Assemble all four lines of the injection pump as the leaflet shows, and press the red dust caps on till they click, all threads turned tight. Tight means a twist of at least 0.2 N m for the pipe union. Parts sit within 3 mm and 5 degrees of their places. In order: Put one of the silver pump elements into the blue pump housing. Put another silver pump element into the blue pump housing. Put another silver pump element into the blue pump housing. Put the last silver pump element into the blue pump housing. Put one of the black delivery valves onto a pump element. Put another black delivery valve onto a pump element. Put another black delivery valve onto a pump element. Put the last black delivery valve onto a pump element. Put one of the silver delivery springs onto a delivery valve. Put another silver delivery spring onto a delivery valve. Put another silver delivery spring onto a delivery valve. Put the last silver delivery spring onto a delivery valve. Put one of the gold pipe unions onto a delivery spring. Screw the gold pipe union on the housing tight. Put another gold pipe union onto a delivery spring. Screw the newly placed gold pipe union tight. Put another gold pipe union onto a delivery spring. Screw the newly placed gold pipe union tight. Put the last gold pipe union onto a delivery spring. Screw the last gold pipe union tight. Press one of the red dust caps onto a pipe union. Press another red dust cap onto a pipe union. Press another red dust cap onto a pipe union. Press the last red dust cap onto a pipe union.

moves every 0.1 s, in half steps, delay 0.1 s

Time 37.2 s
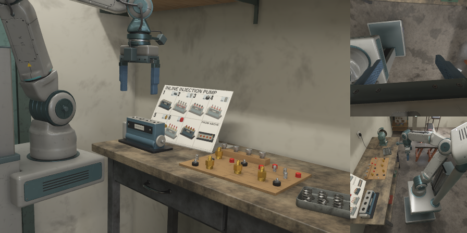C509 R475522496500600500579500439110e389451489

hold
B500500498
B500500494
B500500488
B500500481
B500500475
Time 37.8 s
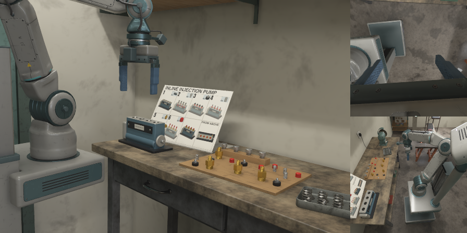C509 R475522495500600500578500437110e388451490

B500500469
B500500464
B500500458
R500500498 B500500453
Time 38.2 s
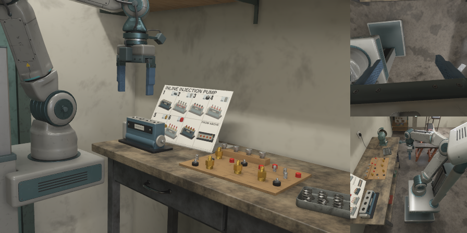C509 R473522488500600500573500431110e386451490

B500500448
B500500444
B500500439
B500500435
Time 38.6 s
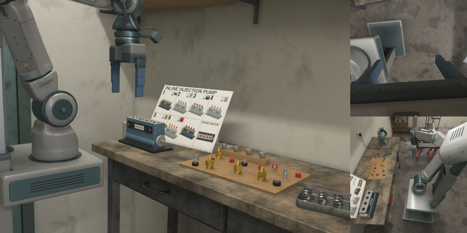C509 R468522475500600500560500420110e382451492

B500500430
B500500426
B500500423
B500500420
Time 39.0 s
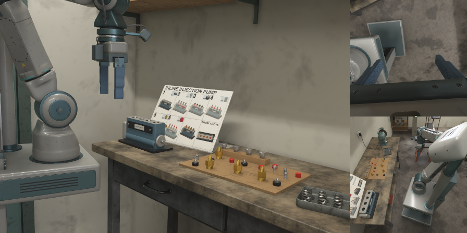C509 R460522463500600500545500411110e379451494

B500500417
B500500414
B500500413
R498500500 B500500411
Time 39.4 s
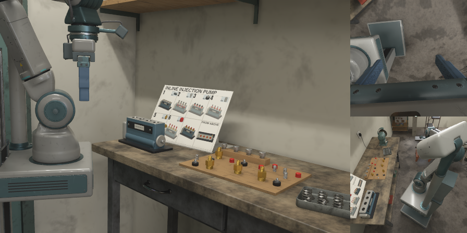C509 R446522449500600500523500403110e375451498

B500500410
B500500409
B500500410
B500500410
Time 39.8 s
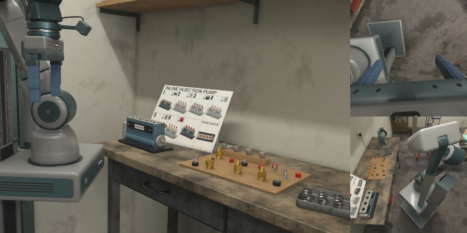C509 R428522438500600500497500400110e372451504

B500500410
B500500411
B500500413
B500500415
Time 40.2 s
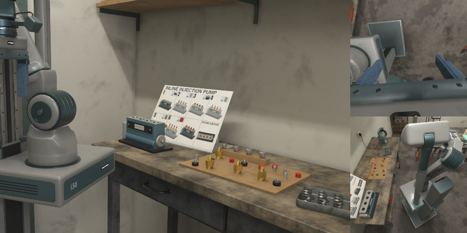C509 R408522431500600500472500404110e370451510

B500500417
B500500419
B500500423
B500500427
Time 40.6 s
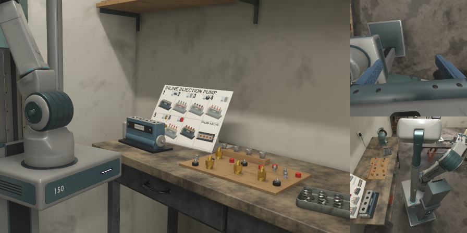C509 R388522431500600500449500414110e370451516

B500500431
B500500434
B500500439
R502500498 B500500444
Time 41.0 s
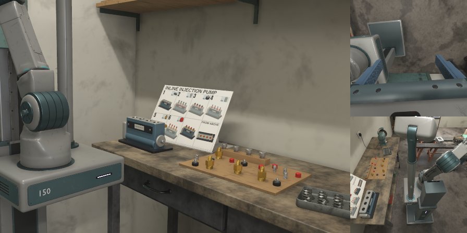C509 R371522434500600500433500426110e371451521

B500500449
B500500454
B500500460
B500500465
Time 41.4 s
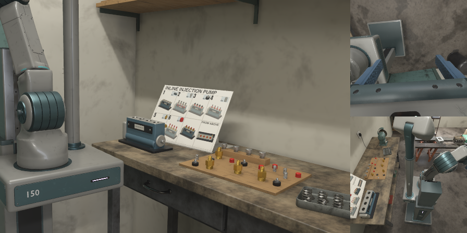C509 R359522438500600500422500437110e373451524

B500500471
B500500477
B500500483
R502500500 B500500489
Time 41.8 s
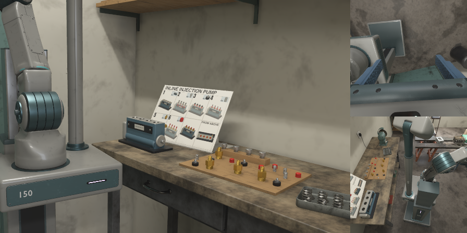C509 R353522441500600500417500444110e374451526

B500500494
B507500495
B521500490
B538499483
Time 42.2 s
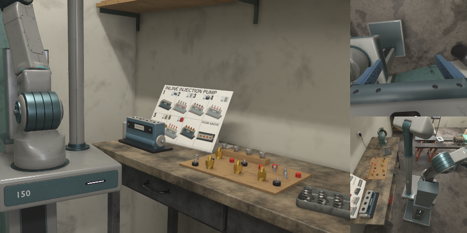C509 R352522442500600500416500446110e374451526

B549499478
B551499476
R498500500 B544499480
B531500484
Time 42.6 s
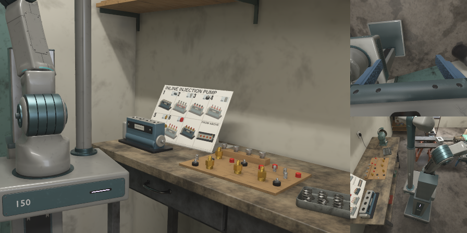C509 R358522427500600500412500452110e387451508

B515500494
B503500502
B500500509
B501500515
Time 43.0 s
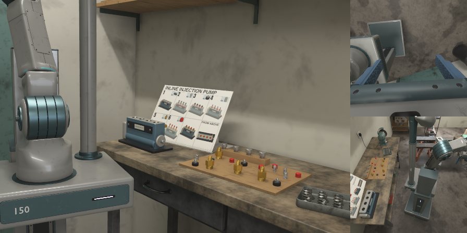C509 R359522423500600500412500453110e389451504

B503500521
R502500498 B504500526
B505500532
B506500537
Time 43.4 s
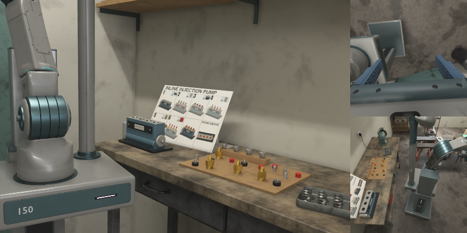C509 R364522419500600500415500448110e388451502

B507500542
B507500547
B508500552
B509500557
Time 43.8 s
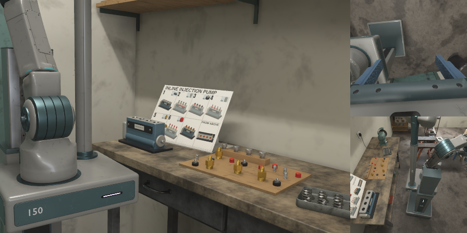C509 R373522412500600500421500439110e388451498

B510501561
B510501565
R502500500 B511501569
B512501572
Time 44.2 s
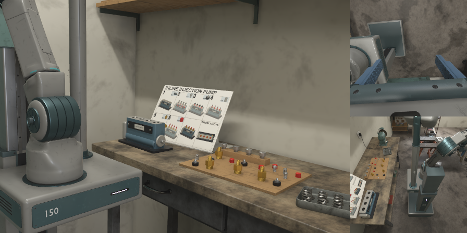C509 R389522404500600500433500426110e389451491

B512501576
B513501579
B513501582
B513501585
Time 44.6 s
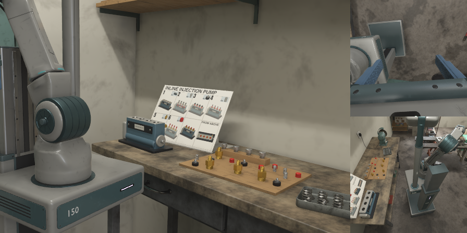C509 R414522398500600500453500412110e394451481

B513501587
B514501588
B514501589
B515501590
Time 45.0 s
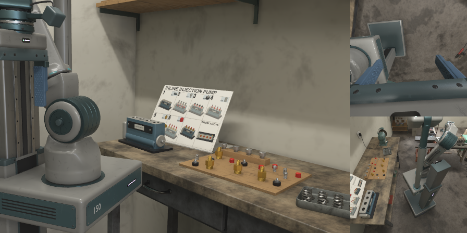C509 R437522397500600500473500404110e398451475

B515501591
B514501591
B514502591
B514502590
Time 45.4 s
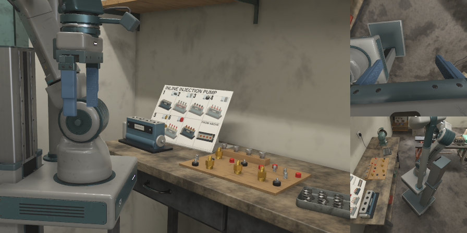C509 R464522403500600500499500400110e406451468

B514502588
B514502586
B514502584
B513501582
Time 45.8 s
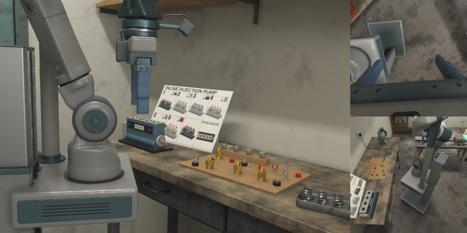C509 R487522415500600500524500403110e415451463

B512501579
B512501577
B512501574
B511501570
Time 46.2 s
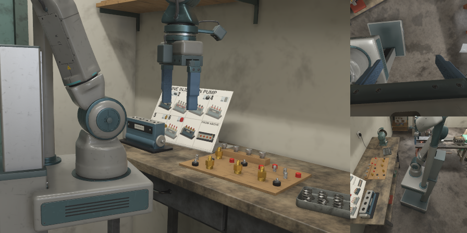C509 R507522433500600500549500413110e426451461

B510501566
B510501562
B509501557
B508501553
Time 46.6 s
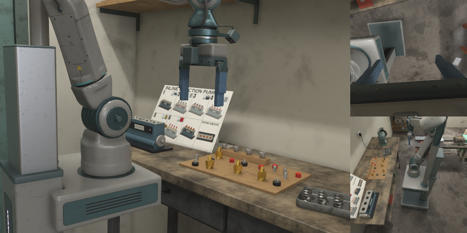C509 R518522447500600500563500422110e432451461

B508501548
B507501544
R500500500 B506501538
B505501533
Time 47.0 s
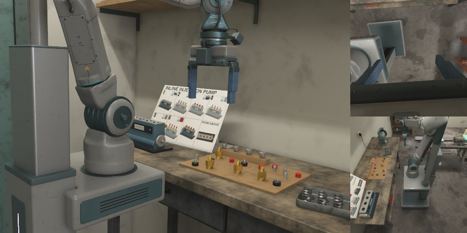C509 R525522463500600500574500433110e438451462

B504501527
B503501521
B502501516
R500500498 B502501511
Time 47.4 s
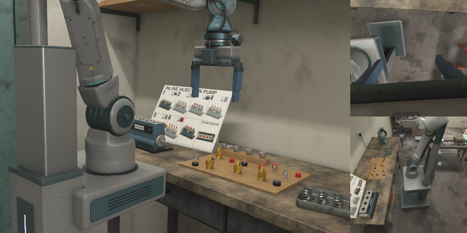C509 R527522469500600500579500438110e440451463

hold
hold
hold
R506502529500500500460 B500500500
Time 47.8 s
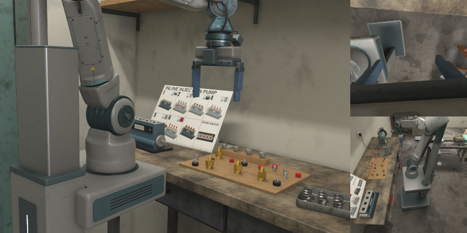C509 R528522471500600500580500440110e441451463

R513502563500502500460
R522504598500502500460
R524506616500504500462
R525506627
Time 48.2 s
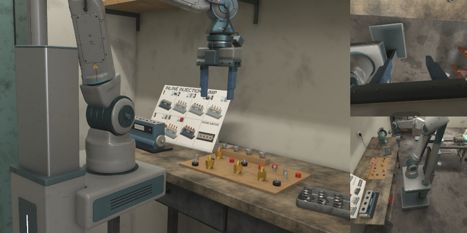C509 R531523482500600500579500439070e445449468

R525506629500504500500
R527506629
R527506629502504500500
R527506631
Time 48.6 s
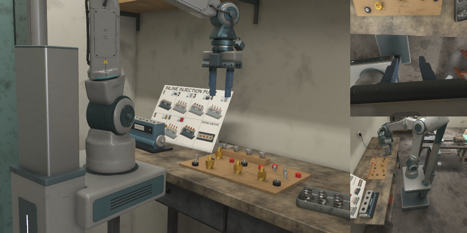C509 R536524508500600499578500437042e455444482

R527506631502504500500
R527506631
R527508629502504500500
R527514627
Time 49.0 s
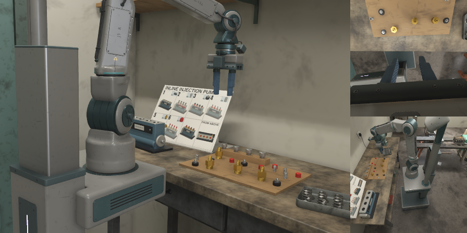C509 R542525536499600500576500435042e464444502

R527522627502504500500
R525530625e531530607
R526538623500502498500
R526548619500502498500
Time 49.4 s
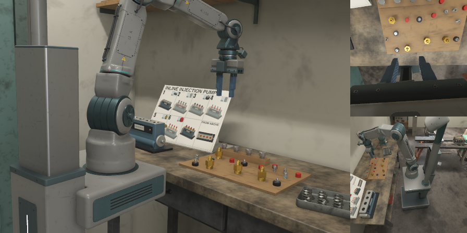C509 R548529562499600500574501433042e472448525

R526556615
R525566611502502500500
R523572606
R522582598502502498500
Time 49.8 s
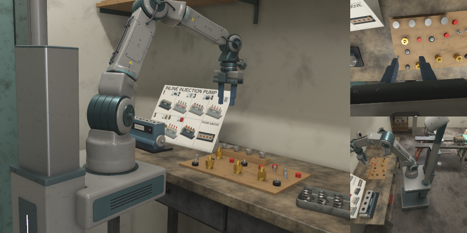C509 R553541586499600499574500432042e480459545

R521592588
R516606568
R514610547
R508596525e519550540
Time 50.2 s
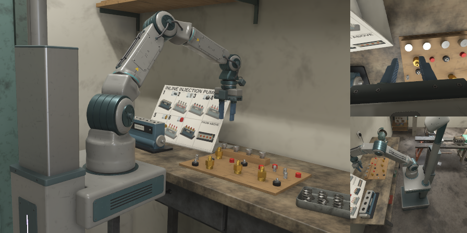C509 R557560604500600499573500432042e488472560

R503570508
R502536500
R502510498
hold
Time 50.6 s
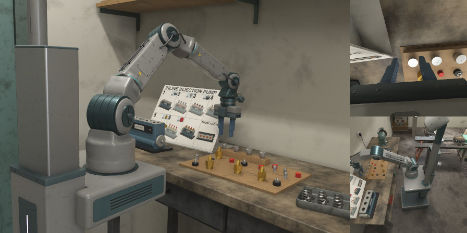C509 R558576608500600500573500432042e490480565

hold
R493508485500464500500
R488516473500428502500
R490522471500424502500
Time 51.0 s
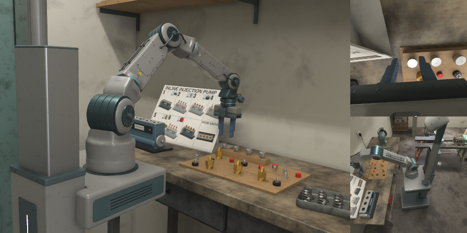C509 R558576607500600500579500439042e491479564

R492528479500442500500
R495532490500468500500
R498530496
R500520498
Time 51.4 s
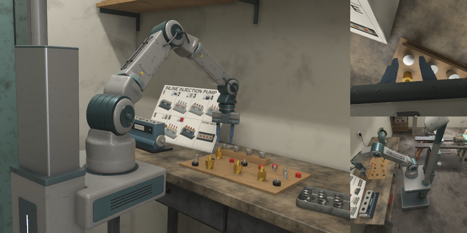C509 R556582602500600500597500477042e494477561

R500508502500500500460
R500500500500500500460
R500500500500500500463
hold
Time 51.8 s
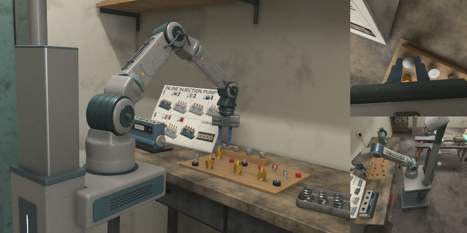C509 R556584602499600500597501478025e495478561

hold
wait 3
R500472500
R498442500
R492410503e471464482
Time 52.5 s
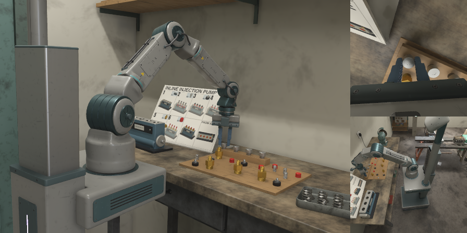C509 R556583602499600500597501477024e494478561

R479400508500502500500
R454408524500508500500
R431424534500514500500
R410440544498518500500
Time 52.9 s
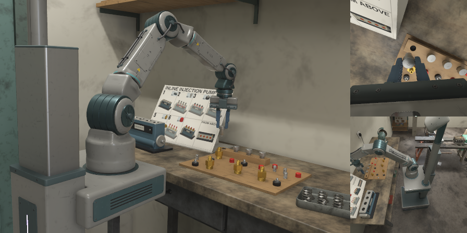C509 R551564605499600500597501475024e487470557

R401448550498518500500
R397456551500518500500
R395460551500518500500
R393466551500518500500e442492503
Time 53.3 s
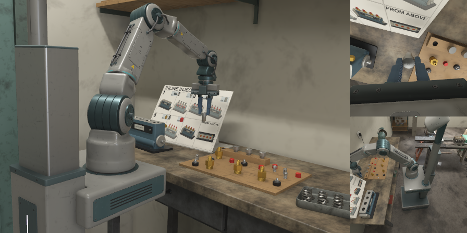C509 R529552616500600500592500461024e471463555

R391472553500518500500e443496507
R389480555500520502500e447500510
R389484555500520502500
R391492555500518500500
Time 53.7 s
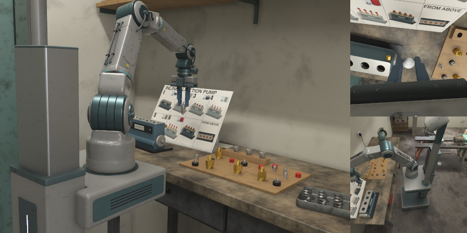C509 R509547626500600500587500450024e462463556

R389498555500518500500
R389504553500518500500
R389504553500518500500
R389504555500518500500
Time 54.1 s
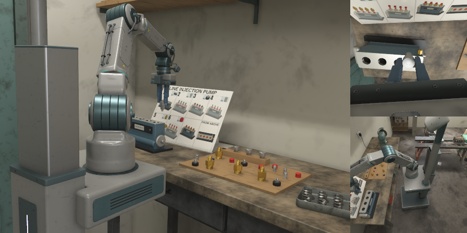C509 R486546638500600500579500439024e453465560

R391506555500518502500
R404508548500516502500e457536528
R423508538502512500500
R450516524502508500500
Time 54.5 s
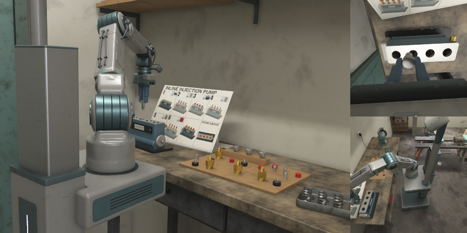C509 R462548651500600499570500428024e442474567

R475524512
R494522503
R498508500500500500500
hold
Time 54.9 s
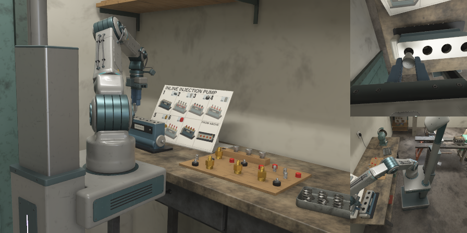C509 R457552653500600500568500427024e440475568

hold
R500510498
R498520498
R496532498
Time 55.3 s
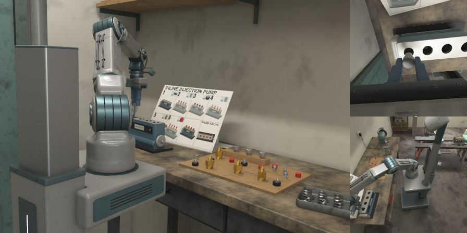C509 R457552653500600500568500427024e440475568

R498540498
R500544498
R500540500
R500532500
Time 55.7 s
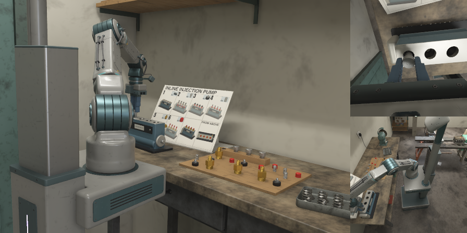C509 R456560653500600500568500427024e439477570

R500522498
R502512498
hold
hold
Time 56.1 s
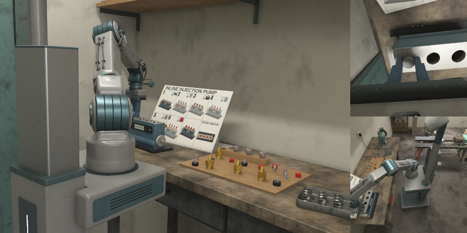C509 R456566652500600500568500427024e439479571

R500498500
R500498500500500500511
hold
hold
hold
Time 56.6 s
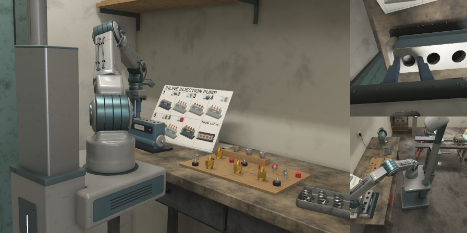C509 R456565653500600500568500427035e439479571

R502498500500500500506
R506482497
R515466491
R538466479
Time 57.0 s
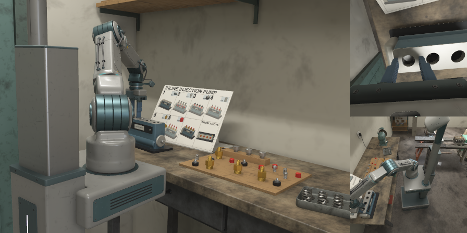C509 R457564652500600500568500427041e439478571

R565480465
R592490454500498500500e530470476
R605492445
R611494441500498500500
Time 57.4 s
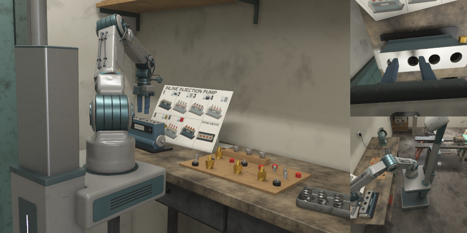C509 R469559646500600500568500427041e444472566

R614494439
R614496439500498500500
R612498439
R614502439498498500500
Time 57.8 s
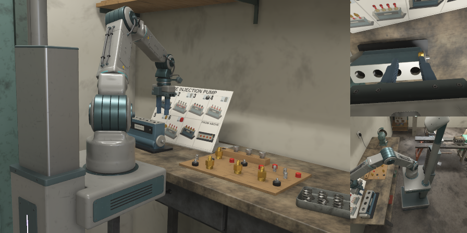C509 R492558633499600500569501428041e454466561

R613506441498498500500
R611510441500498500500e547498496
R611514441500498498500
R611518441500498498500
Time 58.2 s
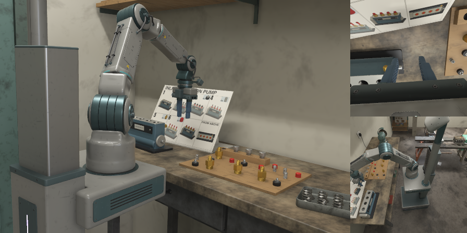C509 R516560620499600500570501429041e465465558

R611522441500498500500
R611526441500498500500
R609528443
R609530443500498500500
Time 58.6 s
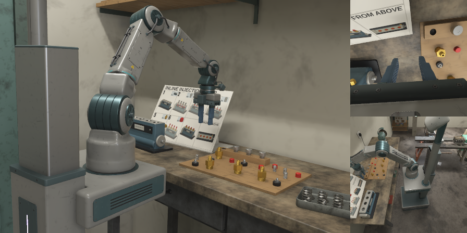C509 R539564607499600500571500430041e477467558

R607530443500498500500e566532502
R597530448
R576530460500498498500
R548536474
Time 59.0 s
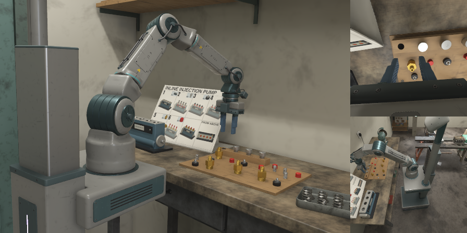C509 R560570596499600500572500431041e491473558

R523540488
R506528497
R500510500
hold
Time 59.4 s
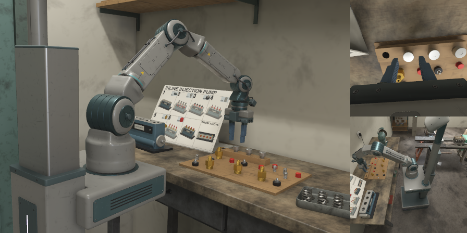C509 R567578592500600499573500432041e497477559

hold
R500516500
R498532500
R498536500
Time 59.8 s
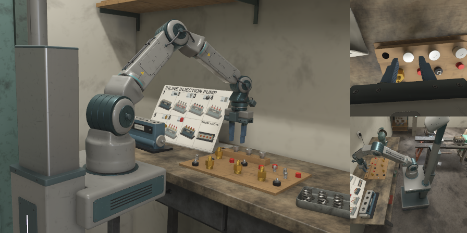C509 R567578592500600500573500432041e497478559

R500526500
R500514500
hold
hold
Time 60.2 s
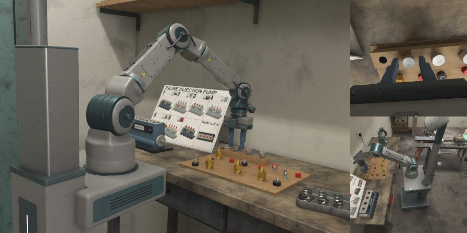C509 R567584592500600500573500432041e499480560

R500500498500500500460
R500500498500500500460
R500500500500500500475
hold
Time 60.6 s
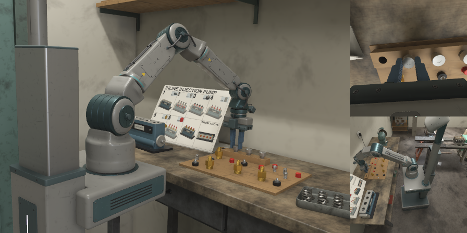C509 R567584592500600499573500432025e499480560

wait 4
R500472500
R500442500
R492412503
R479404510
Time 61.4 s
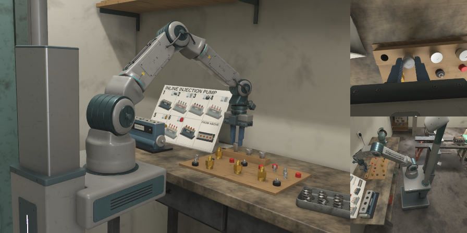C509 R567579592500600500573500432025e497478559

R452416524e449460488
R425438536500502500500e438464495
R404454546e432466496
R395462549
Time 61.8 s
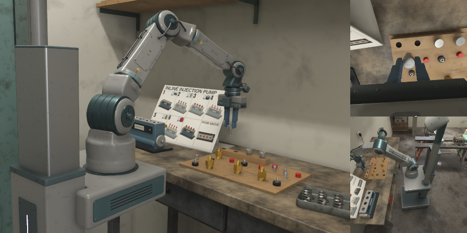C509 R558562597500600500572500431025e487469556

R393466551500502500500
R391468553
R389468553
R389472553500502502500
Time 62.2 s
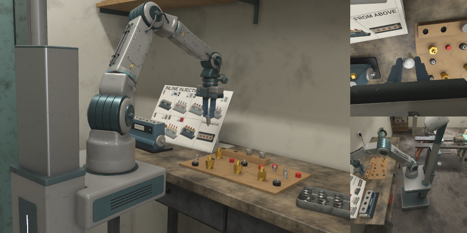C509 R536555608501600500572500430025e474463554

R389478553
R389484555e445498505
R387486555500502500500
R387490555
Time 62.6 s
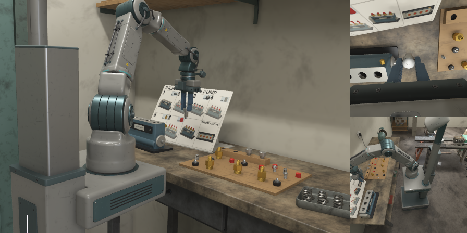C509 R513550619500600500571500429025e462461554

R387496553
R387502555500502502500
R387506555
R389506553
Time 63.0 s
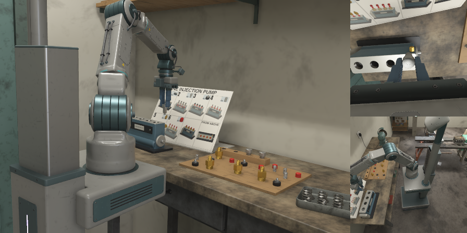C509 R489549631500600500570500428025e453462556

R402506548500502500500
R418508539
R448520526
R473526512
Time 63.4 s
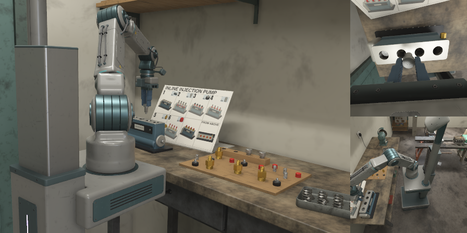C509 R468551641500600500569500427025e445467561

R492520503e489510509
hold
hold
hold
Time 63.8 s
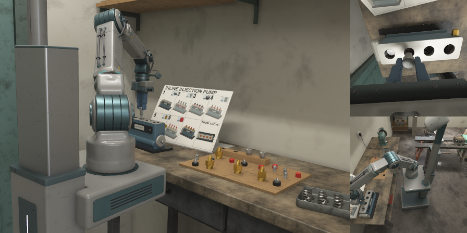C509 R465555643500600500569500427025e442469562

hold
hold
R502520498
R502538498
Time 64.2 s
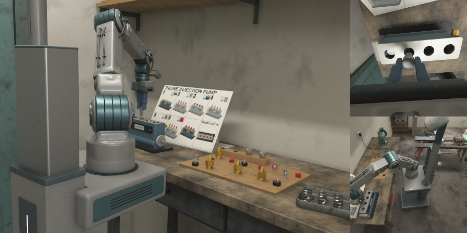C509 R465555643500600500569500428025e443469562

R502546498
R500538500
R500530500
R500522500
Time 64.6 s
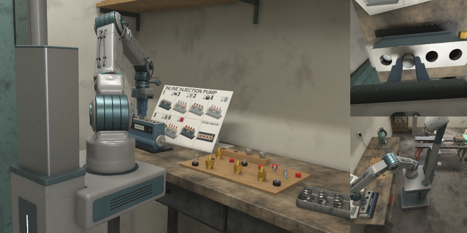C509 R465563643500600500569500428025e442471565

R502512500
hold
hold
R500500500500500498511
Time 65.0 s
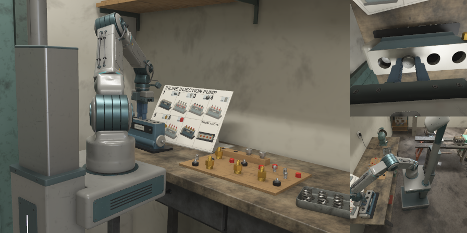C509 R465566643500600500569500428025e442472566

hold
hold
hold
R502496498500500500506
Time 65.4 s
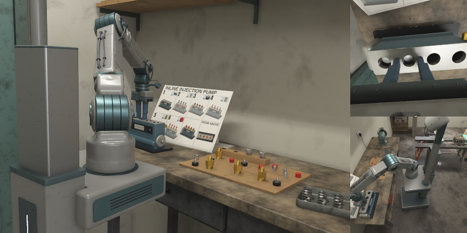C509 R465566643501600500569499428036e442472566

R506480497
R515464491
R540468479
R567480466
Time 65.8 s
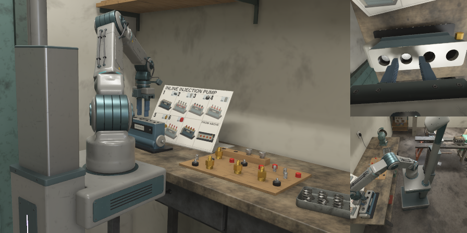C509 R467561642501600500569499428042e443470564

R592490452500498502500
R607492445
R614494439500498500500e542478479
R616496440
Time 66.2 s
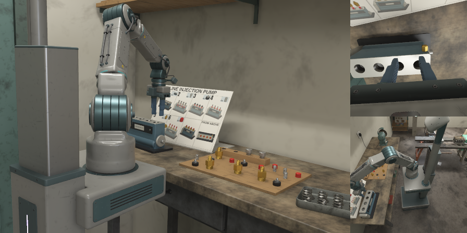C509 R490559630500600500570500428042e453464558

R613498441
R615502442500498500500
R614506439
R614510439
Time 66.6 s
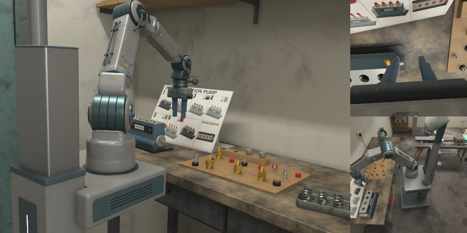C509 R514559617500600500571500429042e464462555

R613514441500498498500
R613518441e554514503
R611522441500498500500e556518507
R611524441
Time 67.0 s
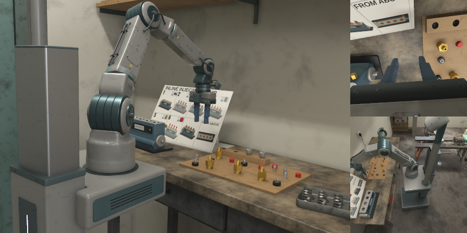C509 R534562606500600500571500430042e472463555

R613524441
R611526441
R611526441500498500500
R609526443
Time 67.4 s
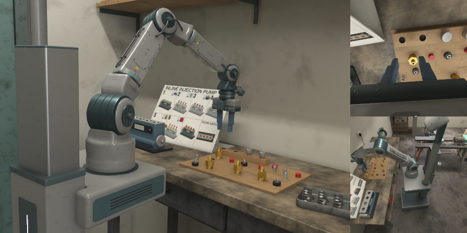C509 R557568593500600500572500430042e487468555

R599524448
R580526459500498498500
R548534474
R523538488
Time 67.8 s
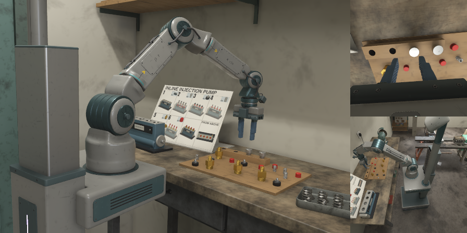C509 R576573583500600500573500432042e501476554

R506526497
R502510500
hold
hold
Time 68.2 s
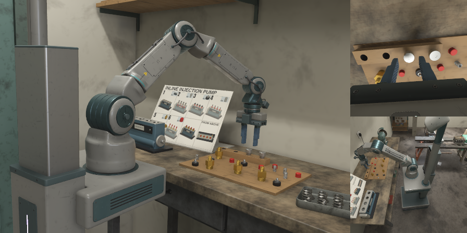C509 R578578582500600500573500432042e505479555

R498516498e499508508
R498532496
R500536498
R502524498
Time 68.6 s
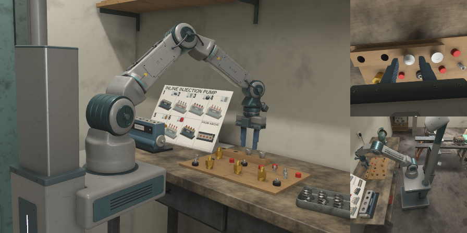C509 R578582582500600500573500432042e505480556

R500514498
hold
hold
R500498502500500500460
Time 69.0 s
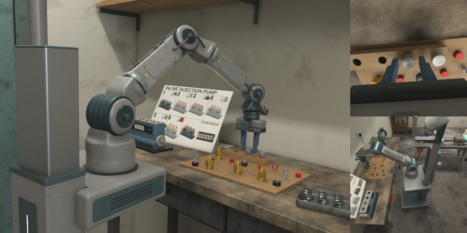C509 R578585581500600500573500432042e506482556

R500498502500500500460
R500500500500500500475
hold
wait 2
R500470500
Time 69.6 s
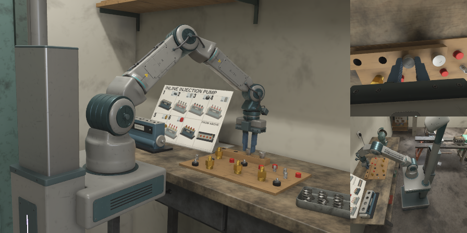C509 R578585582500600500573500432025e506482556

R498440500
R490414505
R477408510
R452420524
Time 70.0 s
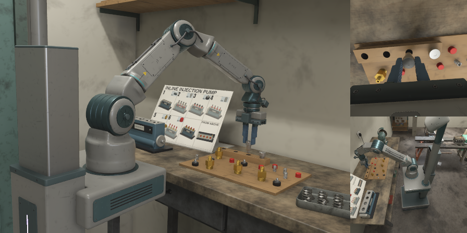C509 R577574582500600500573500432025e503477554

R425442536500502500500
R404460548e425462504
R393468551498502500500
R387470555
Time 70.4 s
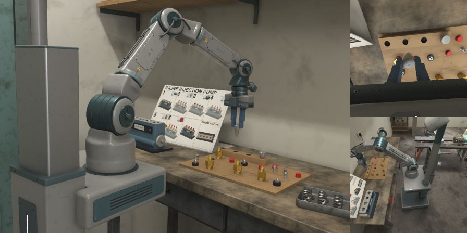C509 R563561589501600500572500431025e490468553

R387472553
R389472553500502502500
R389472553
R387474555500502500500
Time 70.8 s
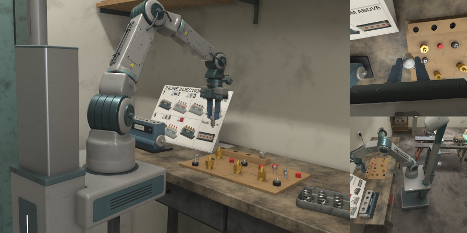C509 R540555601501600500572499430025e475461551

R387478555500502500500
R387482555e446494499
R387486555e448498502
R385490554500502500500e451500504
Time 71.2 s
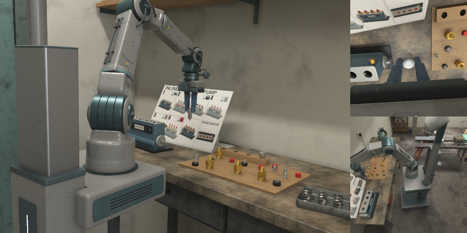C509 R513550614501600499570499429025e461459550

R385494554e455504508
R387500555502502502500e455508512
R389504555502502502500
R400506548
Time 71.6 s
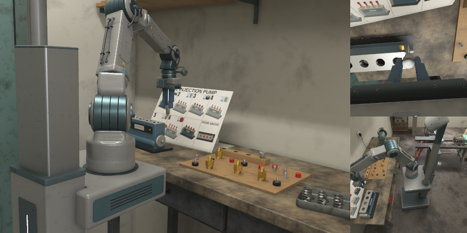C509 R492549624501600500570499428025e454459552

R416510539
R446520525
R473528514
R492520505
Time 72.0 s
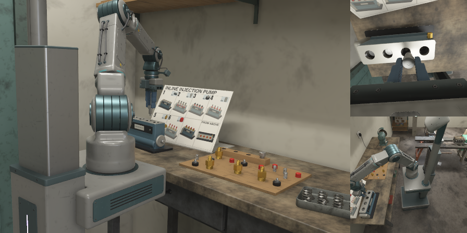C509 R475552633500600500569500428025e447462555

hold
hold
hold
hold
R500520498
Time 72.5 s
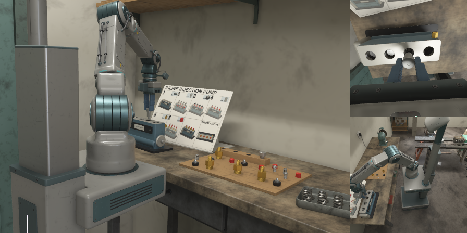C509 R474554634500600500569500428025e447463556

R500538498
R500546498500502498500
R500540500
R500530498500500500500
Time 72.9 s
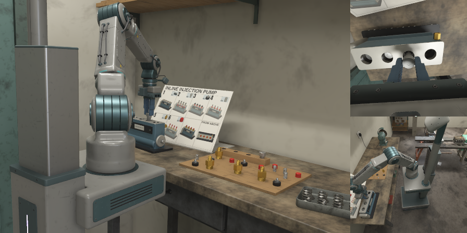C509 R474561633501600500569500428025e446465558

R502522498
R502512500
R500504500
hold
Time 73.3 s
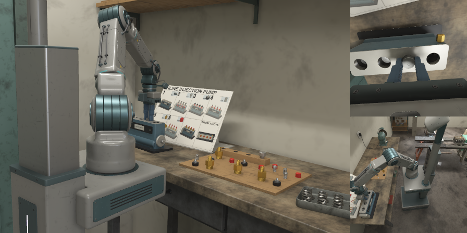C509 R474566633501600500569500428025e446466560

hold
R500500500500500500511
hold
hold
hold
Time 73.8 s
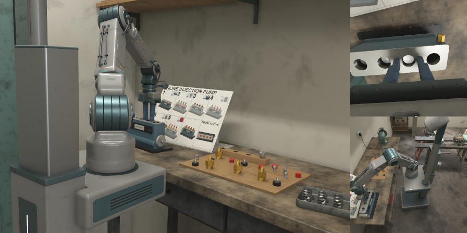C509 R474566633501600500569500428036e446466560

R502488498500500500506
R508470495
R527462486
R557474471
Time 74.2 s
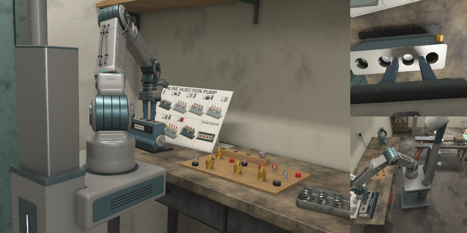C509 R475562633501600500569500428042e448464558

R584486457500498500500
R605492447
R613494441e542486483
R616498438
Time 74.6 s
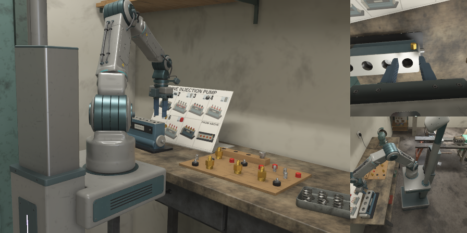C509 R490559625501600500570500428042e454461554

R614502439500498500500
R616504440
R616508440
R616512440498498500500
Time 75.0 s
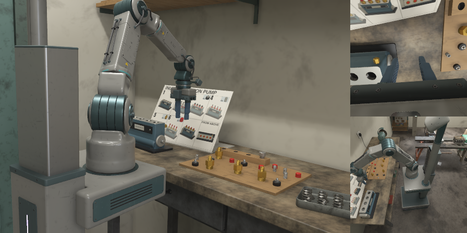C509 R514559612500600500570500429042e464460552

R616516440
R615520442500498498500
R615520442e560522507
R614520439500498500500e563526509
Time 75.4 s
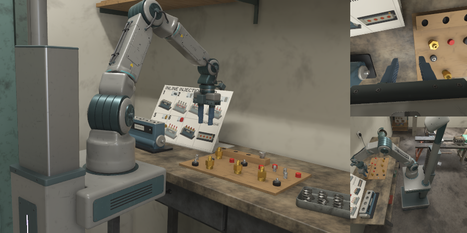C509 R541563597501600500571500430042e480463552

R613522441
R613522441
R614522439
R614520439500498498500
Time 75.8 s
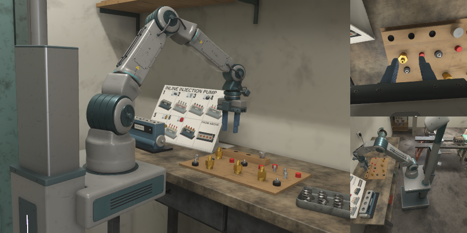C509 R562567586500600500572500430042e491468553

R607522445
R592522452
R565528465
R538536481
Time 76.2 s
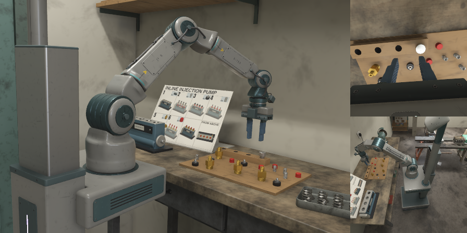C509 R584572574500600499573499431042e507477550

R515534493
R502518498
hold
R500500500
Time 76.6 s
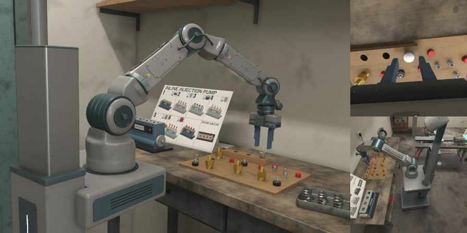C509 R588578571501600500573499431042e512481550

hold
R500510500
R500524498
R500532498
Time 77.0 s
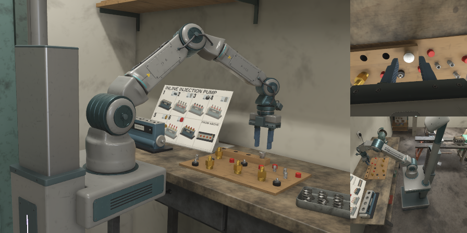C509 R589578571501600500573499431042e512481550

R500530500e505516510
R500520500
hold
R500502500
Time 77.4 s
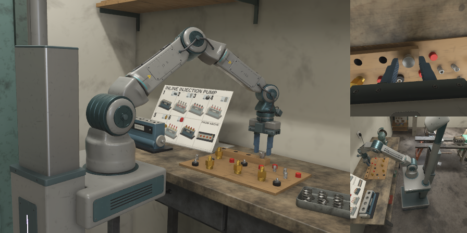C509 R588584571501600499572499431042e513484552

R500500500500500500460
R500500500500498500460
R500500500500498500470
R500500500500500500500
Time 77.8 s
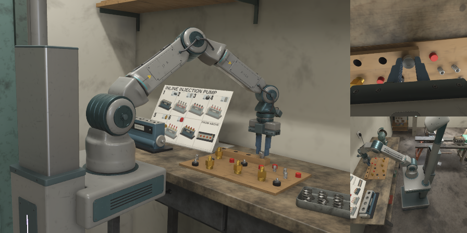C509 R589585571501600499573499431025e513484552

hold
hold
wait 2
R500470500
R498440500
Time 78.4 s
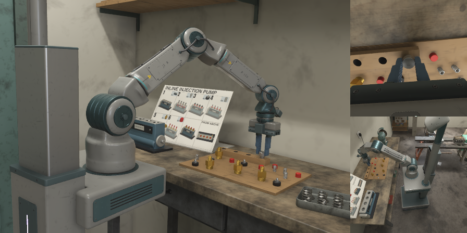C509 R589584571500600499573499431025e513484552

R490414503
R477410510
R450424526
R421446537
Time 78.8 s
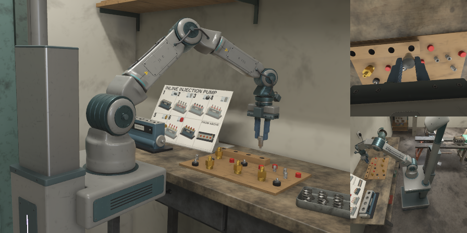C509 R585567573501600500573499431025e508477549

R400464548498502500500
R391472553e419458507
R387476555500502502500e419464505
R385476554
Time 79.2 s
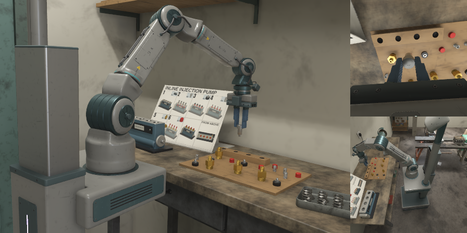C509 R565560583501600499572499431025e493467550

R387474555500502500500
R387474555500502500500
R385476554
R385476552500502502500
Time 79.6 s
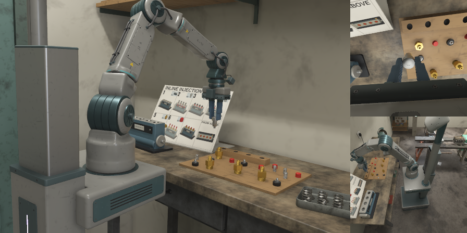C509 R541555595501600500571499430025e477460548

R387476553
R387480555
R385484556500502500500e448494500
R385490556e448498504
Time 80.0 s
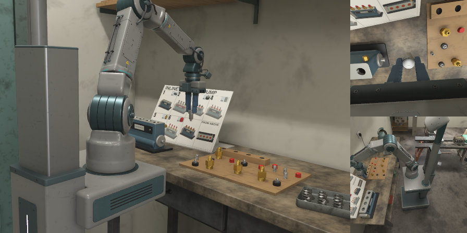C509 R517551607501600500570499429024e466456546

R383494554500502500500
R387500553
R397504549
R412510543502502502500
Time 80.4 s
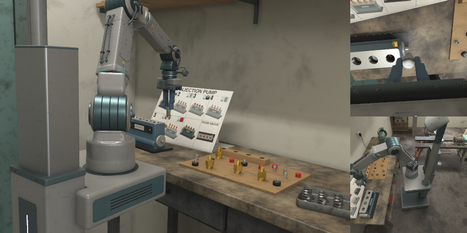C509 R493550619501600500569499428024e456456547

R443522527
R473528514
R492520503500500500500
R498508500
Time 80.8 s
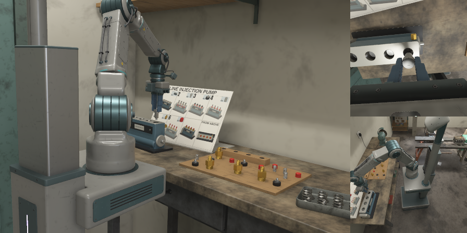C509 R483554624500600500569500427024e451458550

hold
hold
R502518500
R500536500
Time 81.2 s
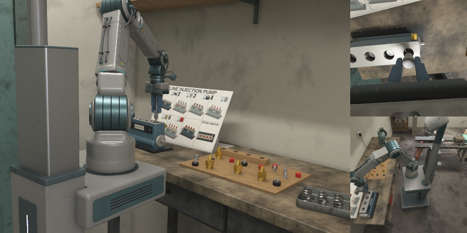C509 R483555624501600500569500427024e451459551

R500544500
R500538500
R500530498
R500520500
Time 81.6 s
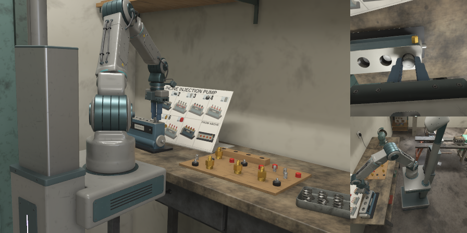C509 R483564624501600500568500427024e451461554

R500510500
hold
hold
hold
R500500498500500500512
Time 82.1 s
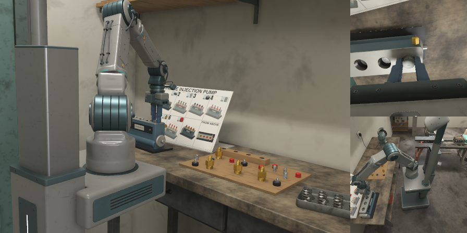C509 R483566624501600500569500427024e451462555

hold
R500500500
hold
R502488498500500500488
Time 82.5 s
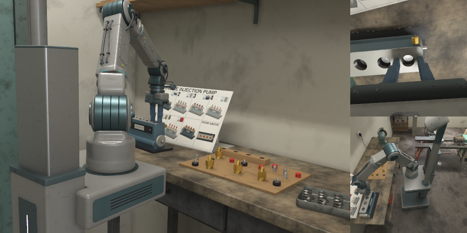C509 R483566624501600500569500427036e451462555

R507470491
R518462471
R537472443
R555486416500498500500e517466447
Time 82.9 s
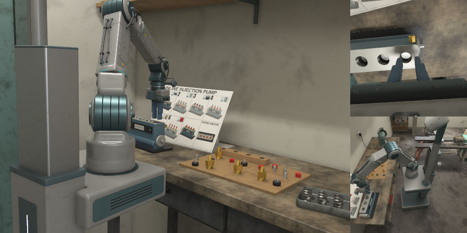C509 R484561621501600500569500427024e452459551

R569496398
R574506390
R576516388
R574524390500498500500
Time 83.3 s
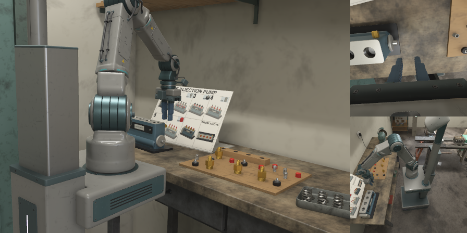C509 R497560601501600500569500428024e457452540

R571532392
R571538392498498500500
R571542392
R567540399
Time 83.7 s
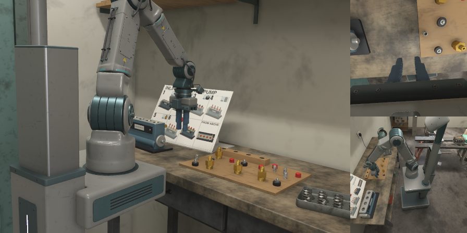C509 R512566578500600500570500429024e464450533

R560538409
R544542432
R525546462e528516528
R511538485
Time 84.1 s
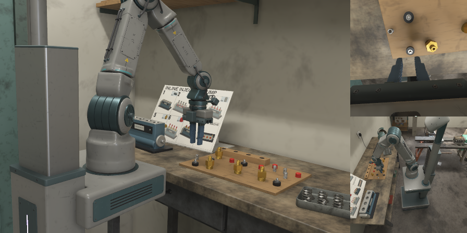C509 R525576558500600500570500429024e474452534

R504520496
hold
hold
hold
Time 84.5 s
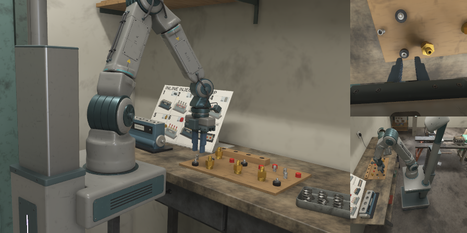C509 R526580557500600500570500429024e475453536

hold
R491510507
R485524513
R487534511
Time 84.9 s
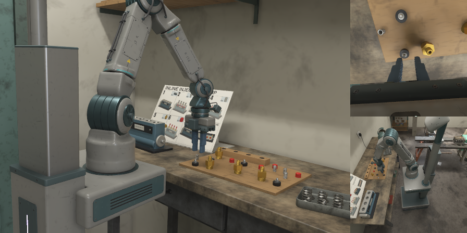C509 R525581558501600500570499429024e475453536

R494538503
R498532500
R500524500
R500512500
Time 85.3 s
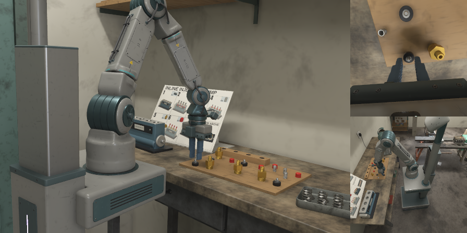C509 R523588559500600499570499429024e478456541

hold
hold
R500500500500498500476
hold
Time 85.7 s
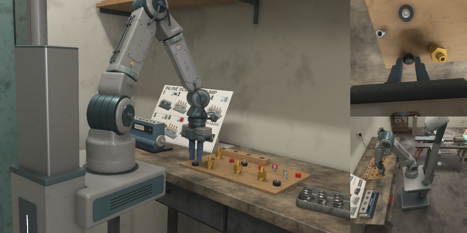C509 R523590559501600500570499429024e479457542

R500500500500500500500
hold
hold
hold
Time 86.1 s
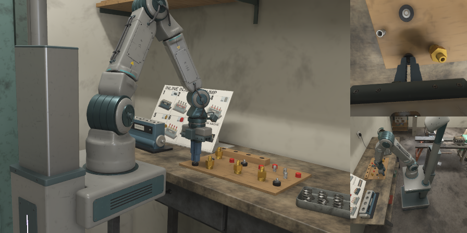C509 R523590559501600500571499429006e479457542

hold
hold
R500472500
R500442502
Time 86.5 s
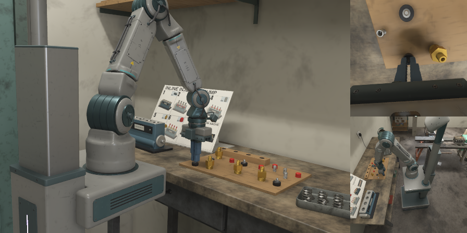C509 R523590559500600500571499429006e479457542

R493414509
R484402523
R466410545
R450430568
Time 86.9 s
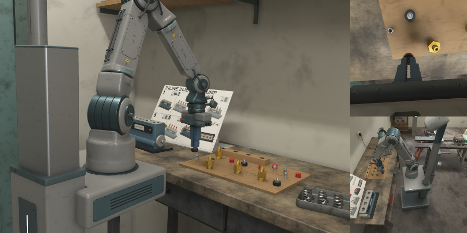C509 R522574561501600500571500429006e470450532

R437448585
R430456594500502500500
R428462596
R428468596
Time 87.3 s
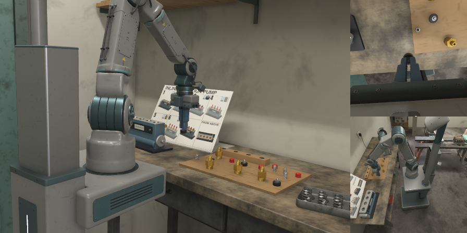C509 R510561578501600500570499429006e462448528

R428474596e469512535
R425476598e466516541
R425482600
R425488600500502500500
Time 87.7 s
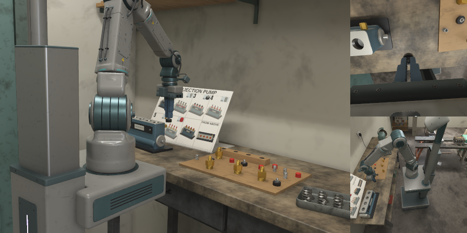C509 R495555599501600500570499428006e456450535

R427494600
R425500600
R425504600502500502500
R425504600
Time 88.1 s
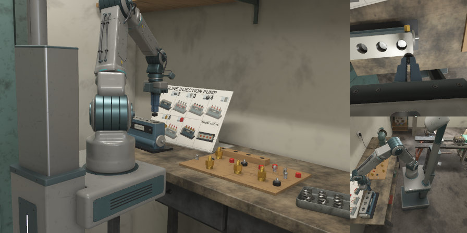C509 R480554620501600499569498428006e450456547

R427504600502502500500
R427506598e466556563
R434508587e471556558
R446510572e478552548
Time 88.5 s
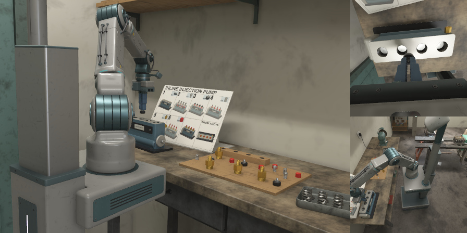C509 R464554641501600500569499427006e444467561

R468518545
R484526523
R495520508
hold
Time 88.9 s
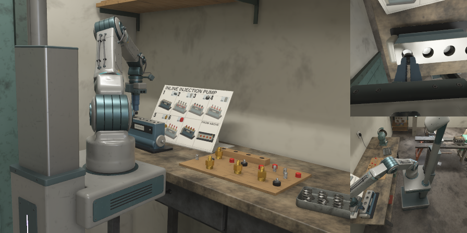C509 R456558652501600500569499427006e441476569

hold
hold
R500510500
R500518502
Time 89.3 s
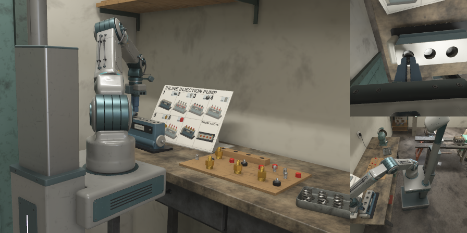C509 R456559652501600500569499427006e441476569

R500522502
R502520500
R502518498
R500516500
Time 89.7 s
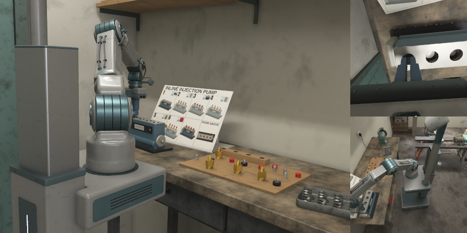C509 R456564652501600500569499427006e441478570

R500510500
hold
hold
hold
R500500500500502500512
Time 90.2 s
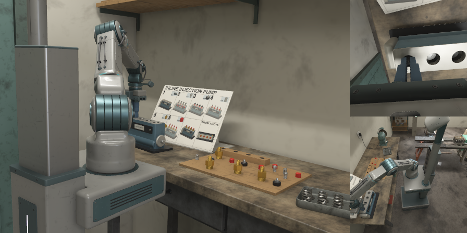C509 R456566652501600500569499427006e441478571

hold
hold
hold
R502488496500500500506
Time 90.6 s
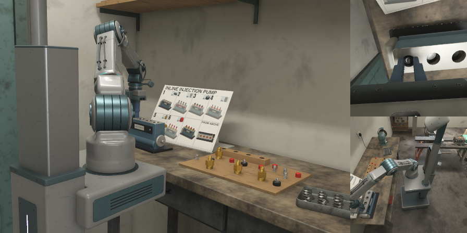C509 R456566653501600500568499427018e441478571

R507470493
R524462478
R548472458502498500500
R572486438
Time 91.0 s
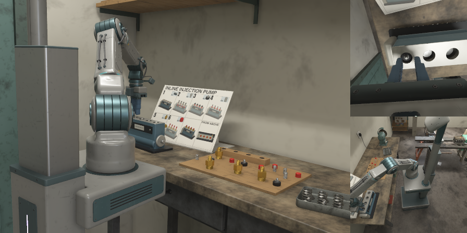C509 R458561651501600500568499427024e441475568

R587492421
R596494414
R598492412498498500500
R598494412e534464457
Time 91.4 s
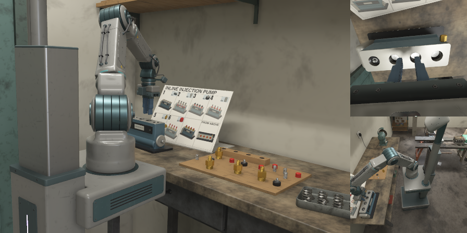C509 R475559635501600501569500427024e449464558

R598498412e534470459
R598504410500500500500e535474461
R600510412
R598516412
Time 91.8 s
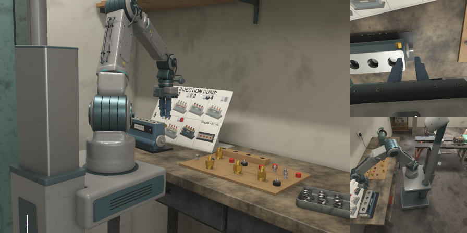C509 R495559616501600501569500428024e456458549

R596522414498498500500
R596526414
R596532416
R596536416
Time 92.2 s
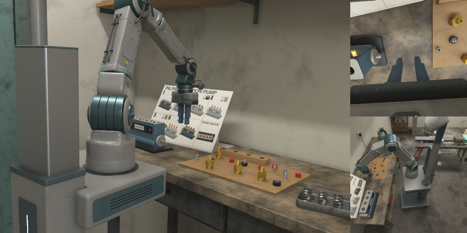C509 R515563598500600501570500429024e465455544

R594540416
R587540421
R578538430500498500500
R559540449e541520514
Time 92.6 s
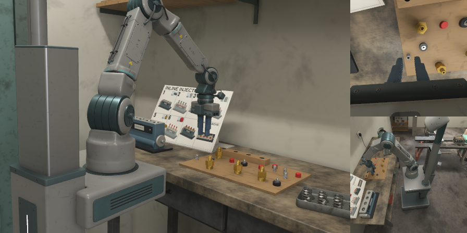C509 R534571580500600500570500429024e476457543

R533546471e528520520
R511538489e519516518
R502520496
hold
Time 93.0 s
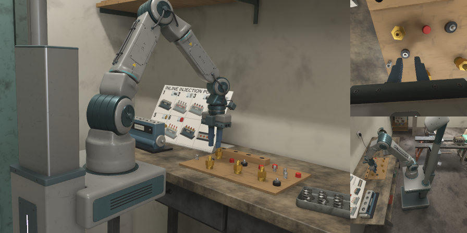C509 R542580573500600500571500429024e484461546

hold
R500498500
hold
R500500500
R492510505
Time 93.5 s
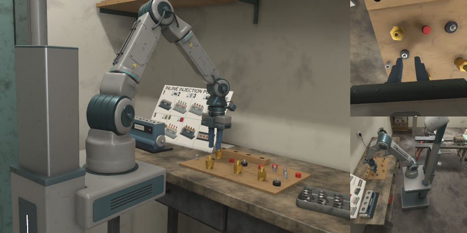C509 R542580572500600500571500429024e484461547

R483522509
R485532507
R494536503
R498534500
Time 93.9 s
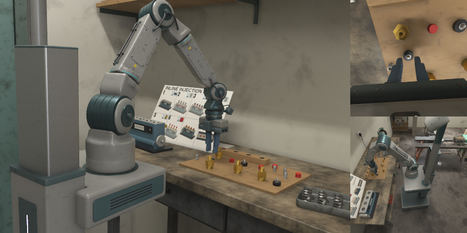C509 R540585574500600500571500429024e484462548

R498526500
hold
R500504500
hold
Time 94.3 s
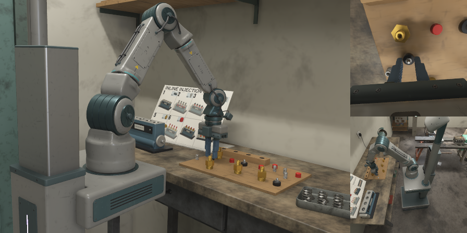C509 R540590574500600500571500429024e486465551

R500500500498500500476
hold
hold
hold
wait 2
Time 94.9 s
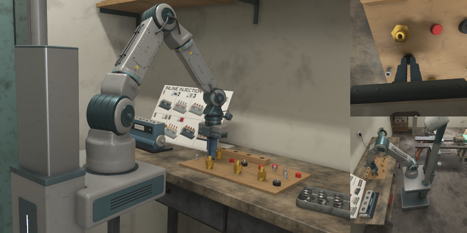C509 R540590574500600499571499429006e486465551

R500472500
R500440502
R491412507
R478404518
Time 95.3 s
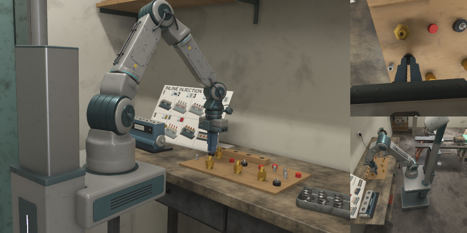C509 R540582574501600499571499429006e484462549

R457412538
R437430559
R422448572500502500500
R415458577
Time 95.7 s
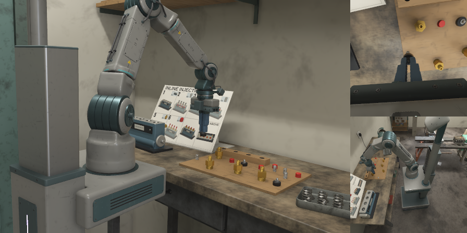C509 R530565583501600499570499429006e473455542

R411462579
R409466581500500500500e455500510
R409472583e456506518
R407478582
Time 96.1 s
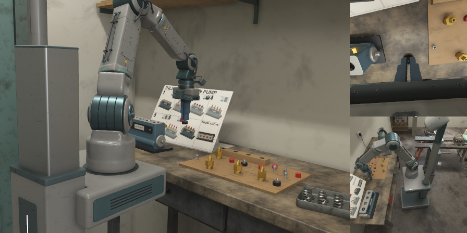C509 R511557600501600500570499428006e463454542

R409484583500502500500
R409490583
R406496584
R406500584502500502500
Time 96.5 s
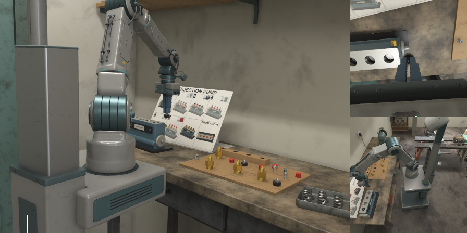C509 R492554618501600499569498428006e456456547

R407504582
R411506581502502500500
R417508573e462538543
R433510560e467536537
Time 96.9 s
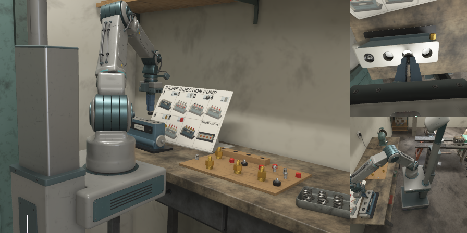C509 R473555636501600500568499427006e449463556

R457518538
R480526520
R494520505
hold
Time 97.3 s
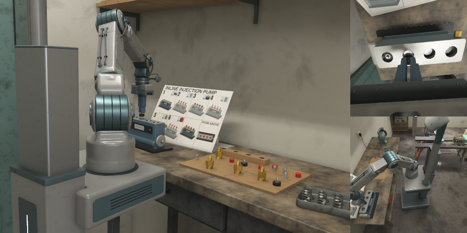C509 R465560643501600500568499427006e444469563

R500500500
hold
R502502500
R500508498
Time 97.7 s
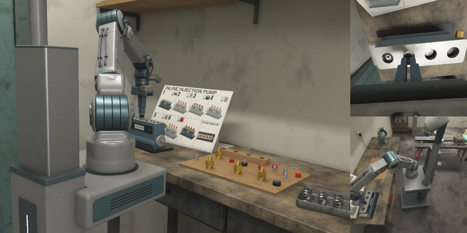C509 R465560643501600500568499427006e444470563

R502516498
R502522498
R500520500
R500518500
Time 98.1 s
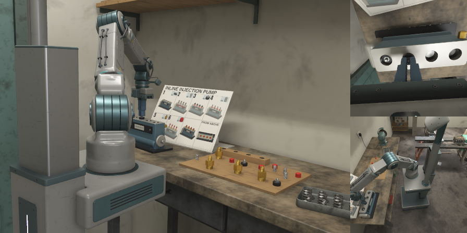C509 R465563643501600500568499427006e444470564

R500516500
R502510500
hold
hold
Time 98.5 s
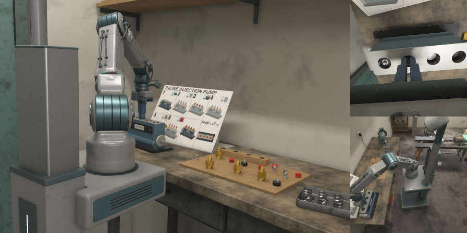C509 R465566643501600500569499427006e444471565

hold
hold
R500500500500500500512
hold
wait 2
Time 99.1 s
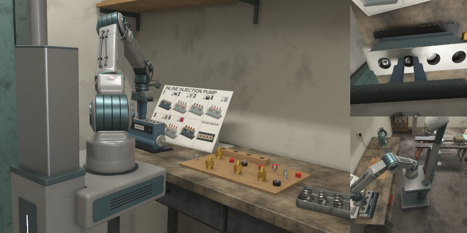C509 R465566643501600500568499427018e444471565

R502488496500500500506
R509470493
R526462482
R551472462
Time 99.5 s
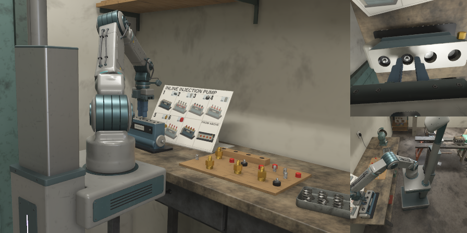C509 R466562642501600500569500427024e444470564

R577486444
R596490430
R605492425500498500500
R607496421
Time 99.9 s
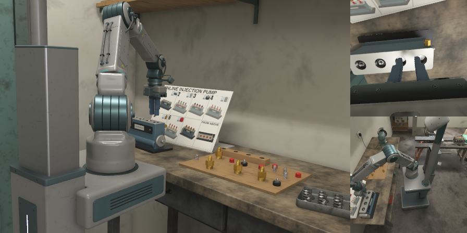C509 R486559628501600500569500427024e453462555

R605500423e537478469
R605502423500500500500e536482475
R605506423e540488477
R607512423e546492482
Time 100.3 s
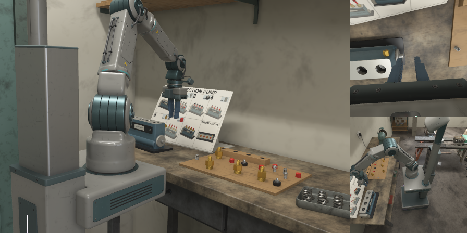C509 R505559613500600501569500428024e459458550

R607516423e547498488
R605520423498498500500
R605524423
R605526425
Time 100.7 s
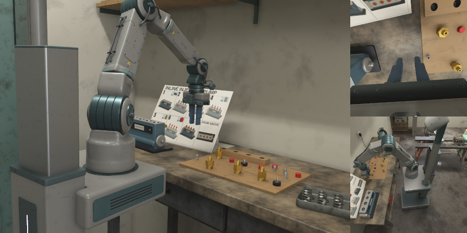C509 R527563597500600500570500428024e469457547

R605528425
R605528425
R605528425500498498500
R603530424
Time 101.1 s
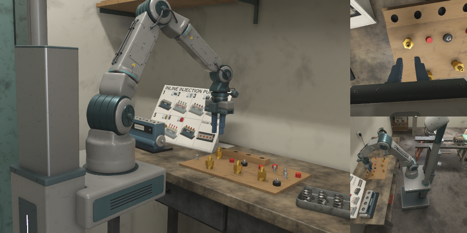C509 R549569580500600500570500428024e482460547

R596528430e564528499
R586528437e558530501
R562532453
R534540475
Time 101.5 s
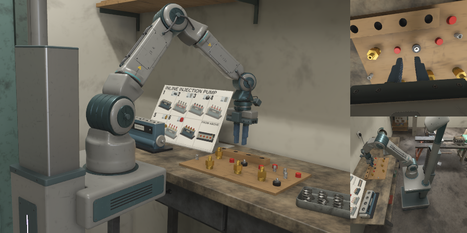C509 R567575566500600500570499429024e496466546

R513534491
R504518498
hold
hold
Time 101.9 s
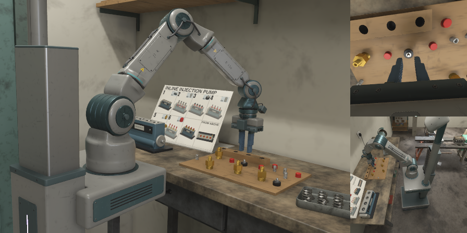C509 R570580564501600500570499429024e501470547

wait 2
R498522498
R498544498
R498550500
R500536500
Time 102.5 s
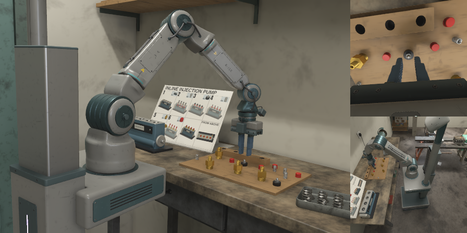C509 R570585564501600500570499429024e503472548

R500518498
R500506500
hold
hold
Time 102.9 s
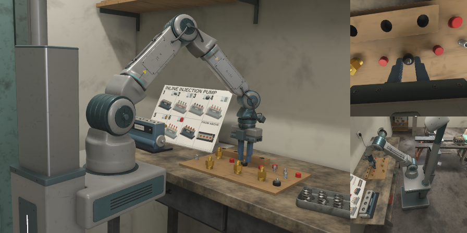C509 R570590564501600500570499429024e504474549

R500500500500500500476
hold
hold
hold
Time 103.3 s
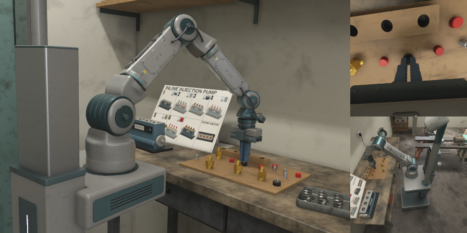C509 R570590564501600500570499429006e504474549

hold
hold
R500470500
R498438500
R489412507
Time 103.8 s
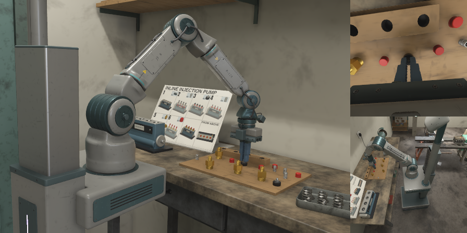C509 R570588564501600499570499429006e504473548

R477408516
R451422536
R425442552
R408460564e429472506
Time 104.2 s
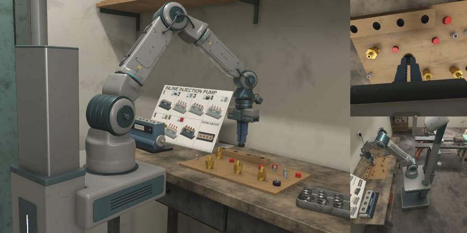C509 R565570567501600500570499429006e494464544

R400468572
R397472574
R398472572498502502500
R398474570
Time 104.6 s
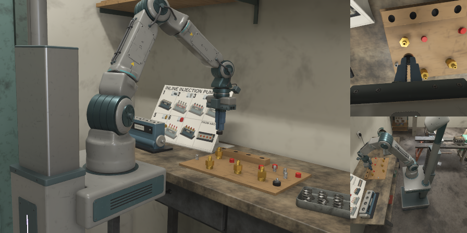C509 R545563582501600500570499429006e479458545

R398474572
R396476571
R397476574
R397482574502502500500
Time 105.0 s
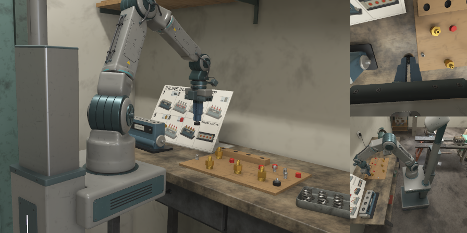C509 R523557597501600499570499428006e468456544

R395486573
R395490573e454510520
R397494574
R395500573
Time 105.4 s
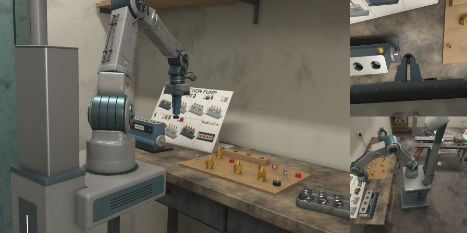C509 R502554613501600500569499428006e459456547

R398504572
R408506564502502500500
R421510555
R449520536
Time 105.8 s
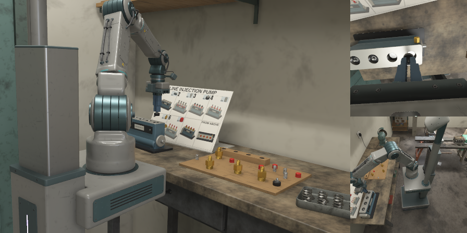C509 R481555628501600500569499427006e451461553

R474528518
R494520505
hold
R500500498
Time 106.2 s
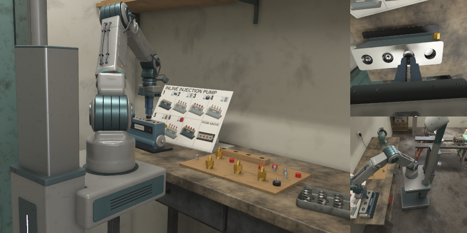C509 R474559634501600500568500427006e448464557

hold
R500502500
R500510500
R500518500
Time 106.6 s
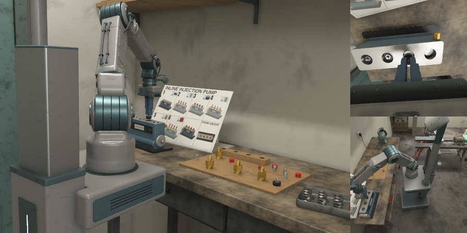C509 R474559633501600500568500427006e448464557

R500522498
R500520498
R500518498
R500516500500500502500
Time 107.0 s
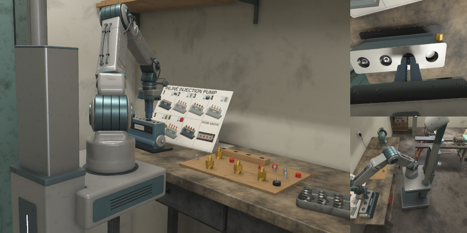C509 R474564633501600500568500427006e448465559

R500510500
hold
hold
R500500500500500500512
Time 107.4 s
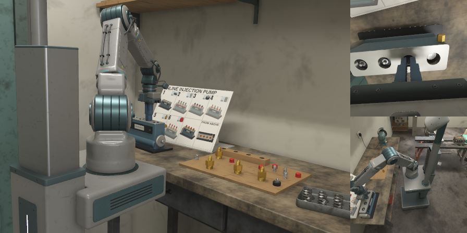C509 R474566633500600500568500427006e449466560

hold
hold
hold
R502496498500500500506
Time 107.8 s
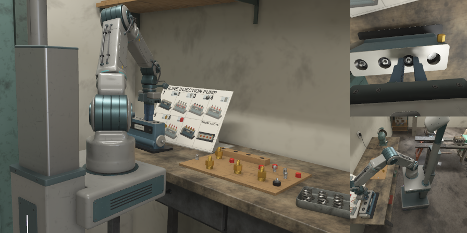C509 R474566633500600500568500427018e449466560

R504480494
R513464487
R531464469
R553478446
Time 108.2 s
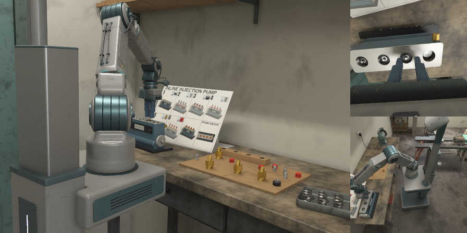C509 R476561632500600501569500427024e449464558

R573488426e522468458
R584492413
R588496409500498500500
R590500407
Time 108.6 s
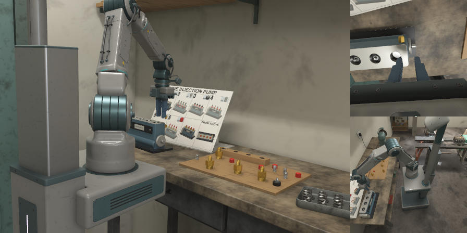C509 R491559616500600501568501427024e454457549

R590502407
R588504407498500498500
R588508409
R588512409
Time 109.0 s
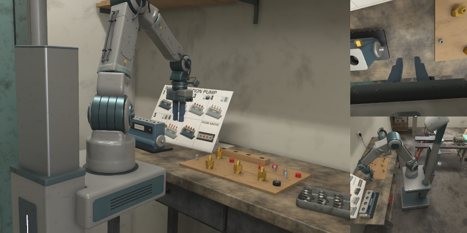C509 R511560594500600500569500428024e463452538

R590514409
R590516409
R588518407500498500500e537504493
R588518409
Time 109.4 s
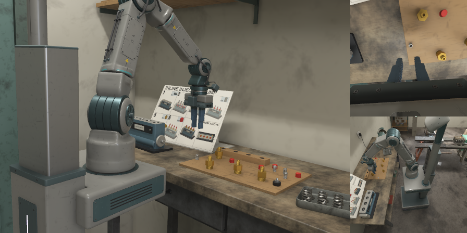C509 R527563577500600500569500428024e469451535

R588516409
R588516409
R588516407498500500500
R588518409
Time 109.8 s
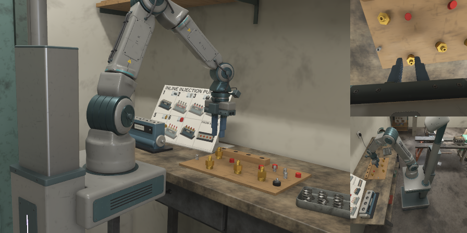C509 R545566557500600500570500428024e479453534

R590518409
R590516409
R588516409500498498500
R588518409
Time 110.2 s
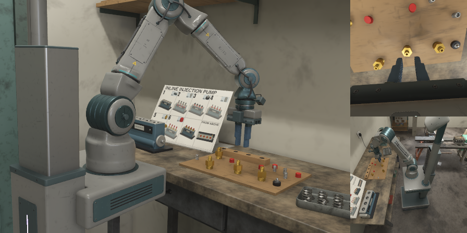C509 R564570538500600500570500429024e492457532

R588518407e573536486
R588516409
R575518422
R560520437
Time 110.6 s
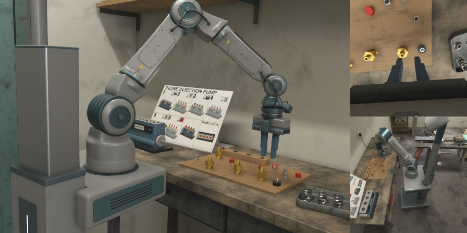C509 R582573518500600500571500429024e508464529

R537530461
R520536482
R506526495
R500510498
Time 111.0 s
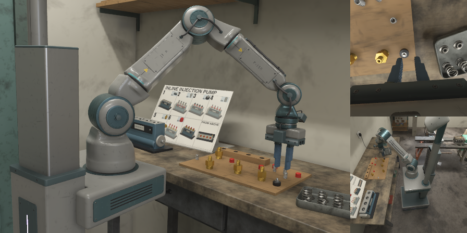C509 R589580511500600500571500429024e517471525

hold
hold
hold
hold
R491510507
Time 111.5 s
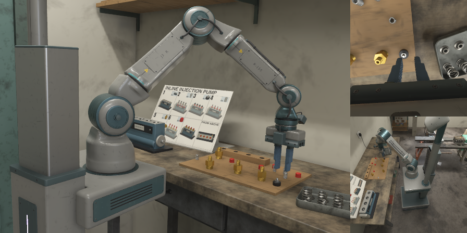C509 R589580511501600500571499429024e518471525

R483522513
R485532513
R494536505
R498532502
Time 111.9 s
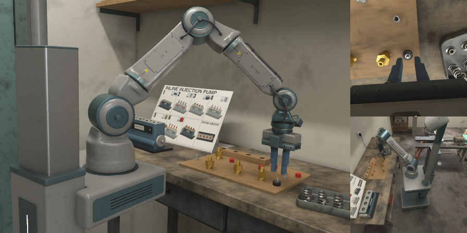C509 R586584513501600499571499429024e518472526

R500524500
R498512500
hold
R500500500
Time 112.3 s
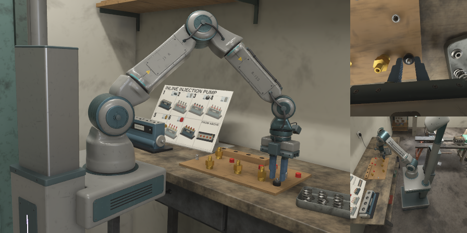C509 R586589513501600499570499429024e520474527

R500500500500500500476
hold
hold
hold
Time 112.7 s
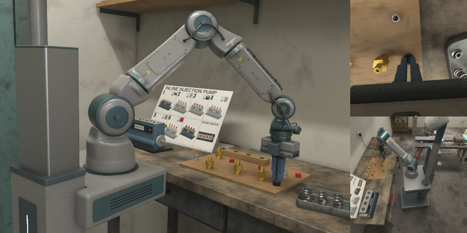C509 R586589513501600500570499429006e520474527

hold
hold
R500470500
R500438502
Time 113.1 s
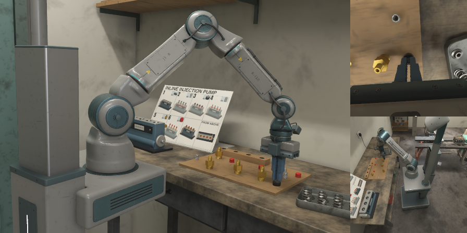C509 R586589513501600500570499429006e520474527

R489412511e453462504
R476408522e443456509
R454426548498500502500e433454512
R434450569e428456516
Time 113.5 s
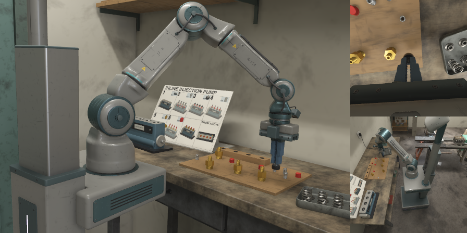C509 R584574515501600500571499429006e511466527

R418470585e422462517
R412476593e422464515
R408480594e425468512
R410482595e429472508
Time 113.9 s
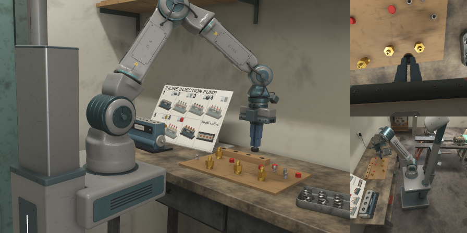C509 R568566532501600499570499429006e495458531

R410484595e433478504
R410482595500502500500
R410480593
R410480593
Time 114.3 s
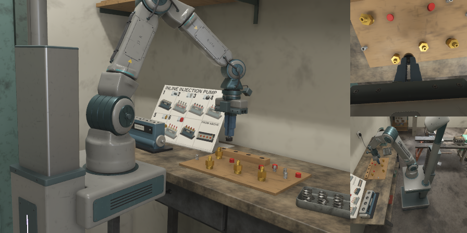C509 R550562552501600499570499429006e481453532

R410482595
R410482595
R410482595
R410482593
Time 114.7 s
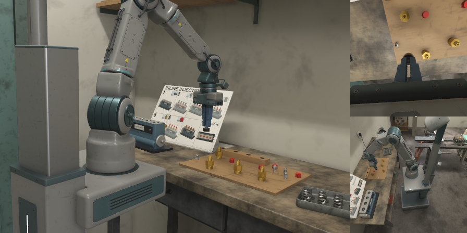C509 R531558572501600499570498428006e470450532

R408484594500502502500
R410484595e464508527
R410488595
R408492594502500500500
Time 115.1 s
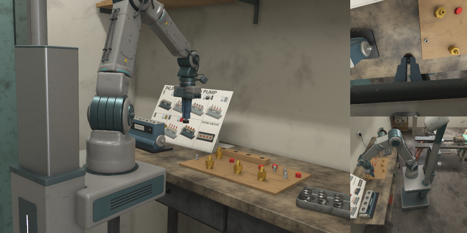C509 R512555592500600498569499428006e463451536

R410498595
R410502593
R418508585502502500500
R429512574
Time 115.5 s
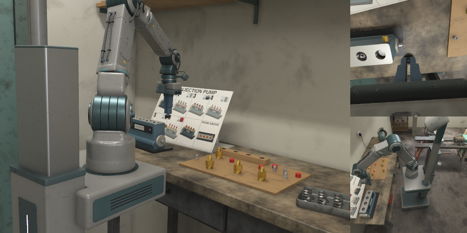C509 R491554615501600499569499428006e455456546

R454522548
R476528524
R493520507
R500508500
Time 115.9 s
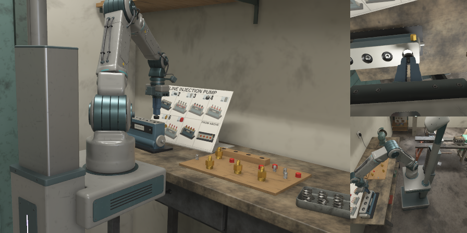C509 R483558624501600500568499427006e453459551

hold
hold
R500508500
R500518500502500500500
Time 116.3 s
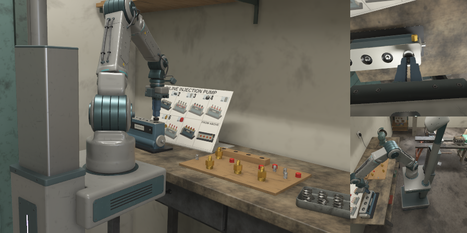C509 R483559624501600500568499427006e453459552

R500522500
R500520498
R500520498
R500518498
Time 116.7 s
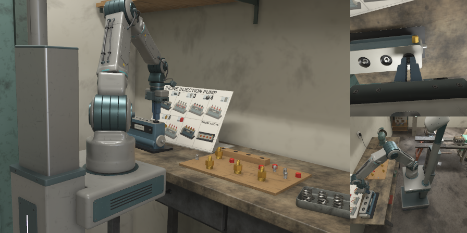C509 R483564624501600501568500427006e453461554

R500510500
hold
hold
R500500500500500500512
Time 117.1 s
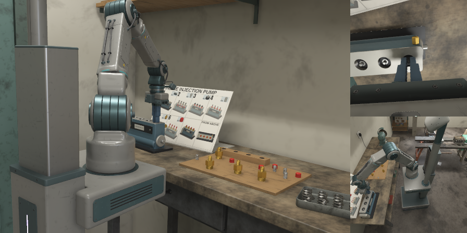C509 R483566624501600501568500427006e453461554

hold
hold
hold
R502496498500500500510
R504478494
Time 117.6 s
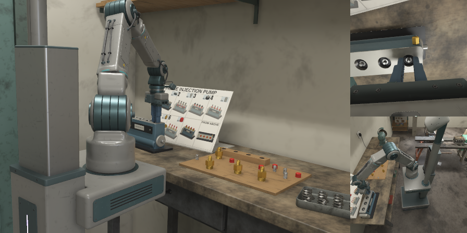C509 R483566624501600501568500427018e453461554

R513462487e498486480
R535466465500498500500
R557480441
R577496418
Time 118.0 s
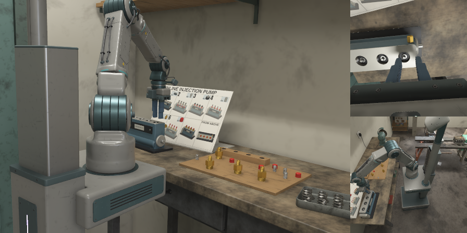C509 R486560620501600501569500427028e454458550

R588506407
R590518405500498500500
R590528407498498500500
R588540409498498500500
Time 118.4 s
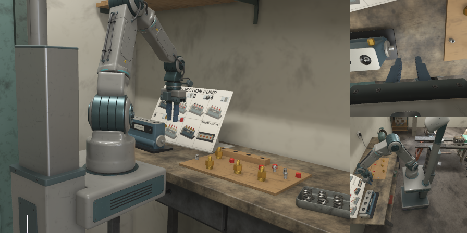C509 R503561602500600501569500428028e461454542

R584548413498498500500
R577552420498498500500
R564552431
R542552455
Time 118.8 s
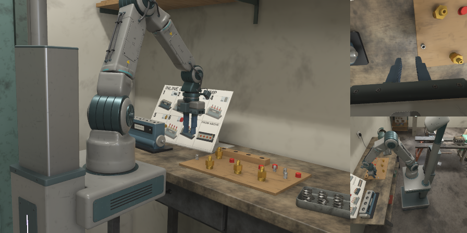C509 R522572582500600500570500429028e472455541

R520548478e520518528
R507532493
hold
R500500500
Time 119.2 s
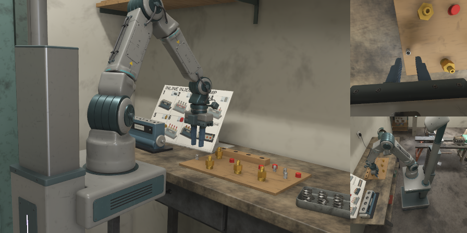C509 R526580577500600499570499429028e475457545

hold
hold
hold
R502528502
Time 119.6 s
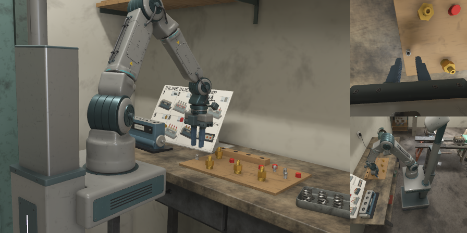C509 R526580577500600499570499429028e475457545

R504554504
R504558504
R502542502
R498522498
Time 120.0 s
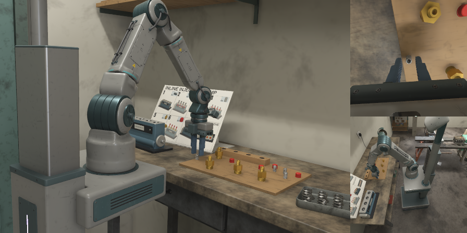C509 R527590578500600499571499429028e480462551

hold
R500500500
hold
R500500500502500500472
hold
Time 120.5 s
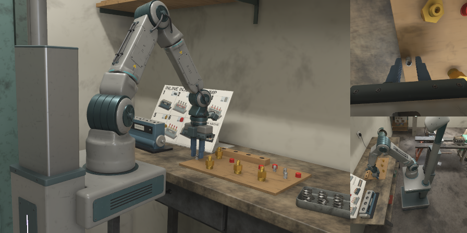C509 R526591578500600499570499429028e480463551

hold
hold
hold
hold
R500472500
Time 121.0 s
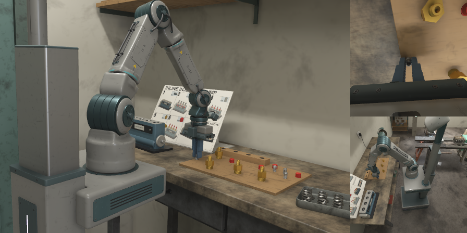C509 R526591578500600500570500429012e481463551

R500440502
R491410509
R480400520498500500500
R460408541
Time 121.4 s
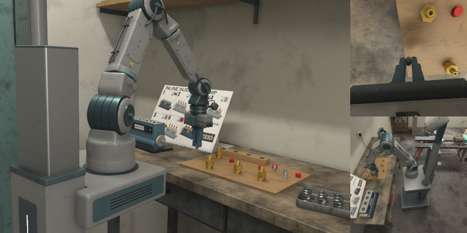C509 R525578579500600500570500429012e476458545

R441424561
R425440576
R419452583
R416462585500502500500
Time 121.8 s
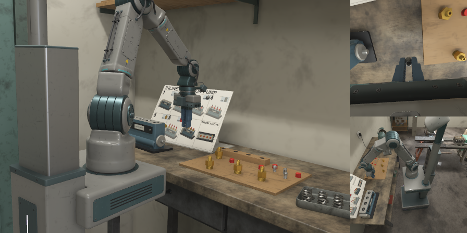C509 R513563592501600499570499429012e466453539

R416470587e462510523
R414476589e461514531
R412480589e465518535
R412488589e467524539
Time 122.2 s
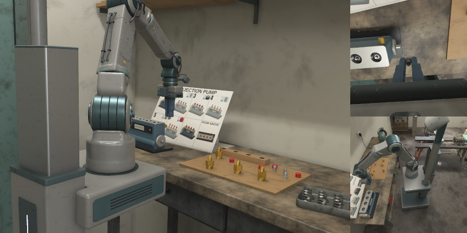C509 R493556614501600499570499428012e456455545

R412496589502502502500
R412502591
R414504591
R414506589
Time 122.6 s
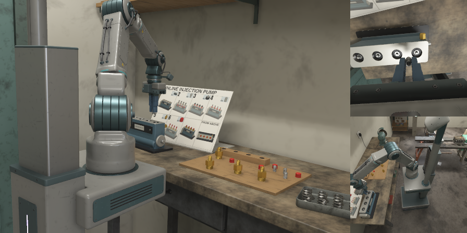C509 R477555630500600500569500428012e451460553

R416506587502502500500
R423506578
R436510565
R460520543
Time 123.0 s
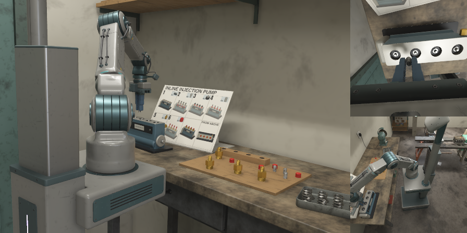C509 R460557648501600500568500427012e445470564

R480528522
R493520507
hold
hold
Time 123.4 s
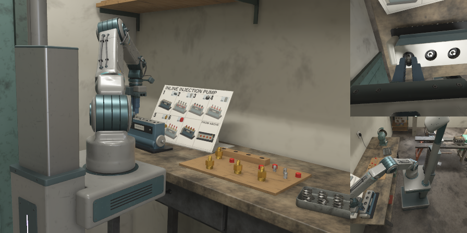C509 R456561652500600501568500427012e443476569

hold
R500508500
R500516500
R500520500
R500516500
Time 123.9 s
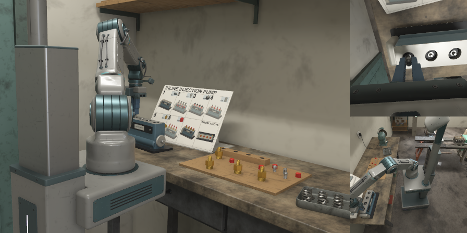C509 R456563652500600501568500427012e443476569

R500510500
hold
hold
hold
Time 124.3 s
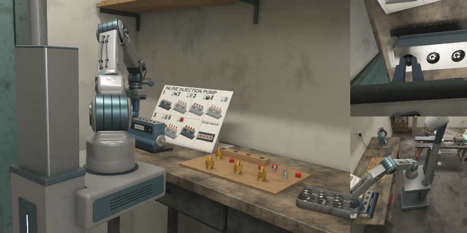C509 R456565653500600501568500427012e443477570

R500498498498500500512
hold
hold
hold
R502486500
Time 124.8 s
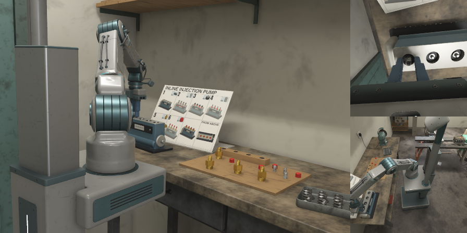C509 R456565652500600500568499427024e443477570

R504464498
R519452488502500500504
R541462469e508468473
R568478452
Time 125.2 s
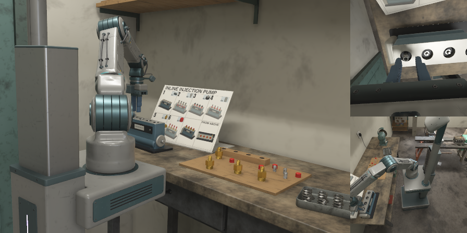C509 R459558651501600501568500427028e444475568

R590488435
R605492425
R609492419
R607494421498498498500
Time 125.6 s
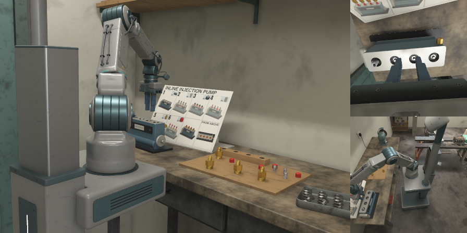C509 R478555637500600501568500427028e450466560

R609496421
R609500421
R609502421500500500500
R607506421
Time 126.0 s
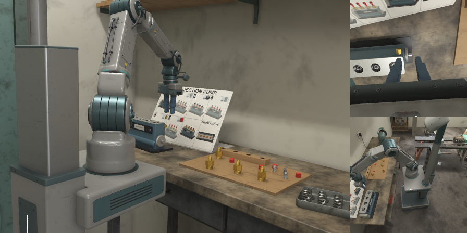C509 R503555617501600500569500428028e461458550

R609510423e538492481
R609514423e539496487
R607518423e545500492
R607522421500498500500e549504494
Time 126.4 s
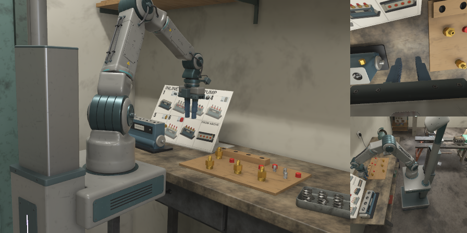C509 R522557603501600500569500428028e467457547

R607524423
R607524425
R607524423
R607526423
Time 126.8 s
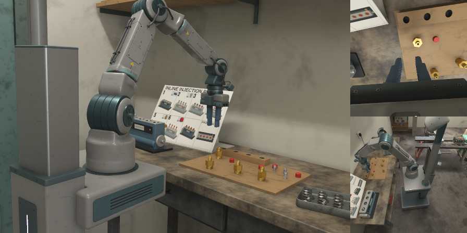C509 R545562586500600500570500428028e479459546

R607526423
R605526423
R605526423
R607526423
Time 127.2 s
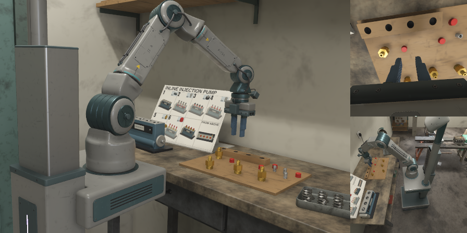C509 R567568570500600500570500429028e493464545

R607526423
R600524428500498498500e571544488
R588524435
R564530453
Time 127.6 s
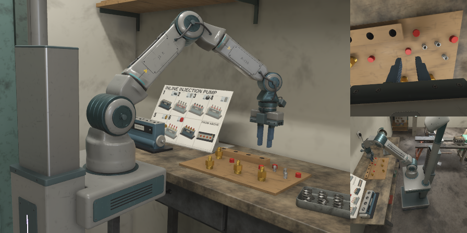C509 R590574552500600500571500429028e512474541

R536540473
R513536489
hold
R500504500
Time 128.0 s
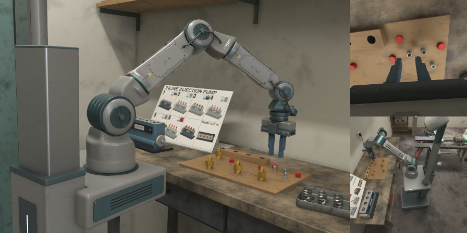C509 R595580549501600500571499429028e518479540

R500500500500500500500
hold
R500514500
R500540498
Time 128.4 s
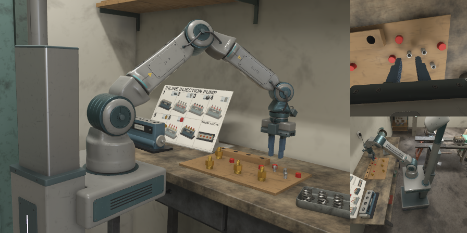C509 R595581549501600500571499429028e518479540

R500556496498500500500
R498550496
R498532498
R498514500
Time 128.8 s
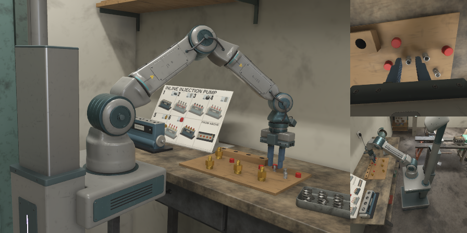C509 R595590548501600499571499429028e521483541

R500504500
hold
R500500500500500500472
hold
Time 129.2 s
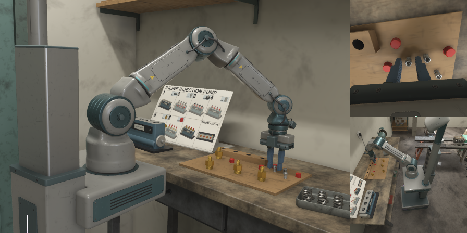C509 R595591548501600499571499429013e521484541

hold
hold
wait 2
R500470500
R498438502
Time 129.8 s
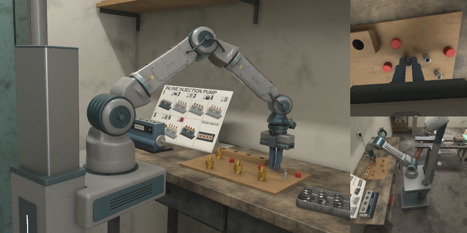C509 R595590548501600499571499429012e521483541

R489412509
R474408518
R447422536
R421446553e430452516
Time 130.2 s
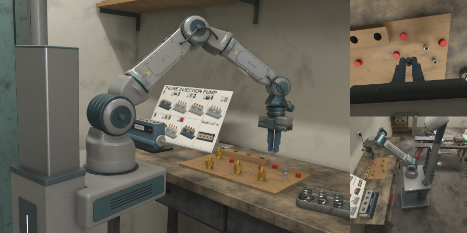C509 R591574551501600499571499429012e515476540

R406464568
R399472574
R395476573500502502500
R395476573
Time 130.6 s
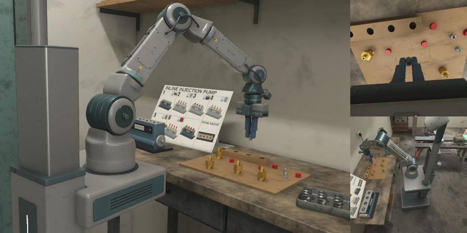C509 R571566565501600499570499429012e499466543

R395476573
R395476573
R395476573
R395476573e437486507
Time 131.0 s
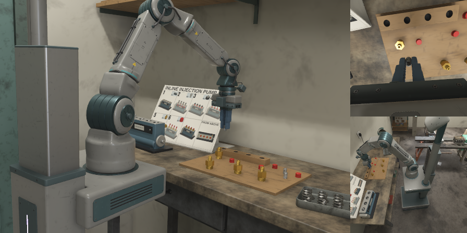C509 R550561581501600499570499428012e484459544

R395476575
R395476575500502500500
R395478573
R395482573
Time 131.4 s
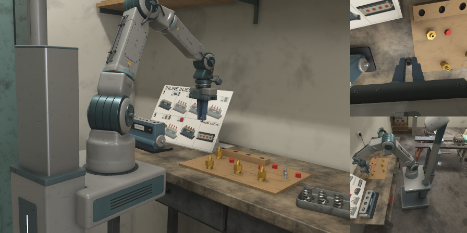C509 R528556597501600499569499428012e472456544

R395486575
R395488575
R395492573
R393494575
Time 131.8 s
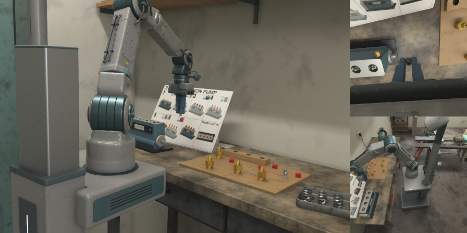C509 R506553613501600499569499428012e463456546

R393500575500502500500
R393502575e455524536
R395506575e455528538
R397508574502500500500e459532539
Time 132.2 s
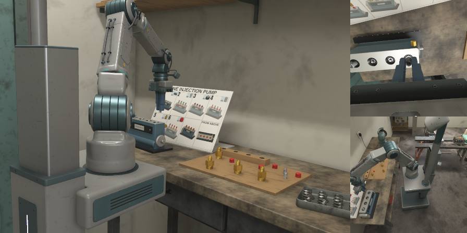C509 R484553629501600499568498427012e454460553

R410512565e465532535
R427518550
R455530532
R479540514
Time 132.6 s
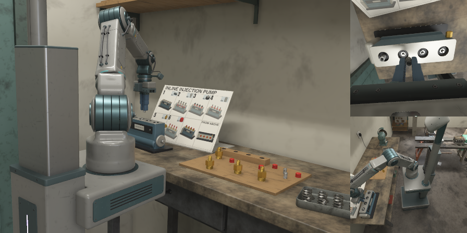C509 R467556642501600500569499427012e447467561

R496528504
R500510500
hold
hold
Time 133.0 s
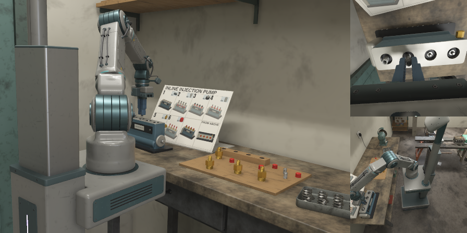C509 R465561643501600500569499427012e446469563

R500508500
R500516500502502502500
R500520500
R500516500500500500500
hold
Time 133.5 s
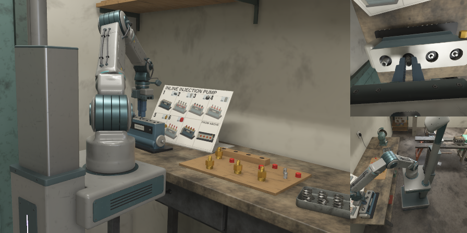C509 R465564643500600501568500427012e446470564

hold
hold
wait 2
R500500500500500500512
hold
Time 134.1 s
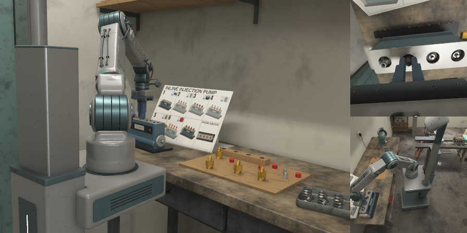C509 R465565643501600500568500427012e446470564

hold
hold
R502486498
R504464498
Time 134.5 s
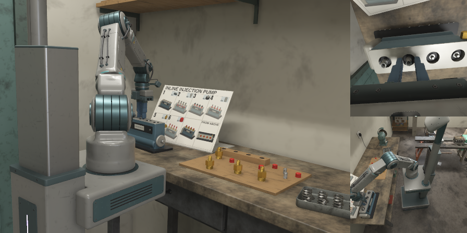C509 R465565643501600500568500427024e446470564

R517452487500500500504
R539462471
R566476453
R590486437
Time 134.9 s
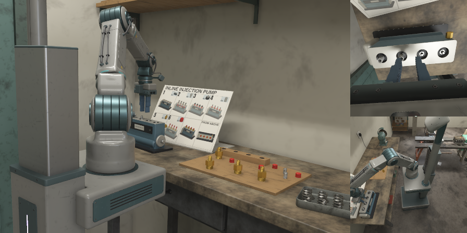C509 R472556637501600500568500427028e449465559

R605492427
R607494423500498500500
R607496423e535476467
R607500423
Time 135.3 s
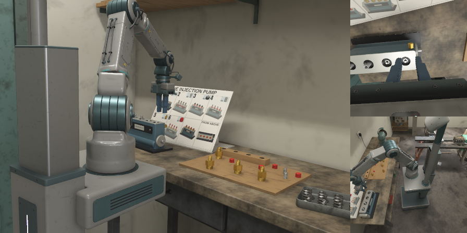C509 R492555624500600501569500427028e456460552

R607504425
R609508425
R609512423
R607516423
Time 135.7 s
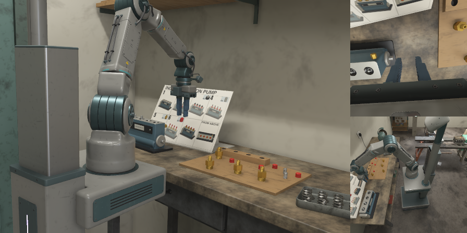C509 R514556607500600501569500427028e464456547

R605518425500498500500
R605520425
R607522425
R607522425
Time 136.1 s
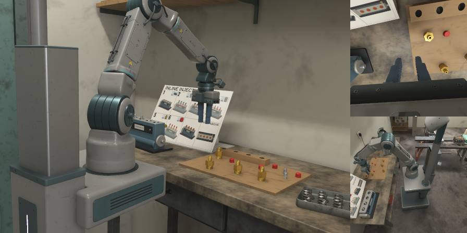C509 R536560591500600501569500428028e474457544

R607522425498500500500e556520507
R605524425
R605524425
R607524425
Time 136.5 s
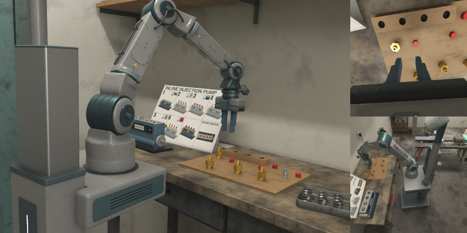C509 R558565575500600500570500428028e487461545

R607522425500498498500
R605522425
R605522425
R607524425
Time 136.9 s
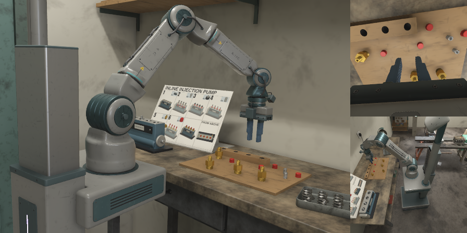C509 R580570559500600500570500429028e502468542

R600524430
R586524437e564550483
R562528455
R534538477
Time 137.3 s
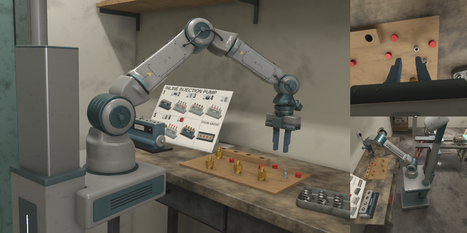C509 R599575544500600499570500429028e518478538

R515534491
R502518496
hold
hold
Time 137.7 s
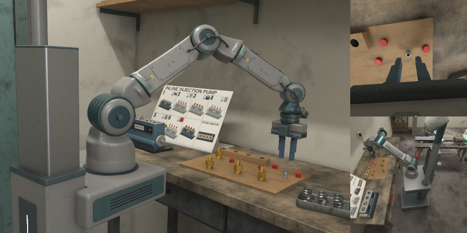C509 R602580542500600499570499429028e523483537

hold
hold
R500526500
R500552500
R500560500
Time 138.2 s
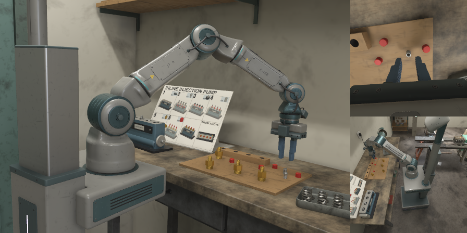C509 R602582542501600499570499429028e523483537

R500544500
R500522500
R500506500
hold
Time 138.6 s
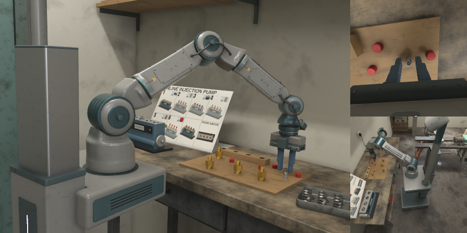C509 R602591542500600499570499429028e526488538

R498500500500500500472
hold
hold
hold
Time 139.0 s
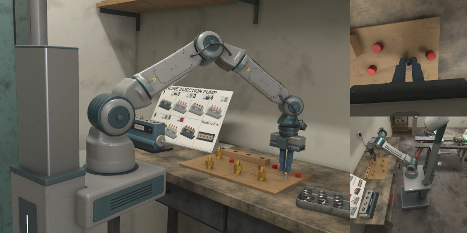C509 R602591542501600499570499429011e526488538

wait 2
R500470500
R500440502
R489414507
R475410516
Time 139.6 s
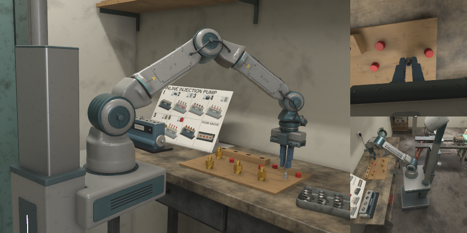C509 R602585543501600499570499429012e524485537

R449424536
R425446552
R408464564498500502500e424452526
R400474570e421456527
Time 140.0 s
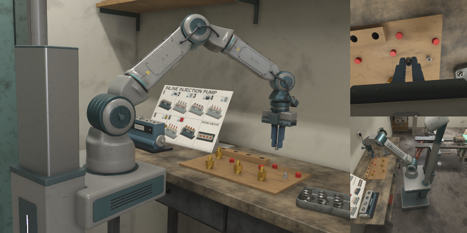C509 R592570549501600500570499429012e513473538

R396478571
R396478571
R396478571500502500500
R396478571
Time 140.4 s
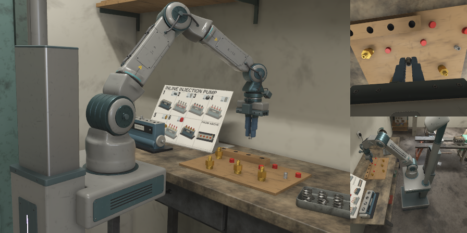C509 R571565564501600499570499429012e497464543

R396478571
R396478571
R396480571
R396478571
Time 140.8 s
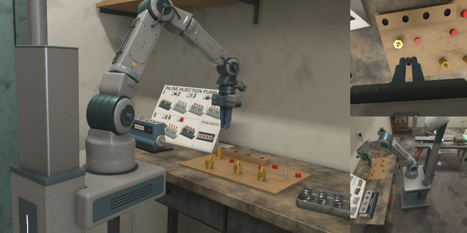C509 R547560582501600499569499428012e479457543

R398478572e444490503
R398480572500502502500
R396482571
R396484571
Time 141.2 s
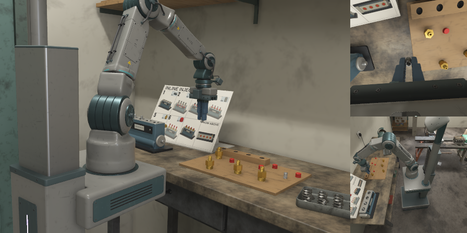C509 R528556595501600499569499428012e471456543

R396488571
R396492571
R393494573
R393498573502502500500
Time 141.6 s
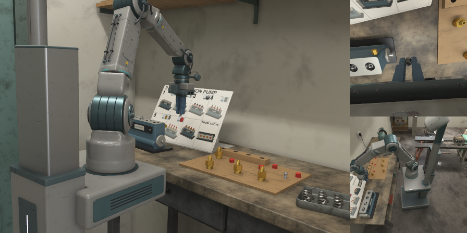C509 R506553610500600499569499427012e462456545

R395502573e455516530
R398506570
R410512563502500500500
R430520548
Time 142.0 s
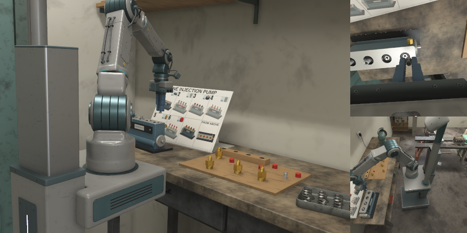C509 R484553626501600499568499427012e453459552

R457532530
R479538514
R494528505
hold
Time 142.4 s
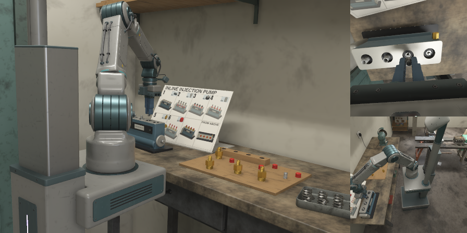C509 R474560633501600500568500427012e449463557

hold
hold
R502508498
R502516498
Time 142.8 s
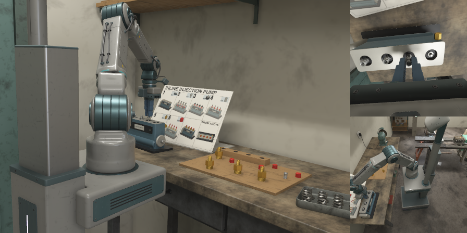C509 R474561634501600500568500427012e450464558

R500520498
R500516500
R500508500
hold
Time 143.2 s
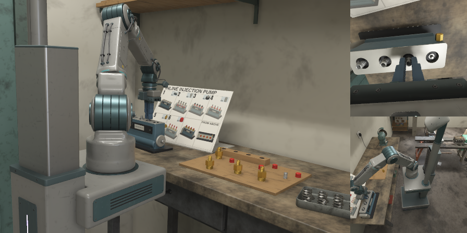C509 R474564633501600500568500427012e450465559

hold
R500500500500500500512
hold
hold
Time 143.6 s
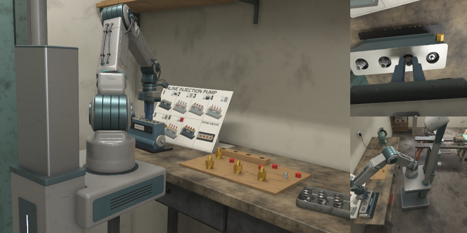C509 R474565633501600500568500427024e450465559

hold
R500496498
R502476498
R506456495500500500504
R524454480
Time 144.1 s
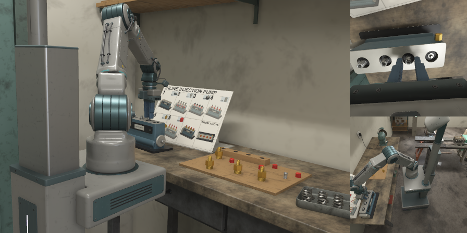C509 R474562633501600500568500427024e450464558

R545468464
R571482444500500500500
R588490429
R597494422
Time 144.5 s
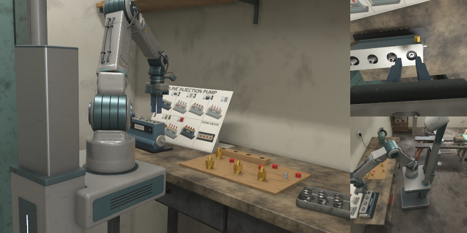C509 R485556624501600500568500427028e453459552

R599498420500498500500
R599502420e531486471
R599504420
R599508422
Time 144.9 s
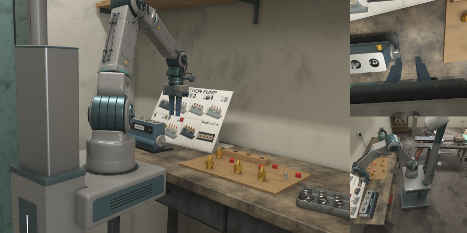C509 R505556607500600501569500427028e461455544

R599512422
R599516420
R597518422
R597520422498498500500
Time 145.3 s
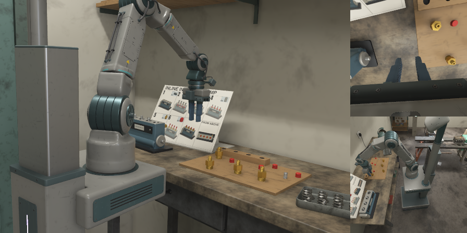C509 R526558590500600501569500428028e469454540

R597522422
R597522422
R597522422
R597522422
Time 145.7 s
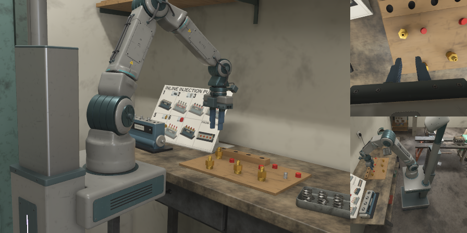C509 R546563574500600500570500428028e479456539

R597522422e560524503
R597520422e562528503
R597520422
R599522422
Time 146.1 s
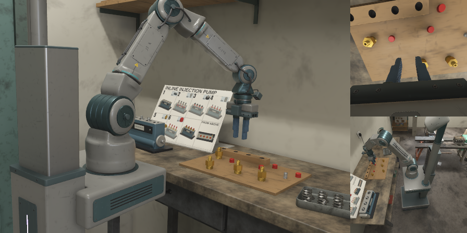C509 R566567557500600500570500428028e492460539

R599522422500498498500
R597522422
R593522424
R582522431
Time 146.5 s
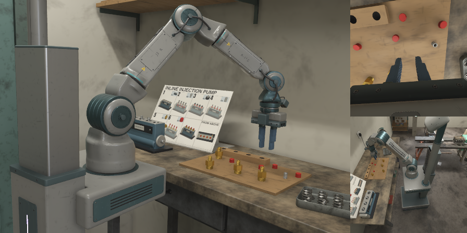C509 R586572540500600499570499429028e508468536

R569524446498500500500
R541532467
R519538486
R506526495
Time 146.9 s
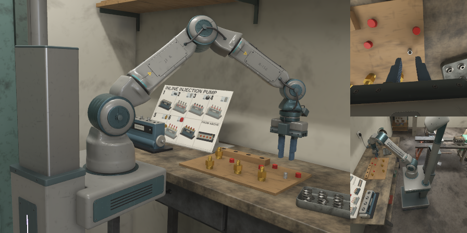C509 R598578530500600499571499429028e520477532

hold
hold
hold
R498528500
R498554500502500500500
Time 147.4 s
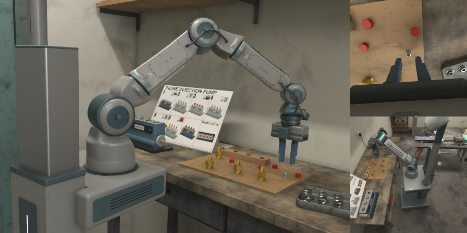C509 R599580530500600499571499429028e522478532

R498560500
R500542500
R498522500
R500508500
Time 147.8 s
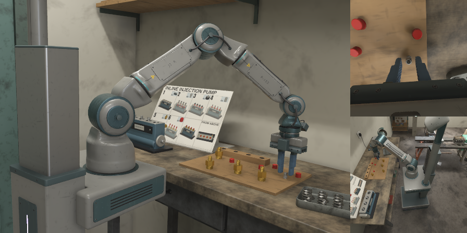C509 R598590530500600499570499429028e525483532

hold
R500500500500500500472
hold
hold
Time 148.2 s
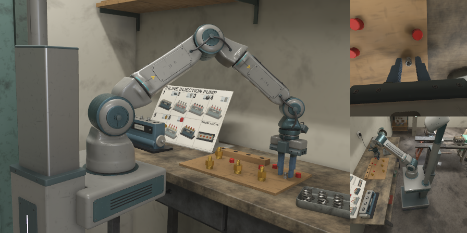C509 R598592530500600499571499429013e526483532

hold
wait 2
R500468500e488488505
R498436502
R487412509
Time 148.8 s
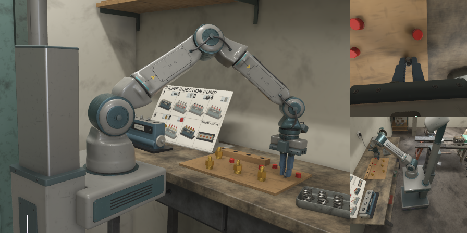C509 R598590530500600499571499429012e525482533

R474410520
R448424542
R425448560
R407466572
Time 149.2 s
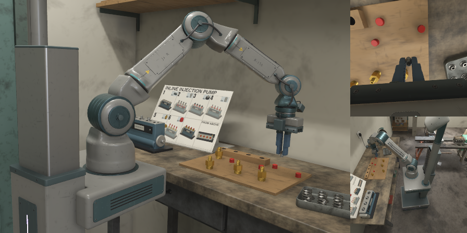C509 R593572534501600500570499429012e515472533

R401476578
R397478579498502500500
R397478581e420466517
R399478582e425470514
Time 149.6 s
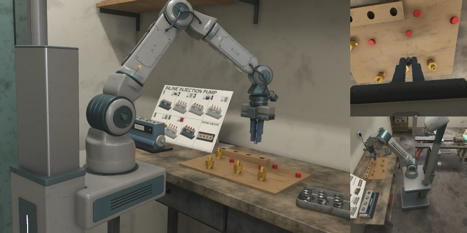C509 R573566551501600499570499429012e498462537

R399480580e429474506
R399478580e434476500
R397478579e438480499
R397478579e442482499
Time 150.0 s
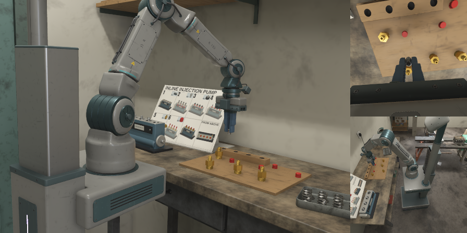C509 R552562568501600499570498428012e483456538

R397480579500502502500
R399478582
R399480582
R399480580
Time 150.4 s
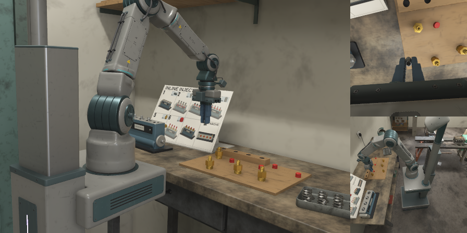C509 R530557585501600499569499428012e471453538

R397480579
R397484579
R399492582
R397498581502502500500
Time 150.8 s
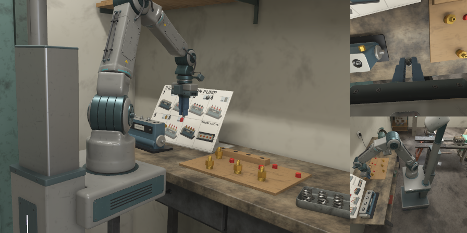C509 R509553602501600499569499428012e463453540

R399504580e459518535
R410512569
R429520556502500500500
R457534536
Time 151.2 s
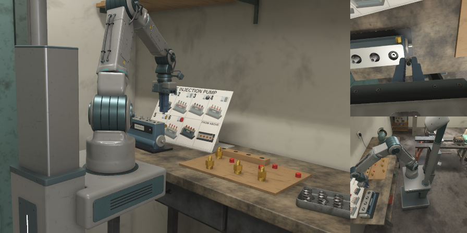C509 R489554619501600499568499427012e455457547

R479542516
R494530505
hold
hold
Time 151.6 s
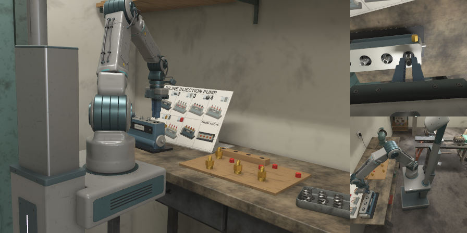C509 R483561624501600500568499427012e453460552

hold
R500508500
R500516498
R500518498
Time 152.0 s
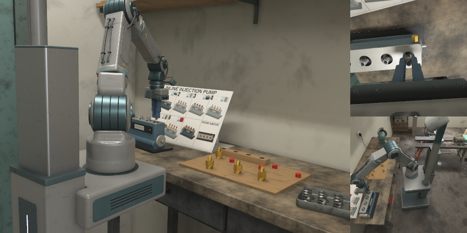C509 R483561624501600500568500427012e453460552

R500516500
hold
hold
hold
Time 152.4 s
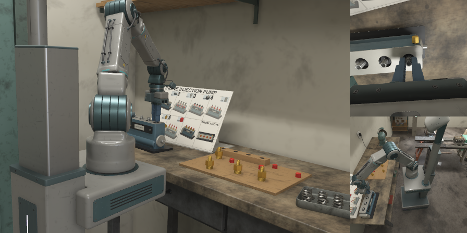C509 R483565624501600500568500427012e453461554

hold
hold
R500500500500500500512
hold
hold
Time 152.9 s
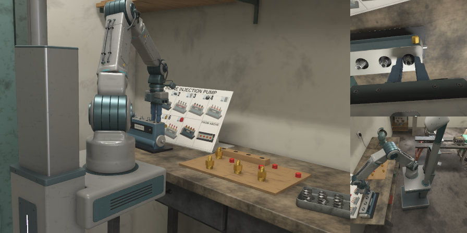C509 R483565624501600500568500427024e453461554

hold
R502488498
R504466496
R515454491500504500519
R532460481500510500500
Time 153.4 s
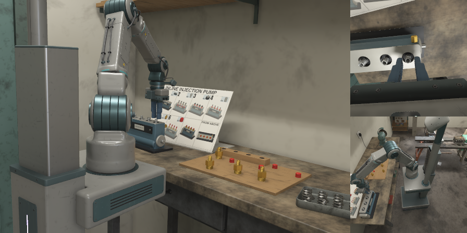C509 R483560623501600500568500427024e453460552

R559476467500518500500
R584488453500526500500
R599498444500530500500
R603506443500532500500
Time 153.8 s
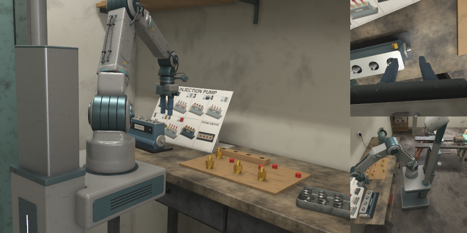C509 R497556616501600501557500417043e457457548

R603516443500532500500
R603524441500532500500e531508511
R601532440498532500500e535514517
R599536444498532500500e542518520
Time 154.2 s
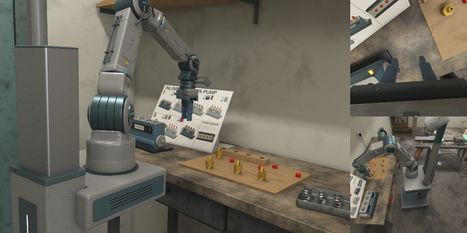C509 R521560601501600500533500406043e466458548

R599540444500532500500e548522520
R599542444500532500500
R591542448500530500500
R576540456500526500500
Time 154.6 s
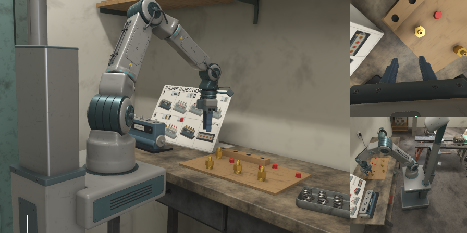C509 R539568591500600500513500401043e474461551

R555540469500518498500
R530542482
R510534495500502500500
R502518498
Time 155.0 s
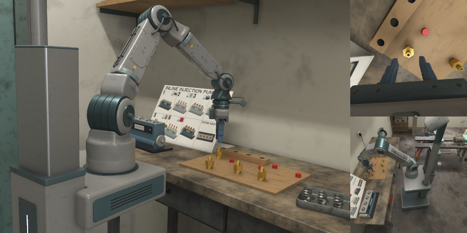C509 R548577585500600499503499400043e483466555

hold
hold
hold
hold
R502516502
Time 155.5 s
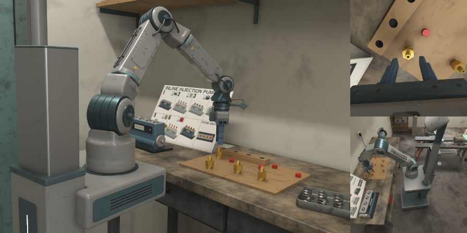C509 R548578585500600500503500400043e484467555

R504534502500502500500
R504548502
R502550500
R500540498
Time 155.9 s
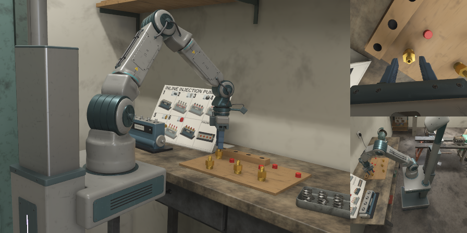C509 R549584586500600499502499400043e486470558

R498528500
hold
R500504500
hold
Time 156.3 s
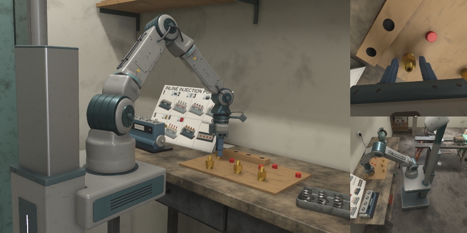C509 R549590585500600499502499400043e488473560

R500500500500500498460
R500500500500500498460
R500498500500500500462
hold
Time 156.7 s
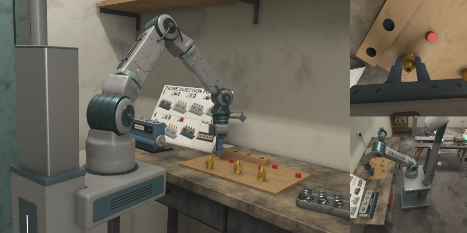C509 R549590585501600500502499400026e488473560

hold
hold
R500472500
R500440502
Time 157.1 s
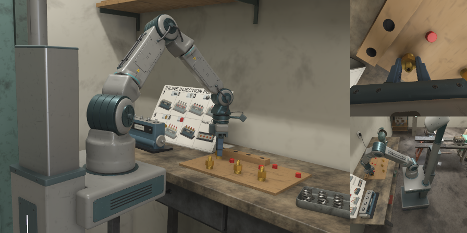C509 R549589585501600499502499400027e487472559

R489410507500496500500
R475400516500486500500
R453408532500454500500
R432424548498420500500e457464468
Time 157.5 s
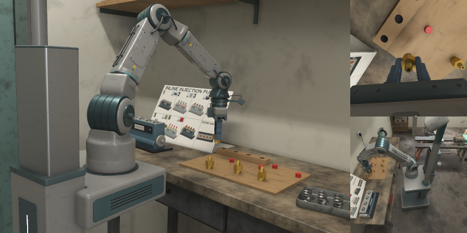C509 R544569589501600500516500401027e479463552

R415440559498402500500e458470474
R406448564498400502500
R404454566500400502500
R404458568500400502500
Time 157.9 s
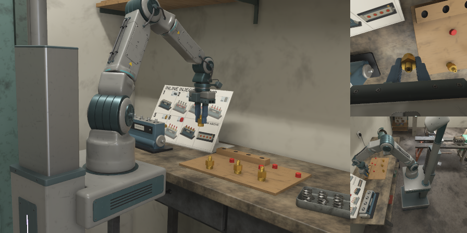C509 R528559601501600499571499430027e473458548

R402466570500400500500
R402470570500400500500
R400478570500400502500
R400482572500400502500
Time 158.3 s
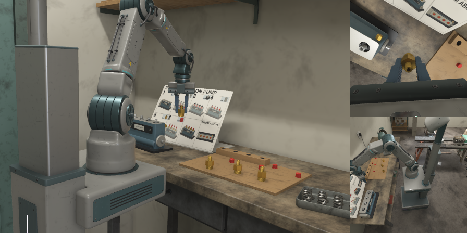C509 R507552615501600499600499495027e468457546

R398490572500400500500
R396496571500400500500
R398502572500400502500e481524538
R400504572502402502500
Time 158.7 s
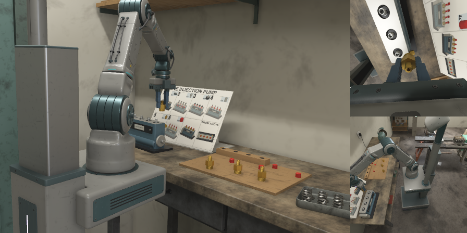C509 R486551631501600499577500563027e465459551

R398506572502402502500
R400504570502404500500
R410506563500412500500
R425508552500426500500
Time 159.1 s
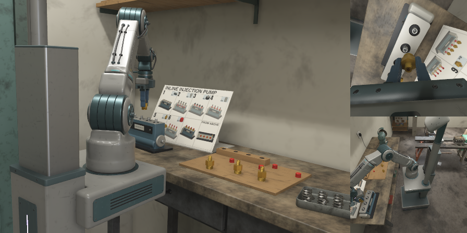C509 R465552646501600500518500598027e462466561

R451518534502452500500
R477526516502478500500
R492518505
R500506500500498502500
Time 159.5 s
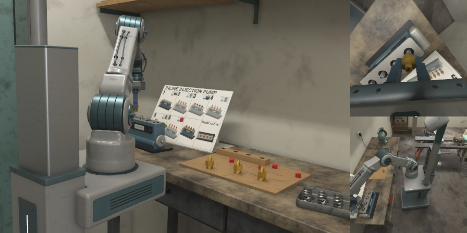C509 R456556652501600500488500599027e460473567

hold
hold
R500500500
hold
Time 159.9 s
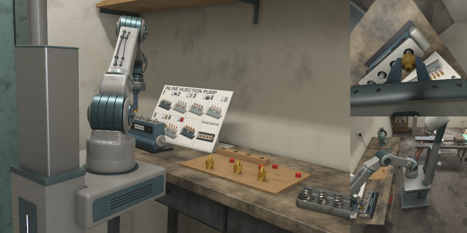C509 R456556652500600500487500599027e460473568

R500504500
R500510500502500498500
R498514500
R498514500
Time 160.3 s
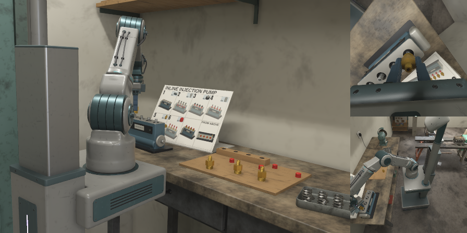C509 R456558652501600501487499599027e460473568

R500510498
hold
hold
hold
hold
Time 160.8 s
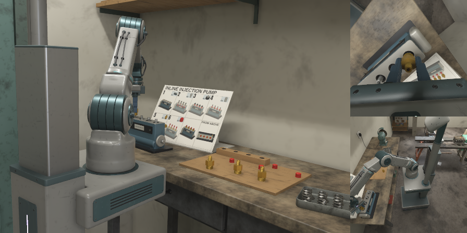C509 R456560652501600501487499599027e460473568

R500506500
R500514500
R500520500
R502518500500508500500
R502512500500550500500
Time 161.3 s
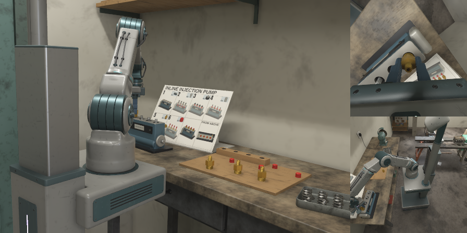C509 R456562652501600501487499599027e460474569

R500506500500592500500
R498502500500616500500
R500502500500620502500e464502499
R500502500502620500500
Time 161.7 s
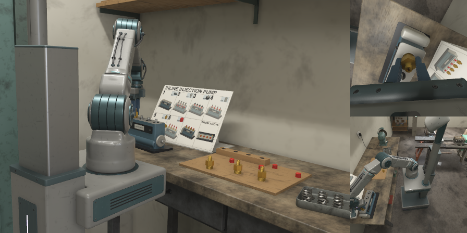C509 R456564652501600500541499591027e456475570

R500502500502620500500
R500502500502622500500
R500502500502622500500
R500504500502620500500
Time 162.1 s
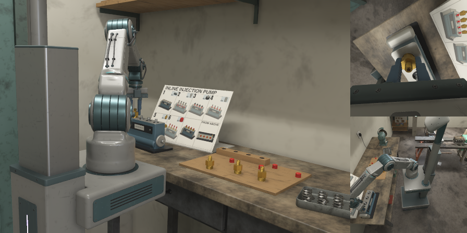C509 R456564652501600500596499527027e449475570

R500504500502620500500
R500504500502620500500
R500504500502620500500
R500504500502622500500e464510503
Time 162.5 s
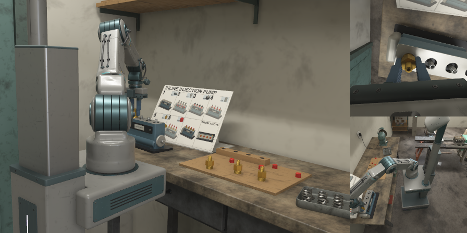C509 R456564652501600500583499444027e444476570

R500504500502622500500
R500504500502620500500
R502504500502620500500
R502504500502620500500
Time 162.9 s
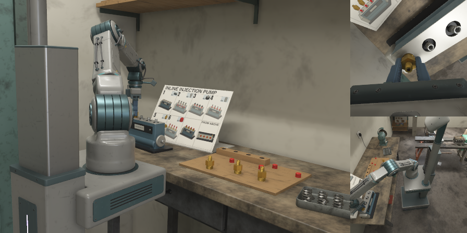C509 R456563652501600500499500400027e436479571

R502504498502622500500
R502504498502622500500e464520503
R502506498500612500500
R500504498500572500500
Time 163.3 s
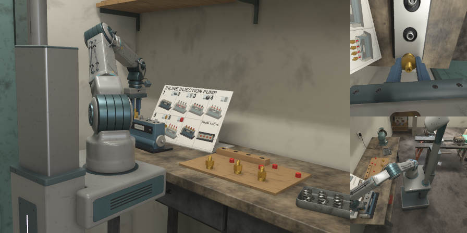C509 R456563653501600500430501429027e431482571

R500506498500528498510
hold
hold
hold
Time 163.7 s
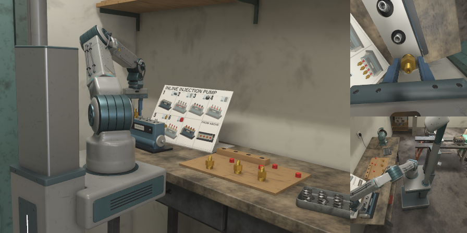C509 R456564652501600500411501455037e428484571

R502498500500492500500
R502498500500452500500
R500500500500408500500
R500500498500384500500
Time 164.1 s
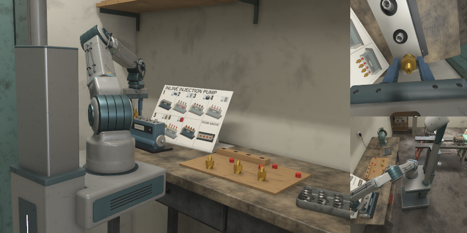C509 R456564653501600501424501436037e430482571

R500500498500380500500
R500498500498380500500
R500498500498380500500
R500498500500378500500e526488498
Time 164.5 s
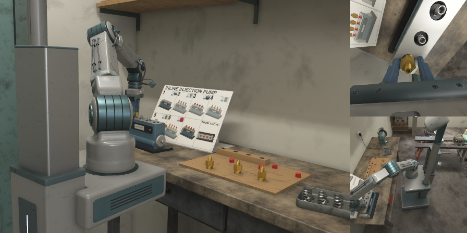C509 R456564652501600501489501401037e435479570

R500498500500378500500
R500500500500380500500
R500500500500380500500
R502500498498380500500
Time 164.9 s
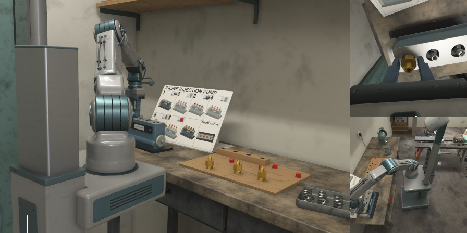C509 R456564653501600501569500428037e442477570

R500498500498380500500
R500498500500380500500
R500498500500380500500e524494498
R500500500500380498500
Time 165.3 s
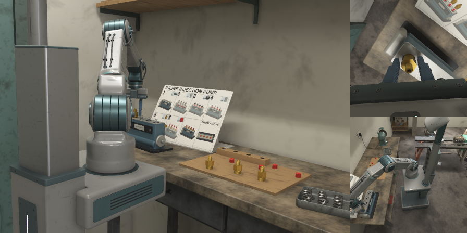C509 R456564652501600501599499517037e450475570

R500502500500380498500
R500500500500380500500
R502498498500380500500
R500498500498378500500
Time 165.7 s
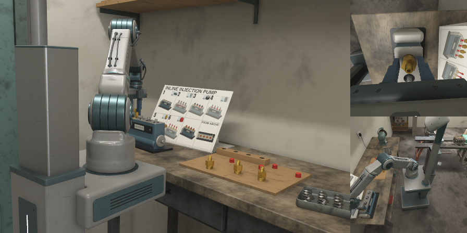C509 R456564652501600501559499580037e454475569

R500500500498378498500
R500500500500380500500
R500500500500380500500e526502498
R500498500500380500500
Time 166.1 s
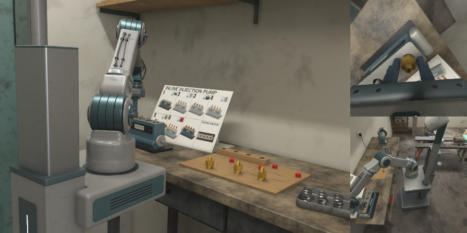C509 R456564652501600500476500597037e461475570

R500500500500388500500
R502500500500428500500
R502500498500472500463
hold
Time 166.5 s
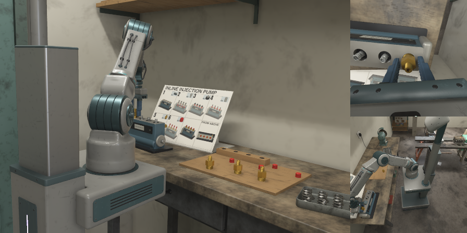C509 R456564652501600501417501556037e466476570

hold
hold
hold
hold
R500500500500550500500
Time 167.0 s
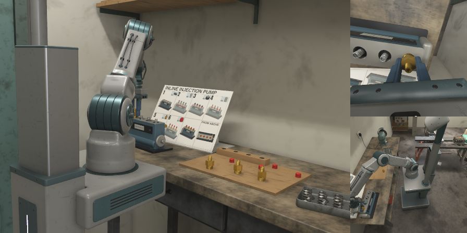C509 R456564652501600501416500554027e467476570

R500500500500598500500
R500500500500620500500
R500500500500622500500
R500500500502622500500e464494497
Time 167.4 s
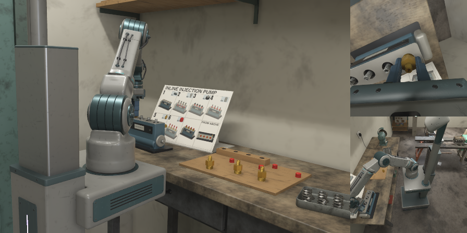C509 R456564652501600500468500595027e463476570

R500500500502622500500
R500502500502622500500
R500502500502622500500
R500502500502622500500
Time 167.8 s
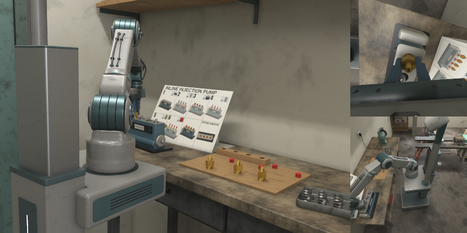C509 R456564652501600500553499585027e456475570

R500502500502624500500
R500502500502624500500e464502499
R500502500502622500500
R500502500502622500500
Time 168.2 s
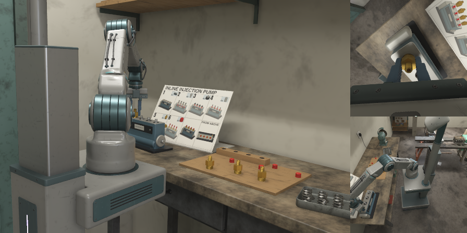C509 R456564652501600500599499512027e449476570

R500502500502622500500
R500502500502622498500
R500502500502622498500
R500504500502622500500e462510501
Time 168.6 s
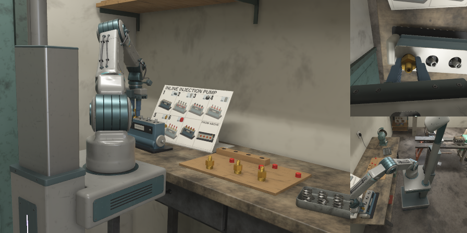C509 R456564652501600500565500424027e442477570

R500504500502622500500
R500504500500622500500
R500504500500622500500
R500504498502622500500
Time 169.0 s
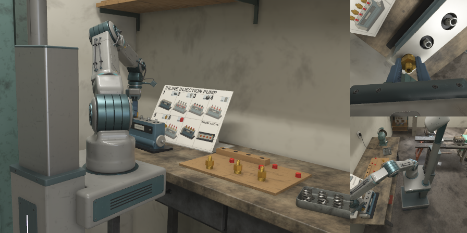C509 R456564652501600500482500402027e435480571

R500504498500622500500
R500504498500622500500
R500504498500614500500e468522503
R500504498500574500500
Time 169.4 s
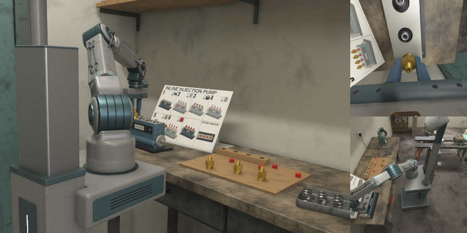C509 R456564653501600500419501442027e431482571

R500504498500530498510
hold
hold
hold
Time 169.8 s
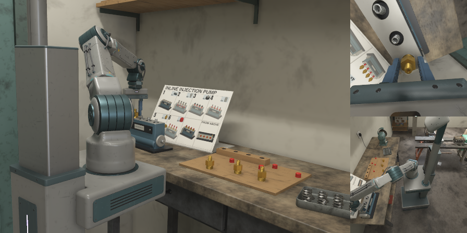C509 R456564652501600500408501462037e427484571

R502500500500490500500
R502500500500450500500
R502500500500408500500
R500498500500384500500
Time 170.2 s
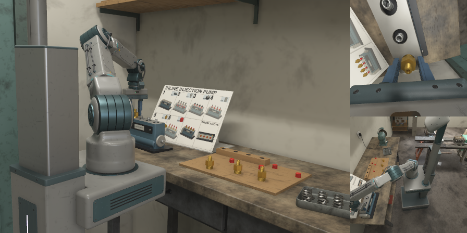C509 R456565652501600501426501433037e430483571

R500498500500380500500
R500498500498380500500
R500498500498380500500
R500500500500380500500e526488498
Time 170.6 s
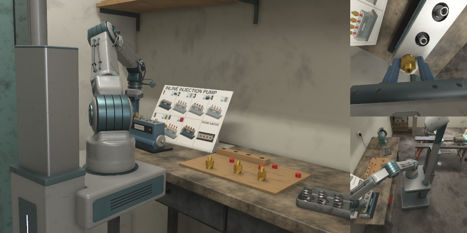C509 R456564652501600500492500400037e435480571

R500500500500380500500
R500500498500380500500
R500498500500380500500
R500498498498378500500
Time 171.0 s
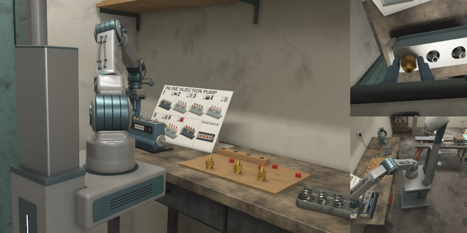C509 R456565652501600501571500430037e441477570

R500498500498378500500
R502500500500380500500
R502500500500380500500e524494498
R500498500500380498500
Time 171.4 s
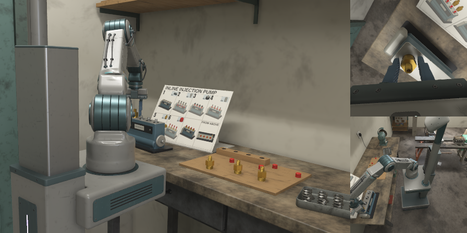C509 R456565652501600501600499510037e448476570

R498500500500380498500
R500500500500380500500
R502498498498380500500
R502498500498380500500
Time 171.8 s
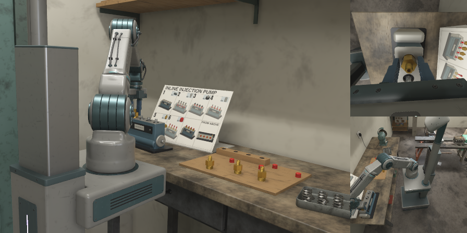C509 R456564652501600501547499588037e456475570

R500500500500380500500
R500500500500380500500
R500500500500380500500
R500500500500380500500e524504500
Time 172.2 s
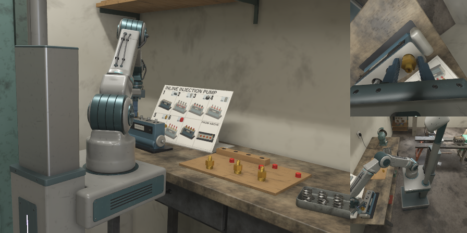C509 R456564652501600500473500596037e461475570

R502500500500388500500
R500498498500428500500
R500498500500472500463
R500500500
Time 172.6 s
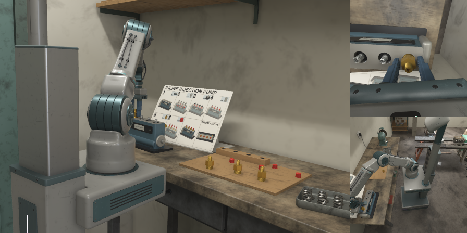C509 R456564652501600500421500561037e466476570

hold
hold
hold
hold
R500502500500548500500
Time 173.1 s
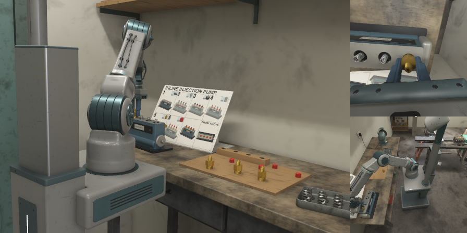C509 R456564652501600500420500560027e466476570

R500502500500598500500
R500502500502622500500
R500502500502624500500
R500502500502624500500
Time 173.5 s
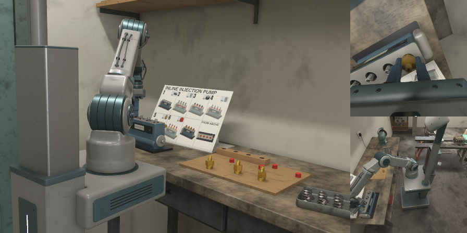C509 R456564652501600500485500599027e460475570

R500502500502622500500
R500502500502622500500
R500502500502624500500e462500499
R500502500502624500500
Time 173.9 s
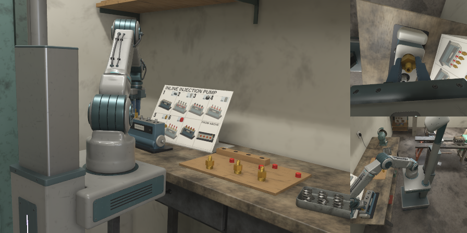C509 R456564652501600500558499581027e456475570

R500504500502624500500
R500504500502624500500
R500504500502624500500
R500504500502622500500
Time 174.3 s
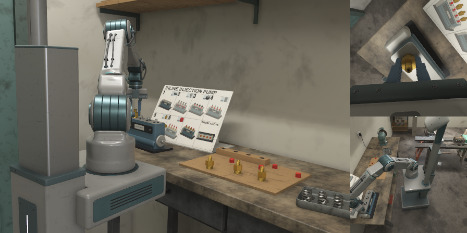C509 R456564652501600500600499506027e449476570

R500504500502622500500
R500504500502624500500e462508501
R500504500502624500500
R500504500502624500500
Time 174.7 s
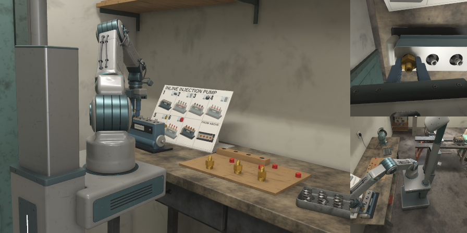C509 R456564652501600500568500426027e442477570

R500504500502624500500
R500506500500622500500
R500506500500622500500
R500506498502624500500e462516503
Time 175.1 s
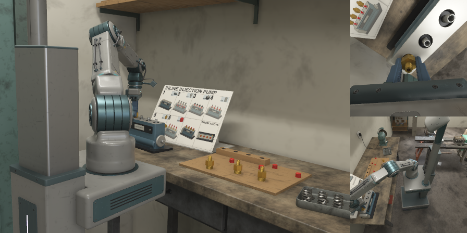C509 R456564652501600500486500401027e436479571

R500506498500624500500
R500506498500624500500
R502506498500616500500
R500506498500574500500
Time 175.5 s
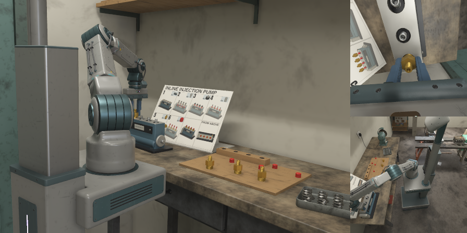C509 R456564653501600500415501448027e429483571

R500506498500528498510
hold
hold
hold
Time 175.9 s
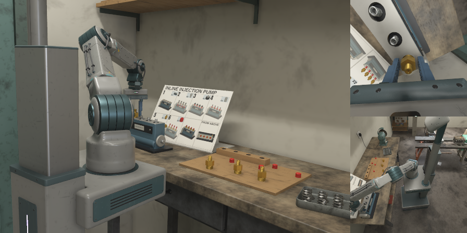C509 R456565652501600500405502468037e427484572

R502498500500492500500
R500498500500452500500
R500500500500408500500
R502500500500386500500
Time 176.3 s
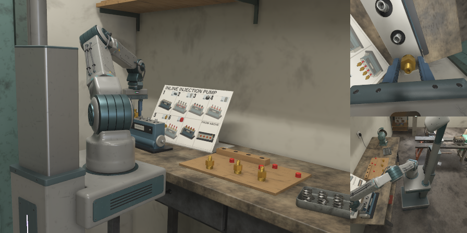C509 R456565652501600501415502447037e428484571

R502498500500380500500e526486498
R500498500498380500500
R500498500500380500500
R500498500500380500500
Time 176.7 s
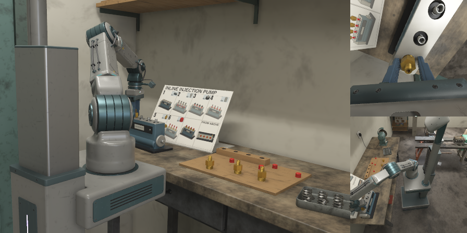C509 R456565652501600500485501401037e434480571

R500500498500378500500
R500500500498378500500
R500500500498380500500
R500498500500380500500
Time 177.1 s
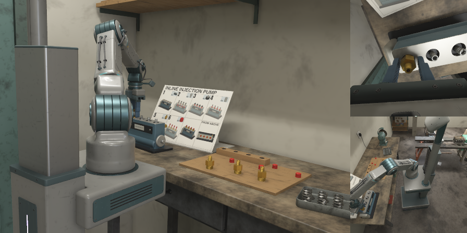C509 R456565652501600500566499425037e441477570

R500498498500380500500e524492498
R500500500500380500500
R500500502500380500500
R502498500500380498500
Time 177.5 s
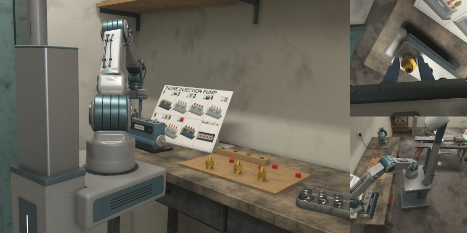C509 R456565653501600501600499503037e447476570

R502498498500380498500
R498500498500380500500
R500500500498380500500
R502500500498380498500
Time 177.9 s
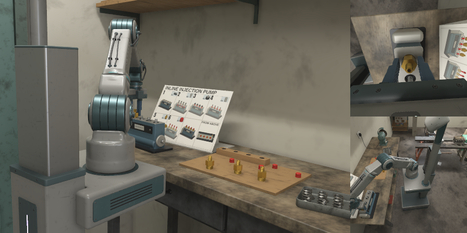C509 R456565652501600501562499578037e454475570

R500500500500380498500e524500500
R500500500500380500500
R500498500500380500500
R502500500500380500500
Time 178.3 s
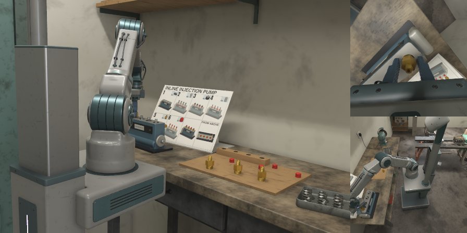C509 R456565652501600501480500598037e459475570

R500500500500386500500
R500498498500428500500
R500498500500472500463
hold
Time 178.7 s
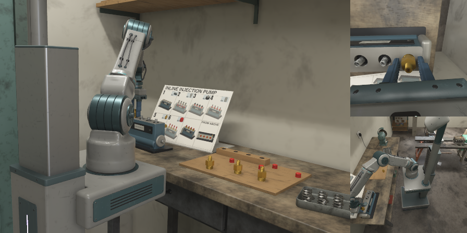C509 R456565652501600501425500566036e466476570

hold
hold
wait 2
R500500500500550500500
R500502500500598500500
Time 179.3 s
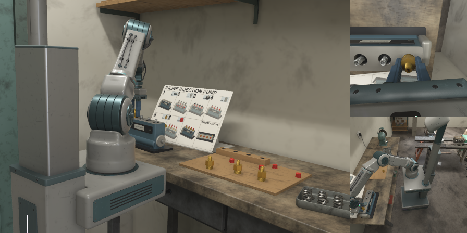C509 R456565652501600501427500568027e465476570

R500502500500620500500e464496499
R500502500500622502500
R500502500502622502500
R500502500502622500500
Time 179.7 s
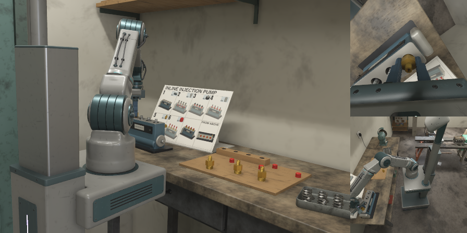C509 R456565652501600500493500600027e459475570

R500502500502622500500
R500502500502622500500
R500502500502624500500
R500502500502624500500e462502499
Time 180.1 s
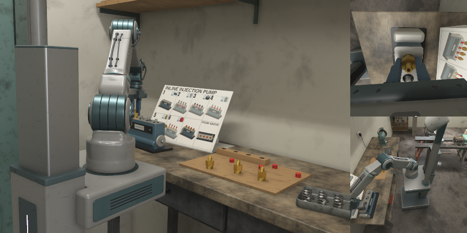C509 R456565652501600500573499569027e453475570

R500504500502622500500
R500504500502622500500
R500504500502622500500
R500504500502622500500
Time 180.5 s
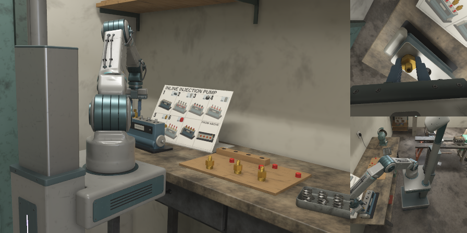C509 R456565652501600500597499476027e445476570

R500504500502622500500
R500504500502622500500
R500504500502622500500e462512501
R500504498500622500500
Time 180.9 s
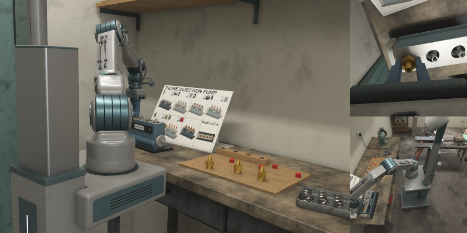C509 R456565652501600500553500415027e441478570

R500504498500622500500
R500506498500622500500
R500506498500622500500
R500506498500622500500
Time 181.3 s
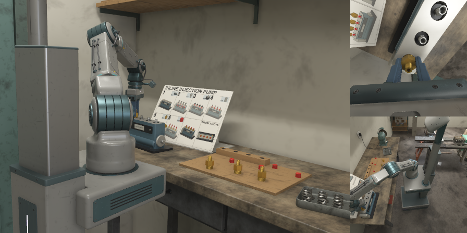C509 R456564652501600500468501405027e434481571

R500506498500624500500
R500506498500616500500e465522505
R500506500500574500500
R500506500500528498510
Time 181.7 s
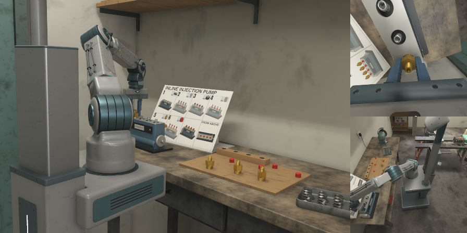C509 R456564652501600500404501471027e427485572

hold
hold
R500500498
R502498498500492500500
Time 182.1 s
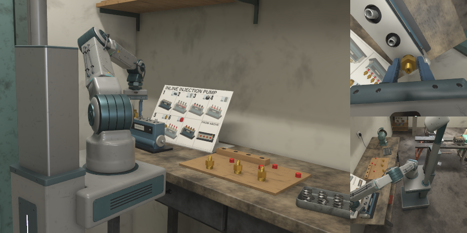C509 R456565653501600500403501476037e426485572

R500500500500452500500
R500500500500406500500
R502498498500384500500
R502498498500380500500
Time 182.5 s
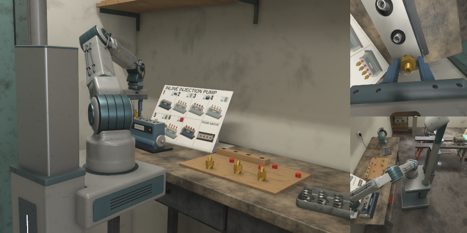C509 R456565652501600501423501436037e430482571

R500500500498380500500
R500500500498380500500
R500498500500380500500e526488498
R500498500500378500500
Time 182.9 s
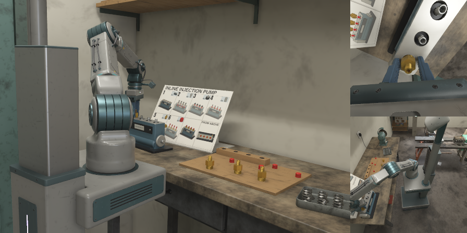C509 R456565652501600500488500401037e435480571

R500498500500378500500
R500500500500380500500
R500500498498380500500
R500498500498380500500
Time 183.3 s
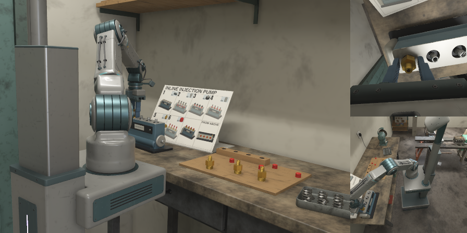C509 R456565652501600501569500427037e441477570

R500500500500380500500
R500500500500380500500e524494498
R500498500500380500500
R500498500500380498500
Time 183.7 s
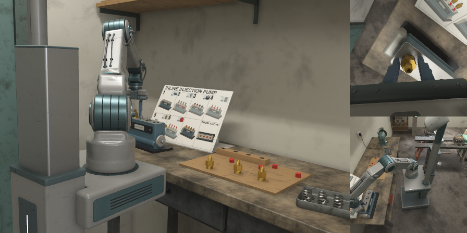C509 R456565652501600501600499506037e448476570

R502500500500380498500
R500500498500380500500
R500500500498380500500
R500500500498380500500
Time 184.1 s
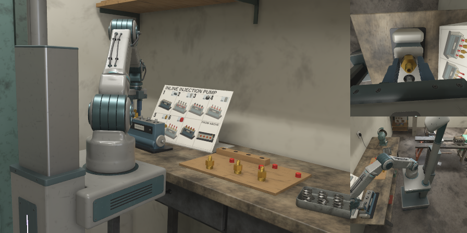C509 R456565652501600501551499586037e456475570

R500498500500378500500
R500498500500378500500e526500498
R500498500500380500500
R498500500500388500500
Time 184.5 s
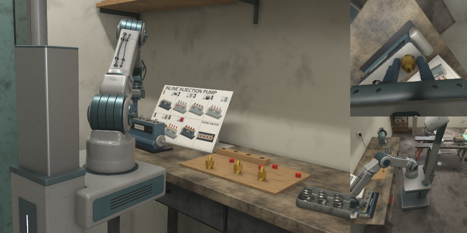C509 R456565652501600500466500594037e462476570

R502500500500428500500
R502500498500472500463
hold
hold
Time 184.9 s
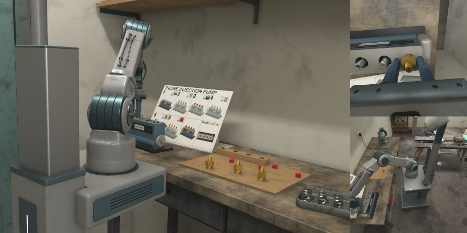C509 R456565652501600500430500571037e465476570

hold
R500500500500510500500
R500500500500550500500
R500500500500594500500
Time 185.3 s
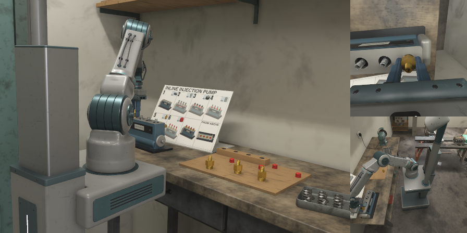C509 R456565652501600500431500573027e465476570

R500502500502616500500
R500502500502622500500
R500502500502622500500
R500502500502622500500e462498499
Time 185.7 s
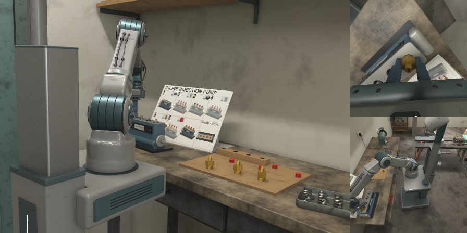C509 R456565652501600500500500600027e459475570

R500502500502622500500
R500502500502624500500
R500502500502622500500
R500502500502622500500
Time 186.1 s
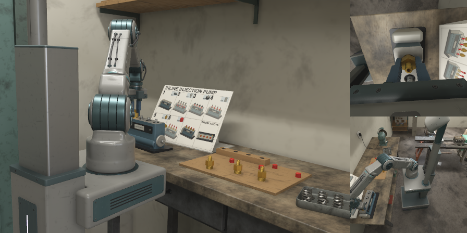C509 R456565652501600500584499554027e451476570

R500502500502622500500
R500502500502622500500
R500504500502622500500e462506499
R500504500502622500500
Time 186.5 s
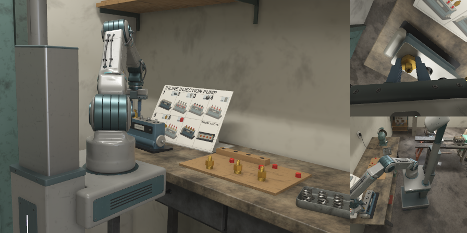C509 R456565652501600500598499480027e446476570

R500504498502622500500
R500504498500622500500
R500504498500624500500
R500504498500624500500
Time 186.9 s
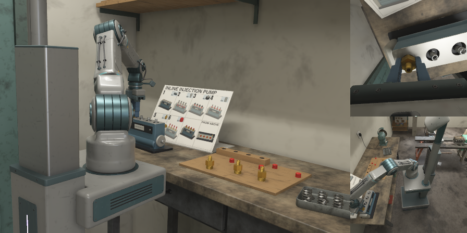C509 R456565652501600500536500407027e438478571

R500504498500622500500
R500504498500622500500e464518503
R500504500500622500500
R500504500500622500500
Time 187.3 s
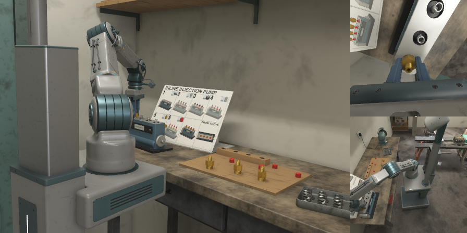C509 R456565652501600500461501408027e433481571

R500504500500622500500
R500506498500614500500
R500504500500574500500
R500504500500530500500
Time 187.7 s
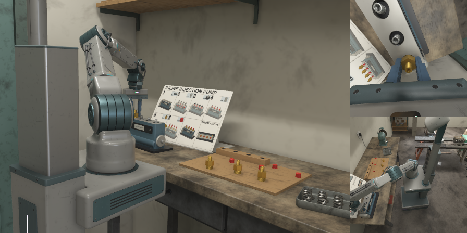C509 R456565652501600500405501469027e427484572

hold
hold
R500504498500504500510
hold
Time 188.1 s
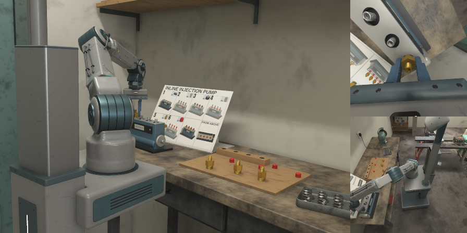C509 R456565653501600500402501481027e427485572

hold
R502500500
R502496500
R500472500
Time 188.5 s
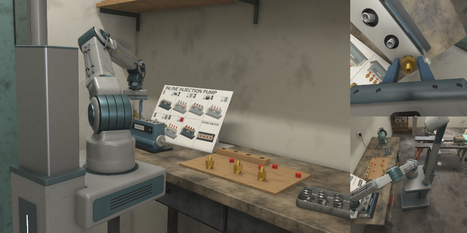C509 R456565652501600500402501482037e426485572

R502444498500500500506
R507432491500496500500e504478482
R516440481500488500500
R534460457500472500500
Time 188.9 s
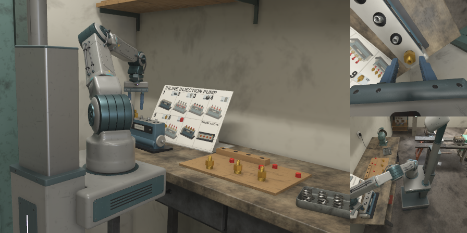C509 R457555651501600501402501480043e427482570

R556480433500454500500
R572490412500442500500
R578494404500436498500
R581494401500432498500
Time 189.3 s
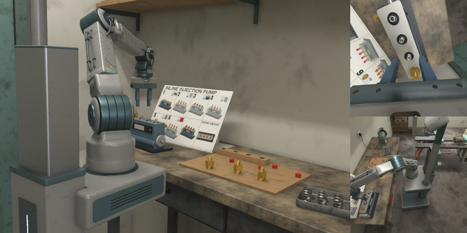C509 R469550636501600501414501449043e431470561

R581494401498432500500
R583496401498432500500
R583502401498432498500
R581508401498432498500e547462446
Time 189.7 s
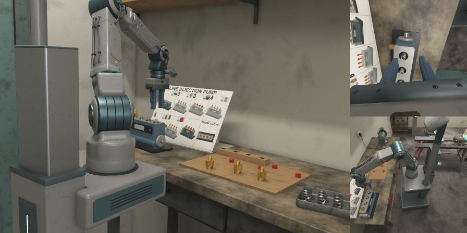C509 R486550615501600501449501414043e442458547

R581514401498432500500e546470452
R581520403498432500500
R581526403498432500500
R578532404498432500500
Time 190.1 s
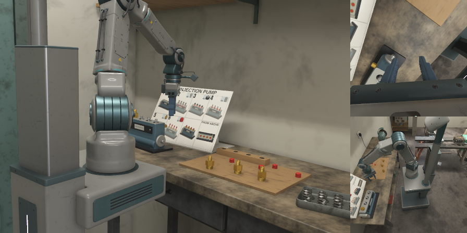C509 R504554592501600501502500400043e455450534

R578536406498432500500
R576540406498432500500
R576542406500432500500
R576544406500434500500
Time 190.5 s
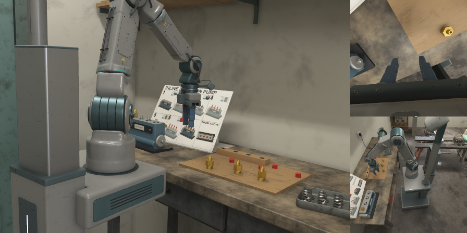C509 R518561574500600500544500410043e462449531

R576544408498434498500
R567542417498438498500
R556540431498448500500
R536544455500468500500
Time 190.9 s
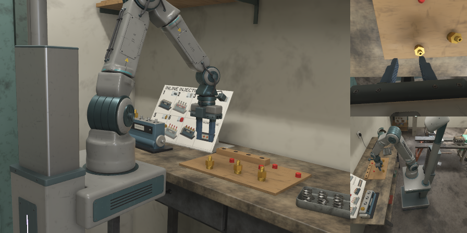C509 R534572554501600499581499441043e476451531

R518544479500486500500
R504528494
R502510498
hold
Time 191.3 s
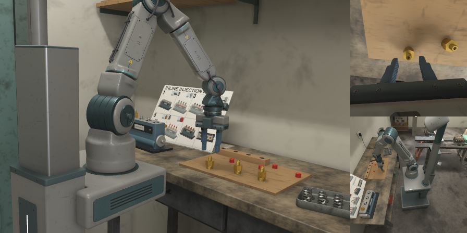C509 R536578551500600499585499447043e480453533

hold
hold
hold
R498518500500498500500e505508514
R498536500
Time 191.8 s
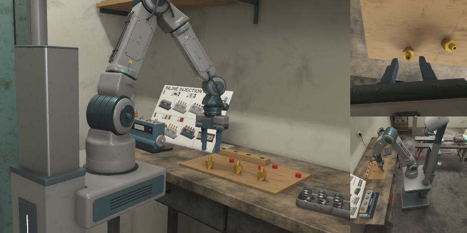C509 R536578551501600500585499447043e480453533

R498550500
R500550500
R500540498
R500526500
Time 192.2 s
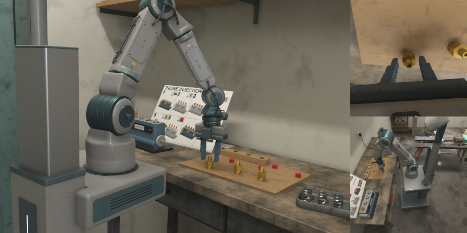C509 R536588551501600499585499447043e485457539

R500512500
hold
hold
R500500500500500500460
R500500500500500500460
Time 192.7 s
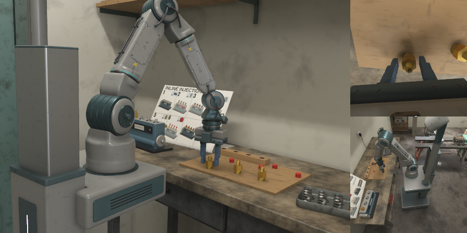C509 R536590551501600499585499447043e487459540

R500500500500500500460
R500500500500500500490
R500500500500500500490
R500500500500500500490
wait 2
R500470500
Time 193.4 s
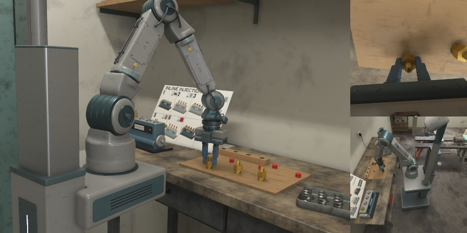C509 R536590551501600499585499447027e487459540

R498438502
R491408511500496500500
R480398526500488500500
R460408551500464500500
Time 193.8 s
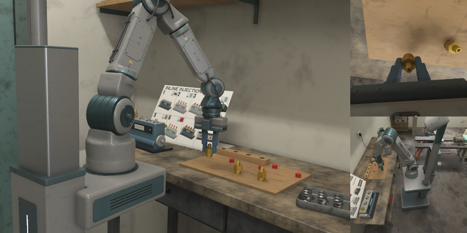C509 R535576553501600500586499449027e480454535

R442426573500442500500
R428442588498432500500
R426448594498432500500
R424452596500432502500
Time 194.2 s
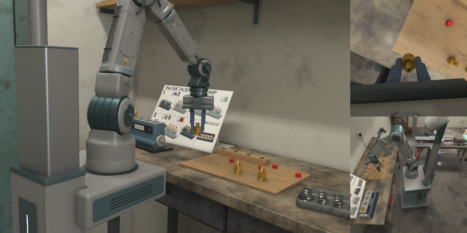C509 R522561569501600499599499487027e469448526

R424454596502432502500
R423458598500432500500
R421462598500432500500e478506526
R419468599500432502500
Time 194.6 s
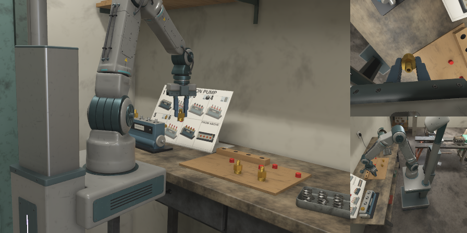C509 R507552589501600499593499536027e465448526

R419474599500432502500
R421482602500432500500
R419488601502432500500
R419494603502432500500
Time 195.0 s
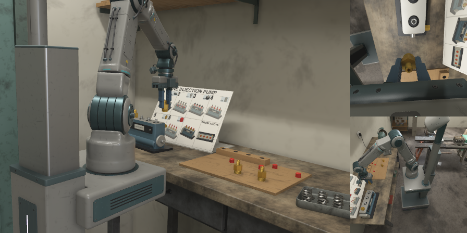C509 R490547610501600499565500576027e462451535

R419500601502432500500
R419504601502432502500
R421508598502436502500
R437516579500446500500
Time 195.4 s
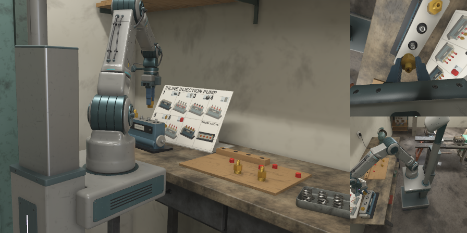C509 R471548635501600500515500599027e460460552

R455526558500460500500e486536549
R475538532502478500500
R491544513
R498532502
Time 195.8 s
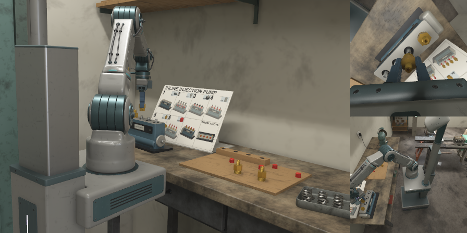C509 R465554643501600500496500600027e458465560

hold
hold
hold
R500504498
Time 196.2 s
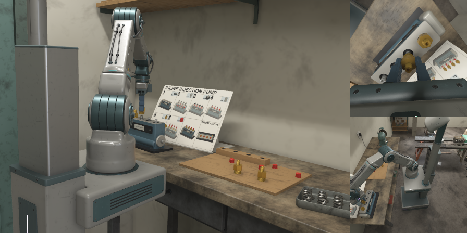C509 R465557643501600501496499600027e458466561

R500512498
R500514498
R500510500
R500504500
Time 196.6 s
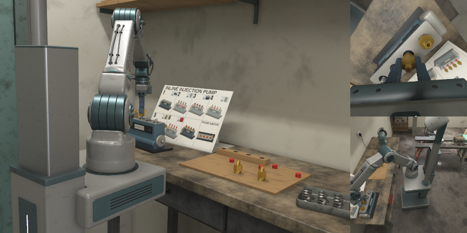C509 R465559643501600501496499600027e458467561

hold
R500500498
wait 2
R500506500
R500514500
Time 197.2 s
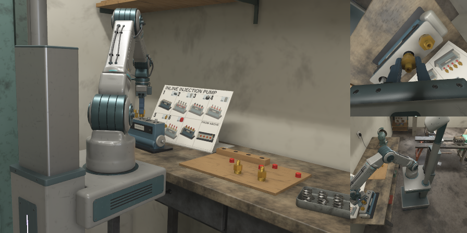C509 R465560643501600501496499600027e458467561

R500520500
R502518500500508500500
R502510500500548500500
R500504500500592500500
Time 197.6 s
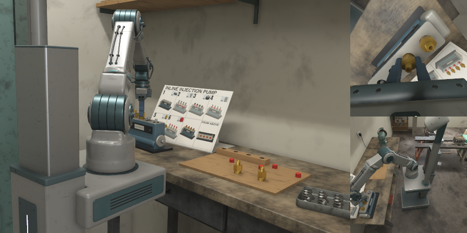C509 R465563643501600500502499600027e457468563

R500502498500616500500
R500502498500620500500
R500502498500620500500e462506503
R500502498500620500500
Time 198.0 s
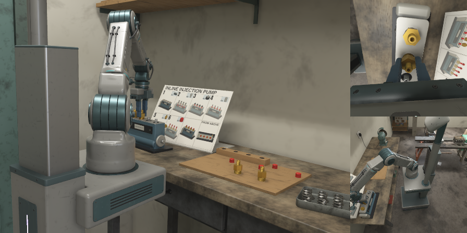C509 R465563643501600500566499575027e453468563

R500502498502620500500
R500502498502620500500
R500502498502622500500
R500504498500622500500e461512505
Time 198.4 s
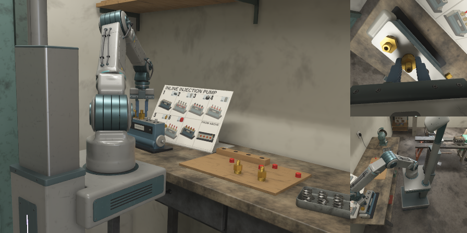C509 R465563643501600500600499498027e446470564

R500504498500620500500
R500504498500620500500
R500504498502620500500
R500504498502620500500e461518505
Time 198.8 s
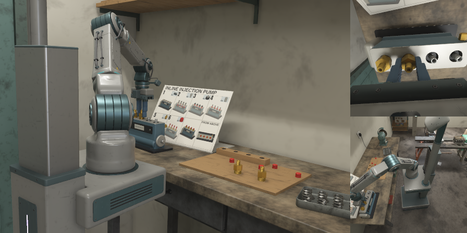C509 R465563643501600500562499422027e439472565

R500504498500622500500
R500504498500622500500
R500504498500620500500
R500504498500620500500
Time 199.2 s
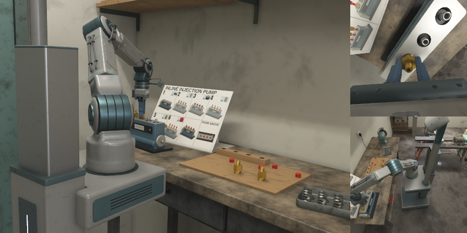C509 R465563643501600500480500402027e431476566

R500504498502620500500e463526507
R500504498502614500500
R500504500500572500500
R500506500500528500510
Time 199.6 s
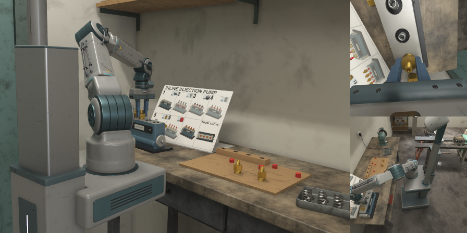C509 R465563643501600500410501457027e424482568

hold
hold
hold
R500498498500492500500
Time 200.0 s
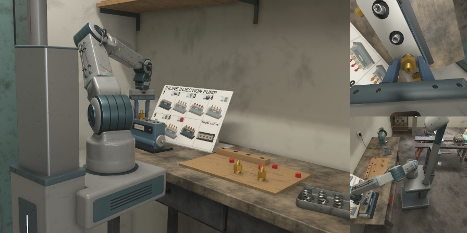C509 R465564643501600500408501462037e424482568

R500498498500452500500
R500500500500406500500
R502500500500384500500
R500498500500380500500e529478494
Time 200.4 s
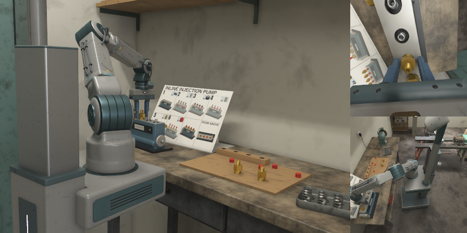C509 R465564643501600500425501434037e427480567

R500498500500380500500
R500498500500380500500
R502500500500380500500
R500498500500380500500
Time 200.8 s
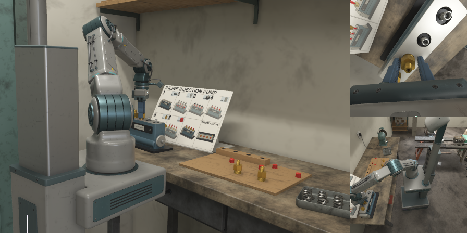C509 R465564643501600500502500400037e433475566

R500498500500378500500e529486494
R500500500500378500500
R500500500500380500500
R500498500500380500500
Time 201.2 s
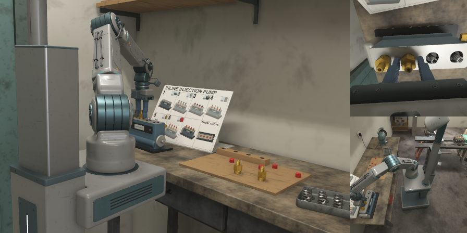C509 R465564643501600501579500438037e440472565

R500498498500380500500
R500500500500380498500
R500500500500380498500e526494498
R500500500498380500500
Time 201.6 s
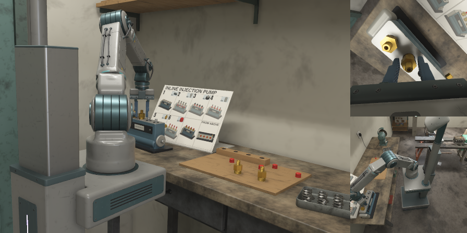C509 R465564643501600501598499520037e448469564

R500498500498380500500
R502498498500380500500
R500498498500380500500
R500500500500380500500
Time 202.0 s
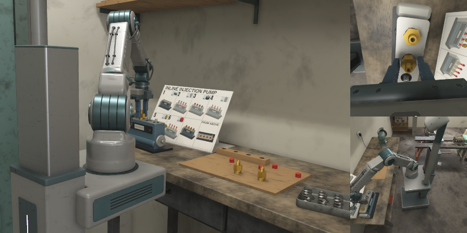C509 R465564643501600500548499588037e454468563

R500500502500380500500e526500498
R500500500500380500500
R498500498500380500500
R500500498500388500500
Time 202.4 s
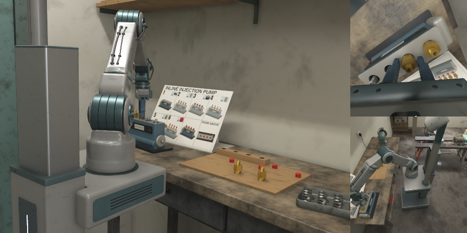C509 R465564643501600500463500593037e460468563

R502500500500428500500
R500500500500472500463
hold
R500500500500500500500
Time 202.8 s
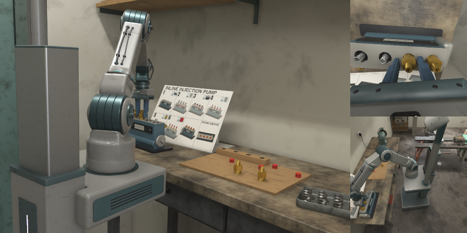C509 R465564643501600500421500561028e465468563

hold
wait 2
R500500500500550500500
R500500500500598500500
R500500500500620500500e462498501
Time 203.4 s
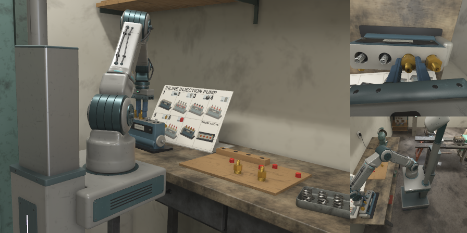C509 R465564643501600500429500570027e464468563

R500500500500622500500
R500500500500622500500
R500502498502622500500
R500502498502622500500
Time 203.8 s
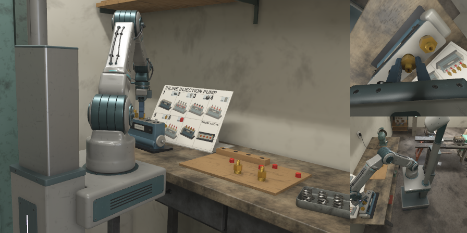C509 R465564643501600500508500600027e457468563

R500502498502622500500
R500502498502622500500e462506503
R500502498502624500500
R500502498502624500500
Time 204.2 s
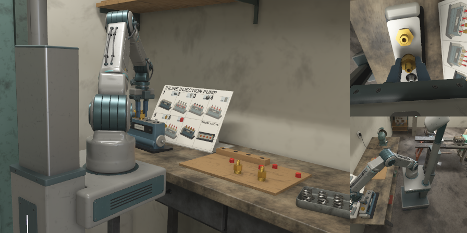C509 R465564643501600500588499547027e448470564

R500502498502622500500
R500502498500622500500
R500502498500622500500e461512505
R500502498500622500500
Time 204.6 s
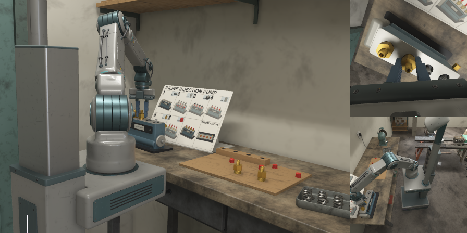C509 R465564643501600500596499472027e444471565

R500504498500622500500
R500504498502622500500
R500504498502622500500e461516505
R498504498500622500500
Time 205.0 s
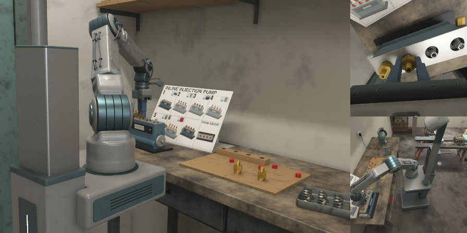C509 R465564643501600500539500408027e437473566

R498504498500622500500
R500504498500622500500
R500504498500624500500e463526507
R500504498500624500500
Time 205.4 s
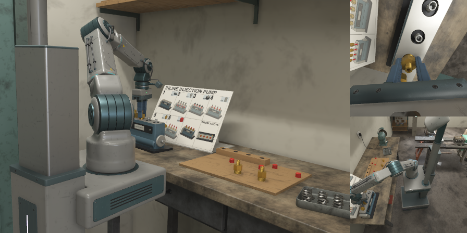C509 R465564643501600500454500411027e429477567

R500504498500614500500
R500504500500572498500
R500504500500528498510
hold
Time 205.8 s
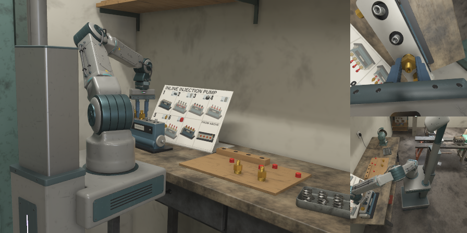C509 R465564643501600500406501467027e424482568

R500504498500500500500
hold
R502500500500492500500
R502498500500452500500
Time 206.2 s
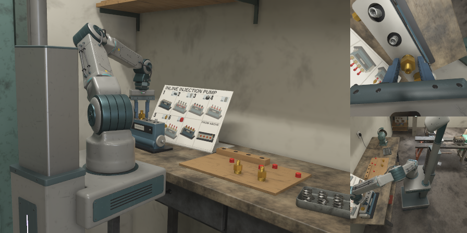C509 R465564643501600500405501469037e423482568

R500498500500406500500e521482494
R500498500500384500500
R500500500500380500500
R500500500500380500500
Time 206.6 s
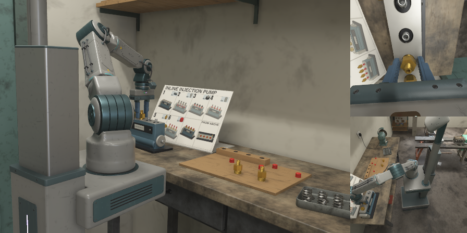C509 R465564643501600500435501424037e427479567

R500498498500380500500
R500498500500380500500e531482495
R500498500500378500500
R500500500500378500500
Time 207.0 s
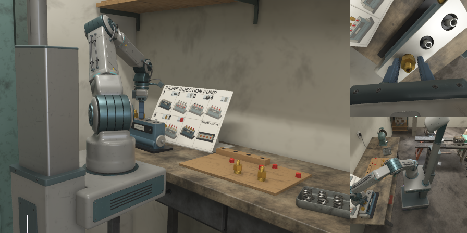C509 R465564643501600501517500401037e434474566

R500500500500380500500
R500500500498380500500
R500498500498380500500e528490496
R500498500500380500500
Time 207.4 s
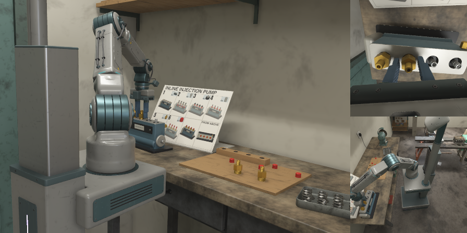C509 R465564643501600500586499450037e442471565

R500500500500380500500
R502500500500380500500
R500500500500380500500
R500498498500380500500e526494496
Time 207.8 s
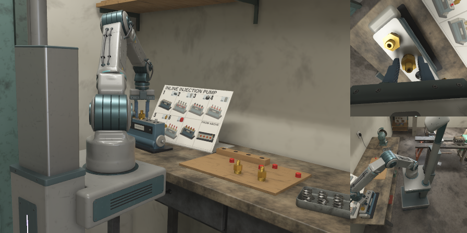C509 R465564643501600500594499534037e449469564

R500498498500380500500
R500500500500380498500
R502500500500380498500
R500500500500380500500
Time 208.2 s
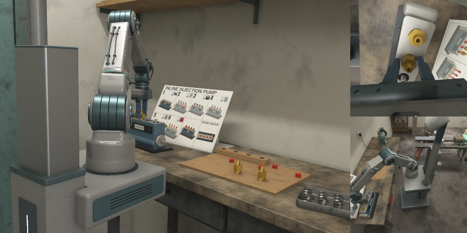C509 R465564643501600500535499594037e455468563

R500498500500380500500
R500498500500378500500
R500500500500386500500e524502500
R500500500500428500500
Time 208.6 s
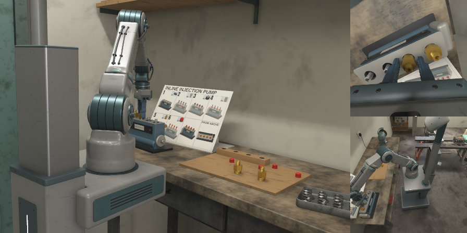C509 R465564643501600501450500587037e462468563

R500500500500474500463
R500500498500496500500
hold
R500500500
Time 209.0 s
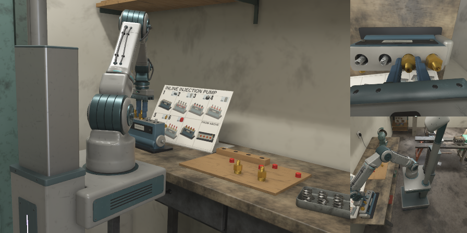C509 R465564643501600501425500566026e464468563

hold
hold
R500500500500550500500
R500500500500600500500
R500502500500620500500
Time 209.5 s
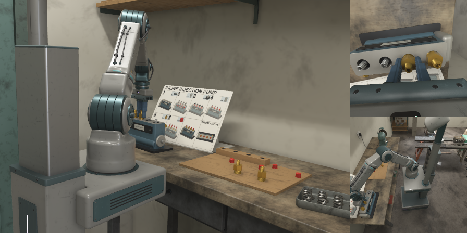C509 R465564643501600501452500588027e461468563

R500502500500622500500
R500502498500622500500
R500502498502622500500e464502501
R500502498502622500500
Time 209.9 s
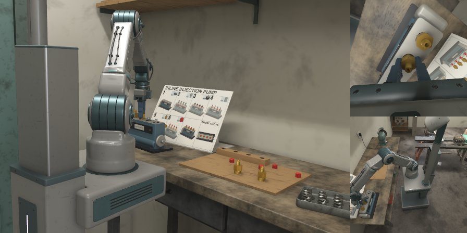C509 R465564643501600500527500596027e457468563

R500502498502622500500
R500502498502622500500
R500502498502622500500
R500502498502624500500e462508503
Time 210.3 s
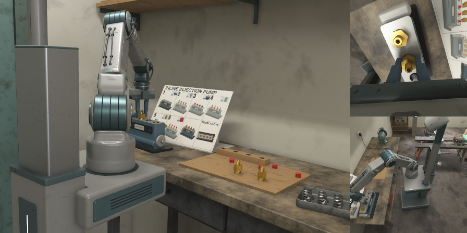C509 R465564643501600500591499541027e450469564

R500502498502624500500
R500504498502622500500
R500504498502622500500
R500504498500622500500e461512505
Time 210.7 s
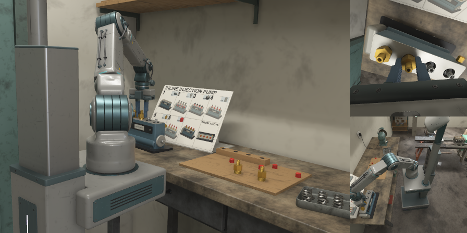C509 R465564643501600500589499455027e443471565

R500504498500622500500
R500504498500622500500
R500504498500622500500
R500504498500622500500e461522505
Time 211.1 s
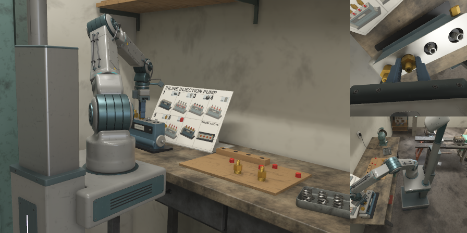C509 R465564643501600500522500402027e436474566

R500504498500622500500
R500504498500622500500
R500506498500624500500
R500506498500624500500e463528507
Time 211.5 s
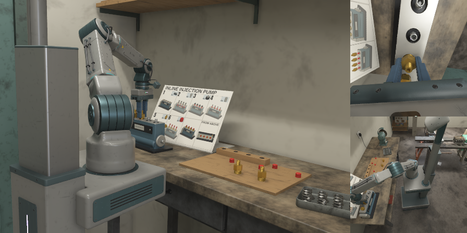C509 R465564643501600500438500421027e429478567

R500506498500614500500
R500506500500572498500
R500506500500528498510
hold
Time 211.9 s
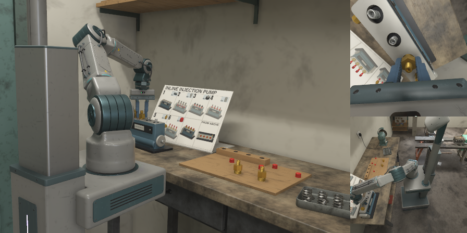C509 R465564643501600500403501475027e423483569

hold
hold
R502498498500492500500
R500498498500452500500
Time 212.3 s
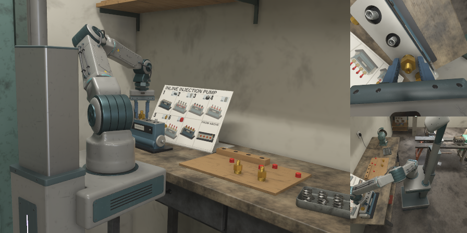C509 R465565643501600500403501475037e422483569

R500500500500408500500
R500500500500384500500e529476494
R502498500500380500500
R500498500500378500500
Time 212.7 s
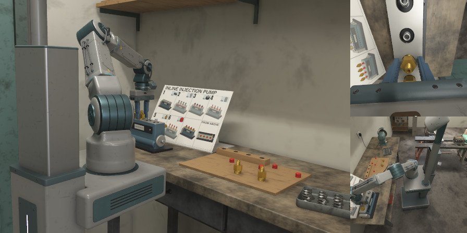C509 R465565643501600500438501422037e427480568

R500498498500380500500
R500500500500380500500e531482495
R500500500498380500500
R500500500498380500500
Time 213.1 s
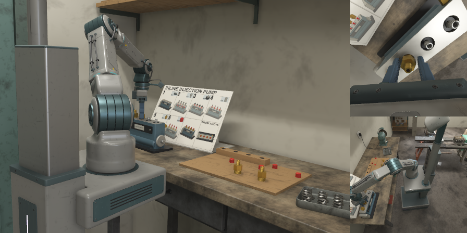C509 R465565643501600500531500405037e435474566

R502498500500380500500
R500498498500380500500
R500498500500378500500e529490494
R500500500500378500500
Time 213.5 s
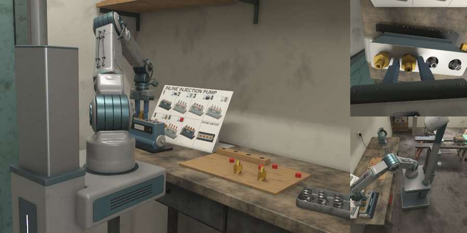C509 R465564643501600501588499452037e441471565

R500500500500380500500
R500498500500380500500
R500498500500380498500
R500500500500380498500
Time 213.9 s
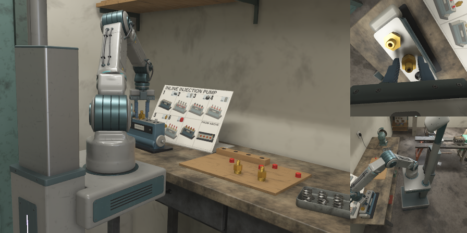C509 R465564643501600501593499537037e448470564

R500500498498380500500
R502498498498380500500e528496498
R502498500500380500500
R498500500500380500500
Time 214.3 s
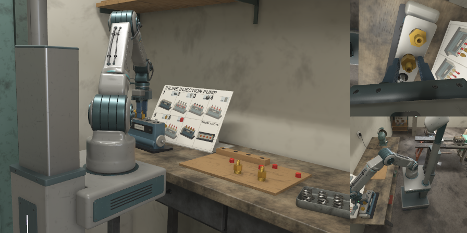C509 R465564643501600500531500595037e455469563

R500500500500380500500
R502500500500380500500
R500498500500388500500e524500498
R500500500500428500500
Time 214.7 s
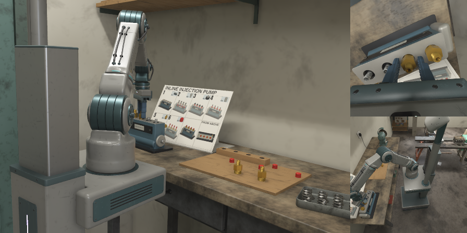C509 R465564643501600500448500585037e462468563

R498500500500472500463
hold
hold
hold
hold
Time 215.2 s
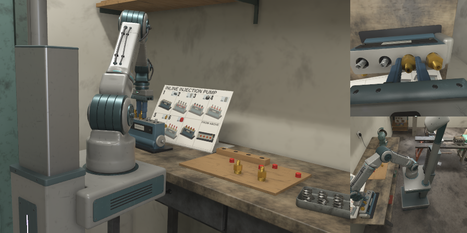C509 R465565643501600500431500572027e463468563

hold
R500500500500548500500
R500500500500598500500
R500500500500620500500
R500500500502622500500
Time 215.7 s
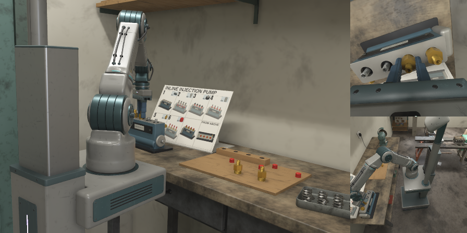C509 R465565643501600500458500591027e461468563

R500500500502622500500
R500502498502622500500e462502501
R500502498502622500500
R500502498502624500500
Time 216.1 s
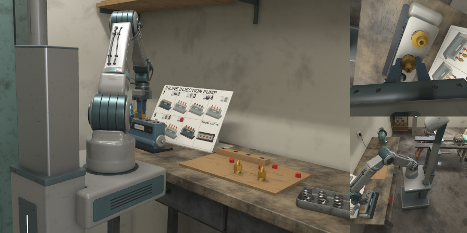C509 R465564643501600500544499590027e454469564

R500502498500622500500
R500502498500622500500
R500502498500622500500e462508503
R500502496500622500500
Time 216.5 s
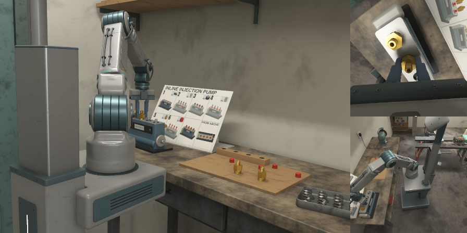C509 R465564643501600500597499523027e448470564

R500502496500622500500
R500502496500622500500
R500502496500622500500
R498504498500622500500e459516505
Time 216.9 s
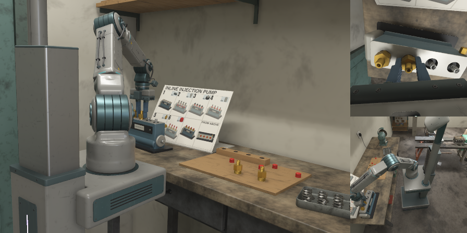C509 R465564643501600500572500431027e439473565

R498504498500622500500
R498504498500622500500
R498504498500622500500
R498504498500624498500e459524507
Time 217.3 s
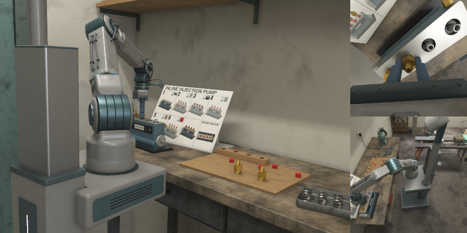C509 R465564643501600500492500400027e432476567

R500504498500624498500
R500504498500622500500
R500504500500622500500
R500504500500614500500e465530507
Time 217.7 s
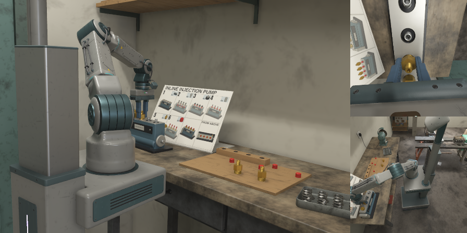C509 R465564643501600500418501443027e425481568

R500504500500572498500
R500504500500528498510
hold
hold
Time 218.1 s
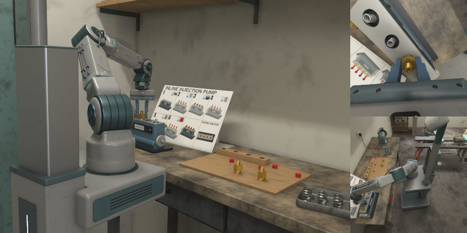C509 R465564643501600500401501483037e422484569

R500502500500500500500
R502500498500492500500
R502500500500452500500
R500498500500406500500
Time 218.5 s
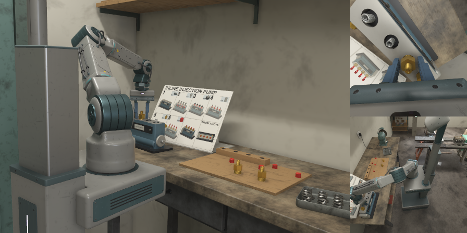C509 R465565643501600500402501481037e422484569

R500498498500384500500
R500498498500380500500
R500500500500380500500e529480494
R500500500498380500500
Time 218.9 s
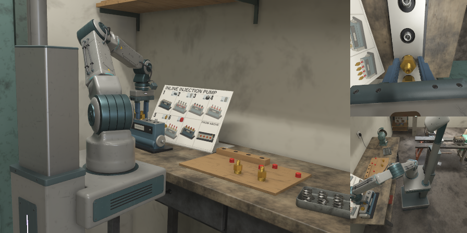C509 R465565643501600501450501413037e429478567

R500500500500380500500
R502498500500378500500
R502498500500378500500
R498500500498380500500
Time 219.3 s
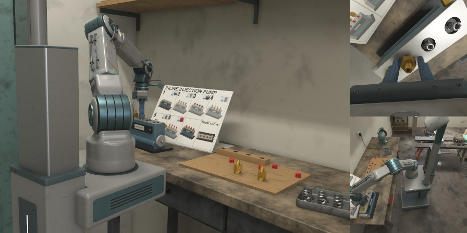C509 R465565643501600501524500403037e435474566

R500500500500380500500e528488496
R500498500500380500500
R500498498500380500500
R500498500500380500500
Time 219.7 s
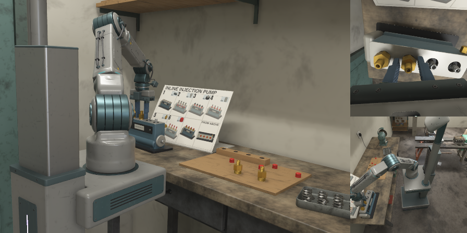C509 R465565643501600501590499456037e441471565

R500500500500380500500
R500500500500380498500
R500500498498380498500e526496498
R500498500498380500500
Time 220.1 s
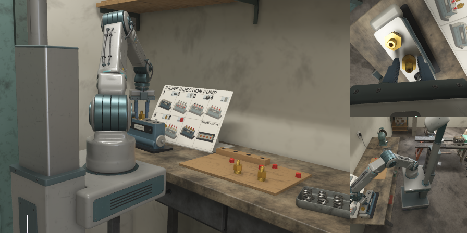C509 R465565643501600501591499540037e449469564

R500498500500380500500
R502498500500380500500
R500500500500380500500
R500500500500380500500e528500498
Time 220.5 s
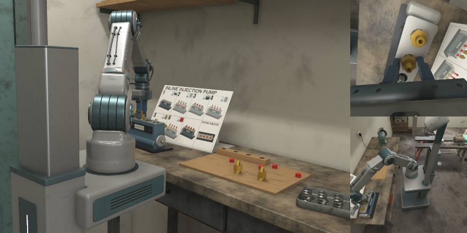C509 R465565643501600500528499596037e456468563

R500500500500380500500
R500498500500386500500
R500500500500428500500
R500500500500472500463
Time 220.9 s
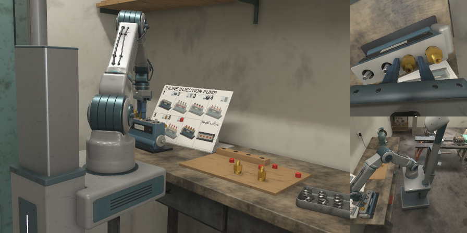C509 R465565643501600501446500584037e462469563

hold
hold
hold
R500500500500510500500
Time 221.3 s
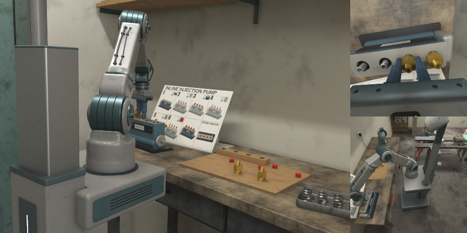C509 R465565643501600500436500577026e463469563

R500500500500550500500
R500500500500594500500
R500500500500618500500e464498503
R500502500500622500500
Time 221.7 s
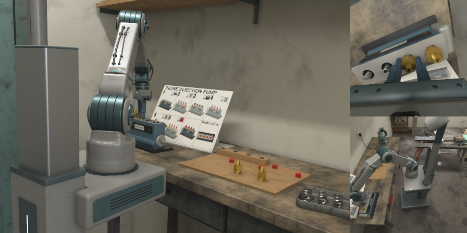C509 R465565643501600500465500594027e461469563

R500502498502622500500
R500502498502622500500
R500502498502622500500
R500502498502622500500e464506503
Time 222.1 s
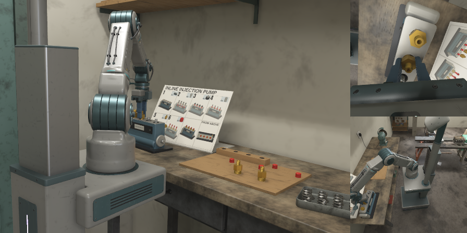C509 R465565643501600500551499586027e454469564

R500502498502622500500
R500502498500622500500
R500502498500622500500
R500502498500622500500e462510503
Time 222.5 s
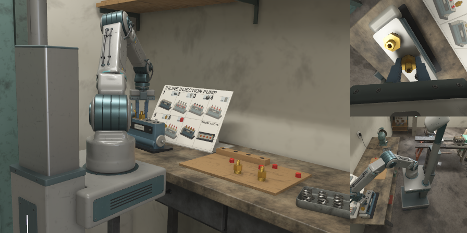C509 R465565643501600500599499516027e447470564

R500502498500622500500
R500504498500622500500
R500504498500622500500
R498504498500622500500e459518505
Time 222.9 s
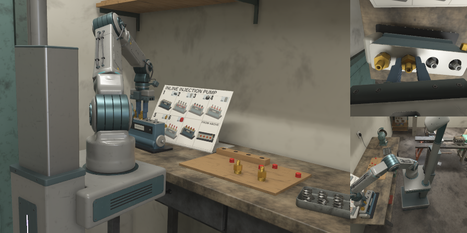C509 R465565643501600500575500434027e440472566

R498504498500624500500
R498504498500624500500
R500504498500622500500
R500504498500622498500
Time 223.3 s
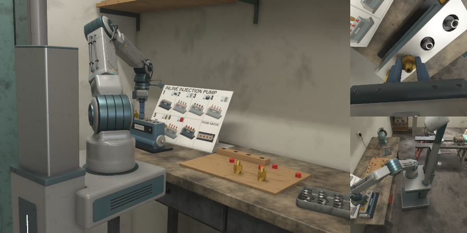C509 R465565643501600500495500400027e432476567

R500504498500622498500e461526507
R500504498500622498500
R500504500500622498500
R500504500500614500500
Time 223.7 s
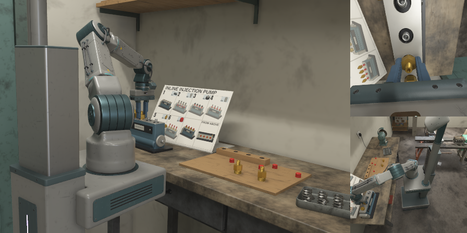C509 R465565643501600500420501440027e426481568

R500504500500574500500e475522506
hold
hold
R500504500500506500500
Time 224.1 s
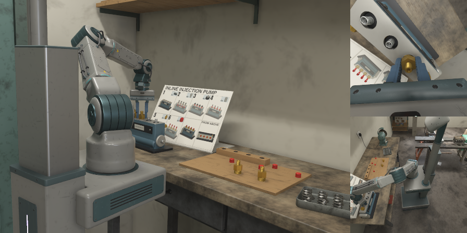C509 R465565643501600500401501488027e421484569

hold
hold
R500504500500504500510
hold
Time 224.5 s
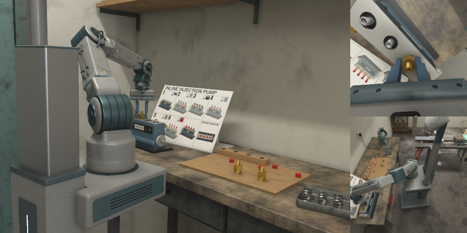C509 R465565643501600500401501489028e421484569

hold
hold
R502496498
R502472498
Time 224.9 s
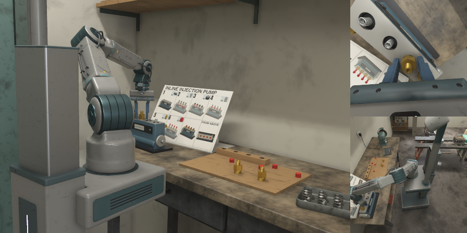C509 R465565643501600500400501490037e421485569

R502446498500500500506
R507436493500498500500
R515442483500492500500
R537460461500482500500
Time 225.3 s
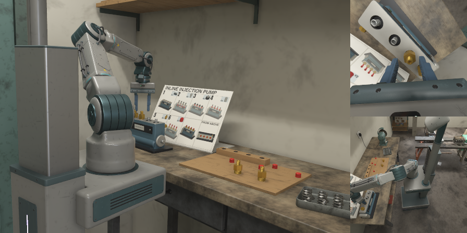C509 R466555642501600500401501490043e422481567

R560478437500472500500
R577490420500466500500
R584494413500462500500
R586496409498460500500e538452459
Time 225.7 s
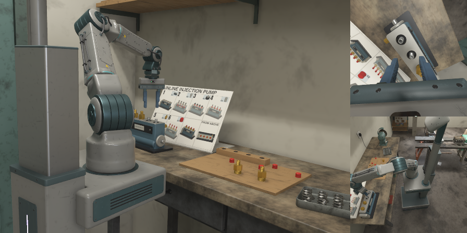C509 R479550628501600501405501469043e427471560

R586498407498460498500e541458461
R586502409498460498500e545460462
R586506409500460500500e553462464
R588510409500460500500
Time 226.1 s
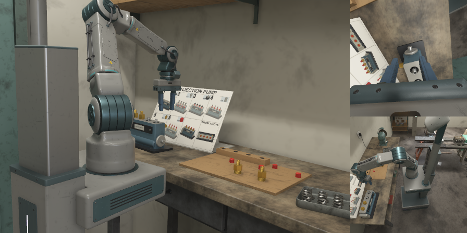C509 R496550609501600501418501443043e436462551

R586516409498460500500
R586522411498460500500
R586526411498460500500
R584528411500460500500
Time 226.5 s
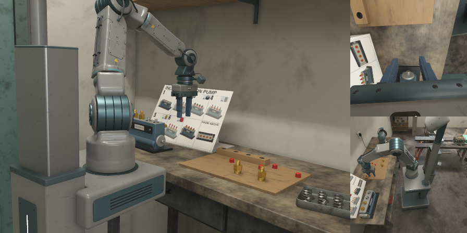C509 R514555590500600500438501422043e448456545

R584530411500462498500
R584532413500462498500
R584532413498460500500e562506503
R584532411498460500500e566510506
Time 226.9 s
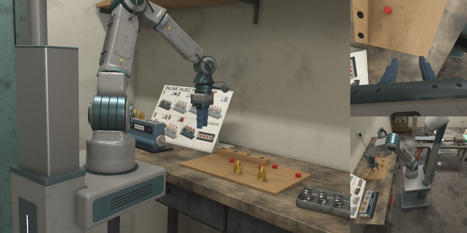C509 R531561571501600500462501408043e462454542

R586532413500460500500e570512502
R584532413500460500500
R584532415500460498500
R573532424500464498500
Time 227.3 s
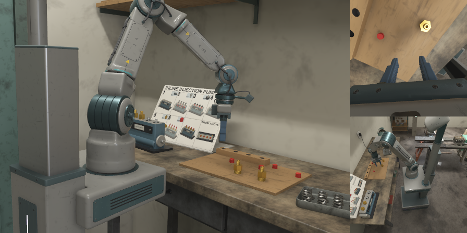C509 R549568552500600500490500400043e477456543

R560532437500470500500
R537538461498482500500
R518540481
R504526494
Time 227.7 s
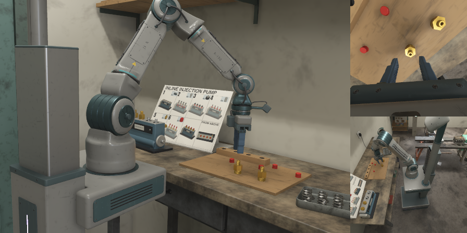C509 R560577541500600499508499400043e492461542

hold
hold
hold
hold
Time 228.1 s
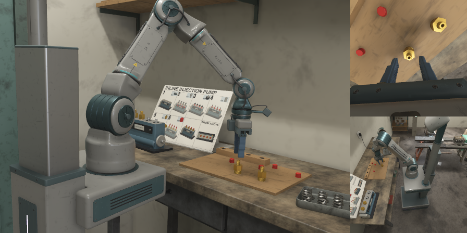C509 R560578540501600499508499400043e492462542

hold
R500518498
R498538498500502500500
R500550498
R500548500
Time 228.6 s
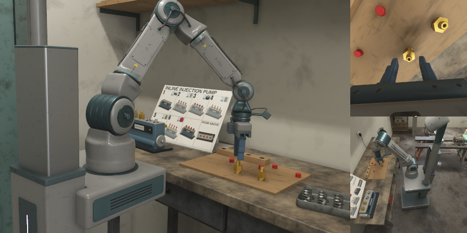C509 R560581540501600499507499400043e494463543

R500538500
R500528500
R500514498
hold
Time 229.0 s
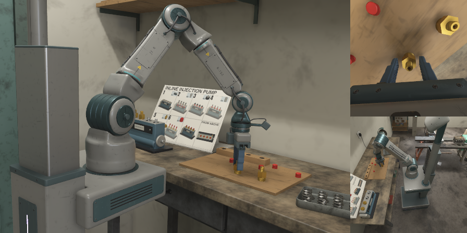C509 R560590540501600499507499400043e499467545

hold
R500500502502500500460
R500500500500500500460
R500500500500502500466
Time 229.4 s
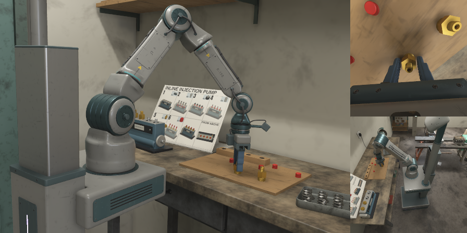C509 R560590540501600500507500400027e499467545

hold
hold
hold
R500470500
R498438502500498500500
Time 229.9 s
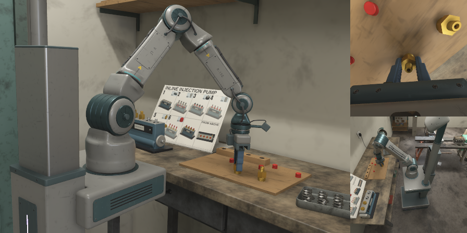C509 R560590540501600500506499400027e498466544

R491410509500496500500e445462483
R478404522500488500500e433458480
R458416547498460500500
R436436565498430500500
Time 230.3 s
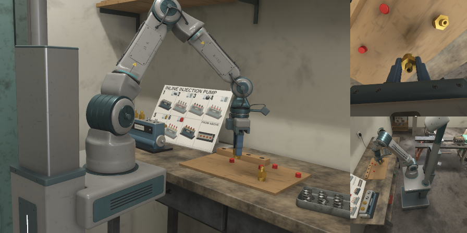C509 R558574542501600500510500401027e489460541

R423452580500414500500
R418460587500412502500
R416464589498414502500
R416466591500414500500
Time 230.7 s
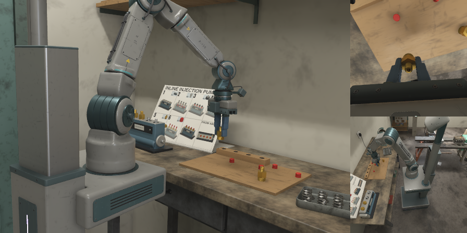C509 R543563558501600500562499421027e476452534

R414464589500414500500
R414464589500414502500
R414466589500414502500
R416466591500414502500
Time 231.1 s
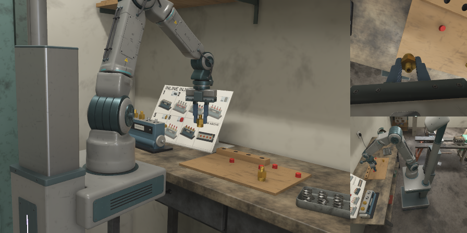C509 R525556577501600499596499473027e469449530

R414468589500414500500
R414474591500414500500
R414480591500414502500e481510531
R412484593500414502500
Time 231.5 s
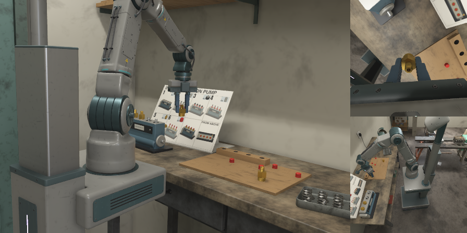C509 R508549596501600499594499535027e465449531

R412488593500412500500
R412494593502412500500
R414500591502414500500
R418506587502418500500
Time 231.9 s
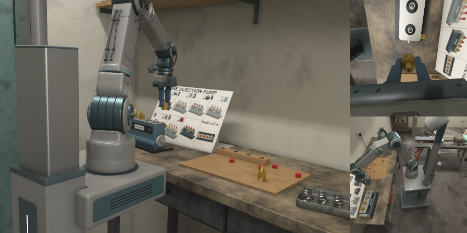C509 R490547616501600499554500584027e462453540

R432514572500432500500
R449526552500450500500
R474540528502474502500
R489546511502490502500
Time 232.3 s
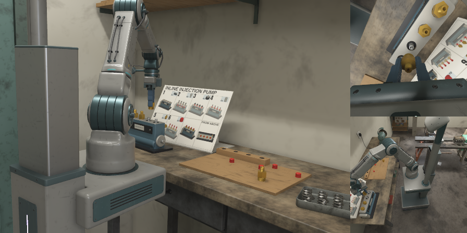C509 R474551633501600500505500600027e461460552

R500530502
hold
hold
hold
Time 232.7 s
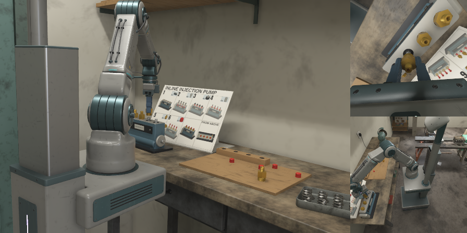C509 R474557633501600500503500600027e461461554

R500506500
R500514500
R500516498
R500510500
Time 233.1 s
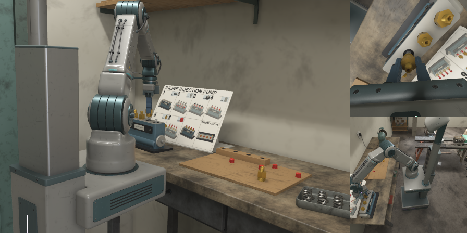C509 R474558633501600500503500600027e461461554

R500504500
hold
hold
hold
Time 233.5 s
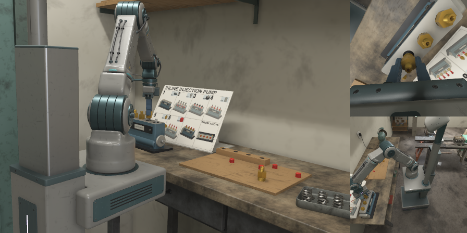C509 R474560633501600500503500600027e462462555

R500508498e492502503
R500516500
R498520500
R502518500500508498500
R502510500500550500500
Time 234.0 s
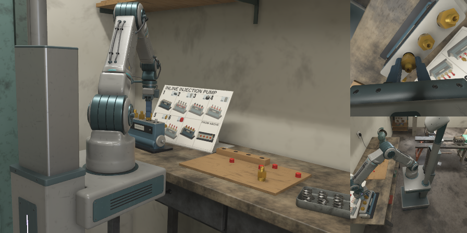C509 R474562633501600500503500600027e461463556

R500504500500592500500
R500500498502616500500
R500500498502620500500
R500500498500620500500e463504505
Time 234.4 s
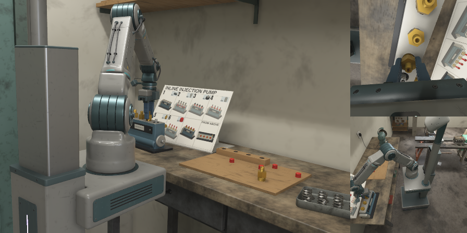C509 R474564633501600500555499584027e457463557

R500500498500620500500
R500502498502622500500
R500502498502622500500
R500502498500620500500
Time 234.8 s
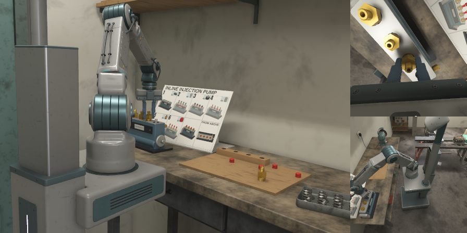C509 R474564633501600500600499500027e448465559

R500502498500620500500e461512507
R500502498502620500500
R500502498500620500500
R500502498500620500500
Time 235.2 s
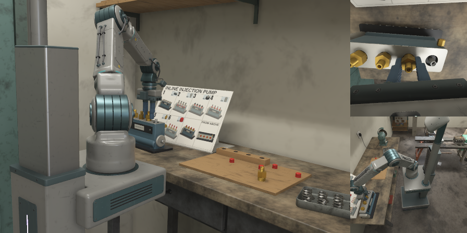C509 R474564633501600500573499431027e443467560

R500502498502622500500e459518509
R500502498502622500500
R500502498500620500500
R500504498500620500500
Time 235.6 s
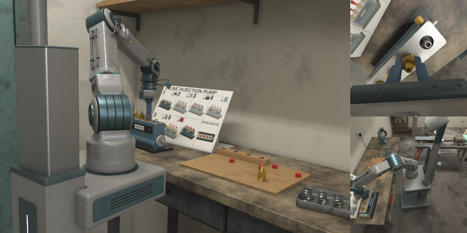C509 R474563633501600500494500400027e435470562

R500504498500620498500
R502504498500620498500e459530513
R502504498500614500500
R502504498500574498500
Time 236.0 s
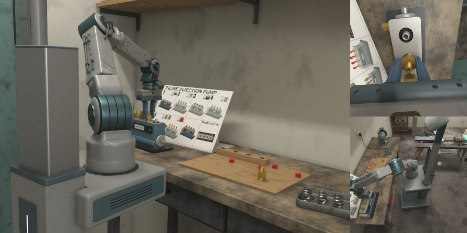C509 R474563633501600500420501440027e428475564

R502504498500528498510
hold
R500502500500492500500
R498500500500450500500
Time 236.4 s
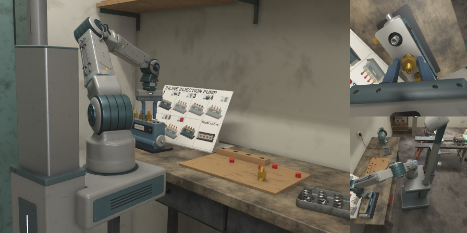C509 R474564633501600500405501469037e425477565

R500500500500406500500
R500498500500384500500e531476489
R502498500500380500500
R500498500500380500500
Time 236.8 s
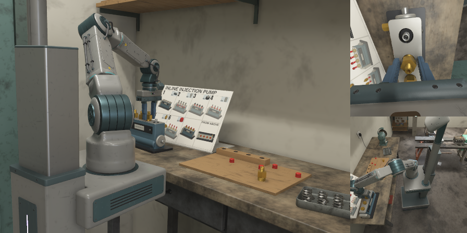C509 R474564633501600500444501417037e431473563

R500498498500380500500
R500498500500380500500
R500500500498380500500e531484495
R500500500498380500500
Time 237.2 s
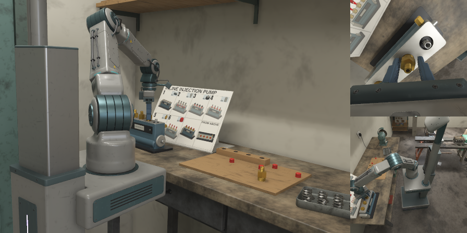C509 R474564633501600501517500401037e438469561

R500500500500378500500
R502498500500378500500
R502498500500380500500
R500498500500380500500e529492494
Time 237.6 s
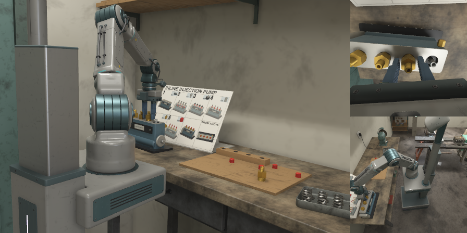C509 R474564633501600500591499460037e447465559

R500500500498380500500
R498500500498380500500
R500500500500380500500
R500498498500380500500
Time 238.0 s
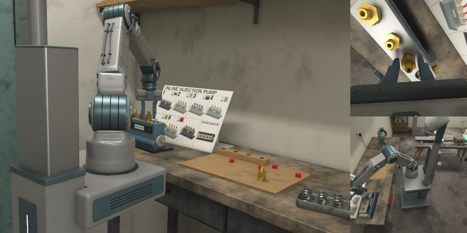C509 R474564633501600500594499534037e452464559

R500498498500380500500
R500500500500380500500
R502500500500380500500e524498496
R500498500500380500500
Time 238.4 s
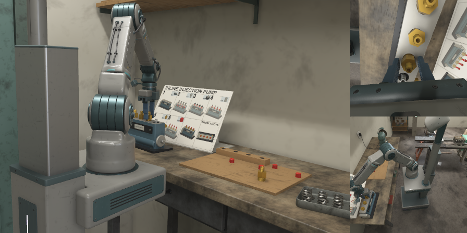C509 R474564633501600500524499597037e460463557

R498498500500380498500
R502500500500380498500
R502500500500388500500
R500500500498428500500
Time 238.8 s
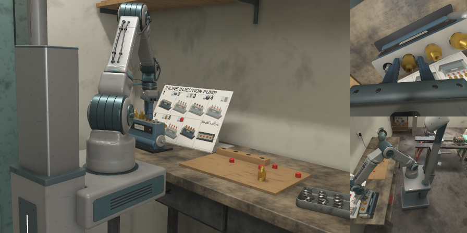C509 R474564633502600501451500587037e465463556

R500500500500472500463
R498500500
hold
hold
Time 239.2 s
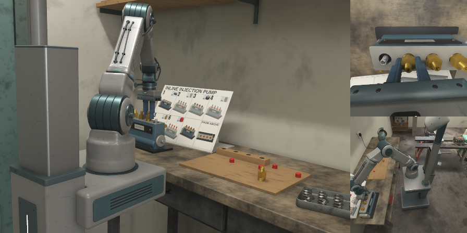C509 R474564633501600500425501567026e467463556

hold
hold
R500500498500548500500
R500500498500598500500
R500500498500622500500e464500503
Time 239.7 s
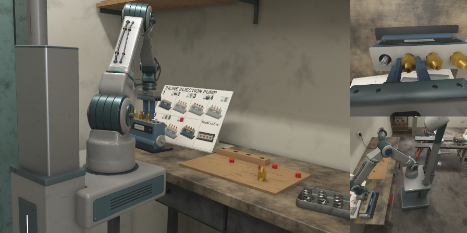C509 R474564633501600500434501575027e467463556

R500500498502622502500
R500500498502622500500
R500500500502622500500
R500500500502624500500
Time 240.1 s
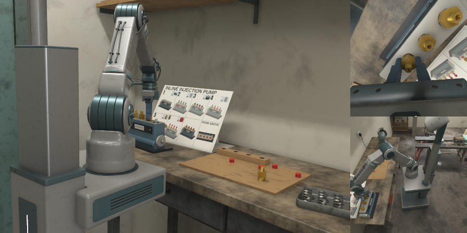C509 R474564633501600500516500599027e460463557

R500502500502622500500e463504505
R500502500502622500500
R500502500502622500500
R500502500502622500500
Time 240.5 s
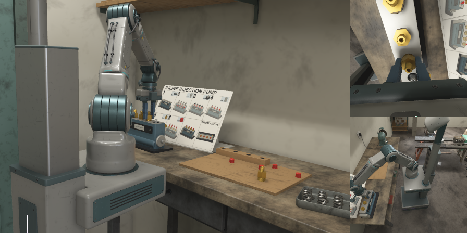C509 R474564633501600500586499550027e453464558

R500502498502622498500
R500502498502622498500e459508507
R500502498502622498500
R500502498502622498500
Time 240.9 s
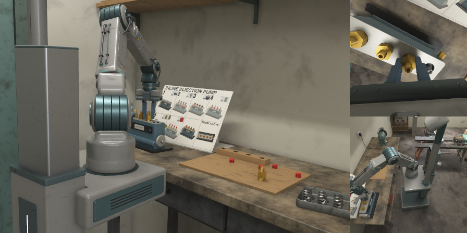C509 R474564633501600500594499465027e446466559

R500502498500622500500
R500502498500624500500e459518509
R500504498500624500500
R500504498500622500500
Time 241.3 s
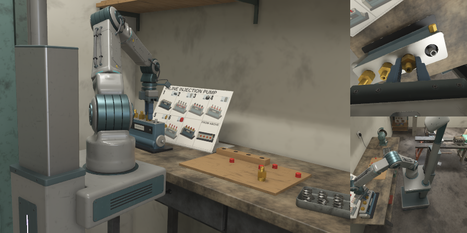C509 R474564633501600500532500405027e439468561

R502504498500622500500
R502504498500622500500e459526511
R502504498500622498500
R502504498500622498500
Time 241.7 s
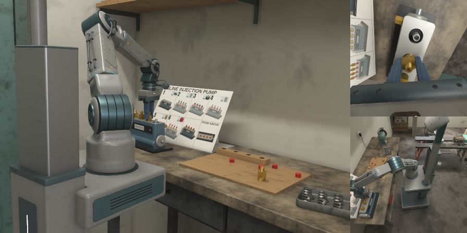C509 R474564633501600500447500415027e431473563

R502504498500614498500
R502504498500574498500
R502504498500528498510
hold
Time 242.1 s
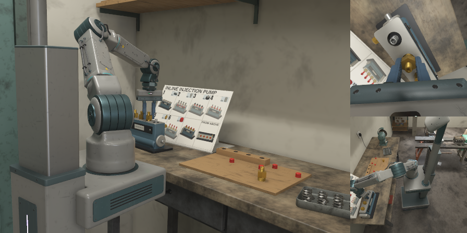C509 R474564633501600500403501474027e425478565

hold
R500500500500500500500
R500500500500492500500
R500500500500452500500e508492497
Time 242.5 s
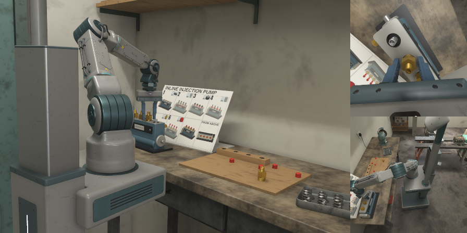C509 R474564633501600500403501476037e425478565

R500500500500408500500
R500500498500384500500
R502498498500378500500
R500498500500378500500
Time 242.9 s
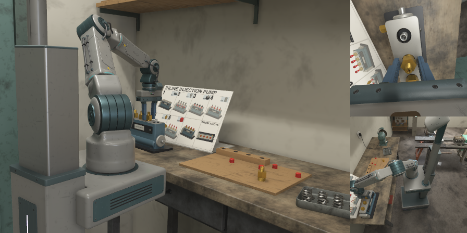C509 R474564633501600500430501429037e429474564

R500498502500380500500e533480491
R500498500500380500500
R500498500498380500500
R500498500498380500500
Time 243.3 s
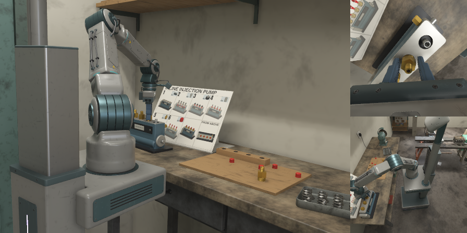C509 R474564633501600501520500402037e439469561

R500500500500380500500
R500500500500380500500
R500500498500380500500e531490495
R500498500498380500500
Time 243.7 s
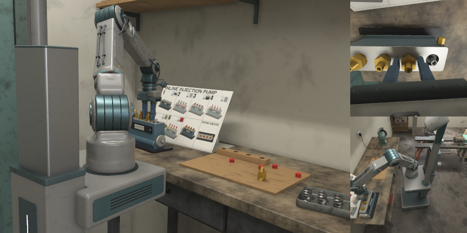C509 R474564633501600501582499443037e445466560

R500500500498380500500
R500500500500380500500
R500500500500380500500
R500498500500380500500
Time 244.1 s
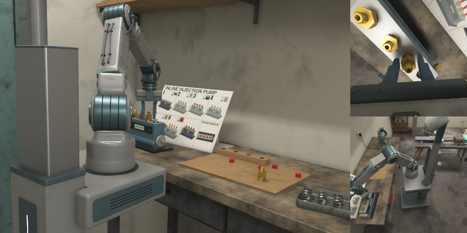C509 R474564633501600500596499526037e452464559

R500498500500380500500e526496496
R502500500500380500500
R500500498500378500500
R500498500500380498500
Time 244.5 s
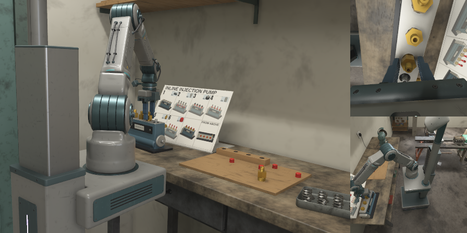C509 R474564633501600500542499591037e458463557

R500498500500380498500
R500500500498380500500
R502500500498388500500e524502498
R502500500500428500500
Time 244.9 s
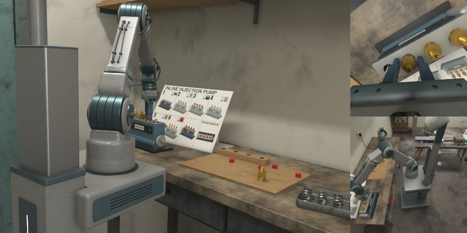C509 R474564633501600500457500590037e465463556

R498498500500472500463
hold
hold
hold
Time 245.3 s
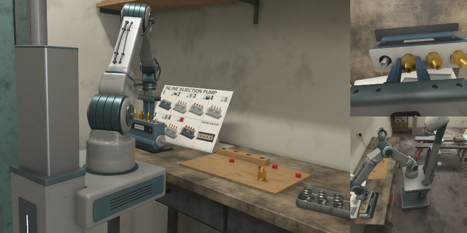C509 R474564633501600500430501572026e466463556

R500500500
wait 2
R500500500500548500500
R500500500502598500500
R500500500502622500500
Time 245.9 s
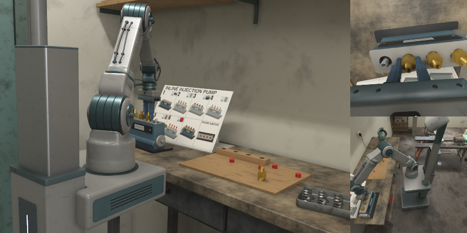C509 R474564633501600500440501580027e466463556

R500500500502622500500
R500502500502622500500e466500503
R500502498502622500500
R500502498502622500500
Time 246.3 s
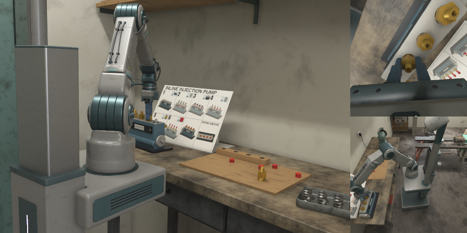C509 R474564633501600500534500594027e458464558

R500502498502622500500
R500502498502622500500e463506505
R500502498502622500500
R500502498502622500500
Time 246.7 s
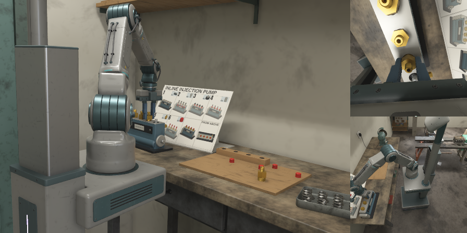C509 R474564633501600500590499544027e453464558

R500502498502622498500
R500502498502622498500
R500502498500622500500e459512509
R500502498500622500500
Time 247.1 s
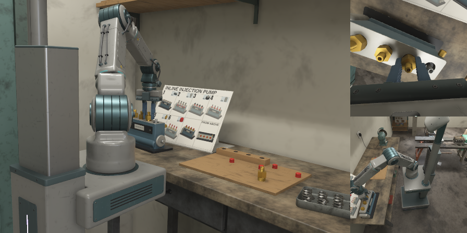C509 R474564633501600500591499458027e446466559

R500504498500622500500
R500504498500622500500
R500504498500622500500
R500504498500624500500e457524510
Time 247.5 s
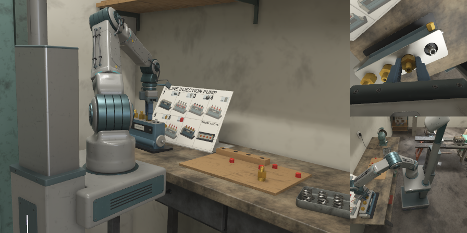C509 R474564633501600500514500401027e437470562

R500504498500624500500
R500504498500622498500
R500504498500622498500
R502504498500622498500
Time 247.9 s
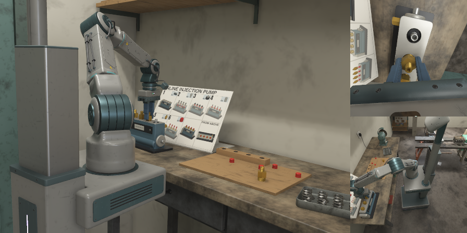C509 R474564633501600500441501419027e430474564

R502504498500614498500e463532513
R502504498500574498500
R502504498500528498510
hold
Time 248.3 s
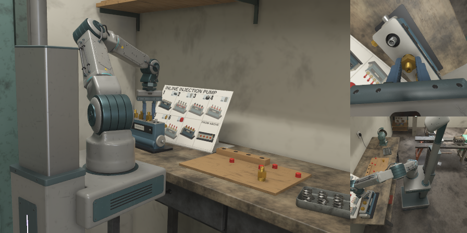C509 R474564633501600500402501481027e424479566

hold
hold
R500500500500492500500
R500500500500452500500
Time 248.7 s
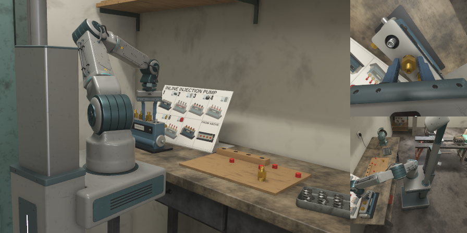C509 R474564633501600500401501483037e423479566

R500500500500408500500
R502498500500384500500
R500498500500380500500e533476491
R500498500500380500500
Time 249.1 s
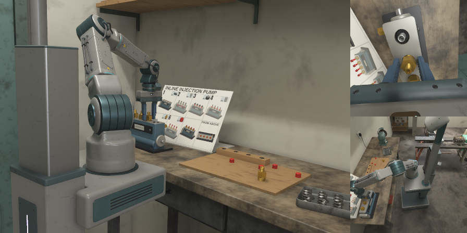C509 R474565633501600500425501434037e429475564

R498500500498380500500
R500498500498380500500
R500500500500378500500
R500500500500378500500
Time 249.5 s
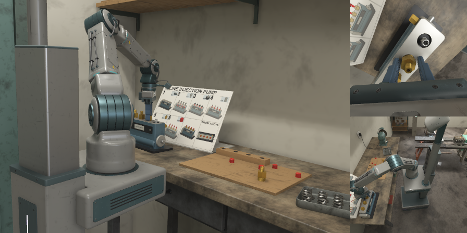C509 R474565633501600500502500400037e436470562

R500498500500380500500e533486493
R500498500498380500500
R500500498498380500500
R502500500500380500500
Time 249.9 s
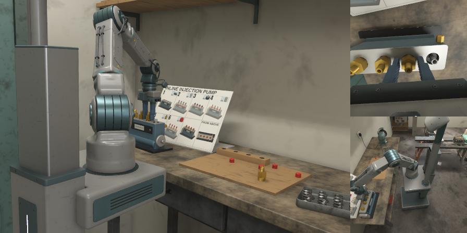C509 R474565633501600500578499437037e443467560

R500498500500380500500
R500498500498380500500e528494496
R500498500498380500500
R500500500500380500500
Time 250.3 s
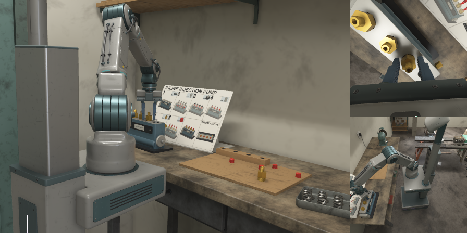C509 R474564633501600500598499519037e451465559

R500500498500380500500
R500500498500380500500
R500500500500380500500e526498496
R500500500500380500500
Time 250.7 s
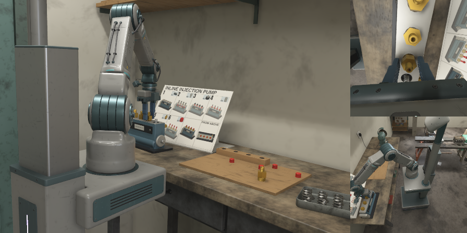C509 R474565633501600500548499588037e458463557

R500498500500380498500
R502498500500380498500
R502500500498388500500
R500500500498428500500
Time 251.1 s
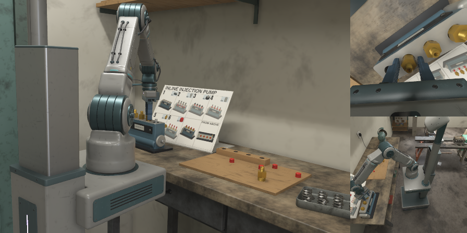C509 R474565633501600501455500589037e466463556

R500500500500472500463
hold
hold
hold
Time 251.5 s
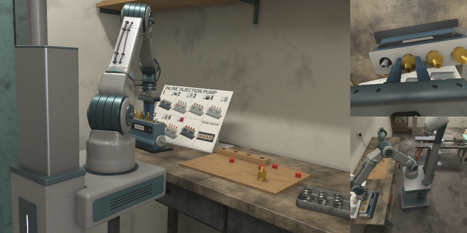C509 R474565633501600500436501577026e467463556

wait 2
R500500498500548500500
R500500498502598500500e470498503
R500500498502622500500
R500500500502624500500
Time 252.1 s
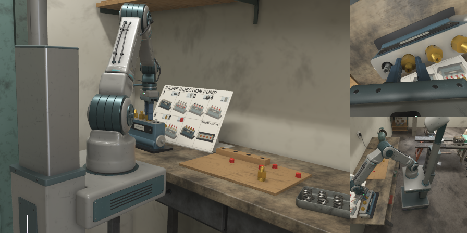C509 R474565633501600500465500594027e464463557

R500500500502624500500
R500500500502624500500
R500500500502622500500e464502503
R500502500502622500500
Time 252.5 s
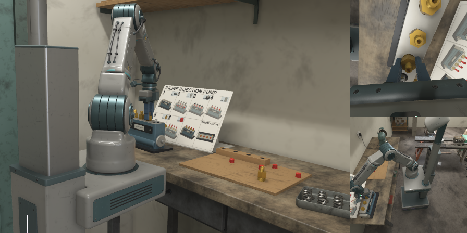C509 R474565633501600500551500586027e458464558

R500502500502622500500
R500502498502622500500
R500502498502622498500e461508505
R500502498502622498500
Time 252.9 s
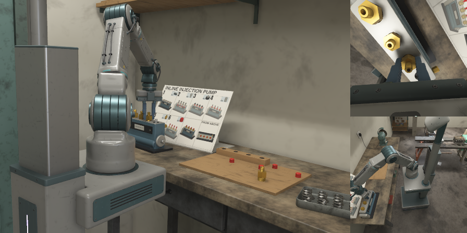C509 R474565633501600500599499516027e451465559

R500502498502622498500
R500502498500624498500
R500502498500624500500e459516509
R500502498500622500500
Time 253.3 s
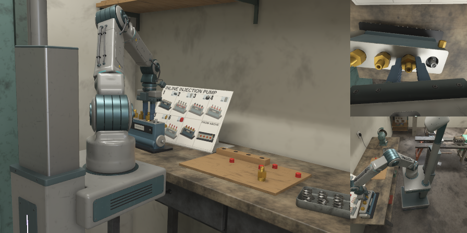C509 R474565633501600500574500433027e444467560

R500502498500622500500
R502504498500622498500
R502504498500622498500e459522511
R502504498500622498500
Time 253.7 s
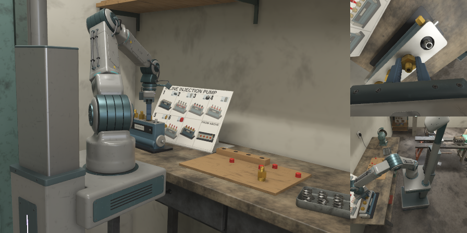C509 R474564633501600500495500400027e436470562

R502504498500622498500
R502504498500622500500e459530513
R502504498500622498500
R502504498500614498500
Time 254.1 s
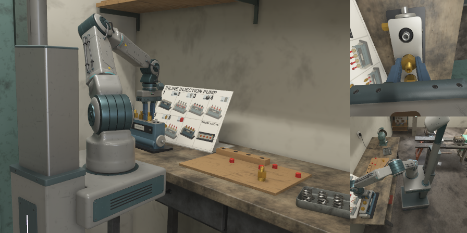C509 R474564633501600500420501440027e428476564

R502504498500574498500
R502504498500530498510
hold
hold
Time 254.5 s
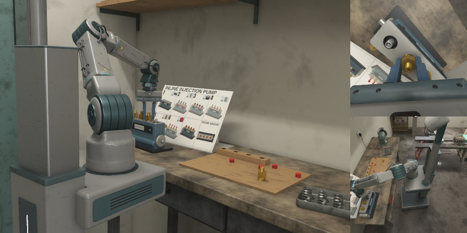C509 R474564633501600500400501491035e423479566

hold
R500500500500490500500
R500500500500450500500
R500500500500408500500
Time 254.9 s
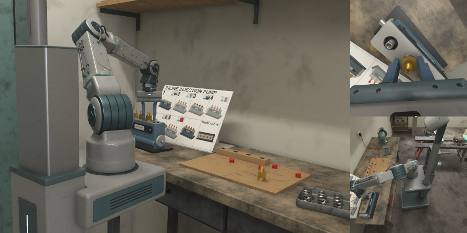C509 R474565633501600500401501489037e423479566

R500498500500384500500e531474489
R500498500500380500500
R500498500498380500500
R500498500500380500500
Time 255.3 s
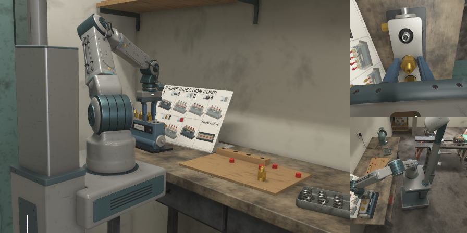C509 R474565633501600500435501424037e429474564

R500500500500378500500
R500500498500380500500e533482493
R500498500498380500500
R500498500498380500500
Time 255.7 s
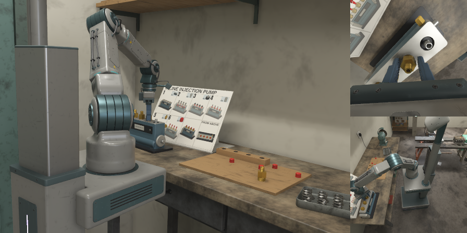C509 R474565633501600501516501401037e437469562

R500500500500380500500
R502500500500380500500
R500498500498380500500
R500498500498380500500e529492494
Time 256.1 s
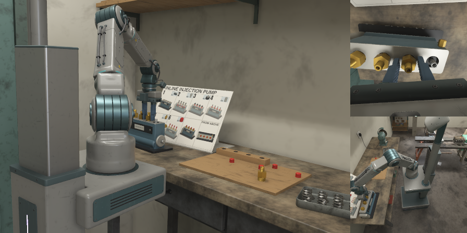C509 R474565633501600501586499449037e445466560

R500500500500380500500
R500500498500380500500
R502498500500380500500
R500498500500378500500
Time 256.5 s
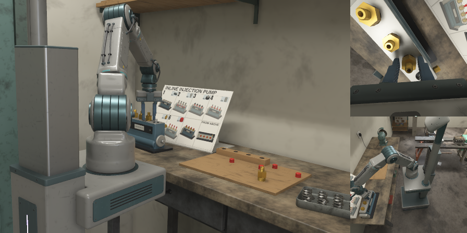C509 R474565633501600500590499543037e454464558

R500500500500378500500e526496496
R500500500498380500500
R500500500498380498500
R500500500500380500500
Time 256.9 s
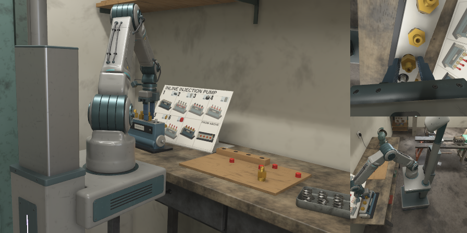C509 R474565633501600500535500594037e458464558

R500498498500380500500
R500498500500388500500
R500500500500428500500
R500500500500472500463
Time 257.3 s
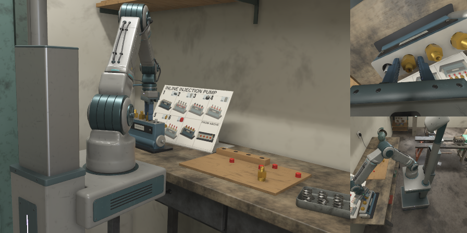C509 R474565633501600500452500588037e465463557

hold
hold
hold
hold
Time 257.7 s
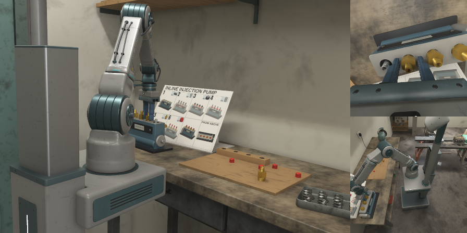C509 R474565633501600500442500581037e466463556

hold
R502500500500508500500
R502500500500550500500
R500500500500594500500e470500503
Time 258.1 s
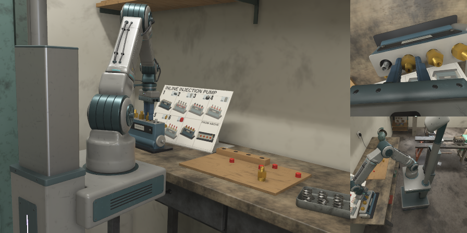C509 R474565633501600500446500584027e465463557

R500500500502618500500
R500502500502622500500
R500502498502622500500
R500502498502622500500
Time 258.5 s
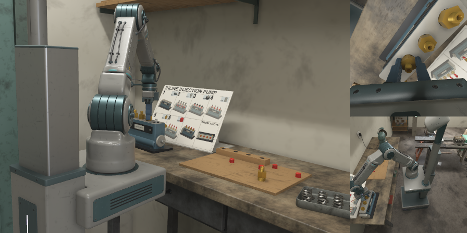C509 R474565633501600500516500599027e460464557

R500502498502622500500e463504505
R500502498502622500500
R500502498502622500500
R500502498502622500500
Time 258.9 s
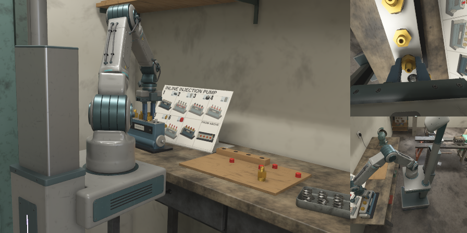C509 R474565633501600500586499550027e453464559

R500502498502622500500
R500502498502624500500e459510507
R500502498500624500500
R500502498500622498500
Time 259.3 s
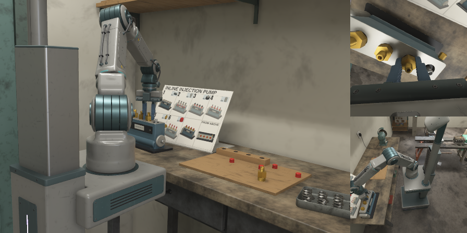C509 R474565633501600500589500454027e444467560

R500504498500622498500
R500504498500622500500
R500504498500622500500e457520508
R500504498500622498500
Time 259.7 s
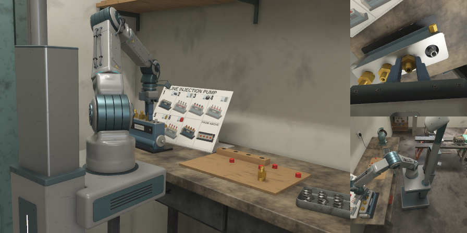C509 R474565633501600500532500405027e439469561

R500504498500622498500
R500504498500622500500
R500504498500622500500
R500504498500622498500e457532512
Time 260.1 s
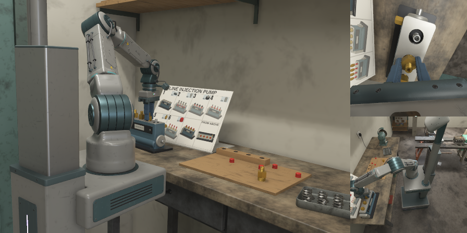C509 R474565633501600500447501415027e431473563

R500504498500622498500
R502504498500616498500
R502504500500574498500
R502504500500530498500
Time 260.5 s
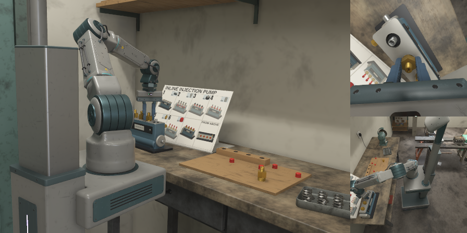C509 R474565633501600500401501485027e424479566

hold
hold
R500504498500506500510
hold
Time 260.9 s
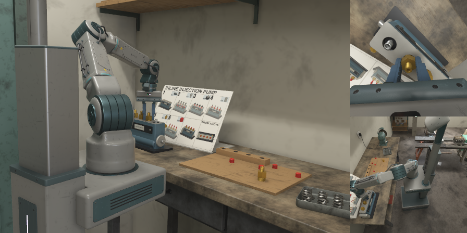C509 R474565633501600500400501496027e423480566

R502504498500504500500
R502502500
R500496500
R500470500
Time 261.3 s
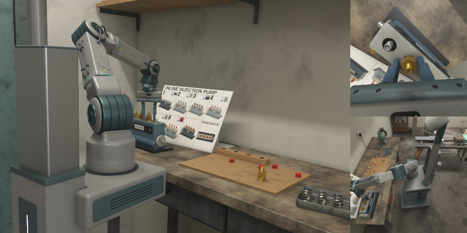C509 R474565633501600500400501498037e423480566

R502442498500500500506
R509432491500496500500e504476480
R520442478500490500500
R544462454500476500500
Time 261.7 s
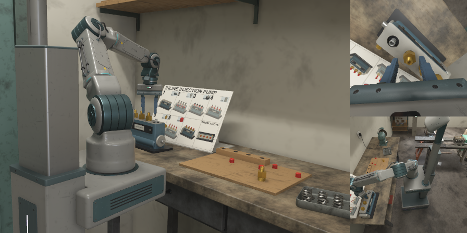C509 R475556632501600500400501497043e423477563

R570480430500464500500
R586492413500458500500
R590496407498454500500
R593500404498452500500
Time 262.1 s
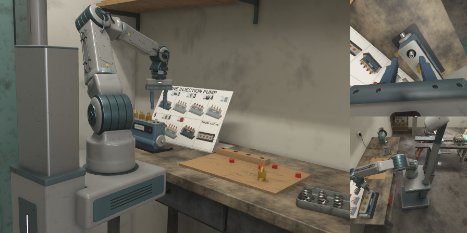C509 R487550619501600501403501475043e430467556

R593506404500452500500e555462465
R592512406500452498500
R590514405498452498500
R592518406498452500500
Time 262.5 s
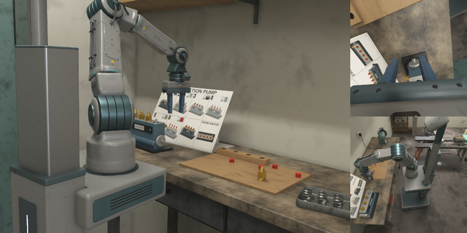C509 R508552597501600501420501440043e445457547

R592522406500452500500
R590526407500452500500
R590526407498454500500
R590526407498454500500
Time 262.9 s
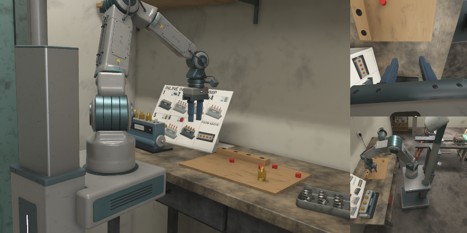C509 R525556579501600501442501419043e457454543

R590526405500452498500
R590526405500452498500e573508496
R590526405500452500500e576514501
R592528408498452500500
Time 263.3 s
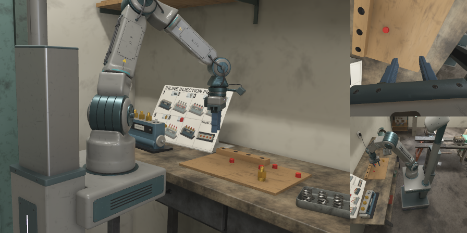C509 R543562559501600500472501404043e472455541

R592528408500452500500
R590526405500452500500
R588526407500454498500
R579526416500458498500
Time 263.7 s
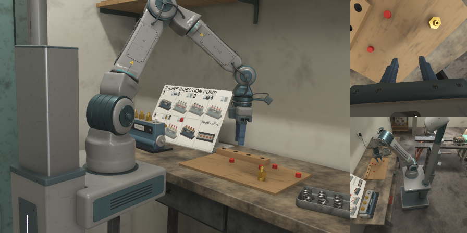C509 R562568539500600500507500400043e490459539

R566528431500464498500
R542536457498476500500
R520540480
R506528495500498498500
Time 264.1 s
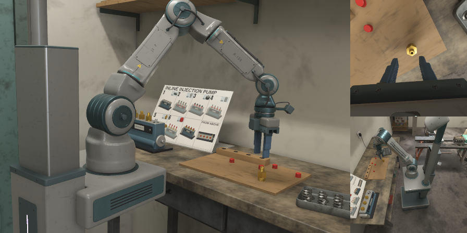C509 R576575524500600499533499405043e506466535

hold
hold
hold
hold
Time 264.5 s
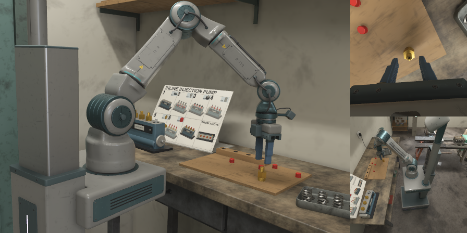C509 R577578524501600500533499406043e507466535

hold
R500518498500502500500
R500536498498504502500
R498548498498504502500
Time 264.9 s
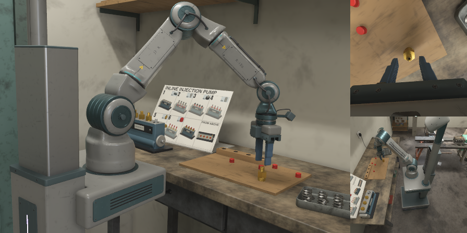C509 R577580524501600500532499405043e507467535

R500548500500502500500e521524514
R498540500
R500528500
R500514500
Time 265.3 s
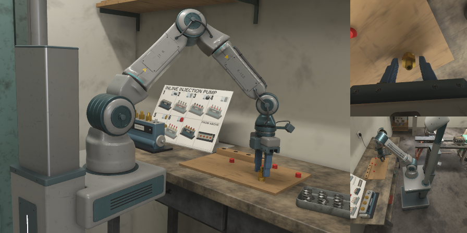C509 R577590523500600499531499405043e512472537

hold
hold
R500498500500500500460
R500500500500500500460
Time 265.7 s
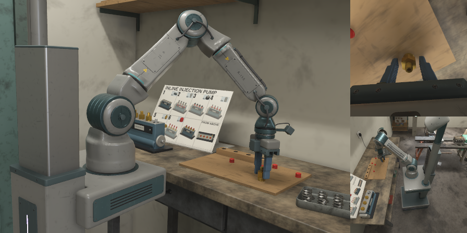C509 R577590523500600499531499405042e513472537

R500500500500500500472
hold
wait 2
R500472500
R500440502
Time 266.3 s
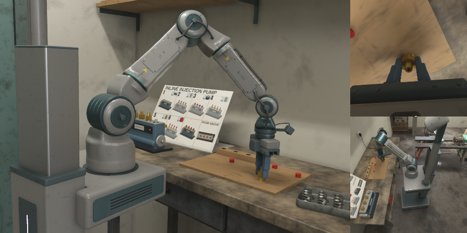C509 R576590523500600499531499405027e513472537

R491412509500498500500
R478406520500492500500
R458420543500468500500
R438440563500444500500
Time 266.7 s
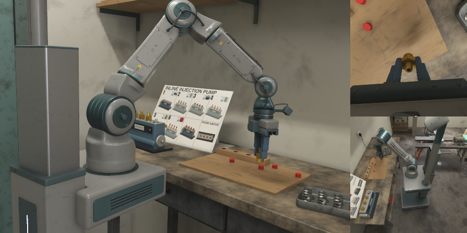C509 R574572526501600499535499406027e503464535

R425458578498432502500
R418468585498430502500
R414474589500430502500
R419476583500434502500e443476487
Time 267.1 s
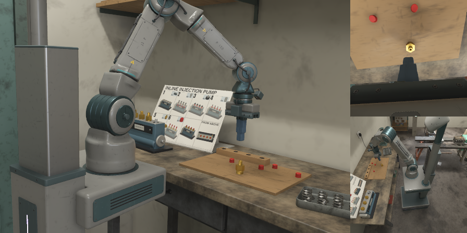C509 R558564543501600499575499434000e489455532

R449484552500458500500e464488495
hold
hold
R522500476500528500540
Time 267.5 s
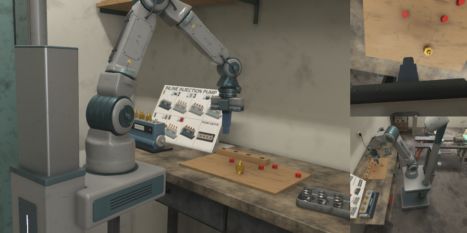C509 R550561552501600499589498455000e481452530

R540500455500558500540
R553504442502578500534
R551514444502578500500
R533540461500552500500
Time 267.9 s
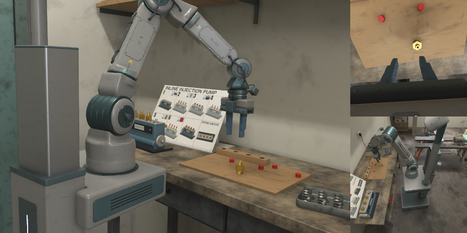C509 R558562543501600499563499422043e484454531

R518566481500520500500
R506574495
R500564498
R498538500
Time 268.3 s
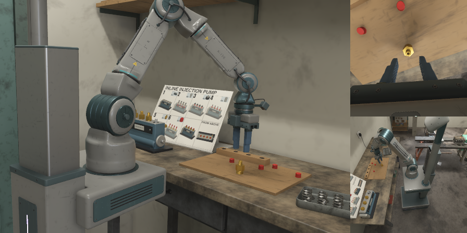C509 R561575539500600499550499413043e493459536

hold
hold
hold
hold
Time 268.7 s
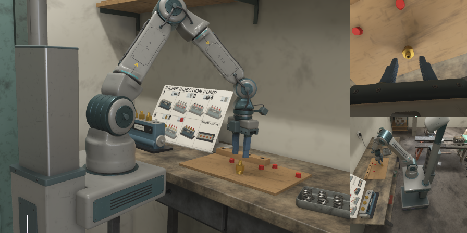C509 R561578539501600499550499413043e495461537

R502516502500478500500
R504534502500458500500
R504548500500468500500
R502550500500488500500e527524514
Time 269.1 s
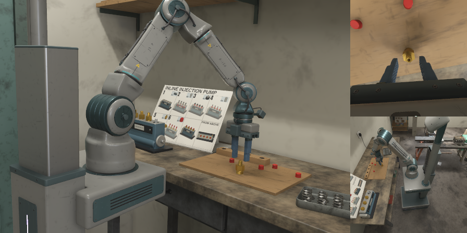C509 R561582540501600499565499424043e497462537

R500542502e521522516
R500528500e515514509
R500514498e508506503
R498504498500500500460e504502500
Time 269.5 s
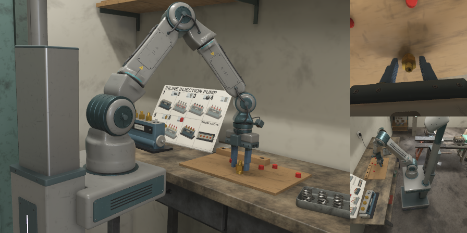C509 R562590540501600499566499425043e502466539

R498500502500500500460
R500498500500500500465
R500500500
hold
hold
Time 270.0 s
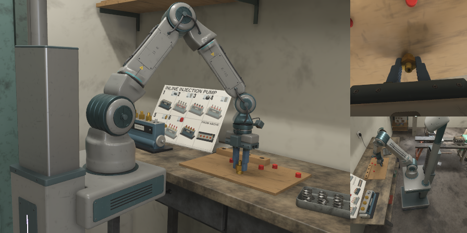C509 R561590540500600499566499425027e502466539

R500470500
R500438502
R491410509500496500500
R478402522500488500500
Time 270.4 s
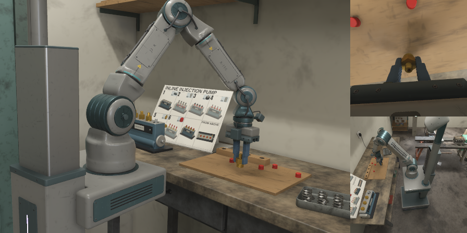C509 R561580541501600499567499426027e496461536

R456414546500464500500
R434436567500440500500
R421454582500428502500
R416460587500428502500
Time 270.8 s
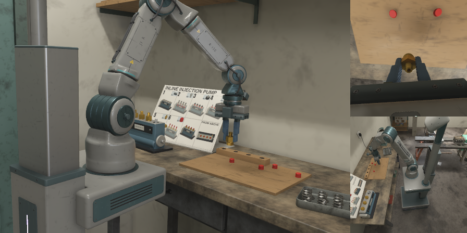C509 R549565553501600500589499455027e483453530

R414464591500428500500
R412464591500428500500
R412464591500428500500e460490495
R414464589500428502500e464494501
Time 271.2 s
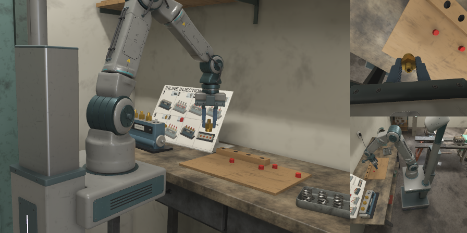C509 R533558570501600499600499499027e475450528

R414464591500428502500
R412464589500428502500
R412466589500428500500
R412470591500426500500
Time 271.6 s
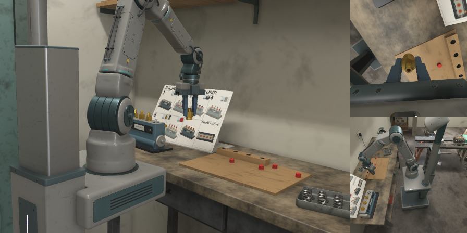C509 R515551589500600499587500550027e469449528

R412478593500426500500
R412484593502428502500
R412494591502428502500
R414502589502430500500
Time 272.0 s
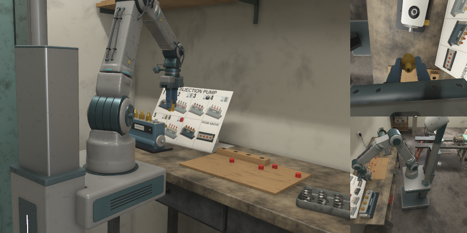C509 R497547609501600499549500587027e466451534

R429516574502442500500
R447526554502456500500
R474540528502476500500
R489546511
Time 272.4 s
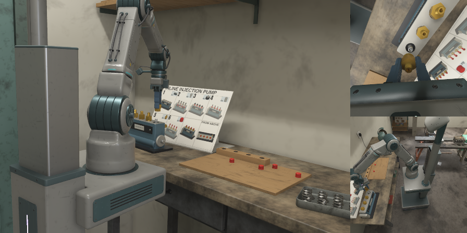C509 R483551623501600500512500599027e465455544

R498532502
hold
hold
hold
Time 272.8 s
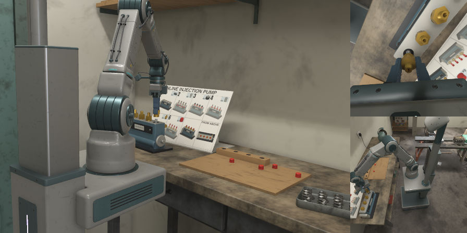C509 R483556624501600501511499599027e466457547

R500508500
R500516500
R500516500
R500512500
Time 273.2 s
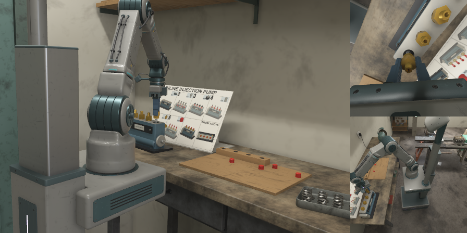C509 R483558624501600501511499599027e466457548

R500506500
hold
hold
R500506500
R500514500
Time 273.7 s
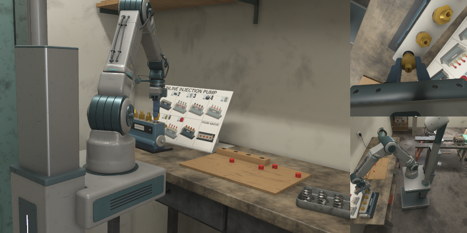C509 R483560624501600501511499599027e466458548

R500520500
R500518500500508500500
R500512498500548500500e481504510
R500504500500592500500
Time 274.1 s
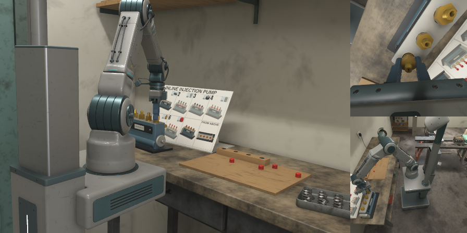C509 R483563624501600500513499599027e466459550

R500502500500616500500
R500502500500620500500
R500502500500620500500
R500502500500620500500
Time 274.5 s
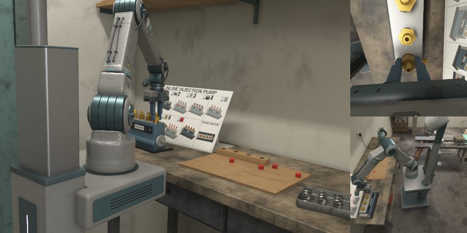C509 R483564624501600500577499564027e460459552

R500502500500620500500
R500502500502620500500e463508509
R500502500502622500500
R500502500500622500500
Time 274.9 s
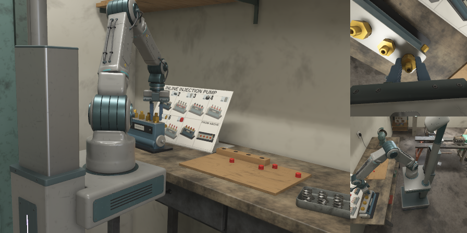C509 R483564624501600500596499472027e452461554

R500502498500620500500
R500502498502620498500
R500504500500620500500
R500504500500620500500e459516515
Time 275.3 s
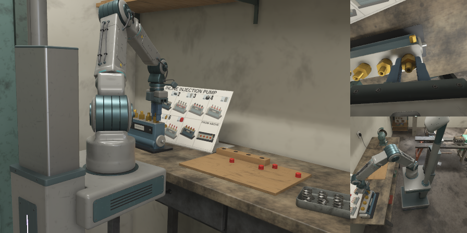C509 R483564624501600500549500413027e447462555

R500504500500620500500
R500504500500620500500
R500504500502622498500
R500504500502622498500
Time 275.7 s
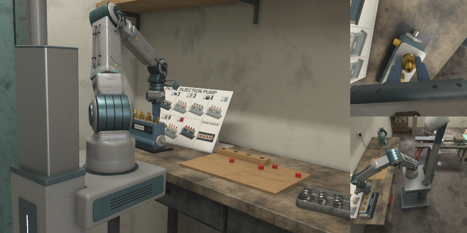C509 R483563624501600500465500406027e440466558

R500504500500620500500e456528516
R502504500500612500500
R502504500500572498500
R502504500500528498510
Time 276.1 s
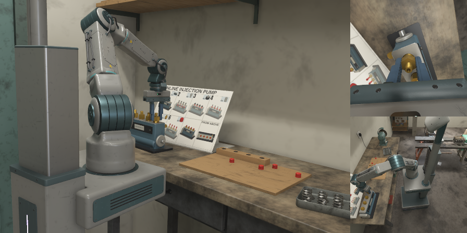C509 R483563624501600500406501465027e432471561

hold
R500504500
hold
R500500498500492500500
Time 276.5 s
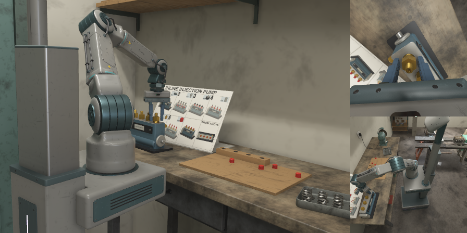C509 R483564624501600500403501477037e430472561

R500500498500452500500
R500500500500408500500
R502498500500384500500
R502498500500378500500
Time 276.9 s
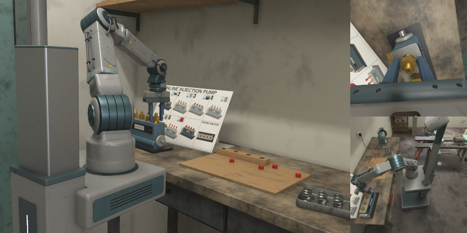C509 R483564624501600500416501446037e433469560

R500498500500378500500e535480489
R500498500498380500500
R498500500498380500500
R500500500500380500500
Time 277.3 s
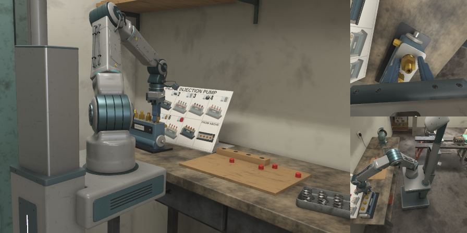C509 R483564624501600500488500401037e441465557

R502498498500380500500
R500498500498380500500
R500500502498380500500
R500500500498380500500e529494492
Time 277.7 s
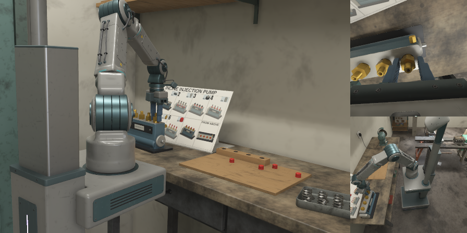C509 R483564624502600500568499427037e449461555

R500498498500380500500
R500498500500380500500
R502500500498380500500
R500500500498380500500
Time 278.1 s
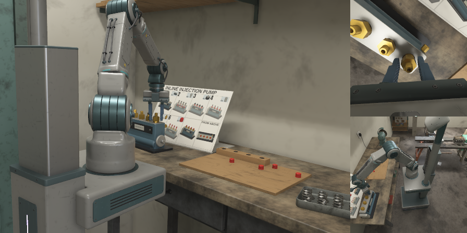C509 R483564624501600501600499505037e456460553

R500500500500380500500e525498494
R500498500500380500500
R500500500498378500500
R500500500498380500500
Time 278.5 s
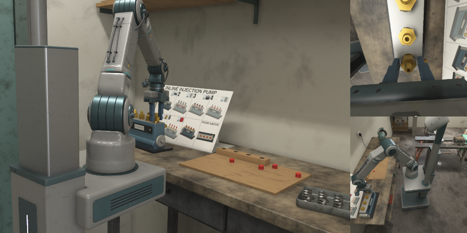C509 R483564624501600500561499579037e462459551

R500500498500380500500
R500498498500380500500
R500500500500380500500
R500500500498388500500e522502498
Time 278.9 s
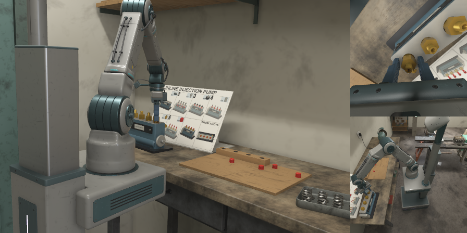C509 R483564624501600500478500598037e468459550

R500500500500428500500
R500500500500472500463
hold
hold
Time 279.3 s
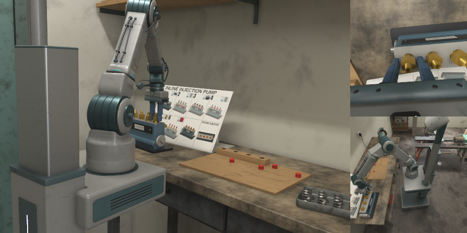C509 R483564624501600500431501572026e472459549

hold
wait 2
R500500500500548500500
R500500500500598500500
R500500500502622500500
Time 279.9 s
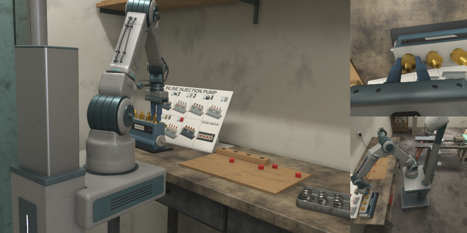C509 R483564624501600500449501586027e469459550

R500500500502622500500
R500500500502622500500e467500507
R500502500502622500500
R500502500502622500500
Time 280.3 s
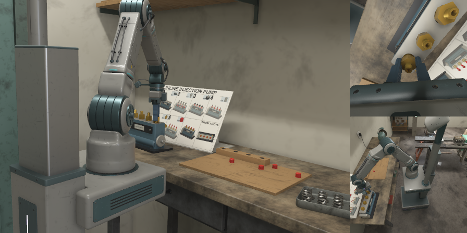C509 R483564624501600500534500594027e463459551

R500502500502622500500
R500502500502622500500
R500502500502622498500e465504507
R500502500502622498500
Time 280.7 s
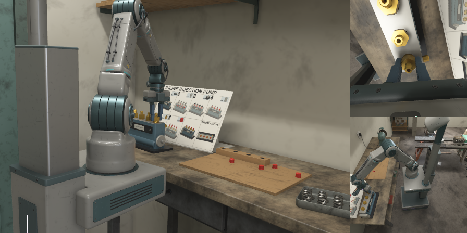C509 R483564624501600500590500543027e459460552

R500502500502622498500
R500502500502622498500
R500502500502622498500e461508509
R500502500500622498500
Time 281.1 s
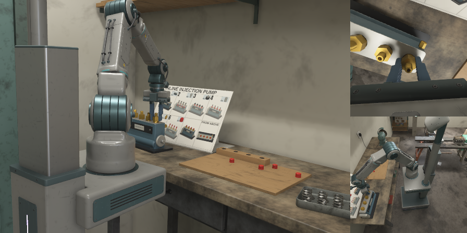C509 R483564624501600500591499458027e453461554

R500502500500622498500
R500504500502622498500
R500504500500622498500
R500504500500622500500e457520514
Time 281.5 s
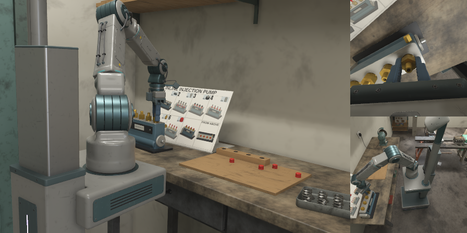C509 R483564624501600500525500403027e445463556

R500504498500622498500
R500504500500622498500
R500504500500624500500
R502504500500624498500
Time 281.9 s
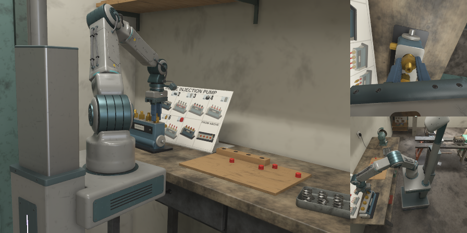C509 R483564624501600500441500419027e437467559

R502504500500614498500e459528515
R502504500500572498500
R502504500500528498510
hold
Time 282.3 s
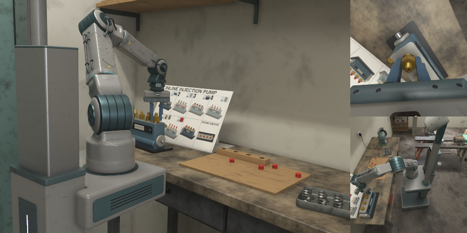C509 R483564624501600500401501483027e430472562

hold
hold
R500500498500492500500
R500500498500452500500
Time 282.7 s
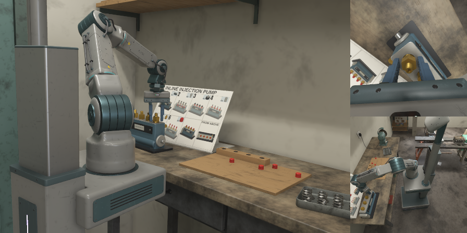C509 R483564624501600500401501484037e430472562

R500500500500406500500
R500498500500384500500
R500498500500380500500e535478487
R500498500500380500500
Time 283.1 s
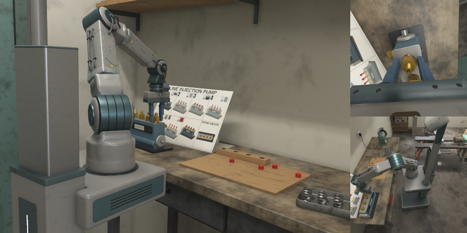C509 R483564624501600500432501427037e437467559

R500500500498380500500
R502500500498380500500
R500498500500380500500
R500498500500380500500
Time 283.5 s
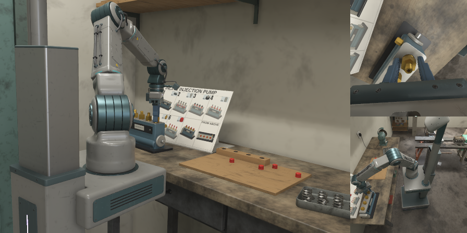C509 R483564624501600500501500400037e443464557

R500498498498378500500
R500500500498378500500e531492493
R500500500498380502500
R500500500500380500500
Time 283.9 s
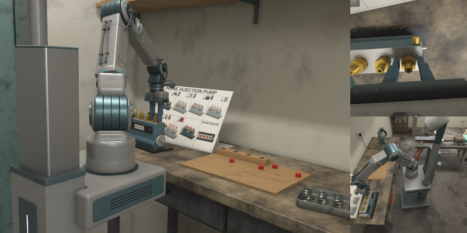C509 R483564624502600500578499437037e450461554

R500498500500380500500
R500498498500380500500
R500500500498380500500e524496496
R500500500498380500500
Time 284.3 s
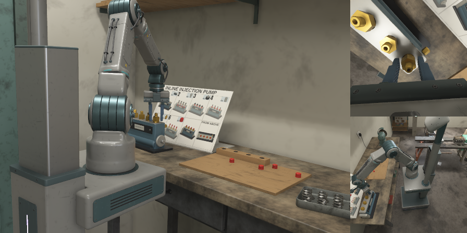C509 R483564624501600500598499519037e457460552

R500500500500380500500
R500500500500380500500
R500500500500380500500
R500498500498380500500
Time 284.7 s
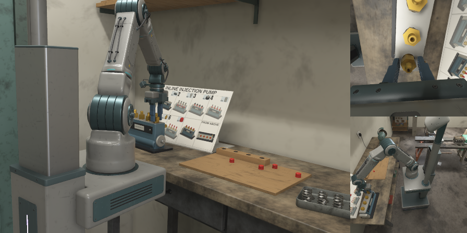C509 R483564624501600500548499587037e463459551

R500498500498380500500e525500494
R500500500500380500500
R500500500500388500500
R502500498500428500500
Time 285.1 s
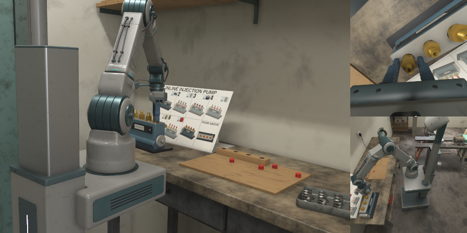C509 R483564624501600500464500593037e469459550

R500500498500472500463
R498500500
hold
hold
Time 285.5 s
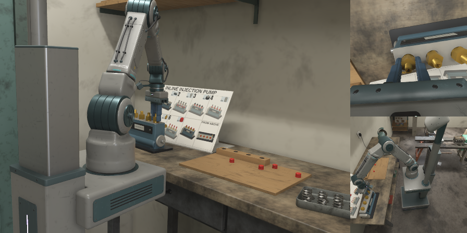C509 R483564624501600500436501577026e471459549

hold
hold
R500500500500550500500
R500500500500598500500
R500500500502620500500e467500507
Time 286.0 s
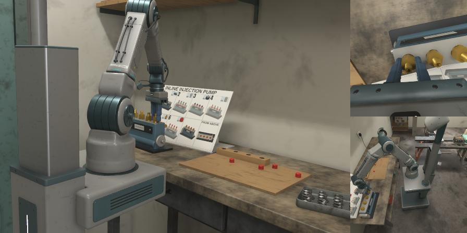C509 R483564624501600500447501585027e471459550

R500500500502622500500
R500500500502622500500
R500500500502622500500
R500500500502622500500
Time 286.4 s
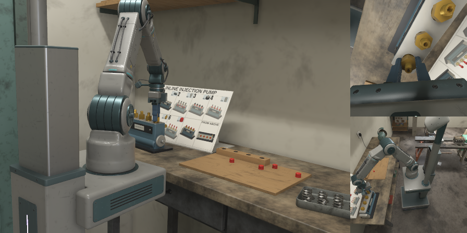C509 R483564624501600500531500595027e464459551

R500500500502622500500e465502507
R500502500502622500500
R500502500502622498500
R500502500502622498500
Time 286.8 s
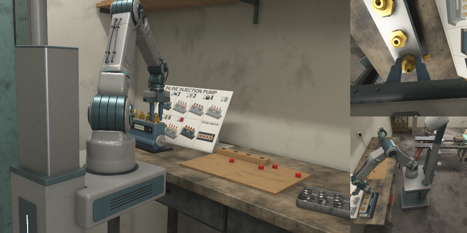C509 R483564624501600499593500537027e458460553

R500502500502622498500
R500502500502622498500
R500502498502622498500e461510509
R500502498500622498500
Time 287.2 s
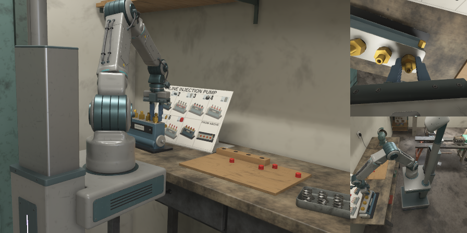C509 R483564624501600500587499451027e452461554

R500502498500622498500
R500502498500622498500
R500502500500622498500
R500504500500622498500e457520514
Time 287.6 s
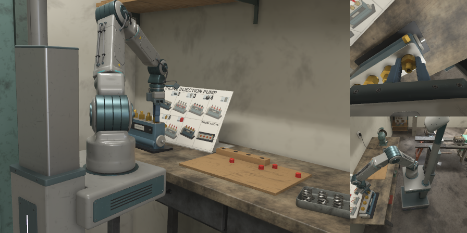C509 R483564624501600500518500402027e445464556

R500504500500622498500
R500504500500624498500
R500504500500624498500
R502504500500622498500e454530516
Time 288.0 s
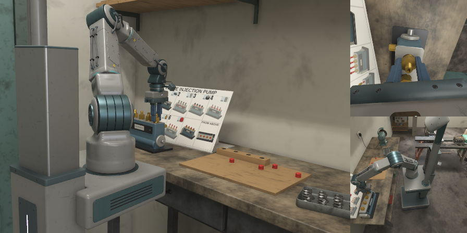C509 R483564624500600500435500424027e437468559

R502504500500614498500
R502504500500572498500
R502504500500528498510
hold
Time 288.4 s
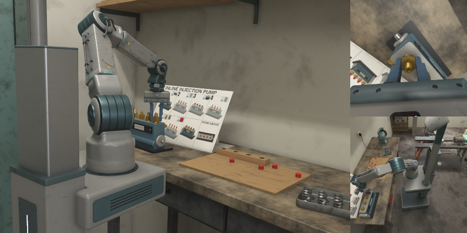C509 R483564624501600500401501489027e429472562

R500502500500492500500
R500500498500450500500
R500498498500406500500
R500498500500384500500
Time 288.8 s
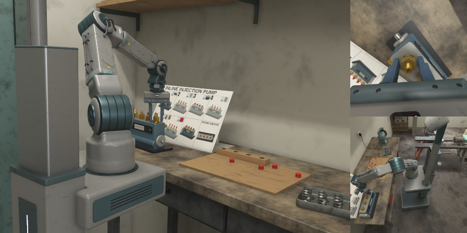C509 R483565624501600500403501478037e431472561

R500498500500380500500e535478489
R502500500500380500500
R500500500500380500500
R500498500500380500500
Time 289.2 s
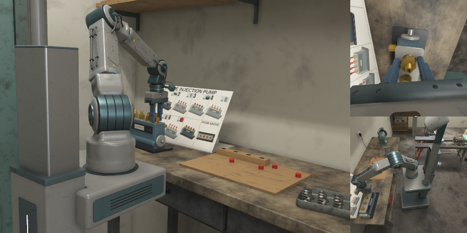C509 R483565624501600500462501407037e440466558

R500498500498380500500
R500500500498380500500
R500500500500380500500
R500498498500380500500e529490490
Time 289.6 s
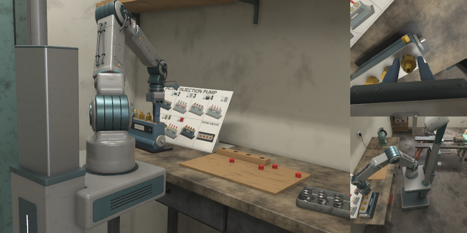C509 R483565624501600500537499407037e446463556

R500498500500378500500
R500500500498378500500
R502500500498380500500
R500498500500380500500
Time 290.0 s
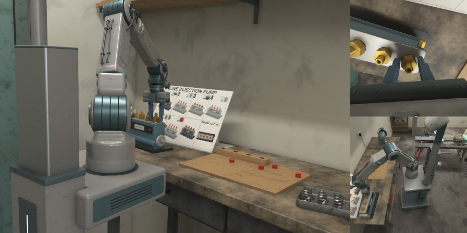C509 R483565624501600500595499469037e453461554

R500498500500380500500
R500500500500380500500
R500500500500380500500e524498496
R500500500498380500500
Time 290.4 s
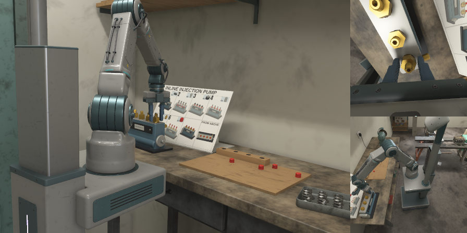C509 R483565624501600500585499553037e460460552

R500500500498380500500
R500500500500380500500
R500498498500380500500
R500498498500380500500
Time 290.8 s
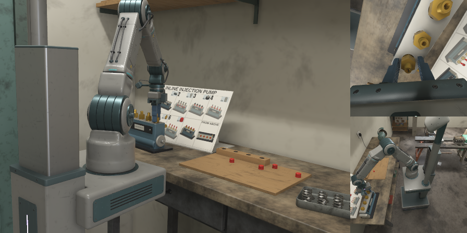C509 R483565624501600500514500599037e466460551

R500500500500388500500
R502500500500428500500e512500499
R500500500500472500463
hold
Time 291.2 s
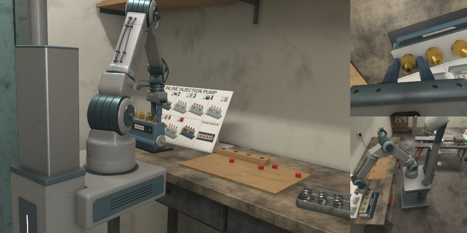C509 R483565624501600500443500582037e471459550

hold
hold
hold
hold
R500500500500550500500
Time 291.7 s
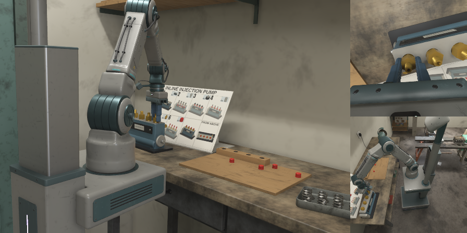C509 R483565624501600500442500582027e471459550

R500500500500598500500
R500500500500620500500
R500502500500622500500
R500502500502622500500
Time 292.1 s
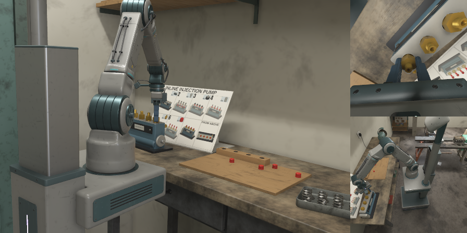C509 R483565624501600500505500600027e467459551

R500502500502622500500e465502505
R500502500502622500500
R500502500502622500500
R500502500502622500500
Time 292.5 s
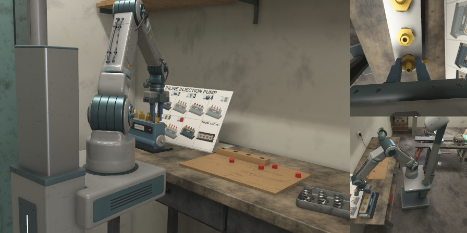C509 R483565624501600500581500559027e461460552

R500502500502624498500
R500502500502624498500
R500502500502622498500e463508509
R500502500502622498500
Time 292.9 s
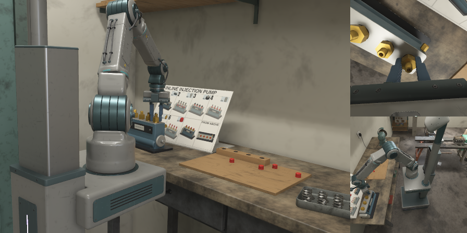C509 R483565624501600500597499474027e455461553

R502502500502622498500
R502502500500622498500
R502504500500622500500e459514513
R502504500500622498500
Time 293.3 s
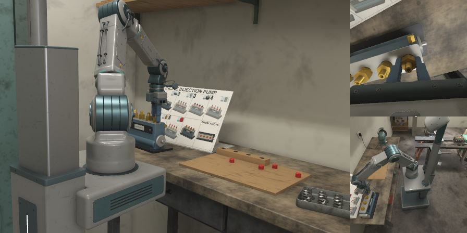C509 R483565624501600500542500409027e448463555

R502504500500622498500
R502504500500622498500
R502504498500622498500
R502504498500622498500
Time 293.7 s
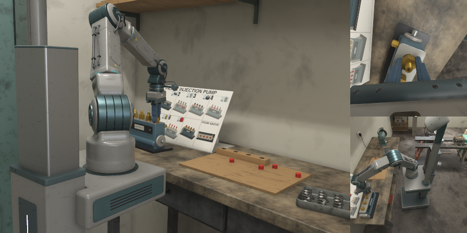C509 R483564624501600500456500410027e440466558

R502504498500622498500e454528516
R502504498500624498500
R502504498500616498500
R502504498500574498500
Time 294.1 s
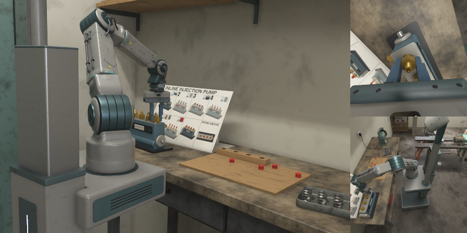C509 R483564624500600500403500477027e432471561

R502504498500528498510
hold
hold
hold
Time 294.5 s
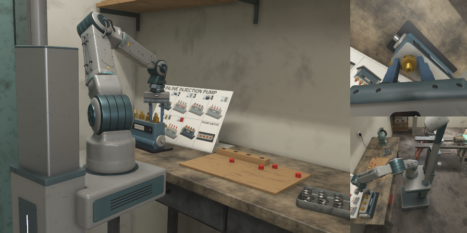C509 R483565624501600500400501499037e429473562

R500500500500492500500
R500500500500452500500
R500500500500406500500e527480490
R500498500500384500500
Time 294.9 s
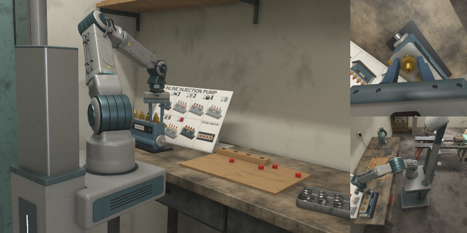C509 R483565624501600500406501466037e431471561

R500500500498380500500
R500498500500380500500
R502498500500380500500
R500498500500380500500
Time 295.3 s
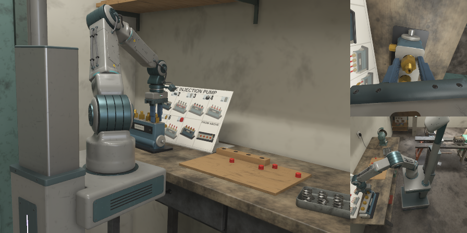C509 R483565624501600501455501410037e438467559

R500500500498378500500e535486491
R500500500498378500500
R500498500498380500500
R500498500500380500500
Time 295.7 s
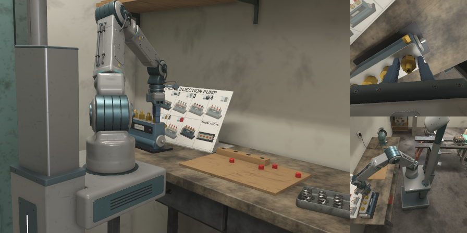C509 R483565624501600500541500409037e445463556

R500500500500380502500
R500500498498380500500e529492492
R500500500498380500500
R498498500500380500500
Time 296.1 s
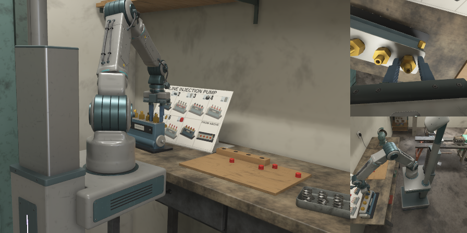C509 R483565624501600500596499472037e453461554

R502498500500380500500
R502500498500380500500
R500500500498380500500
R500500500498380500500e522498496
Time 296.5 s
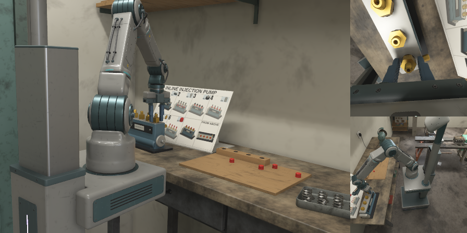C509 R483565624501600500583499556037e460460552

R500498500500380500500
R498500500500380500500
R500500500500380500500
R502500500500380500500
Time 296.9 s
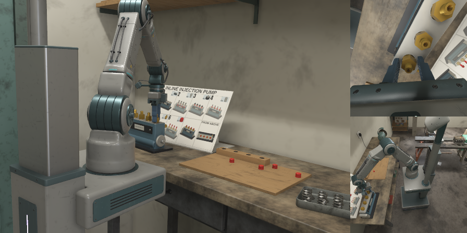C509 R483565624501600500511500599037e465459551

R500498500500388500500
R500498498500428500500
R500500500500472500463
hold
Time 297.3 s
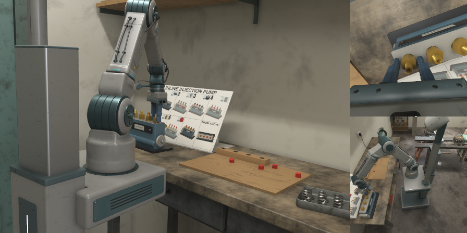C509 R483565624501600500449500586037e471459550

R500500500500500500500
hold
R500500500500508500500
R500500500500550500500
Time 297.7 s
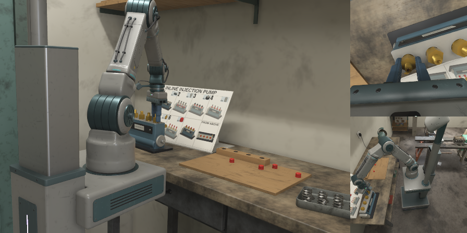C509 R483565624501600500449500586027e471460550

R500500500500594500500e471500506
R500502500500618500500
R500502500500622500500
R500502500502622500500
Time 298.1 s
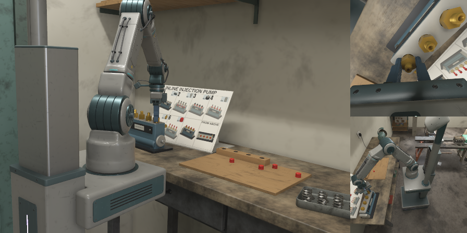C509 R483565624501600500513500599027e467460551

R500502500502622500500
R500502500502622500500e465502507
R500502500502622500500
R500502500502622500500
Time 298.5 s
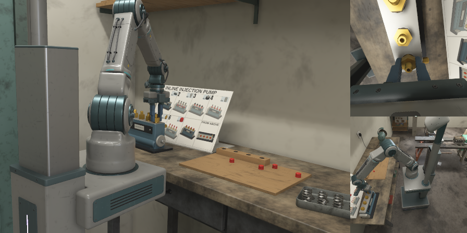C509 R483565624501600500585499553027e461460552

R500502500502622500500
R500502500502622498500
R500502500502622498500
R502502500502622498500e461510511
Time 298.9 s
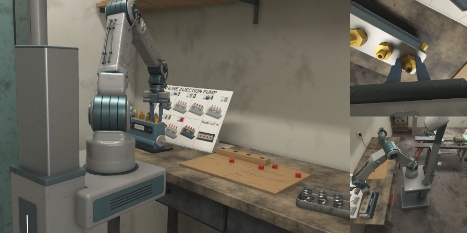C509 R483565624501600500591499458027e453461554

R502502500500622498500
R502504500500622498500
R502504500500624498500
R502504500500624498500
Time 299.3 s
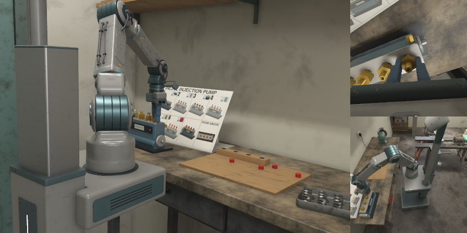C509 R483565624501600500535500406027e447463556

R502504500500622498500e457518512
R502504500500622498500
R502504498500622498500
R502504498500622498500
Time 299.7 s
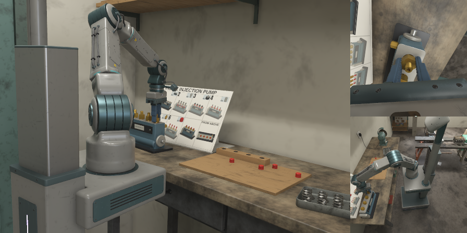C509 R483565624500600500450500414027e439466558

R502504498500622498500e454530516
R502504498500622498500
R502504498500614498500
R502504498500574498500
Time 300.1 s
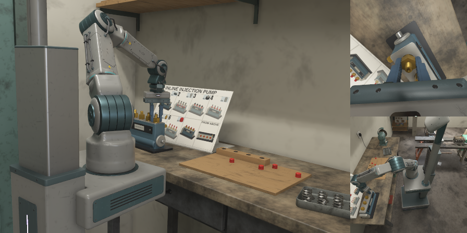C509 R483565624500600500401501483027e431472561

R502504498500530498500
hold
hold
R502504498500506500510
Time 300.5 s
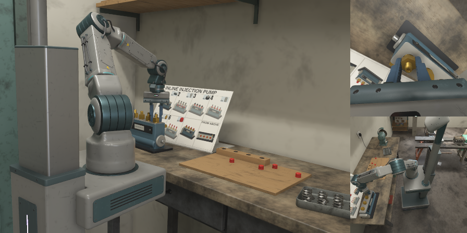C509 R483565624501600501400501503027e428474562

hold
R500498498
R500470500
R502442498498498500497
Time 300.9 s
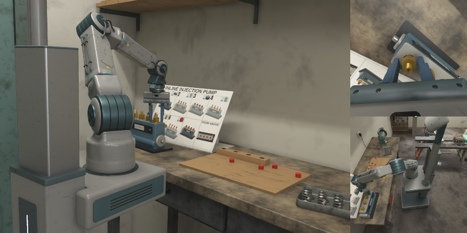C509 R483564624501600500400501506037e428474562

R511432493500492500500
R525440484500480500500
R553460466500456500500e534468479
R581480449498430500500
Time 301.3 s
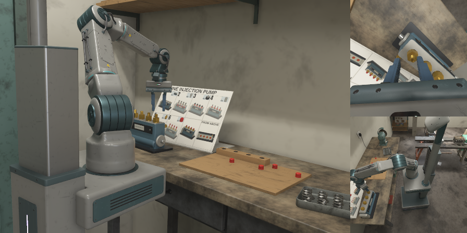C509 R486552622501600501400501495034e430468558

R602498436498414500500
R610508431500406500500
R610518431500402500500
R608526431500402500500
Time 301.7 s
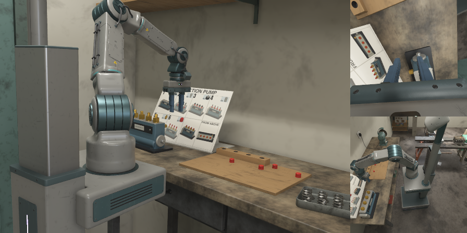C509 R507552608501600500422501438034e444461553

R606536433498404500500
R606544433500404500500
R604548435500404500500
R604550435500404500500
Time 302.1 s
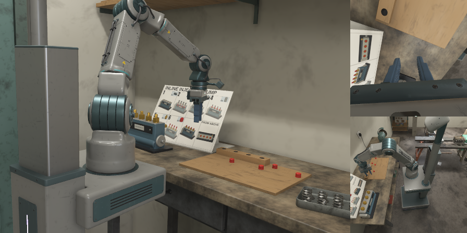C509 R529560593500600500480500402034e462459551

R604550435500404500500e586520501
R602548434500406500500
R593546442500412500500
R579544451500424500500
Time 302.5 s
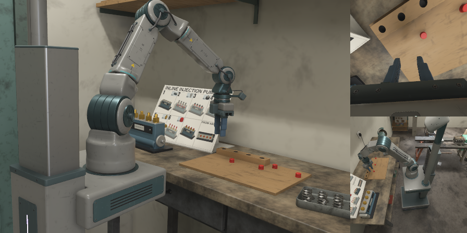C509 R550570580500600500546500411034e481463550

R551548468500452498500
R523546484500478498500
R506530495
hold
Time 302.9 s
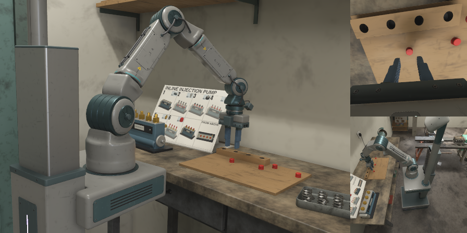C509 R560580574500600499571499429034e493467550

R500500500500500500500
hold
R500504502
R500518500
R500536500
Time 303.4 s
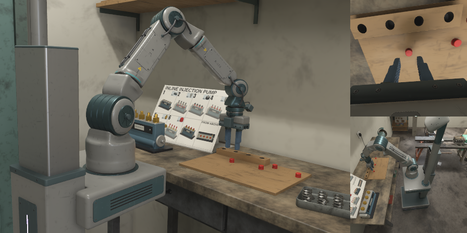C509 R560580574500600499571499429034e494468550

R502548500
R502552500
R500542500
R498528502
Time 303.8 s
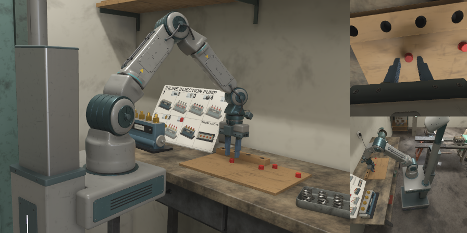C509 R560589574500600499571499429034e498472553

R500514500
hold
hold
R500498500500500500466
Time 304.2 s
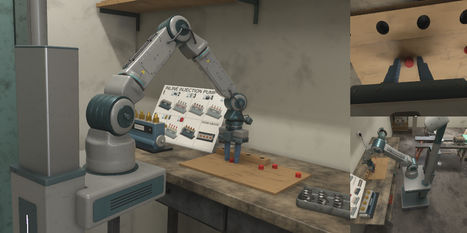C509 R560593574500600499571499429034e499474554

hold
hold
hold
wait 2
R500472500
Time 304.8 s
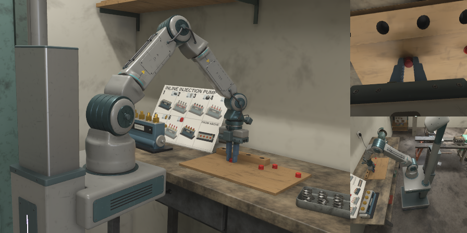C509 R560593574500600499571499429018e499474554

R498440502
R489410507
R474400518e444454479
R451408536
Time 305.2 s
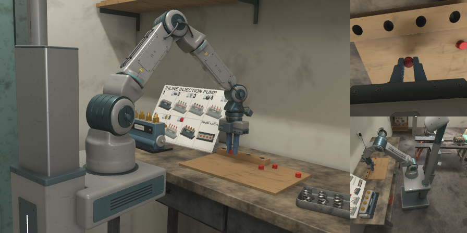C509 R559583574501600500571499429018e495469550

R427426554
R412442565
R406448568
R404452570500502500500
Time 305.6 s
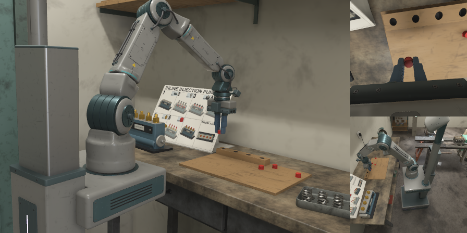C509 R543565586501600500571499429017e477459547

R404454570
R404456570
R402458572
R402464572e451500508
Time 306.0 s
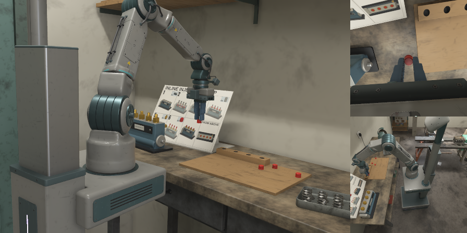C509 R526556599501600500570499428017e469457546

R399470574
R399478576500502500500
R399484574
R397490576
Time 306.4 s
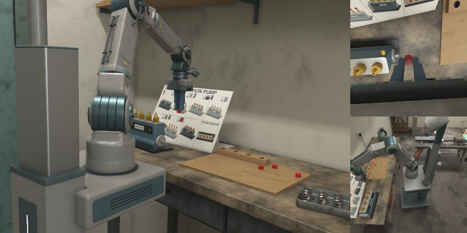C509 R505549615501600500569499428017e459457548

R397494576
R397500576
R397504576502502502500
R397506576
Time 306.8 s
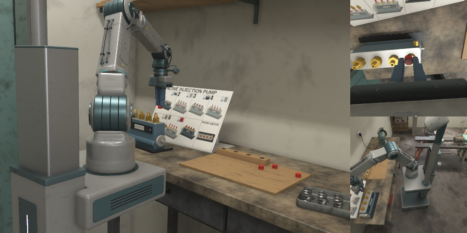C509 R484548631501600499569499428017e452461554

R399508574e458542545
R408508566
R423508556
R453518536
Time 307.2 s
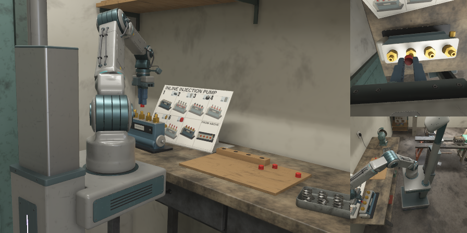C509 R463550647501600500569499427017e444470563

R476526518
R491520507
R498508502
hold
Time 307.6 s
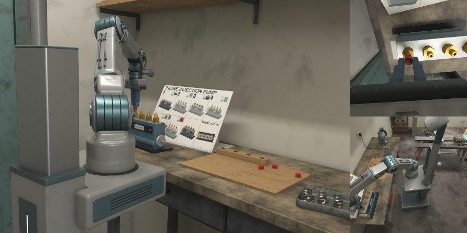C509 R456554652501600500569500427017e441475568

hold
R500506498
R500514498
R500516500
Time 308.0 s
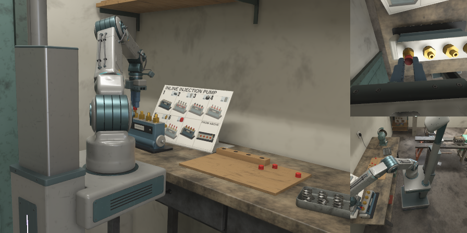C509 R456554652501600500569500427017e442475568

R500518500
R500518500
R500518498
R500518498
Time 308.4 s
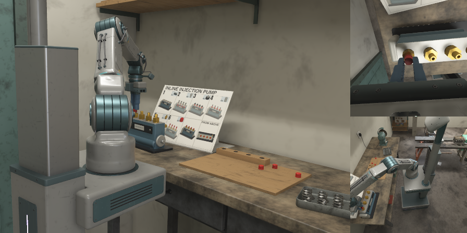C509 R456557652501600501569500427017e441475568

hold
hold
R500506498
R500496498
R500492498
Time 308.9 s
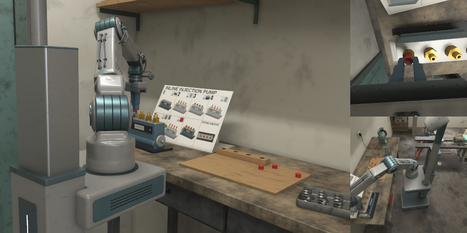C509 R456557652501600501569500427017e441475568

hold
hold
R500492498500500498513
hold
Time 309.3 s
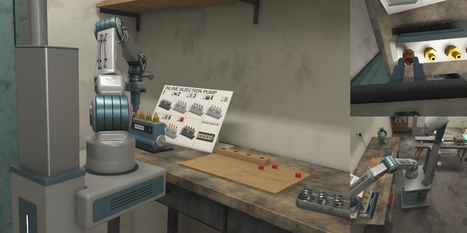C509 R456556652501600500569500427022e442475568

hold
hold
R504490498500500500504
R508470495
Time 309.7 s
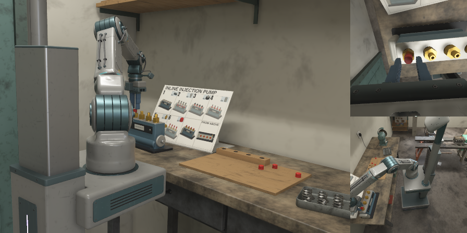C509 R456556652501600500569499427034e441475568

R528464480
R554476460
R579488441
R596492428
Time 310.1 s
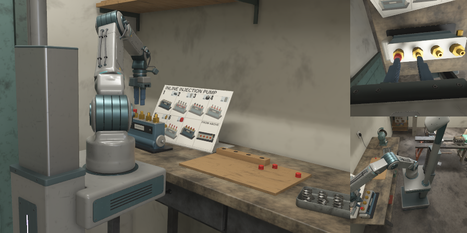C509 R464550647501600501569499427034e444470564

R605492423e536458455
R609494421500498500500e536462457
R607496421e538468459
R609498421e539474463
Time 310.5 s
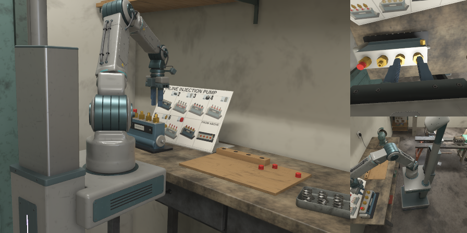C509 R485549630501600501569500428034e451461554

R609504421e539480467
R607510421e538484473
R607514421
R607518421
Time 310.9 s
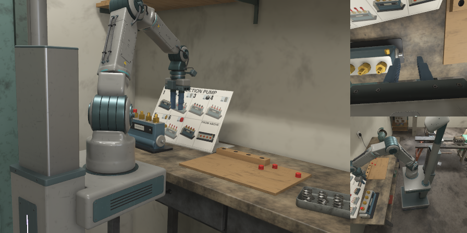C509 R508550613501600501569500428034e460457547

R605524423500498500500
R605530423
R605534423
R605534425
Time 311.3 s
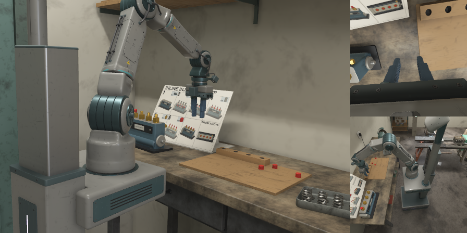C509 R530555596501600501570500429034e469456544

R603536424
R603536424498500500500e557522511
R603536424e561526511
R603536424e568530506
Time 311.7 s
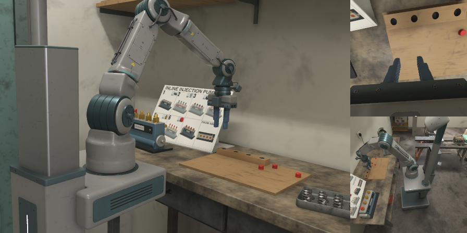C509 R551563580500600500570500429034e481459545

R605538423
R605536423
R596536428500498500500
R586534435
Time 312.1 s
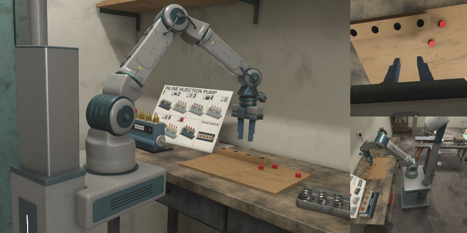C509 R575572562500600500570500429034e501468545

R564538451
R536544475
R513538491
hold
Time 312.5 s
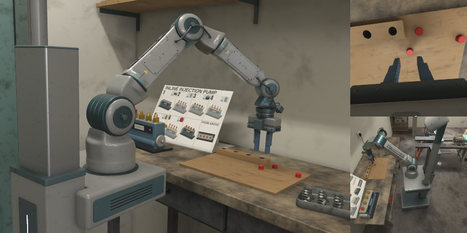C509 R584579555500600500571500429034e509474544

hold
hold
hold
R500500500
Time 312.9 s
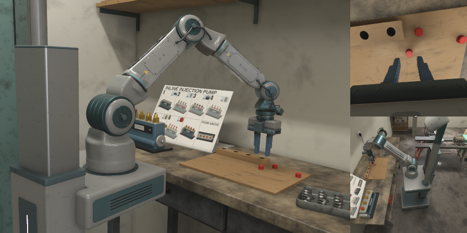C509 R584580555500600499571499429034e510475544

R500504500
R500518500
R500536498
R500550498
R500552498
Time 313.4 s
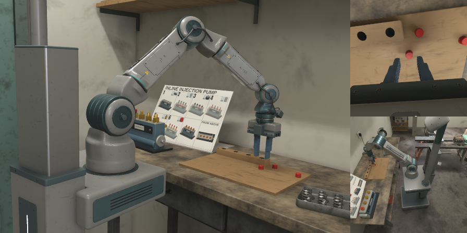C509 R584584555500600499571499429034e511476544

R500542500500500498500
R498528500
R498514500
hold
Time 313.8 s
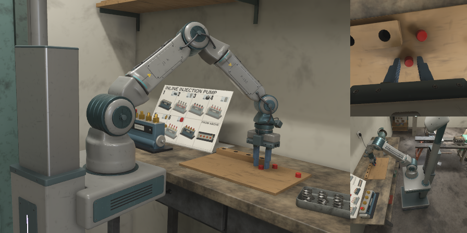C509 R584593555501600499571499429034e514480546

hold
R500500500500500500466
hold
hold
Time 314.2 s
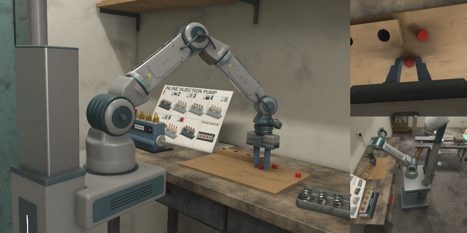C509 R584593555501600499571499429018e515480546

hold
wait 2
R500470500e486488503
R500438502
R487410509
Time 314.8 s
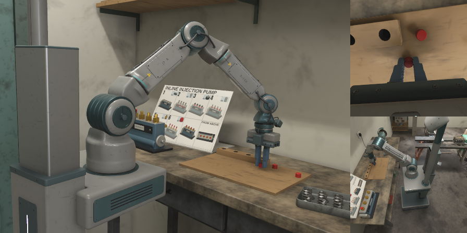C509 R584590555501600499571499429018e514480546

R472404518
R447418536
R423438556
R406456568
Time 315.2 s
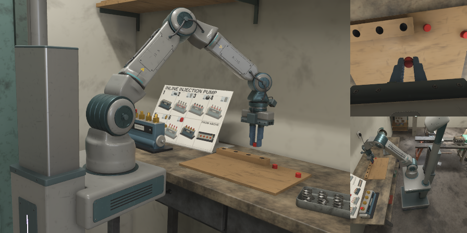C509 R576572560501600500571499429018e503470544

R400462572498502502500
R398466572
R397466574e425474506
R397466574
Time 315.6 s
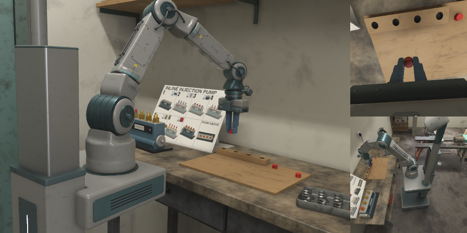C509 R553563578501600499570499429018e484460545

R397466574500500500500
R399466574
R397466574
R397468574
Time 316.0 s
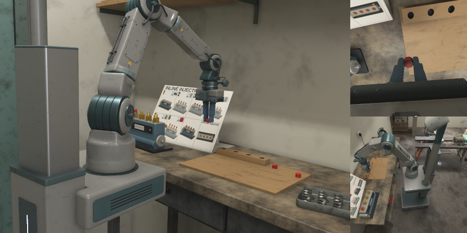C509 R534557592501600499570498429018e474457545

R397470574500502500500
R397474574
R395478575
R395486575500500502500e456508520
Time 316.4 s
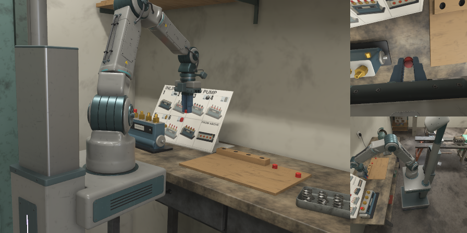C509 R513551607502600499569498428018e464455544

R395490575e456514526
R393494575
R393498575502500500500
R395502575
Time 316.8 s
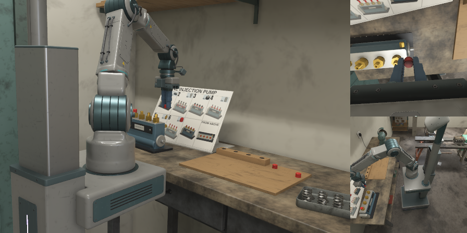C509 R491549624501600499569499428018e455458550

R397508576502502500500
R406508568
R421510557
R449520538
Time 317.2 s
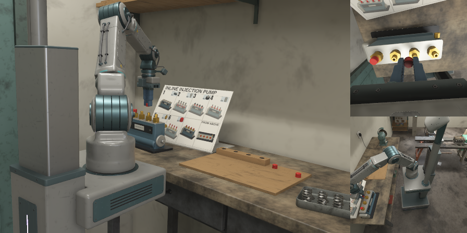C509 R470550639502600500568499427018e447464557

R474528520
R492520505
R498508500
R500500500502500500500
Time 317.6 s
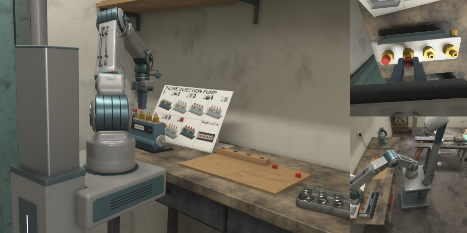C509 R465554643501600500568499427018e445468561

hold
hold
R500512498
R500522498
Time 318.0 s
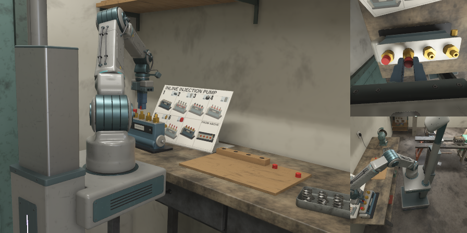C509 R465554643501600501568500427018e445468561

R500526500
R502522500
R500524498
R500522498
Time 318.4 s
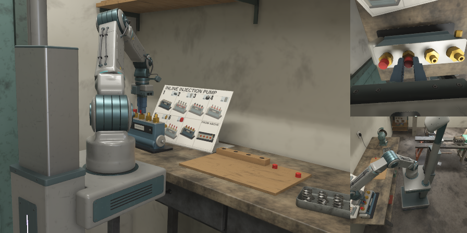C509 R465559643501600501568500427018e445469562

R500520498
R500518498
R500506498e494506503
R500496498e494502501
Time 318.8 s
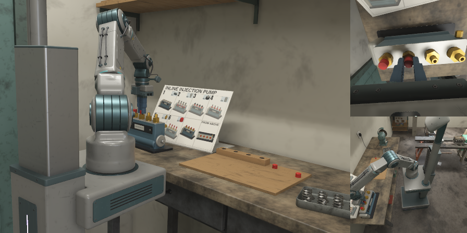C509 R465559643501600502568500427018e445469563

R500492498498500500500
hold
hold
R502492498500500500512
hold
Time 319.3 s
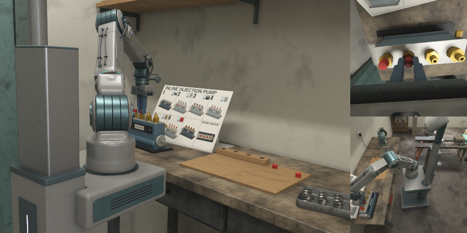C509 R465559643501600501568500427018e444469563

hold
hold
R500498500
R502476496
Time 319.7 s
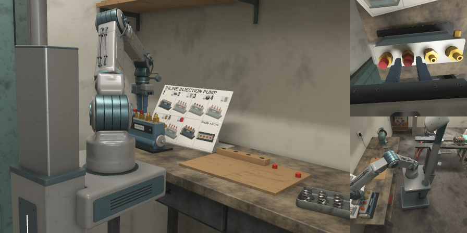C509 R465558643501600501568500427030e444469562

R511458493500500500504
R534458479500494500500
R561474463500488500500
R589486447500484500500
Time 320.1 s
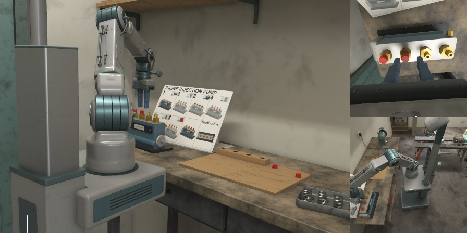C509 R468552641501600501570500428034e446466560

R604492437500482500500
R612494431500482500500
R614496431500480500500
R612500431498480500500e542484476
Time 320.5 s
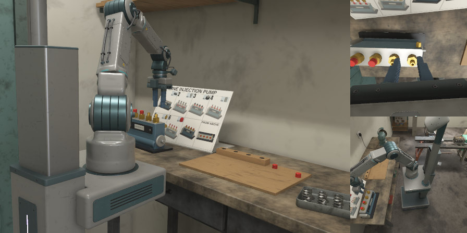C509 R488550628501600501578500437034e455460552

R612504431498480500500e540490481
R612510431500482500500
R612514431500482500500
R612520431498480500500
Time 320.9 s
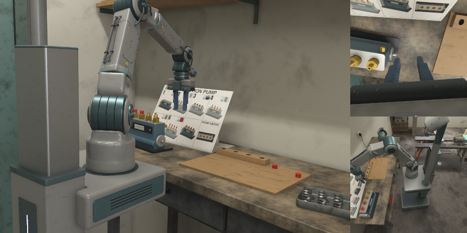C509 R512550613500600501586500449034e464457547

R610524433498480498500
R610528433500480498500
R610530431500482500500
R610532433500482500500
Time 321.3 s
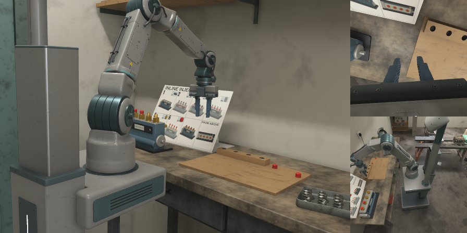C509 R535555599501600500593499462034e475458546

R608534435500480500500e562524505
R608534433500480498500
R610534433498482498500
R610534433500482498500
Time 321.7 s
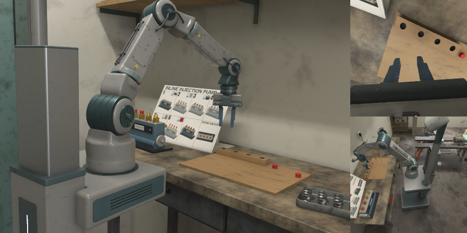C509 R560563583501600500597499477034e493465546

R610534433500480500500
R610532433500480500500
R608534435500482500500
R595532442500484498500
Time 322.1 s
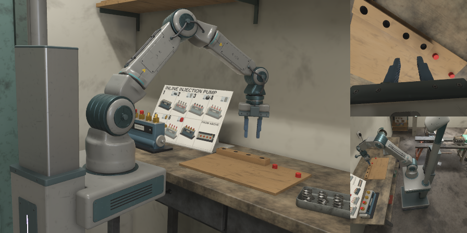C509 R583570568500600499600500491034e510474543

R580532451500486498500
R551538468500490498500
R525542484
R506528497
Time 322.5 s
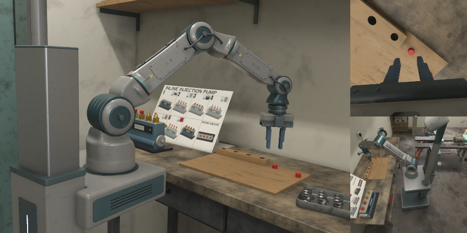C509 R597578559500600499600500500034e520482540

hold
hold
hold
hold
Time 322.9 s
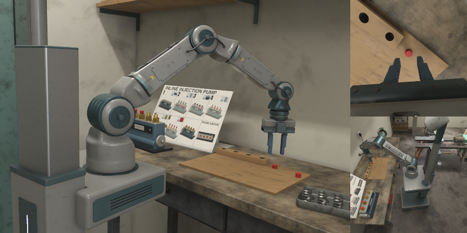C509 R598580559501600499600499500034e521482540

hold
R500518500e503510510
R500538500
R500552500
R500552498
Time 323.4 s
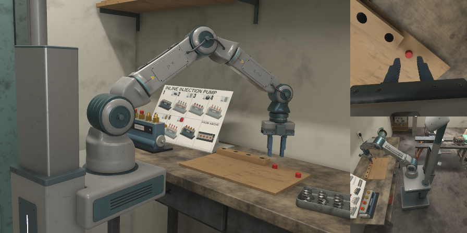C509 R598584559501600499600499500034e521484541

R500540498
R500528498
R500514500
hold
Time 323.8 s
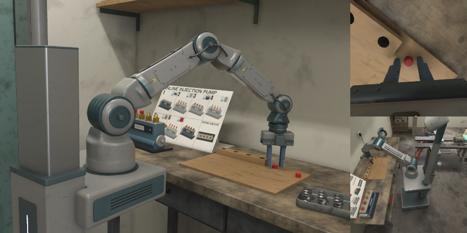C509 R598593559501600499600499500034e524488542

hold
R500500500500500502466
hold
R500500500500500500500
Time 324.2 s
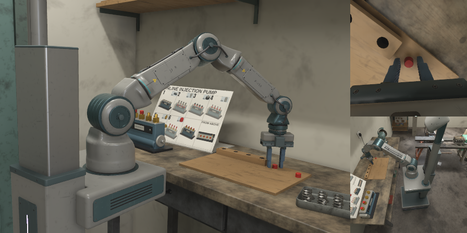C509 R598593559501600499600499500028e524489542

hold
hold
hold
R500470500
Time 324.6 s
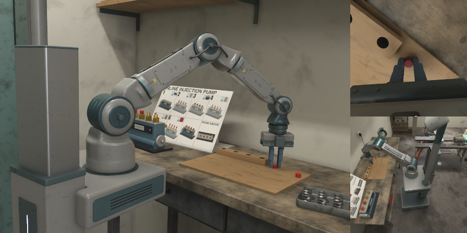C509 R598593559501600499600499500018e524489542

R498440500
R490412505
R473406514500502500500
R447418532500510500500
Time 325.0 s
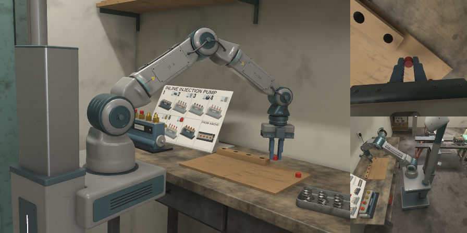C509 R597583559501600499600499500018e521483541

R420440545498516500500
R403458556498520502500e422452525
R396466561500520502500
R392468563500520502500
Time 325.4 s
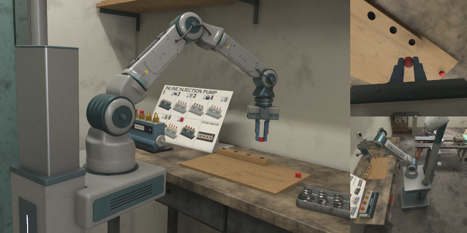C509 R582569568501600499599499490018e507471543

R392468561500520500500
R392468563500520500500
R392470563500520502500
R392470561500520502500
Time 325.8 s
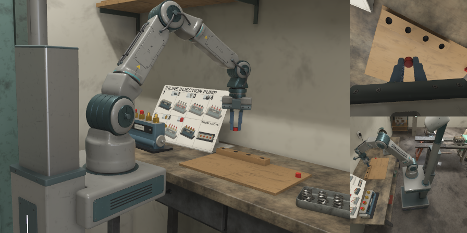C509 R560562582501600499597498475018e490463545

R392470561500520500500
R392468563500520500500e434484502
R392468563500520502500
R392472563498520502500
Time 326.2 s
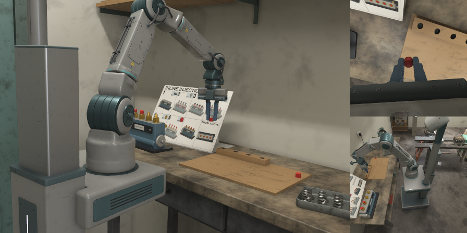C509 R535555597501600499591499459018e473457545

R392474561500520500500
R390480563500520500500
R390484563500520500500
R392490565500522500500
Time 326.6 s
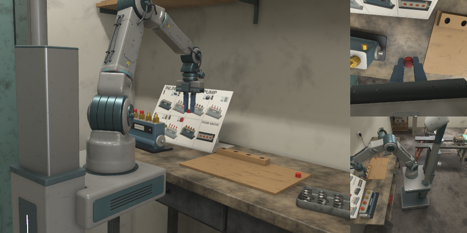C509 R515550608501600499585499448018e465456545

R390494565502522500500
R388498565502520500500e452512522
R390502563502520502500e451518528
R403506558502518502500
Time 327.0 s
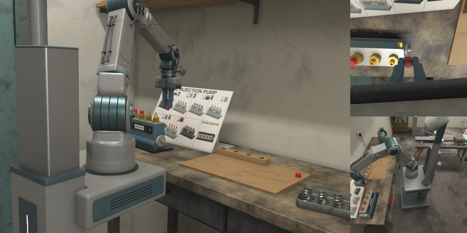C509 R489549624501600500575499434018e453459551

R420510547502516500500
R447520530
R473530516500504500500
R492522505
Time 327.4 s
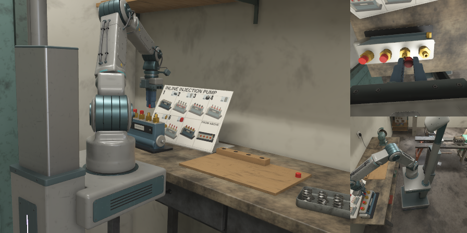C509 R474552633501600500569499428018e448462555

hold
hold
hold
R502512500
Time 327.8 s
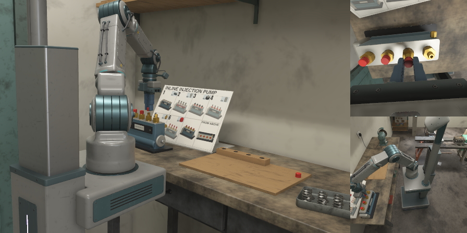C509 R474554633501600500568499427018e448463556

R500522500
R500526500
R500522500
R502522500
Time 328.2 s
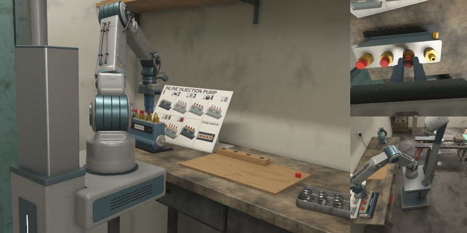C509 R474558633501600500569499427018e448464557

R502522500
R502520498
R502518498500500500500
R500506498
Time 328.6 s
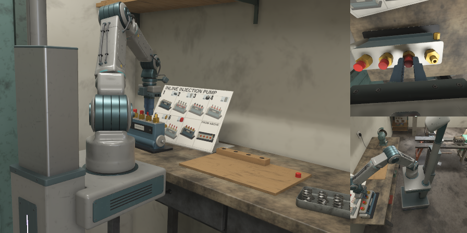C509 R474559633501600501569500427018e448464558

R500494498
R500492498
hold
hold
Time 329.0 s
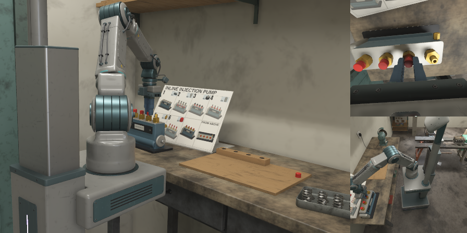C509 R474559633501600501569500427018e448464557

R502492498500500500512
hold
hold
hold
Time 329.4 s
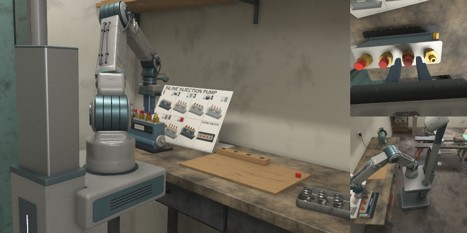C509 R474558633501600501569500427030e448463557

R502488500
R504466496
R521456484500500500504
R545466468
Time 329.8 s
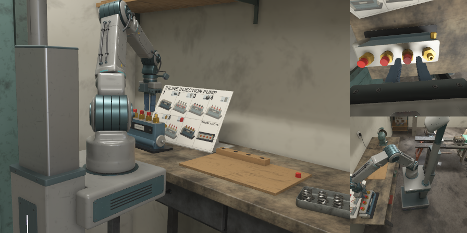C509 R475554633501600501569500427030e448462555

R573482450
R592490438
R604494429e533480469
R609500427
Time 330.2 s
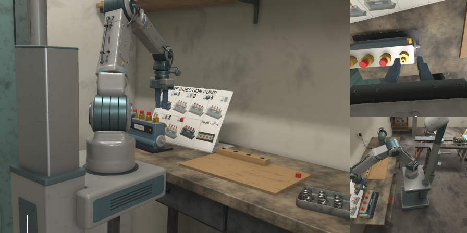C509 R491550622501600501569500427034e454458549

R607506427
R607508427
R607512425
R607516427500498500500
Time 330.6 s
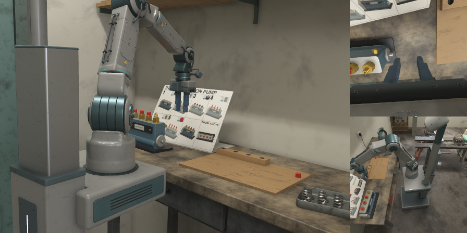C509 R513551606500600501569500427034e462455544

R606520429
R607524427
R605526427498500498500
R604526429e549516512
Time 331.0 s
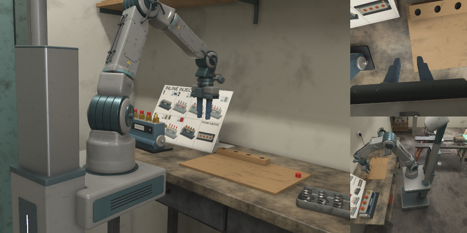C509 R535555590500600501569500428034e472455542

R604526429e555520513
R607526427e563524509
R607526427500498500500
R605526427
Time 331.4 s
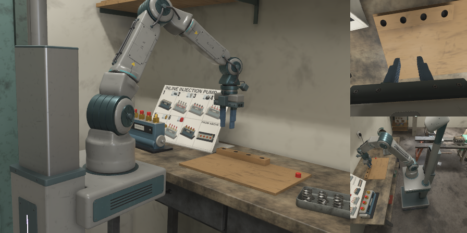C509 R560562573500600500570500428034e487461544

R604526429
R606526429
R607526427
R605526427
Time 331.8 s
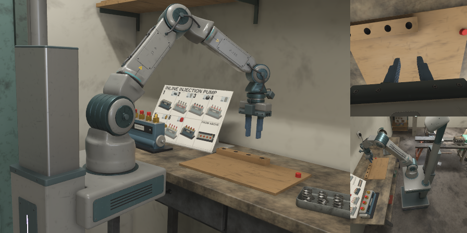C509 R581567557500600500570500429034e504469542

R605526427
R604526429e580560481
R598526432
R585526441
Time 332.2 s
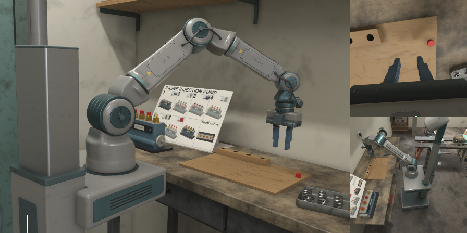C509 R600572544500600499570500429034e517478539

R562530457
R534540477
R513534493
R502518498
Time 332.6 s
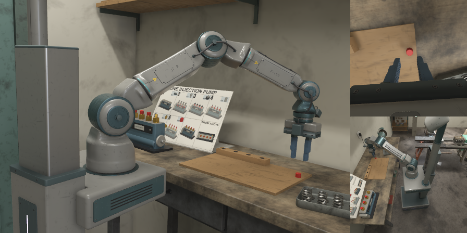C509 R611579536500600500570500429034e529488534

hold
hold
R500498500
hold
R500502500
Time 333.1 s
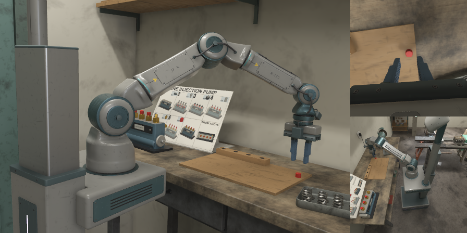C509 R611580536501600500570499429034e529489534

R500518500498498500500
R500536500
R500550498
R498552498
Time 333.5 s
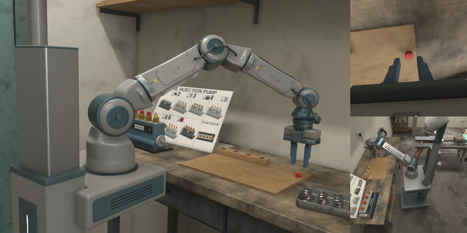C509 R612585536501600499571498430034e530491535

R498542500
R500528500
R500514500
hold
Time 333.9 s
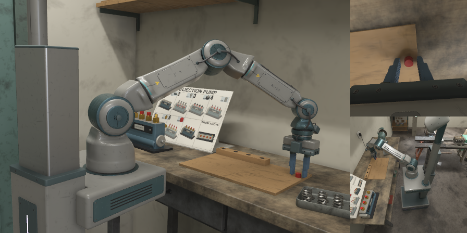C509 R611593535501600499571499430034e532495535

hold
hold
R500500500500502500466
hold
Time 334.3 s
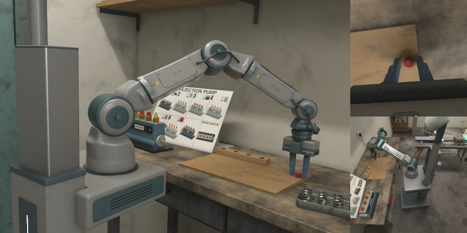C509 R611593536501600499571498429033e532495535

R500500500500500500500
hold
hold
hold
R500470500
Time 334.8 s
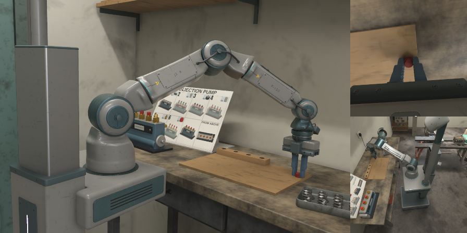C509 R611593536501600499571498429018e532495535

R498440500
R489414507
R475410516e461450509
R451422534
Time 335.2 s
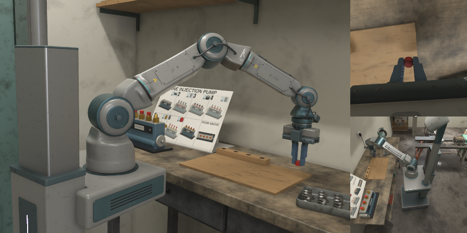C509 R610580536501600499571498429018e529489535

R427444550
R409462560
R400470566
R396474567
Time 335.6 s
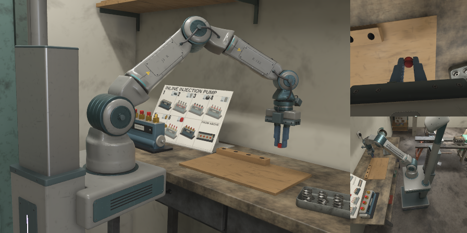C509 R594569547501600499570498429018e516477539

R396474569
R398474570500502502500e420458517
R396474569
R396474569
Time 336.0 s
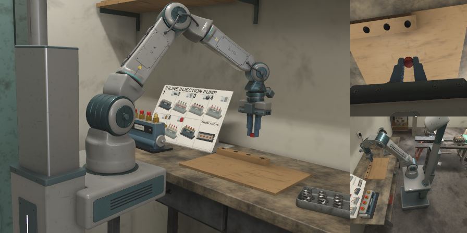C509 R573564562501600499570499428018e498466543

R396474567
R398474568
R398476570
R396476569
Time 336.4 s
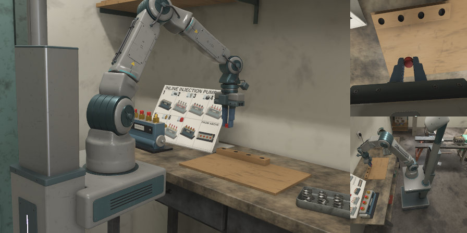C509 R551558577501600499570499428018e483459543

R396474567498502500500
R396474567e442488499
R398474570e446492499
R398478570e454494500
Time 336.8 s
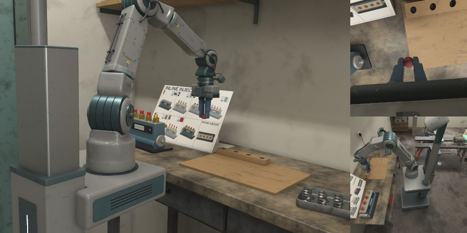C509 R530553591501600498569498428018e471455542

R398480568e460496501
R396484569e461500507
R396490571e461504513
R394496571502500502500e462508517
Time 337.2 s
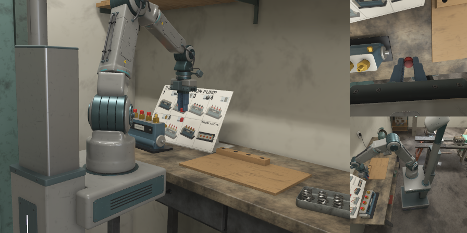C509 R508549606501600498569498428018e461454542

R398500570
R409504560504502500500
R421510551
R449520534
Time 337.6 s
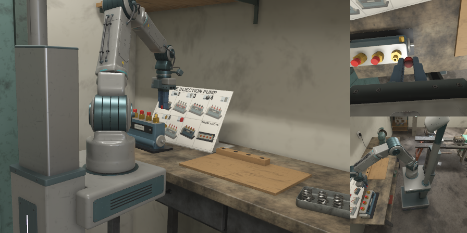C509 R488550620501600500568499427018e454456546

R474530518
R492522505
R498508500
hold
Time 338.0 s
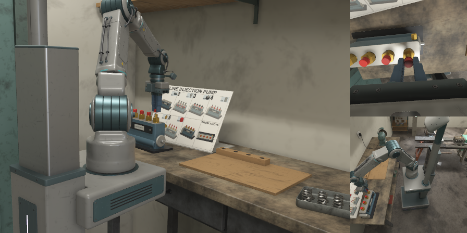C509 R483554624501600500568500427018e451458550

hold
R502512500
R502522498
R502526500
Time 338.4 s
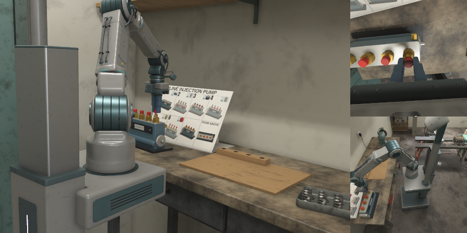C509 R483556624501600500568500427018e451459550

R500522500
R502524498
R502522498
R502520498
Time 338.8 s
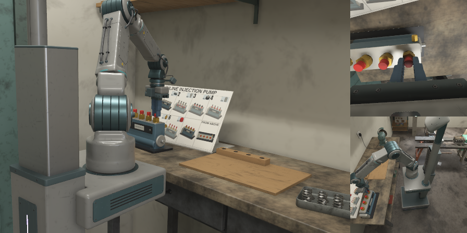C509 R483559624501600501568501427018e452460552

R500518498
R500506498
R500496498
R500492498
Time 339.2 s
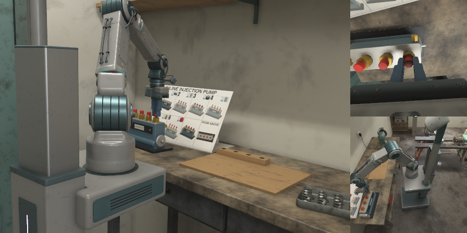C509 R483559624501600501568500427018e451460552

hold
hold
R502492498500500500512
hold
hold
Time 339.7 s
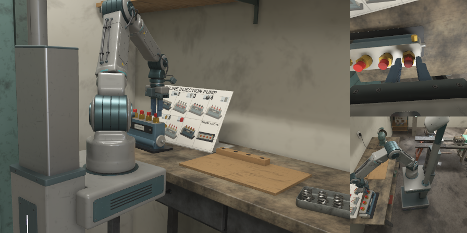C509 R483559624501600501568500427030e452460552

hold
R498486502
R500460500
R497430494500500500540
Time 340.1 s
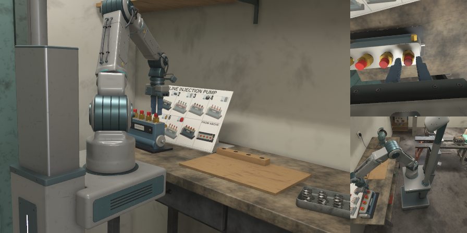C509 R483556624501600501568500427030e452459551

R487408485
R470404471
R452414452
R446434447
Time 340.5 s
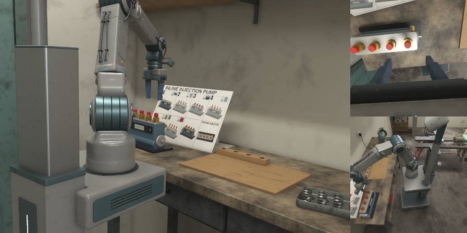C509 R477536618501600501568500427070e451452537

R456454454
R472476472
R487490487
hold
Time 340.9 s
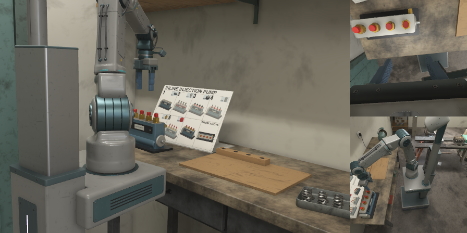C509 R470529612501600501568500427070e451448529

hold
hold
hold
hold
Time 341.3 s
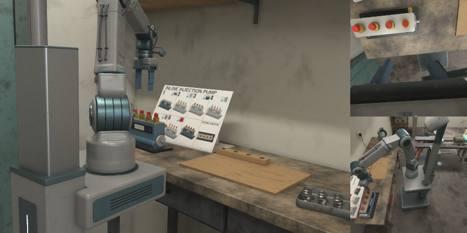C509 R470529611501600500568500427070e451448528

hold
hold
hold
hold
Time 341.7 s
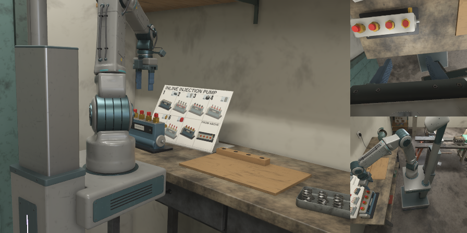C509 R470529611501600500568500427070e451448528

done
